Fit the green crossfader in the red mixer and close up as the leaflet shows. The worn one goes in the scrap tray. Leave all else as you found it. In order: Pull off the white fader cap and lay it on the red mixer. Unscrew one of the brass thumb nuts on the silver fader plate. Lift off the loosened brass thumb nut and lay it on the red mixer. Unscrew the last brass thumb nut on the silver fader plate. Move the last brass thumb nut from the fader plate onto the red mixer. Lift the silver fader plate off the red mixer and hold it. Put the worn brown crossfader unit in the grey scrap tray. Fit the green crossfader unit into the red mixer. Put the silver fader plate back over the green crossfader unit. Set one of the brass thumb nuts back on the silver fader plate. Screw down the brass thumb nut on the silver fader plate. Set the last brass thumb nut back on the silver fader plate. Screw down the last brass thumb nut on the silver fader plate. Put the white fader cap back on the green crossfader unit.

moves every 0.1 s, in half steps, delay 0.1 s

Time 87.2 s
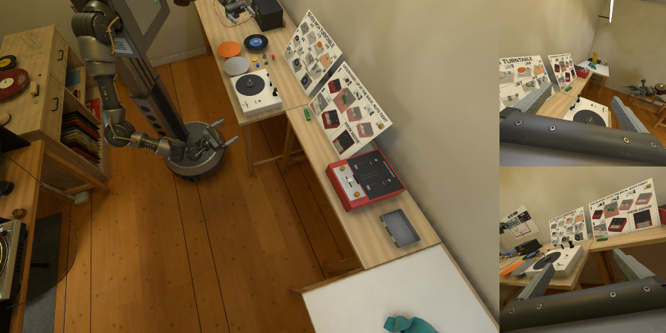C563 R464728421579507561560512421110e354688390 L484687575553507416416499446110e385686644

hold
B500500497
B500500490
B500500479
B500500469
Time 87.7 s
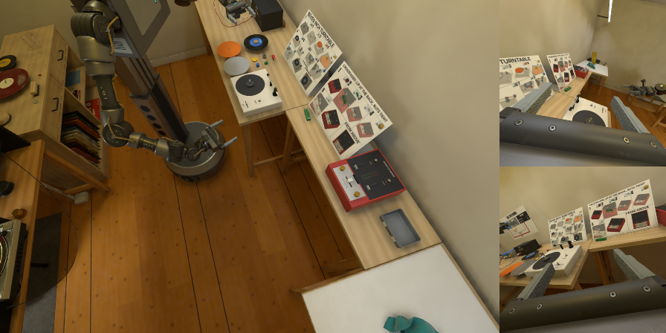C563 R462728418580507560559512420110e352688390 L485687573552507415415499448110e386686644

R497500497 L501500496 B500500460
B500500451
B501500443
B501500436
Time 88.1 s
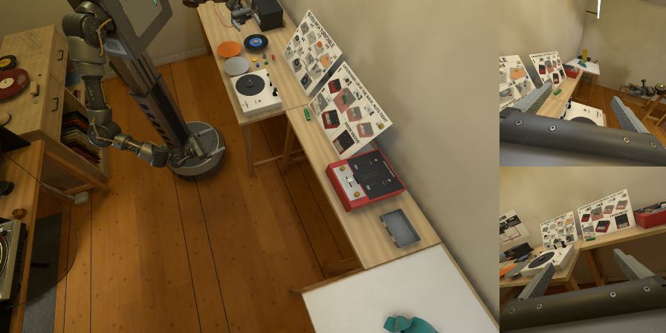C563 R448728405587507549548512413110e337688390 L491687554540507409409499460110e400686639

B500500431
R499500498 L499498498 B500500426
R498500499 L498498499 B501500421
B501500421
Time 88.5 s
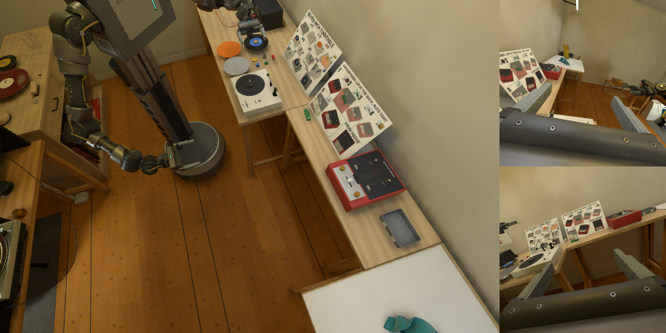C563 R421728386595507529528512405110e311688396 L496687523520507402402499480110e424686626

B500500421
B500500422
B500500422
B500500426
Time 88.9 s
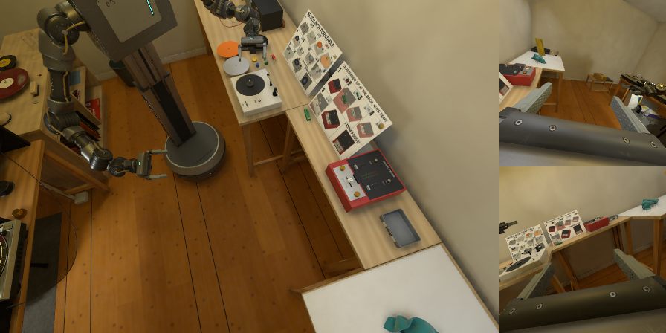C563 R387728373600507506505512401110e283688409 L492687488496507400400499504110e448686605

B501500430
B501500438
B500500443
B500500452
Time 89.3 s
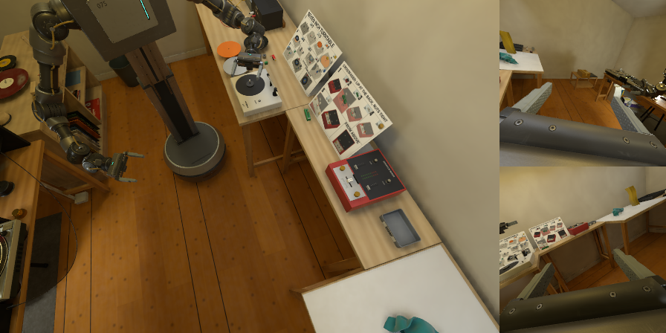C563 R357728368599507485485512402110e261688426 L483687460476507403403499524110e464686582

L501500504 B500500460
R502500501 B500500471
B500500481
L502500501 B501500491
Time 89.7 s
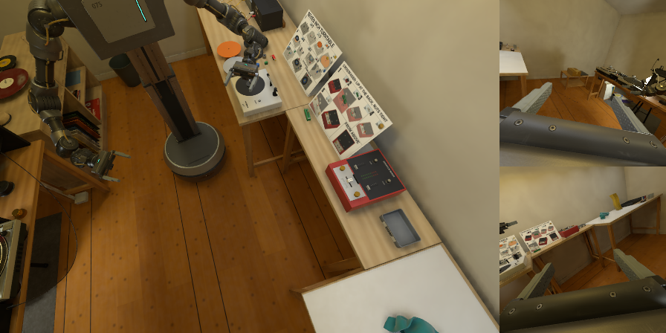C563 R340728369596507475474512404110e250688438 L476687446465507407406499535110e471686568

R504498501 L503500503 B503500496
B508500496
B516500493
B525500489
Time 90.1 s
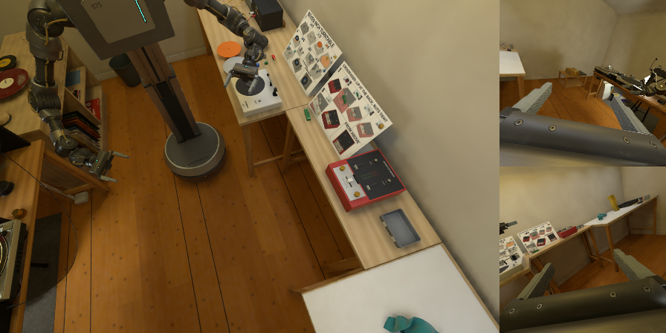C563 R339727368596507473472511405110e249688438 L476687443464507407407499536110e472686564

B533500485
B540499481
R501504496 B546499478
R498502499 L499500496 B551499477
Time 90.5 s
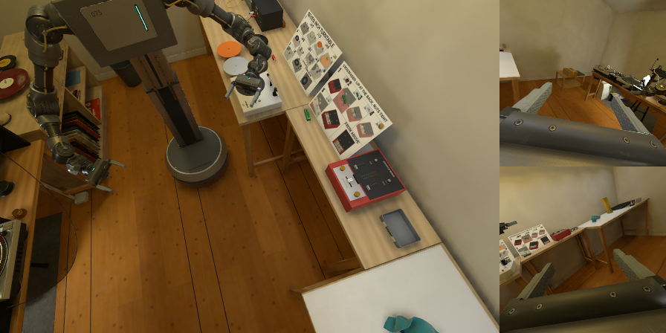C563 R338728351594507467467512406110e252688428 L478687418458507409409499542110e482686539

B558499475
B561498472
B565498470
B568498469
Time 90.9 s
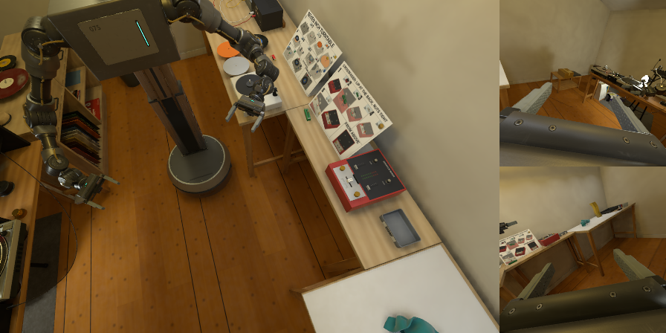C563 R334728332592507460460511409110e254688416 L479687388452507413413499548110e491686514

B571498469
B571498468
B571498468
B571498467
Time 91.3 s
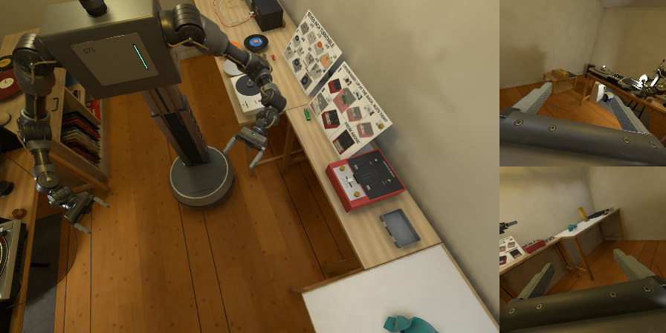C563 R328728306587507452451512413110e256688398 L478687348444507418418499557110e501686472

B568498469
B566498470
B563498471
B557498474
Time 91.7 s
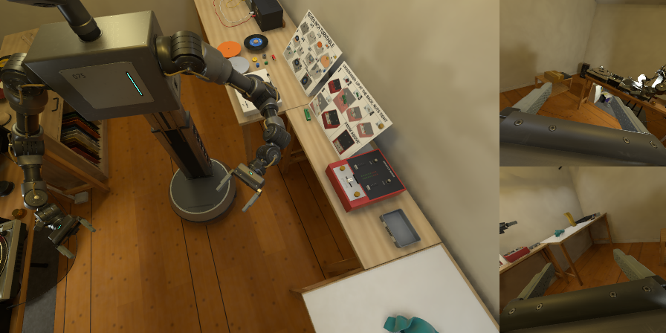C563 R319728282582507444443512418110e256688380 L472687309436507424423499564110e507686430

B552499478
B547499480
B540499481
L501498504 B533499484
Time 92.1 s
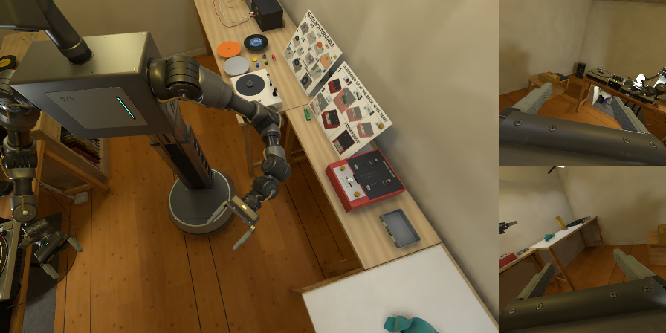C563 R311728264578507438438512423110e255688365 L466687281431507428428499569110e509686397

B526499489
B518500493
B509500497
L502498506 B504500500
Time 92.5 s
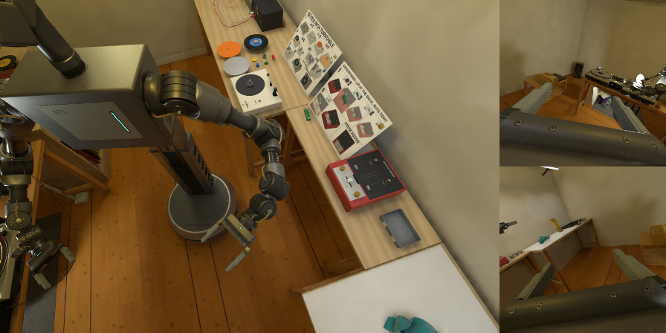C563 R307728256576507436435512425110e254688359 L462687268429507430430499572110e509686381

B503500504
B506500510
B510500516
B514500523
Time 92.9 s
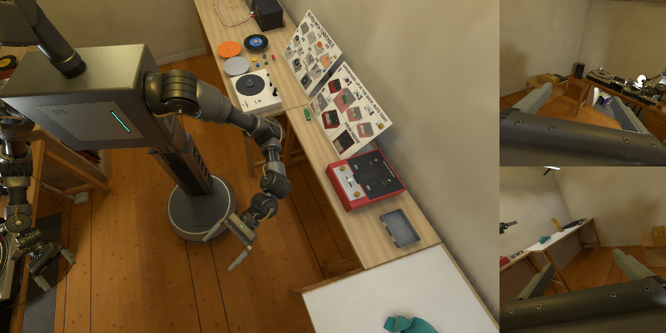C563 R309728254578507437437511423110e254688355 L465687269430507429429499570110e510686380

R502502493 B517500530
R503500497 L502502499 B520500536
L503500503 B523501542
R502500501 B526501547
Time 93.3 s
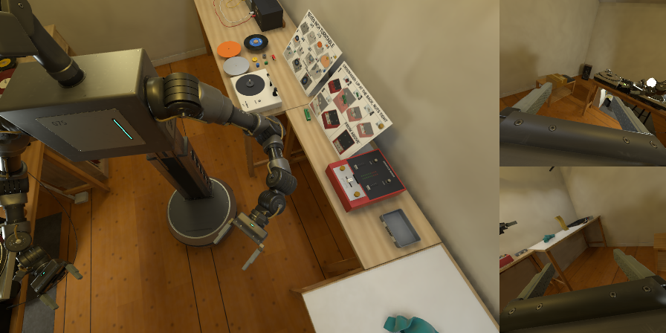C563 R325728237584507446446512417110e260688330 L478687269438507422421499562110e510686386

B529501551
B533501556
R501500498 B536502563
R503500497 B538502567
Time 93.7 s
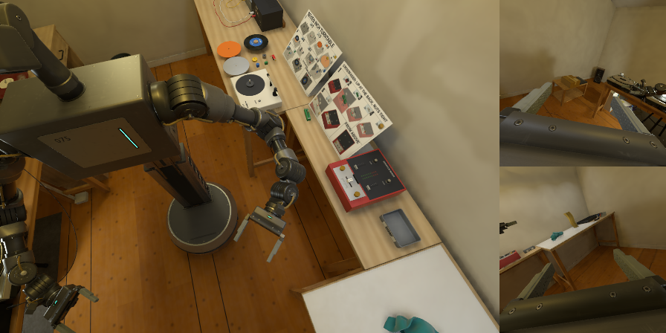C563 R348728219591507458458512410110e268688307 L494687272450507414414499550110e510685391

L504502501 B540502569
B543503574
B544503578
B545504578
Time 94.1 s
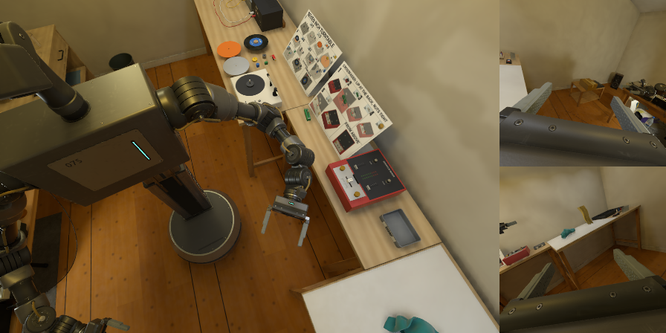C563 R387728198597507479478512403110e289688268 L518687282469507405405499531110e508685401

B547504581
R502498501 B549504583
B550504583
B550504585
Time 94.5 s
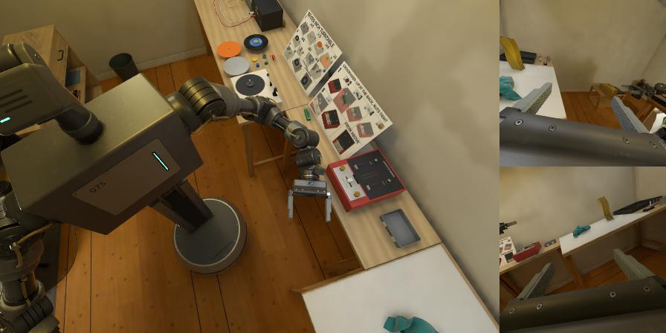C563 R435728184600507503502512401110e323688229 L542687298493507400400499507110e504685411

B550505586
B549504584
B550505583
B549504582
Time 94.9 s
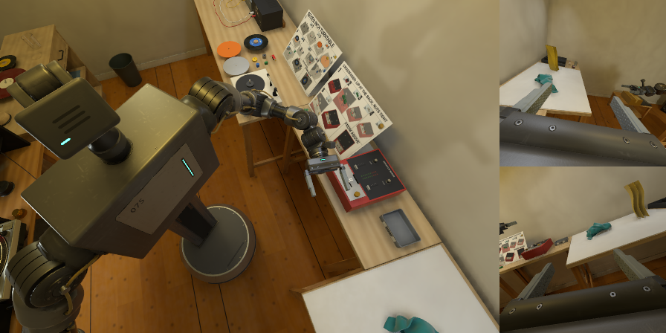C563 R489728184595507529528512405110e369688198 L563687321520507402402499480110e496685421

B548504580
B548504580
B546504579
B544504575
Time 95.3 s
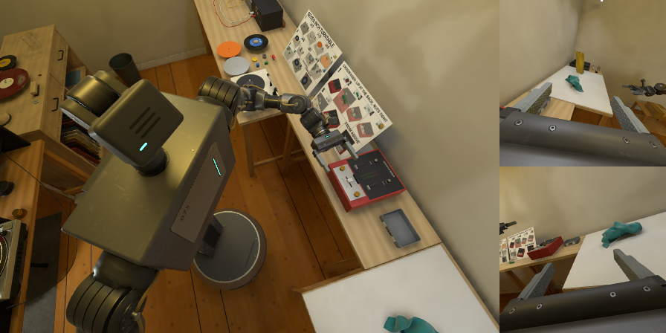C563 R539728197585507552551512415110e420688180 L576687348543507410410499456110e487685428

B543504571
B542504569
B539503564
B537503561
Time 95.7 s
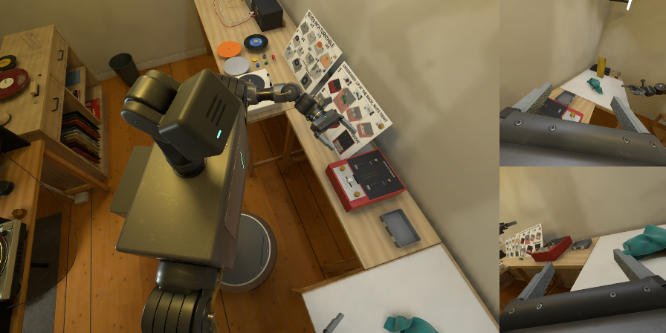C563 R580728218571507570569512428110e467688176 L582687374562507422422499438110e477685432

R498500499 B534503556
L498498501 B531503553
B528502547
B526502541
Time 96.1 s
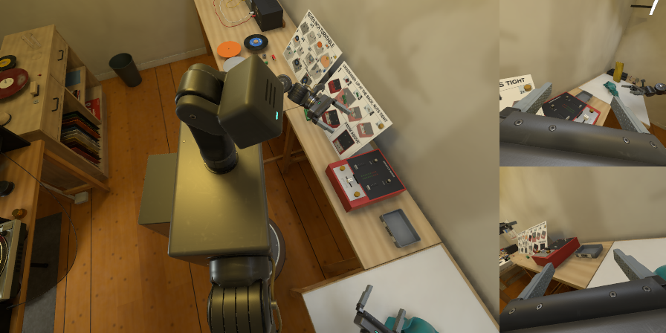C563 R610728244557507582581512443110e514688181 L582687398576507436436499424110e467685434

L499500498 B522502534
B519502530
B515501523
L498498499 B512501519
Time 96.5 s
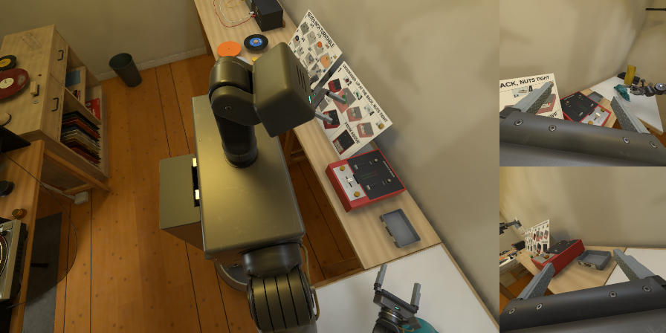C563 R623728258549507587586512451110e531688186 L582687408582507443443499418110e463685434

B509501514
R497498497 L499498498 B506501510
R499500496
hold
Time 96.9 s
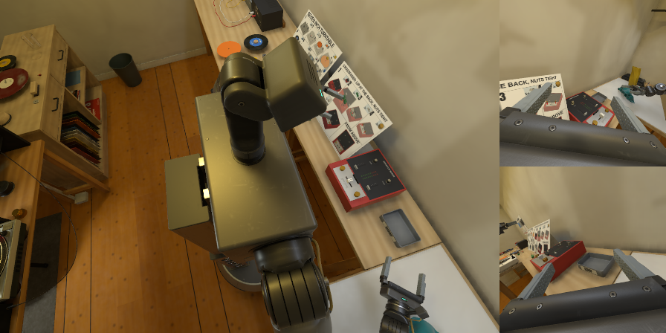C563 R628728263546507589588512454110e540688189 L582687412584507446446499416110e462685434

hold
hold
hold
hold
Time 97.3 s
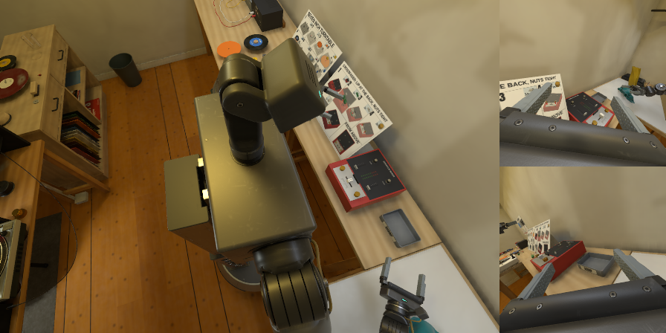C563 R627728263546507589588512454110e540688189 L581687412584507446446499416110e462686434

hold
hold
hold
B500500500
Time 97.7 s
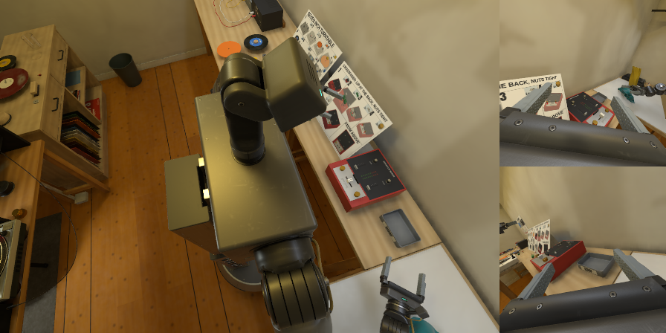C563 R628728264546507589588512454110e540688190 L581687413584507446446499416110e462686434

Le490474523
Le483452546
Le485442552
Le492442548
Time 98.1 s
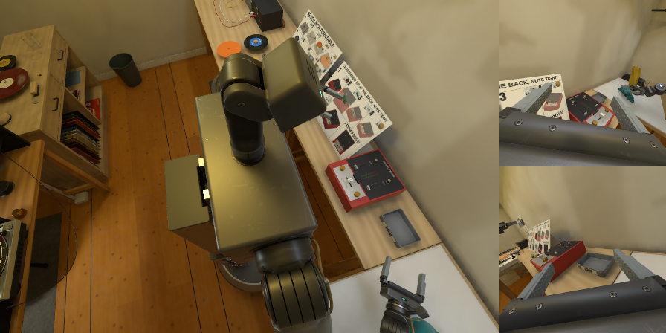C563 R628728264546507589588512454110e540688190 L581687412584507446446499416110e460680438

Le498440548
Le504440547
Le509444541
Le514444538
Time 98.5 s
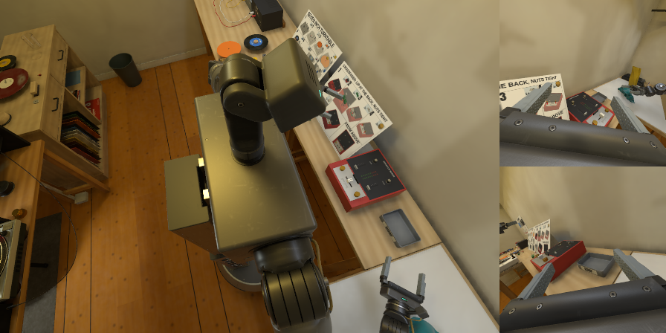C563 R628728264546507589588512454110e540688190 L581687413584507446446499416110e460668449

Le517446535
Le523448533
Le524454529
Le525460524
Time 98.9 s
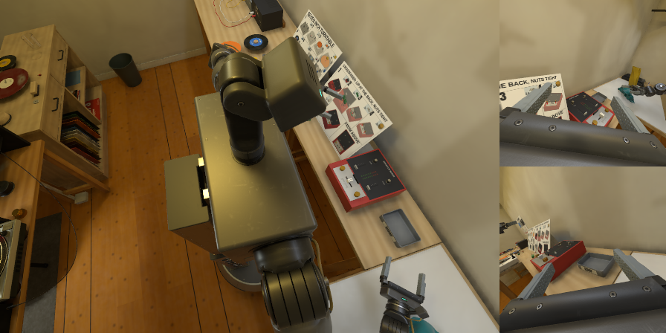C563 R628728264546507589588512454110e540688190 L581687413584507446446499416110e464656457

Le524462521
Le523468517
Le522472515
Le522474513
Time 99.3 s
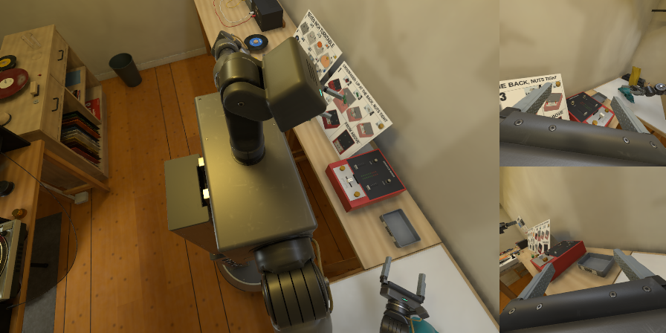C563 R628728264546507589588512454110e540688190 L581687413584507446446499416110e469648461

Le521476511
Le521480509
Le519484508
Le519482508
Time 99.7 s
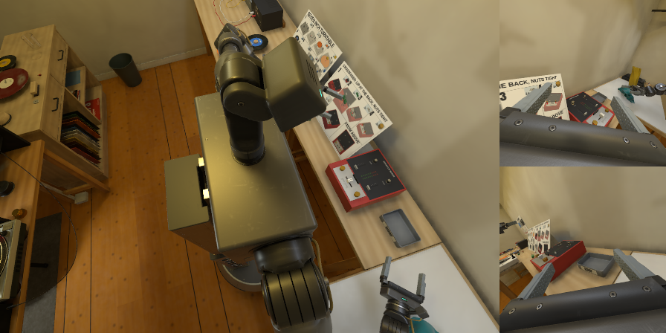C563 R628728264546507589588512454110e540688190 L581687413584507446446499416110e473643464

Le520482507
hold
Le516488504
Le522486505
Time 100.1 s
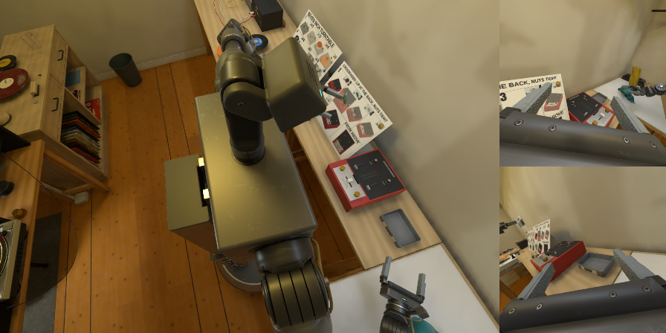C563 R628728264546507589588512454110e540688190 L581687413584507446446499416110e477639465

hold
R499490502496500501460 L504498491501496504460e511490503
R498474507490498503460 L510494475501490512460e511488503
R497454511481494505460 L517484454503484520460
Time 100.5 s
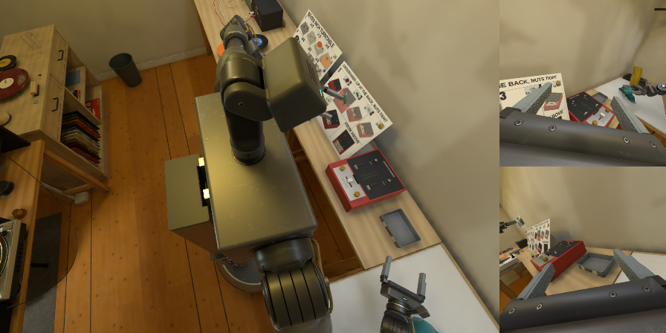C563 R628726264545509589588511454110e540687189 L582687411585509448448498415110e480637466

R496434516475492507500 L522482434503476528460
R496420518469492508460 L529478422505470536460
R495414520465492509460 L530476418504468540460
R494424518469492508460 L525480429505472534500
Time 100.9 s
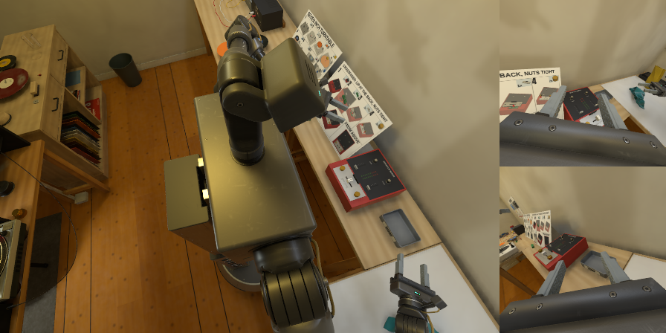C563 R627712268540529587590507457058e543679181 L587682397589530465466491406053e485637466

R495444512477494506473 L518486450504480524500e584508490
R496460509483494505500 L513490463503484520500e580492491
R496462509486496504500 L510490466503486518500e586478490
R496462509487496505500 L509492464502488516500e607450482
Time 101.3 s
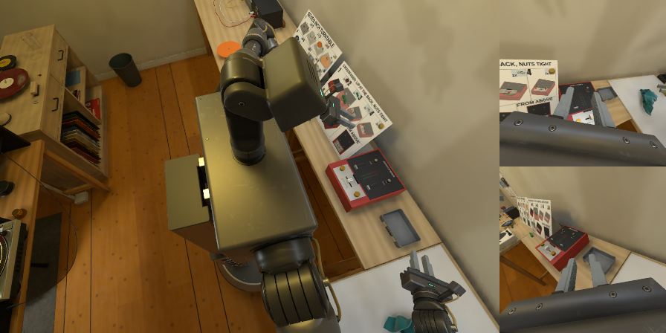C563 R626700271535545582591504459024e551668176 L591679386586546479482488402034e502640464

R497468505489496505500 L509492463502490514500
R501474502490496503500 L508494469501490512500
R499480504490498503500 L507498471501492512500e636352442
R499480504492498502500 L505500472499494513500e643314407
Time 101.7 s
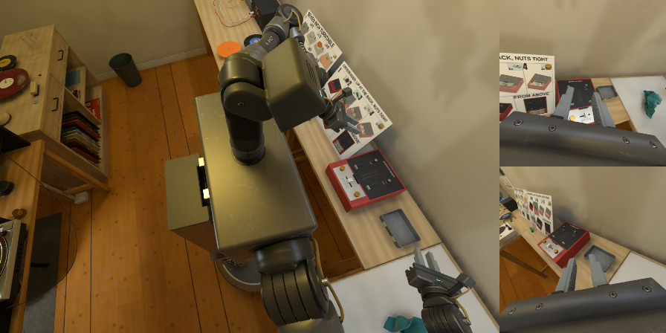C563 R625694272531553579592503461024e557664176 L592677378583554485490488401034e526626458

R497478505492498502500 L504498491503492512500e630296373
R497480503492498502500 L503500497505490511500e614320344
R499478502492498502500 L507494494504490509500
R497480503492496502500 L505496488503490512500
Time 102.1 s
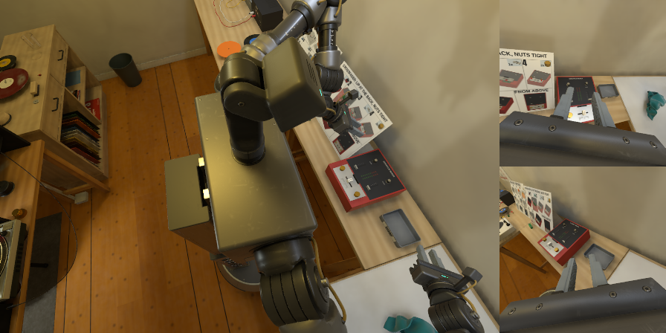C563 R625689273529558576593502462024e563660177 L594676374580560491497489401034e556583427

R497478505492496502500 L505496486503490512500e556428345
R498466507486496504500 L509492473502486516500e541434326
R495448512479496506500 L515488457504480524500e519424319
R495436514475494507500 L518484442506476530500e497434354
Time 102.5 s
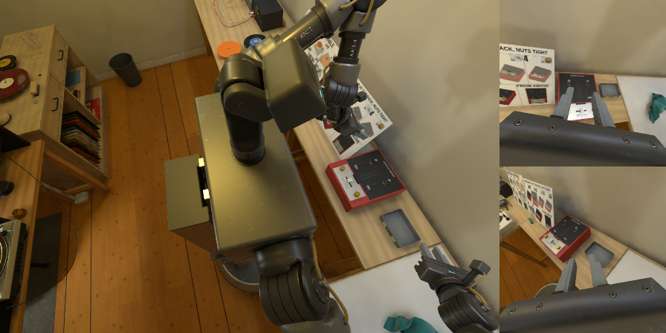C563 R625683274526565572594501465024e567657179 L595674370575567497505490401034e564572402

R495434512473494507500e582430545 L514482434506472531500e490460414
R495430514473494507500e580410543 L514480434506472530500e493478448
R495440514477494506500e561412534 L512482449502478524500e495488466
R497458511483496507500e539428521 L505488465501486518500
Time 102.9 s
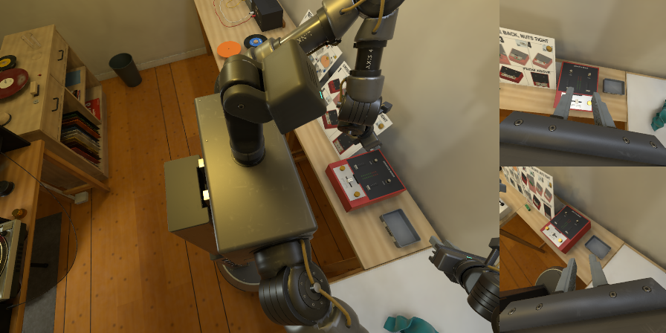C563 R624669276520578559595500468024e584642187 L599670356558580513525498403034e563562380

R497478505e520454511 L503494481501494510500
R498492499496498501500
hold
L499500498500500500500
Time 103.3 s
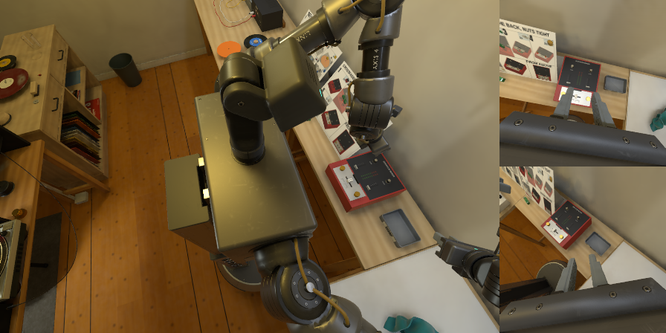C563 R623665277517582555595500470024e589632190 L600669353552584516530500405034e562560377

hold
hold
hold
L498500501
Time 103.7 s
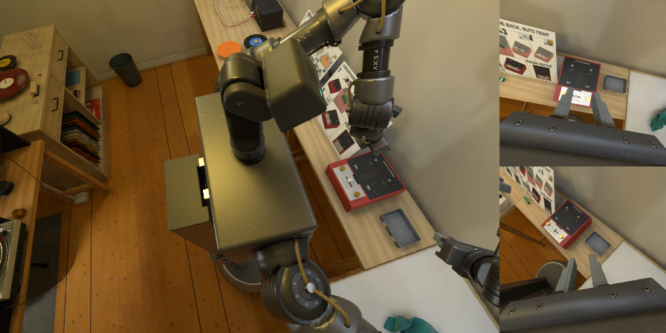C563 R623665277517582555595500470024e589632190 L600669353552584516530500405034e562560376

L499500502
L501500502
hold
hold
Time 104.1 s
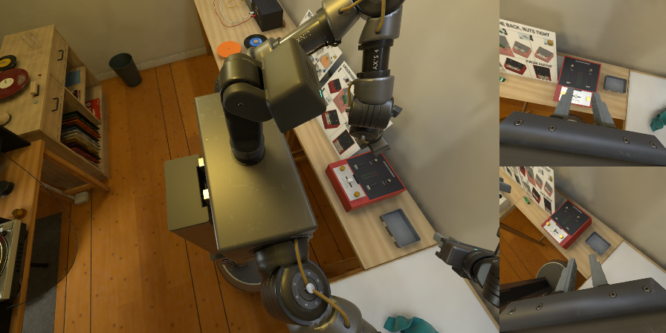C563 R623665277517582555595500470024e589632190 L600669353552584516530500405034e562560377

hold
R500502500 L500502500
R500508500e500510500 L500508500e500508500
R500518500e500518500 L500516500e500518500
R500526500e500528500 L500526500e498528501
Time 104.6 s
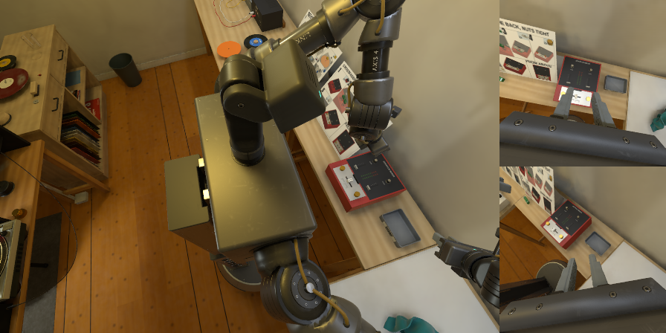C563 R623666277517582555595500470024e589633190 L600670353552584516530500405034e562561377

R500534500e499536498 L500536500e498536501
R500544500e499544498 L500544500e500544500
R500552500e498548499 L498550501e503550497
R500556500e498552499 L498554501e507552496
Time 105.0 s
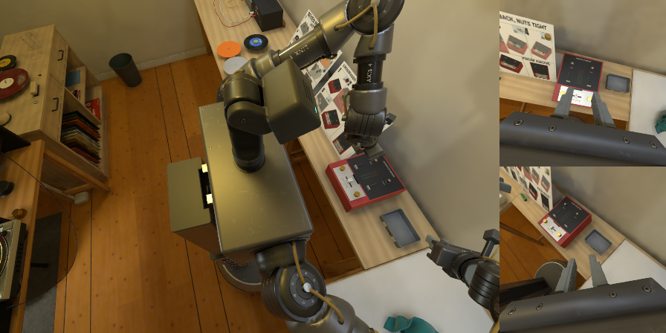C563 R623675277517582555595500470024e589640190 L600679353552584516530500405034e562569377

R500548500e498548499 L500550500e506548498
R501536502e500540500 L500540500e500540500
R499536502e500538500 L498538501e498538501
R498540501e499540498 L498540501e500540500
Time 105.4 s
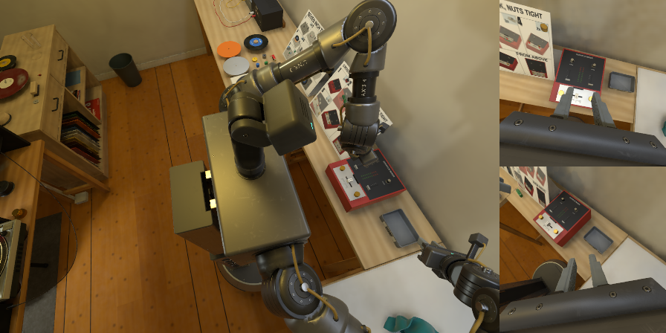C563 R623685277517582555595500470024e589650189 L600689353552584516530500405034e563579376

R498540501e499540498 L500540500e500542500
R500542500e499542498 L500542500e500542500
R500540500e500542500 L500540500e498540501
R500540500e500544500 L500542500e500542500
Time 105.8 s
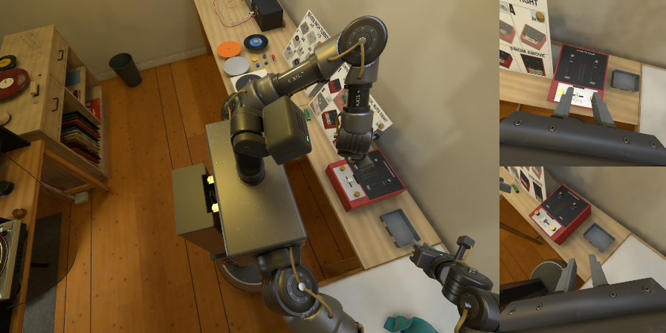C563 R623694277517582555595500470024e589659189 L600698353552584516530500405034e563588376

R500542500e500544500 L500544500e502544499
R500542500e500542500 L499542502e500542500
R500540500e499540498 L498540501e498540501
R498542501e500542500 L500540500e498542501
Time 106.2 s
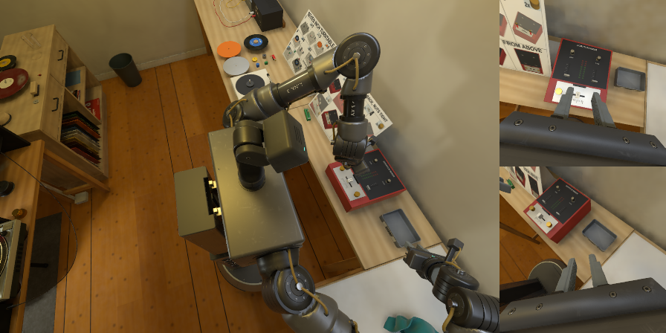C563 R623703277517582555595500470024e589668189 L600707353552584516530500405034e563597376

R498542501e500544500 L500540500e500542500
R501538502e500540500 L500538500e500540500
R500540500e500540500 L500542500e502542499
R500540500e499540498 L500540500e500540500
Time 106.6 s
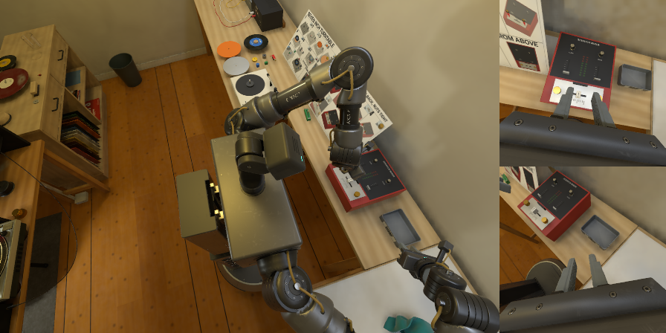C563 R623712277517582555595500470024e589677189 L600716353552584516530500405034e563606376

R500540500e499540498 L500540500e500540500
R500538500e500540500 L498538501e498538501
R500538500e500542500 L498540501e498540501
R498534501e502540499 L500534500e496536501
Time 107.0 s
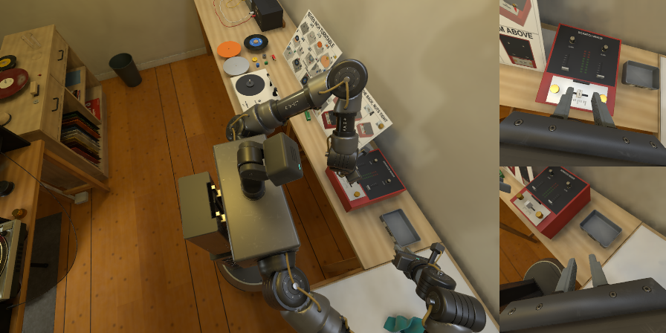C563 R623720277517582555595500470024e589686189 L600724353552584516530500405034e563615376

R498528501e502534501 L500528500e493530504
R500518500 L500516500e494518502
hold
hold
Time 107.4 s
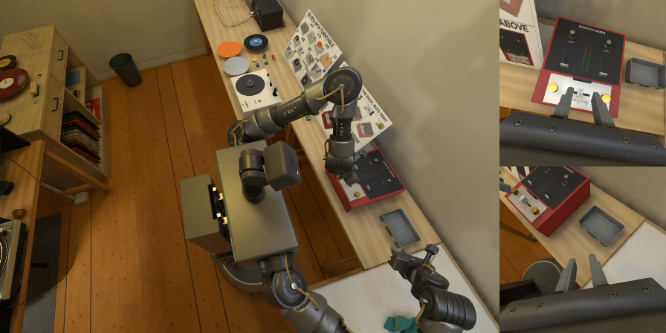C563 R623725277517582555595500470024e589693190 L600729353552584516530500405034e562621377

hold
hold
L501502502
L501504502
L505516503
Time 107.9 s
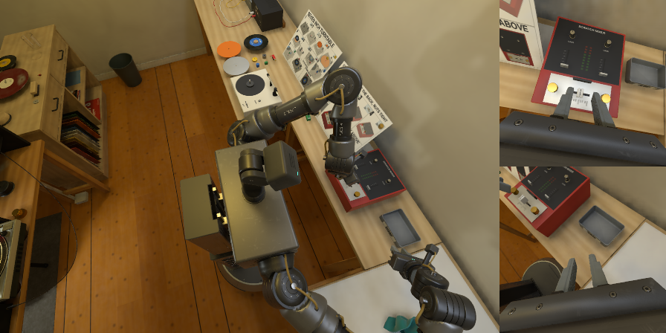C563 R623726277517582555595500470024e589693190 L600729353552584516530500405034e562621377

L509528504
L512538505e527544509
L510540506e530552519
L505538503e526546514
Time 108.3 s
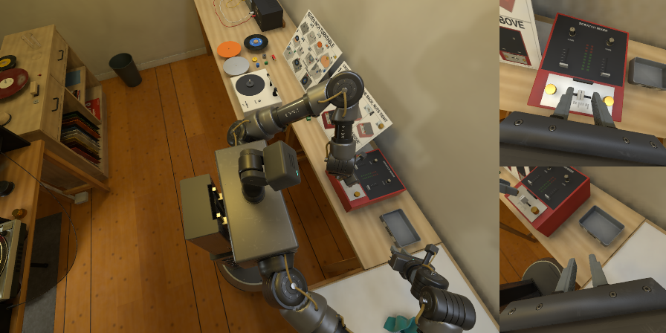C563 R623726277517582555595500470024e589693190 L601735354552584517530500405034e566627378

L502534501
L500530500
L498528501
L500516500
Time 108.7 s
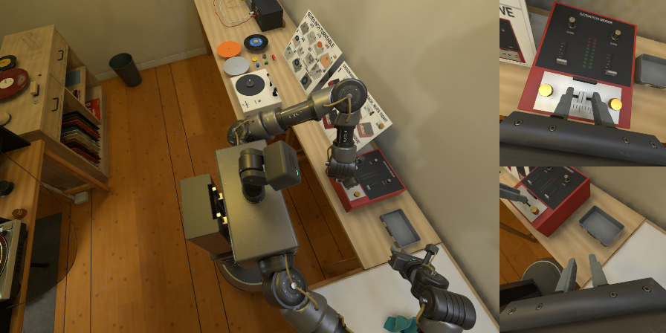C563 R623726277517582555595500470024e589693190 L602742354552584516530500405034e570635379

R501500502 L500506500
hold
hold
L500500500500500500466
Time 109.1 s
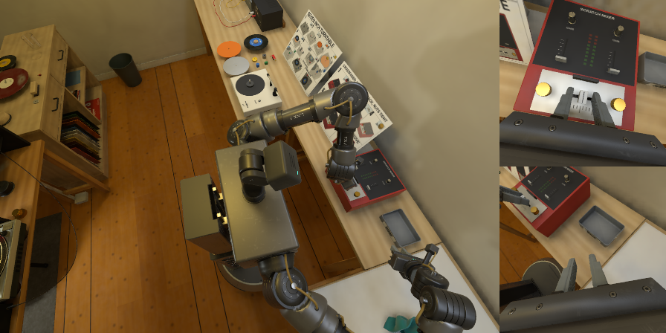C563 R623726277517582555595500470024e589693190 L602744354552584516530500405034e571637379

L500500500
hold
hold
hold
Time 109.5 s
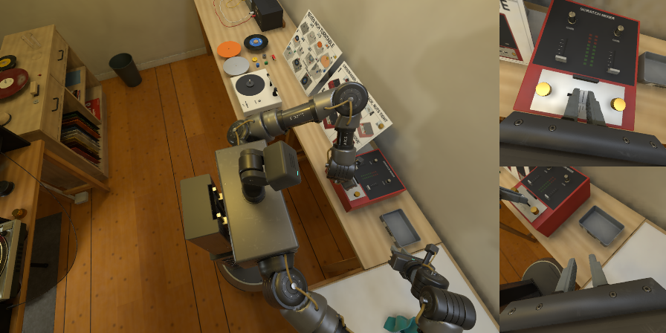C563 R623726277517582555595500470024e589693190 L602744354552584516530500405013e571637379

hold
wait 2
L500478500
L505460503
L525462508
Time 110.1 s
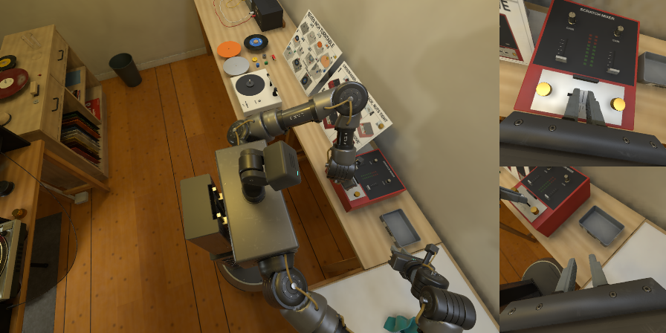C563 R623726277517582555595500470024e589693190 L602743354552584516530500405013e571636379

L550476516
L577492525
L600502534e509540560
L605506537
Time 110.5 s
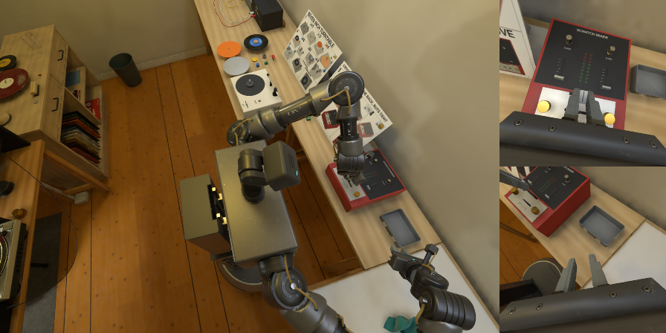C563 R623725277517582555595500470024e589693190 L612737357552584517530500405013e569634386

L602506535e514548536
L588506529e513550527
L568512522
L541522514
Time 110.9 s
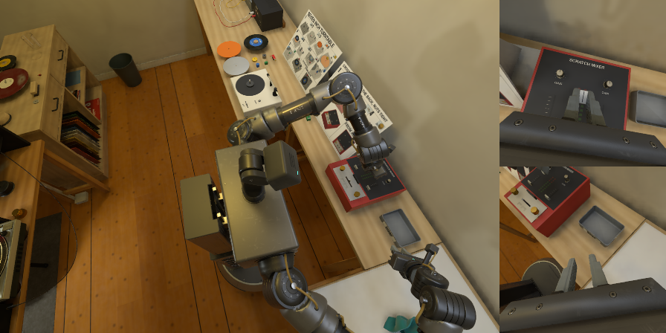C563 R623726277517582555595500470024e589693190 L634738364551584516530500405013e572644395

L522530507
L509532502
L502530499
L498518501
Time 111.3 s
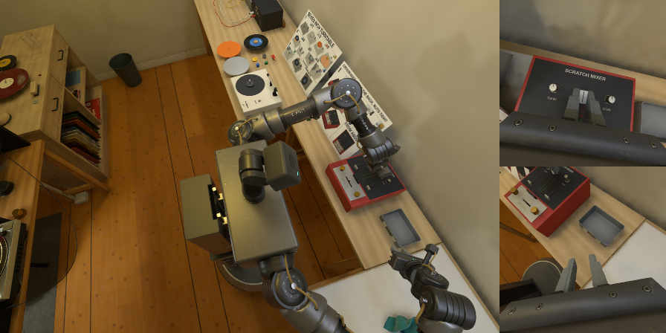C563 R623726277517582555595500470024e589693190 L640744366552584516530500405013e574651395

L498506501500500500521
L498504501
hold
hold
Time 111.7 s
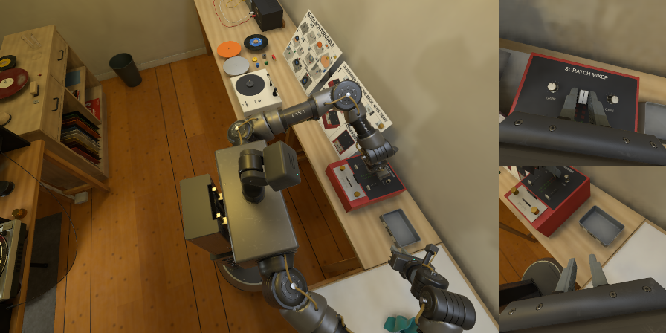C563 R623726277517582555595500470024e589693190 L640746366552584517530500405028e574652395

hold
hold
L501484498
L498466494501506502500
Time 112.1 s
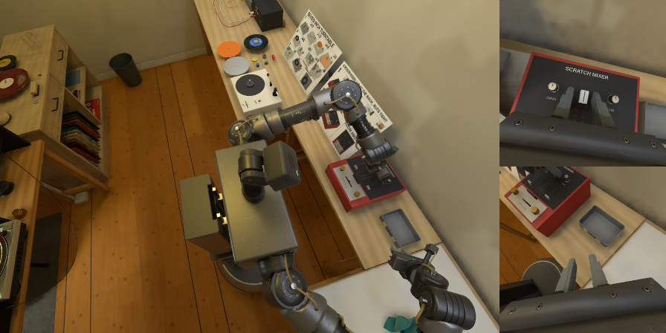C563 R623726277517582555595500470024e589693190 L640746366552584517530500405034e574652395

L488462485502534508500
L474474472505564513500e478480551
L466486464508586516500e476490560
L463498462509596518500e480494549
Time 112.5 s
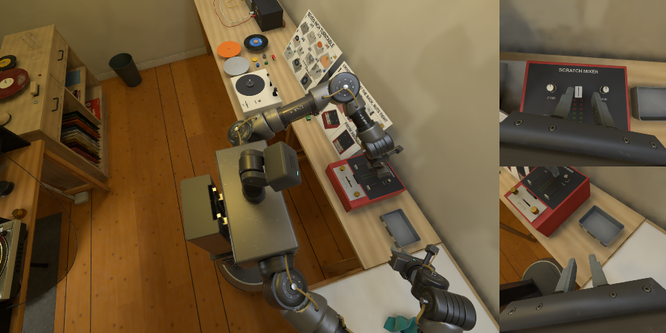C563 R623725277517582555595500470024e589693190 L636739361549587503498504400034e570647403

L461502461508600521500e485492531
L458502457508602521500e492490510
L454502460509600518500e499486490
L453502465510600516500e507494478
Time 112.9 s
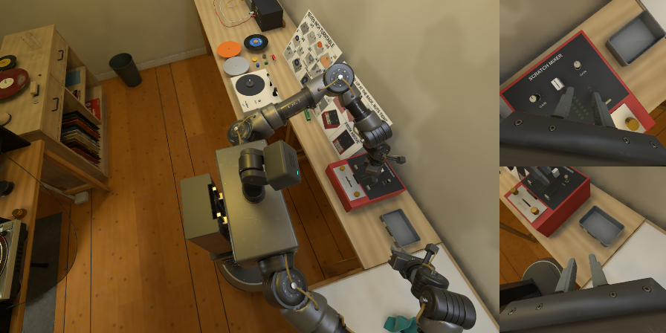C563 R623726277517582555595500470024e589693190 L629740354532593481438506422034e568645407

L456500468513602511500e511494464
L458500468516602506500e512488449
L461500471520600499500e511484446
L461502471521598494500e508482442
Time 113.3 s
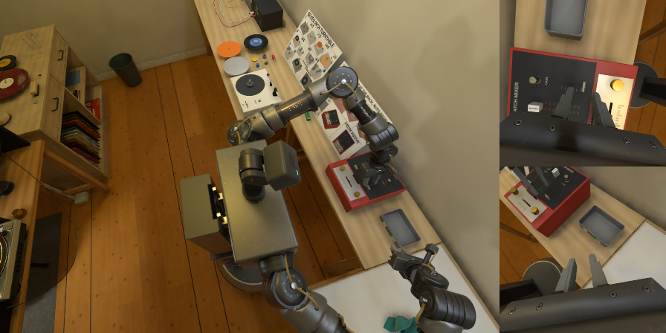C563 R623726277517582555595500470024e589693190 L619740347507597476401504487034e570643399

L462500473519600493500e506482443
L464500474519598493500e502476437
L467500476519592493500
L474500480517580493500
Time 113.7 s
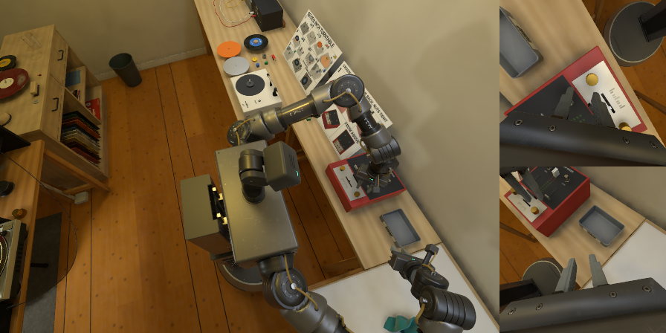C563 R623726277517582555595500470024e589693190 L611740341499599489419505558034e571639387

L479500485512560497500
L485500490508542498500
L493500496504520499500
L498500501502506499500
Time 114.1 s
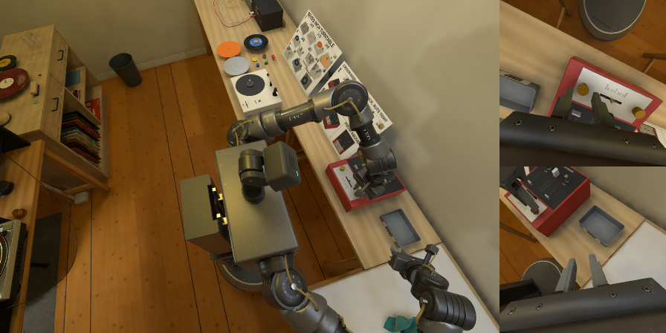C563 R623726277517582555595500470024e589693190 L606740337500600499454501589034e570634376

hold
hold
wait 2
L499500498
hold
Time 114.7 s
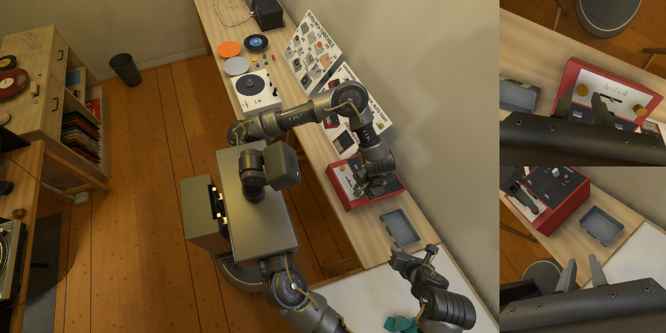C563 R623726277517582555595500470024e589693190 L606740337500600500456500590034e570633375

hold
hold
L500506500500506500500
L498514501500512500500
L498520501500516500500
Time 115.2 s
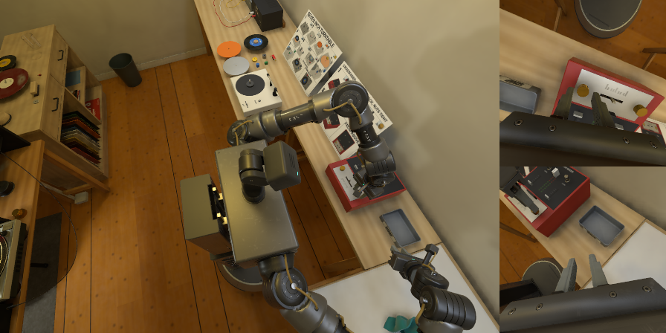C563 R623726277517582555595500470024e589693190 L606741337500600500458500591034e570634375

L500522500500518500500
L500518500500516500500
L501512502500512500500
L501508502
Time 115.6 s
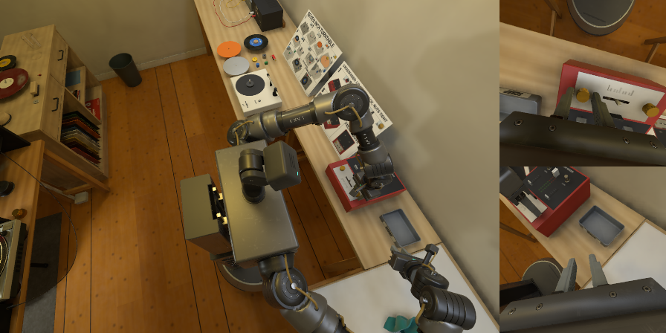C563 R623726277517582555595500470024e589693190 L606745337500600500469500595034e571636374

hold
L498500501
L498498501500500500466
hold
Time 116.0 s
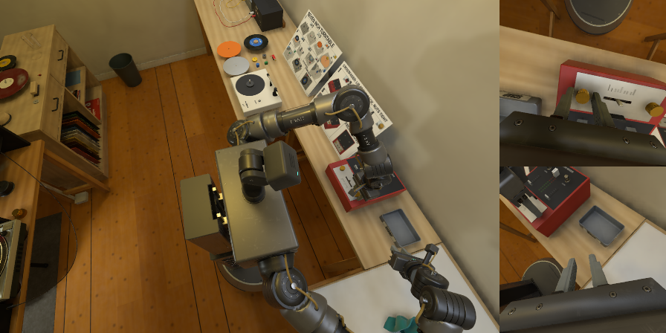C563 R623726277517582555595500470024e589693190 L606746337500600500472500596034e571637374

hold
L500500500
hold
hold
L500500500500454500500
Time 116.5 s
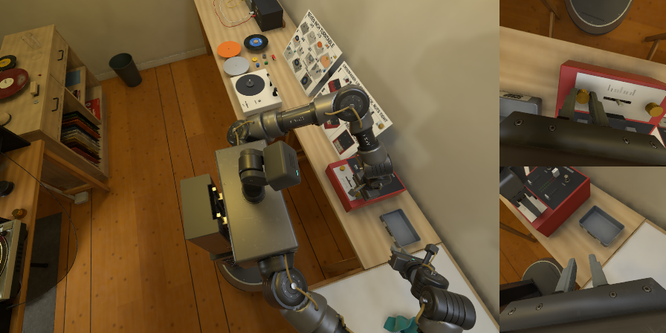C563 R623726277517582555595500470024e589693190 L606746337500600500472500596023e571637374

L500500500500406500500
L500500500499390498500
L500500500499390498500
L500500500500388500500
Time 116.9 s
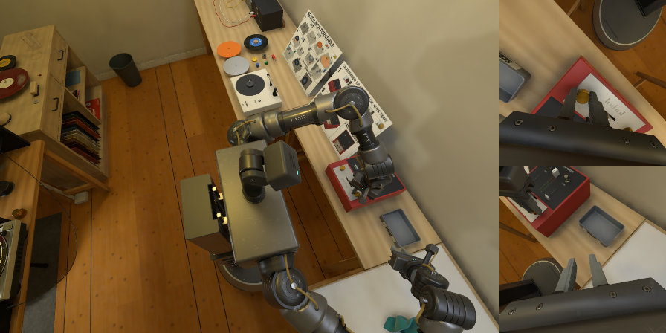C563 R623726277517582555595500470024e589693190 L606746337500600500420500560023e573640377

L500500500500386500500
L498500501500388500500e507522517
L498500501499388498500
L498500501499388498500
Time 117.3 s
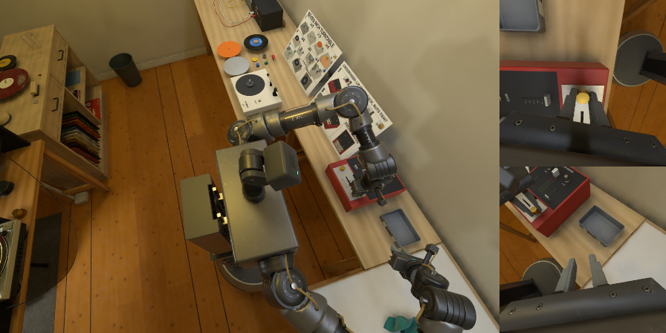C563 R623726277517582555595500470024e589693190 L606746337500600501402500481023e574645381

L498500501500388500500
L498500501500390500500
L498500501500388500500e505522511
L498500501500388500500
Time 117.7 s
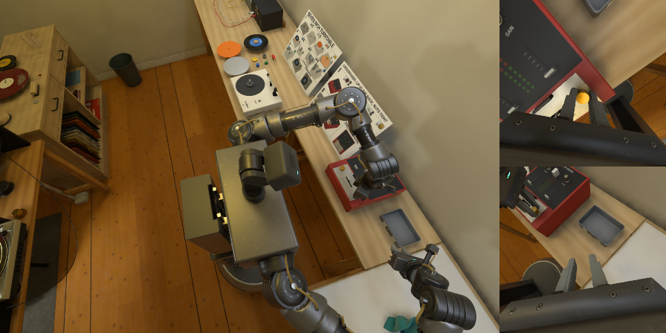C563 R623726277517582555595500470024e589693190 L606746337500600500449500414023e576651384

L498500501500388500500
L498500501500390500500e502510506
L498500501500388500500e501502502
L498500501500386500500e500498500
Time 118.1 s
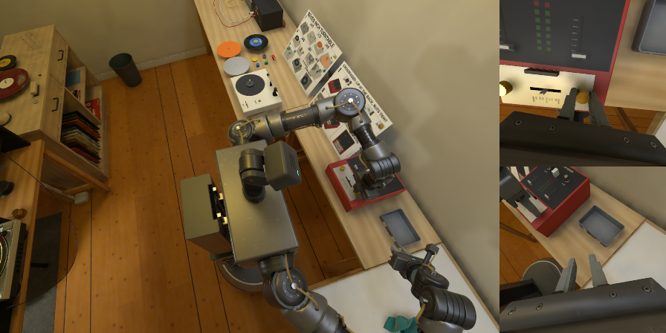C563 R623726277517582555595500470024e589693190 L606746337500600500529500404023e577655386

L498500501500388500500e500500500
L498500501500388500500e499498498
L498500501500388500500e500500500
L498500499500388500500
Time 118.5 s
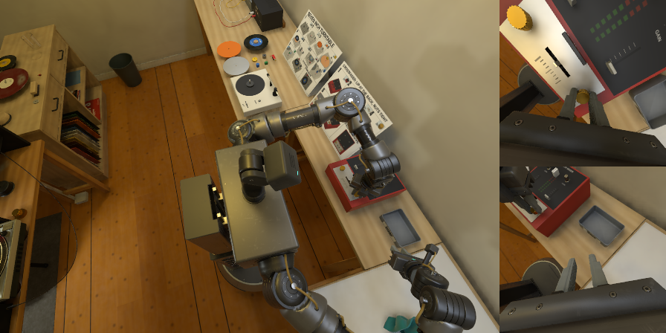C563 R623726277517582555595500470024e589693190 L606746337500600500591500458023e577654386

L498500499500388500500e500502500
L498498499500386500500e499496498
L498498499500388500500e499496498
L500498500500388500500e500500500
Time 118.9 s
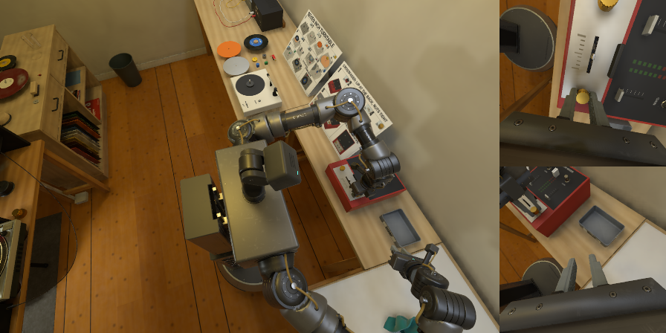C563 R623726277517582555595500470024e589693190 L606746337500600500592500540023e577655387

L500498500500390500500e499498498
L500498500500388500500
L500498500500394500500e503514503
L500498500500434500500
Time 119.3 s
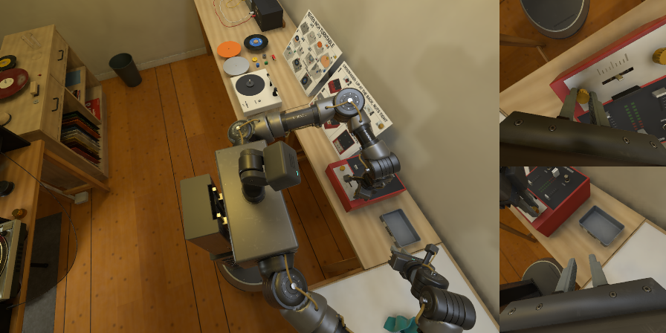C563 R623726277517582555595500470024e589693190 L606746337500600500524500597023e577656387

L500498500500476500500
hold
hold
L500498500500500500514
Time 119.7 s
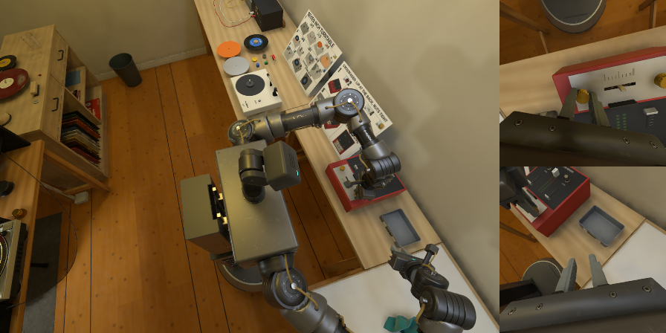C563 R623726277517582555595500470024e589693190 L606746337500600500514500599023e577657387

L500498500500500500508
hold
hold
L498500501500510500500
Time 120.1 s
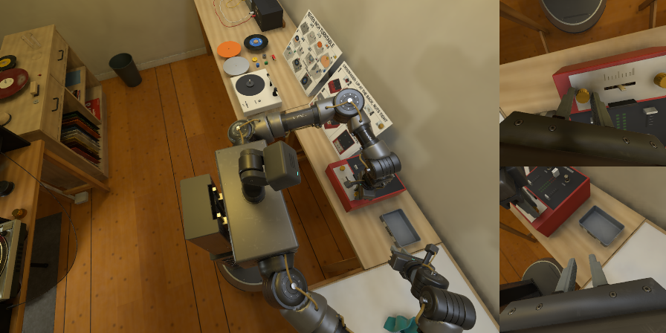C563 R623726277517582555595500470024e589693190 L606746337500600500514500599031e577657387

L498502501500550500500
L500500500500594500500
L500500500500616500500e495470487
L500500500500620500500
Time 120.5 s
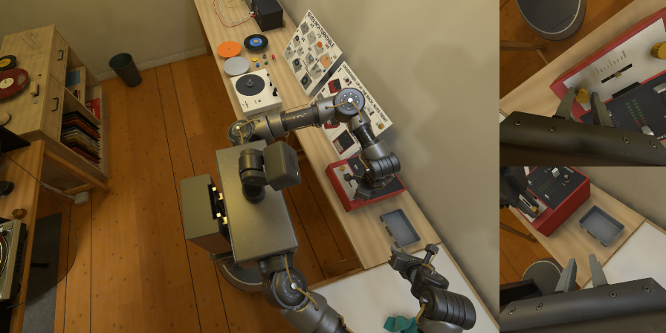C563 R623726277517582555595500470024e589693190 L606746337500600500558500582031e577655387

L498498501500620500500
L498500501500620500500
L500500500500620500500e493470481
L500500500500620500500
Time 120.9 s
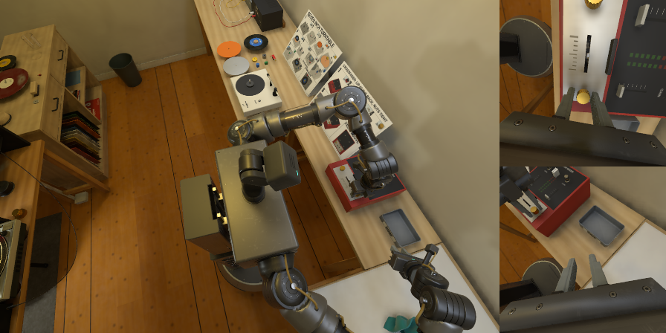C563 R623726277517582555595500470024e589693190 L606746337500600500600500505031e575649384

L500498500500620500500
L500498500500620500500e491472482
L500500500500620500500
L500500500498620501500e496486491
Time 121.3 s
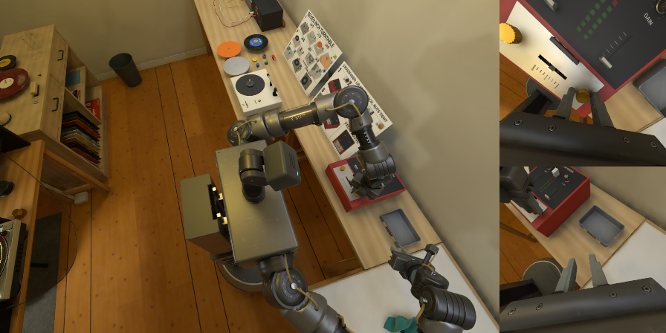C563 R623726277517582555595500470024e589693190 L606746337500600501566501425031e574643380

L500498500498620501500
L501498502500620500500e498496501
L498500501500620500500e502506506
L500500500500620500500
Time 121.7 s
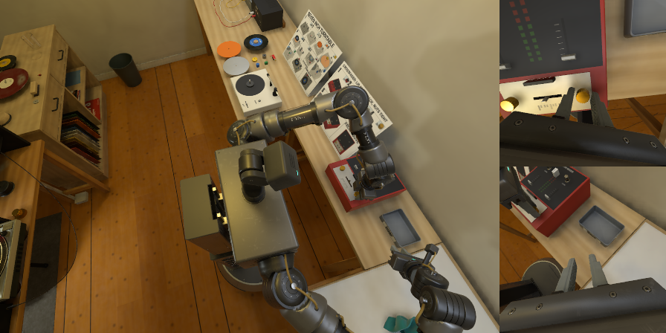C563 R623726277517582555595500470024e589693190 L606746337500600500484500401031e573640378

L500500500500622500500e500500500
L500500500500622500500
L500500500498618501500e501500502
L500500500500620500500e502504508
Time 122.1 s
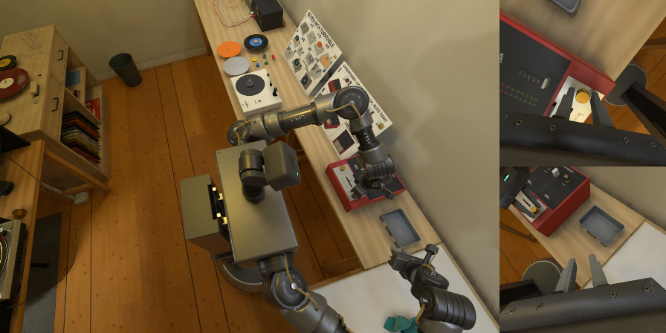C563 R623726277517582555595500470024e589693190 L606746337500600501412500452031e573640378

L501500502500622500500
L498500501500612500469e499500504
L499498498500572500500
L500500500
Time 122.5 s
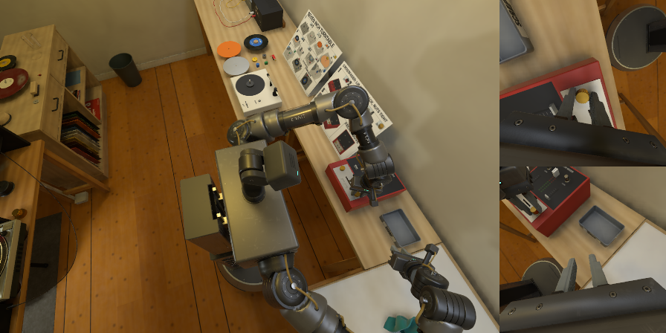C563 R623726277517582555595500470024e589693190 L606746337500600500405500532023e573640378

L498500501500504500500
L498500501500492500500
L498500501500450500500
L498500501500404500500
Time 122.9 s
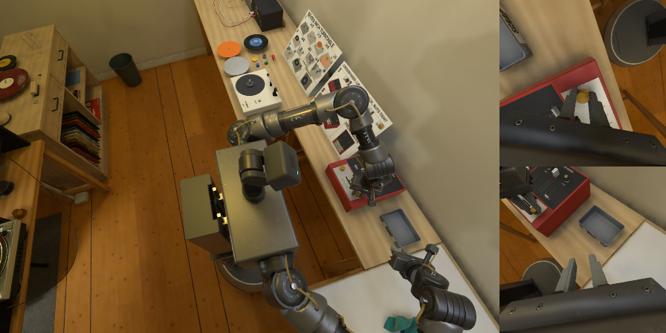C563 R623726277517582555595500470024e589693190 L606746337500600500405500531022e573641378

L498500501500382500500
L498500501500378500500
L498500501500378500500
L498500501500378500500
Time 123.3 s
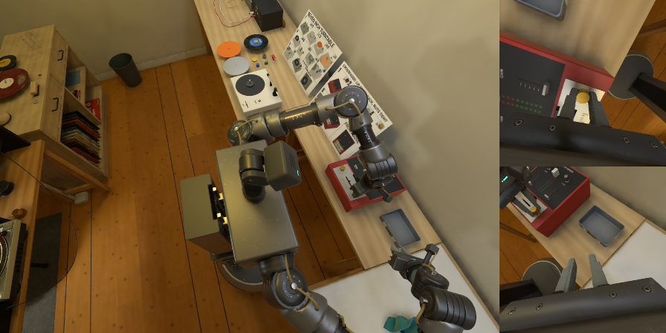C563 R623726277517582555595500470024e589693190 L606746337500600501414500448022e575646382

L498500501499380498500
L498500501499380498500e505524513
L498500501500378500500
L498500501500380500500e504520507
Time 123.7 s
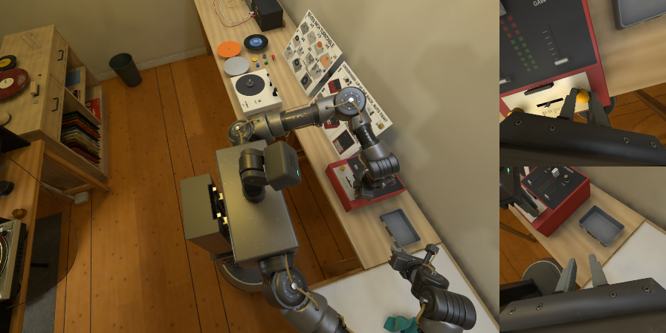C563 R623726277517582555595500470024e589693190 L606746337500600500487500401022e576652385

L498500501500380500500e501506502
L498500501500380500500e500502500
L498500501500378500500e500500500
L498500501500380500500e501502502
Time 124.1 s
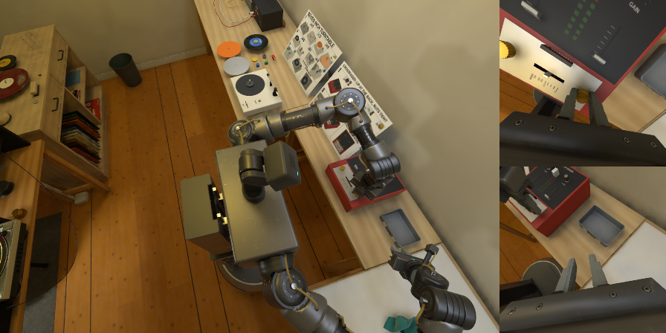C563 R623726277517582555595500470024e589693190 L606746337500600500570500428022e577655386

L498500501500378500500e500500500
L498500501500378500500e498494501
L498500501500380500500e499498502
L498500501500378500500e500500500
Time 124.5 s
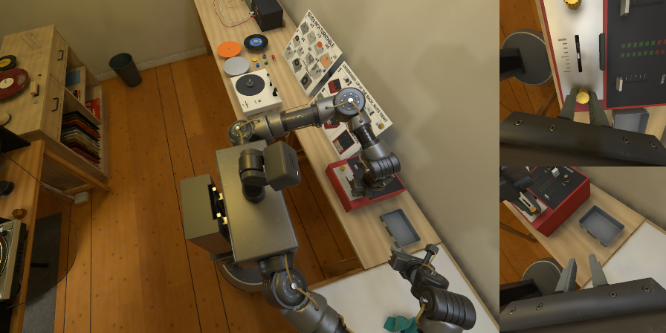C563 R623726277517582555595500470024e589693190 L606745337500600500600500510022e577654386

L500500500500380500500e501502502
L500500500500380500500e501502502
L500500500500380500500e501502502
L500500500500388500500
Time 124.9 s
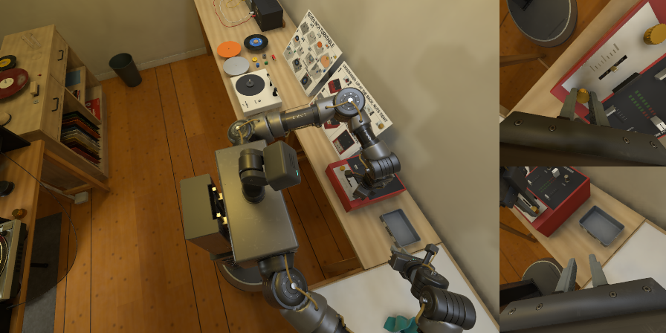C563 R623726277517582555595500470024e589693190 L606745337500600500554500584022e577654386

L500500500500428500500
hold
hold
hold
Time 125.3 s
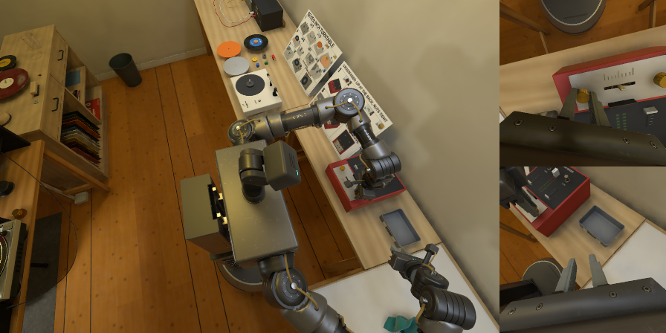C563 R623726277517582555595500470024e589693190 L606745337500600500515500599022e577656387

L500500500500500500514
L500500500500500500509
hold
hold
hold
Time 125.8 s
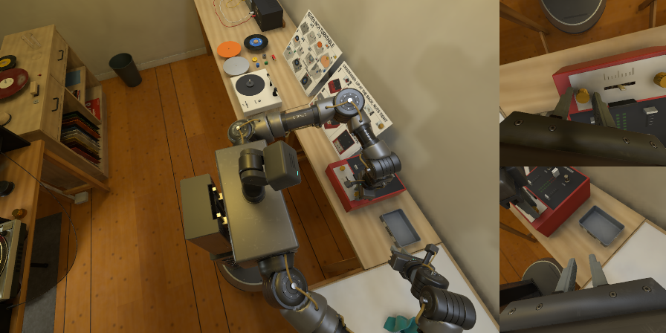C563 R623726277517582555595500470024e589693190 L606745337500600500514500599031e577656387

hold
L498500501500526500500
L498500501500574500500e496480493
L500498500500608500500
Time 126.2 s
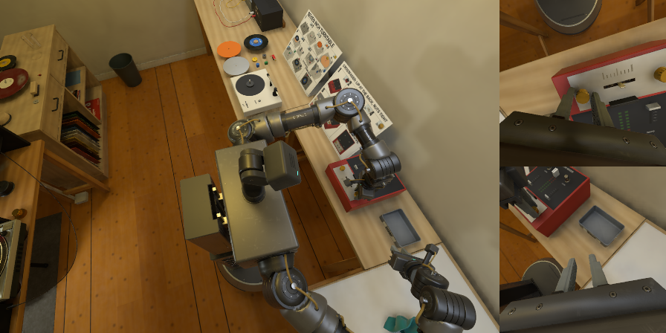C563 R623726277517582555595500470024e589693190 L606746337500600500529500596031e577656387

L500498500499620498500
L500500500500620500500e493470489
L500500500500622500500
L500498500500622500500
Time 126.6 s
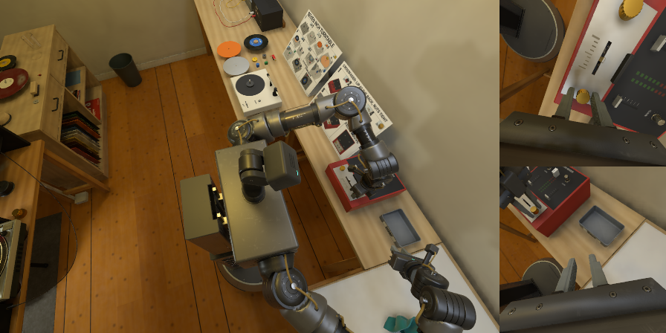C563 R623726277517582555595500470024e589693190 L606746337500600500592500539031e576650385

L500500500500622500500e492472484
L500500500500622500500
L500498500500620500500
L498498501500618500500e491470480
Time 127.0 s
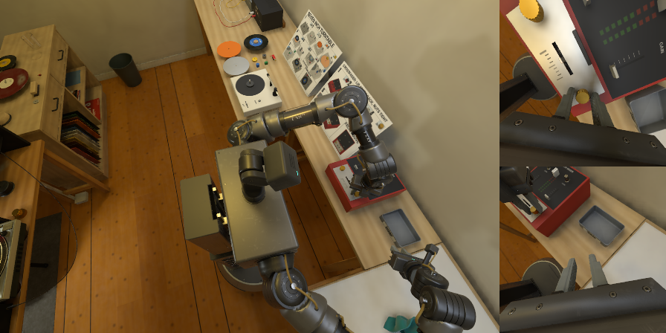C563 R623726277517582555595500470024e589693190 L606746337500600500588500452031e574645381

L498500501500622500500e495480487
L500500500500620500500e497492497
L500500500498618501500e501502502
L501500502500622500500e499500502
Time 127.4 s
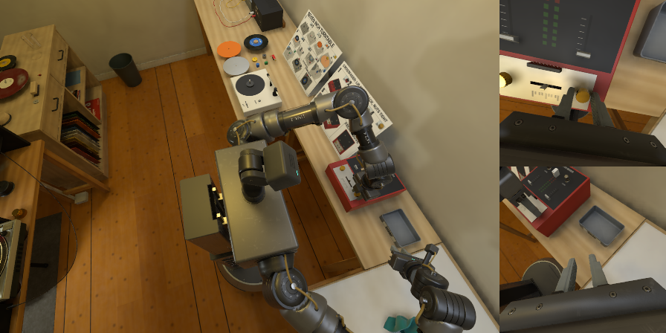C563 R623726277517582555595500470024e589693190 L606745337500600500517500401031e573641378

L500500500500620500500
L500500500500620500500e500498500
L500498500500620500500e502504506
L500500500500622500500e501502504
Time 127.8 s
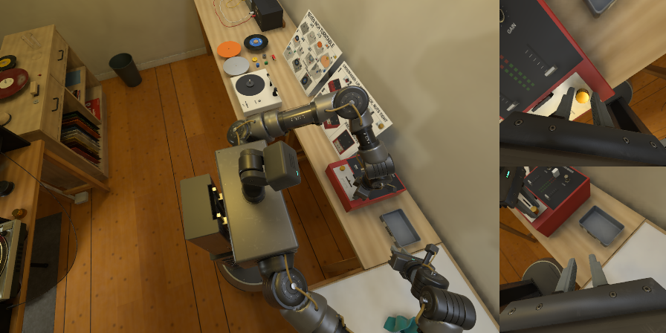C563 R623725277517582555595500470024e589693190 L606745337500600500434500425031e573640378

L500500500500622500500e501502502
L500500500500620500500e500498500
L498500501500620500500e501502502
L498500501500594500469
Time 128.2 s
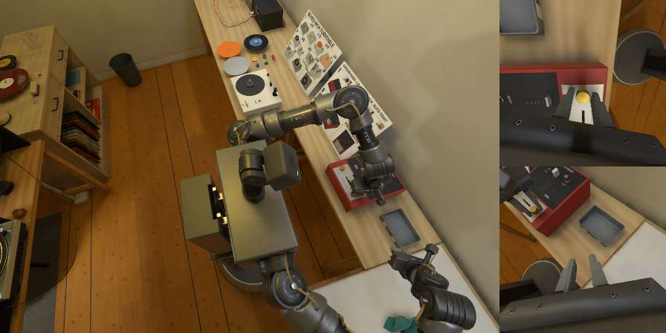C563 R623726277517582555595500470024e589693190 L606745337500600500400500506031e573641378

L500500500500546500500
hold
L498500501500502500500
L498500501500474500500
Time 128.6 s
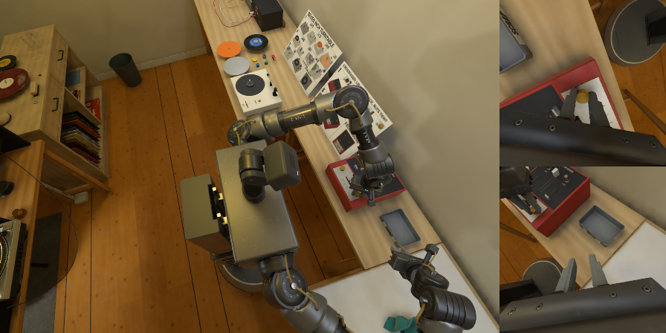C563 R623726277517582555595500470024e589693190 L606746337501600500407501537022e573640378

L498498501500424500500
L498498501500390500500
L498498501498380501500
L498498501498378501500
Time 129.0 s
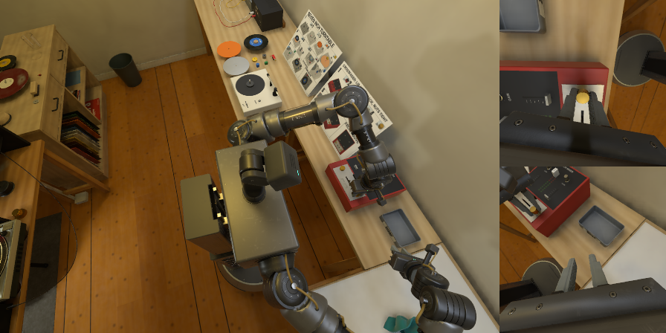C563 R623726277517582555595500470024e589693190 L606745337500600501402501479022e574643380

L498498501500380500500
L498498501500380500500e505522513
L498498501500380500500
L498498501500378500500
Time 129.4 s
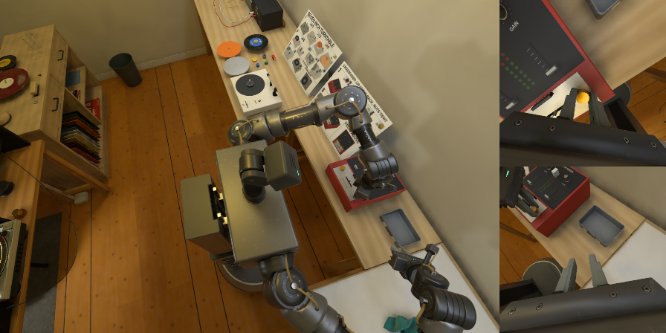C563 R623726277517582555595500470024e589693190 L606745337500600500455500411022e575649384

L498498501500378500500
L498498501500382500500e503516505
L498498501500378500500e501502502
L498498501500378500500e500500500
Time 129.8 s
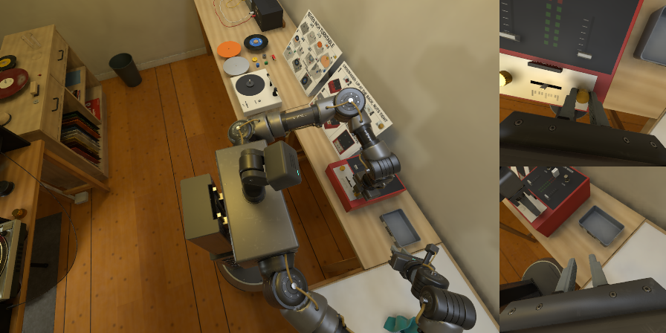C563 R623726277517582555595500470024e589693190 L606745337500600500542500409022e577654386

L498498501500380500500e499500504
L498498501500380500500e499498502
L498498501500378500500e499498502
L498498501500378500500e500498500
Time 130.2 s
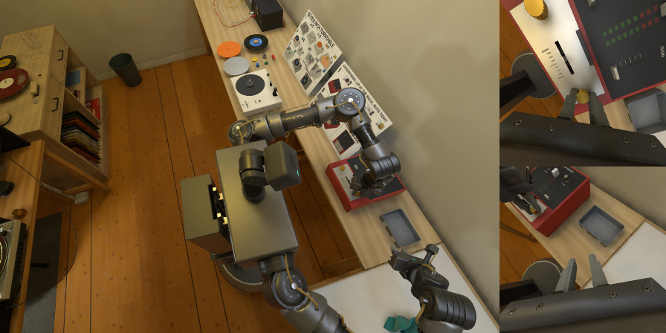C563 R623726277517582555595500470024e589693190 L606745337500600500597500476022e577654386

L498498501500378500500e501500502
L498498501500380500500e500500500
L500498500500382500500e500500500
L500498500500380500500e500500500
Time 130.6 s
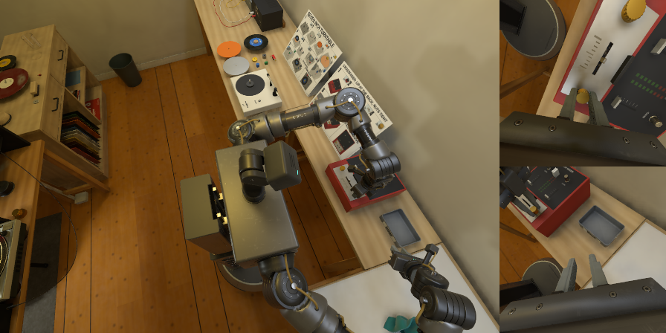C563 R623726277517582555595500470024e589693190 L606745337500600500579500561022e577654387

L500498500500378500500e500500500
L500498500500404500500
L500498500500454500500
hold
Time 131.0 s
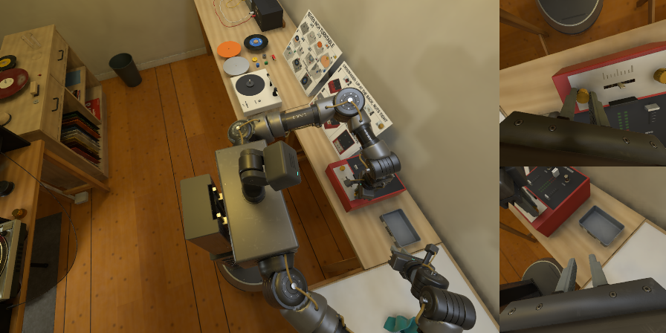C563 R623726277517582555595500470024e589693190 L606745337500600500516500599022e577655387

hold
L500498500500500500515
L500498500500500500509
hold
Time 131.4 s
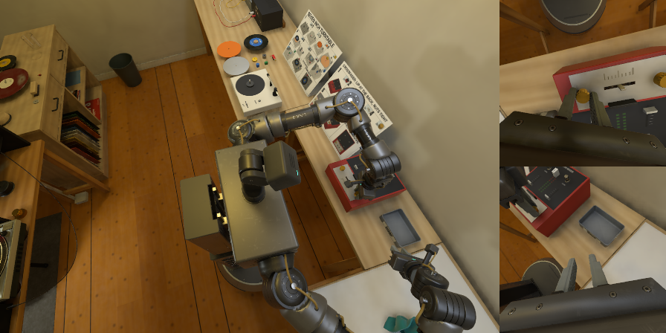C563 R623726277517582555595500470024e589693190 L606745337500600499514501599034e577656387

L498500501
L498500501502508499500
L500500500500550500500
L500500500500594500500e494474493
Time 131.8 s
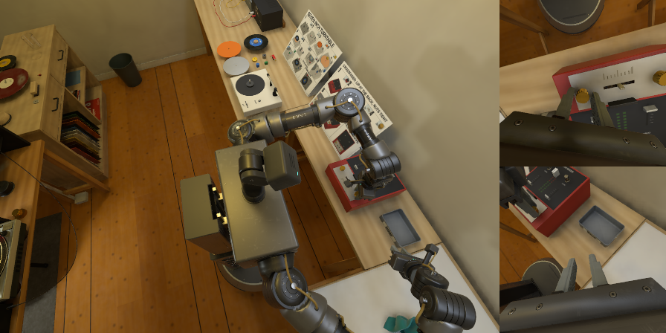C563 R623726277517582555595500470024e589693190 L606745337500600500521500598031e577655387

L498500501500616500500
L498498501500622500500
L500500500500622500500
L500500500500622500500e492470486
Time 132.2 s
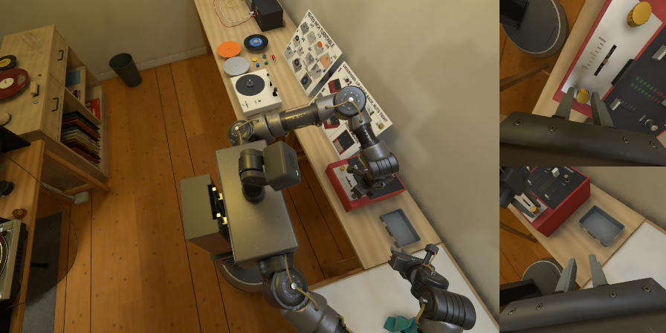C563 R623726277517582555595500470024e589693190 L606745337500600500587500549031e576650385

L500500500500622500500
L500498500500620500500
L500498500500620500500e491470482
L498500501500620500500
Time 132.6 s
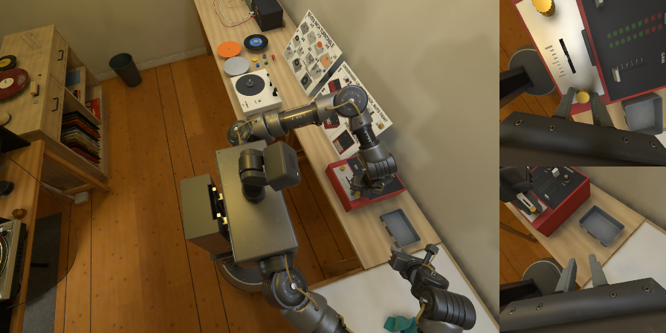C563 R623726277517582555595500470024e589693190 L606745337500600500592500462031e574645381

L500500500500620500500e495484489
L500500500498620501500
L500500500498620501500e498496499
L500498500500622500500e498498499
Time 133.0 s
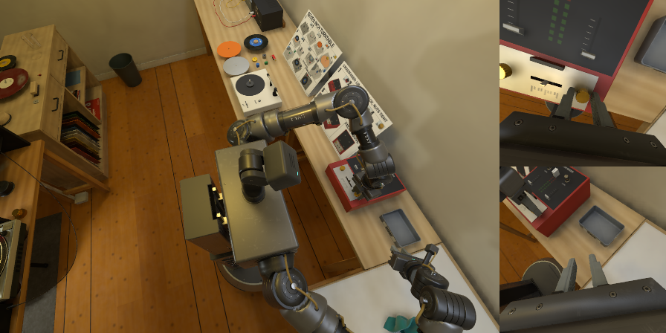C563 R623726277517582555595500470024e589693190 L606745337500600500528500404031e573640378

L500498500500620500500e500500500
L500500500500618500500e501502504
L500500500500622500500
L501500502500622500500e500500500
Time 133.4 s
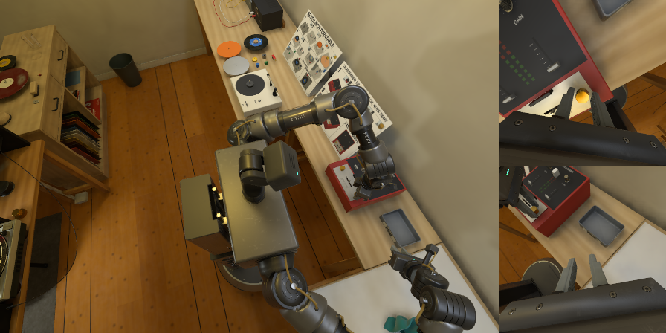C563 R623726277517582555595500470024e589693190 L606745337500600500442500418031e573640378

L500500500500620500500e502506508
L500500500500620500500
L498500501500620500500e499498502
L498498501500612500469
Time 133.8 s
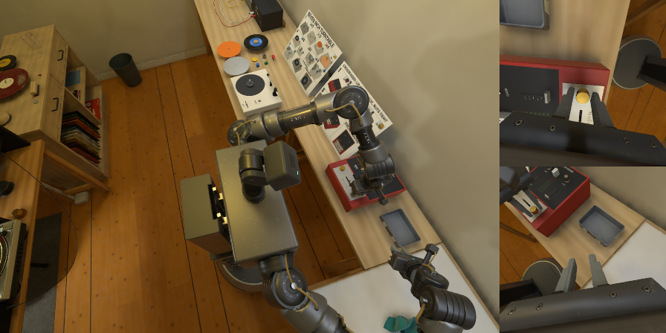C563 R623726277517582555595500470024e589693190 L606745337500600501400500495031e573640377

L500500500498572501500
L500500500
L500500500500504500500
hold
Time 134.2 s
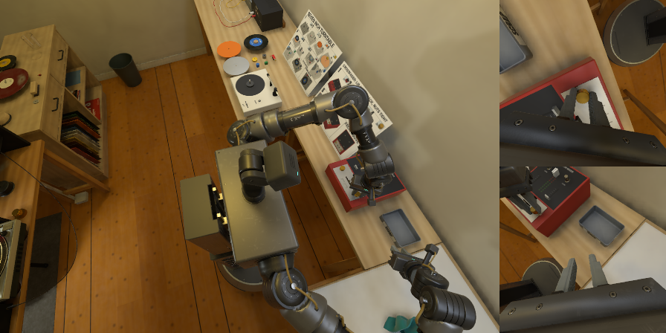C563 R623726277517582555595500470024e589693190 L606745337500600500407500537023e572639378

hold
L498500501500490500500
L498500501500450500500
L498500501500406500500
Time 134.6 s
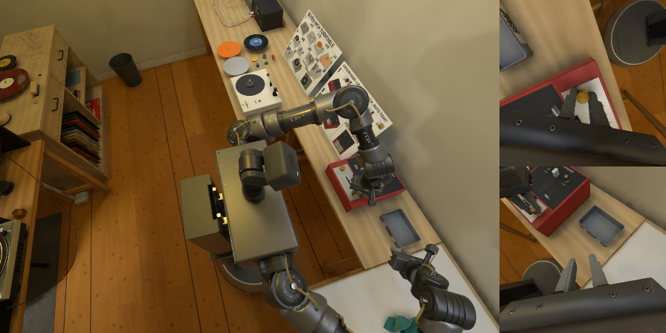C563 R623726277517582555595500470024e589693190 L606745337500600500405500530023e572639378

L498500501500384500500
L498500501500378500500
L498500501500380500500
L498500501500380500500
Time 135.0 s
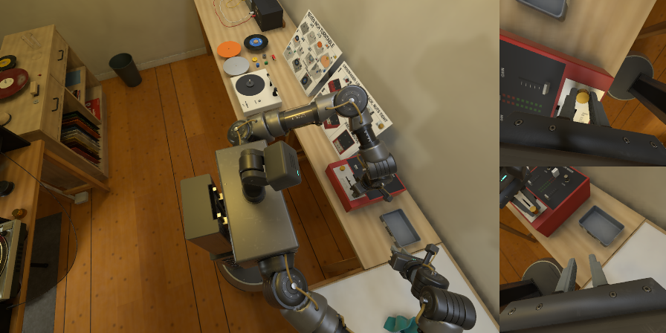C563 R623726277517582555595500470024e589693190 L606745337500600500415500448023e574645381

L498500501500380500500
L498500501500380500500e505522513
L498500501500380500500
L498500501500380500500
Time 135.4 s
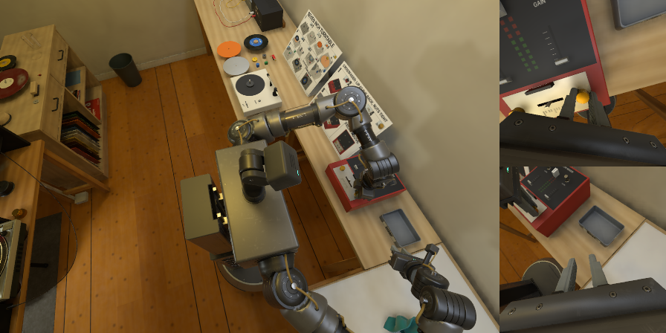C563 R623726277517582555595500470024e589693190 L606745337500600500487500401023e576650385

L498500501500378500500e504520507
L498500501500380500500e501504502
L498500501500380500500e500500500
L498500499500380500500e500500500
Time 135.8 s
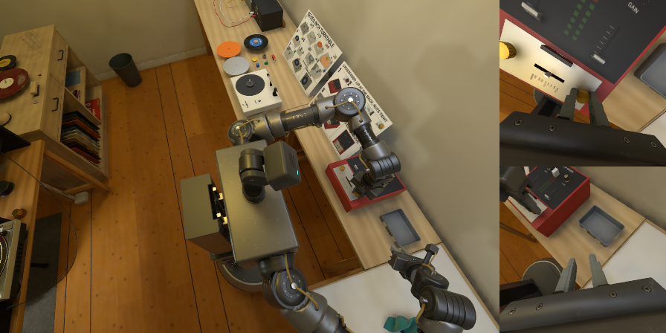C563 R623726277517582555595500470024e589693190 L606745337500600500569500428023e576654386

L498500499500378500500e500500500
L498500499500380500500e500500500
L498498499500378500500e498494501
L499498498500380500500
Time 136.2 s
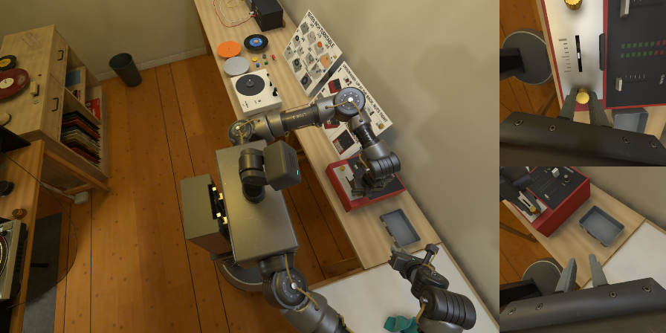C563 R623726277517582555595500470024e589693190 L606745337500600500599500511023e576654386

L500498500500382500500e500500500
L500498500500378500500e500498500
L500498500500378500500
L500498500500388500500e501504502
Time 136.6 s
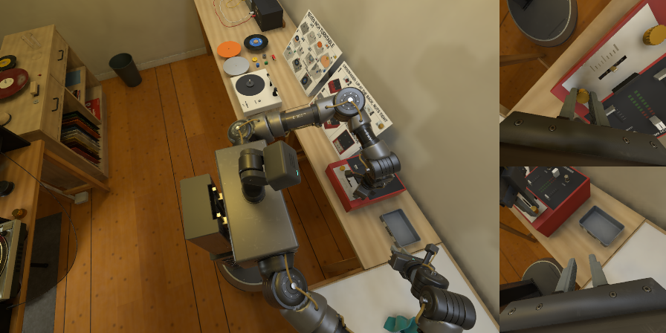C563 R623726277517582555595500470024e589693190 L606745337500600500554500584023e576654386

L500498500500428500500
hold
L500500500500496500500
hold
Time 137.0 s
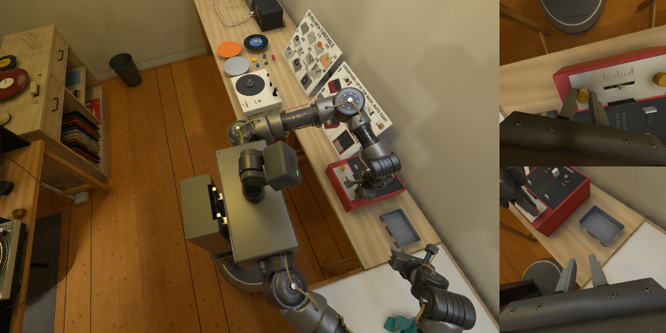C563 R623726277517582555595500470024e589693190 L606745337500600500514500599023e577655387

hold
L500500500500500500515
L500500500500500500509
hold
hold
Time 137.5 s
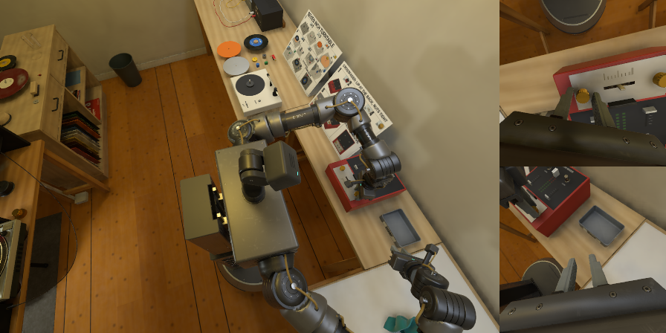C563 R623726277517582555595500470024e589693190 L606745337500600500514500599032e577655387

L500498500500508500500
L500498500500550500500e496482493
L500500500499594498500
L498500501499616498500
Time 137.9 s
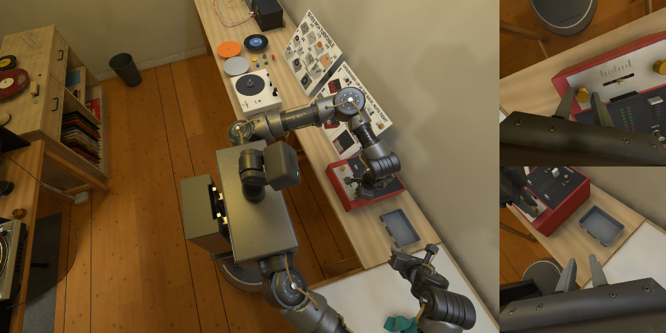C563 R623726277517582555595500470024e589693190 L606745337500600500539500592032e576654386

L498500501500620500500e494470485
L500498500500622500500
L500498500500620500500
L498500501500622500500e493474481
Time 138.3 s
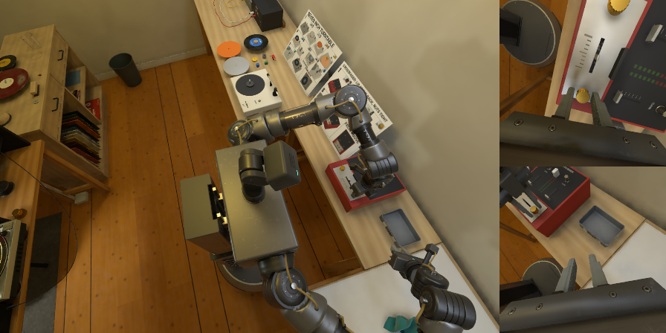C563 R623726277517582555595500470024e589693190 L606745337500600500596500528032e575648384

L501500502500620500500
L500500500500620500500
L500498500500618500500e491472480
L499500502500620500500e493482489
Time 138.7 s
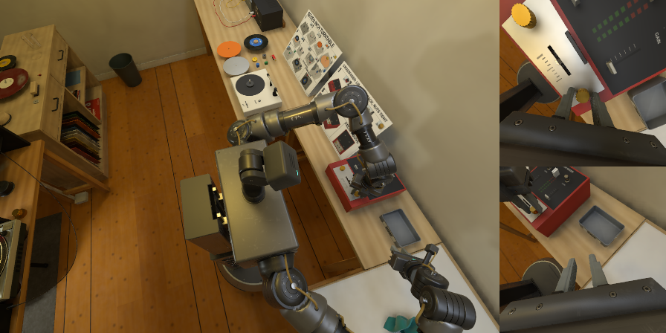C563 R623726277517582555595500470024e589693190 L606745337499600500581501442032e573642380

L500500500499620498500e498496501
L500500500500620500500e500500500
L501498502500620500500e500500500
L500500500500622500500e501502502
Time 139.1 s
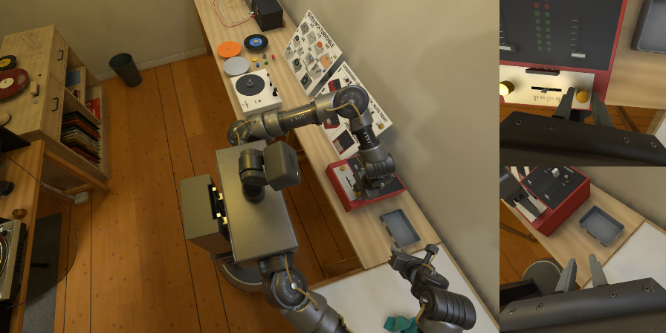C563 R623726277517582555595500470024e589693190 L606745337500600500495500400032e573640378

L500500500500622500500e500500500
L500500500500622500500e500500500
L500500500500620500500
L498500501500620500500e500498500
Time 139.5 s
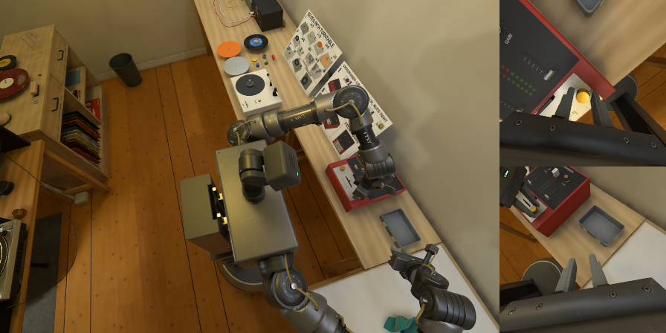C563 R623726277517582555595500470024e589693190 L606745337500600500425500434032e573640378

L498498501500620500500e502504508
L500500500500622500500
L500500500500612500468e501502502
L500498500500570500500
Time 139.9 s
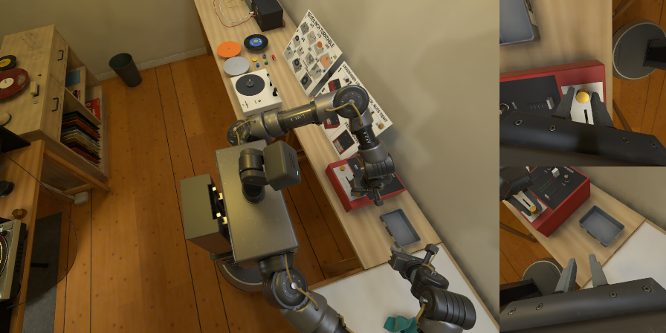C563 R623726277517582555595500470024e589693190 L606745337501600500401501517032e572639378

L500500500501526502500
hold
L498500501500492500500
L498500501500450500500
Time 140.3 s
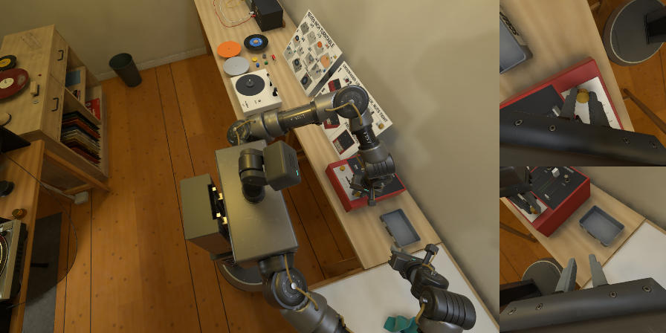C563 R623726277517582555595500470024e589693190 L606745337500600500407500537022e573640378

L498500501500404500500
L498500501500384500500
L498500501500380500500
L498500501500378500500
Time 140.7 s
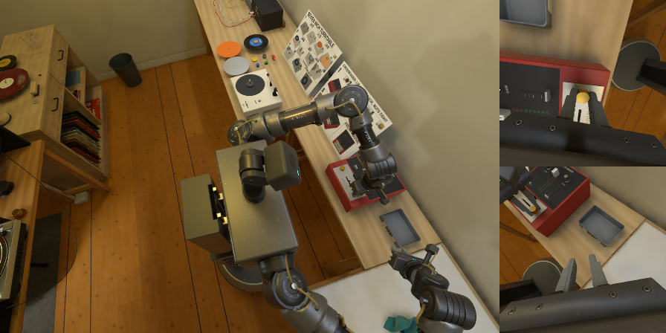C563 R623726277517582555595500470024e589693190 L606745337500600501405500469022e574644381

L498500501500378500500
L498500501500378500500
L498500501500378500500
L498500501500380500500
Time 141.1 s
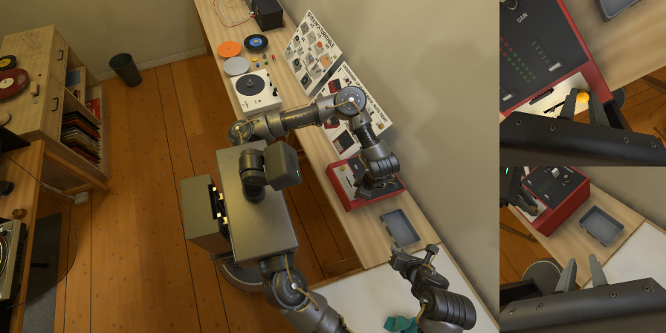C563 R623726277517582555595500470024e589693190 L606745337500600500466500406022e576650385

L498500501500380500500e502510506
L498500501500380500500e499498502
L498500501500380500500e500500500
L498500501500380500500e501504502
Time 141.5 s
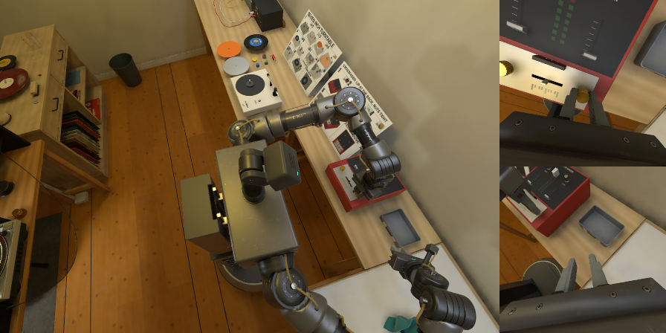C563 R623726277517582555595500470024e589693190 L606745337500600500552500415022e576653386

L498500499500380500500e500500500
L498500499500378500500e500500500
L498500499500380500500e499496498
L498500499500380500500e500502500
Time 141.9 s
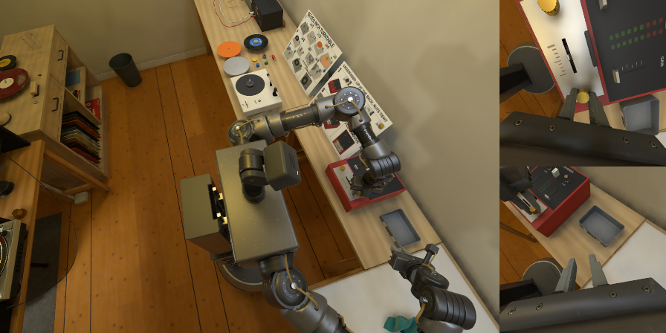C563 R623726277517582555595500470024e589693190 L606745337500600500599500487022e576654387

L498500499500378500500e500500500
L500498500500380500500e501502502
L500496500500380500500e499496498
L500496500500378500500e500500500
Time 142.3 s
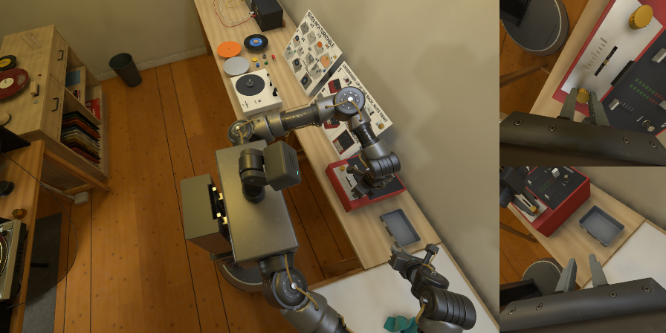C563 R623726277517582555595500470024e589693190 L606745337500600500572500570022e576654387

L500494500500388500500
L500494500500430500500
hold
hold
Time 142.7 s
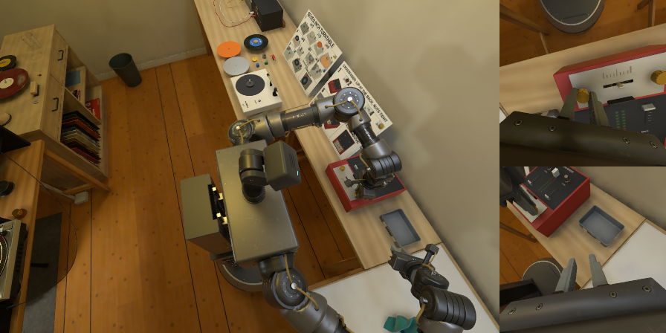C563 R623726277517582555595500470024e589693190 L606744337500600500515500599022e577655387

L500500500500500500500
L500496500500502500500
L501480502500508500500
L503466505500522500500
L514472513500554500500
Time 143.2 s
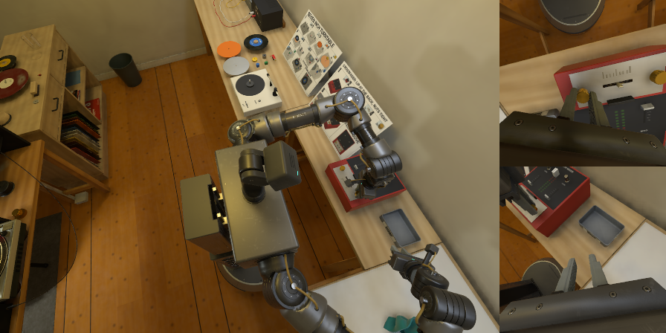C563 R623726277517582555595500470024e589693190 L606742337500600500517500599022e576654387

L524490519500584500500e493472496
L529500523500604500500e494474491
L529502525500610500500e494476491
L529500525500612500500
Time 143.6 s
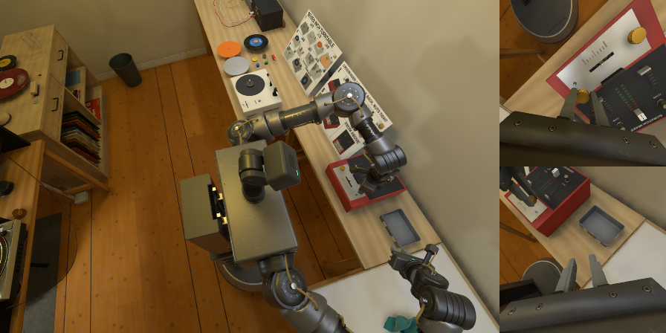C563 R623726277517582555595500470024e589693190 L610739341500600500566500575022e575648387

L529500525500612500500
L529500525500612500500
L529500525500612500500e493478483
L529500523499612498500e496486486
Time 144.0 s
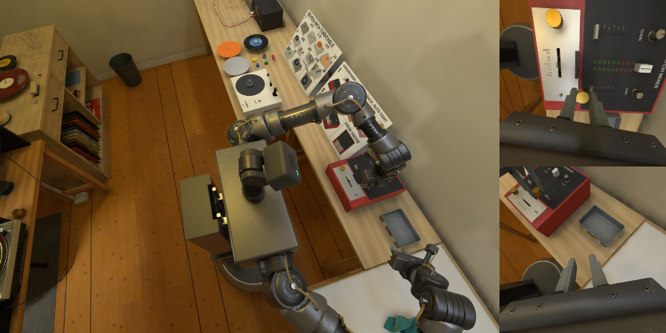C563 R623726277517582555595500470024e589693190 L617739346499600500600501502022e574645384

L529500523499612498500e501502496
L529500525500612500500e506516500
L529500525500610500500e506516500
L526502522500600500500e506518500
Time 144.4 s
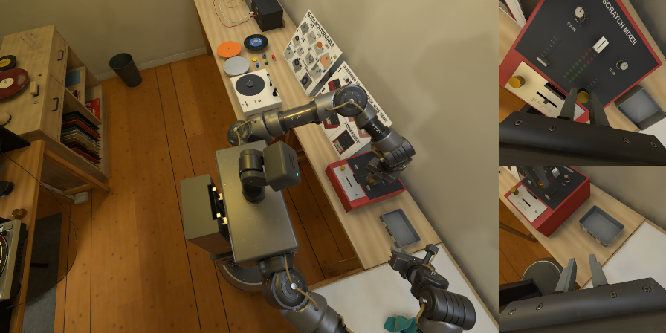C563 R623726277517582555595500470024e589693190 L623739351500600500568501427022e574644383

L524504519500586500500e506518498
L516514512500564500500e506520500
L508524508499538498500e507520502
L503530505499518498500e507524504
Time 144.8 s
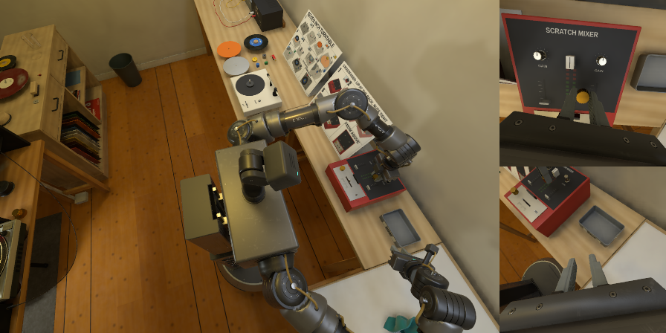C563 R623726277517582555595500470024e589693190 L628741355499600500512500401022e575648382

L501528502500506500500
L500516500
L500506500500500500514
L500500500500500500512
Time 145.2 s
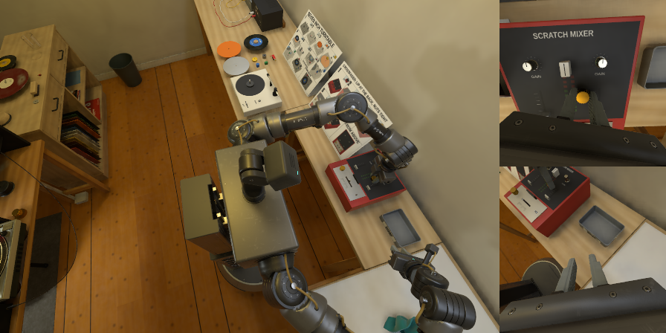C563 R623726277517582555595500470024e589693190 L629746356500600500503500400022e576652383

hold
hold
hold
hold
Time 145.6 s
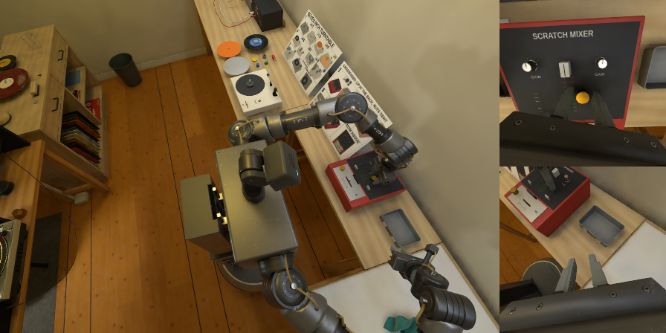C563 R623726277517582555595500470024e589693190 L629746356500600500503500400034e577653383

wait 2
L500480500
L496462501500506500500
L483462507500536500500
L470474512500568500500e485468531
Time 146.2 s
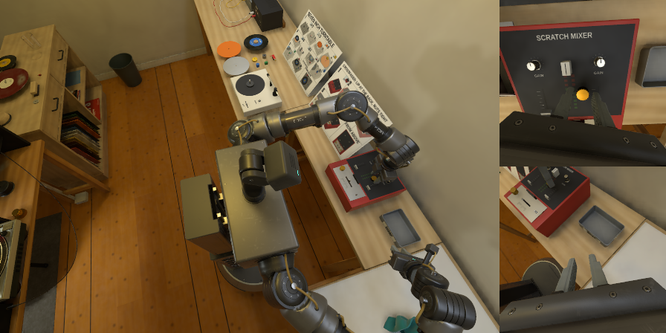C563 R623726277517582555595500470024e589693190 L629743356500600500501500400034e576650383

L461488516500586500500e483470539
L457496517500596500500e485478543
L456500520500602500500e483478539
L455500518500604500500e483484539
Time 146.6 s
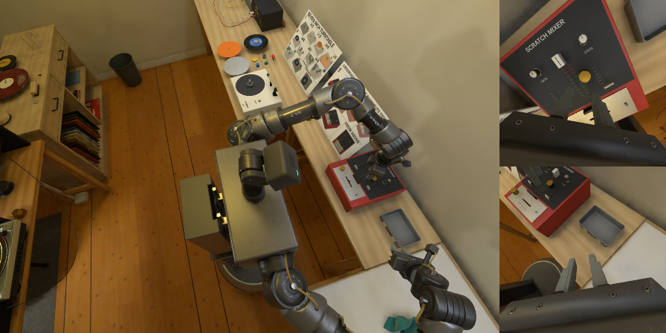C563 R623726277517582555595500470024e589693190 L621739359500600501445501417034e572643390

L455500518500600500500e482484536
L455500518501602502500e483490539
L455500518501602502500e484488535
L457500517499600502500e484490535
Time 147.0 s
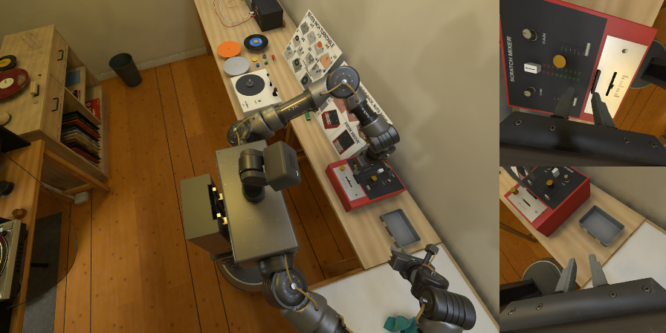C563 R623726277517582555595500470024e589693190 L612739363501600501402501479034e569640399

L457500517498602501500e482492536
L457500517500602500500
L459500517500594500500
L464500514501580502500
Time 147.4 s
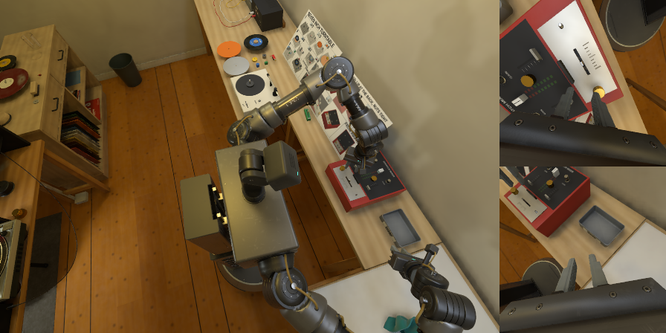C563 R623726277517582555595500470024e589693190 L602739367501600500415501552034e565637406

L471500510501562502500
L481500507500542500500
L491500504500522500500
hold
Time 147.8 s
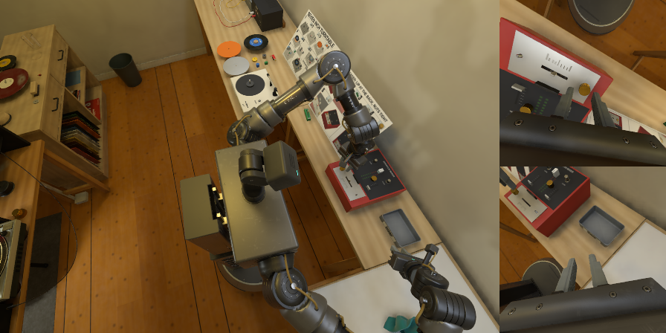C563 R623726277517582555595500470024e589693190 L596739369501600500448501586034e562634409

hold
L500514500
L500528500
L501532502
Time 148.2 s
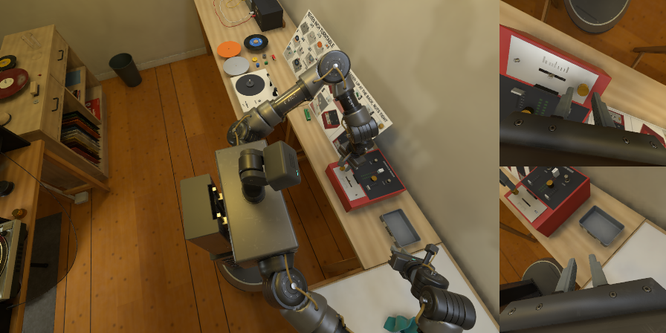C563 R623726277517582555595500470024e589693190 L596740369500600500451500587034e562635409

L501528502
L500516500
hold
hold
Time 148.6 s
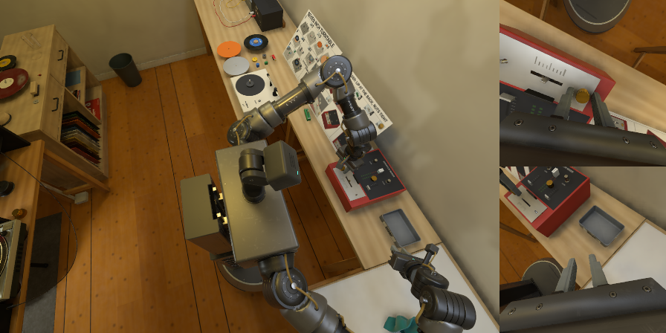C563 R623726277517582555595500470024e589693190 L596746370500600500451500587034e565639409

L498500501500500500466
hold
hold
L500500500
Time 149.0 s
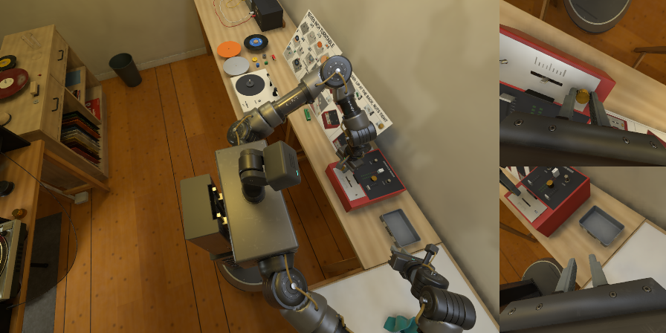C563 R623726277517582555595500470024e589693190 L596746370500600500451500587023e565639409

hold
hold
L500500500500450500500
L500500500500400500500
L500500500500382500500e504534524
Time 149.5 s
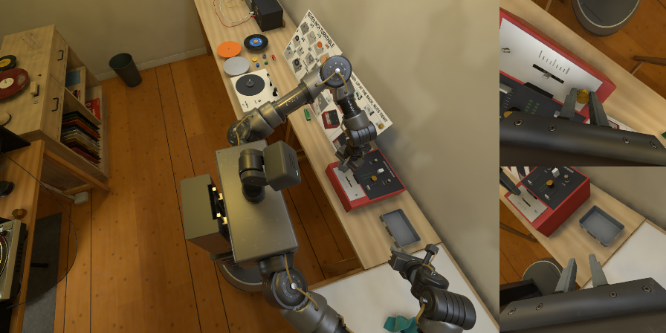C563 R623726277517582555595500470024e589693190 L596746370500600500431500572022e565639409

L500500500500380500500
L500500500500378500500
L500500500500378500500
L500500500500380500500
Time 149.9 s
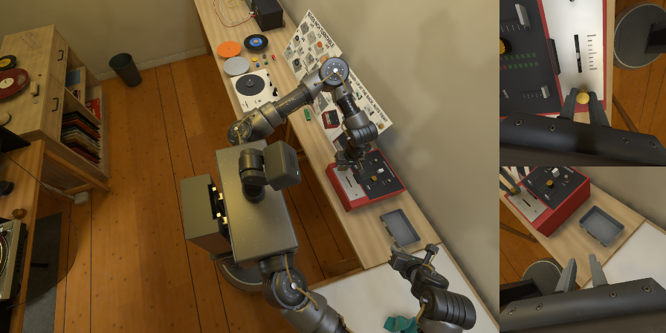C563 R623726277517582555595500470024e589693190 L596746370500600500400500491022e565646413

L500500500500382500500
L500500500500380500500e502514506
L500500500500380500500
L500500500500380500500e501504502
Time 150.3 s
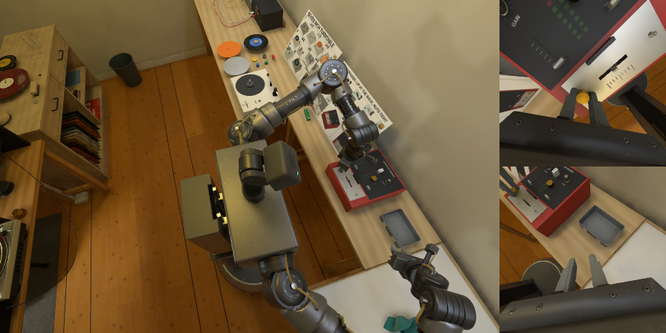C563 R623726277517582555595500470024e589693190 L596746370500600500444500417022e566650416

L500500500500380500500
L500500500500378500500
L500500500500380500500
L500500500500378500500e501512504
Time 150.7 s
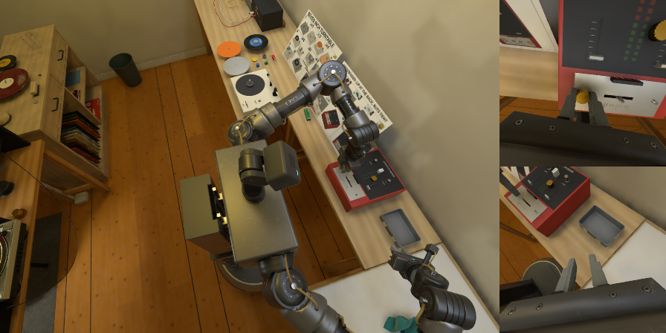C563 R623726277517582555595500470024e589693190 L596746370500600500530500405022e566652417

L500500500500378500500e500502500
L500500500500380500500e500500500
L500500500500380500500e499490496
L500500500500380500500
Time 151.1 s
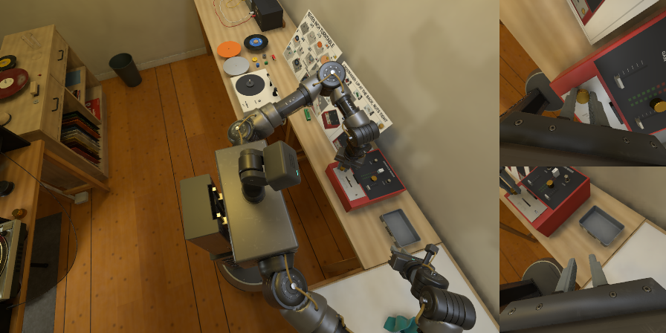C563 R623726277517582555595500470024e589693190 L596746370500600500593500464022e566654418

L500500500500378500500e501508502
L500500500500378500500e500500500
L500500500500380500500e499494498
L500500500500380500500
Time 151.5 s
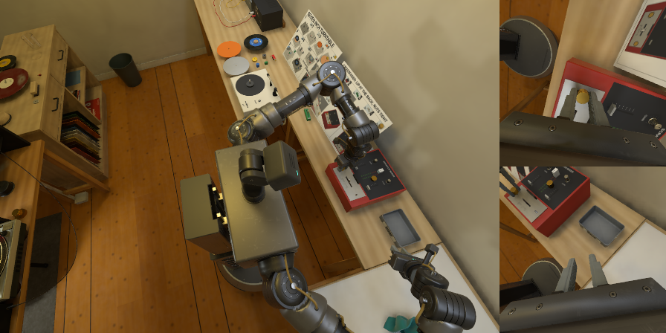C563 R623725277517582555595500470024e589693190 L596746370500600500586500551022e566653417

L500500500500380500500e501510504
L500500500500378500500e499494498
L500500500500388500500
L500500500500428500500e500500500
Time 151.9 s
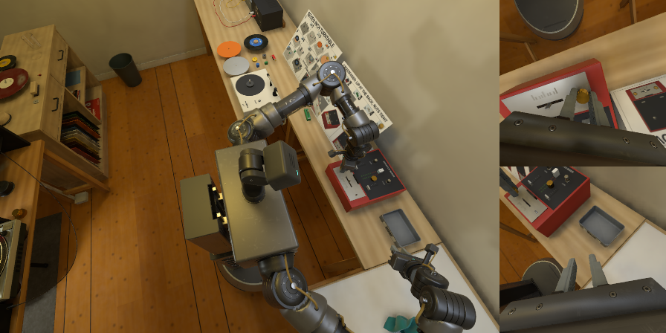C563 R623726277517582555595500470024e589693190 L596746370500600500515500599022e566654418

hold
hold
hold
L500500500500500500515
L500500500500500500509
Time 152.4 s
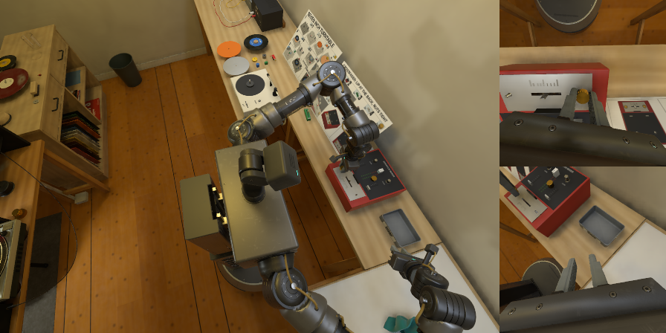C563 R623726277517582555595500470024e589693190 L596746370500600500494500600022e566653418

hold
hold
L500500500500528500500
L500500500500574500500
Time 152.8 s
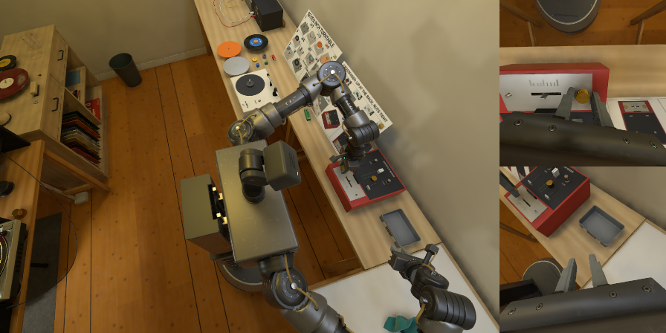C563 R623726277517582555595500470024e589693190 L596746370500600500497500600031e566654418

L500500500500608500500e498480492
L500498500500620500500
L500498500500622500500
L498500501500620500500
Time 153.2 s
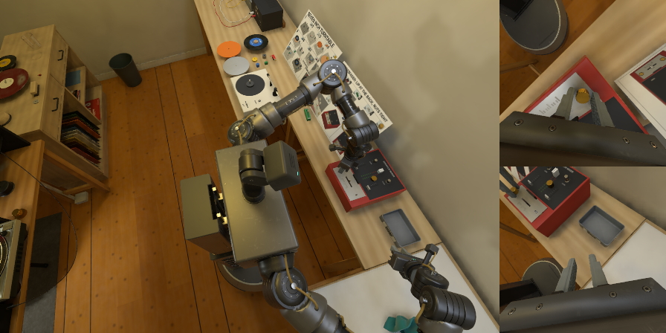C563 R623726277517582555595500470024e589693190 L596746370500600500568500573031e566650416

L500500500500620500500e499482490
L500500500500620500500
L500498500500622500500e498476486
L500498500500620500500
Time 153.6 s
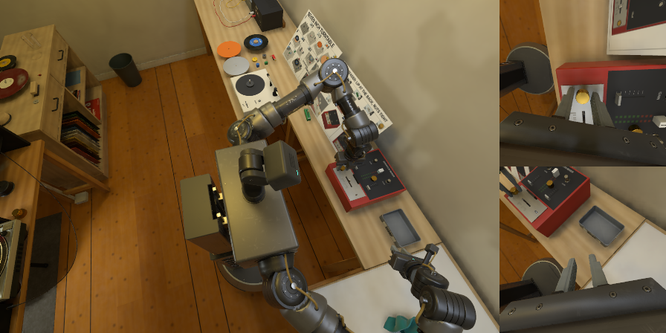C563 R623726277517582555595500470024e589693190 L596746370500600500600500493031e566647414

L500500500500622500500
L500500500500620500500e498480486
L501500502500620500500
L498500501500620500500e498496501
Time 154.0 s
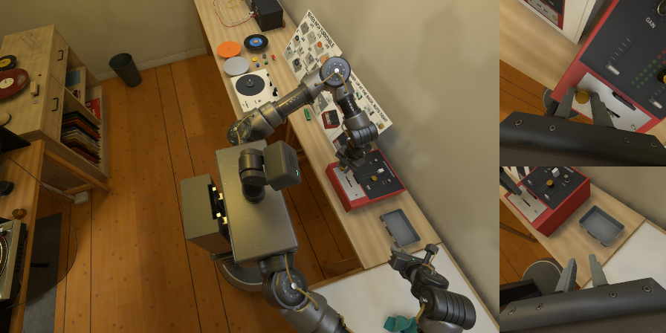C563 R623726277517582555595500470024e589693190 L596746370500600500556501417031e565643411

L498498501500620500500
L500500500500620500500e500500500
L500500500500620500500e500504506
L500500500500620500500
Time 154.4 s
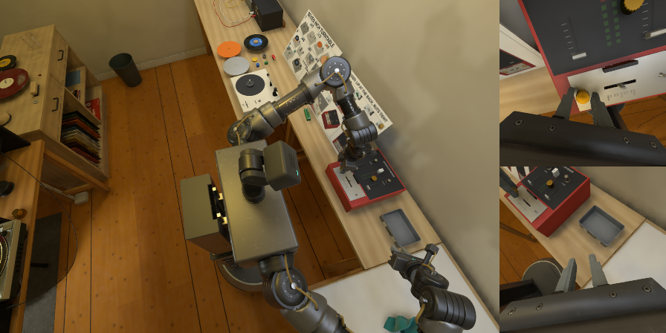C563 R623726277517582555595500470024e589693190 L596746370500600501469501405031e565642411

L500500500500618500500e498496501
L500500500500622500500e499500502
L500500500500622500500
L500500500500620500500e499500502
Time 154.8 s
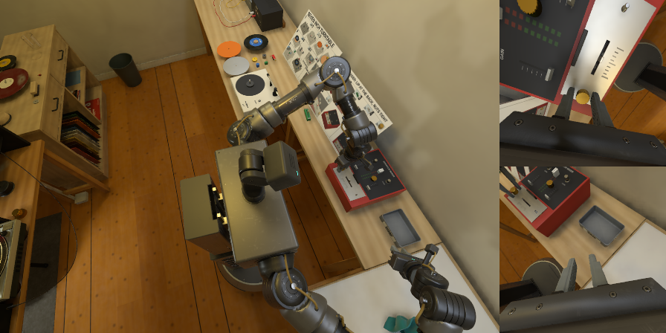C563 R623726277517582555595500470024e589693190 L596746370501600500407501464031e565642411

L500498500500594500469e500508508
L498500501500546500500
hold
hold
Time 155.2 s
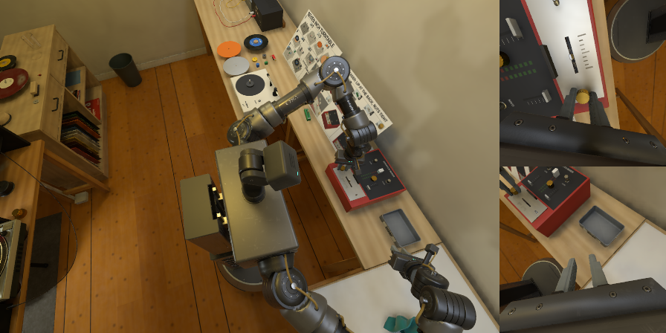C563 R623726277517582555595500470024e589693190 L596746370501600500402501518023e565643412

hold
hold
L500500500500472500500
L500500500500424500500
L500500500500392500500
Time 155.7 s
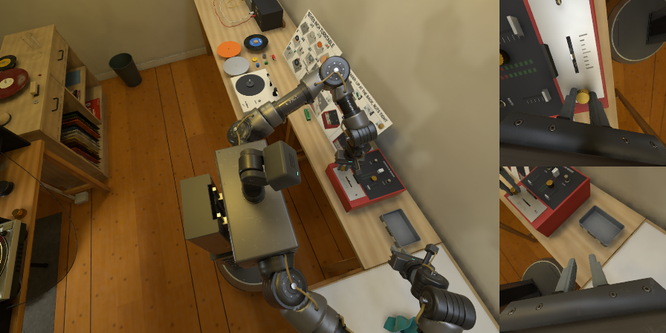C563 R623726277517582555595500470024e589693190 L596746370501600500400501510023e565643412

L500500500500382500500e502516508
L500500500500380500500
L500500500498380501500
L500500500498378501500
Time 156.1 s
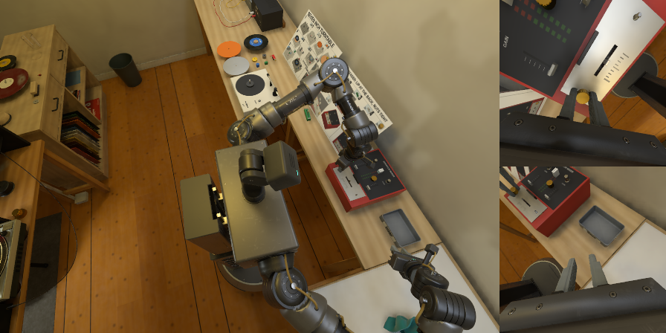C563 R623726277517582555595500470024e589693190 L596746370500600501426501433023e565647414

L500500500500378500500e502514508
L500500500500378500500
L500500500500380500500
L500500500500380500500
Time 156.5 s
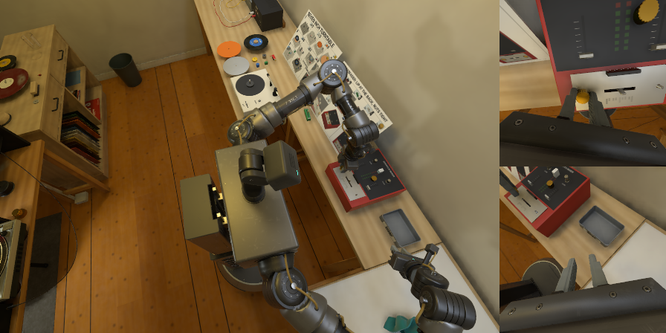C563 R623726277517582555595500470024e589693190 L596746370500600500508500400023e566651416

L500500500500378500500e501512504
L500500500500378500500e499496498
L500500500500380500500e499490496
L500500500500380500500
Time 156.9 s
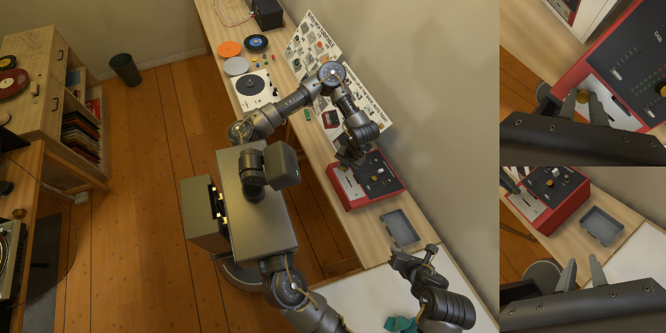C563 R623726277517582555595500470024e589693190 L596746370500600500588500453023e566652417

L500500500500380500500e500500500
L500500500500380500500e499494498
L500500500500378500500
L500500500500380500500e499508504
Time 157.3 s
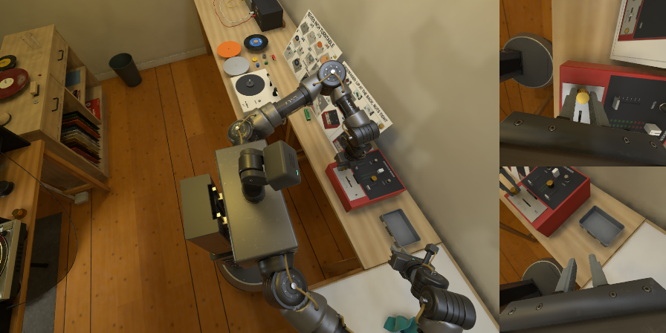C563 R623726277517582555595500470024e589693190 L596746370500600500596500529023e566652417

L500500500500378500500e499492496
L500500500500378500500
L500500500500378500500
L500500500500408500500e501510504
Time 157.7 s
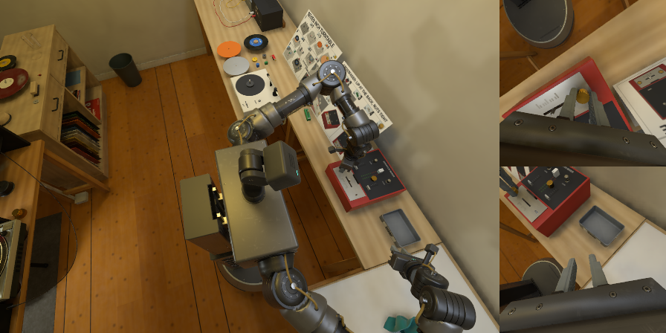C563 R623725277517582555595500470024e589693190 L596746370500600500536500593023e566653418

L500500500500454500500
hold
hold
L500500500500500500515
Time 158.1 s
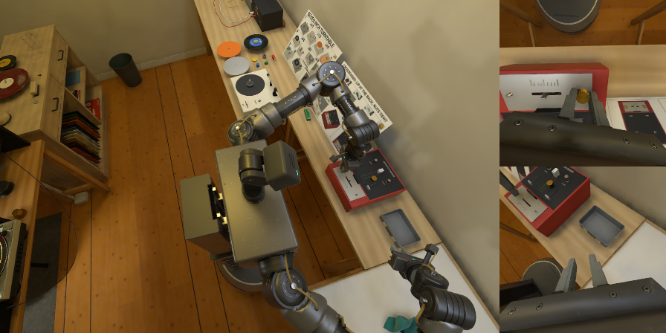C563 R623726277517582555595500470024e589693190 L596746370500600500494500600023e566654418

L500500500500500500508
hold
hold
L500500500500508500500
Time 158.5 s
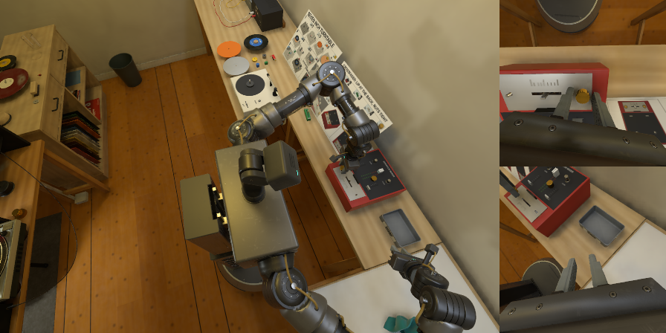C563 R623726277517582555595500470024e589693190 L596746370500600499494501600031e566654418

L500500500500550500500
L500500500500594500500
L500500500500616500500e499480490
L500500500500620500500
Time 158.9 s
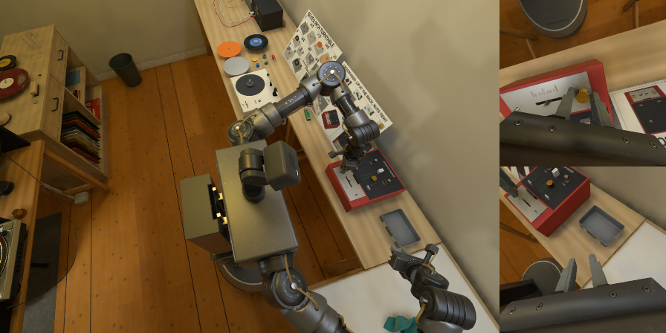C563 R623726277517582555595500470024e589693190 L596746370500600499529501596031e566654418

L500498500500622500500
L498500501500620500500
L498500501500620500500e497478490
L500498500500620500500
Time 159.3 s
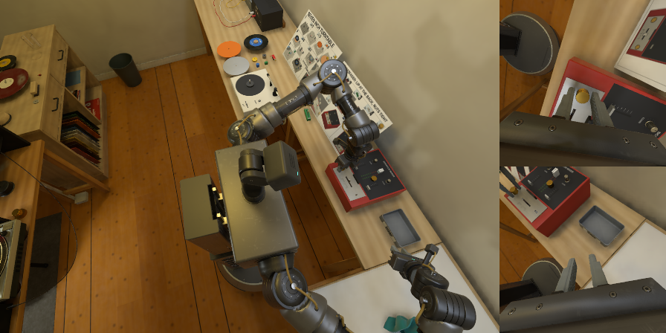C563 R623726277517582555595500470024e589693190 L596746370499600500593501536031e566650416

L500498500500620500500
L500500500499622498500e497480490
L500500500500620500500
L500500500500620500500
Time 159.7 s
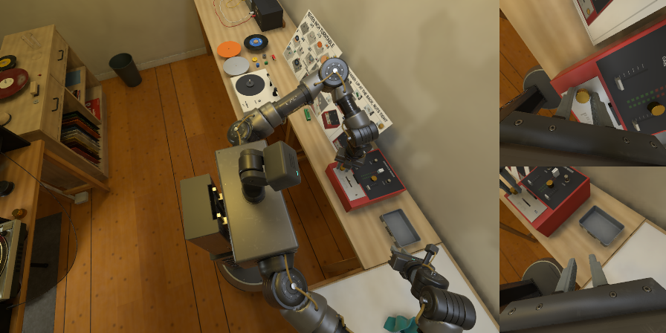C563 R623726277517582555595500470024e589693190 L596746370500600500586500450031e565645413

L500500500500620500500e497480488
L500500500500622500500
L500498500500620500500e499498502
L500498500500620500500
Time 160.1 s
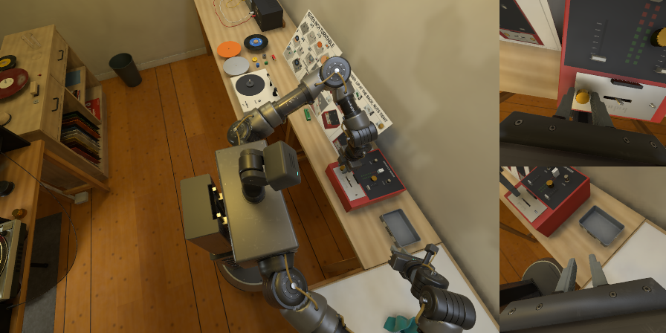C563 R623726277517582555595500470024e589693190 L596746370500600501514501401031e565641410

L499500502500620500500
L500500500500622500500e499502504
L499500498500620500500
L500500500500620500500e499502504
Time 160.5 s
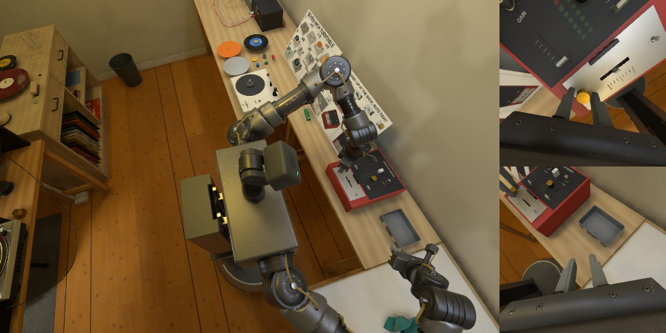C563 R623726277517582555595500470024e589693190 L596745370500600501431501427031e565642411

L501500502500620500500
L498500501500612500469
L500500500500572500500
hold
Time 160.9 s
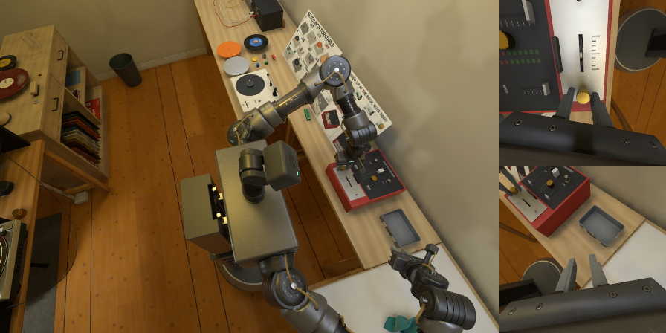C563 R623726277517582555595500470024e589693190 L596746370501600500401501513023e565640411

L500500500
L500500500501492502500
L500500500500450500500
L500500500500404500500
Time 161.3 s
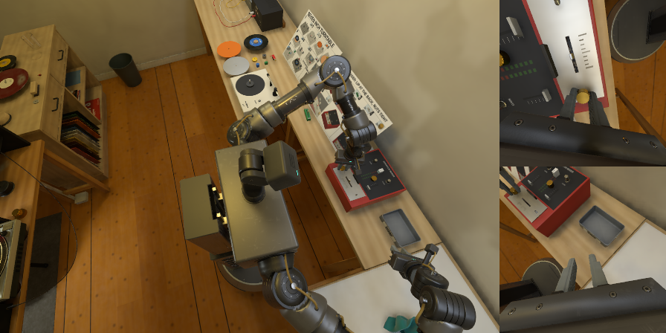C563 R623726277517582555595500470024e589693190 L596746370500600500401500511022e565641411

L500500500500384500500
L500500500500380500500
L500500500500380500500
L500500500499380498500e501516510
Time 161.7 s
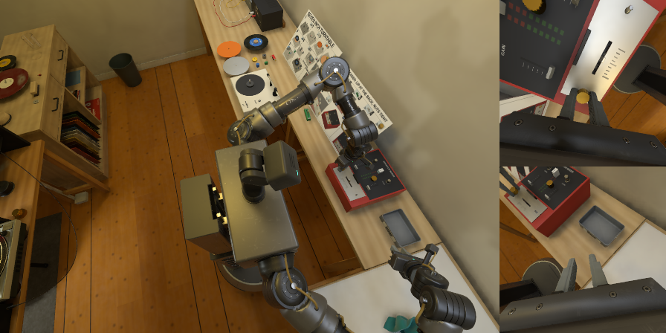C563 R623726277517582555595500470024e589693190 L596746370500600501420500441022e565645413

L500500500499380498500
L500500500500380500500
L500500500500378500500
L500500500500380500500e502514506
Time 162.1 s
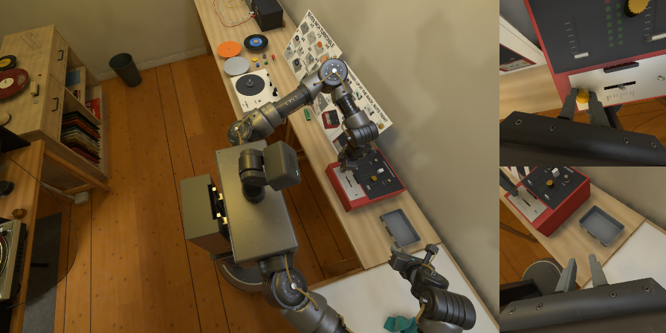C563 R623726277517582555595500470024e589693190 L596746370500600500496500400022e566649415

L500500500500380500500
L500500500500378500500
L500500500500380500500
L500500500500380500500e499496498
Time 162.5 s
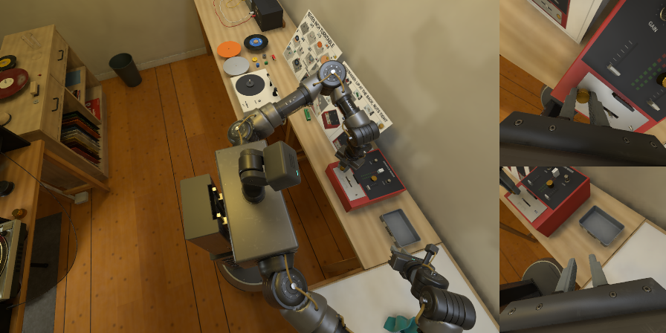C563 R623726277517582555595500470024e589693190 L596745370500600500576500435022e566653417

L500500500500382500500e499488496
L500500500500380500500
L500500500500378500500e500500500
L500500500500378500500e499492496
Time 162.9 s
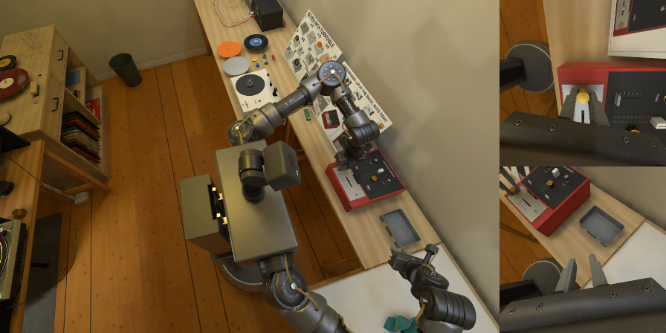C563 R623726277517582555595500470024e589693190 L596745370500600500598500518022e566653418

L500500500500382500500
L500500500500378500500
L500500500500378500500e501508504
L500500500500386500500e500488494
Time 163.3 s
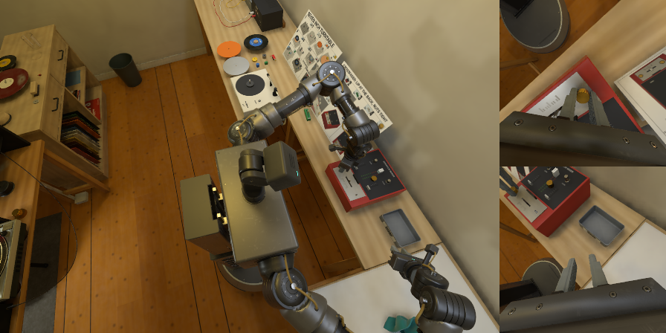C563 R623726277517582555595500470024e589693190 L596745370500600500547500588022e566654418

L500500500500428500500
L500500500500476500500
hold
hold
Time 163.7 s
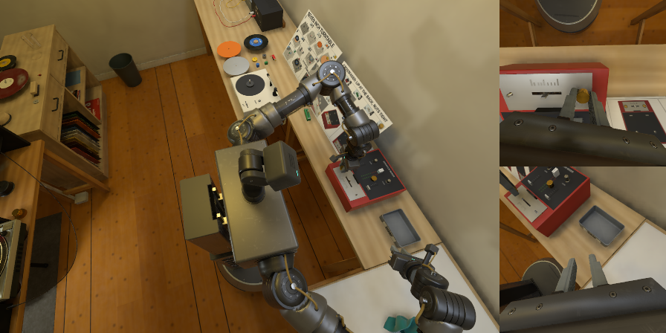C563 R623726277517582555595500470024e589693190 L596745370500600500494500600022e566653418

L500500500500500500515
L500500500500500500509
hold
hold
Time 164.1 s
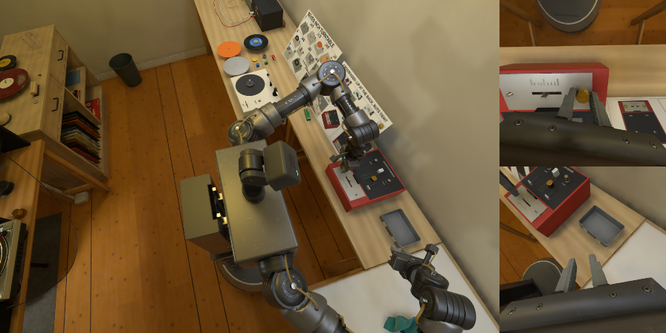C563 R623726277517582555595500470024e589693190 L596745370500600499494501600033e566653418

L500500500500508500500
L498498501500550500500
L498498501500594500500e499482490
L500500500500616500500
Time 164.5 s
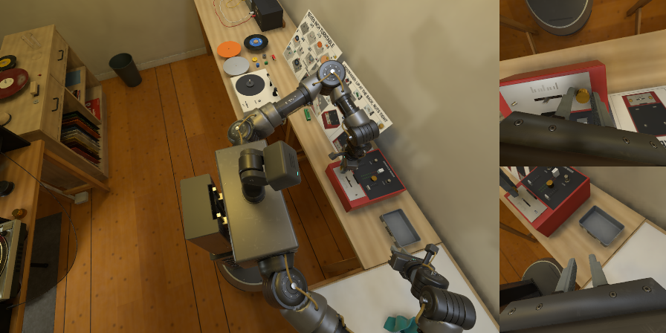C563 R623726277517582555595500470024e589693190 L596745370500600499519501598031e566653418

L500500500500622500500
L500500500500620500500e499482490
L500498500500620500500
L500498500500620500500e499478488
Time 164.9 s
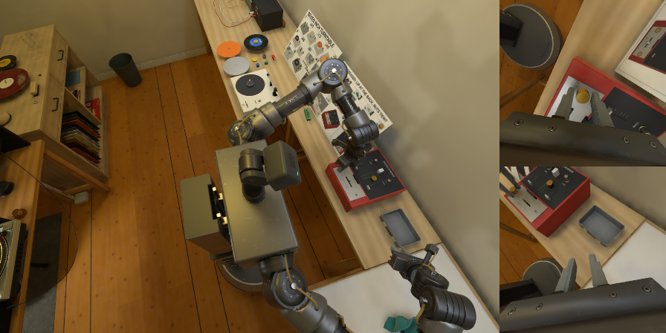C563 R623726277517582555595500470024e589693190 L596745370500600500589501546031e565649416

L500500500500620500500
L500500500499622498500
L500500500500620500500e497480488
L501500502500622500500
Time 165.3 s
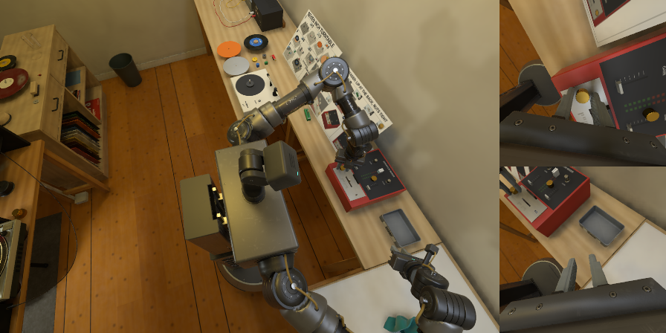C563 R623726277517582555595500470024e589693190 L596745370500600500592500460031e565645413

L500498500500620500500e498478484
L498500501500622500500e499492496
L500500500500622500500
L500500500500620500500
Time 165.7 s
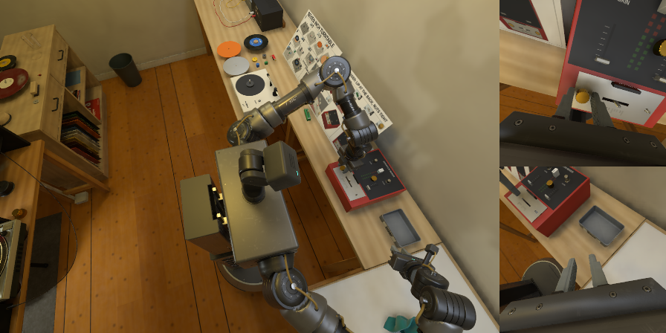C563 R623726277517582555595500470024e589693190 L596745370500600501525501403031e565641411

L500498500500620500500e500504506
L498500501500620500500
L500502500498620501500
L500500500500622500500e499500502
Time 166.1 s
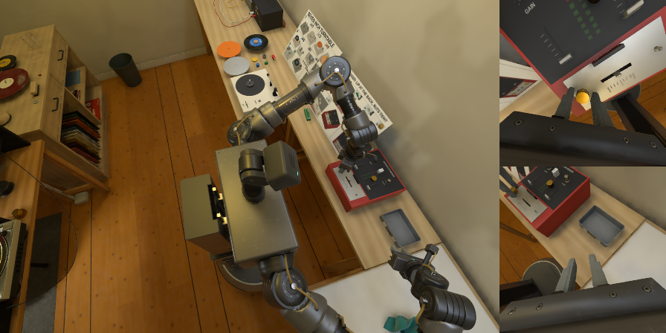C563 R623726277517582555595500470024e589693190 L596745370500600501441501419031e565642411

L500498500500622500500
L500500500500622500500e499500502
L500500500500612500469e500504506
L498500501500572500500
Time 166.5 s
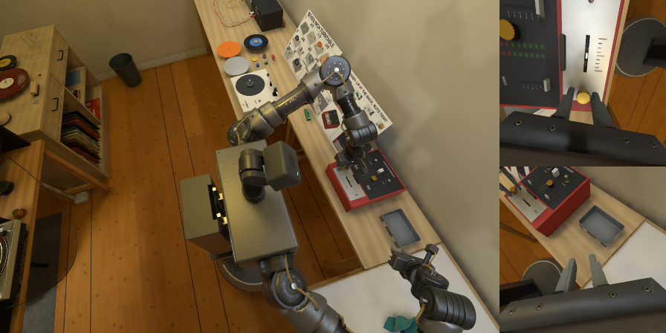C563 R623726277517582555595500470024e589693190 L596745370501600500400501496031e565641411

L500500500500526500500
hold
L500500500500492500500
L500500500500450500500
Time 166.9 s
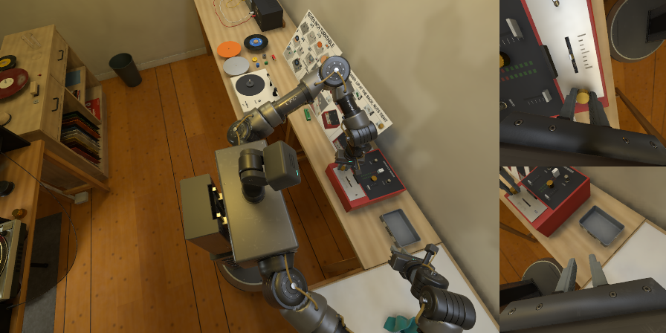C563 R623726277517582555595500470024e589693190 L596745370501600500401500517022e565642411

L500500500500404500500
L500500500500382500500
L500500500500380500500e501516512
L500500500500380500500
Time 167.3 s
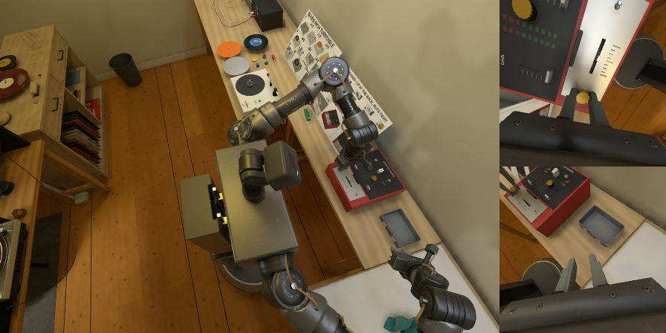C563 R623726277517582555595500470024e589693190 L596745370500600500414500450022e565645413

L500500500500380500500
L500500500500380500500e501516510
L500500500500378500500
L500500500500380500500
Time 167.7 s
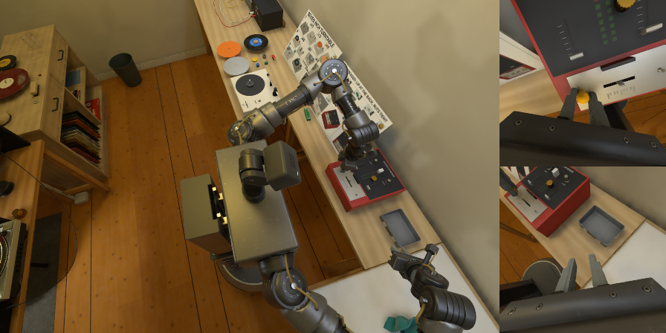C563 R623726277517582555595500470024e589693190 L596745370500600500485500401022e566649415

L500500500500380500500e501518510
L500500500500380500500
L500500500500380500500e501510504
L500498500500380500500e499494498
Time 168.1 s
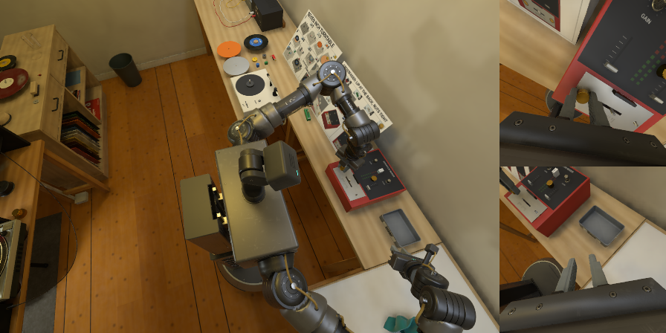C563 R623726277517582555595500470024e589693190 L596745370499600500568500427022e566653417

L500498500500378500500
L500498500500378500500e501506502
L500498500500380500500e499496498
L500498500500380500500e499490496
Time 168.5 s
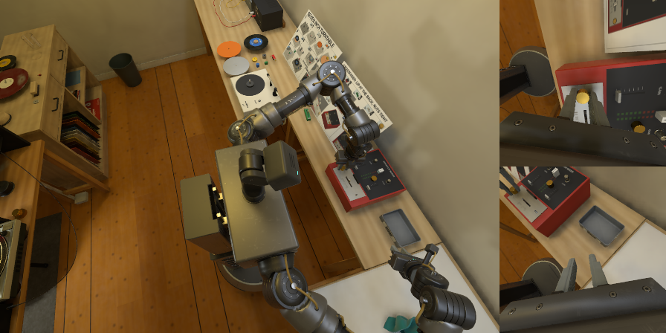C563 R623726277517582555595500470024e589693190 L596745370499600500600501507022e566653418

L500498500500378500500
L500498500500380500500e500502500
L500498500500380500500e499492496
L500498500500378500500
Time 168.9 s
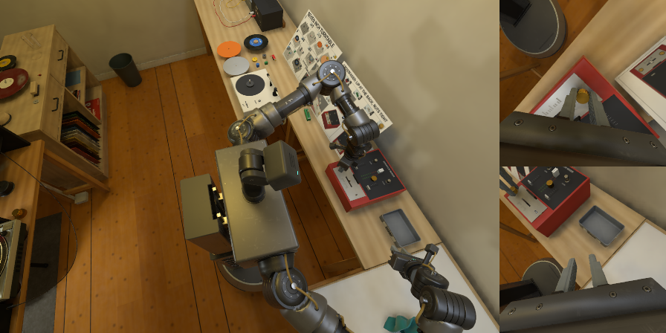C563 R623726277517582555595500470024e589693190 L596745370500600499556501583022e566653418

L500498500500388500500e501508502
L500498500500428500500
hold
L500498500500496500500
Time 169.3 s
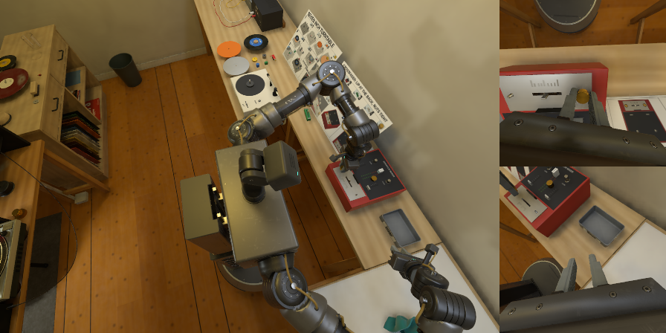C563 R623726277517582555595500470024e589693190 L596745370500600499494501600022e566654418

hold
L500498500500500500514
L500498500500500500509
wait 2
L500500500500508500500
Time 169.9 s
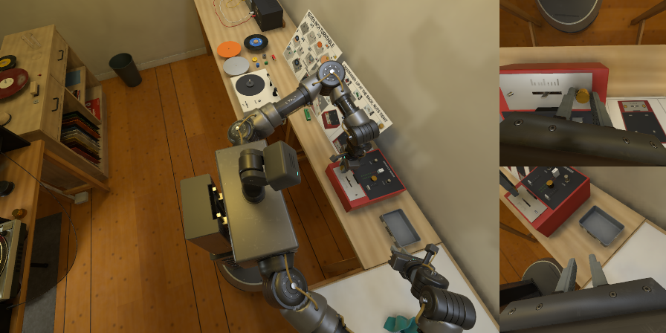C563 R623726277517582555595500470024e589693190 L596745370500600499494501600031e566653418

L500502500500550500500
L500500500500594500500
L500500500500618500500e499480490
L498500501500620500500
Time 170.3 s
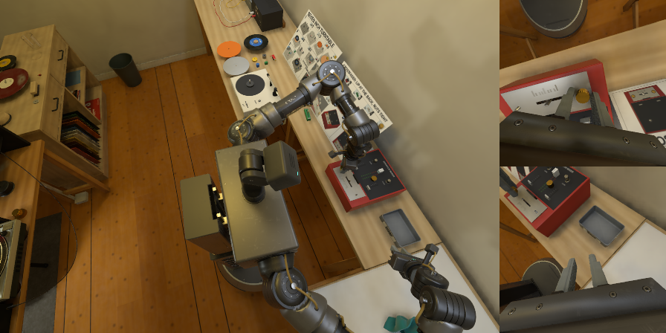C563 R623726277517582555595500470024e589693190 L596745370500600499530501596031e566653418

L498498501500620500500
L500500500500622500500e499482490
L500500500500622500500
L500500500500620500500
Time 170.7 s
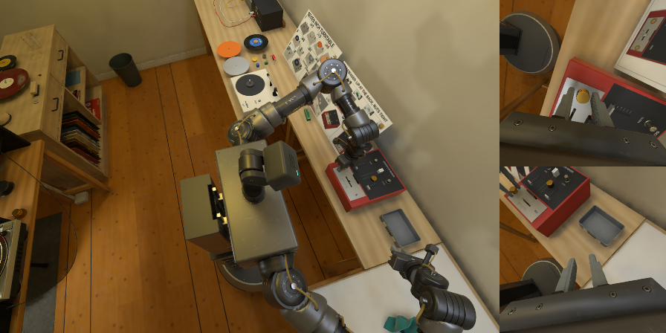C563 R623726277517582555595500470024e589693190 L596745370499600500593501536031e565649416

L500498500500620500500e499480488
L500498500499620498500
L500500500499620498500e497478488
L500500500500620500500
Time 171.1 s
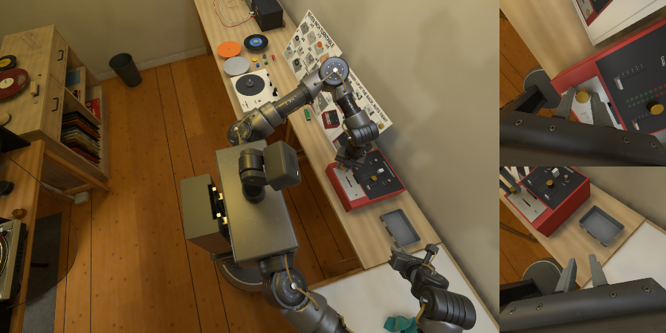C563 R623726277517582555595500470024e589693190 L596745370500600500586500449031e565645413

L500500500500622500500
L500500500500620500500
L501498502500618500500e498498501
L498500501500620500500
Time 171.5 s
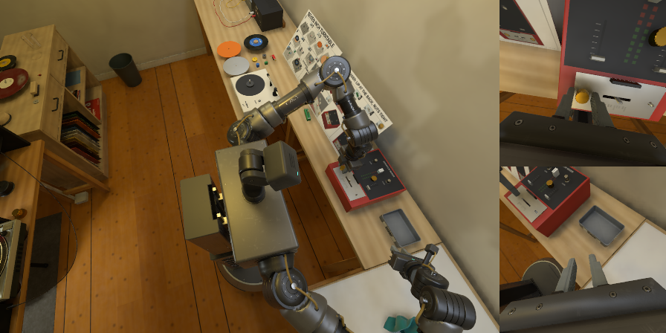C563 R623726277517582555595500470024e589693190 L596745370500600500514500401031e565641411

L498500501500620500500e501502502
L500500500500620500500
L500500500500620500500
L500500500500620500500e499504504
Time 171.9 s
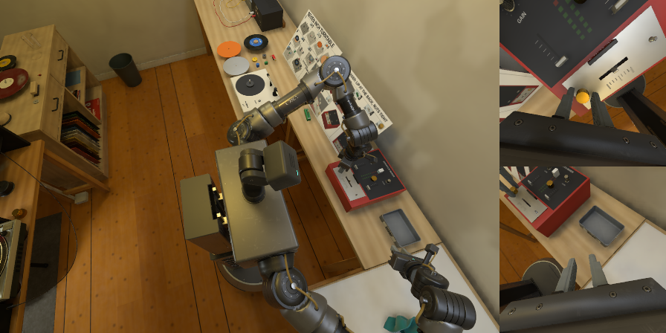C563 R623725277517582555595500470024e589693190 L596745370500600501431500428031e565641411

L500498500500620500500
L500500500498612501469
L500500500500570500500
L500500500500526500500
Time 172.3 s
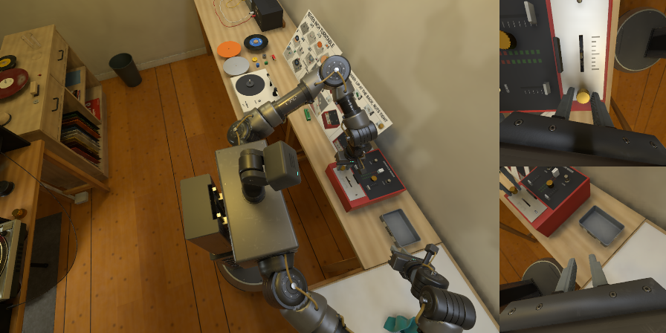C563 R623726277517582555595500470024e589693190 L596745370500600500400500506029e564640411

hold
L500500500500492500500
L500500500500450500500
L500498500500404500500
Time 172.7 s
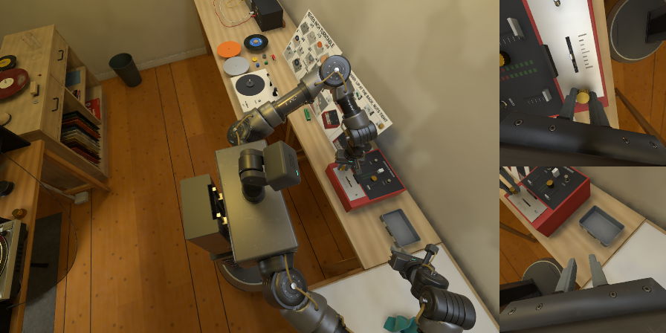C563 R623726277517582555595500470024e589693190 L596745370500600500401500515023e564640410

L500498500500382500500
L500498500500380500500e503516510
L500498500500380500500
L500498500500380500500
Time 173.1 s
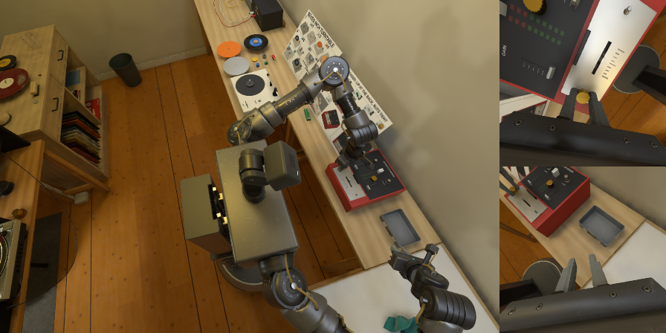C563 R623726277517582555595500470024e589693190 L596745370500600500419500441023e565644413

L500498500500380500500e502516508
L500498500500378500500
L500498500500380500500
L500498500500378500500e502516506
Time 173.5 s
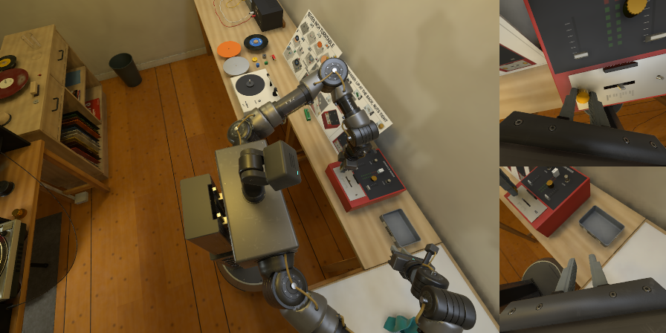C563 R623726277517582555595500470024e589693190 L596745370500600500496500400023e565648415

L500498500500378500500
L500498500500378500500
L500498500500380500500e502514506
L500498500500380500500e500498500
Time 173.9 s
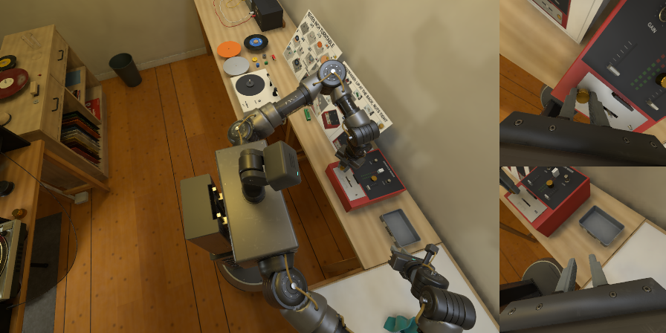C563 R623726277517582555595500470024e589693190 L596745370500600500576500435023e566652417

L500498500500380500500e499490496
L500498500500380500500
L500498500500378500500e501508502
L500498500500378500500e499496498
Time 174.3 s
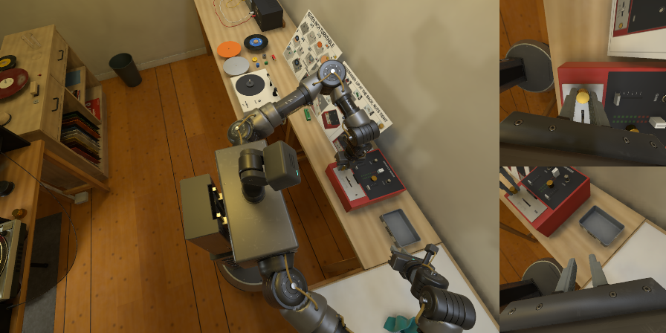C563 R623726277517582555595500470024e589693190 L596745370500600500598500518023e566652417

L500496500500378500500
L500496500500378500500e501506502
L500494500500378500500
L500492500500390500500e499500502
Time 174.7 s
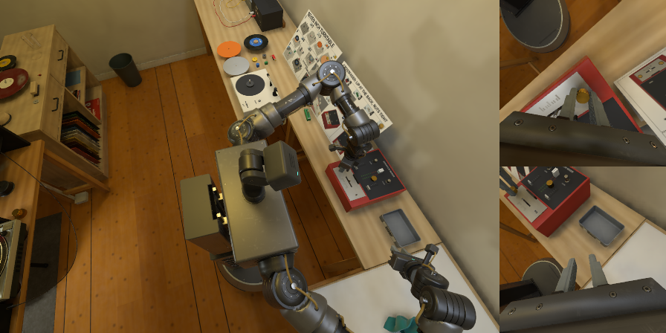C563 R623726277517582555595500470024e589693190 L596745370500600500546500589023e566653418

L500492500500430500500e498490499
hold
L500500500500496500500
hold
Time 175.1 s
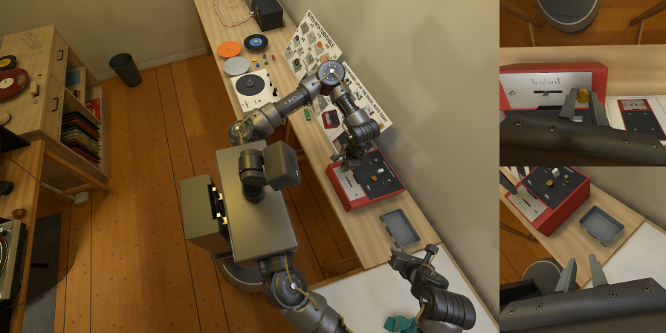C563 R623726277517582555595500470024e589693190 L596744370500600500494500600023e565653418

L500498500500502500500
L502480499500508500500
L506466498500518500500
L520474499500548500500
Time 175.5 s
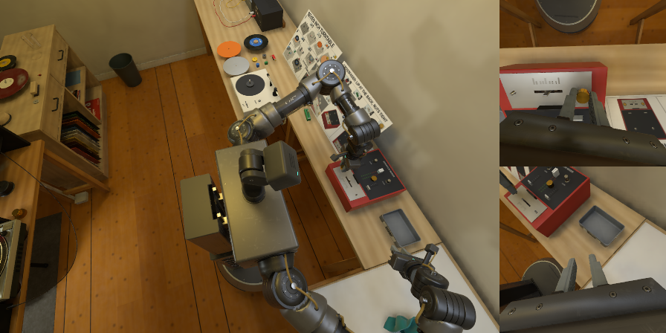C563 R623726277517582555595500470024e589693190 L596742370500600500497500600023e565652418

L534492497500580500500
L545500497502596499500e514486465
L545500498502602499500e513480462
L545500497500604500500e511480462
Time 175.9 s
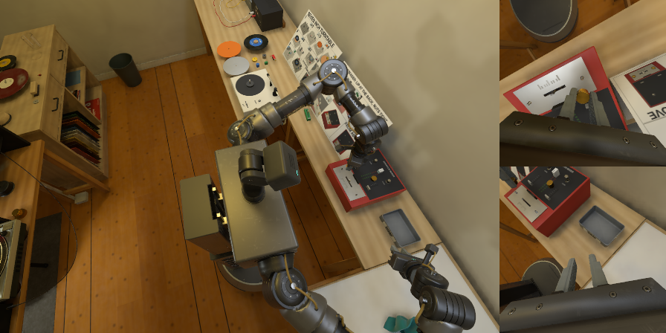C563 R623726277517582555595500470024e589693190 L603739369500600500546500589023e566648413

L545500497500606500500
L545500498499606498500
L547502498499606498500
L545502498499606498500e513488453
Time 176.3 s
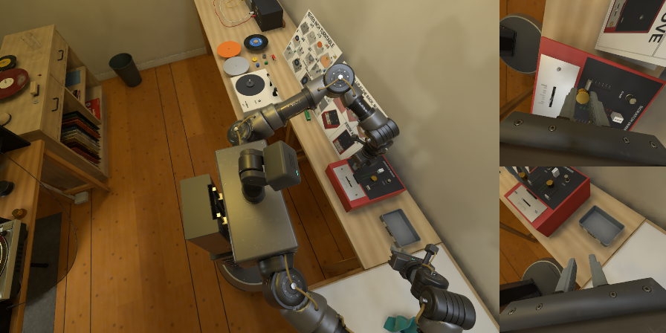C563 R623726277517582555595500470024e589693190 L614740368499600500598501520023e570645403

L545500497499604498500e512496460
L540498496499594498500e512506468
L532504498500576500500e513518478
L523514500502554499500e512524484
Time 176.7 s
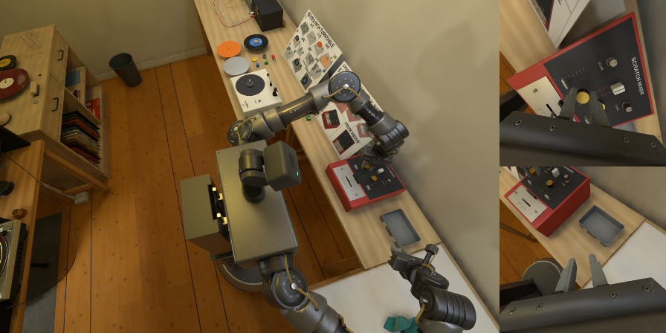C563 R623726277517582555595500470024e589693190 L622740367500600500590500457023e572645396

L513526501499532498500e511528495
L504530501499514498500e509530504
L500528500e507526504
L500516500e504514501
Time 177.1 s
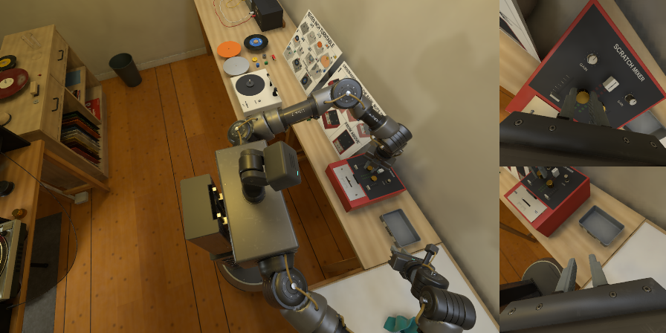C563 R623726277517582555595500470024e589693190 L626744367500600500575500434023e574651395

L500506500500500500514e502506499
L500500500500500500511
hold
hold
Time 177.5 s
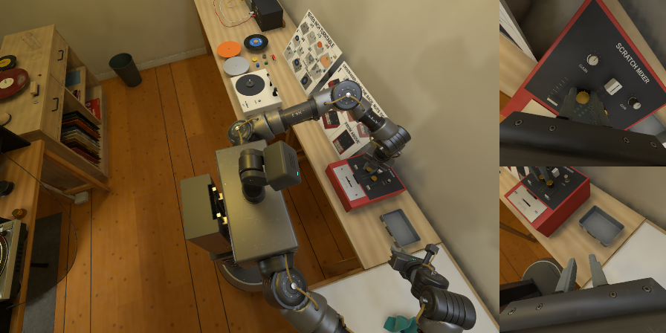C563 R623726277517582555595500470024e589693190 L626747367500600500575500433031e574652395

hold
hold
R497500519500496500500e509492510 L500478500
R493500543500488500500e518484520 L496460501500504500500
R489500567500482500500e531472537 L487460512502520493503
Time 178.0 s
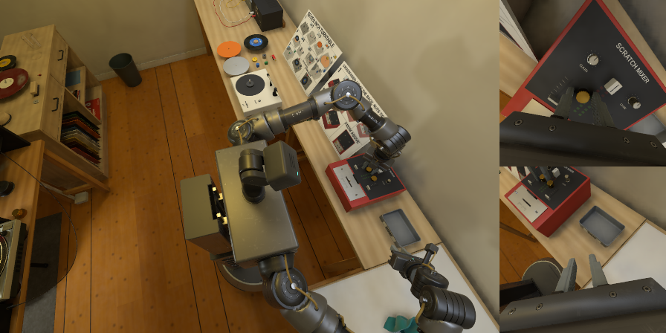C563 R623726279516582555596500471024e590692191 L626745367500600500575500434034e574651395

R486500587500478500500e538460550 L474470526505538488500
R484498597500474500500e541456562 L467480533507550486500
R483500602500472500500e542456572 L464488536506554484497
R485500601500472500500e540468582 L464494534506556482500
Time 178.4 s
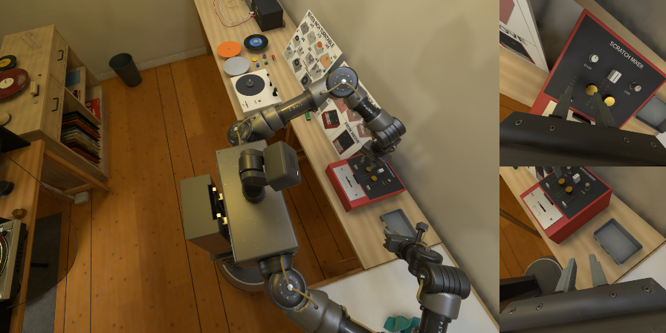C563 R621726296507582557599500487024e598684201 L621738372508600502556497417037e569643403

R485500601500472500500 L463492532506556482500
R484500604502472499500 L463492532506558484500e458496575
R483502602502474499500 L464492534506556484500e456504578
R483504600500474500500 L465492534504556482500e449506580
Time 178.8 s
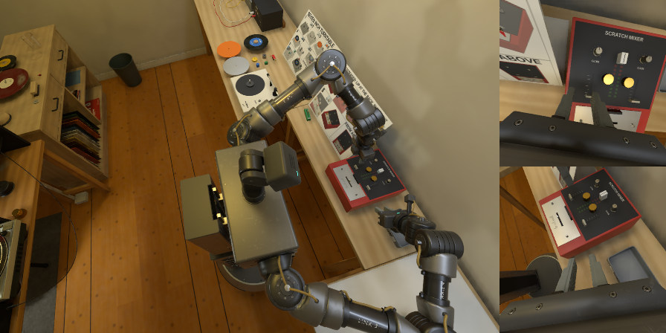C563 R617726318495582557600500508024e606680221 L613737379522598500516497401032e560639417

R481508600500476500500 L463492531500556484500e439520590
R480514598500482500500 L460492529496556485500e430532595
R479522594500486500500 L462492527492556484500e421532591
R479528584501492498500 L462492527490556484500e417532584
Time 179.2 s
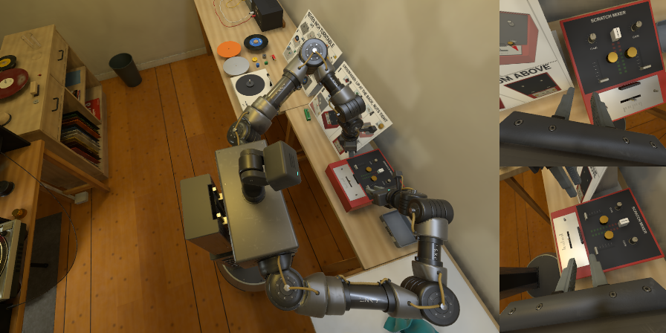C563 R614728340485582555597501525024e610679243 L605735386532594489474498403032e547642436

R478530572501496498500 L460490527490558484500e413534577
R483524552 L457490526490558484500e414534566
R488518534 L457492526488558485500e416544559
R496508516 L461492525488552487500e428548548
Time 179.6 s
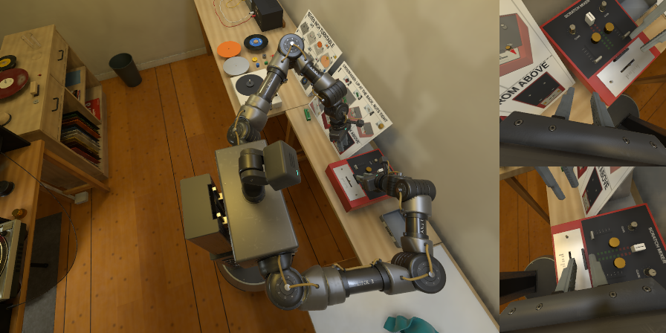C563 R610734355483582555595500530024e609682258 L597733392534588468436497423032e529649453

R499502504 L464492522491546488500
L473494515494536491500
L484496508497524495500
L491498504499512496500
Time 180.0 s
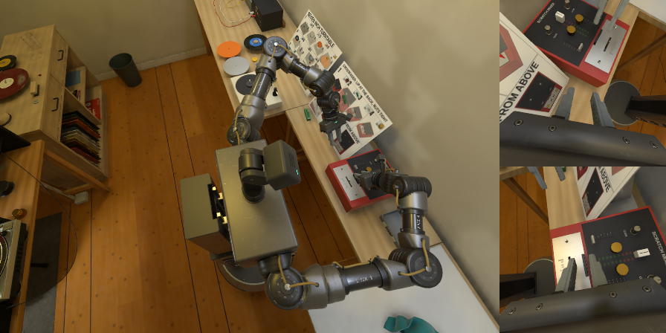C563 R609735358483582555595500530024e609682260 L589731397528582451414499449032e517657460

hold
hold
hold
R498514499
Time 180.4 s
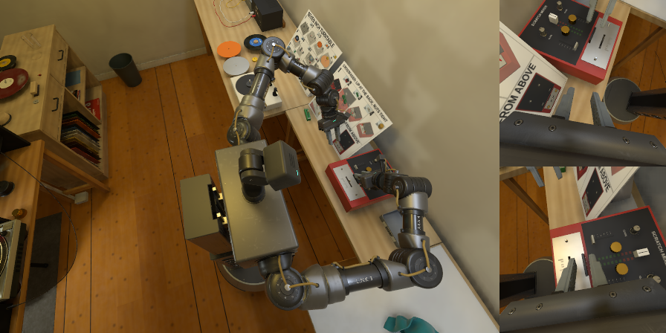C563 R609735358483582555596500530024e609682260 L588731397527582449411500454032e515657461

R498528499
R499534498
R499532498
R500528500
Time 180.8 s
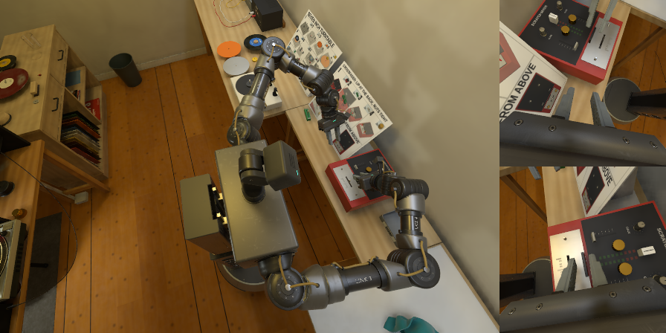C563 R609740357483582555595500530024e608685259 L588731397527582449412500453032e515657461

R500524500
R500514500
hold
R500500500
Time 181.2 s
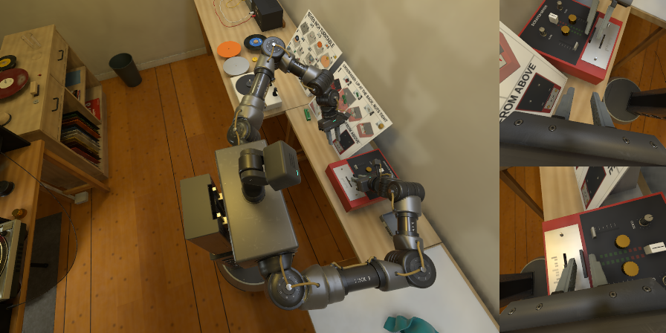C563 R609745357483582555595500530024e608689259 L588731397527582449412500453032e515657461

R499500498500500500476
hold
hold
hold
hold
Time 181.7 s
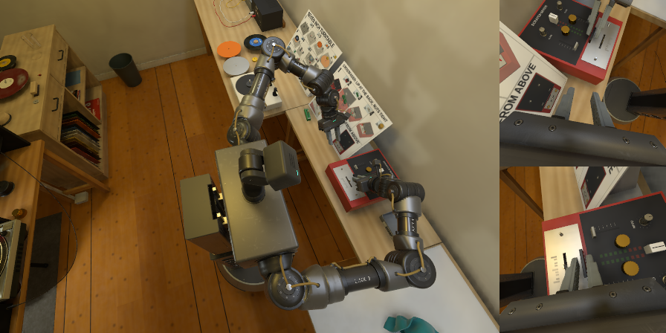C563 R609745357483582555596500530006e608689259 L588731397527582449412500453032e515657461

hold
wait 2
R500482500
R500462500 L501500496
R499450498 L505500480500504500500
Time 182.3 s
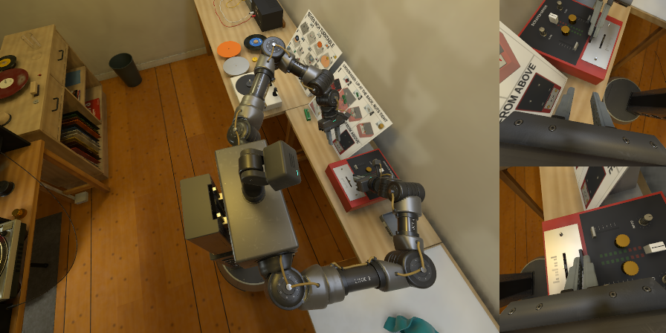C563 R609744357483582555596500530005e608688259 L588731397527582449412500453032e515657461

R498448492 L511502462501506502500
R504458460501504502500 L519506439501508502500
R508472421501510502500 L525508421500510500500
R510484396500512500500 L528508408500512500500
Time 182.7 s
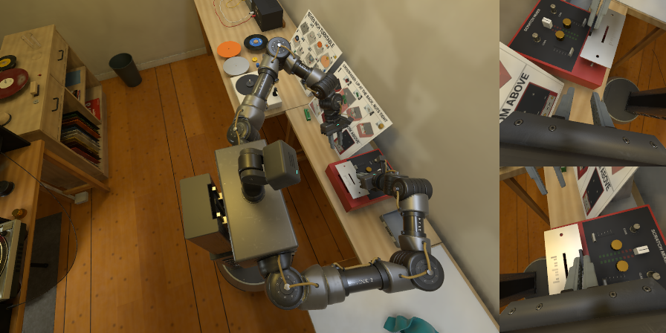C563 R609734354484582555596500528005e609682256 L590732390524582448410499457032e522656458

R510492388500514500500 L528506402502512499500e584490449
R508496390501514502500 L528510404502512499500e584490443
R508496388501514502500 L527512406500512500500e581498439
R510496388498514501500 L526520417500508500500e569506447
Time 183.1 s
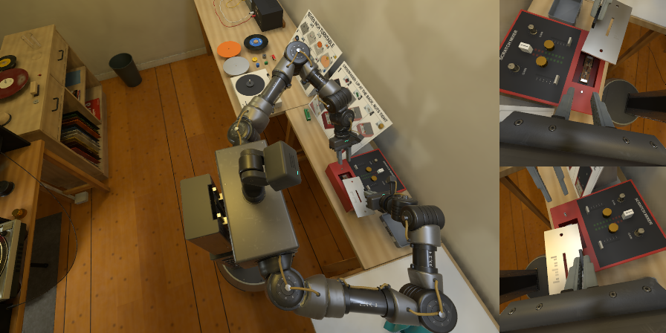C563 R611731331490582557598500518005e608683232 L596734370519583447406500465032e540655448

R510496388498514501500 L522524428500506500500
R510496388501514502500 L515524448
R508496390501512502500 L508520469
R508496388500514500500 L502512485
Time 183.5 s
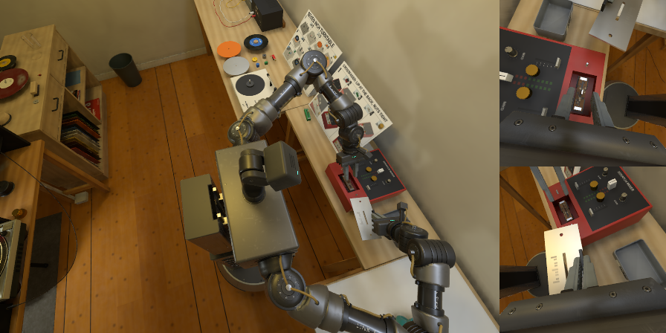C563 R613730307496582558600500507005e602684209 L601739354516583446405499470032e553657437

R508496388498514501500
R508494390498514501500
R510494390500514500500
R510496396500512500500
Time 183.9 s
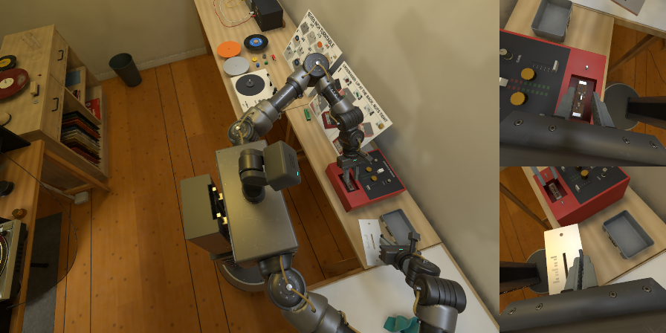C563 R615730283502582557600500497005e590683188 L601740352516583446405499470032e554658436

R509498407501512502500 L500500500
R506498428501510502500
R504498453500506500500
R502498477
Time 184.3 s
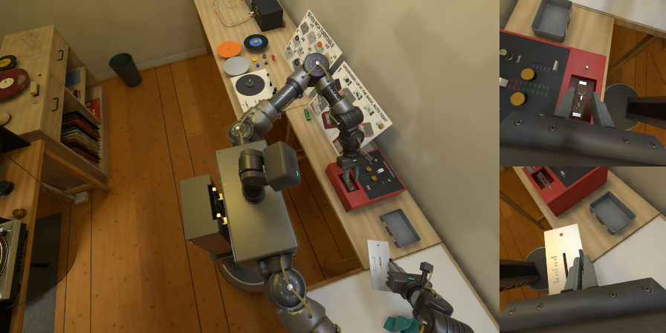C563 R616729263506582558599501488005e576682174 L601740352516583446405499470032e554658436

hold
hold
hold
hold
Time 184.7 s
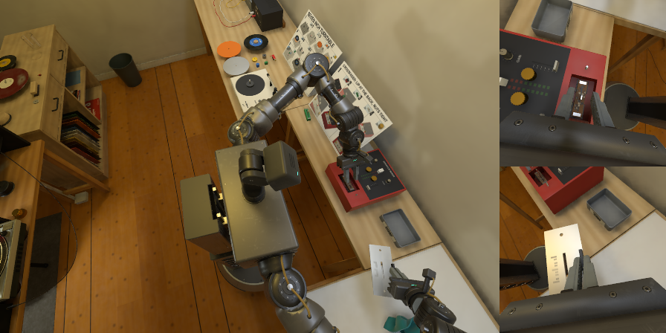C563 R617729260507582557599500487005e574681173 L601740352516583446405499470032e554658436

L500514500
L501528502
L501534502
L501532502499500498500
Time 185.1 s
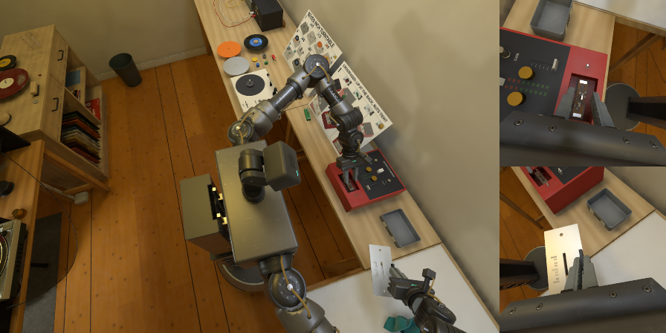C563 R617729260507582557599500487005e574681173 L601743352516583446405499470032e555660435

L500528500
L498524501
L498514501
hold
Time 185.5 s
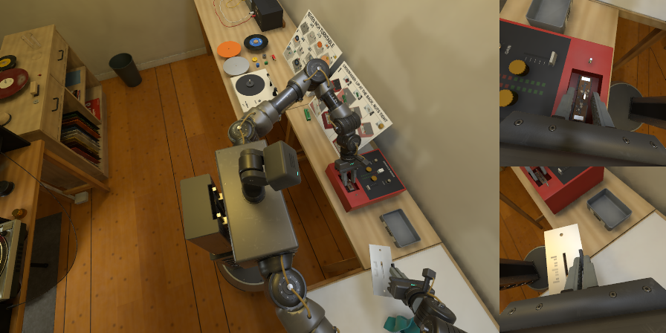C563 R617729260507582557599500487005e574681173 L602749352517582446405500470032e556665435

L500500500
L500500500500500500469
hold
hold
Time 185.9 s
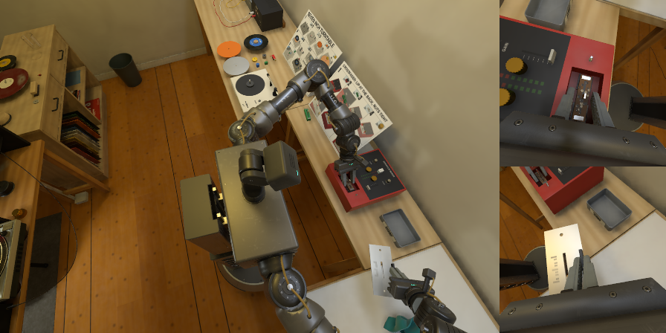C563 R617729260507582557599500487005e574681173 L602750352517582446405500470025e556665435

hold
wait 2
L500480500
L500462500
L500446500
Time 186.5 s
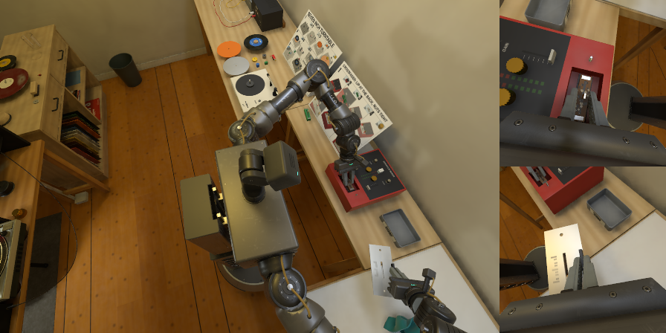C563 R617729260507582557599500487005e574681173 L602749352517582446405500470021e556665436

L505438495500498500500e493454496
L530446472500484500500e514462474
L556462446500468500500e538474447
L575480431500458500500
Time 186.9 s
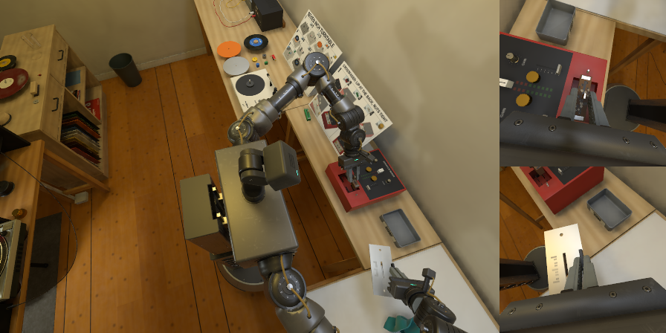C563 R617729260507582557599500487005e574681173 L604737350520582447406500465021e555657434

L584494424500456500500
L585502422500454500500
L584502424499452498500
L582502425499452498500
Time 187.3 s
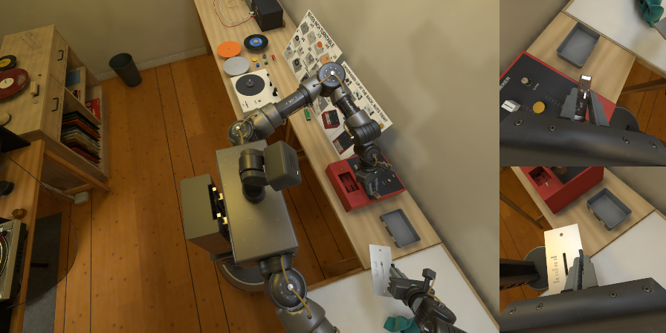C563 R617729260507582557599500487005e574681173 L621735334534583455422499438021e568655416

L582502425499454498500
L577502430501456498500e533504375
L567502439502460499500
L552500453500470500500
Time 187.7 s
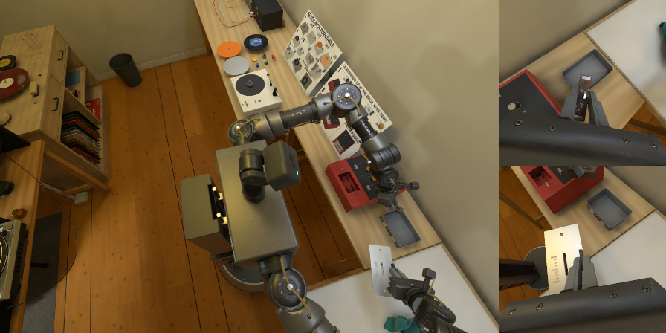C563 R617729260507582557599500487005e574681173 L638735318547583469447499415021e577657390

L533500469499480498500
L517500485499488498500
hold
hold
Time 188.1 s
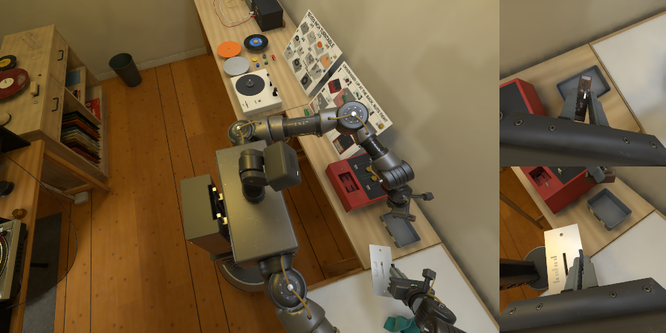C563 R617729260507582557599500487005e574681173 L646735310552583478462499408021e578659375

hold
L512514491
L524530479
L529552470502500499500
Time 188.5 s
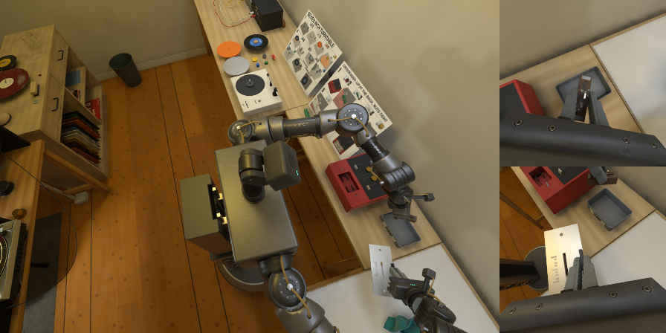C563 R617729260507582557599500487005e574681173 L648738309552583478462499408021e579660374

L529568470
L520578480
L508580492
L500568500
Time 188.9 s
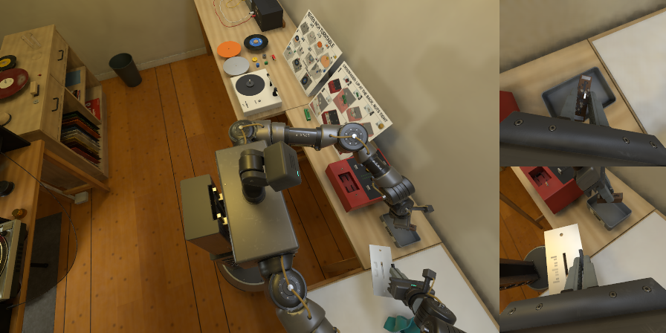C563 R617729260507582557599500487005e574681173 L653753304552583479462500408021e580672364

L499550502
L498538501
L500528500
L500516500
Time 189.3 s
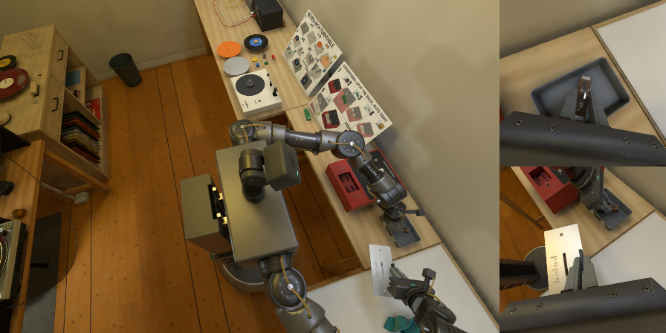C563 R617729260507582557599500487005e574681173 L653763304552583479462500408021e580680362

L500504500500500500517
hold
hold
hold
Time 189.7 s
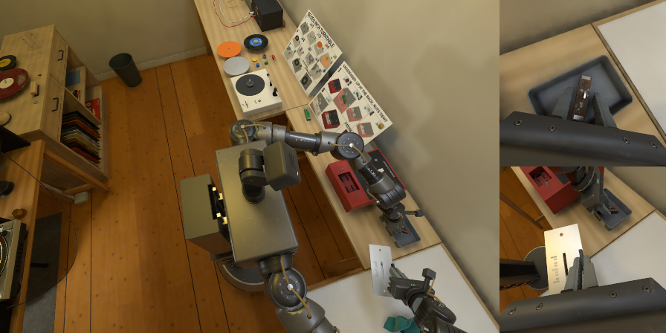C563 R617729260507582557599500487005e574681173 L653765304552583478462500408038e579682362

hold
hold
L499476502
L498450501
L500422500
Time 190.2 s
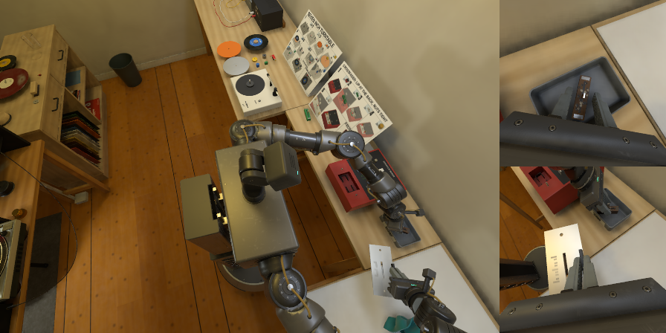C563 R617729260507582557599500487005e574681173 L653761304552583479462500408038e580681362

L497408505500500500504
L488406526500492500500e497424530
L478416549501482502500
L465446578499472502500
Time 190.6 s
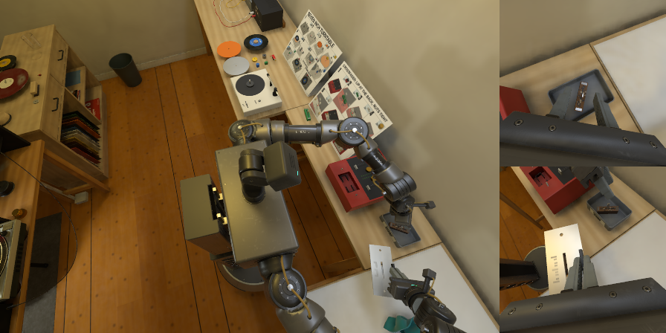C563 R617729260507582557599500487005e574681173 L651742307553582481466500406042e580667366

L454480599499466502500
L450498608499462502500
L450500610501462504500
L450502608501462504500e487480559
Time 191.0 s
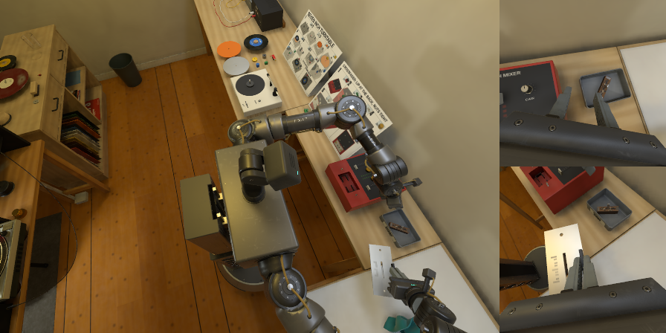C563 R617729260507582557599500487005e574681173 L642737328555583493490499400042e578659382

L447502607501462504500
L445504607501460504500
L448502609501460502500e482478550
L446504609501460502500e479466545
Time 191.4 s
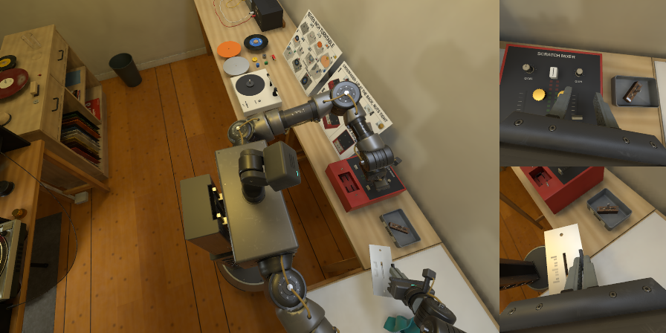C563 R617729260507582557599500487005e574681173 L631737351554584509518499402042e575656395

L445502607501462504500e475458540
L445502607501462504500e475464538
L446502609499460504500e473470540
L445502607499460504500e471466539
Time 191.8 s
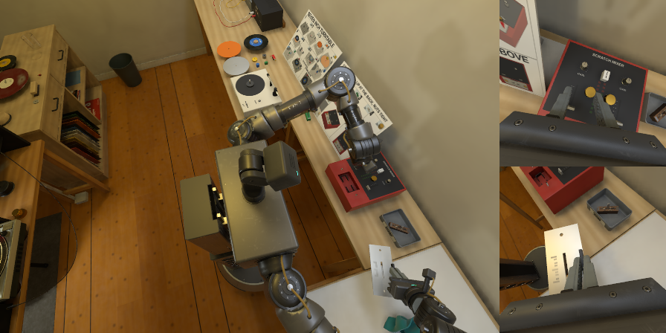C563 R617729260507582557599500487005e574681173 L620737373548585523544499410042e570648405

L444502610499460504500e469470541
L444502608501462502500
L443502606501462502500
L444502603499462502500
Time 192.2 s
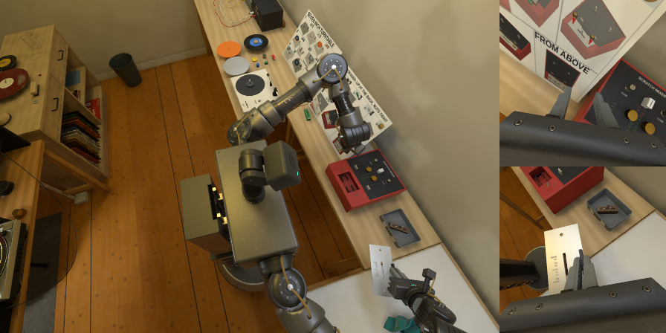C563 R617729260507582557599500487005e574681173 L607738399537586536571499429042e562643418

L444500603499462502500
L444500603499462502500e455498557
L444500603498462501500e451498556
L444500603498462501500e447502557
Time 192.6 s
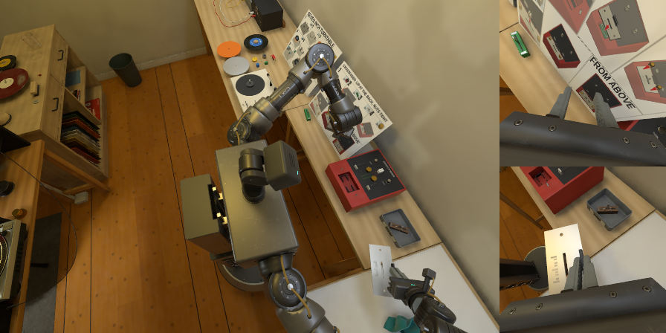C563 R617729260507582557599500487005e574681173 L595738422525587543588499452042e551643432

L444500602499462502500
L443500600499462502500
L444500602498462501500
L444500602500462500500
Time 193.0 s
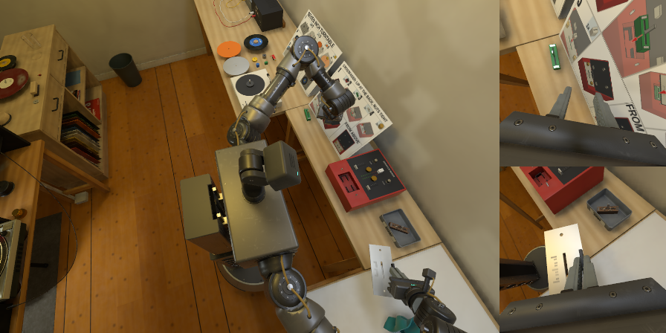C563 R617729260507582557599500487005e574681173 L585738441513587547597499475042e542644442

L445502599501462502500e445510541
L445508599499462502500e449514536
L448518594498466501500e453520533
L459544571500474500500
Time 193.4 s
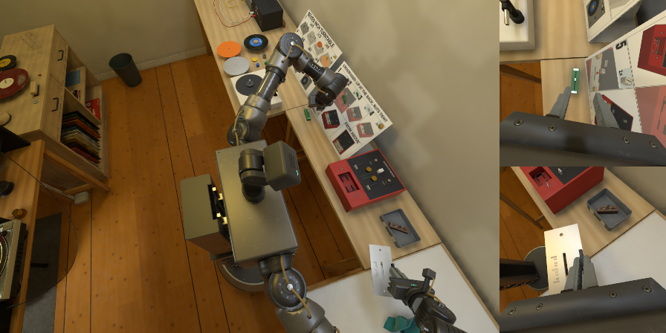C563 R617729260507582557599500487005e574681173 L573739463499588547600500503042e530647452

L473566548500482500500
L489562521500492500500e505546511
L498544507
L499524498
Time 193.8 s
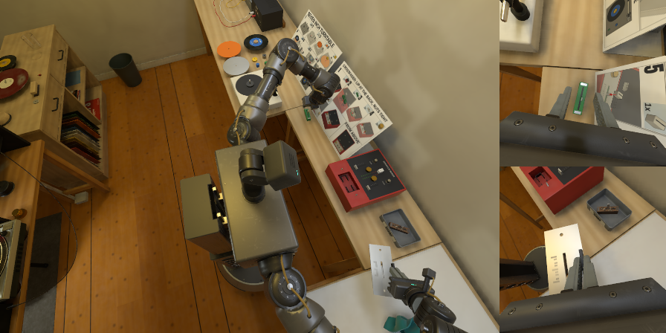C563 R617729260507582557599500487005e574681173 L569751472493588546599500514042e527655456

hold
hold
hold
L503518497
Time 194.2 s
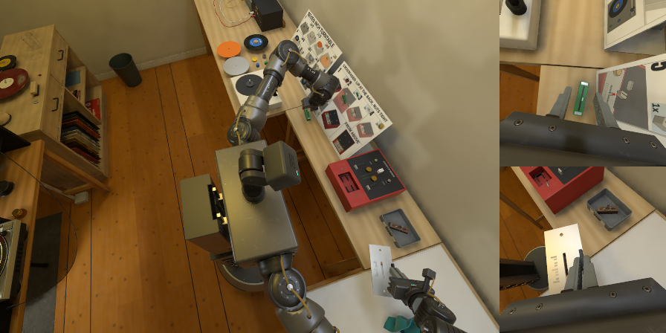C563 R617729260507582557599500487005e574681173 L569753472494588546599500514042e527658456

L508536492500504500500
L506542492
L503540495
L501536498
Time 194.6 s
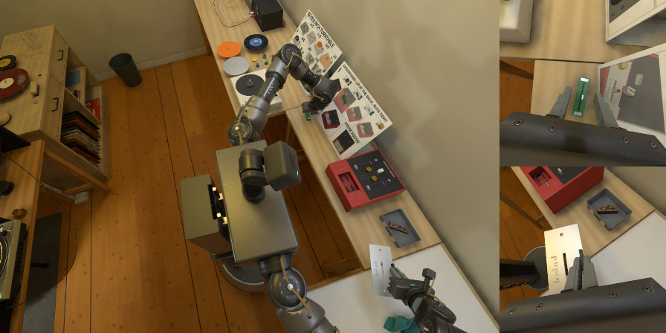C563 R617729260507582557599500487005e574681173 L570760470494588547599500513042e530661456

L501532498e503532503
L500518500e499526504
Le497508503
hold
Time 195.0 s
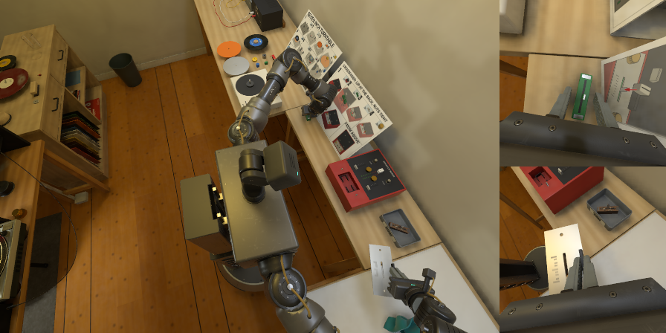C563 R617729260507582557599500487005e574682173 L570766470494588547599500513042e531667456

hold
L500500500500500500460
L500500500500500500460
L500500500500500500460
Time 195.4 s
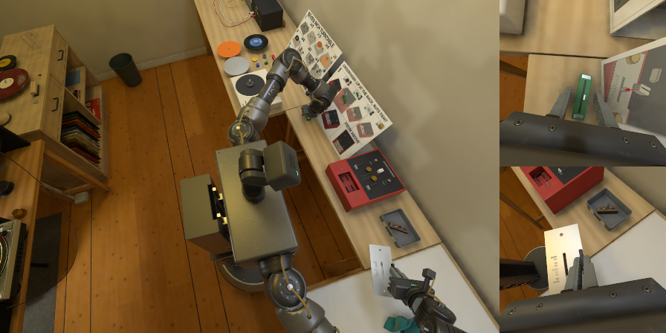C563 R617729260507582557599500487005e574681173 L570766470494588547599500512035e531667456

L500500500500500500472
hold
hold
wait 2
L498476501
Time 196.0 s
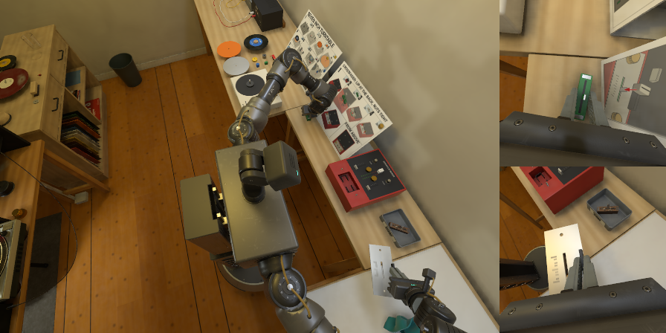C563 R617729260507582557599500487005e574681173 L570766470494588546599500512021e531667456

L498450501
L500424500
L501406498500502500500
L505396488501508502500e480436495
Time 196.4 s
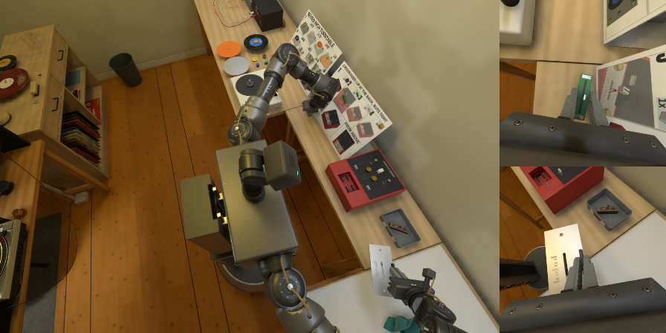C563 R617729260507582557599500487005e574681173 L570754470495588546599499512021e528662457

L508398477501518502500e482426488
L517420454501536502500e488434485
L525446431500552500500e493440481
L530472418500560500500e500458484
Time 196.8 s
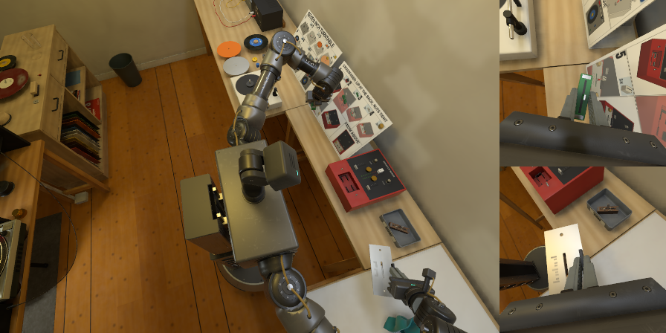C563 R617729260507582557599500487005e574681173 L573734463504588547600500492021e523648455

L531492415500564500500e502480491
L531502415500564500500e505498497
L531504413498564501500e504508501
L529504414498564501500
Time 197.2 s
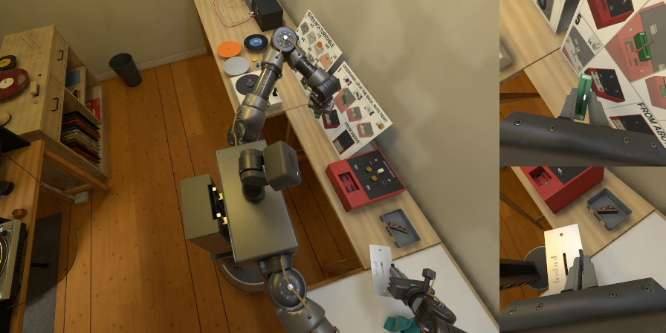C563 R617729260507582557599500487005e574681173 L579732444525588541585501447021e524642452

L530502411498564501500
L530502409499564498500
L528502410499564498500
L528502410498564501500e510526506
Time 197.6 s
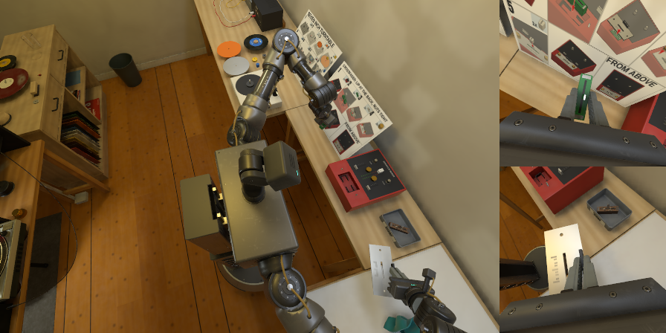C563 R617729260507582557599500487005e574682173 L585733425541588525551501414021e526644452

L528502410496564501500
L526504408497566503500
L524502409497566503500
L524502409495564503500
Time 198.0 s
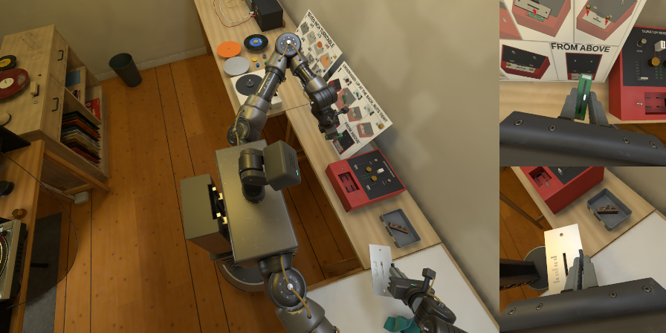C563 R617729260507582557599500487005e574681173 L591733406545589503506500400021e529648452

L523502407495564503500
L521502408495564503500e534506481
L522502410495564503500
L520502412495564505500
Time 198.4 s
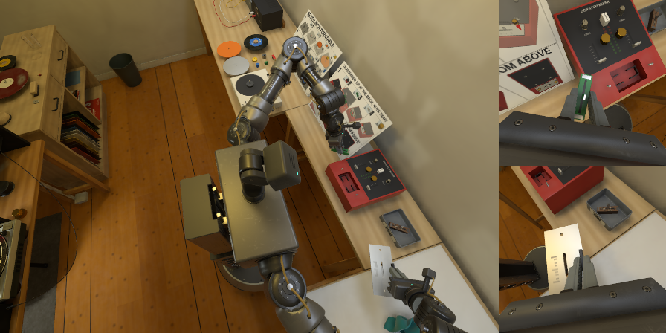C563 R617729260507582557599500487005e574681173 L595734386539590480459497409021e536651449

L518502412495564505500
L518502412495564503500
L518502412495564503500e560500445
L516506413497564503500
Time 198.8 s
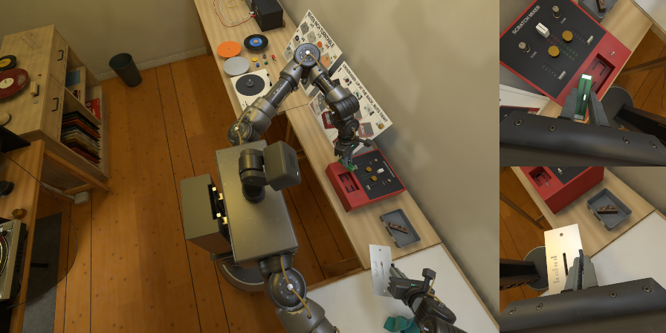C563 R617729260507582557599500487005e574681173 L599734367521590462422492438021e547652441

L515514422497558503500
L509534448499538502500
L503552479499516502500
L499550498498504501500
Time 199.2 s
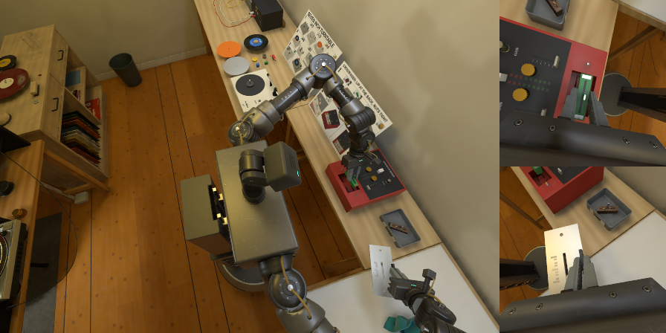C563 R617729260507582557599500487005e574681173 L602740353504590457405489469021e559654428

L499538502
L499520502
hold
hold
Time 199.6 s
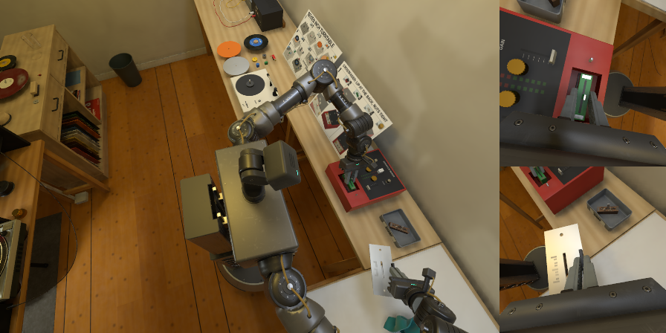C563 R617729260507582557599500487005e574681173 L602747353504590456405489470021e561660428

hold
L500502500
L500506500
L500506500
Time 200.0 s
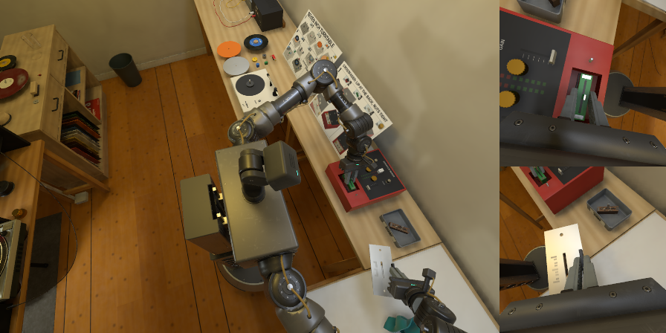C563 R617729260507582557599500487005e574681173 L602747353504590456405489470021e561660428

L498506501
L500504500
hold
L502500499
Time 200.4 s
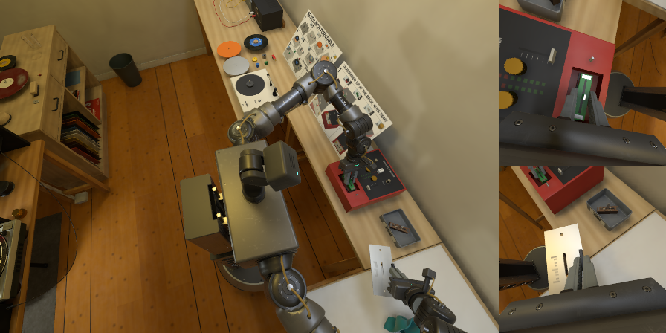C563 R617729260507582557599500487005e574681173 L602748353504590456405489470021e561661428

L501500498
L502502499501500496500
L500504500500500492500
L500506500499500488500
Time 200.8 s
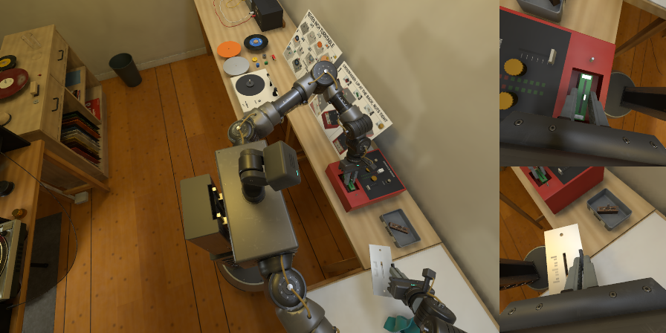C563 R617729260507582557599500487005e574681173 L602748353505590456405491470021e561661427

L500506500499500488500
L500508500499500490500
L498512501498498492500
hold
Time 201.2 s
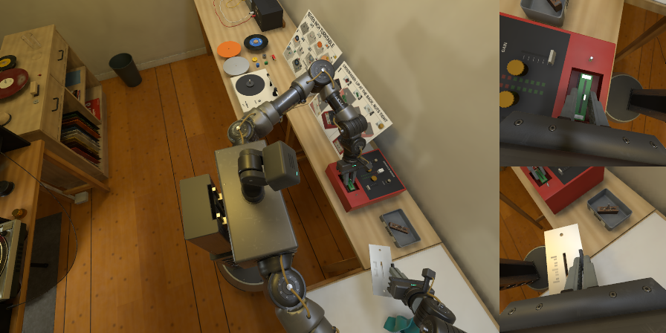C563 R616729260507582557599500487005e574681173 L601749353513589456404499470021e560662430

L500510500499500498500
hold
hold
L500500500500500500515
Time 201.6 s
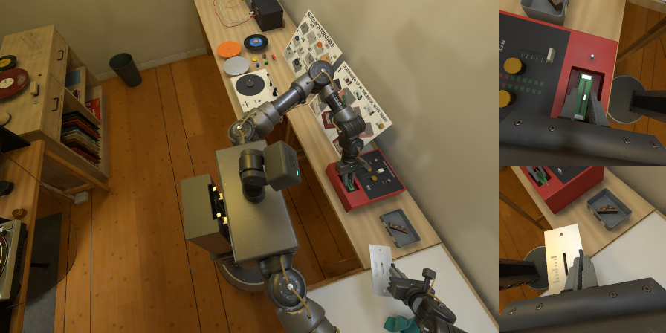C563 R617729260507582557599500487005e574682173 L601750353514588455405500470021e559663431

L501500502500500500509
hold
hold
hold
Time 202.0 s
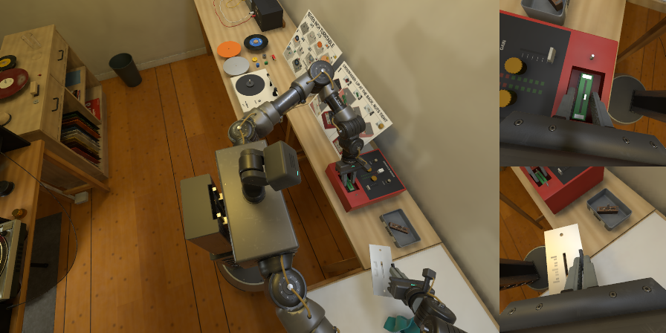C563 R617729260507582557599500487005e574681173 L602750353514588455405500470030e559663431

hold
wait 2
R498500523500498500500 L500480500
R496500549500494500500 L498458501
R497500573500488500500e552498548 L499442513501490502500e482454509
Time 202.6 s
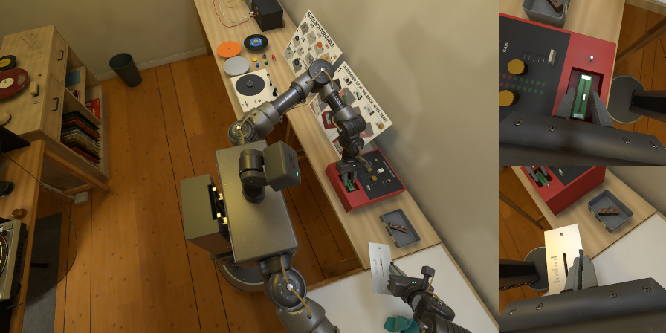C563 R616729263506582557599500488005e576682174 L601747353514588455405500470030e559662431

R495500592500486500500 L499436527501480504500e473448515
R493500607500486500500 L500450548503468503500
R494500609500484500500 L498476563503456505500
R494500611500484500500 L497488569504450507500
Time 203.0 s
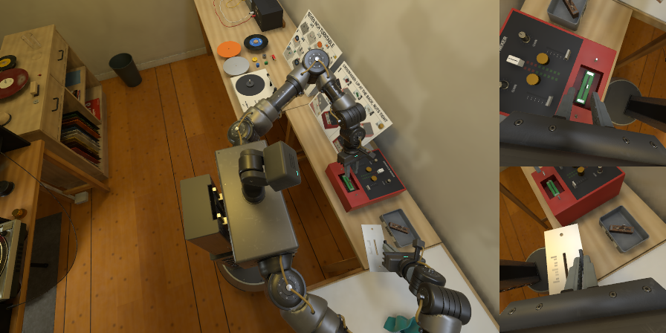C563 R615729286499582557600501501005e592683192 L601736362521590461414498449030e552653436

R494500611500484500500 L497488569506450507500
R494502609500484500500 L495490567505452505500
R492502610500484500500 L495488569505452505500
R492500610501484498500 L495488569506452507500e473478515
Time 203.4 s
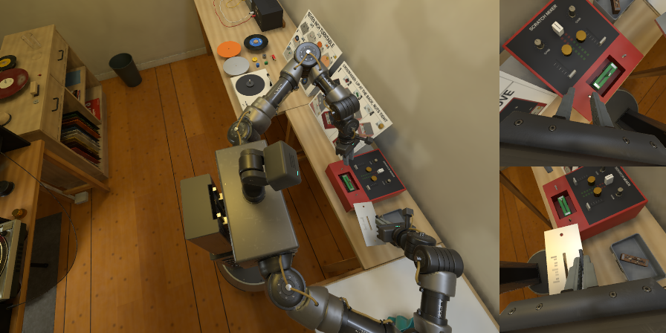C563 R615730307493582557599501511005e601683208 L601734375529592472435497424030e547651441

R494500611501484498500 L496488571506450507500e476476510
R495500607500484500500 L494490570506450507500e480482509
R494502609500486500500 L493488568504452507500e480484509
R489508608500488500500 L493490562503456505500
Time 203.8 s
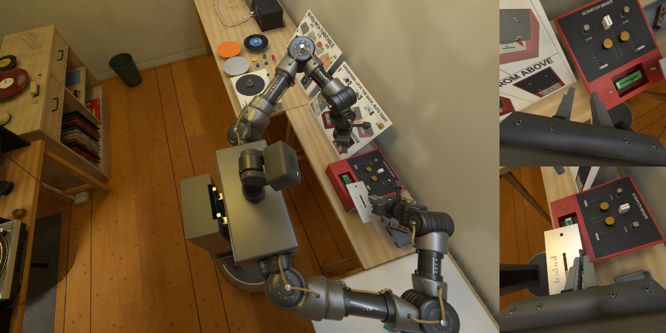C563 R613730331486582555597501524005e608682231 L600732390532594487467498406030e541647444

R485512607502488499500 L494490555505460505500
R483520591 L496492540505472503500
R482528573 L499494527502480501500
R487532545500500500500 L499496513502490501500
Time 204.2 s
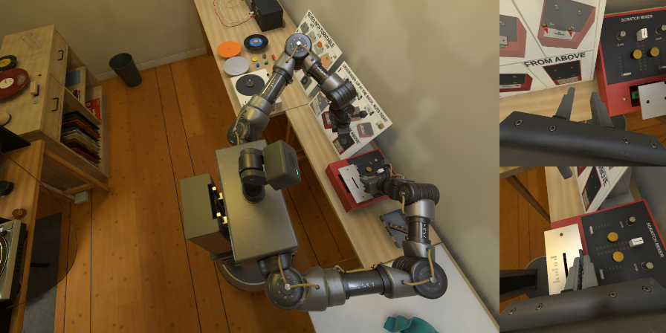C563 R610734353482582554595501530005e609682254 L599730401531595497492500400030e538644445

R493530520
R497518505
L499500498500500500500
hold
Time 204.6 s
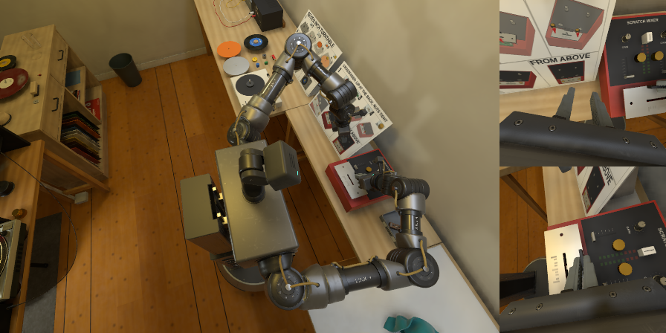C563 R609739357482582554595501530005e608685260 L599730402531595499495500400030e538644445

hold
R500500500
R499502498
R499506498
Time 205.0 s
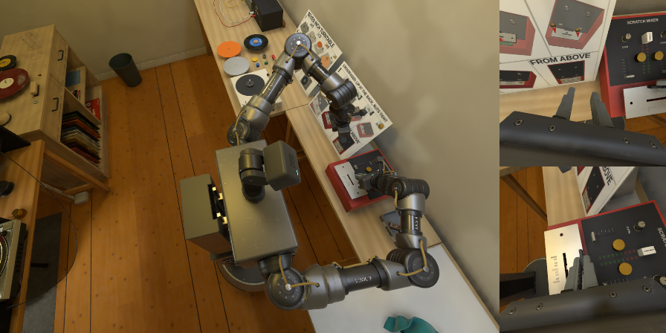C563 R609739357482582554595500530005e608685260 L599730402531595499495500400030e538644445

R499508498
R500510500
R500510500
R500510500
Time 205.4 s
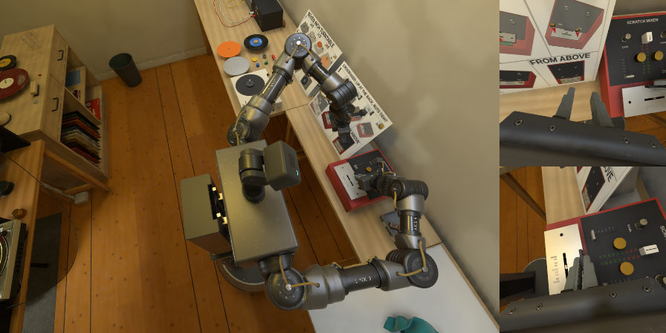C563 R609741357482582554595500530005e608687260 L599730402531595499495500400030e538644445

R499510498
R499510498
R500510500
R500510500
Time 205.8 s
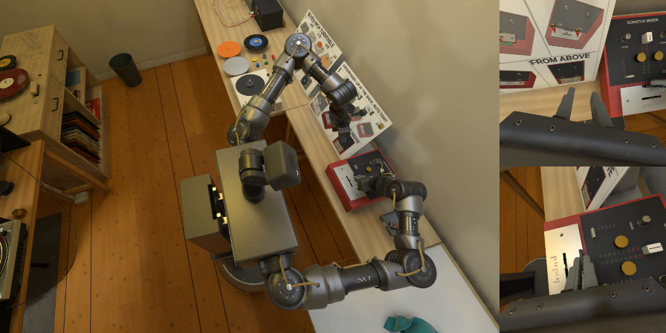C563 R609744357482582554595500530005e608688260 L599730402531595499495500400030e538644445

hold
R500504500
hold
hold
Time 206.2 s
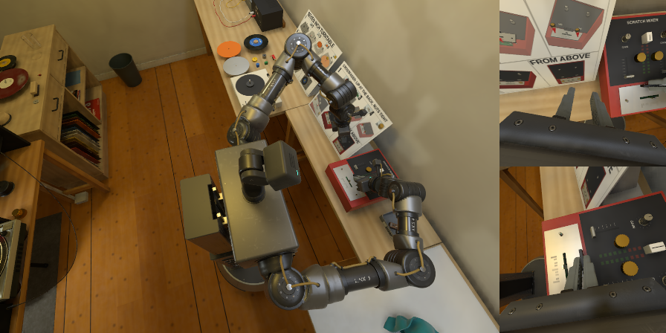C563 R609745357482582555595500530005e608689260 L599730402531595499495500400030e538644445

R499500498500500500519
hold
hold
hold
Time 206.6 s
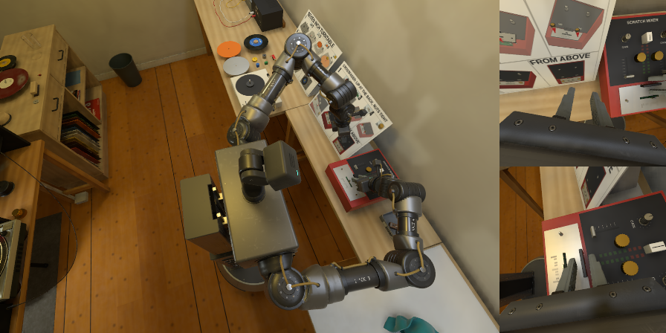C563 R609745357482582555595500530024e608689259 L599730402531595499495500400030e538644445

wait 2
R500478500 L508502490499478502504
R501458496500500500536 L517504477497452505500
R505452465500506500500 L526504464495426505500e566484435
R511460433500514500500 L531504455494408508500e576484418
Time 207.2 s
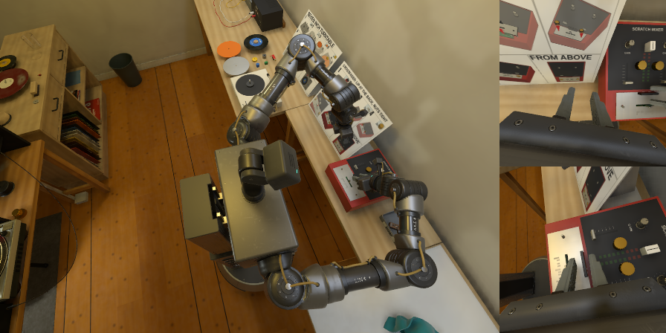C563 R609740357483582555595500530024e608686259 L600730400529596503513499401033e543643441

R517466409502520499500 L533506446492396510500e580486403
R519478398500522500500 L535506443492392508500e573486394
R518484394500522500500 L535506445492390508500e564494396
R518484394500524500500 L535506445492388508500e556502398
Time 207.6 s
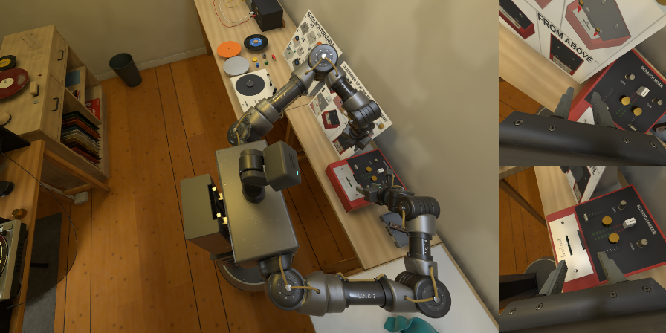C563 R612734339490582557599500517060e609685241 L607732389516598514576497435034e559640421

R516484396500524500500 L533506444491390504500e545506412
R518482394498522501500 L536506441491388498500e538514424
R518482394500522500500 L538506440490390494500e529518439
R518484396501522502500 L539506442490392492500e524522448
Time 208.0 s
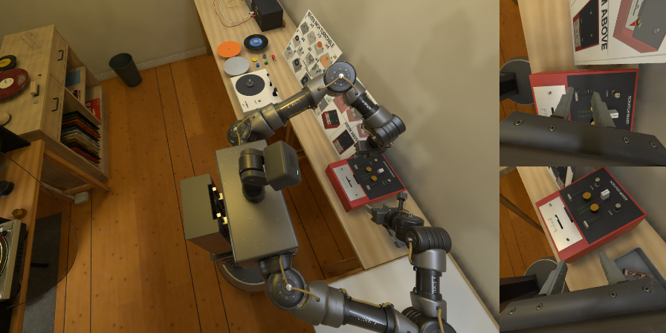C563 R616730316501582557600499499060e605684218 L615733377500599514599498513034e569642401

R518484396501522502500 L539506442490392492500e521528455
R518484396498522501500 L541506442491392490500e519526456
R517484400498522501500 L539510444492394492500e518530460
R514486413500520500500 L535514452492408492500e514524467
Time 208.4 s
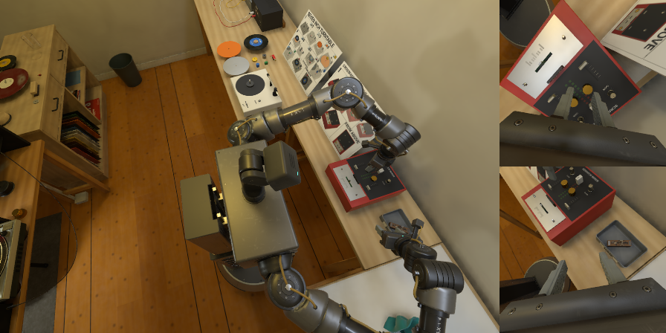C563 R620726293510582557598500482060e596682197 L624734364497600505558497581034e574647390

R511490433500514500500 L524526467495438495500e509524479
R507492457500510500500 L512530484497468497500
R503496481 L505522497498488499500
hold
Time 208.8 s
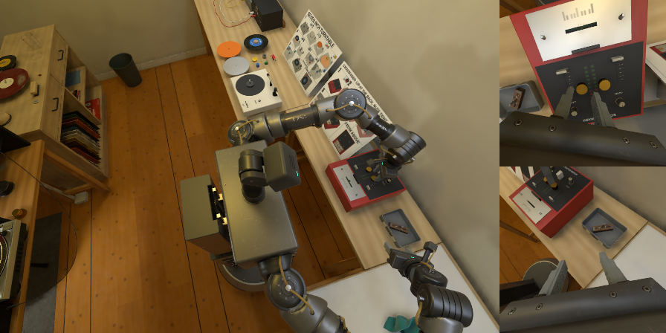C563 R622724278517582555596500471060e587680186 L629739356499600501513499599034e576653384

R500500500
hold
L499502498
L499514498
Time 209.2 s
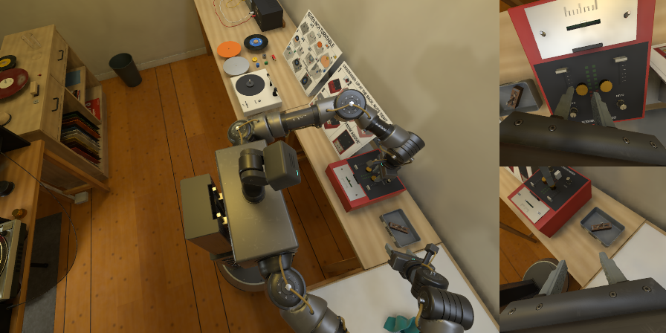C563 R622724277517582555596500470060e587680185 L629740356500600500512500599034e577654385

L498526499
L498530501
L500524500
L500516500
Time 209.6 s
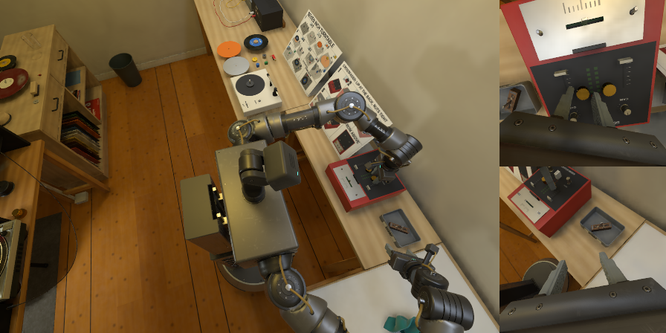C563 R622724277517582555596500470060e587680185 L629744356500600500512500599034e577657385

hold
hold
L498498501499498498466
hold
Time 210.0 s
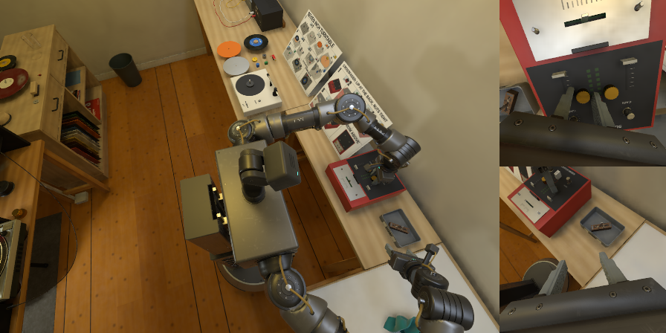C563 R622724277517582555596500470060e587680185 L629747356500600500512500599034e578658385

L501500502500500500500
hold
L500500500
hold
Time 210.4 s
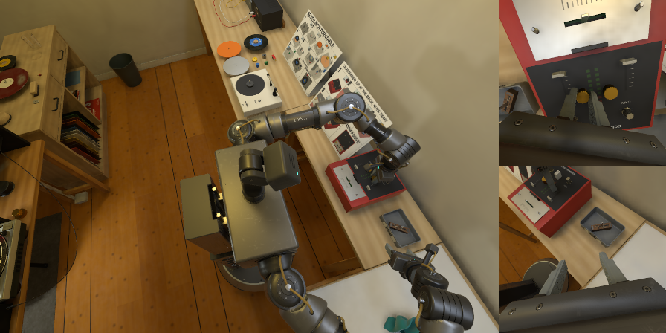C563 R622724277517582555596500470060e587680185 L629746356500600500511500599022e577658386

hold
L500478500
L495460495
L469462475
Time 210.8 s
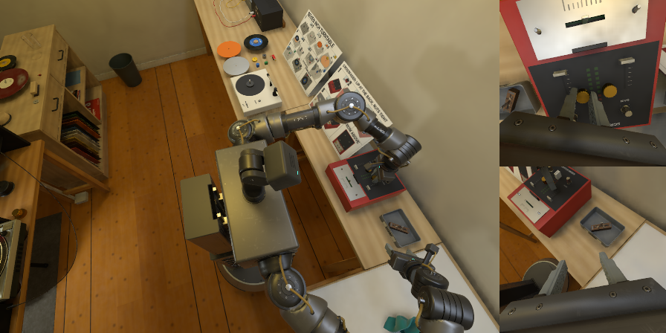C563 R622724277517582555596500470060e587680185 L629743356500600500511500599022e577657386

L442478453e491472513
L428488440500498500500
L423496435
L431500444501498502500
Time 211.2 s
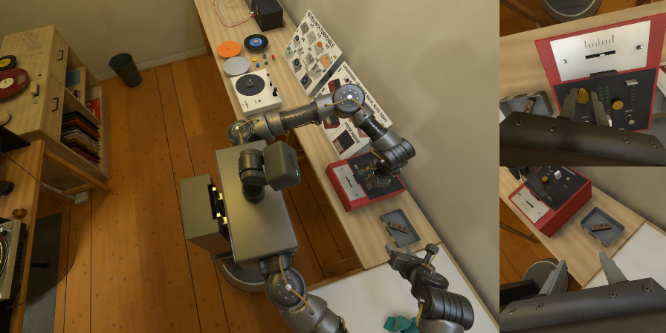C563 R622724277517582555596500470060e587680185 L617739346501600500510500599022e576651388

L445504457
L466514472
L484522486
L495518495
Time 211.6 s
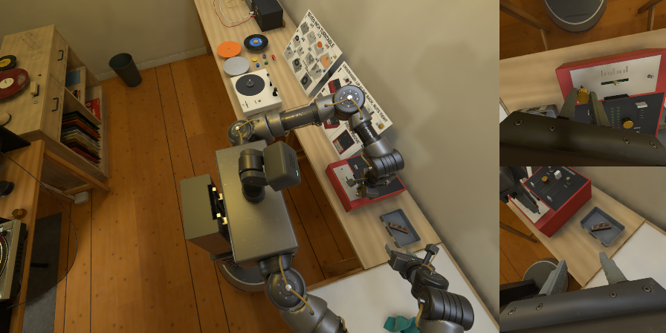C563 R622724277517582555596500470060e587680185 L607741337500600501510499600022e576652387

hold
hold
hold
hold
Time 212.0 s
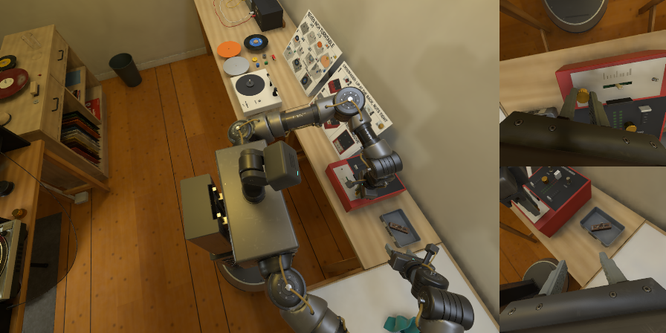C563 R622724277517582555596500470060e587680185 L606743337500600500510500600022e576654386

L501502502
L501504502
L500506500
L500508500
L498508501
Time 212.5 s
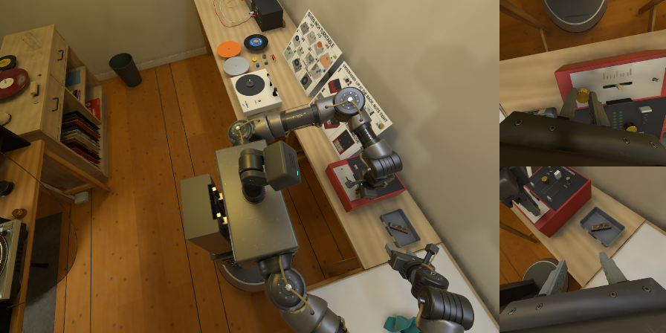C563 R622724277517582555596500470060e587680185 L606744337500600500510500600022e577655386

L500510500
hold
L500500500
hold
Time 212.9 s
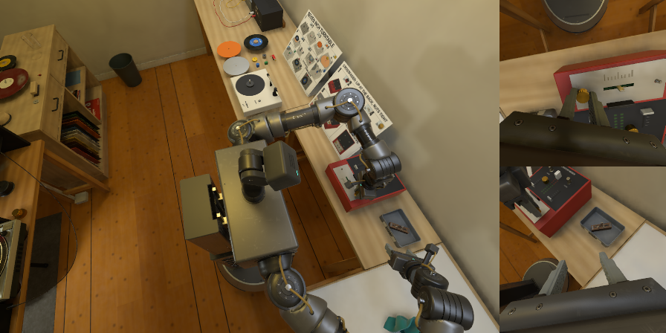C563 R622724277517582555596500470060e587680185 L606745337500600500510500600022e577655387

hold
hold
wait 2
L502500499500548500500
L502500499500598500500
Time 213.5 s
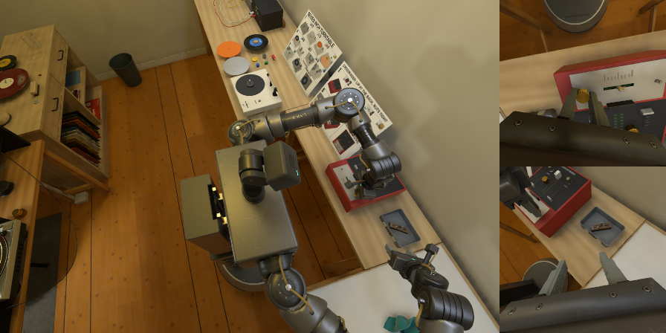C563 R622724277517582555596500470060e587680185 L606745337500600500514500599022e577655387

L502500499500618500500e494472491
L502500499500620500500
L500500500500618500500
L500500500500618500500e493472487
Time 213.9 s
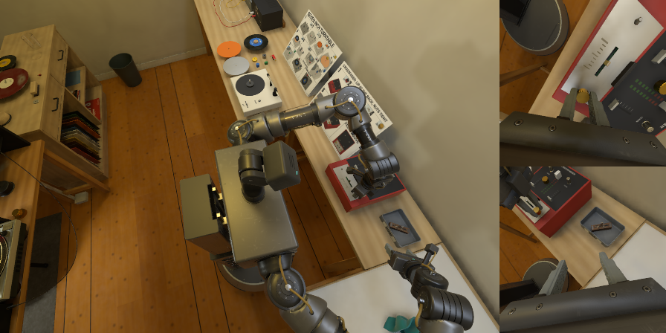C563 R622724277517582555596500470060e587680185 L606745337500600500585500553022e576651385

L500500500500618500500
L500500500500618500500
L500500500500620500500e493474481
L500500500500620500500
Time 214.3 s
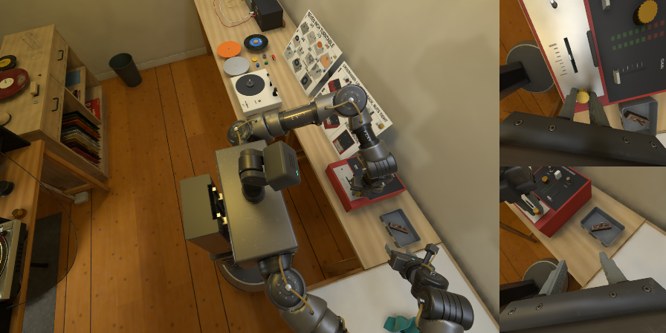C563 R622724277517582555596500470060e587680185 L606745337500600500595500469022e574645382

L500500500500620500500e491472475
L500500500500618500500e494484485
L500500500500620500500e499498496
L500500500500620500500e501502498
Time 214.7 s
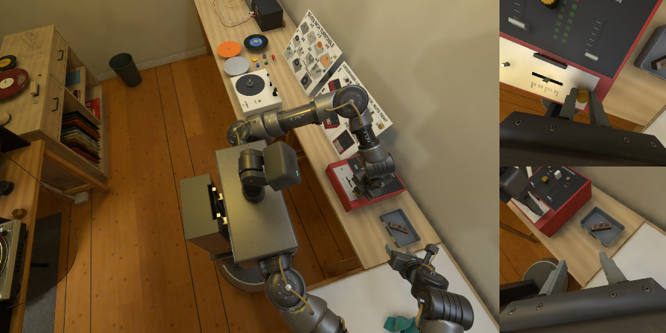C563 R622724277517582555596500470060e587680185 L606745337500600500535500406022e573640379

L500500500500618500500e501500498
L500500500500620500500e501502498
L500500500500618500500e500502500
L500500500500618500500e500502500
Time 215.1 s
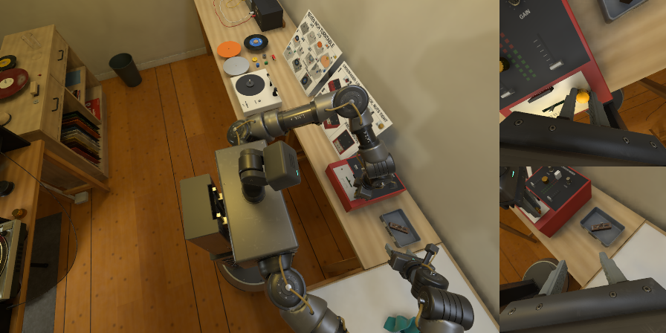C563 R622724277517582555596500470060e587680185 L606745337500600500440500420022e573640378

L500500500500618500500
L500500500500620500500e499498498
L500500500500620500500e503506503
L500500500500620500500e501502502
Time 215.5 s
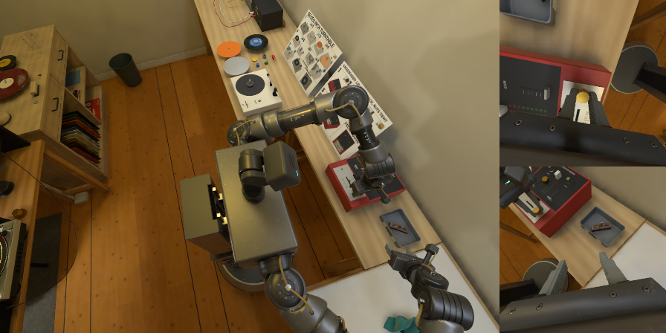C563 R622724277517582555596500470060e587680185 L606745337500600500401500484022e572640378

L500500500500620500500e500500500
L500500500500620500500
L500500500500620500500
L500500500500610500500
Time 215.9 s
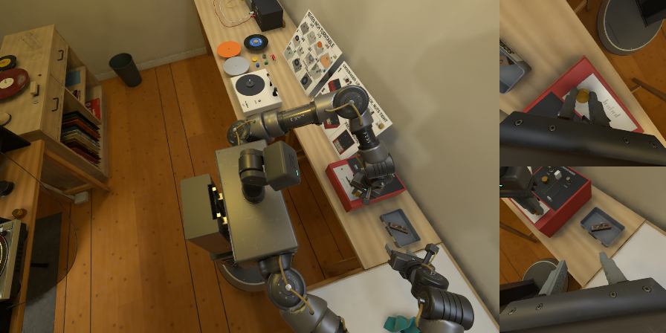C563 R622724277517582555596500470060e587680185 L606745337500600500426500567022e572639378

L500500500500568500500
L500500500500526500500
hold
hold
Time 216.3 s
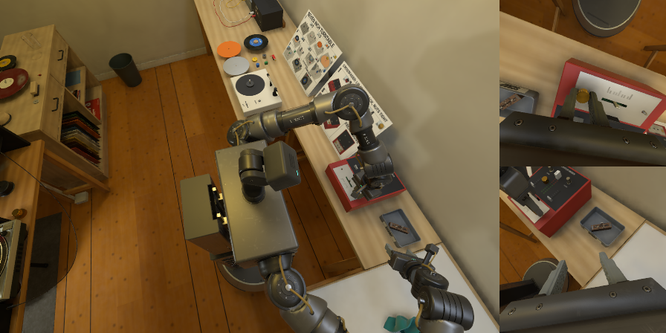C563 R622724277517582555596500470060e587680185 L606745337500600500460500591022e571637375

L500500500500502500515
L500500500500502500509
hold
hold
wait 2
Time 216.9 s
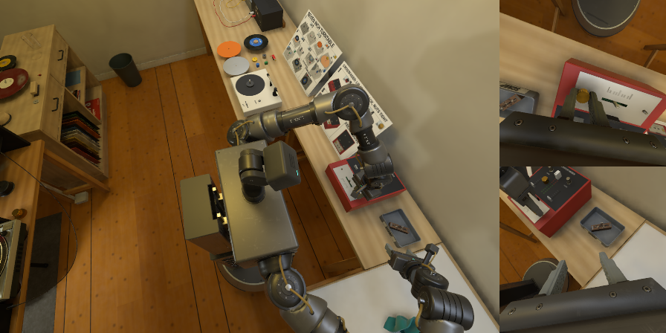C563 R622724277517582555596500470060e587680185 L606745337500600500460500592022e571636375

hold
hold
L501500502500490500500
L501500502500450500500
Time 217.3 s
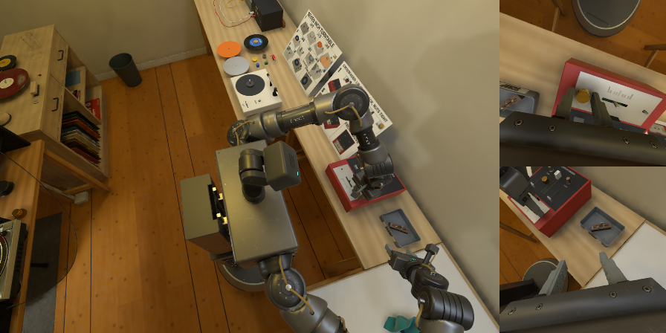C563 R622724277517582555596500470060e587680185 L606745337500600500460500591031e571637375

L500500500500406500500
L500500500500384500500
L500500500500380500500
L500500500499378498500
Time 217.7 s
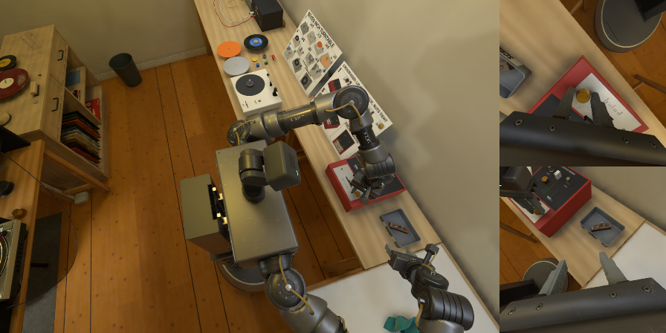C563 R622724277517582555596500470060e587680185 L606745337500600500417500555031e573640378

L500500500500378500500
L500500500500380500500
L500500500500378500500
L500500500500380500500
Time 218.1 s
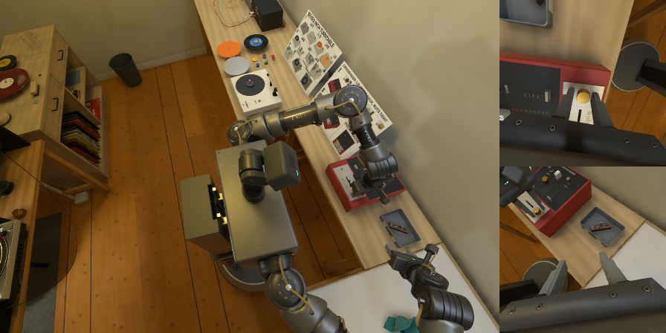C563 R622724277517582555596500470060e587680185 L606745337500600500409500458031e575648384

L500500500500380500500
L500500500502382499500e506522507
L500500500500380500500
L500500500500378500500e502510506
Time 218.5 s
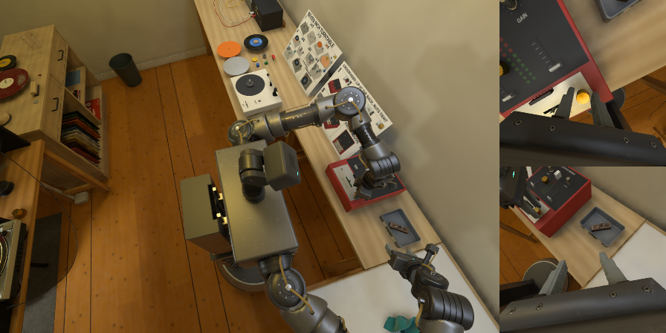C563 R622724277517582555596500470060e587680185 L606745337500600500465500406031e576653386

L498502501500380500500e500502500
L500500500500380500500e499494496
L500498500500380500500
L500498500500382500500e499498498
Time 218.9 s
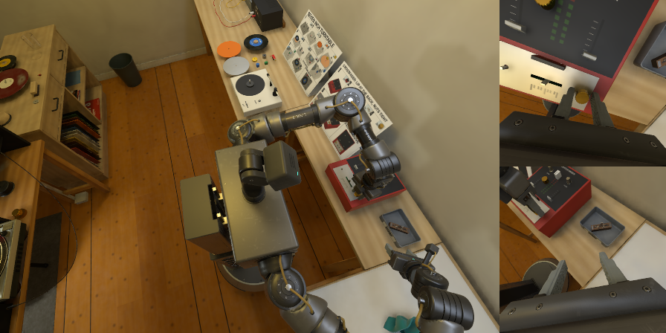C563 R622724277517582555596500470060e587680185 L607745337500600500561500421031e577654387

L500500500500378500500
L500500500500378500500e501500496
L500500500500378500500e500500500
L500500500500380500500e499496498
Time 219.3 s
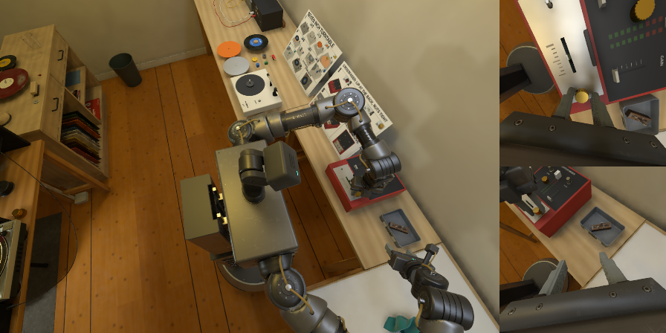C563 R622724277517582555596500470060e587680185 L607745337500600500599500488031e577655387

L500500500500388500469e500500500
L500500500500430500500
L500500500498474501500
hold
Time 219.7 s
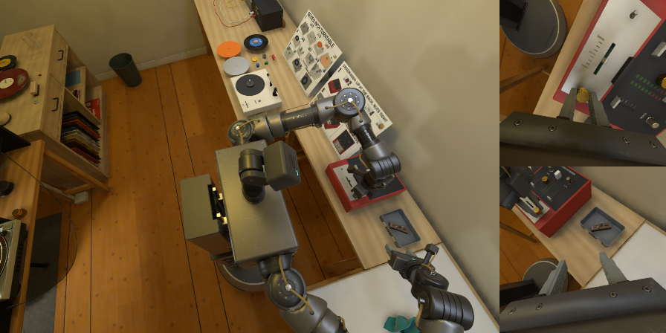C563 R622724277517582555596500470060e587680185 L606745337500600500581500559022e577655386

L501500502500508500500
L501500502500550500500
L501500502500596500500
L501500502500618500500e495472487
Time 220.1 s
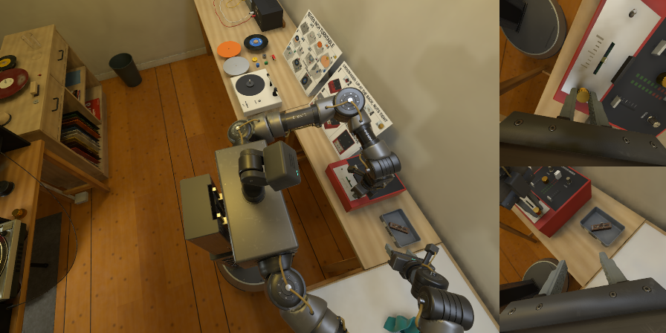C563 R622724277517582555596500470060e587680185 L606745337500600499588500548022e576654387

L502500501500624500500
L503500503502622499500
L503500503502622499500
L505500503500622500500e491468482
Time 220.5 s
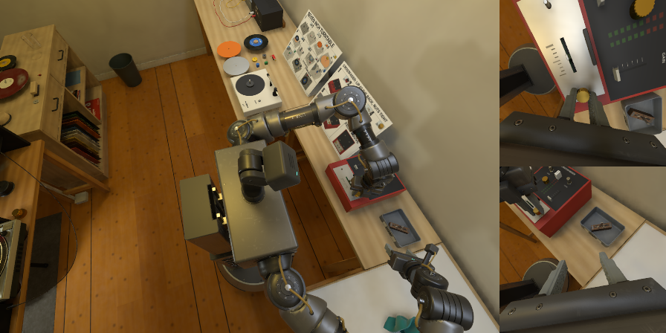C563 R622724277517582555596500470060e587680185 L606745337500600500593500463022e575649384

L505500503500622500500
L505500503499622498500
L504500501499624498500
L506500500499622498500
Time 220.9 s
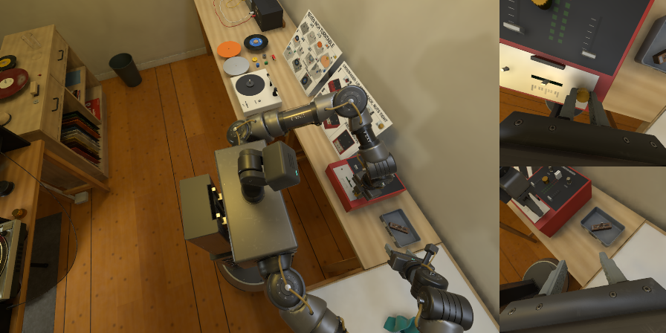C563 R622724277517582555596500470060e587680185 L606745337499600500529500404022e574643380

L506500500499622498500e497490488
L506500500499622498500e500500500
L506500498498622499500e501502504
L506500498498622499500e500498500
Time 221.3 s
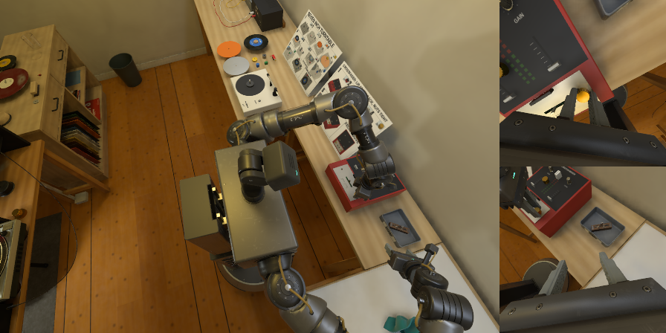C563 R622724277517582555596500470060e587680185 L606745337499600501443500418022e573641378

L506500498498624499500e501500502
L503500497499624498500e501502502
L503500497500624500500e500500500
L503500497498624501500e501502502
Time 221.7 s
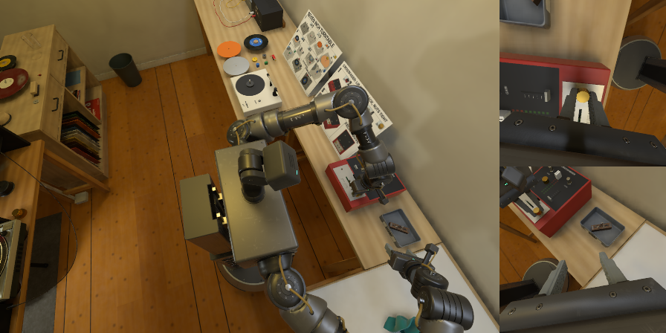C563 R622724277517582555596500470060e587680185 L606745338500600501400500493022e573640378

L503500497498622501500
L501500498500622500500
L501500498500616500500
L501500498500572500500
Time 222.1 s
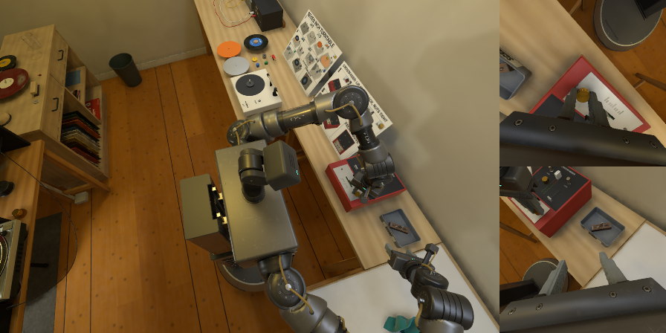C563 R622724277517582555596500470060e587680185 L606745337500600500433500574022e572638376

hold
hold
hold
L499500498500502500514
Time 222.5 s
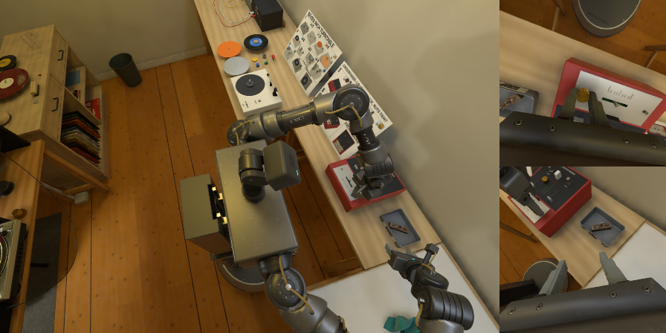C563 R622724277517582555596500470060e587680185 L606745337500600500460500591022e571637375

L499500498500502500509
hold
L500500500
L500500500500472500500
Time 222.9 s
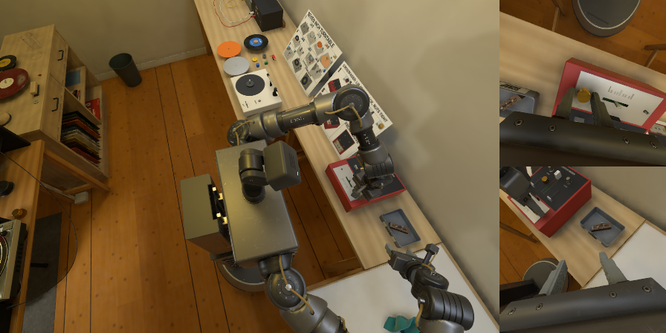C563 R622724277517582555596500470060e587680185 L607745337500600500460500592031e571637374

L500500500500424500500
L501500502500392500500
L501502502500382500500
L500500500500380500500
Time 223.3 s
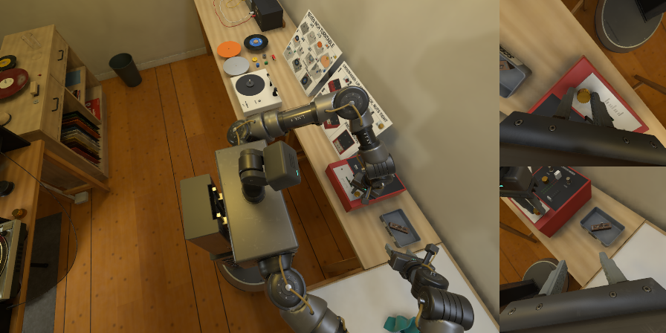C563 R622724277517582555596500470060e587680185 L607745337500600500416500555031e573640377

L498500501500378500500
L498500501500380500500
L500500500500380500500
L500500500500380500500
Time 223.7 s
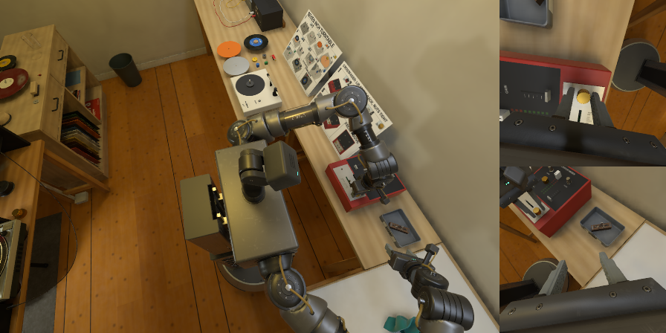C563 R622724277517582555596500470060e587680185 L606745337499600500405499468031e575646382

L500500500502380499500e505522511
L500500500502380499500
L498500501500380500500
L498500501500378500500e504520509
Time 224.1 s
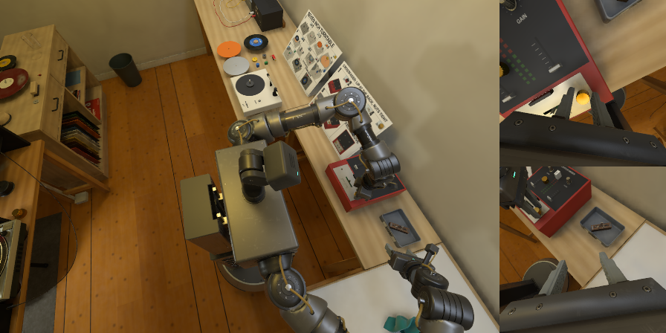C563 R622724277517582555596500470060e587680185 L607745337500600500466500406031e576652385

L500500500500380500500e502506499
L500500500500380500500e501504498
L500500500500380500500e499498498
L500500500500380500500
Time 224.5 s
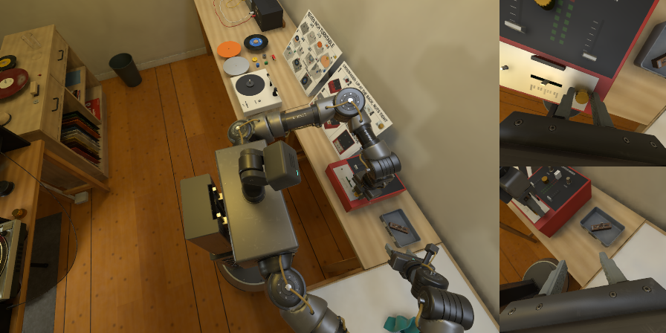C563 R622724277517582555596500470060e587680185 L606745337500600500553500415031e577655386

L500500500500380500500e500500500
L500500500500380500500e499492496
L500498500500380500500e499494496
L498500501500378500500e500500500
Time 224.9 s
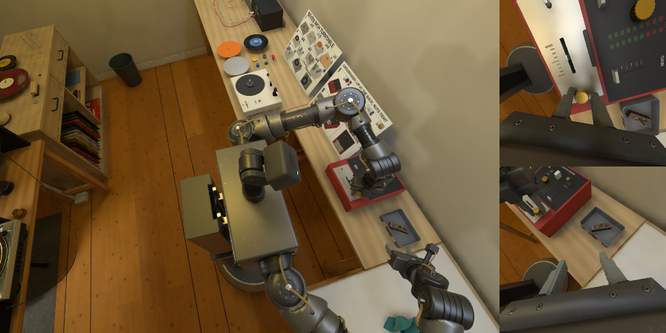C563 R622724277517582555596500470060e587680185 L607745337500600500599500488031e577654386

L498500501500380500500e500500500
L500500500500406500469
L500500500500456500500
hold
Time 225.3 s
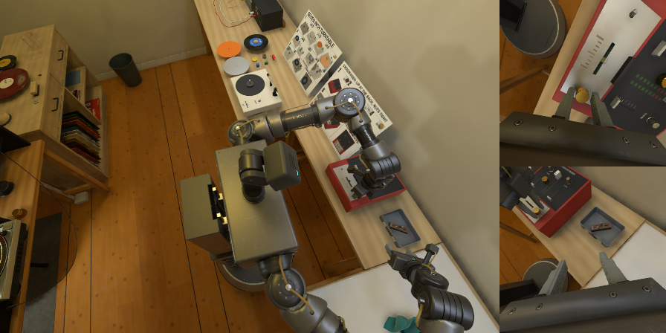C563 R622724277517582555596500470060e587680185 L607745337500600500581500558031e577655386

hold
L501500502500500500500
hold
L501500502500526500500
L501500502500576500500
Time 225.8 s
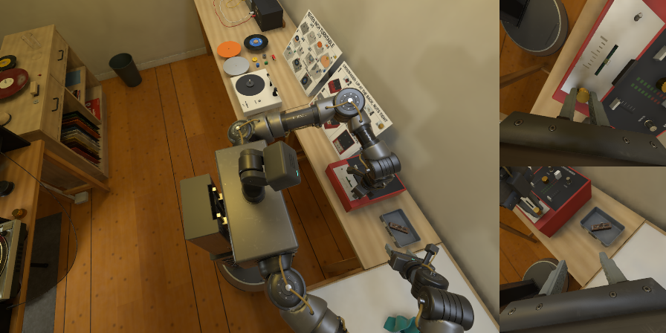C563 R622724277517582555596500470060e587680185 L606745337500600500580500560023e577655387

L501500502500610500500
L502500501500622500500e494470485
L502500501500622500500
L503500503500624500500
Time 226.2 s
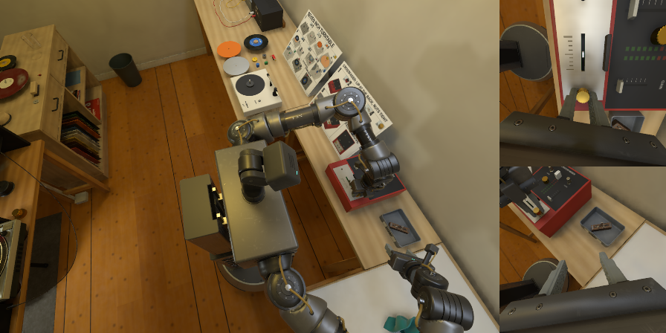C563 R622724277517582555596500470060e587680185 L606745337500600500600500496023e576651385

L503500503500622500500e491468482
L505500503500624500500
L505500503501624498500
L504500501501624498500
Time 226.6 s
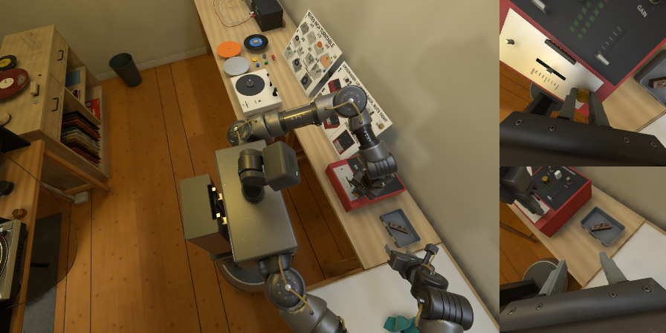C563 R622724277517582555596500470060e587680185 L606745337499600499559500419023e574645382

L506500500499622498500
L506500500499622498500e495486489
L506500500499624498500e499496498
L506500500499624498500e500500500
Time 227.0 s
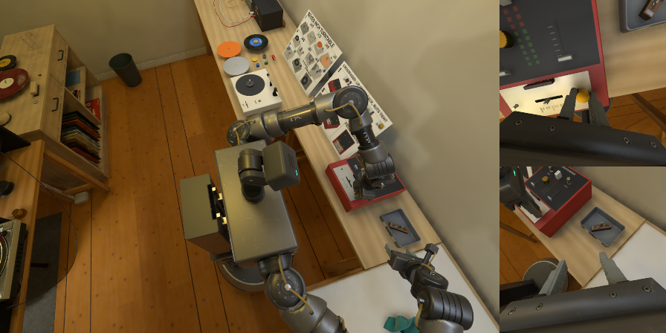C563 R622724277517582555596500470060e587680185 L606745337499600500474500403023e573641378

L506500498499622498500e500500500
L506500498500622500500e500500500
L506500498498624501500e500500500
L503500497498622501500e501500502
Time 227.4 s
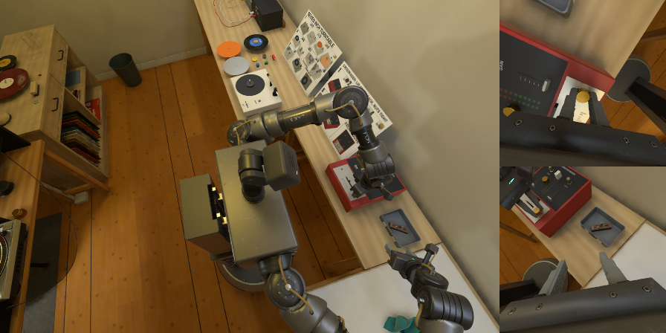C563 R622724277517582555596500470060e587680185 L606745338500600501408500461023e573641378

L503500497498624501500e501500502
L503500497498622501500e499498498
L503500497500624500500
L501500498500622500500
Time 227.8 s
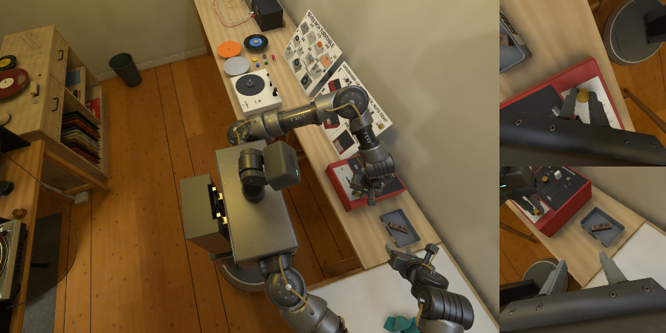C563 R622724277517582555596500470060e587680185 L606746338500600500412500548023e573640378

L501500498500596500500
L501500498500546500500
L501500498500514500500
hold
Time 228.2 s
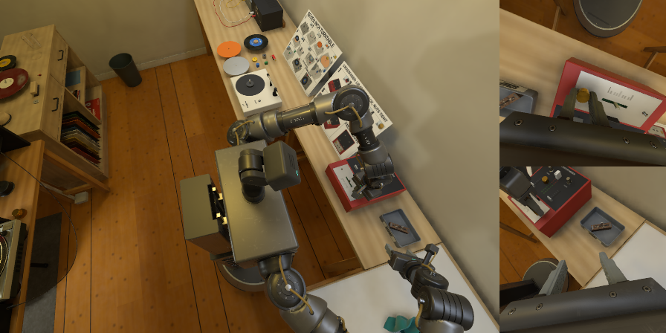C563 R622724277517582555596500470060e587680185 L606746337500600500459500591023e572637375

hold
L500500500500500500515
L500500500500500500508
hold
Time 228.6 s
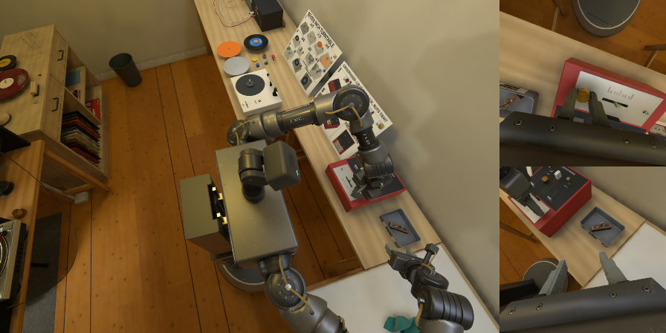C563 R622724277517582555596500470060e587680185 L606746337500600500460500592023e571637375

L500500500
L500500500500474500500
L500500500500426500500
L500500500500392500500
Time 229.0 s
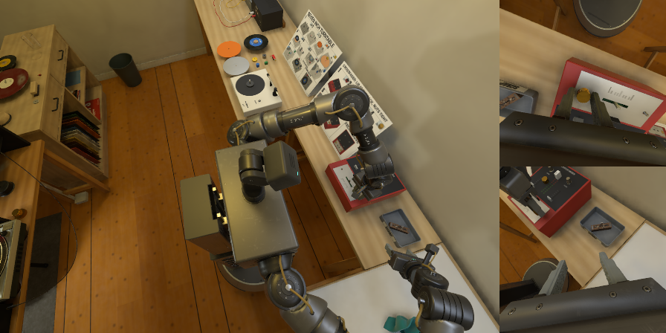C563 R622724277517582555596500470060e587680185 L607746337500600500453500588031e572638375

L500500500500378500500
L500500500499380498500
L498500501500380500500
L498500501500380500500
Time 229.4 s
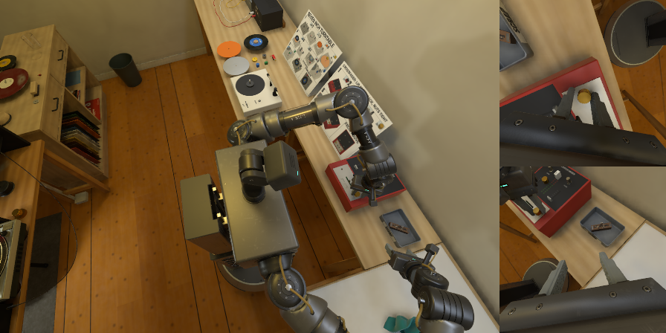C563 R622724277517582555596500470060e587680185 L607746337500600500403500524031e574643380

L500500500500380500500e505522513
L500500500500380500500
L500500500500378500500
L500500500500380500500
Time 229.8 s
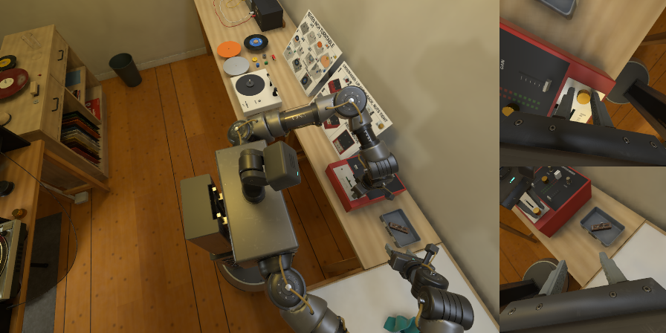C563 R622724277517582555596500470060e587680185 L607746337500600500421500439031e575649384

L500500500502380499500
L498500501502380499500
L498500501500380500500e501506504
L500500500500382500500e500498500
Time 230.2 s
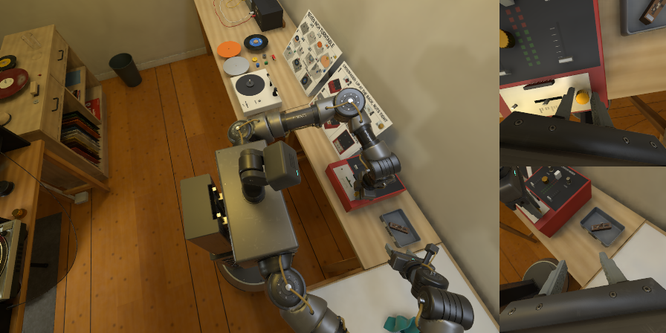C563 R622724277517582555596500470060e587680185 L606746337500600500499500400031e577655386

L500500500500380500500e499492496
L500500500500378500500
L500500500500380500500e500500500
L500500500500378500500e500500500
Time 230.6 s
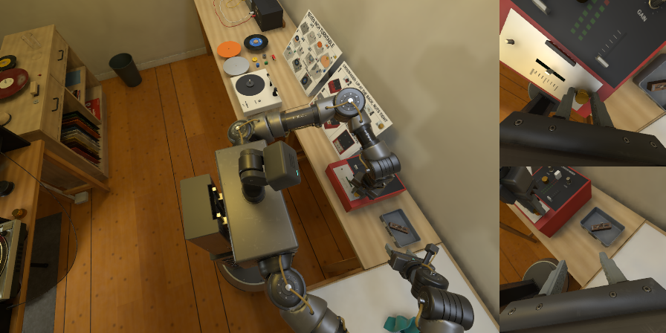C563 R622724277517582555596500470060e587680185 L607746337500600500584500446031e577655386

L500500500500378500500e499496498
L500500500500380500500e499496498
L500498500500380500500e500500500
L498498501500406500469
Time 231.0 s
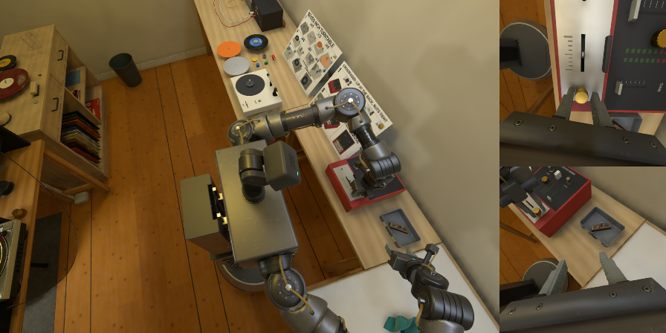C563 R622724277517582555596500470060e587680185 L607746337500600500598500521031e577654386

L498500501500454500500
hold
L500500500500498500500
hold
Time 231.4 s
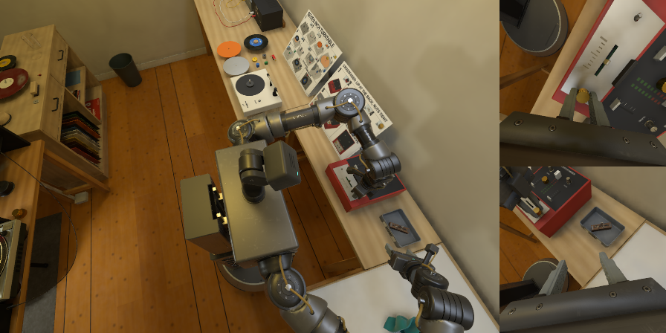C563 R622724277517582555596500470060e587680185 L606746337500600500580500560023e577656387

hold
L502500501500528500500
L502500501500576500500e496480493
L502500501500610500500
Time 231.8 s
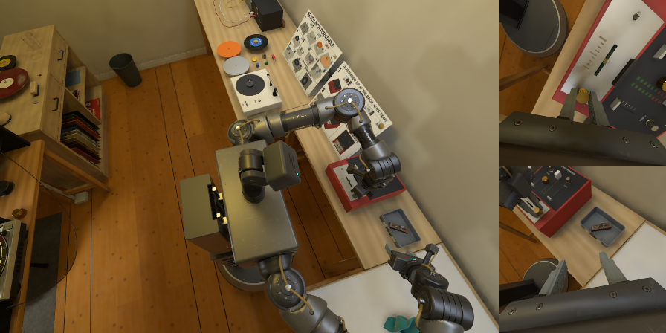C563 R622724277517582555596500470060e587680185 L606746337500600500584500554022e577655386

L502500501500620500500
L502500501500620500500e492468486
L502500501500622500500
L502500501500622500500
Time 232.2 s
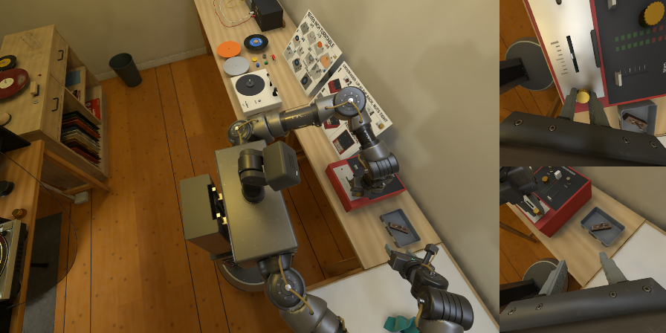C563 R622724277517582555596500470060e587680185 L606746337500600500596500474022e575650384

L504500501499622498500
L504500501499624498500e491468475
L504500501499624498500
L504500501499624498500e493480483
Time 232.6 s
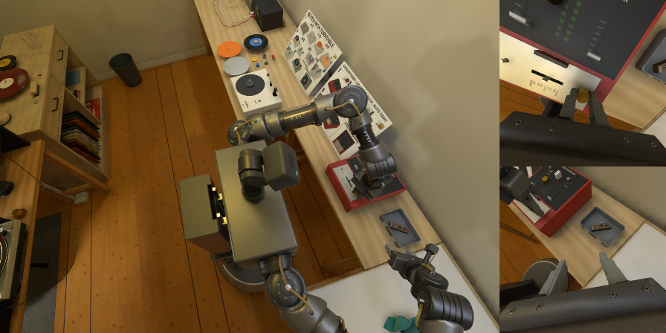C563 R622724277517582555596500470060e587680185 L606746337499600500528500404022e573642379

L504500501499622498500e496490493
L504500501499624498500e499498498
L504500499499620498500e500500500
L504500499500622500500e500500500
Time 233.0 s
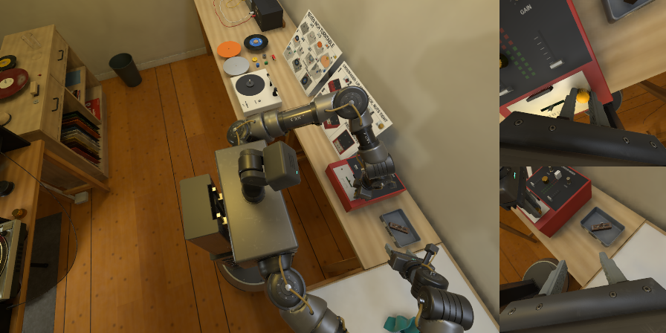C563 R622724277517582555596500470060e587680185 L606746337499600500453500412022e573641378

L504500499500624500500e501502502
L504500499498622501500
L504500499498622501500e500498500
L504500499500624500500e503508505
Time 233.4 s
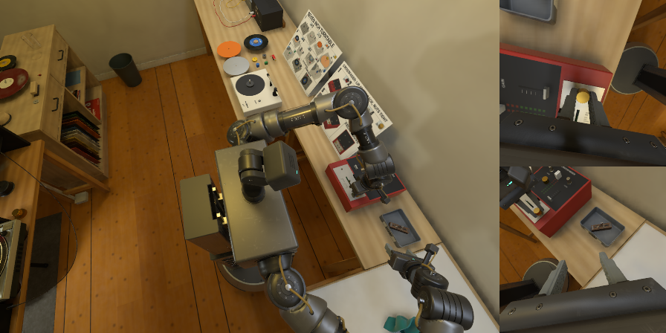C563 R622724277517582555596500470060e587680185 L606746337500600500402500482022e573641378

L504500499500622500500
L504500499500622500500
L502500499500624500500
L502500499500594500500
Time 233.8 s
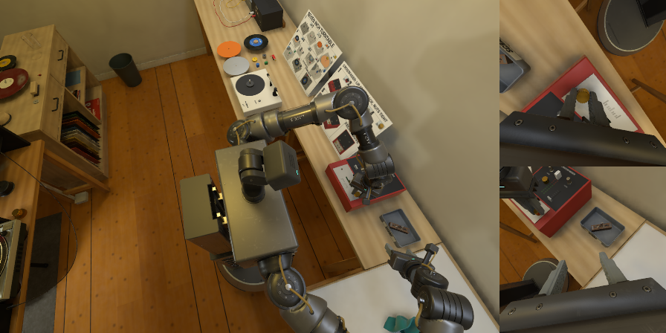C563 R622724277517582555596500470060e587680185 L606746337500600500425500566022e572640377

L502500499500548500500
hold
hold
hold
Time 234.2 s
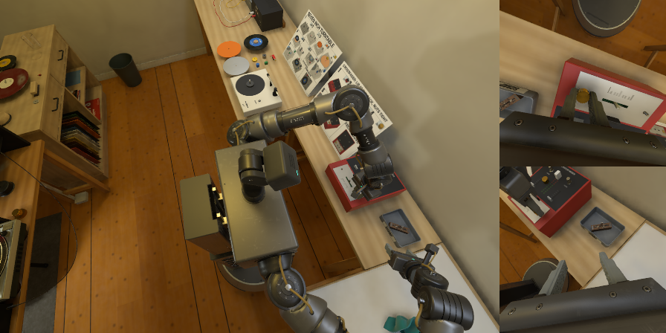C563 R622724277517582555596500470060e587680185 L606746337500600500460500591022e572637374

L502500499500502500514
L502500499500502500509
hold
hold
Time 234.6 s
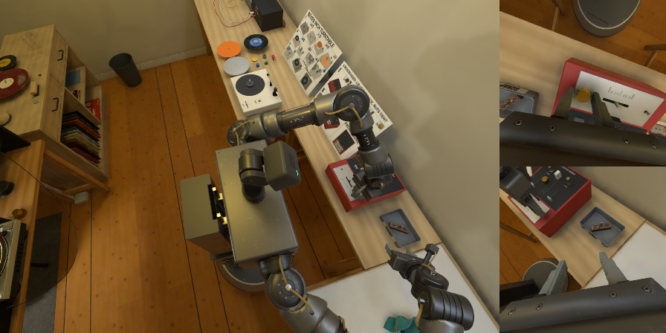C563 R622724277517582555596500470060e587680185 L607746337500600500460500592031e571637374

L498500501500474500500
L498500501500428500500
L500500500499396498500
L500500500500386500500
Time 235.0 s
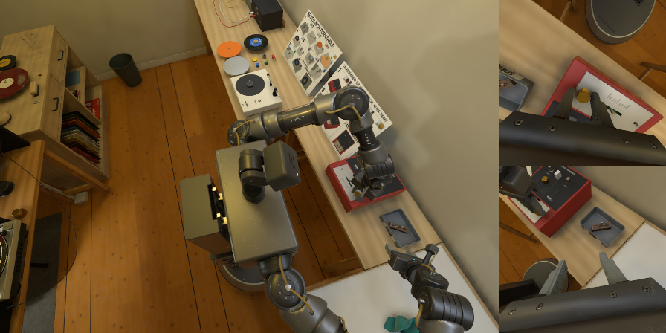C563 R622724277517582555596500470060e587680185 L606746337500600500431500573031e572639376

L501500502500384500500
L500500500500384500500
L500500500500384500500
L498500501500384500500
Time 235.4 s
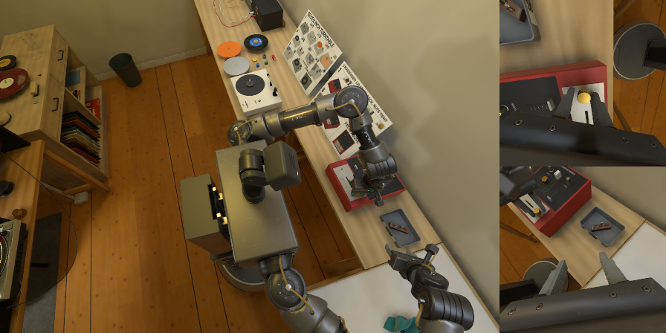C563 R622724277517582555596500470060e587680185 L607746337500600500400500494031e574644381

L498500501500386500500e505520511
L500500500500384500500
L499500498500384500500
L500500500502386499500
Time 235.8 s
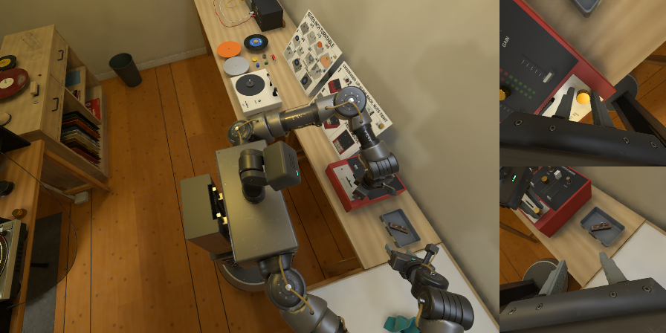C563 R622724277517582555596500470060e587680185 L607746337500600500439500420031e576650384

L500500500502386499500
L500500500500384500500e504518507
L498500501500382500500e501504504
L500500500500384500500e500498500
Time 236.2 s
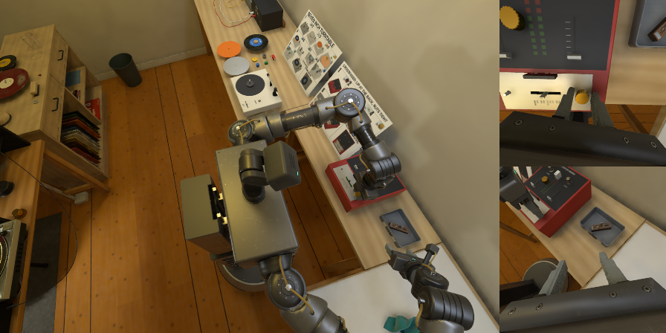C563 R622724277517582555596500470060e587680185 L607746337500600500520500402031e577655386

L500500500500384500500e499498498
L500500500500386500500e500500500
L500500500500386500500e500500500
L500500500500384500500e500502500
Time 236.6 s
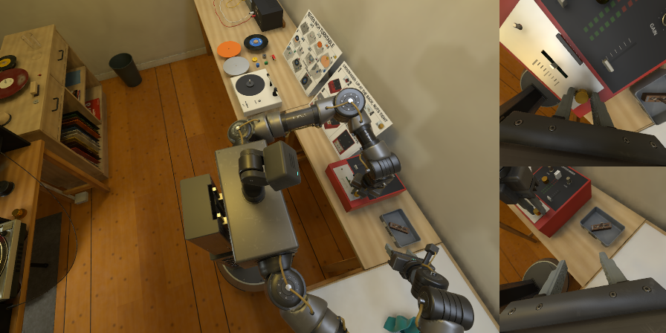C563 R622724277517582555596500470060e587680185 L607746337500600500587500452031e577655386

L498500501500384500500e500500500
L498500501500384500500e500500500
L500500500500384500500e500500500
L500500500500384500500e500502500
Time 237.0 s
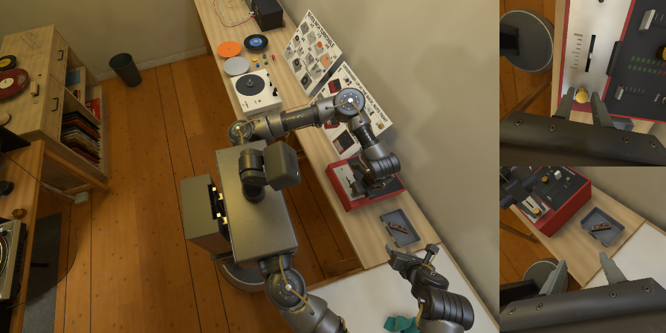C563 R622724277517582555596500470060e587680185 L606746337500600500594500535031e577655386

L500498500500382500500e500498500
L500500500500382500500
L500500500500412500500
L499502502500456500500
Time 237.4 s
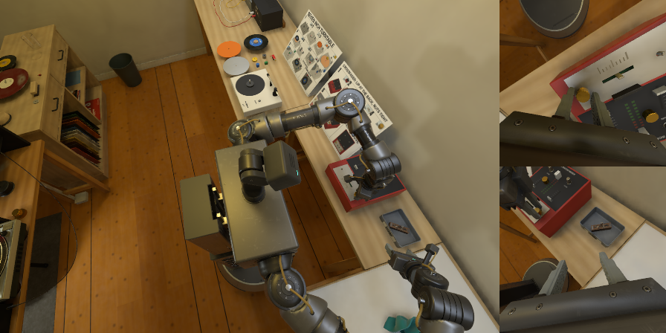C563 R622724277517582555596500470060e587680185 L607746337500600500536500593031e577656386

hold
hold
L499498498
L499498498500502500469
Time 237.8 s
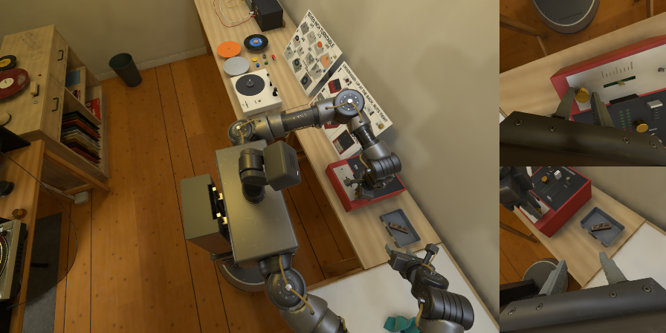C563 R622724277517582555596500470060e587680185 L607746337500600500525500597031e577658387

hold
hold
hold
L500500500498524501500e498490499
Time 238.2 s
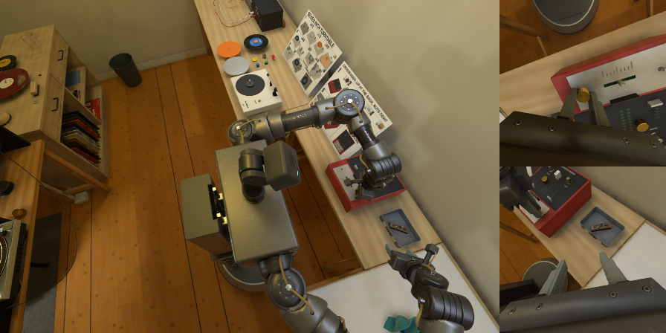C563 R622724277517582555596500470060e587680185 L607746337500600500526500597023e577657387

L500500500498568501500
L500500500500600500500
L501500502500612500500e495474489
L501500502500614500500
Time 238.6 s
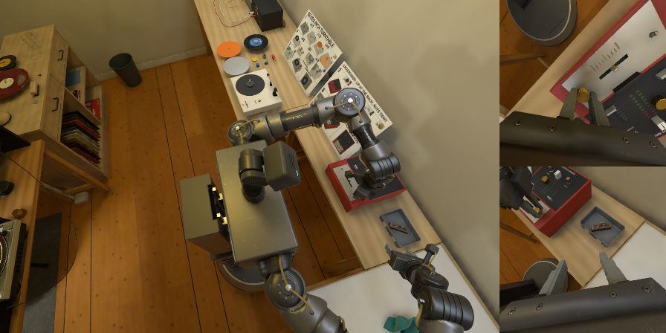C563 R622724277517582555596500470060e587680185 L606746337500600500572500570023e577654386

L501500502500610500500
L501500504500610500500e494472485
L503500503500610500500
L503500503502612499500
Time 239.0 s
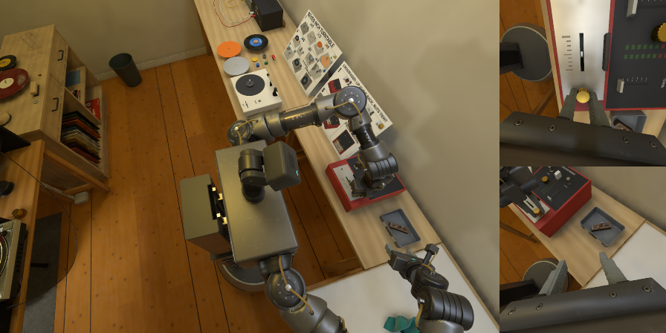C563 R622724277517582555596500470060e587680185 L606746337500600499600500494023e575649384

L503500503501612498500
L505500503499612498500e492472477
L505500503500610500500
L505500503499612498500e495486489
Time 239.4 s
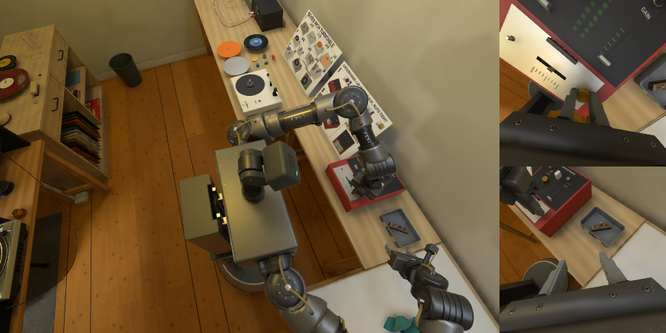C563 R622724277517582555596500470060e587680185 L606746337499600500563500422023e574643380

L507500502499612498500e499496496
L506500500499610498500e500500500
L506500500499612498500e500500500
L506500500499612498500e500500500
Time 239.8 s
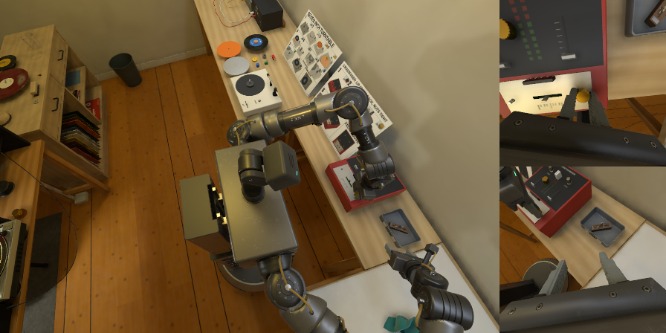C563 R622724277517582555596500470060e587680185 L606746337499600500485500401023e573641378

L506500498499612498500e501502504
L506502498498610499500
L506502498498608499500e500500500
L505500497499588498500
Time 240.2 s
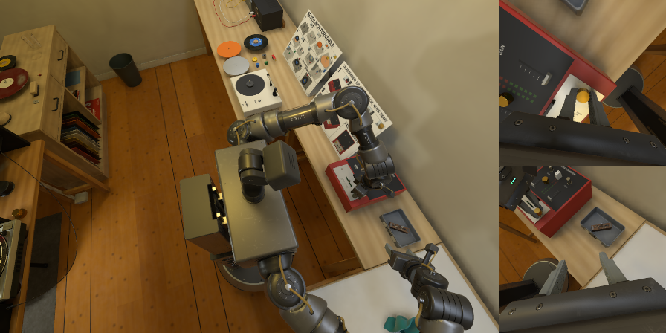C563 R622724277517582555596500470060e587680185 L606746338500600501417500445023e573641378

L505500497500556500500
L503500497498538501500e500500500
L503500497498530499500e502506508
L503500497499528498500e504512509
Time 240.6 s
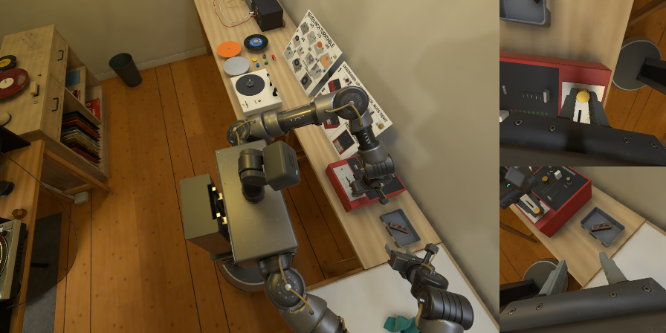C563 R622724277517582555596500470060e587680185 L606746338500600501401500483023e573640377

L503500497500528500500
L503500497498540501500
L503500497498558501500e500500500
L503500497500568500500e501502502
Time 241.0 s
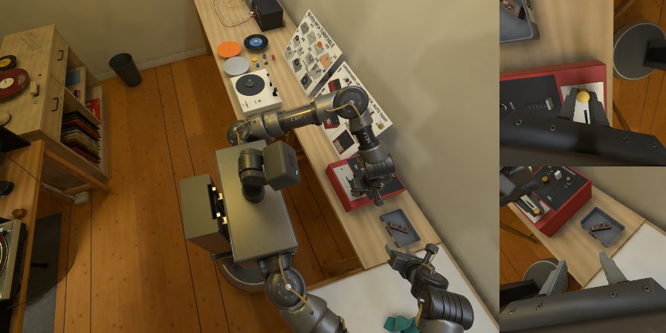C563 R622724277517582555596500470060e587680185 L606746338500600500401500511023e573641378

L503500497500568500500
L501500498500556500500
L500500500500494500500
L500500500
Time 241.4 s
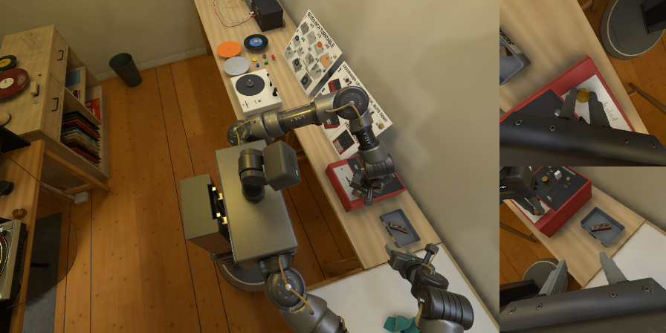C563 R622724277517582555596500470060e587680185 L606746337500600501410500544023e573641378

hold
hold
hold
L500500500500514500500
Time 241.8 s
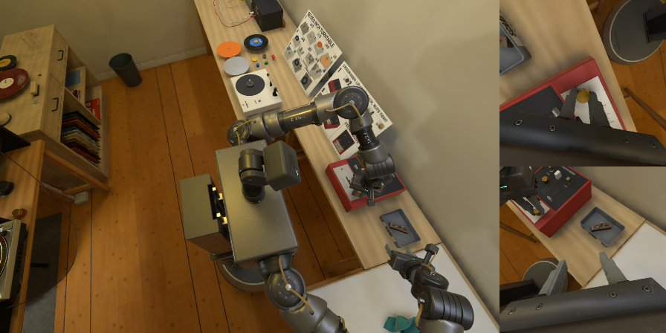C563 R622724277517582555596500470060e587680185 L606746337500600500408500539022e573641378

L500500500500528500500
L500500500500534500500e499500498
L500500500500536500500e502506501
L500500500500536500500
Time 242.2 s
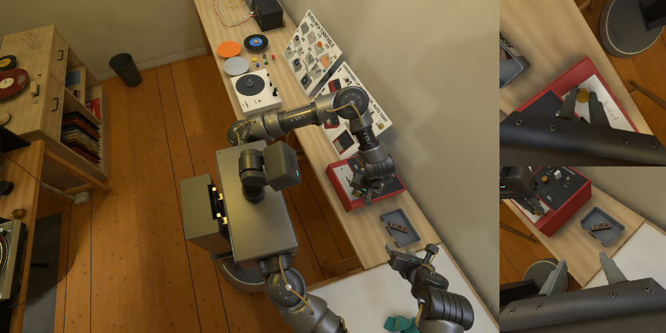C563 R622724277517582555596500470060e587680185 L606746337500600500417500555023e573641378

L500500500500534500500
L500500500500522500500
L500500500500510500514
L500500500500502500512
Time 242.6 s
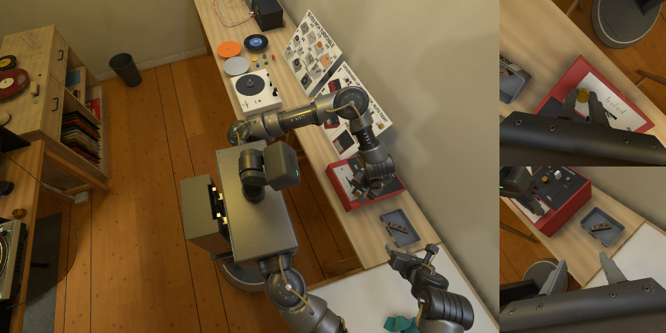C563 R622724277517582555596500470060e587680185 L606746337500600501429500570022e573641378

hold
hold
hold
hold
L501478502500498500500
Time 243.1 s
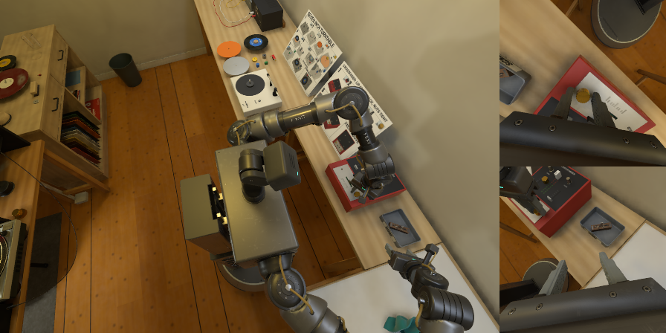C563 R622724277517582555596500470060e587680185 L606746337500600501429500571035e573641378

L501458502500490500500
L504462509500456500500
L508480516500420500500
L513494519500400500500
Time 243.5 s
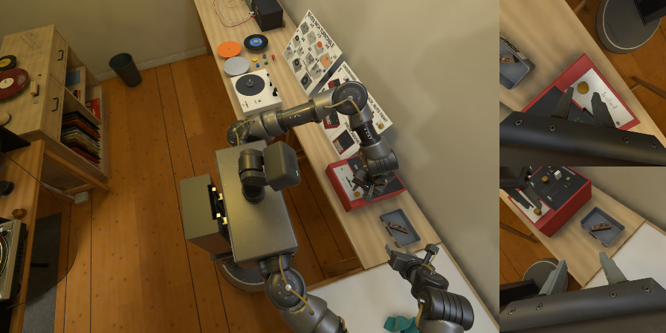C563 R622724277517582555596500470060e587680185 L607739339500600500415500553035e571637379

L514500521498394501500
L512502522500392500500
L512502522500392500500
L514500521499390498500
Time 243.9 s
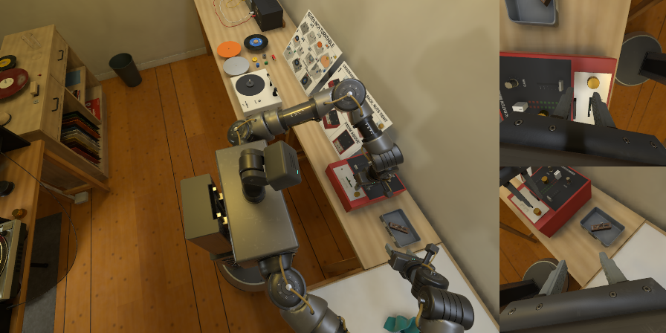C563 R622724277517582555596500470060e587680185 L610739343499600500403499477035e573642386

L514500521499392498500
L512502522500390500500
L514500521500390500500
L514500521500390500500e503516512
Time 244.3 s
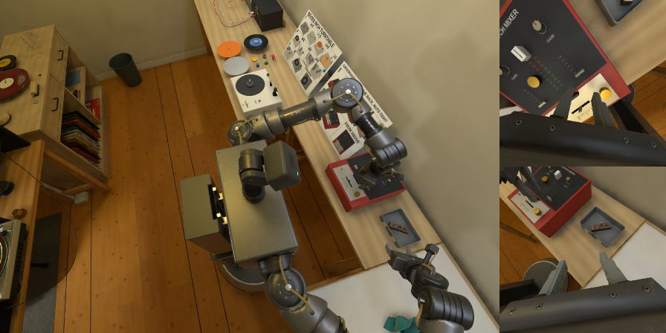C563 R622724277517582555596500470060e587680185 L613739348500600499459500409035e574650392

L512500522500390500500e500502506
L511502520500392500500e499500504
L514500521500390500500e499502504
L512500522501392502500e500504506
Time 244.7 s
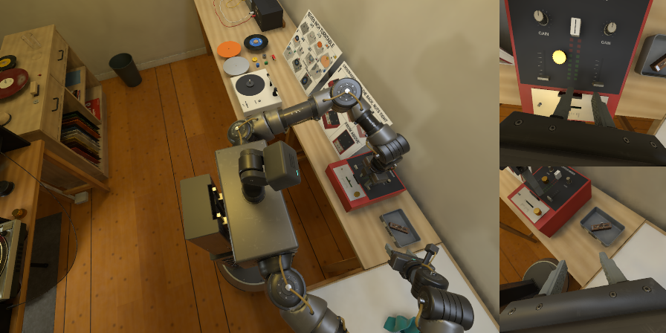C563 R622724277517582555596500470060e587680185 L616739352501600500530500405035e574650393

L512500522500390500500e500502506
L514500521500388500500e500504506
L514500521500390500500e499502504
L514500521500390500500e501504504
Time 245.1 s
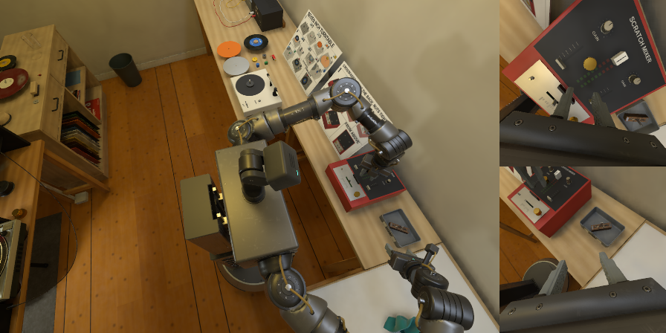C563 R622724277517582555596500470060e587680185 L619740357500600500590500457035e574651395

L512500522500390500500e501504504
L512502522500390500500e501506504
L512502522500390500500e499502504
L514500521500392500500e501502502
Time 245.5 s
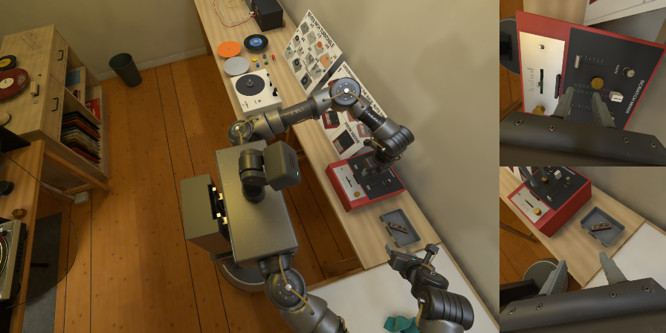C563 R622724277517582555596500470060e587680185 L622740361500600500593500536035e574652396

L514500521500392500500e501504502
L511500520500396500500e501506504
L509500518500408500500e501502502
L508500514500430500500
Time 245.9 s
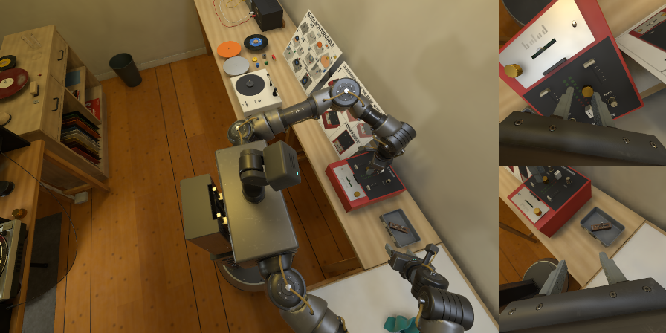C563 R622724277517582555596500470060e587680185 L625740366500600500541500591035e574653397

L504500509500454500500
L503500505500476500500
L502500501500492500500
hold
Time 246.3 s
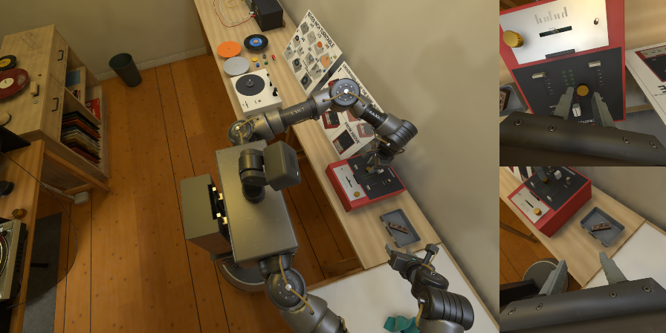C563 R622724277517582555596500470060e587680185 L626740368500600500512500599035e574654397

hold
L498514501
L500526500
L500530500
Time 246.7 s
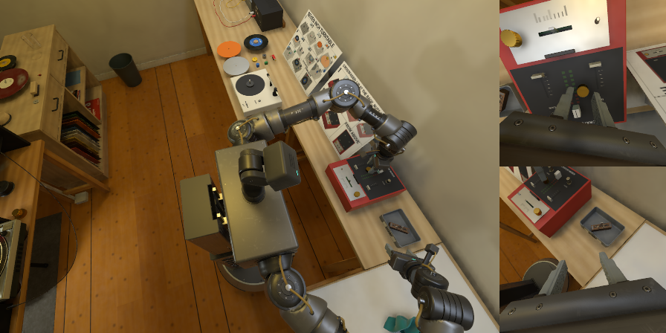C563 R622724277517582555596500470060e587680185 L625742367500600500512500599035e574655397

L500526500
L500516500
L500504500
hold
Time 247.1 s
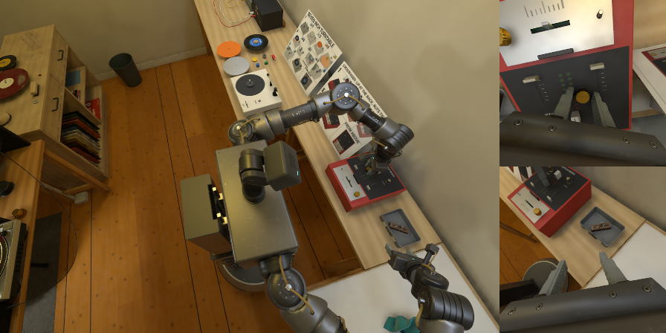C563 R622724277517582555596500470060e587680185 L626747367500600500512500599035e575658397

L498500501500500500466
hold
L500500500
hold
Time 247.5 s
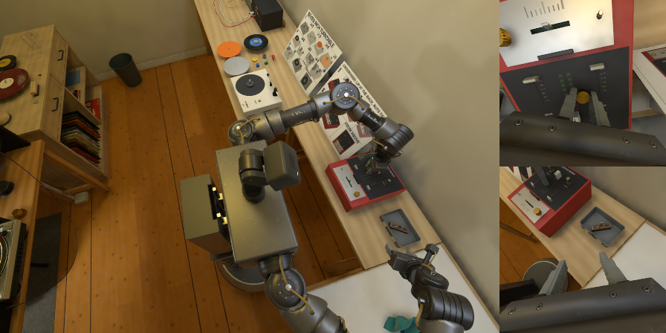C563 R622724277517582555596500470060e587680185 L626747367500600500512500599023e575659397

hold
hold
L500478500
L492458500
L461462502500496500500e478454533
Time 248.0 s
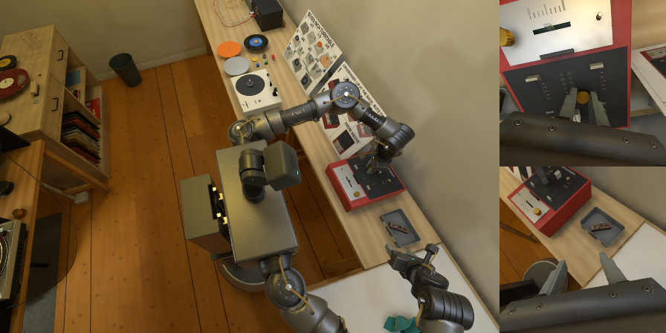C563 R622724277517582555596500470060e587680185 L626744367500600500512500599023e575658397

L425478505500492500500e469456556
L403488509500492500500e465472571
L399496508500492500500e466488569
L409502507499492502500e471492555
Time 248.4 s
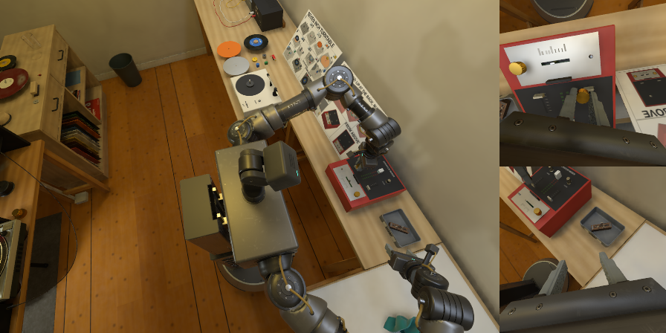C563 R622724277517582555596500470060e587680185 L607739369501600501506499600023e568649411

L429504504499492502500e478496541
L455512502e490508523
L477522500
L492518500
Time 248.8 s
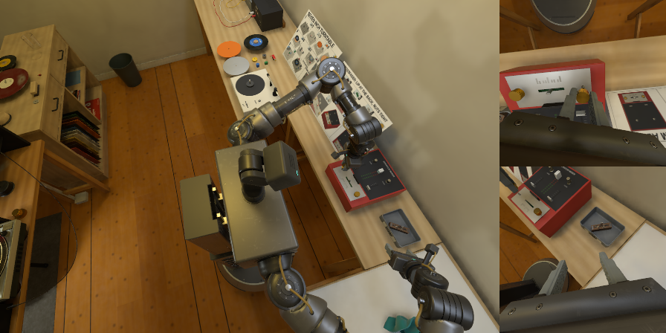C563 R622724277517582555596500470060e587680185 L596741370500600500503500600023e565649417

hold
hold
hold
L500500500
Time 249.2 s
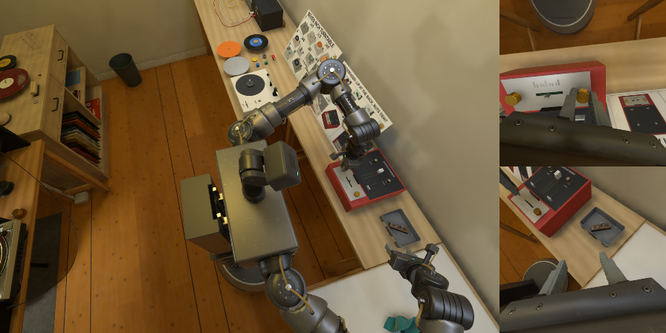C563 R622724277517582555596500470060e587680185 L596743370500600500502500600023e565651417

L500502500
L500504500
L500506500
L500508500
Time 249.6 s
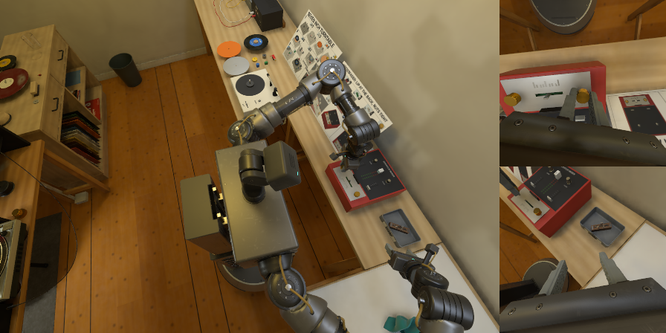C563 R622724277517582555596500470060e587680185 L596743370500600500503500600023e565651417

L500508500
L500506500
L500504500
L500500500
hold
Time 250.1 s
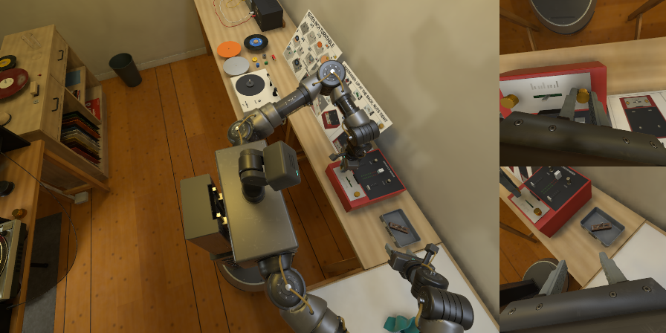C563 R622724277517582555596500470060e587680185 L596745370500600500503500600023e566652417

hold
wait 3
L500500500500548500500
L500500500500598500500
L500500500500620500500e499482490
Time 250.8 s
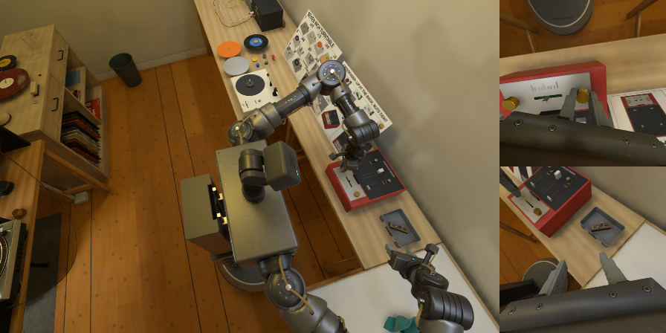C563 R622724277517582555596500470060e587680185 L596745370500600500516500599023e565652417

L500500500500618500500
L500500500500618500500
L499500498500618500500e499480488
L499500498500620500500
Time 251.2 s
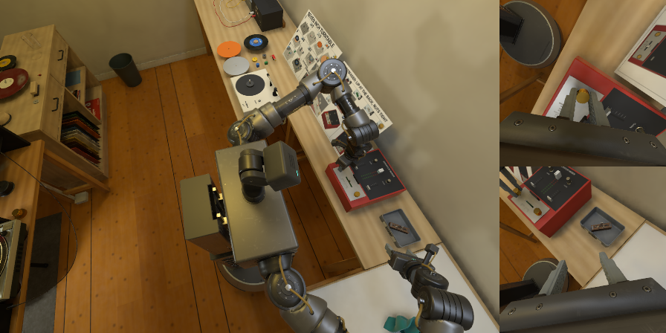C563 R622724277517582555596500470060e587680185 L596745370500600500586500550023e565649416

L499500498500620500500
L499500498500618500500e497480490
L499500498500618500500
L499500498500622500500
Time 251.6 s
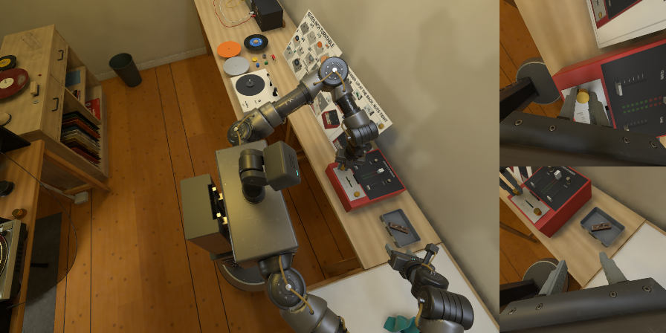C563 R622724277517582555596500470060e587680185 L596745370500600500594500465023e565645413

L499500498500620500500e497482490
L499500498500620500500
L499500498500618500500e500498500
L499500498500620500500
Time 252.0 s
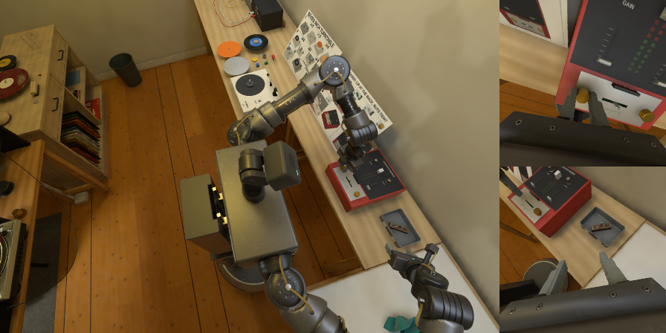C563 R622724277517582555596500470060e587680185 L596745370500600500531500405023e565641411

L500500500500620500500
L500500500500620500500e501504502
L500500500500620500500
L500500500500620500500e501504502
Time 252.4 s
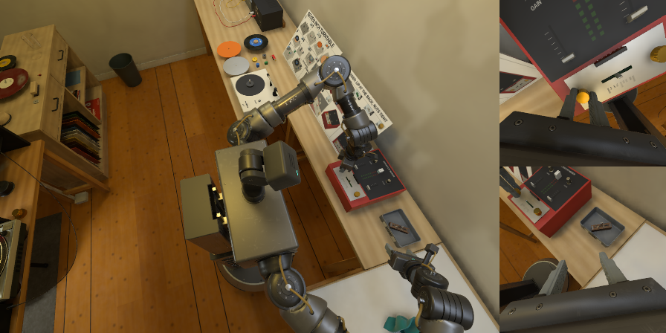C563 R622724277517582555596500470060e587680185 L596745370500600500446500416023e565641411

L500500500500618500500
L500500500500618500500
L500500500500620500500e501506502
L500500500501620502500
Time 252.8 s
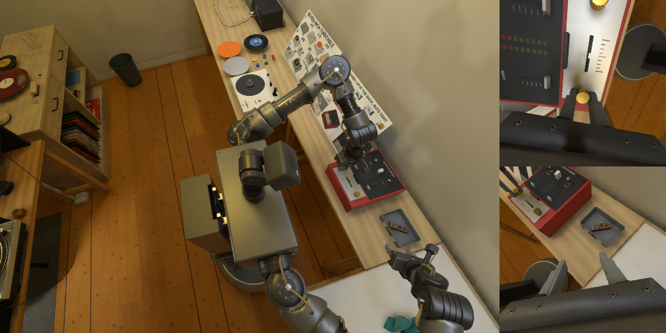C563 R622724277517582555596500470060e587680185 L596745370500600500401500489023e564640410

L500500500500620500500
L500500500500620500500
L500500500500610500500
L500500500500570500500
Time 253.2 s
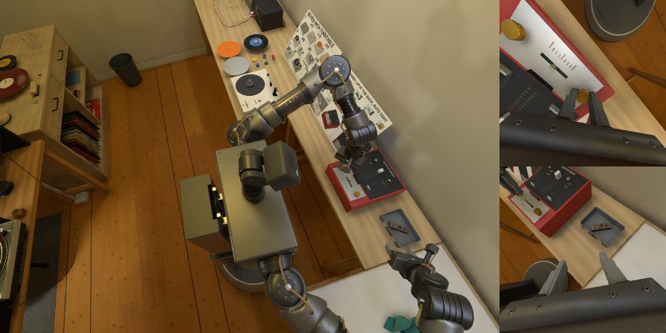C563 R622724277517582555596500470060e587680185 L596745370500600500429500571023e564640410

hold
hold
hold
L500500500500500500514
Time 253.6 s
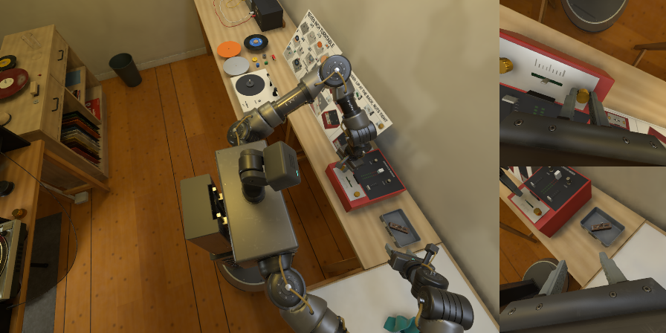C563 R622724277517582555596500470060e587681185 L596745370500600500454500589023e564639409

L500500500500500500509
hold
hold
hold
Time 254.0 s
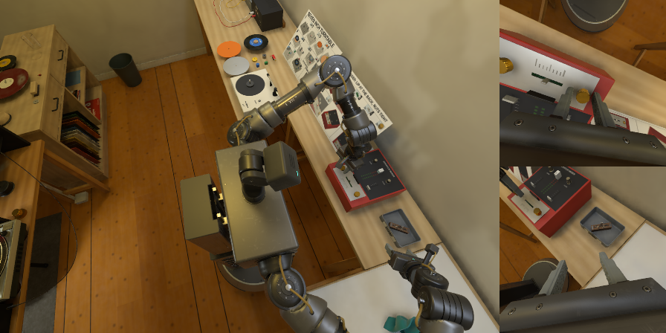C563 R622724277517582555596500470060e587681185 L596745370500600500454500589032e564639409

hold
L500500500500474500500
L500500500500426500500
L500500500500392500500
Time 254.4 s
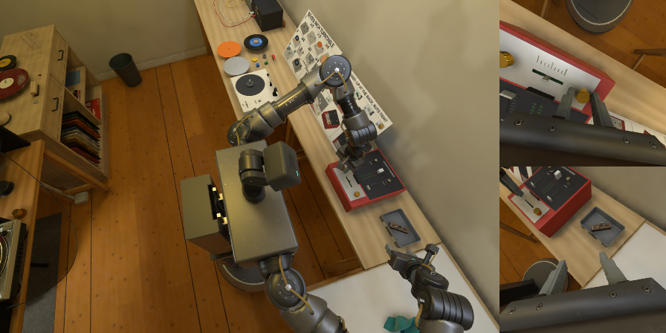C563 R622724277517582555596500470060e587681185 L596745370500600500434500575032e564640410

L500500500500382500500e503514510
L500500500500378500500
L500500500500380500500
L500500500500378500500
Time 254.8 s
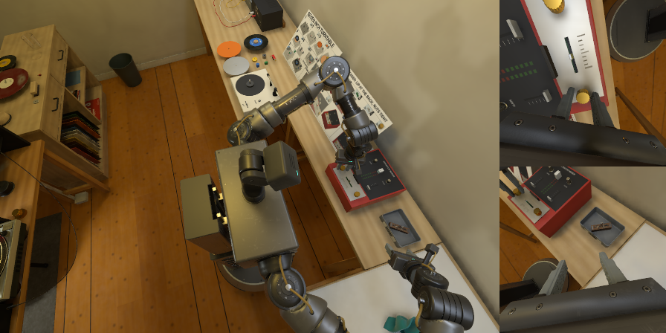C563 R622724277517582555596500470060e587680185 L596745370500600500400500507032e565642412

L500500500500380500500
L500500500500382500500e502514508
L500500500500382500500
L500498500500378500500
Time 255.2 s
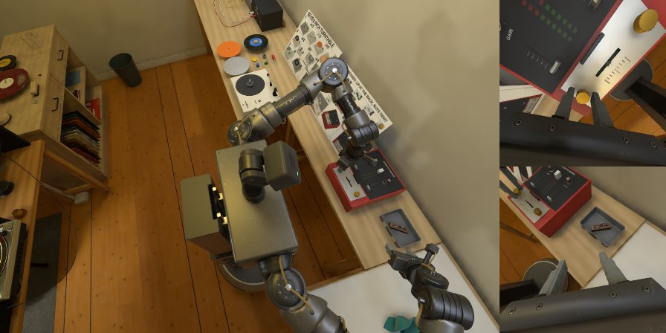C563 R622724277517582555596500470060e587680185 L596745369500600500442500419032e565648415

L500500500500380500500
L500500500500380500500e502514506
L500500500500380500500
L500498500500382500500
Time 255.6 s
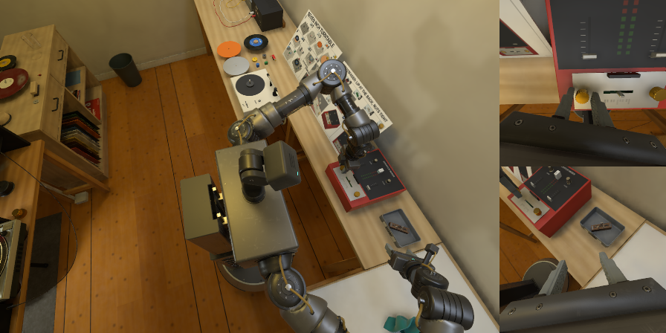C563 R622724277517582555596500470060e587680185 L596745370500600499516499401032e565651417

L500500500500380500500e501514504
L500500500500378500500e500494494
L498500501501380502500
L500498500500378500500e502504499
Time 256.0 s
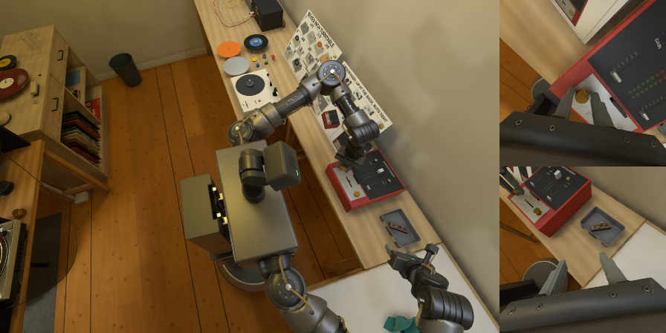C563 R622724277517582555596500470060e587681185 L596745370500600500587500451032e566652417

L500500500500378500500e501494496
L500500500500380500500
L500498500500382500500e501506502
L500500500500406500468
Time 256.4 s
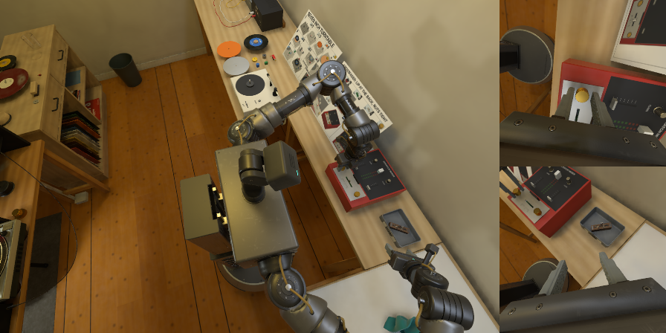C563 R622724277517582555596500470060e587680185 L596745369501600500588500548032e566653417

L498500501500454500500
L498500501
hold
L501500502500526500500
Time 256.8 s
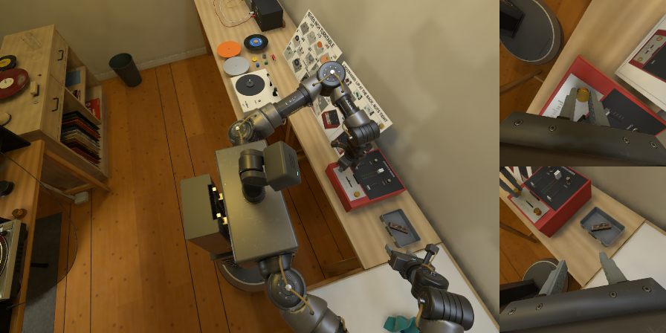C563 R622724277517582555596500470060e587680185 L596745369500600500576500564022e566654418

L501500502500574500500
L501500502500610500500e498480492
L501500502500620500500
L501500502500620500500
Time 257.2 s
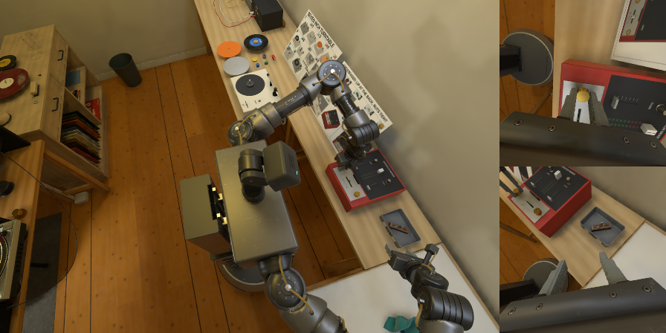C563 R622724277517582555596500470060e587680185 L596745369500600500599500512022e566652417

L502500501500622500500e499480488
L502500501500624500500
L503500503500624500500
L504500501500622500500
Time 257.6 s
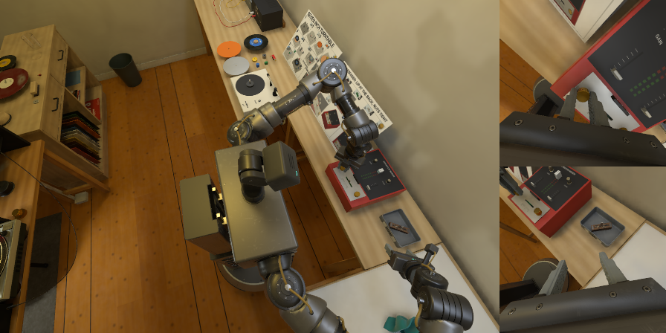C563 R622724277517582555596500470060e587680185 L596745369500600499571500430022e565648415

L504500501499620498500e498478486
L504500501499624498500
L506500500499622498500
L506500498499624498500
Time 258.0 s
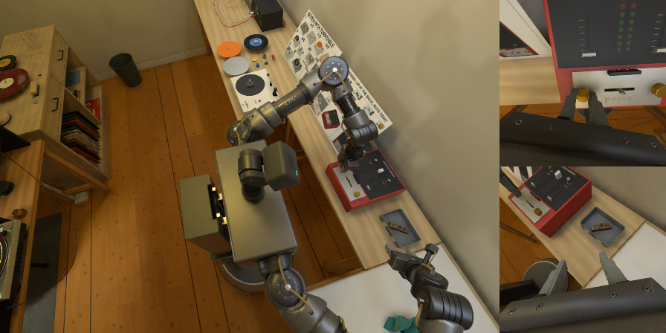C563 R622724277517582555596500470060e587680185 L595745370499600500490500401022e565644413

L506500498499622498500
L506500498499624498500e500494494
L505500497498620499500
L505500497498620499500
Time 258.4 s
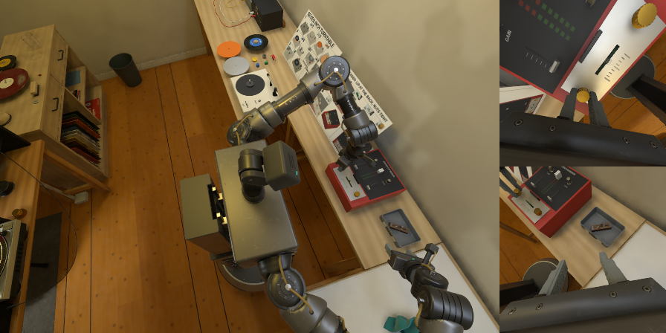C563 R622724277517582555596500470060e587680185 L596745370499600501410500456022e565641411

L503500495498622499500e500502500
L503500495500624500500
L503500495498624501500
L501500496498624501500
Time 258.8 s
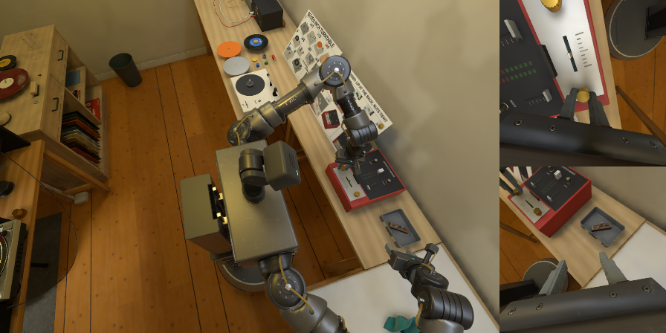C563 R622724278517582555596500470060e587681185 L596745370500600501405500532022e565641410

L501500496500622500500
L501500496500594500500
L499500496500548500500
hold
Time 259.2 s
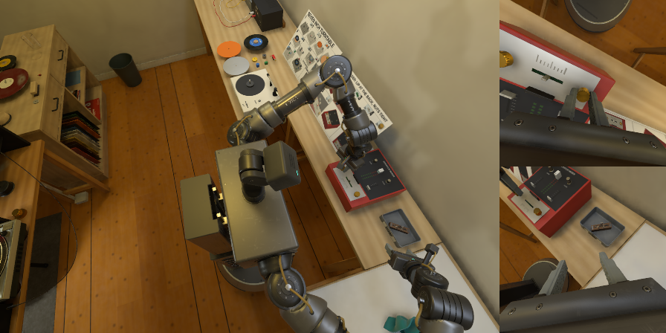C563 R622724277517582555596500470060e587680185 L596745370500600501452500588022e564638408

hold
L499500498498502501515
L499500498498502501509
hold
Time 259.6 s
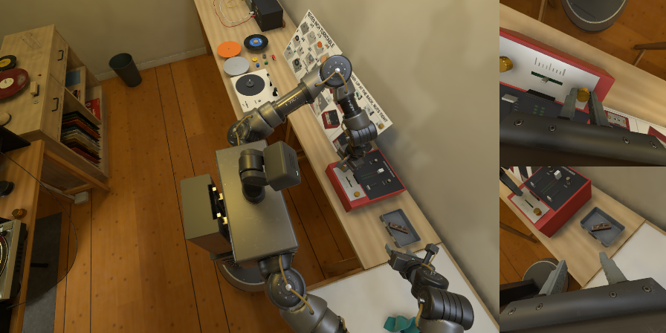C563 R622724277517582555596500470060e587680185 L596745370500600500454500589023e564638408

L499500498
L499500498500492500500
L500500500500450500500
L500500500500406500500e502510508
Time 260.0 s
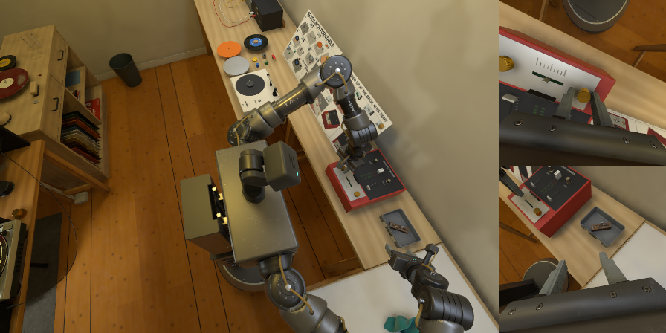C563 R622724277517582555596500470060e587680185 L596745369500600500449500586031e564638408

L499500502500384500500
L500500500500378500500
L500500500500380500500
L500500500500380500500
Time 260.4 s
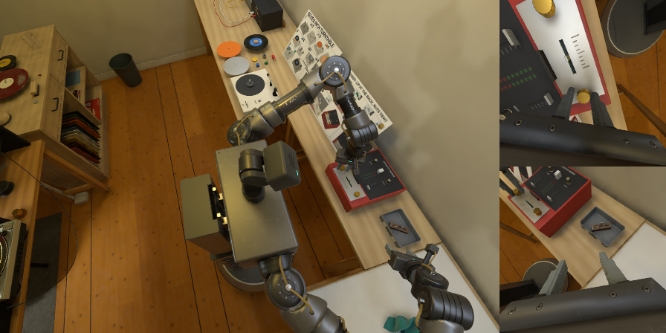C563 R622724277517582555596500470060e587680185 L596745369500600500402500517031e565641411

L500500500500380500500e502514508
L500500500500382500500
L500500500500380500500
L498500501500378500500
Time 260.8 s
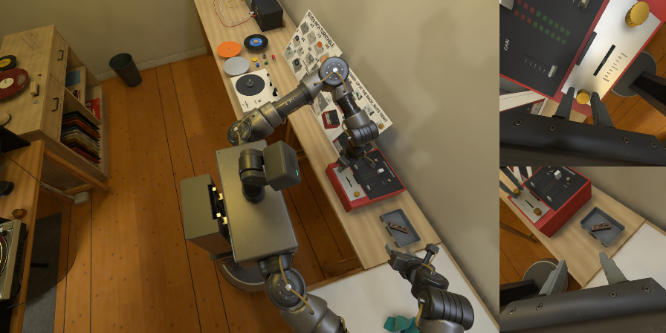C563 R622724277517582555596500470060e587680185 L596745369500600500424500435031e565645413

L498500501500378500500
L500500500500380500500e502514506
L500500500500380500500
L500500500500380500500
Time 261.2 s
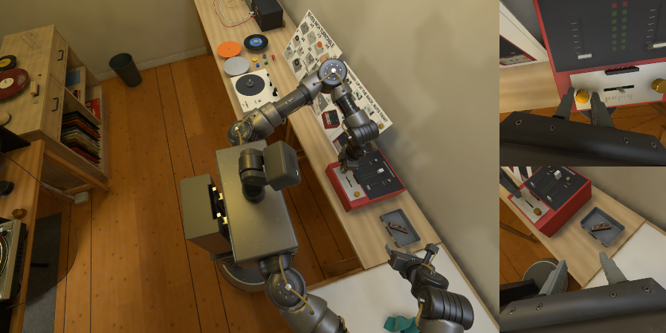C563 R622724277517582555596500470060e587680185 L596745370500600500505500400031e565649416

L500500500500380500500
L500500500501380502500e503514503
L500500500501378502500e501500498
L499500498500378500500e500492494
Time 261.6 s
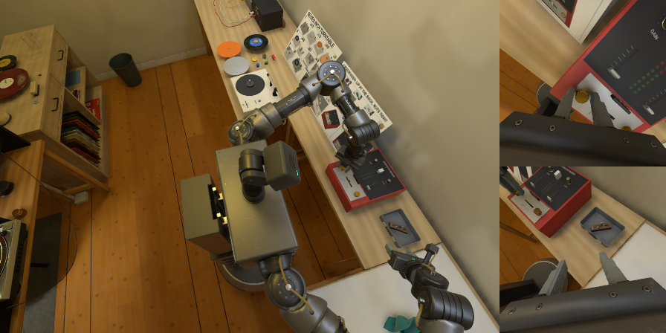C563 R622724277517582555596500470060e587680185 L596745370500600500581500441031e566653418

L499500498500380500500
L500498500500382500500e501504502
L499500502500378500500e499494498
L499500502500388500469
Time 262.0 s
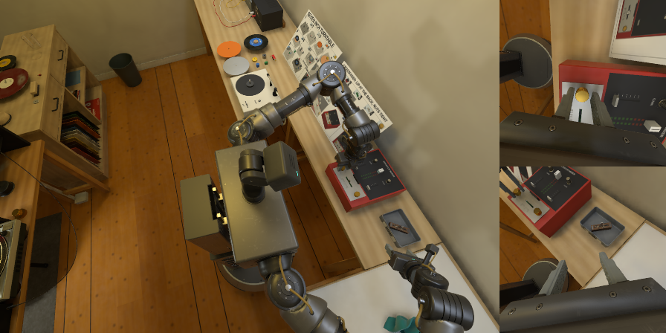C563 R622724277517582555596500470060e587680185 L596745369500600500596500527031e566653417

L500500500500430500500
hold
L500500500500496500500
L500500500500508500500
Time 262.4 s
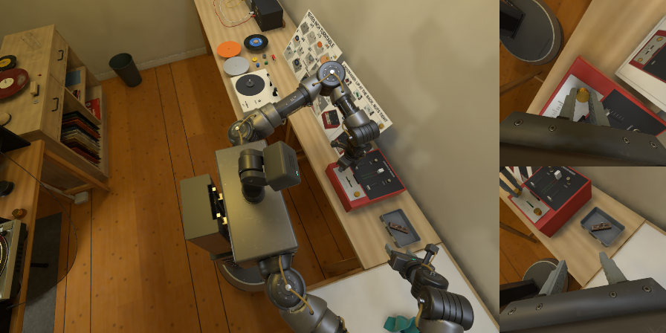C563 R622724277517582555596500470060e587680185 L596745370500600500576500565023e566653418

L500500500500550500500e498486494
L500500500500596500500
L500500500500616500500
L502500499500620500500e499482490
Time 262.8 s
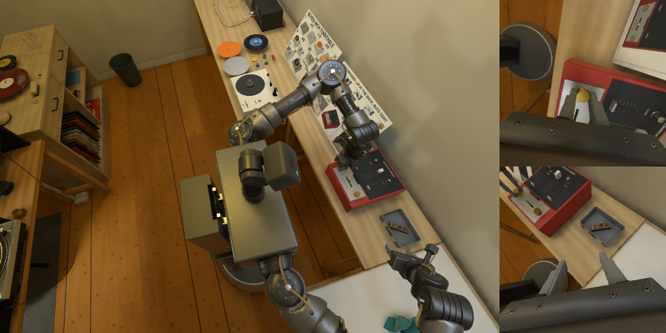C563 R622724277517582555596500470060e587680185 L596745369500600500597500522023e565651417

L502500501500620500500
L502500501500620500500
L502500501500620500500e499480488
L502500501500622500500
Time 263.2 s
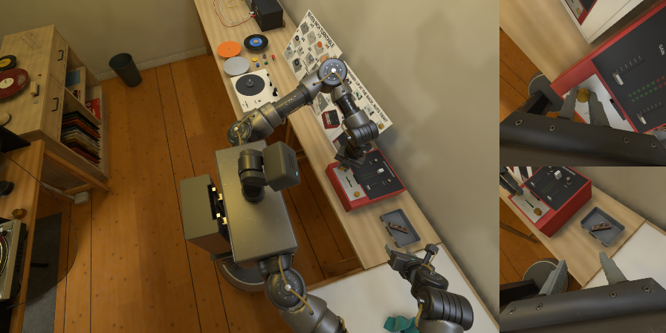C563 R622724277517582555596500470060e587680185 L596745369500600500579500439023e565648415

L504500501500622500500
L504500499499620498500e498480486
L504500499499622498500
L504500499499620498500
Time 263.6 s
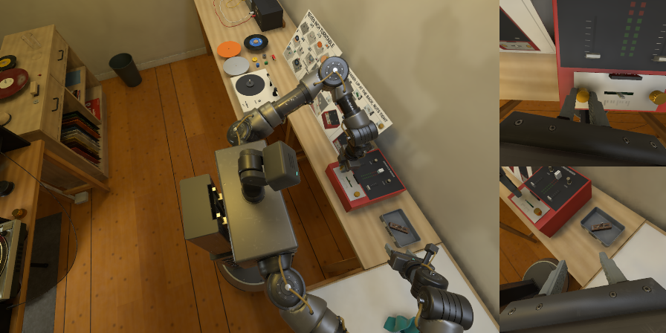C563 R622724277517582555596500470060e587680185 L596745370499600500500500400023e565644413

L504500499499620498500e500494494
L504502499499622498500
L504502499500622500500
L503502497500620500500e501504502
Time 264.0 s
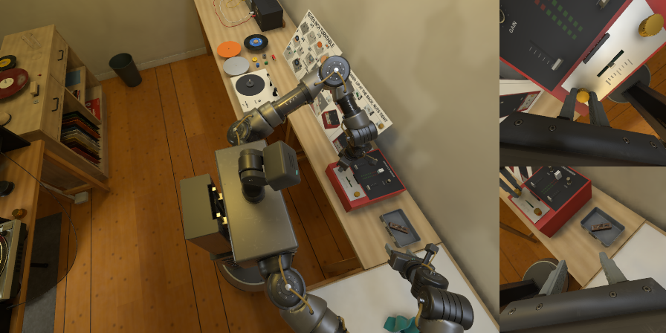C563 R622724277517582555596500470060e587680185 L596745370500600500422500437023e565641411

L503502497500620500500
L503502497498620501500e501500502
L501502498498620501500e502506506
L501502498498620501500
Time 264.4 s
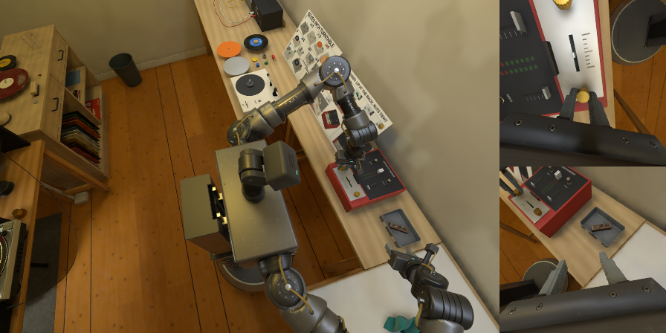C563 R622724277517582555596500470060e587680185 L596745370500600501402500521023e565641410

L501502498498622501500
L501502498500614500500
L501502498500570500500
L501502498500528500500
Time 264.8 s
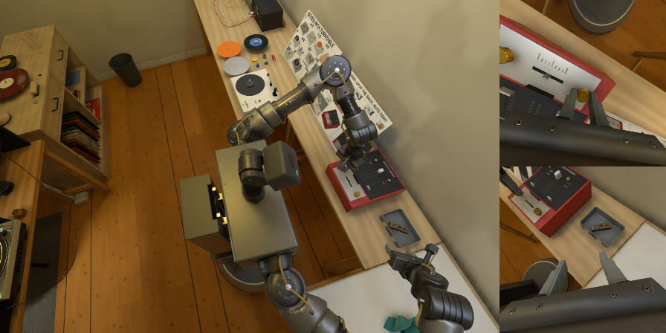C563 R622724277517582555596500470060e587680185 L596745370500600500450500587023e565640410

hold
hold
L500500500500500500500
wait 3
L500500500500500500515
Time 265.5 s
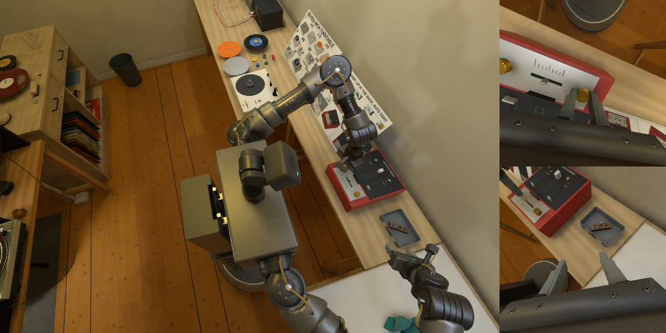C563 R622724277517582555596500470060e587680185 L596745370500600500456500590023e564639409

L500500500500500500509
hold
hold
L500500500500496500500
L500500500500458500500
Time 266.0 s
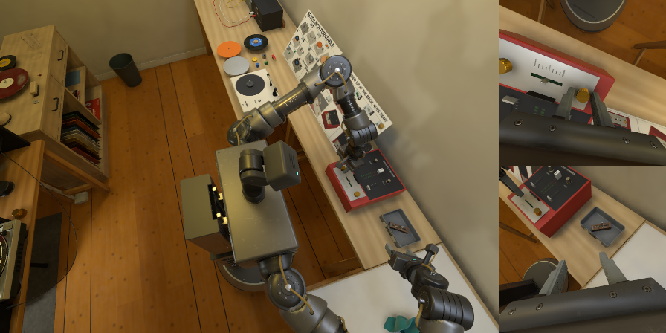C563 R622724277517582555596500470060e587680185 L596745370500600500456500590032e564639409

L499500498500410500500
L500500500500384500500
L500502500500380500500
L500500500500378500500e503516510
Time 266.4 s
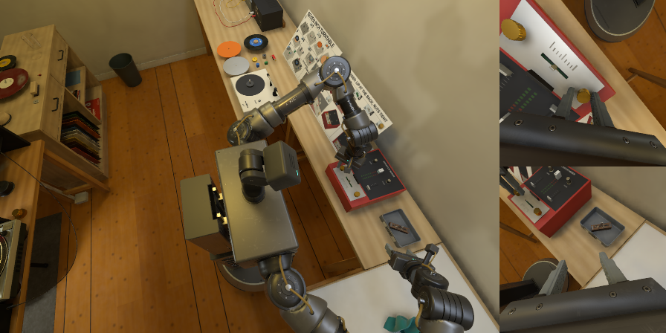C563 R622724277517582555596500470060e587680185 L596745370500600500410500544032e565643412

L500500500500378500500
L500500500500378500500
L498500501500378500500
L500500500500382500500e500514508
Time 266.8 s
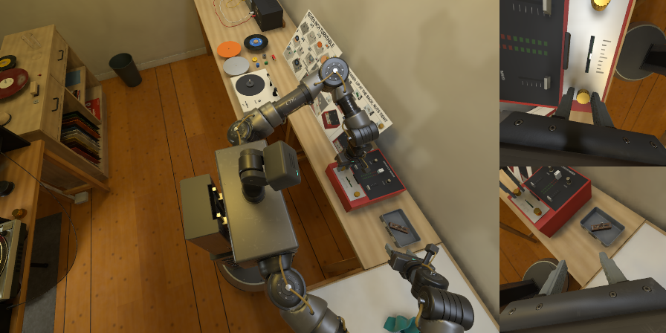C563 R622724277517582555596500470060e587680185 L596745369500600500406500466032e565646414

L500500500500380500500
L500500500500380500500
L500500500500380500500
L500500500500382500500e502514506
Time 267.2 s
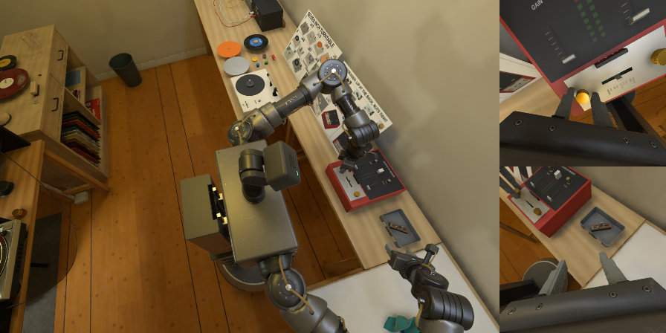C563 R622724277517582555596500470060e587680185 L596745369500600499479499402032e566652417

L498500501500380500500
L498500501500378500500e502508499
L500500500501380502500e501494496
L499500498501380502500
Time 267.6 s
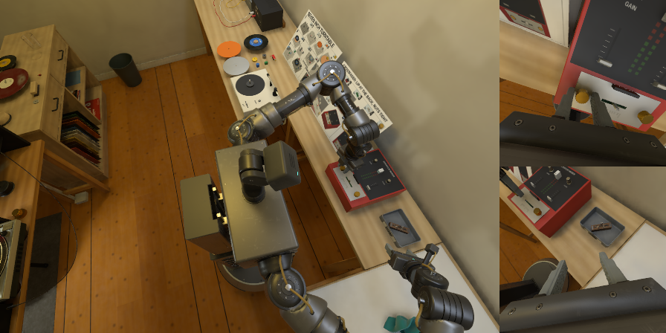C563 R622724277517582555596500470060e587680185 L596745370500600499554499416032e566653418

L500500500500380500500e501506502
L500500500500380500500e499494498
L498500501500380500500
L498498501500380500500e501506502
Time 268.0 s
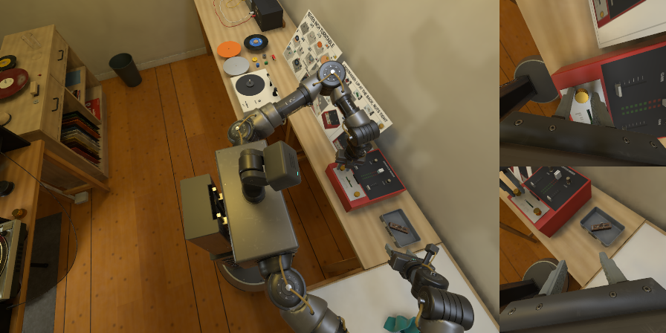C563 R622724277517582555596500470060e587680185 L596746370500600499599500490032e566653417

L500500500500384500469e499496498
L500500500500420500500e500486492
L500500500500468500500
hold
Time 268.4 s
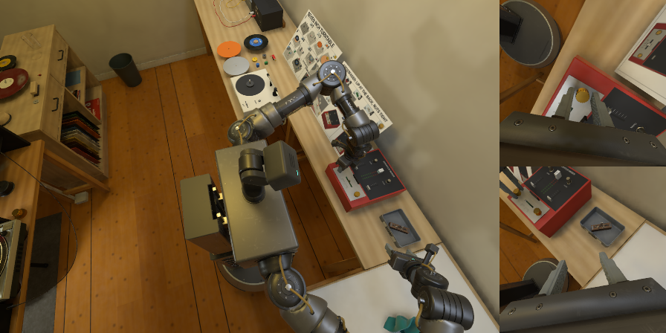C563 R622724277517582555596500470060e587680185 L596745370500600500578500562026e566652417

L500498500500504500500
L500498500500540500500
L500500500500588500500
L500500500500616500500e497480490
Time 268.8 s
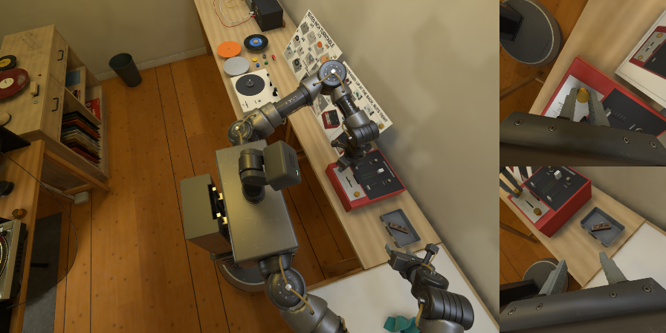C563 R622724277517582555596500470060e587680185 L596745369500600500588500547022e566651416

L501500502500618500500
L502500501500620500500
L502500501500622500500
L502500501500620500500e500478485
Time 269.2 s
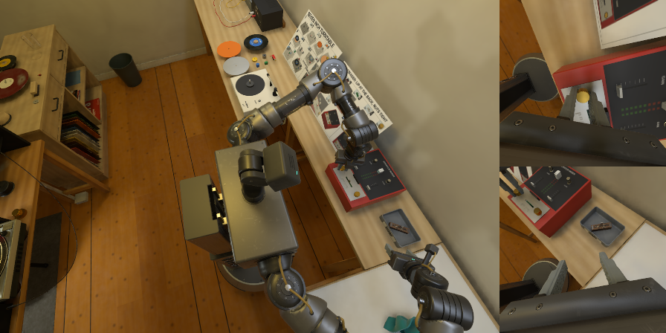C563 R622724277517582555596500470060e587680185 L596746369500600499596500472022e565648415

L502500501500620500500
L504500501499622498500
L504500501499622498500e498478484
L504500499499620498500
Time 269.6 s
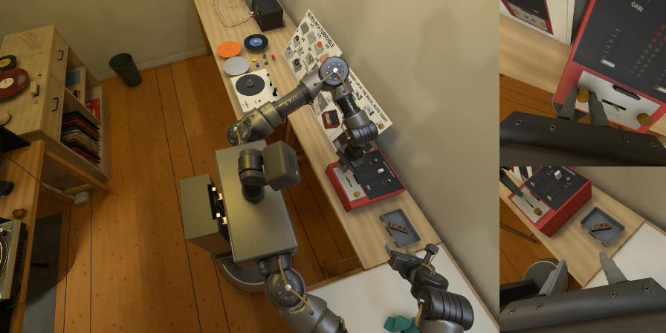C563 R622724277517582555596500470060e587680185 L596746370499600500538500407022e565644413

L504500499499620498500e499498498
L504500499499622498500
L504500499499622498500
L504500499499620498500e501504502
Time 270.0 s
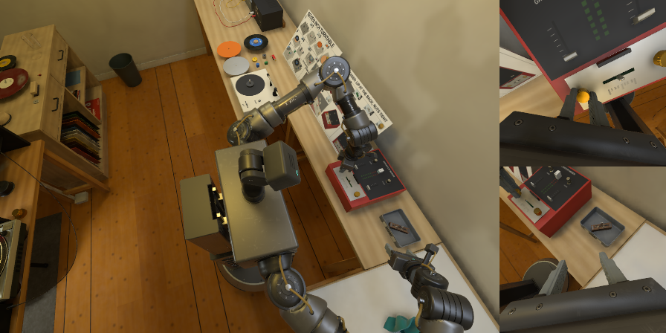C563 R622724277517582555596500470060e587680185 L596746370499600500451500413022e565642411

L503500497500622500500
L503500497500622500500e501502502
L503500497498620501500e501504504
L501500498498622501500
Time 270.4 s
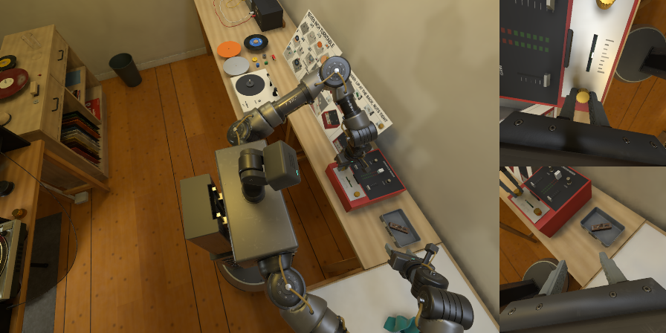C563 R622724277517582555596500470060e587680185 L596746370500600501401500483022e565642411

L501500498498622501500
L501500498500620500500
L501500498500618500500
L501500498500582500500
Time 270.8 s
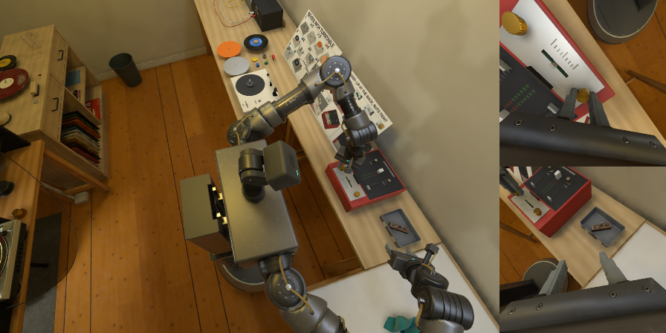C563 R622724277517582555596500470060e587680185 L596746370500600500426500567022e565640410

L499500498500534500500
hold
hold
L499500498500500500514
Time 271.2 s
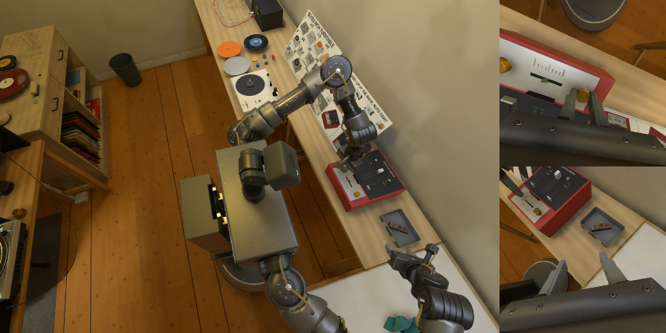C563 R622724277517582555596500470060e587680185 L596746370500600500455500589022e565639409

L499500498500500500509
hold
hold
hold
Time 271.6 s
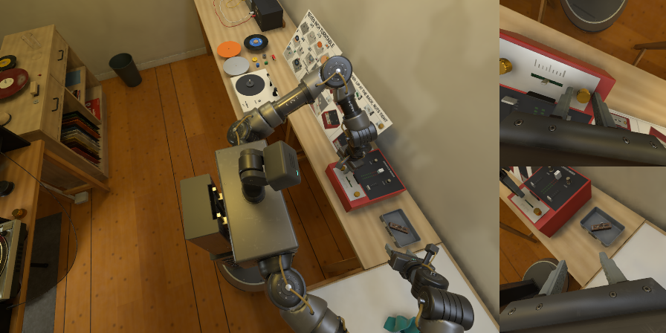C563 R622724277517582555596500470060e587680185 L596746369500600500455500589035e565639408

hold
L500500500500496500500
L500500500500460500500
L500500500500414500500e500508508
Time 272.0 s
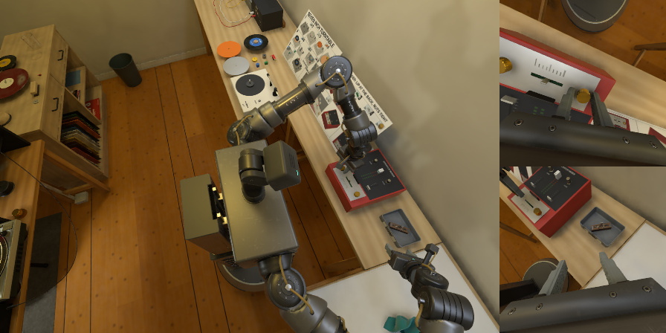C563 R622724277517582555596500470060e587680185 L596746369500600500445500583031e565639409

L501500502500388500500
L500498500500380500500
L500500500500382500500
L500500500500382500500e501516512
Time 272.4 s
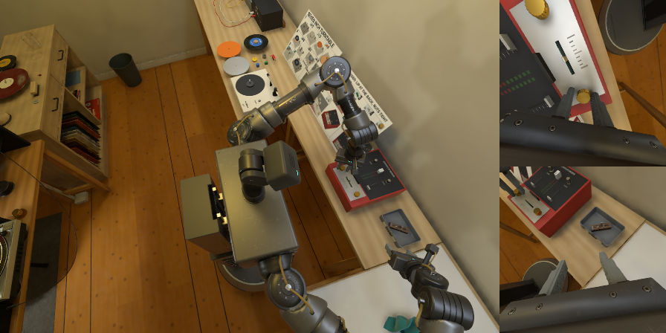C563 R622724277517582555596500470060e587680185 L596746369500600500403500523031e565642411

L500500500500382500500
L500500500500380500500
L500500500500382500500
L500500500502382499500e502514508
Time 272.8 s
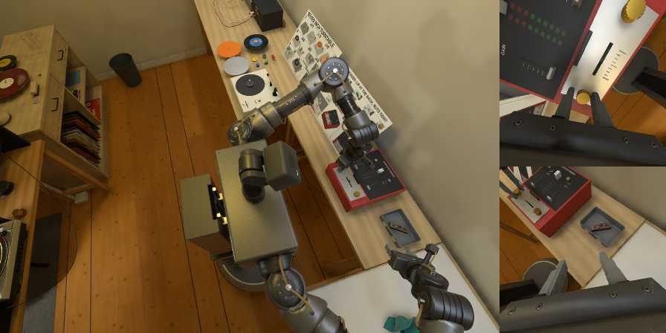C563 R622724277517582555596500470060e587680185 L596746370499600500428499431031e565647414

L498500501502382499500
L498500499500380500500
L500500500500382500500e500516508
L501500502500384500500
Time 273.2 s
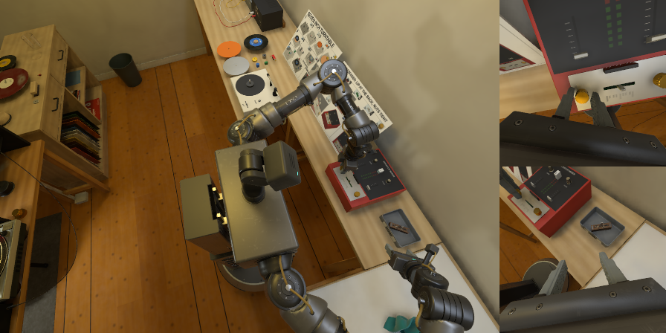C563 R622724277517582555596500470060e587680185 L596746369500600500496500400031e566650416

L500500500500382500500
L500500500500380500500
L500500500500380500500e501500498
L498500501500382500500e500488494
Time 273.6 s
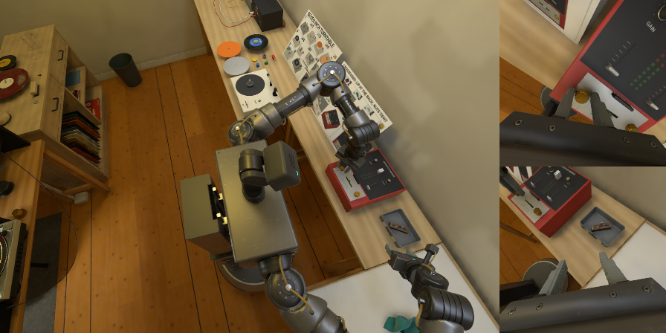C563 R622724277517582555596500470060e587680185 L596746370500600499575499434031e566654418

L498498499500382500500
L499500498500382500500e501510504
L500502500500382500500e500492494
L501500502500384500500
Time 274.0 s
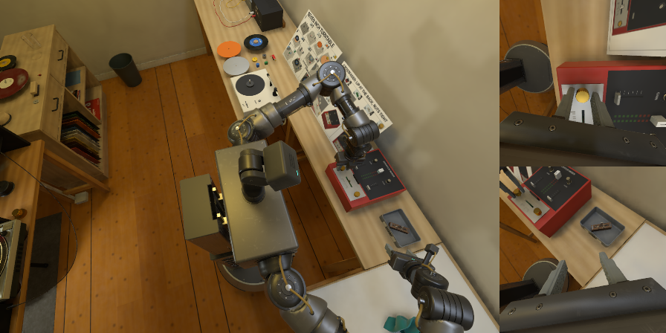C563 R622724277517582555596500470060e587680185 L596746369501600500599500516031e566654418

L500498500500380500500
L500500500500382500500e499494498
L500500500500382500500
L500498500500384500500e501502502
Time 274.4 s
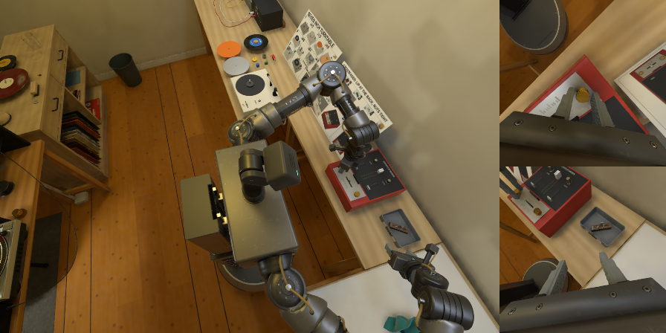C563 R622724277517582555596500470060e587680185 L596746370501600500550499587031e566653417

L498500501498422501500
L498500501498468501500
hold
L500500500
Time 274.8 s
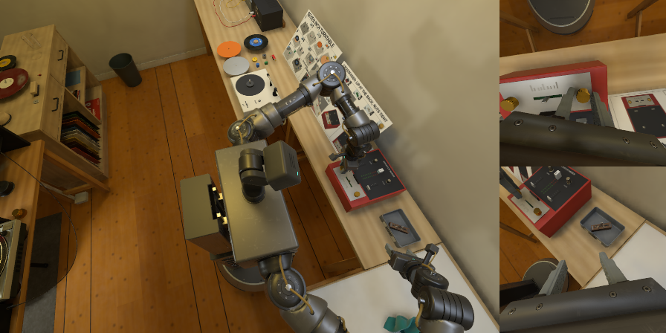C563 R622724277517582555596500470060e587680185 L596746370500600500506500600031e566654418

L500500500500502500469
hold
hold
L500500500500500500500
L500500500500502500500
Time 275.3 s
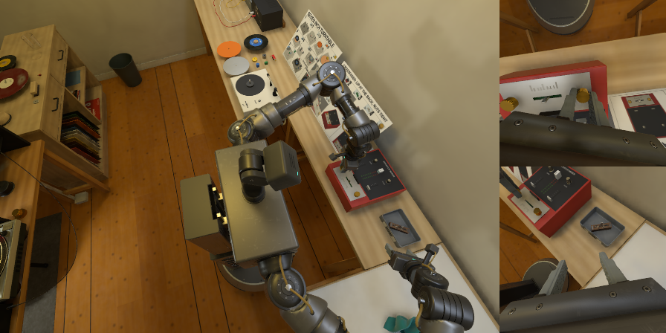C563 R622724277517582555596500470060e587680185 L596746370500600500506500600023e566654418

L500500500500536500500
L500500500500582500500e498486494
L500500500500606500500
L500500500500612500500
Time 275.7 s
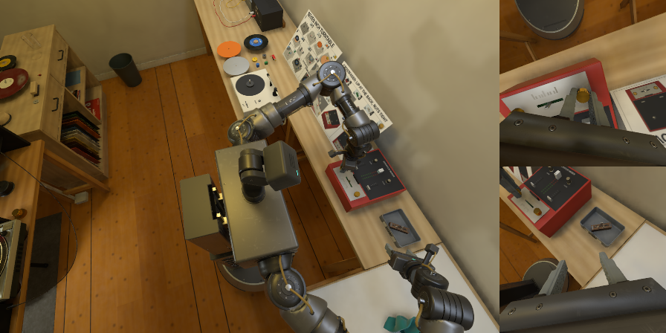C563 R622724277517582555596500470060e587680185 L596746370500600500535500594022e566653417

L500500500500610500500e499482490
L500500500500610500500
L500500500500612500500
L502500499500614500500e499482490
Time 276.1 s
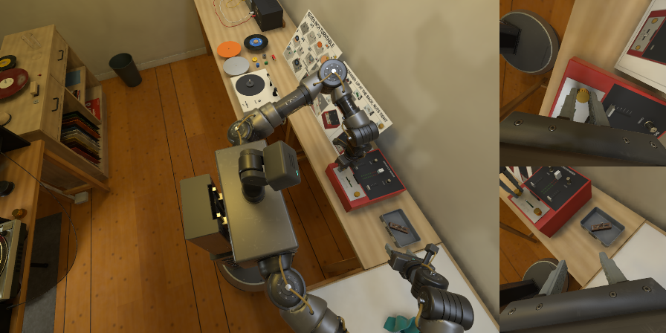C563 R622724277517582555596500470060e587680185 L596746369500600500592500538022e566649416

L502500501500612500500
L502500501500610500500
L502500501500612500500e497480488
L502500501500610500500
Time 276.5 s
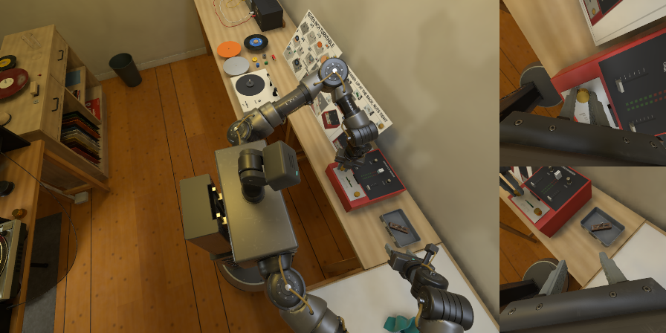C563 R622724277517582555596500470060e587680185 L596746369500600500590500457022e565646414

L502500501499588498500
L504500501499558498500
L504500499500540500500
L504500499500536500500
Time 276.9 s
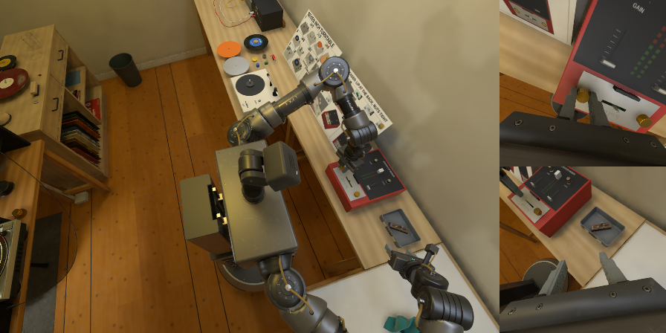C563 R622724277517582555596500470060e587680185 L596746370500600500546500411022e565643412

L504500499499536498500e500490492
L504500499499538498500
L504500499499536498500
L504500499499536498500
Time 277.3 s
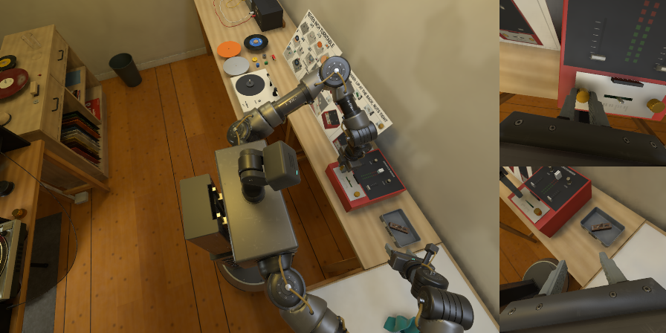C563 R622724277517582555596500470060e587680185 L596746370499600500520500402022e565641411

L504500499500536500500e502512508
L504500499500538500500
L504500499499536498500
L504500499499538498500
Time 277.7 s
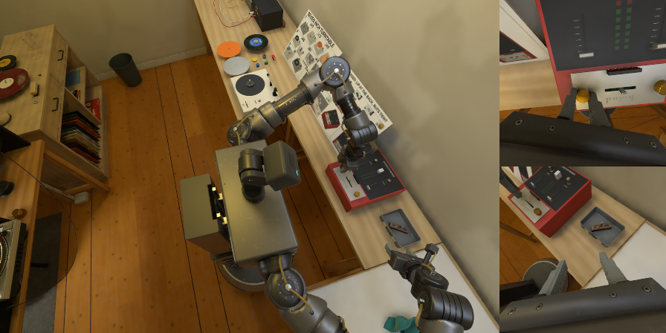C563 R622724277517582555596500470060e587680185 L596746370499600500492500400022e565642411

L504500499499562498500
L504500499500592500500e500500500
L504500499500604500500
L503500497498604501500
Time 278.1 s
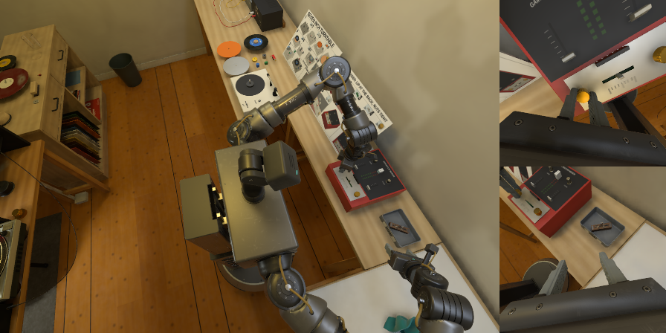C563 R622724277517582555596500470060e587680185 L596746370499600501448500415022e565642411

L503500497498598501500e501504504
L503500497498592501500
L503500497498584501500
L503500497498578501500
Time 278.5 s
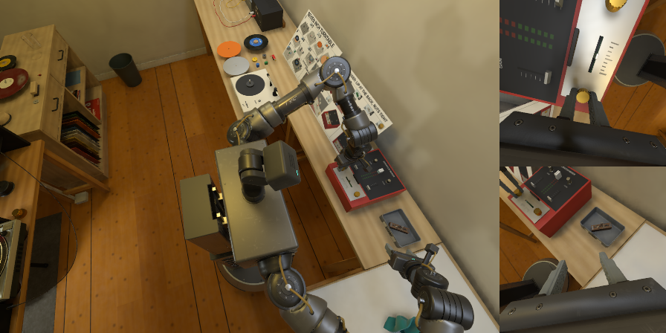C563 R622724277517582555596500470060e587680185 L596746370500600501404500472022e565642411

L501500498500574500500e501504502
L501500498500568500500e501514510
L501500498498550501500
L500500500500480500500e499496498
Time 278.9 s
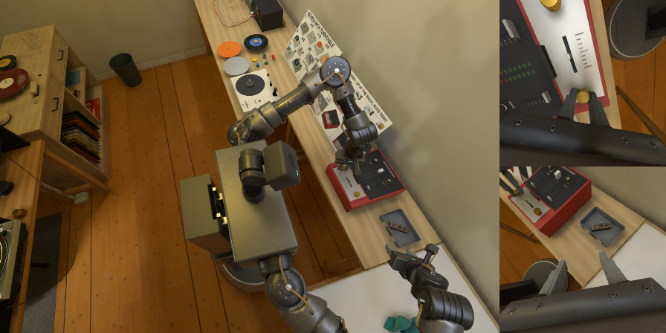C563 R622724277517582555596500470060e587680185 L596746370500600501404500526022e565642411

hold
hold
hold
L500500500500500500500
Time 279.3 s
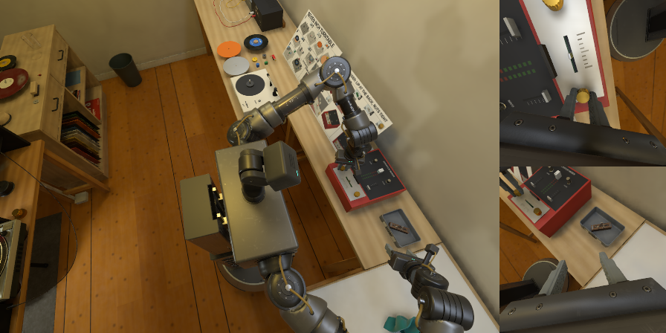C563 R622724277517582555596500470060e587680185 L596746370500600501402500519022e565642411

L500500500500506500500
L500500500500518500500
L500500500500530500500
L500500500500536500500
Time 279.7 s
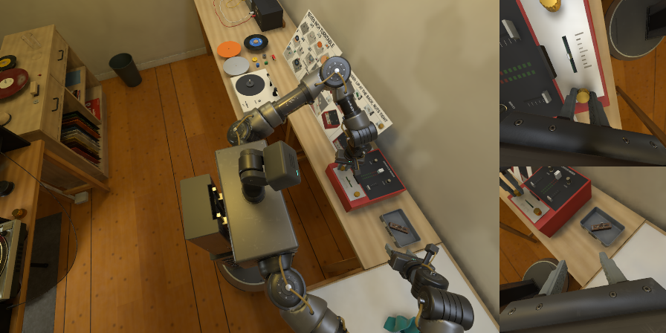C563 R622724277517582555596500470060e587680185 L596746370500600501403500523022e565642411

L500500500500536500500e501506504
L500500500500536500500
L500500500500532500500e502508506
L500500500500520500500
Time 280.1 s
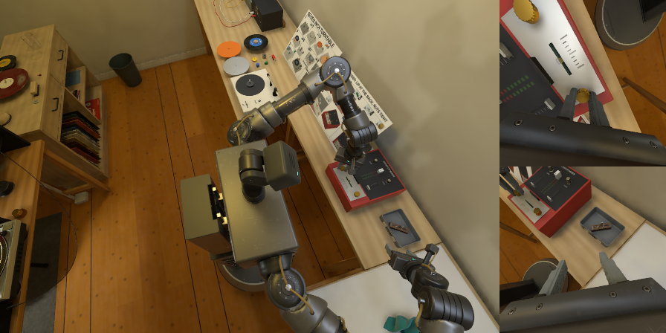C563 R622724277517582555596500470060e587680185 L596746370500600501411500546023e565642411

L500500500500508500515
L500500500500502500511
hold
hold
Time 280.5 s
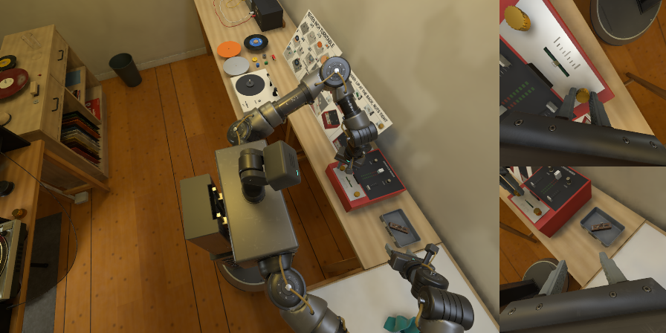C563 R622724277517582555596500470060e587680185 L596746370500600501416500553032e565643411

hold
hold
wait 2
L500480500
L502462499498496501503
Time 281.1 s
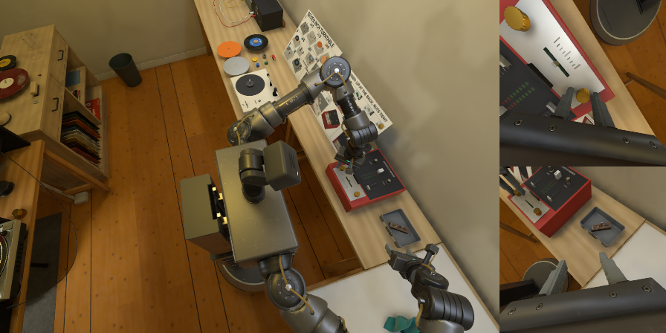C563 R622724277517582555596500470060e587680185 L596746370500600501416500554034e565643411

L515462496492472500500
L529474492485446500500
L541486491479430499495
L547496492477424498500
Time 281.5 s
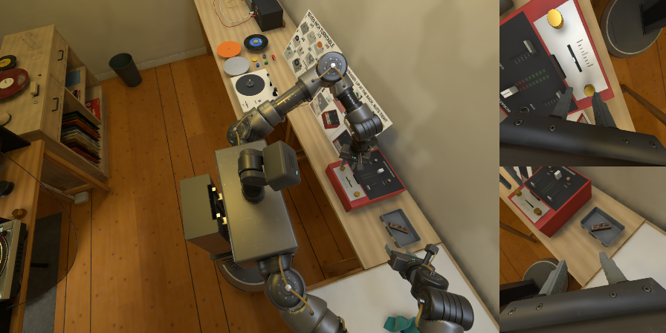C563 R622724277517582555596500470060e587680185 L600738369501600494404503529037e563641414

L551500489477420498500
L551498489477418498500
L549498491476420496500e494530526
L551498491478418495500
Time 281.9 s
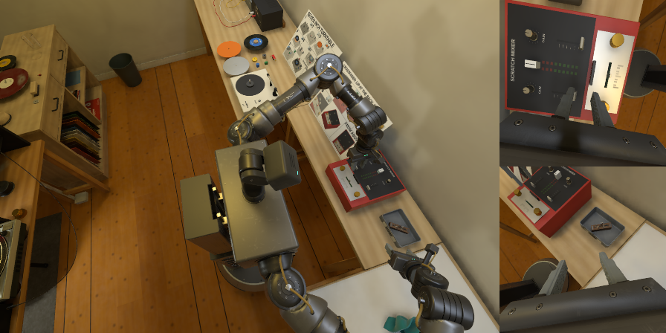C563 R622724277517582555596500470060e587680185 L611738366511597479405504469032e562648421

L554498494481418491500
L555498496485420483500
L553498498491420480500
L555496498492418479500
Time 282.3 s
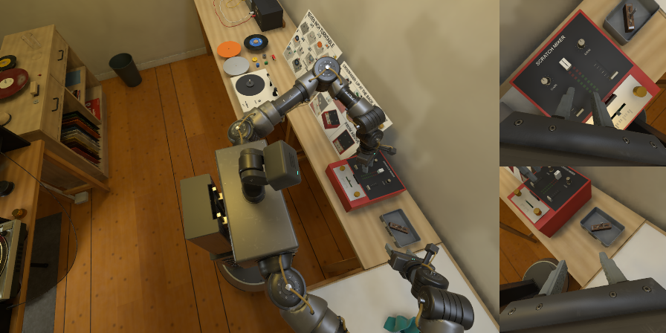C563 R622724277517582555596500470060e587680185 L623738365532593480440503420032e562654424

L553496498494420479500
L552496501494420477500e534502439
L546496502496424478500
L540496504497434482500
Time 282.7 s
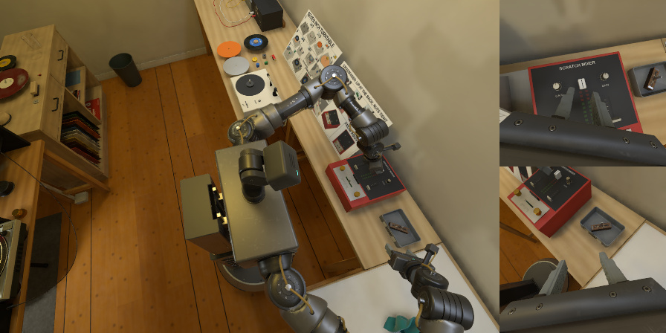C563 R622724277517582555596500470060e587680185 L634737365552585501496503400032e568656416

L529498501498450486500
L519498501497466490500
L509498502498482494500
hold
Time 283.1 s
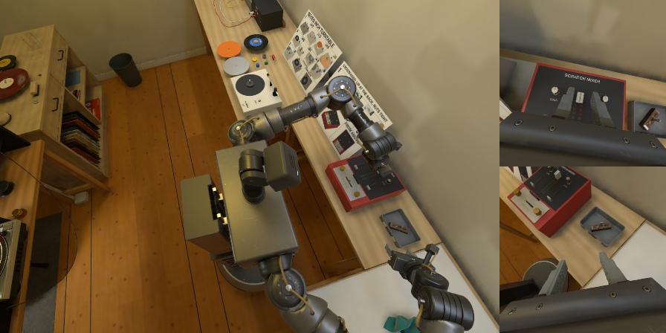C563 R622724277517582555596500470060e587680185 L640737366556581517529500404032e573657403

L499500502502500499500
hold
L500502500
L500512500
L498524501
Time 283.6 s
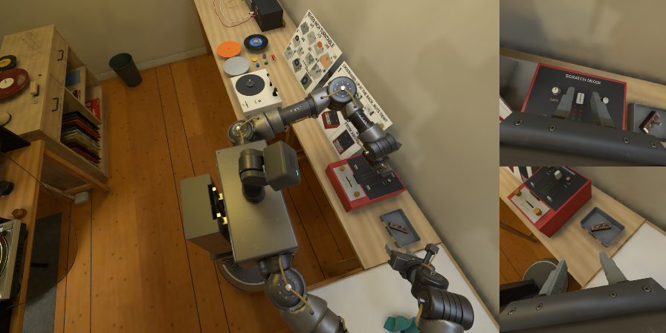C563 R622724277517582555596500470060e587680185 L640737366557580518530500405032e573658402

L496530501
L498528501
L500524500
L500522500
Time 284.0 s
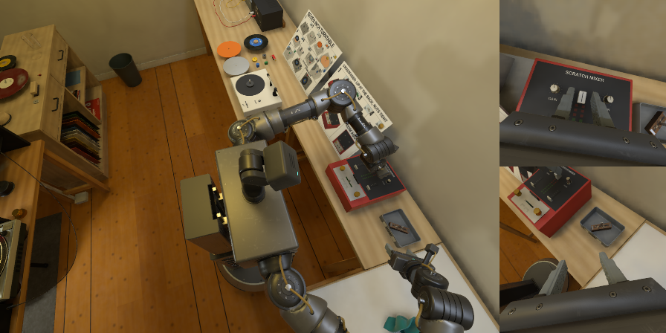C563 R622724277517582555596500470060e587680185 L640742366557580518530500405032e574661402

L498514501
hold
hold
L500498500500500500468
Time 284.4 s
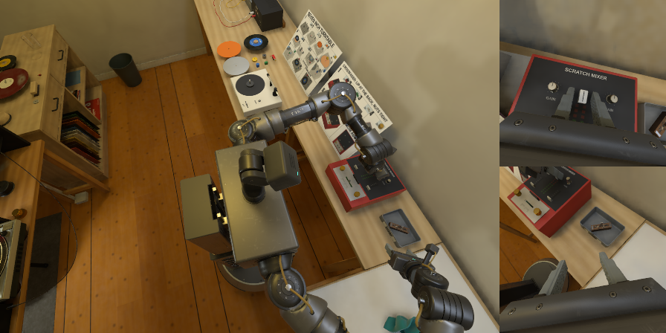C563 R622724277517582555596500470060e587680185 L640745366557580518530500405032e575664402

hold
hold
L500500500
hold
hold
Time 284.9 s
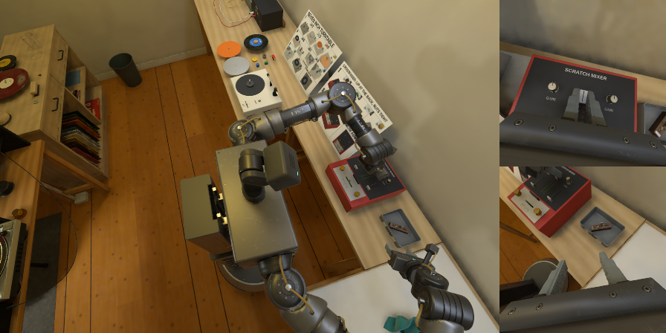C563 R622724277517582555596500470060e587680185 L640745366557580518530500405013e575664402

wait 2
L500480500
L494460500
L469456492
L439466479e493446487
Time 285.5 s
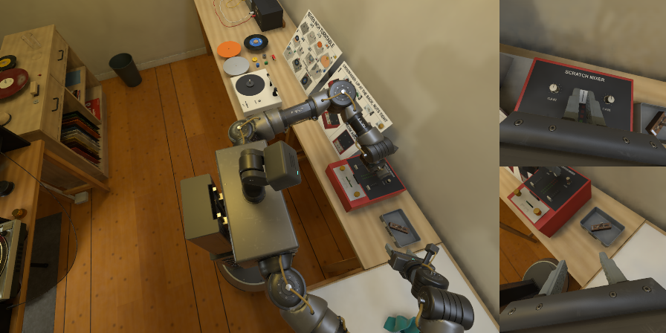C563 R622724277517582555596500470060e587680185 L640741366557580518530500404013e574661403

L416480472e492428469
L405492467e494432454
L398500467e494436446
L403500470e496446437
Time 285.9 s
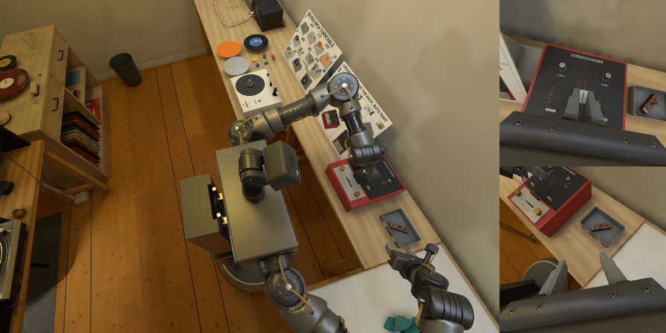C563 R622724277517582555596500470060e587680185 L621736359557580517529500404013e572645395

L415500475e494452429
L433504480e494462437
L455512487
L477520492
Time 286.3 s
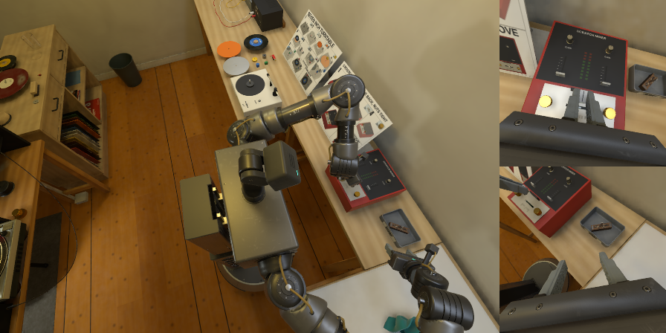C563 R622724277517582555596500470060e587680185 L605737355557580518530500404013e571638385

L491516498
hold
hold
hold
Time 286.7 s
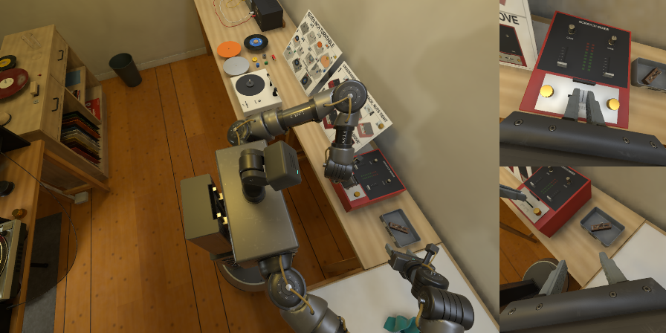C563 R622724277517582555596500470060e587680185 L602739354557580518530500405013e572639381

L500500500
L502504499
L502508499
L500510500
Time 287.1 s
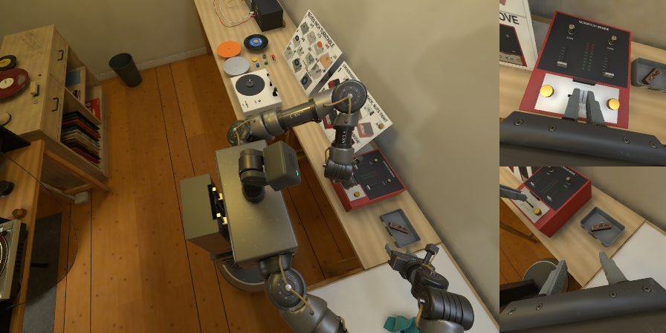C563 R622724277517582555596500470060e587680185 L602740354557580518530500405013e572640381

L498510501
L498510499
L500512500
L500510500
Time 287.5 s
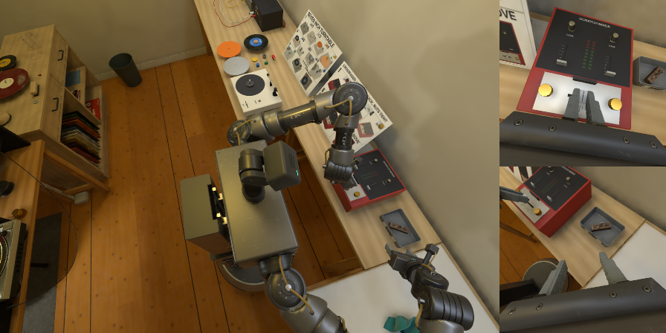C563 R622724277517582555596500470060e587680185 L602742354557580518530500405013e573641381

L500508500
L500506500
L500506500
hold
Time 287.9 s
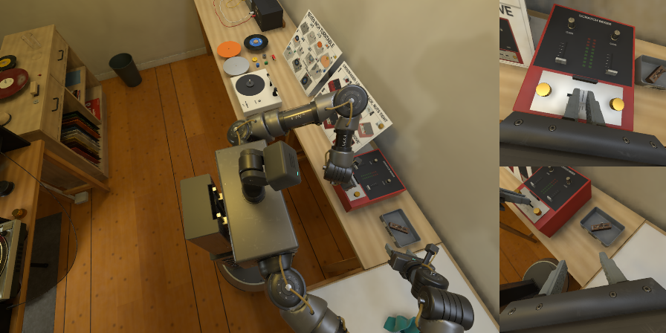C563 R622724277517582555596500470060e587680185 L602744354557580518530500405013e574643381

hold
hold
L500500500500500500500
hold
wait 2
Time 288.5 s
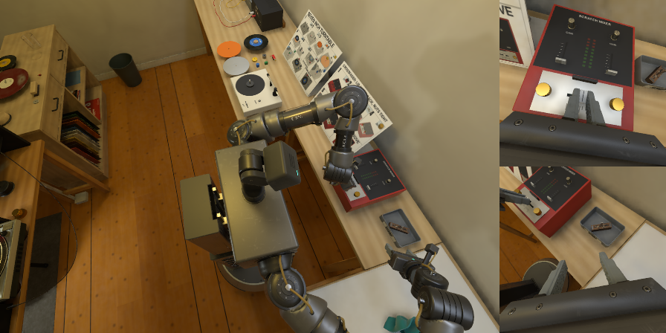C563 R622724277517582555596500470060e587680185 L602744354557580518530500405013e574643380

L500500500500500500527
hold
hold
hold
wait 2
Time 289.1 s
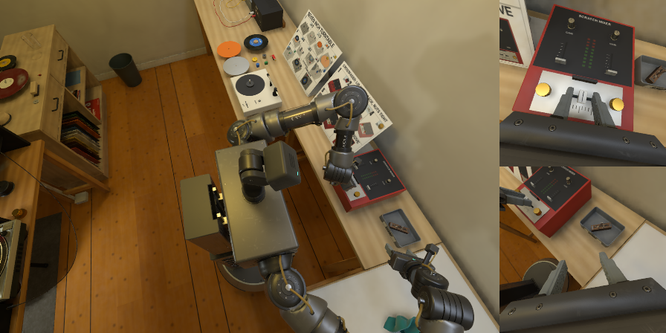C563 R622724277517582555596500470060e587680185 L602744354557580518530500405040e574643380

L501494502
L498478501501500502500
L496460507501502502540
L495448522500510500500
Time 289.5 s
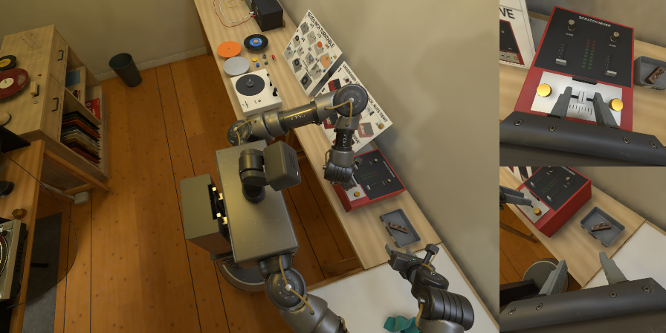C563 R622724277517582555596500470060e587680185 L602742354557580518530501405040e573641381

L492448541500520500500
L489458561499528502500
L488470573499532504500
L487474578499534502500
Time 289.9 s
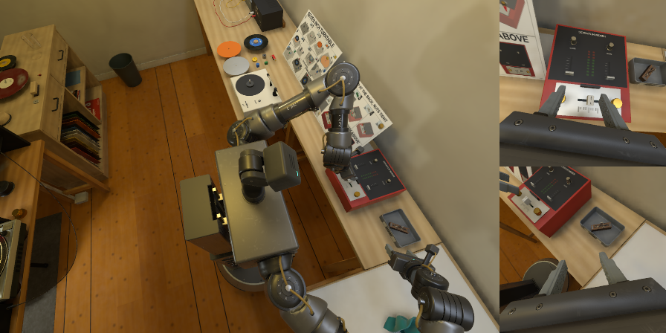C563 R622724277517582555596500470060e587680185 L601731361558581511517501401070e566634399

L486476574499536502500e411520656
L484476572501536502500e396528649
L485474570501534502500
L486478564501532502500
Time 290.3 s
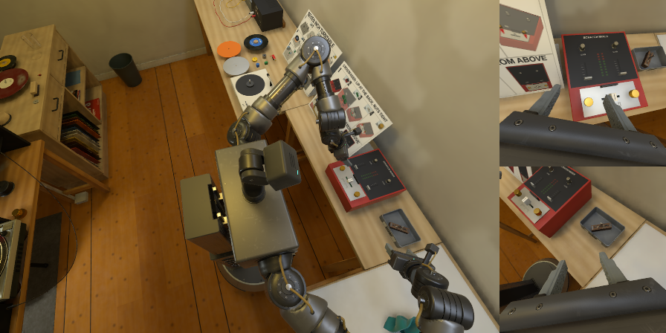C563 R622724277517582555596500470060e587680185 L598726378557582496491501400080e548638433

L489480554501526502500
L492486539498520501500
L494492524500512500500
L499496511500506500500
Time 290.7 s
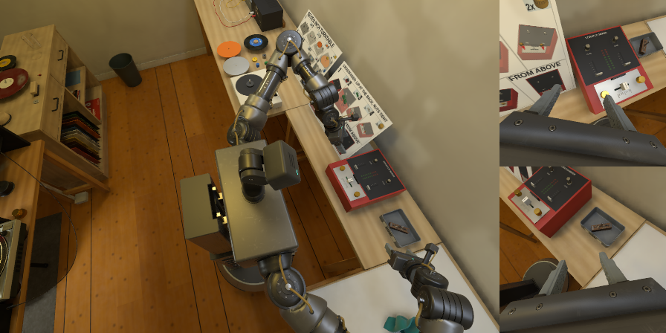C563 R622724278517582555596500470060e587680185 L596722390554583484472500404080e529645451

hold
hold
hold
hold
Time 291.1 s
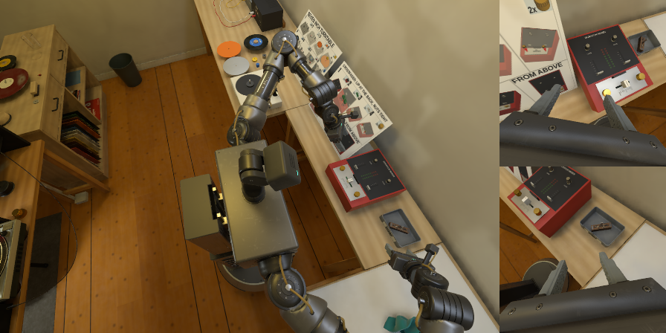C563 R622724277517582555596500470060e587680185 L596721391554583483469500405080e527646453

hold
hold
hold
hold
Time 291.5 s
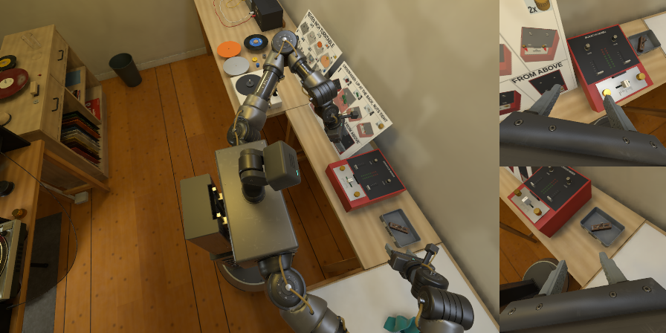C563 R622724277517582555596500470060e587680185 L595721391554583483469500405080e527646453

hold
hold
hold
hold
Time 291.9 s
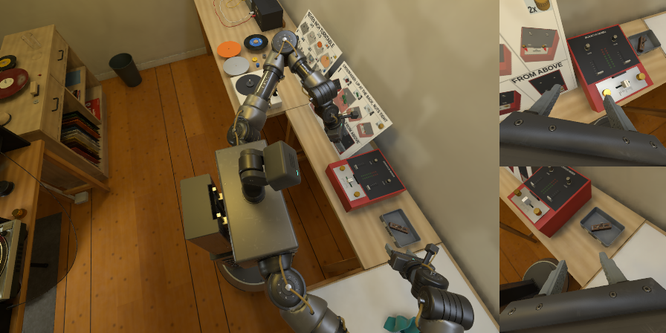C563 R622724277517582555596500470060e587680185 L595721391554583483469500405080e527646453

done
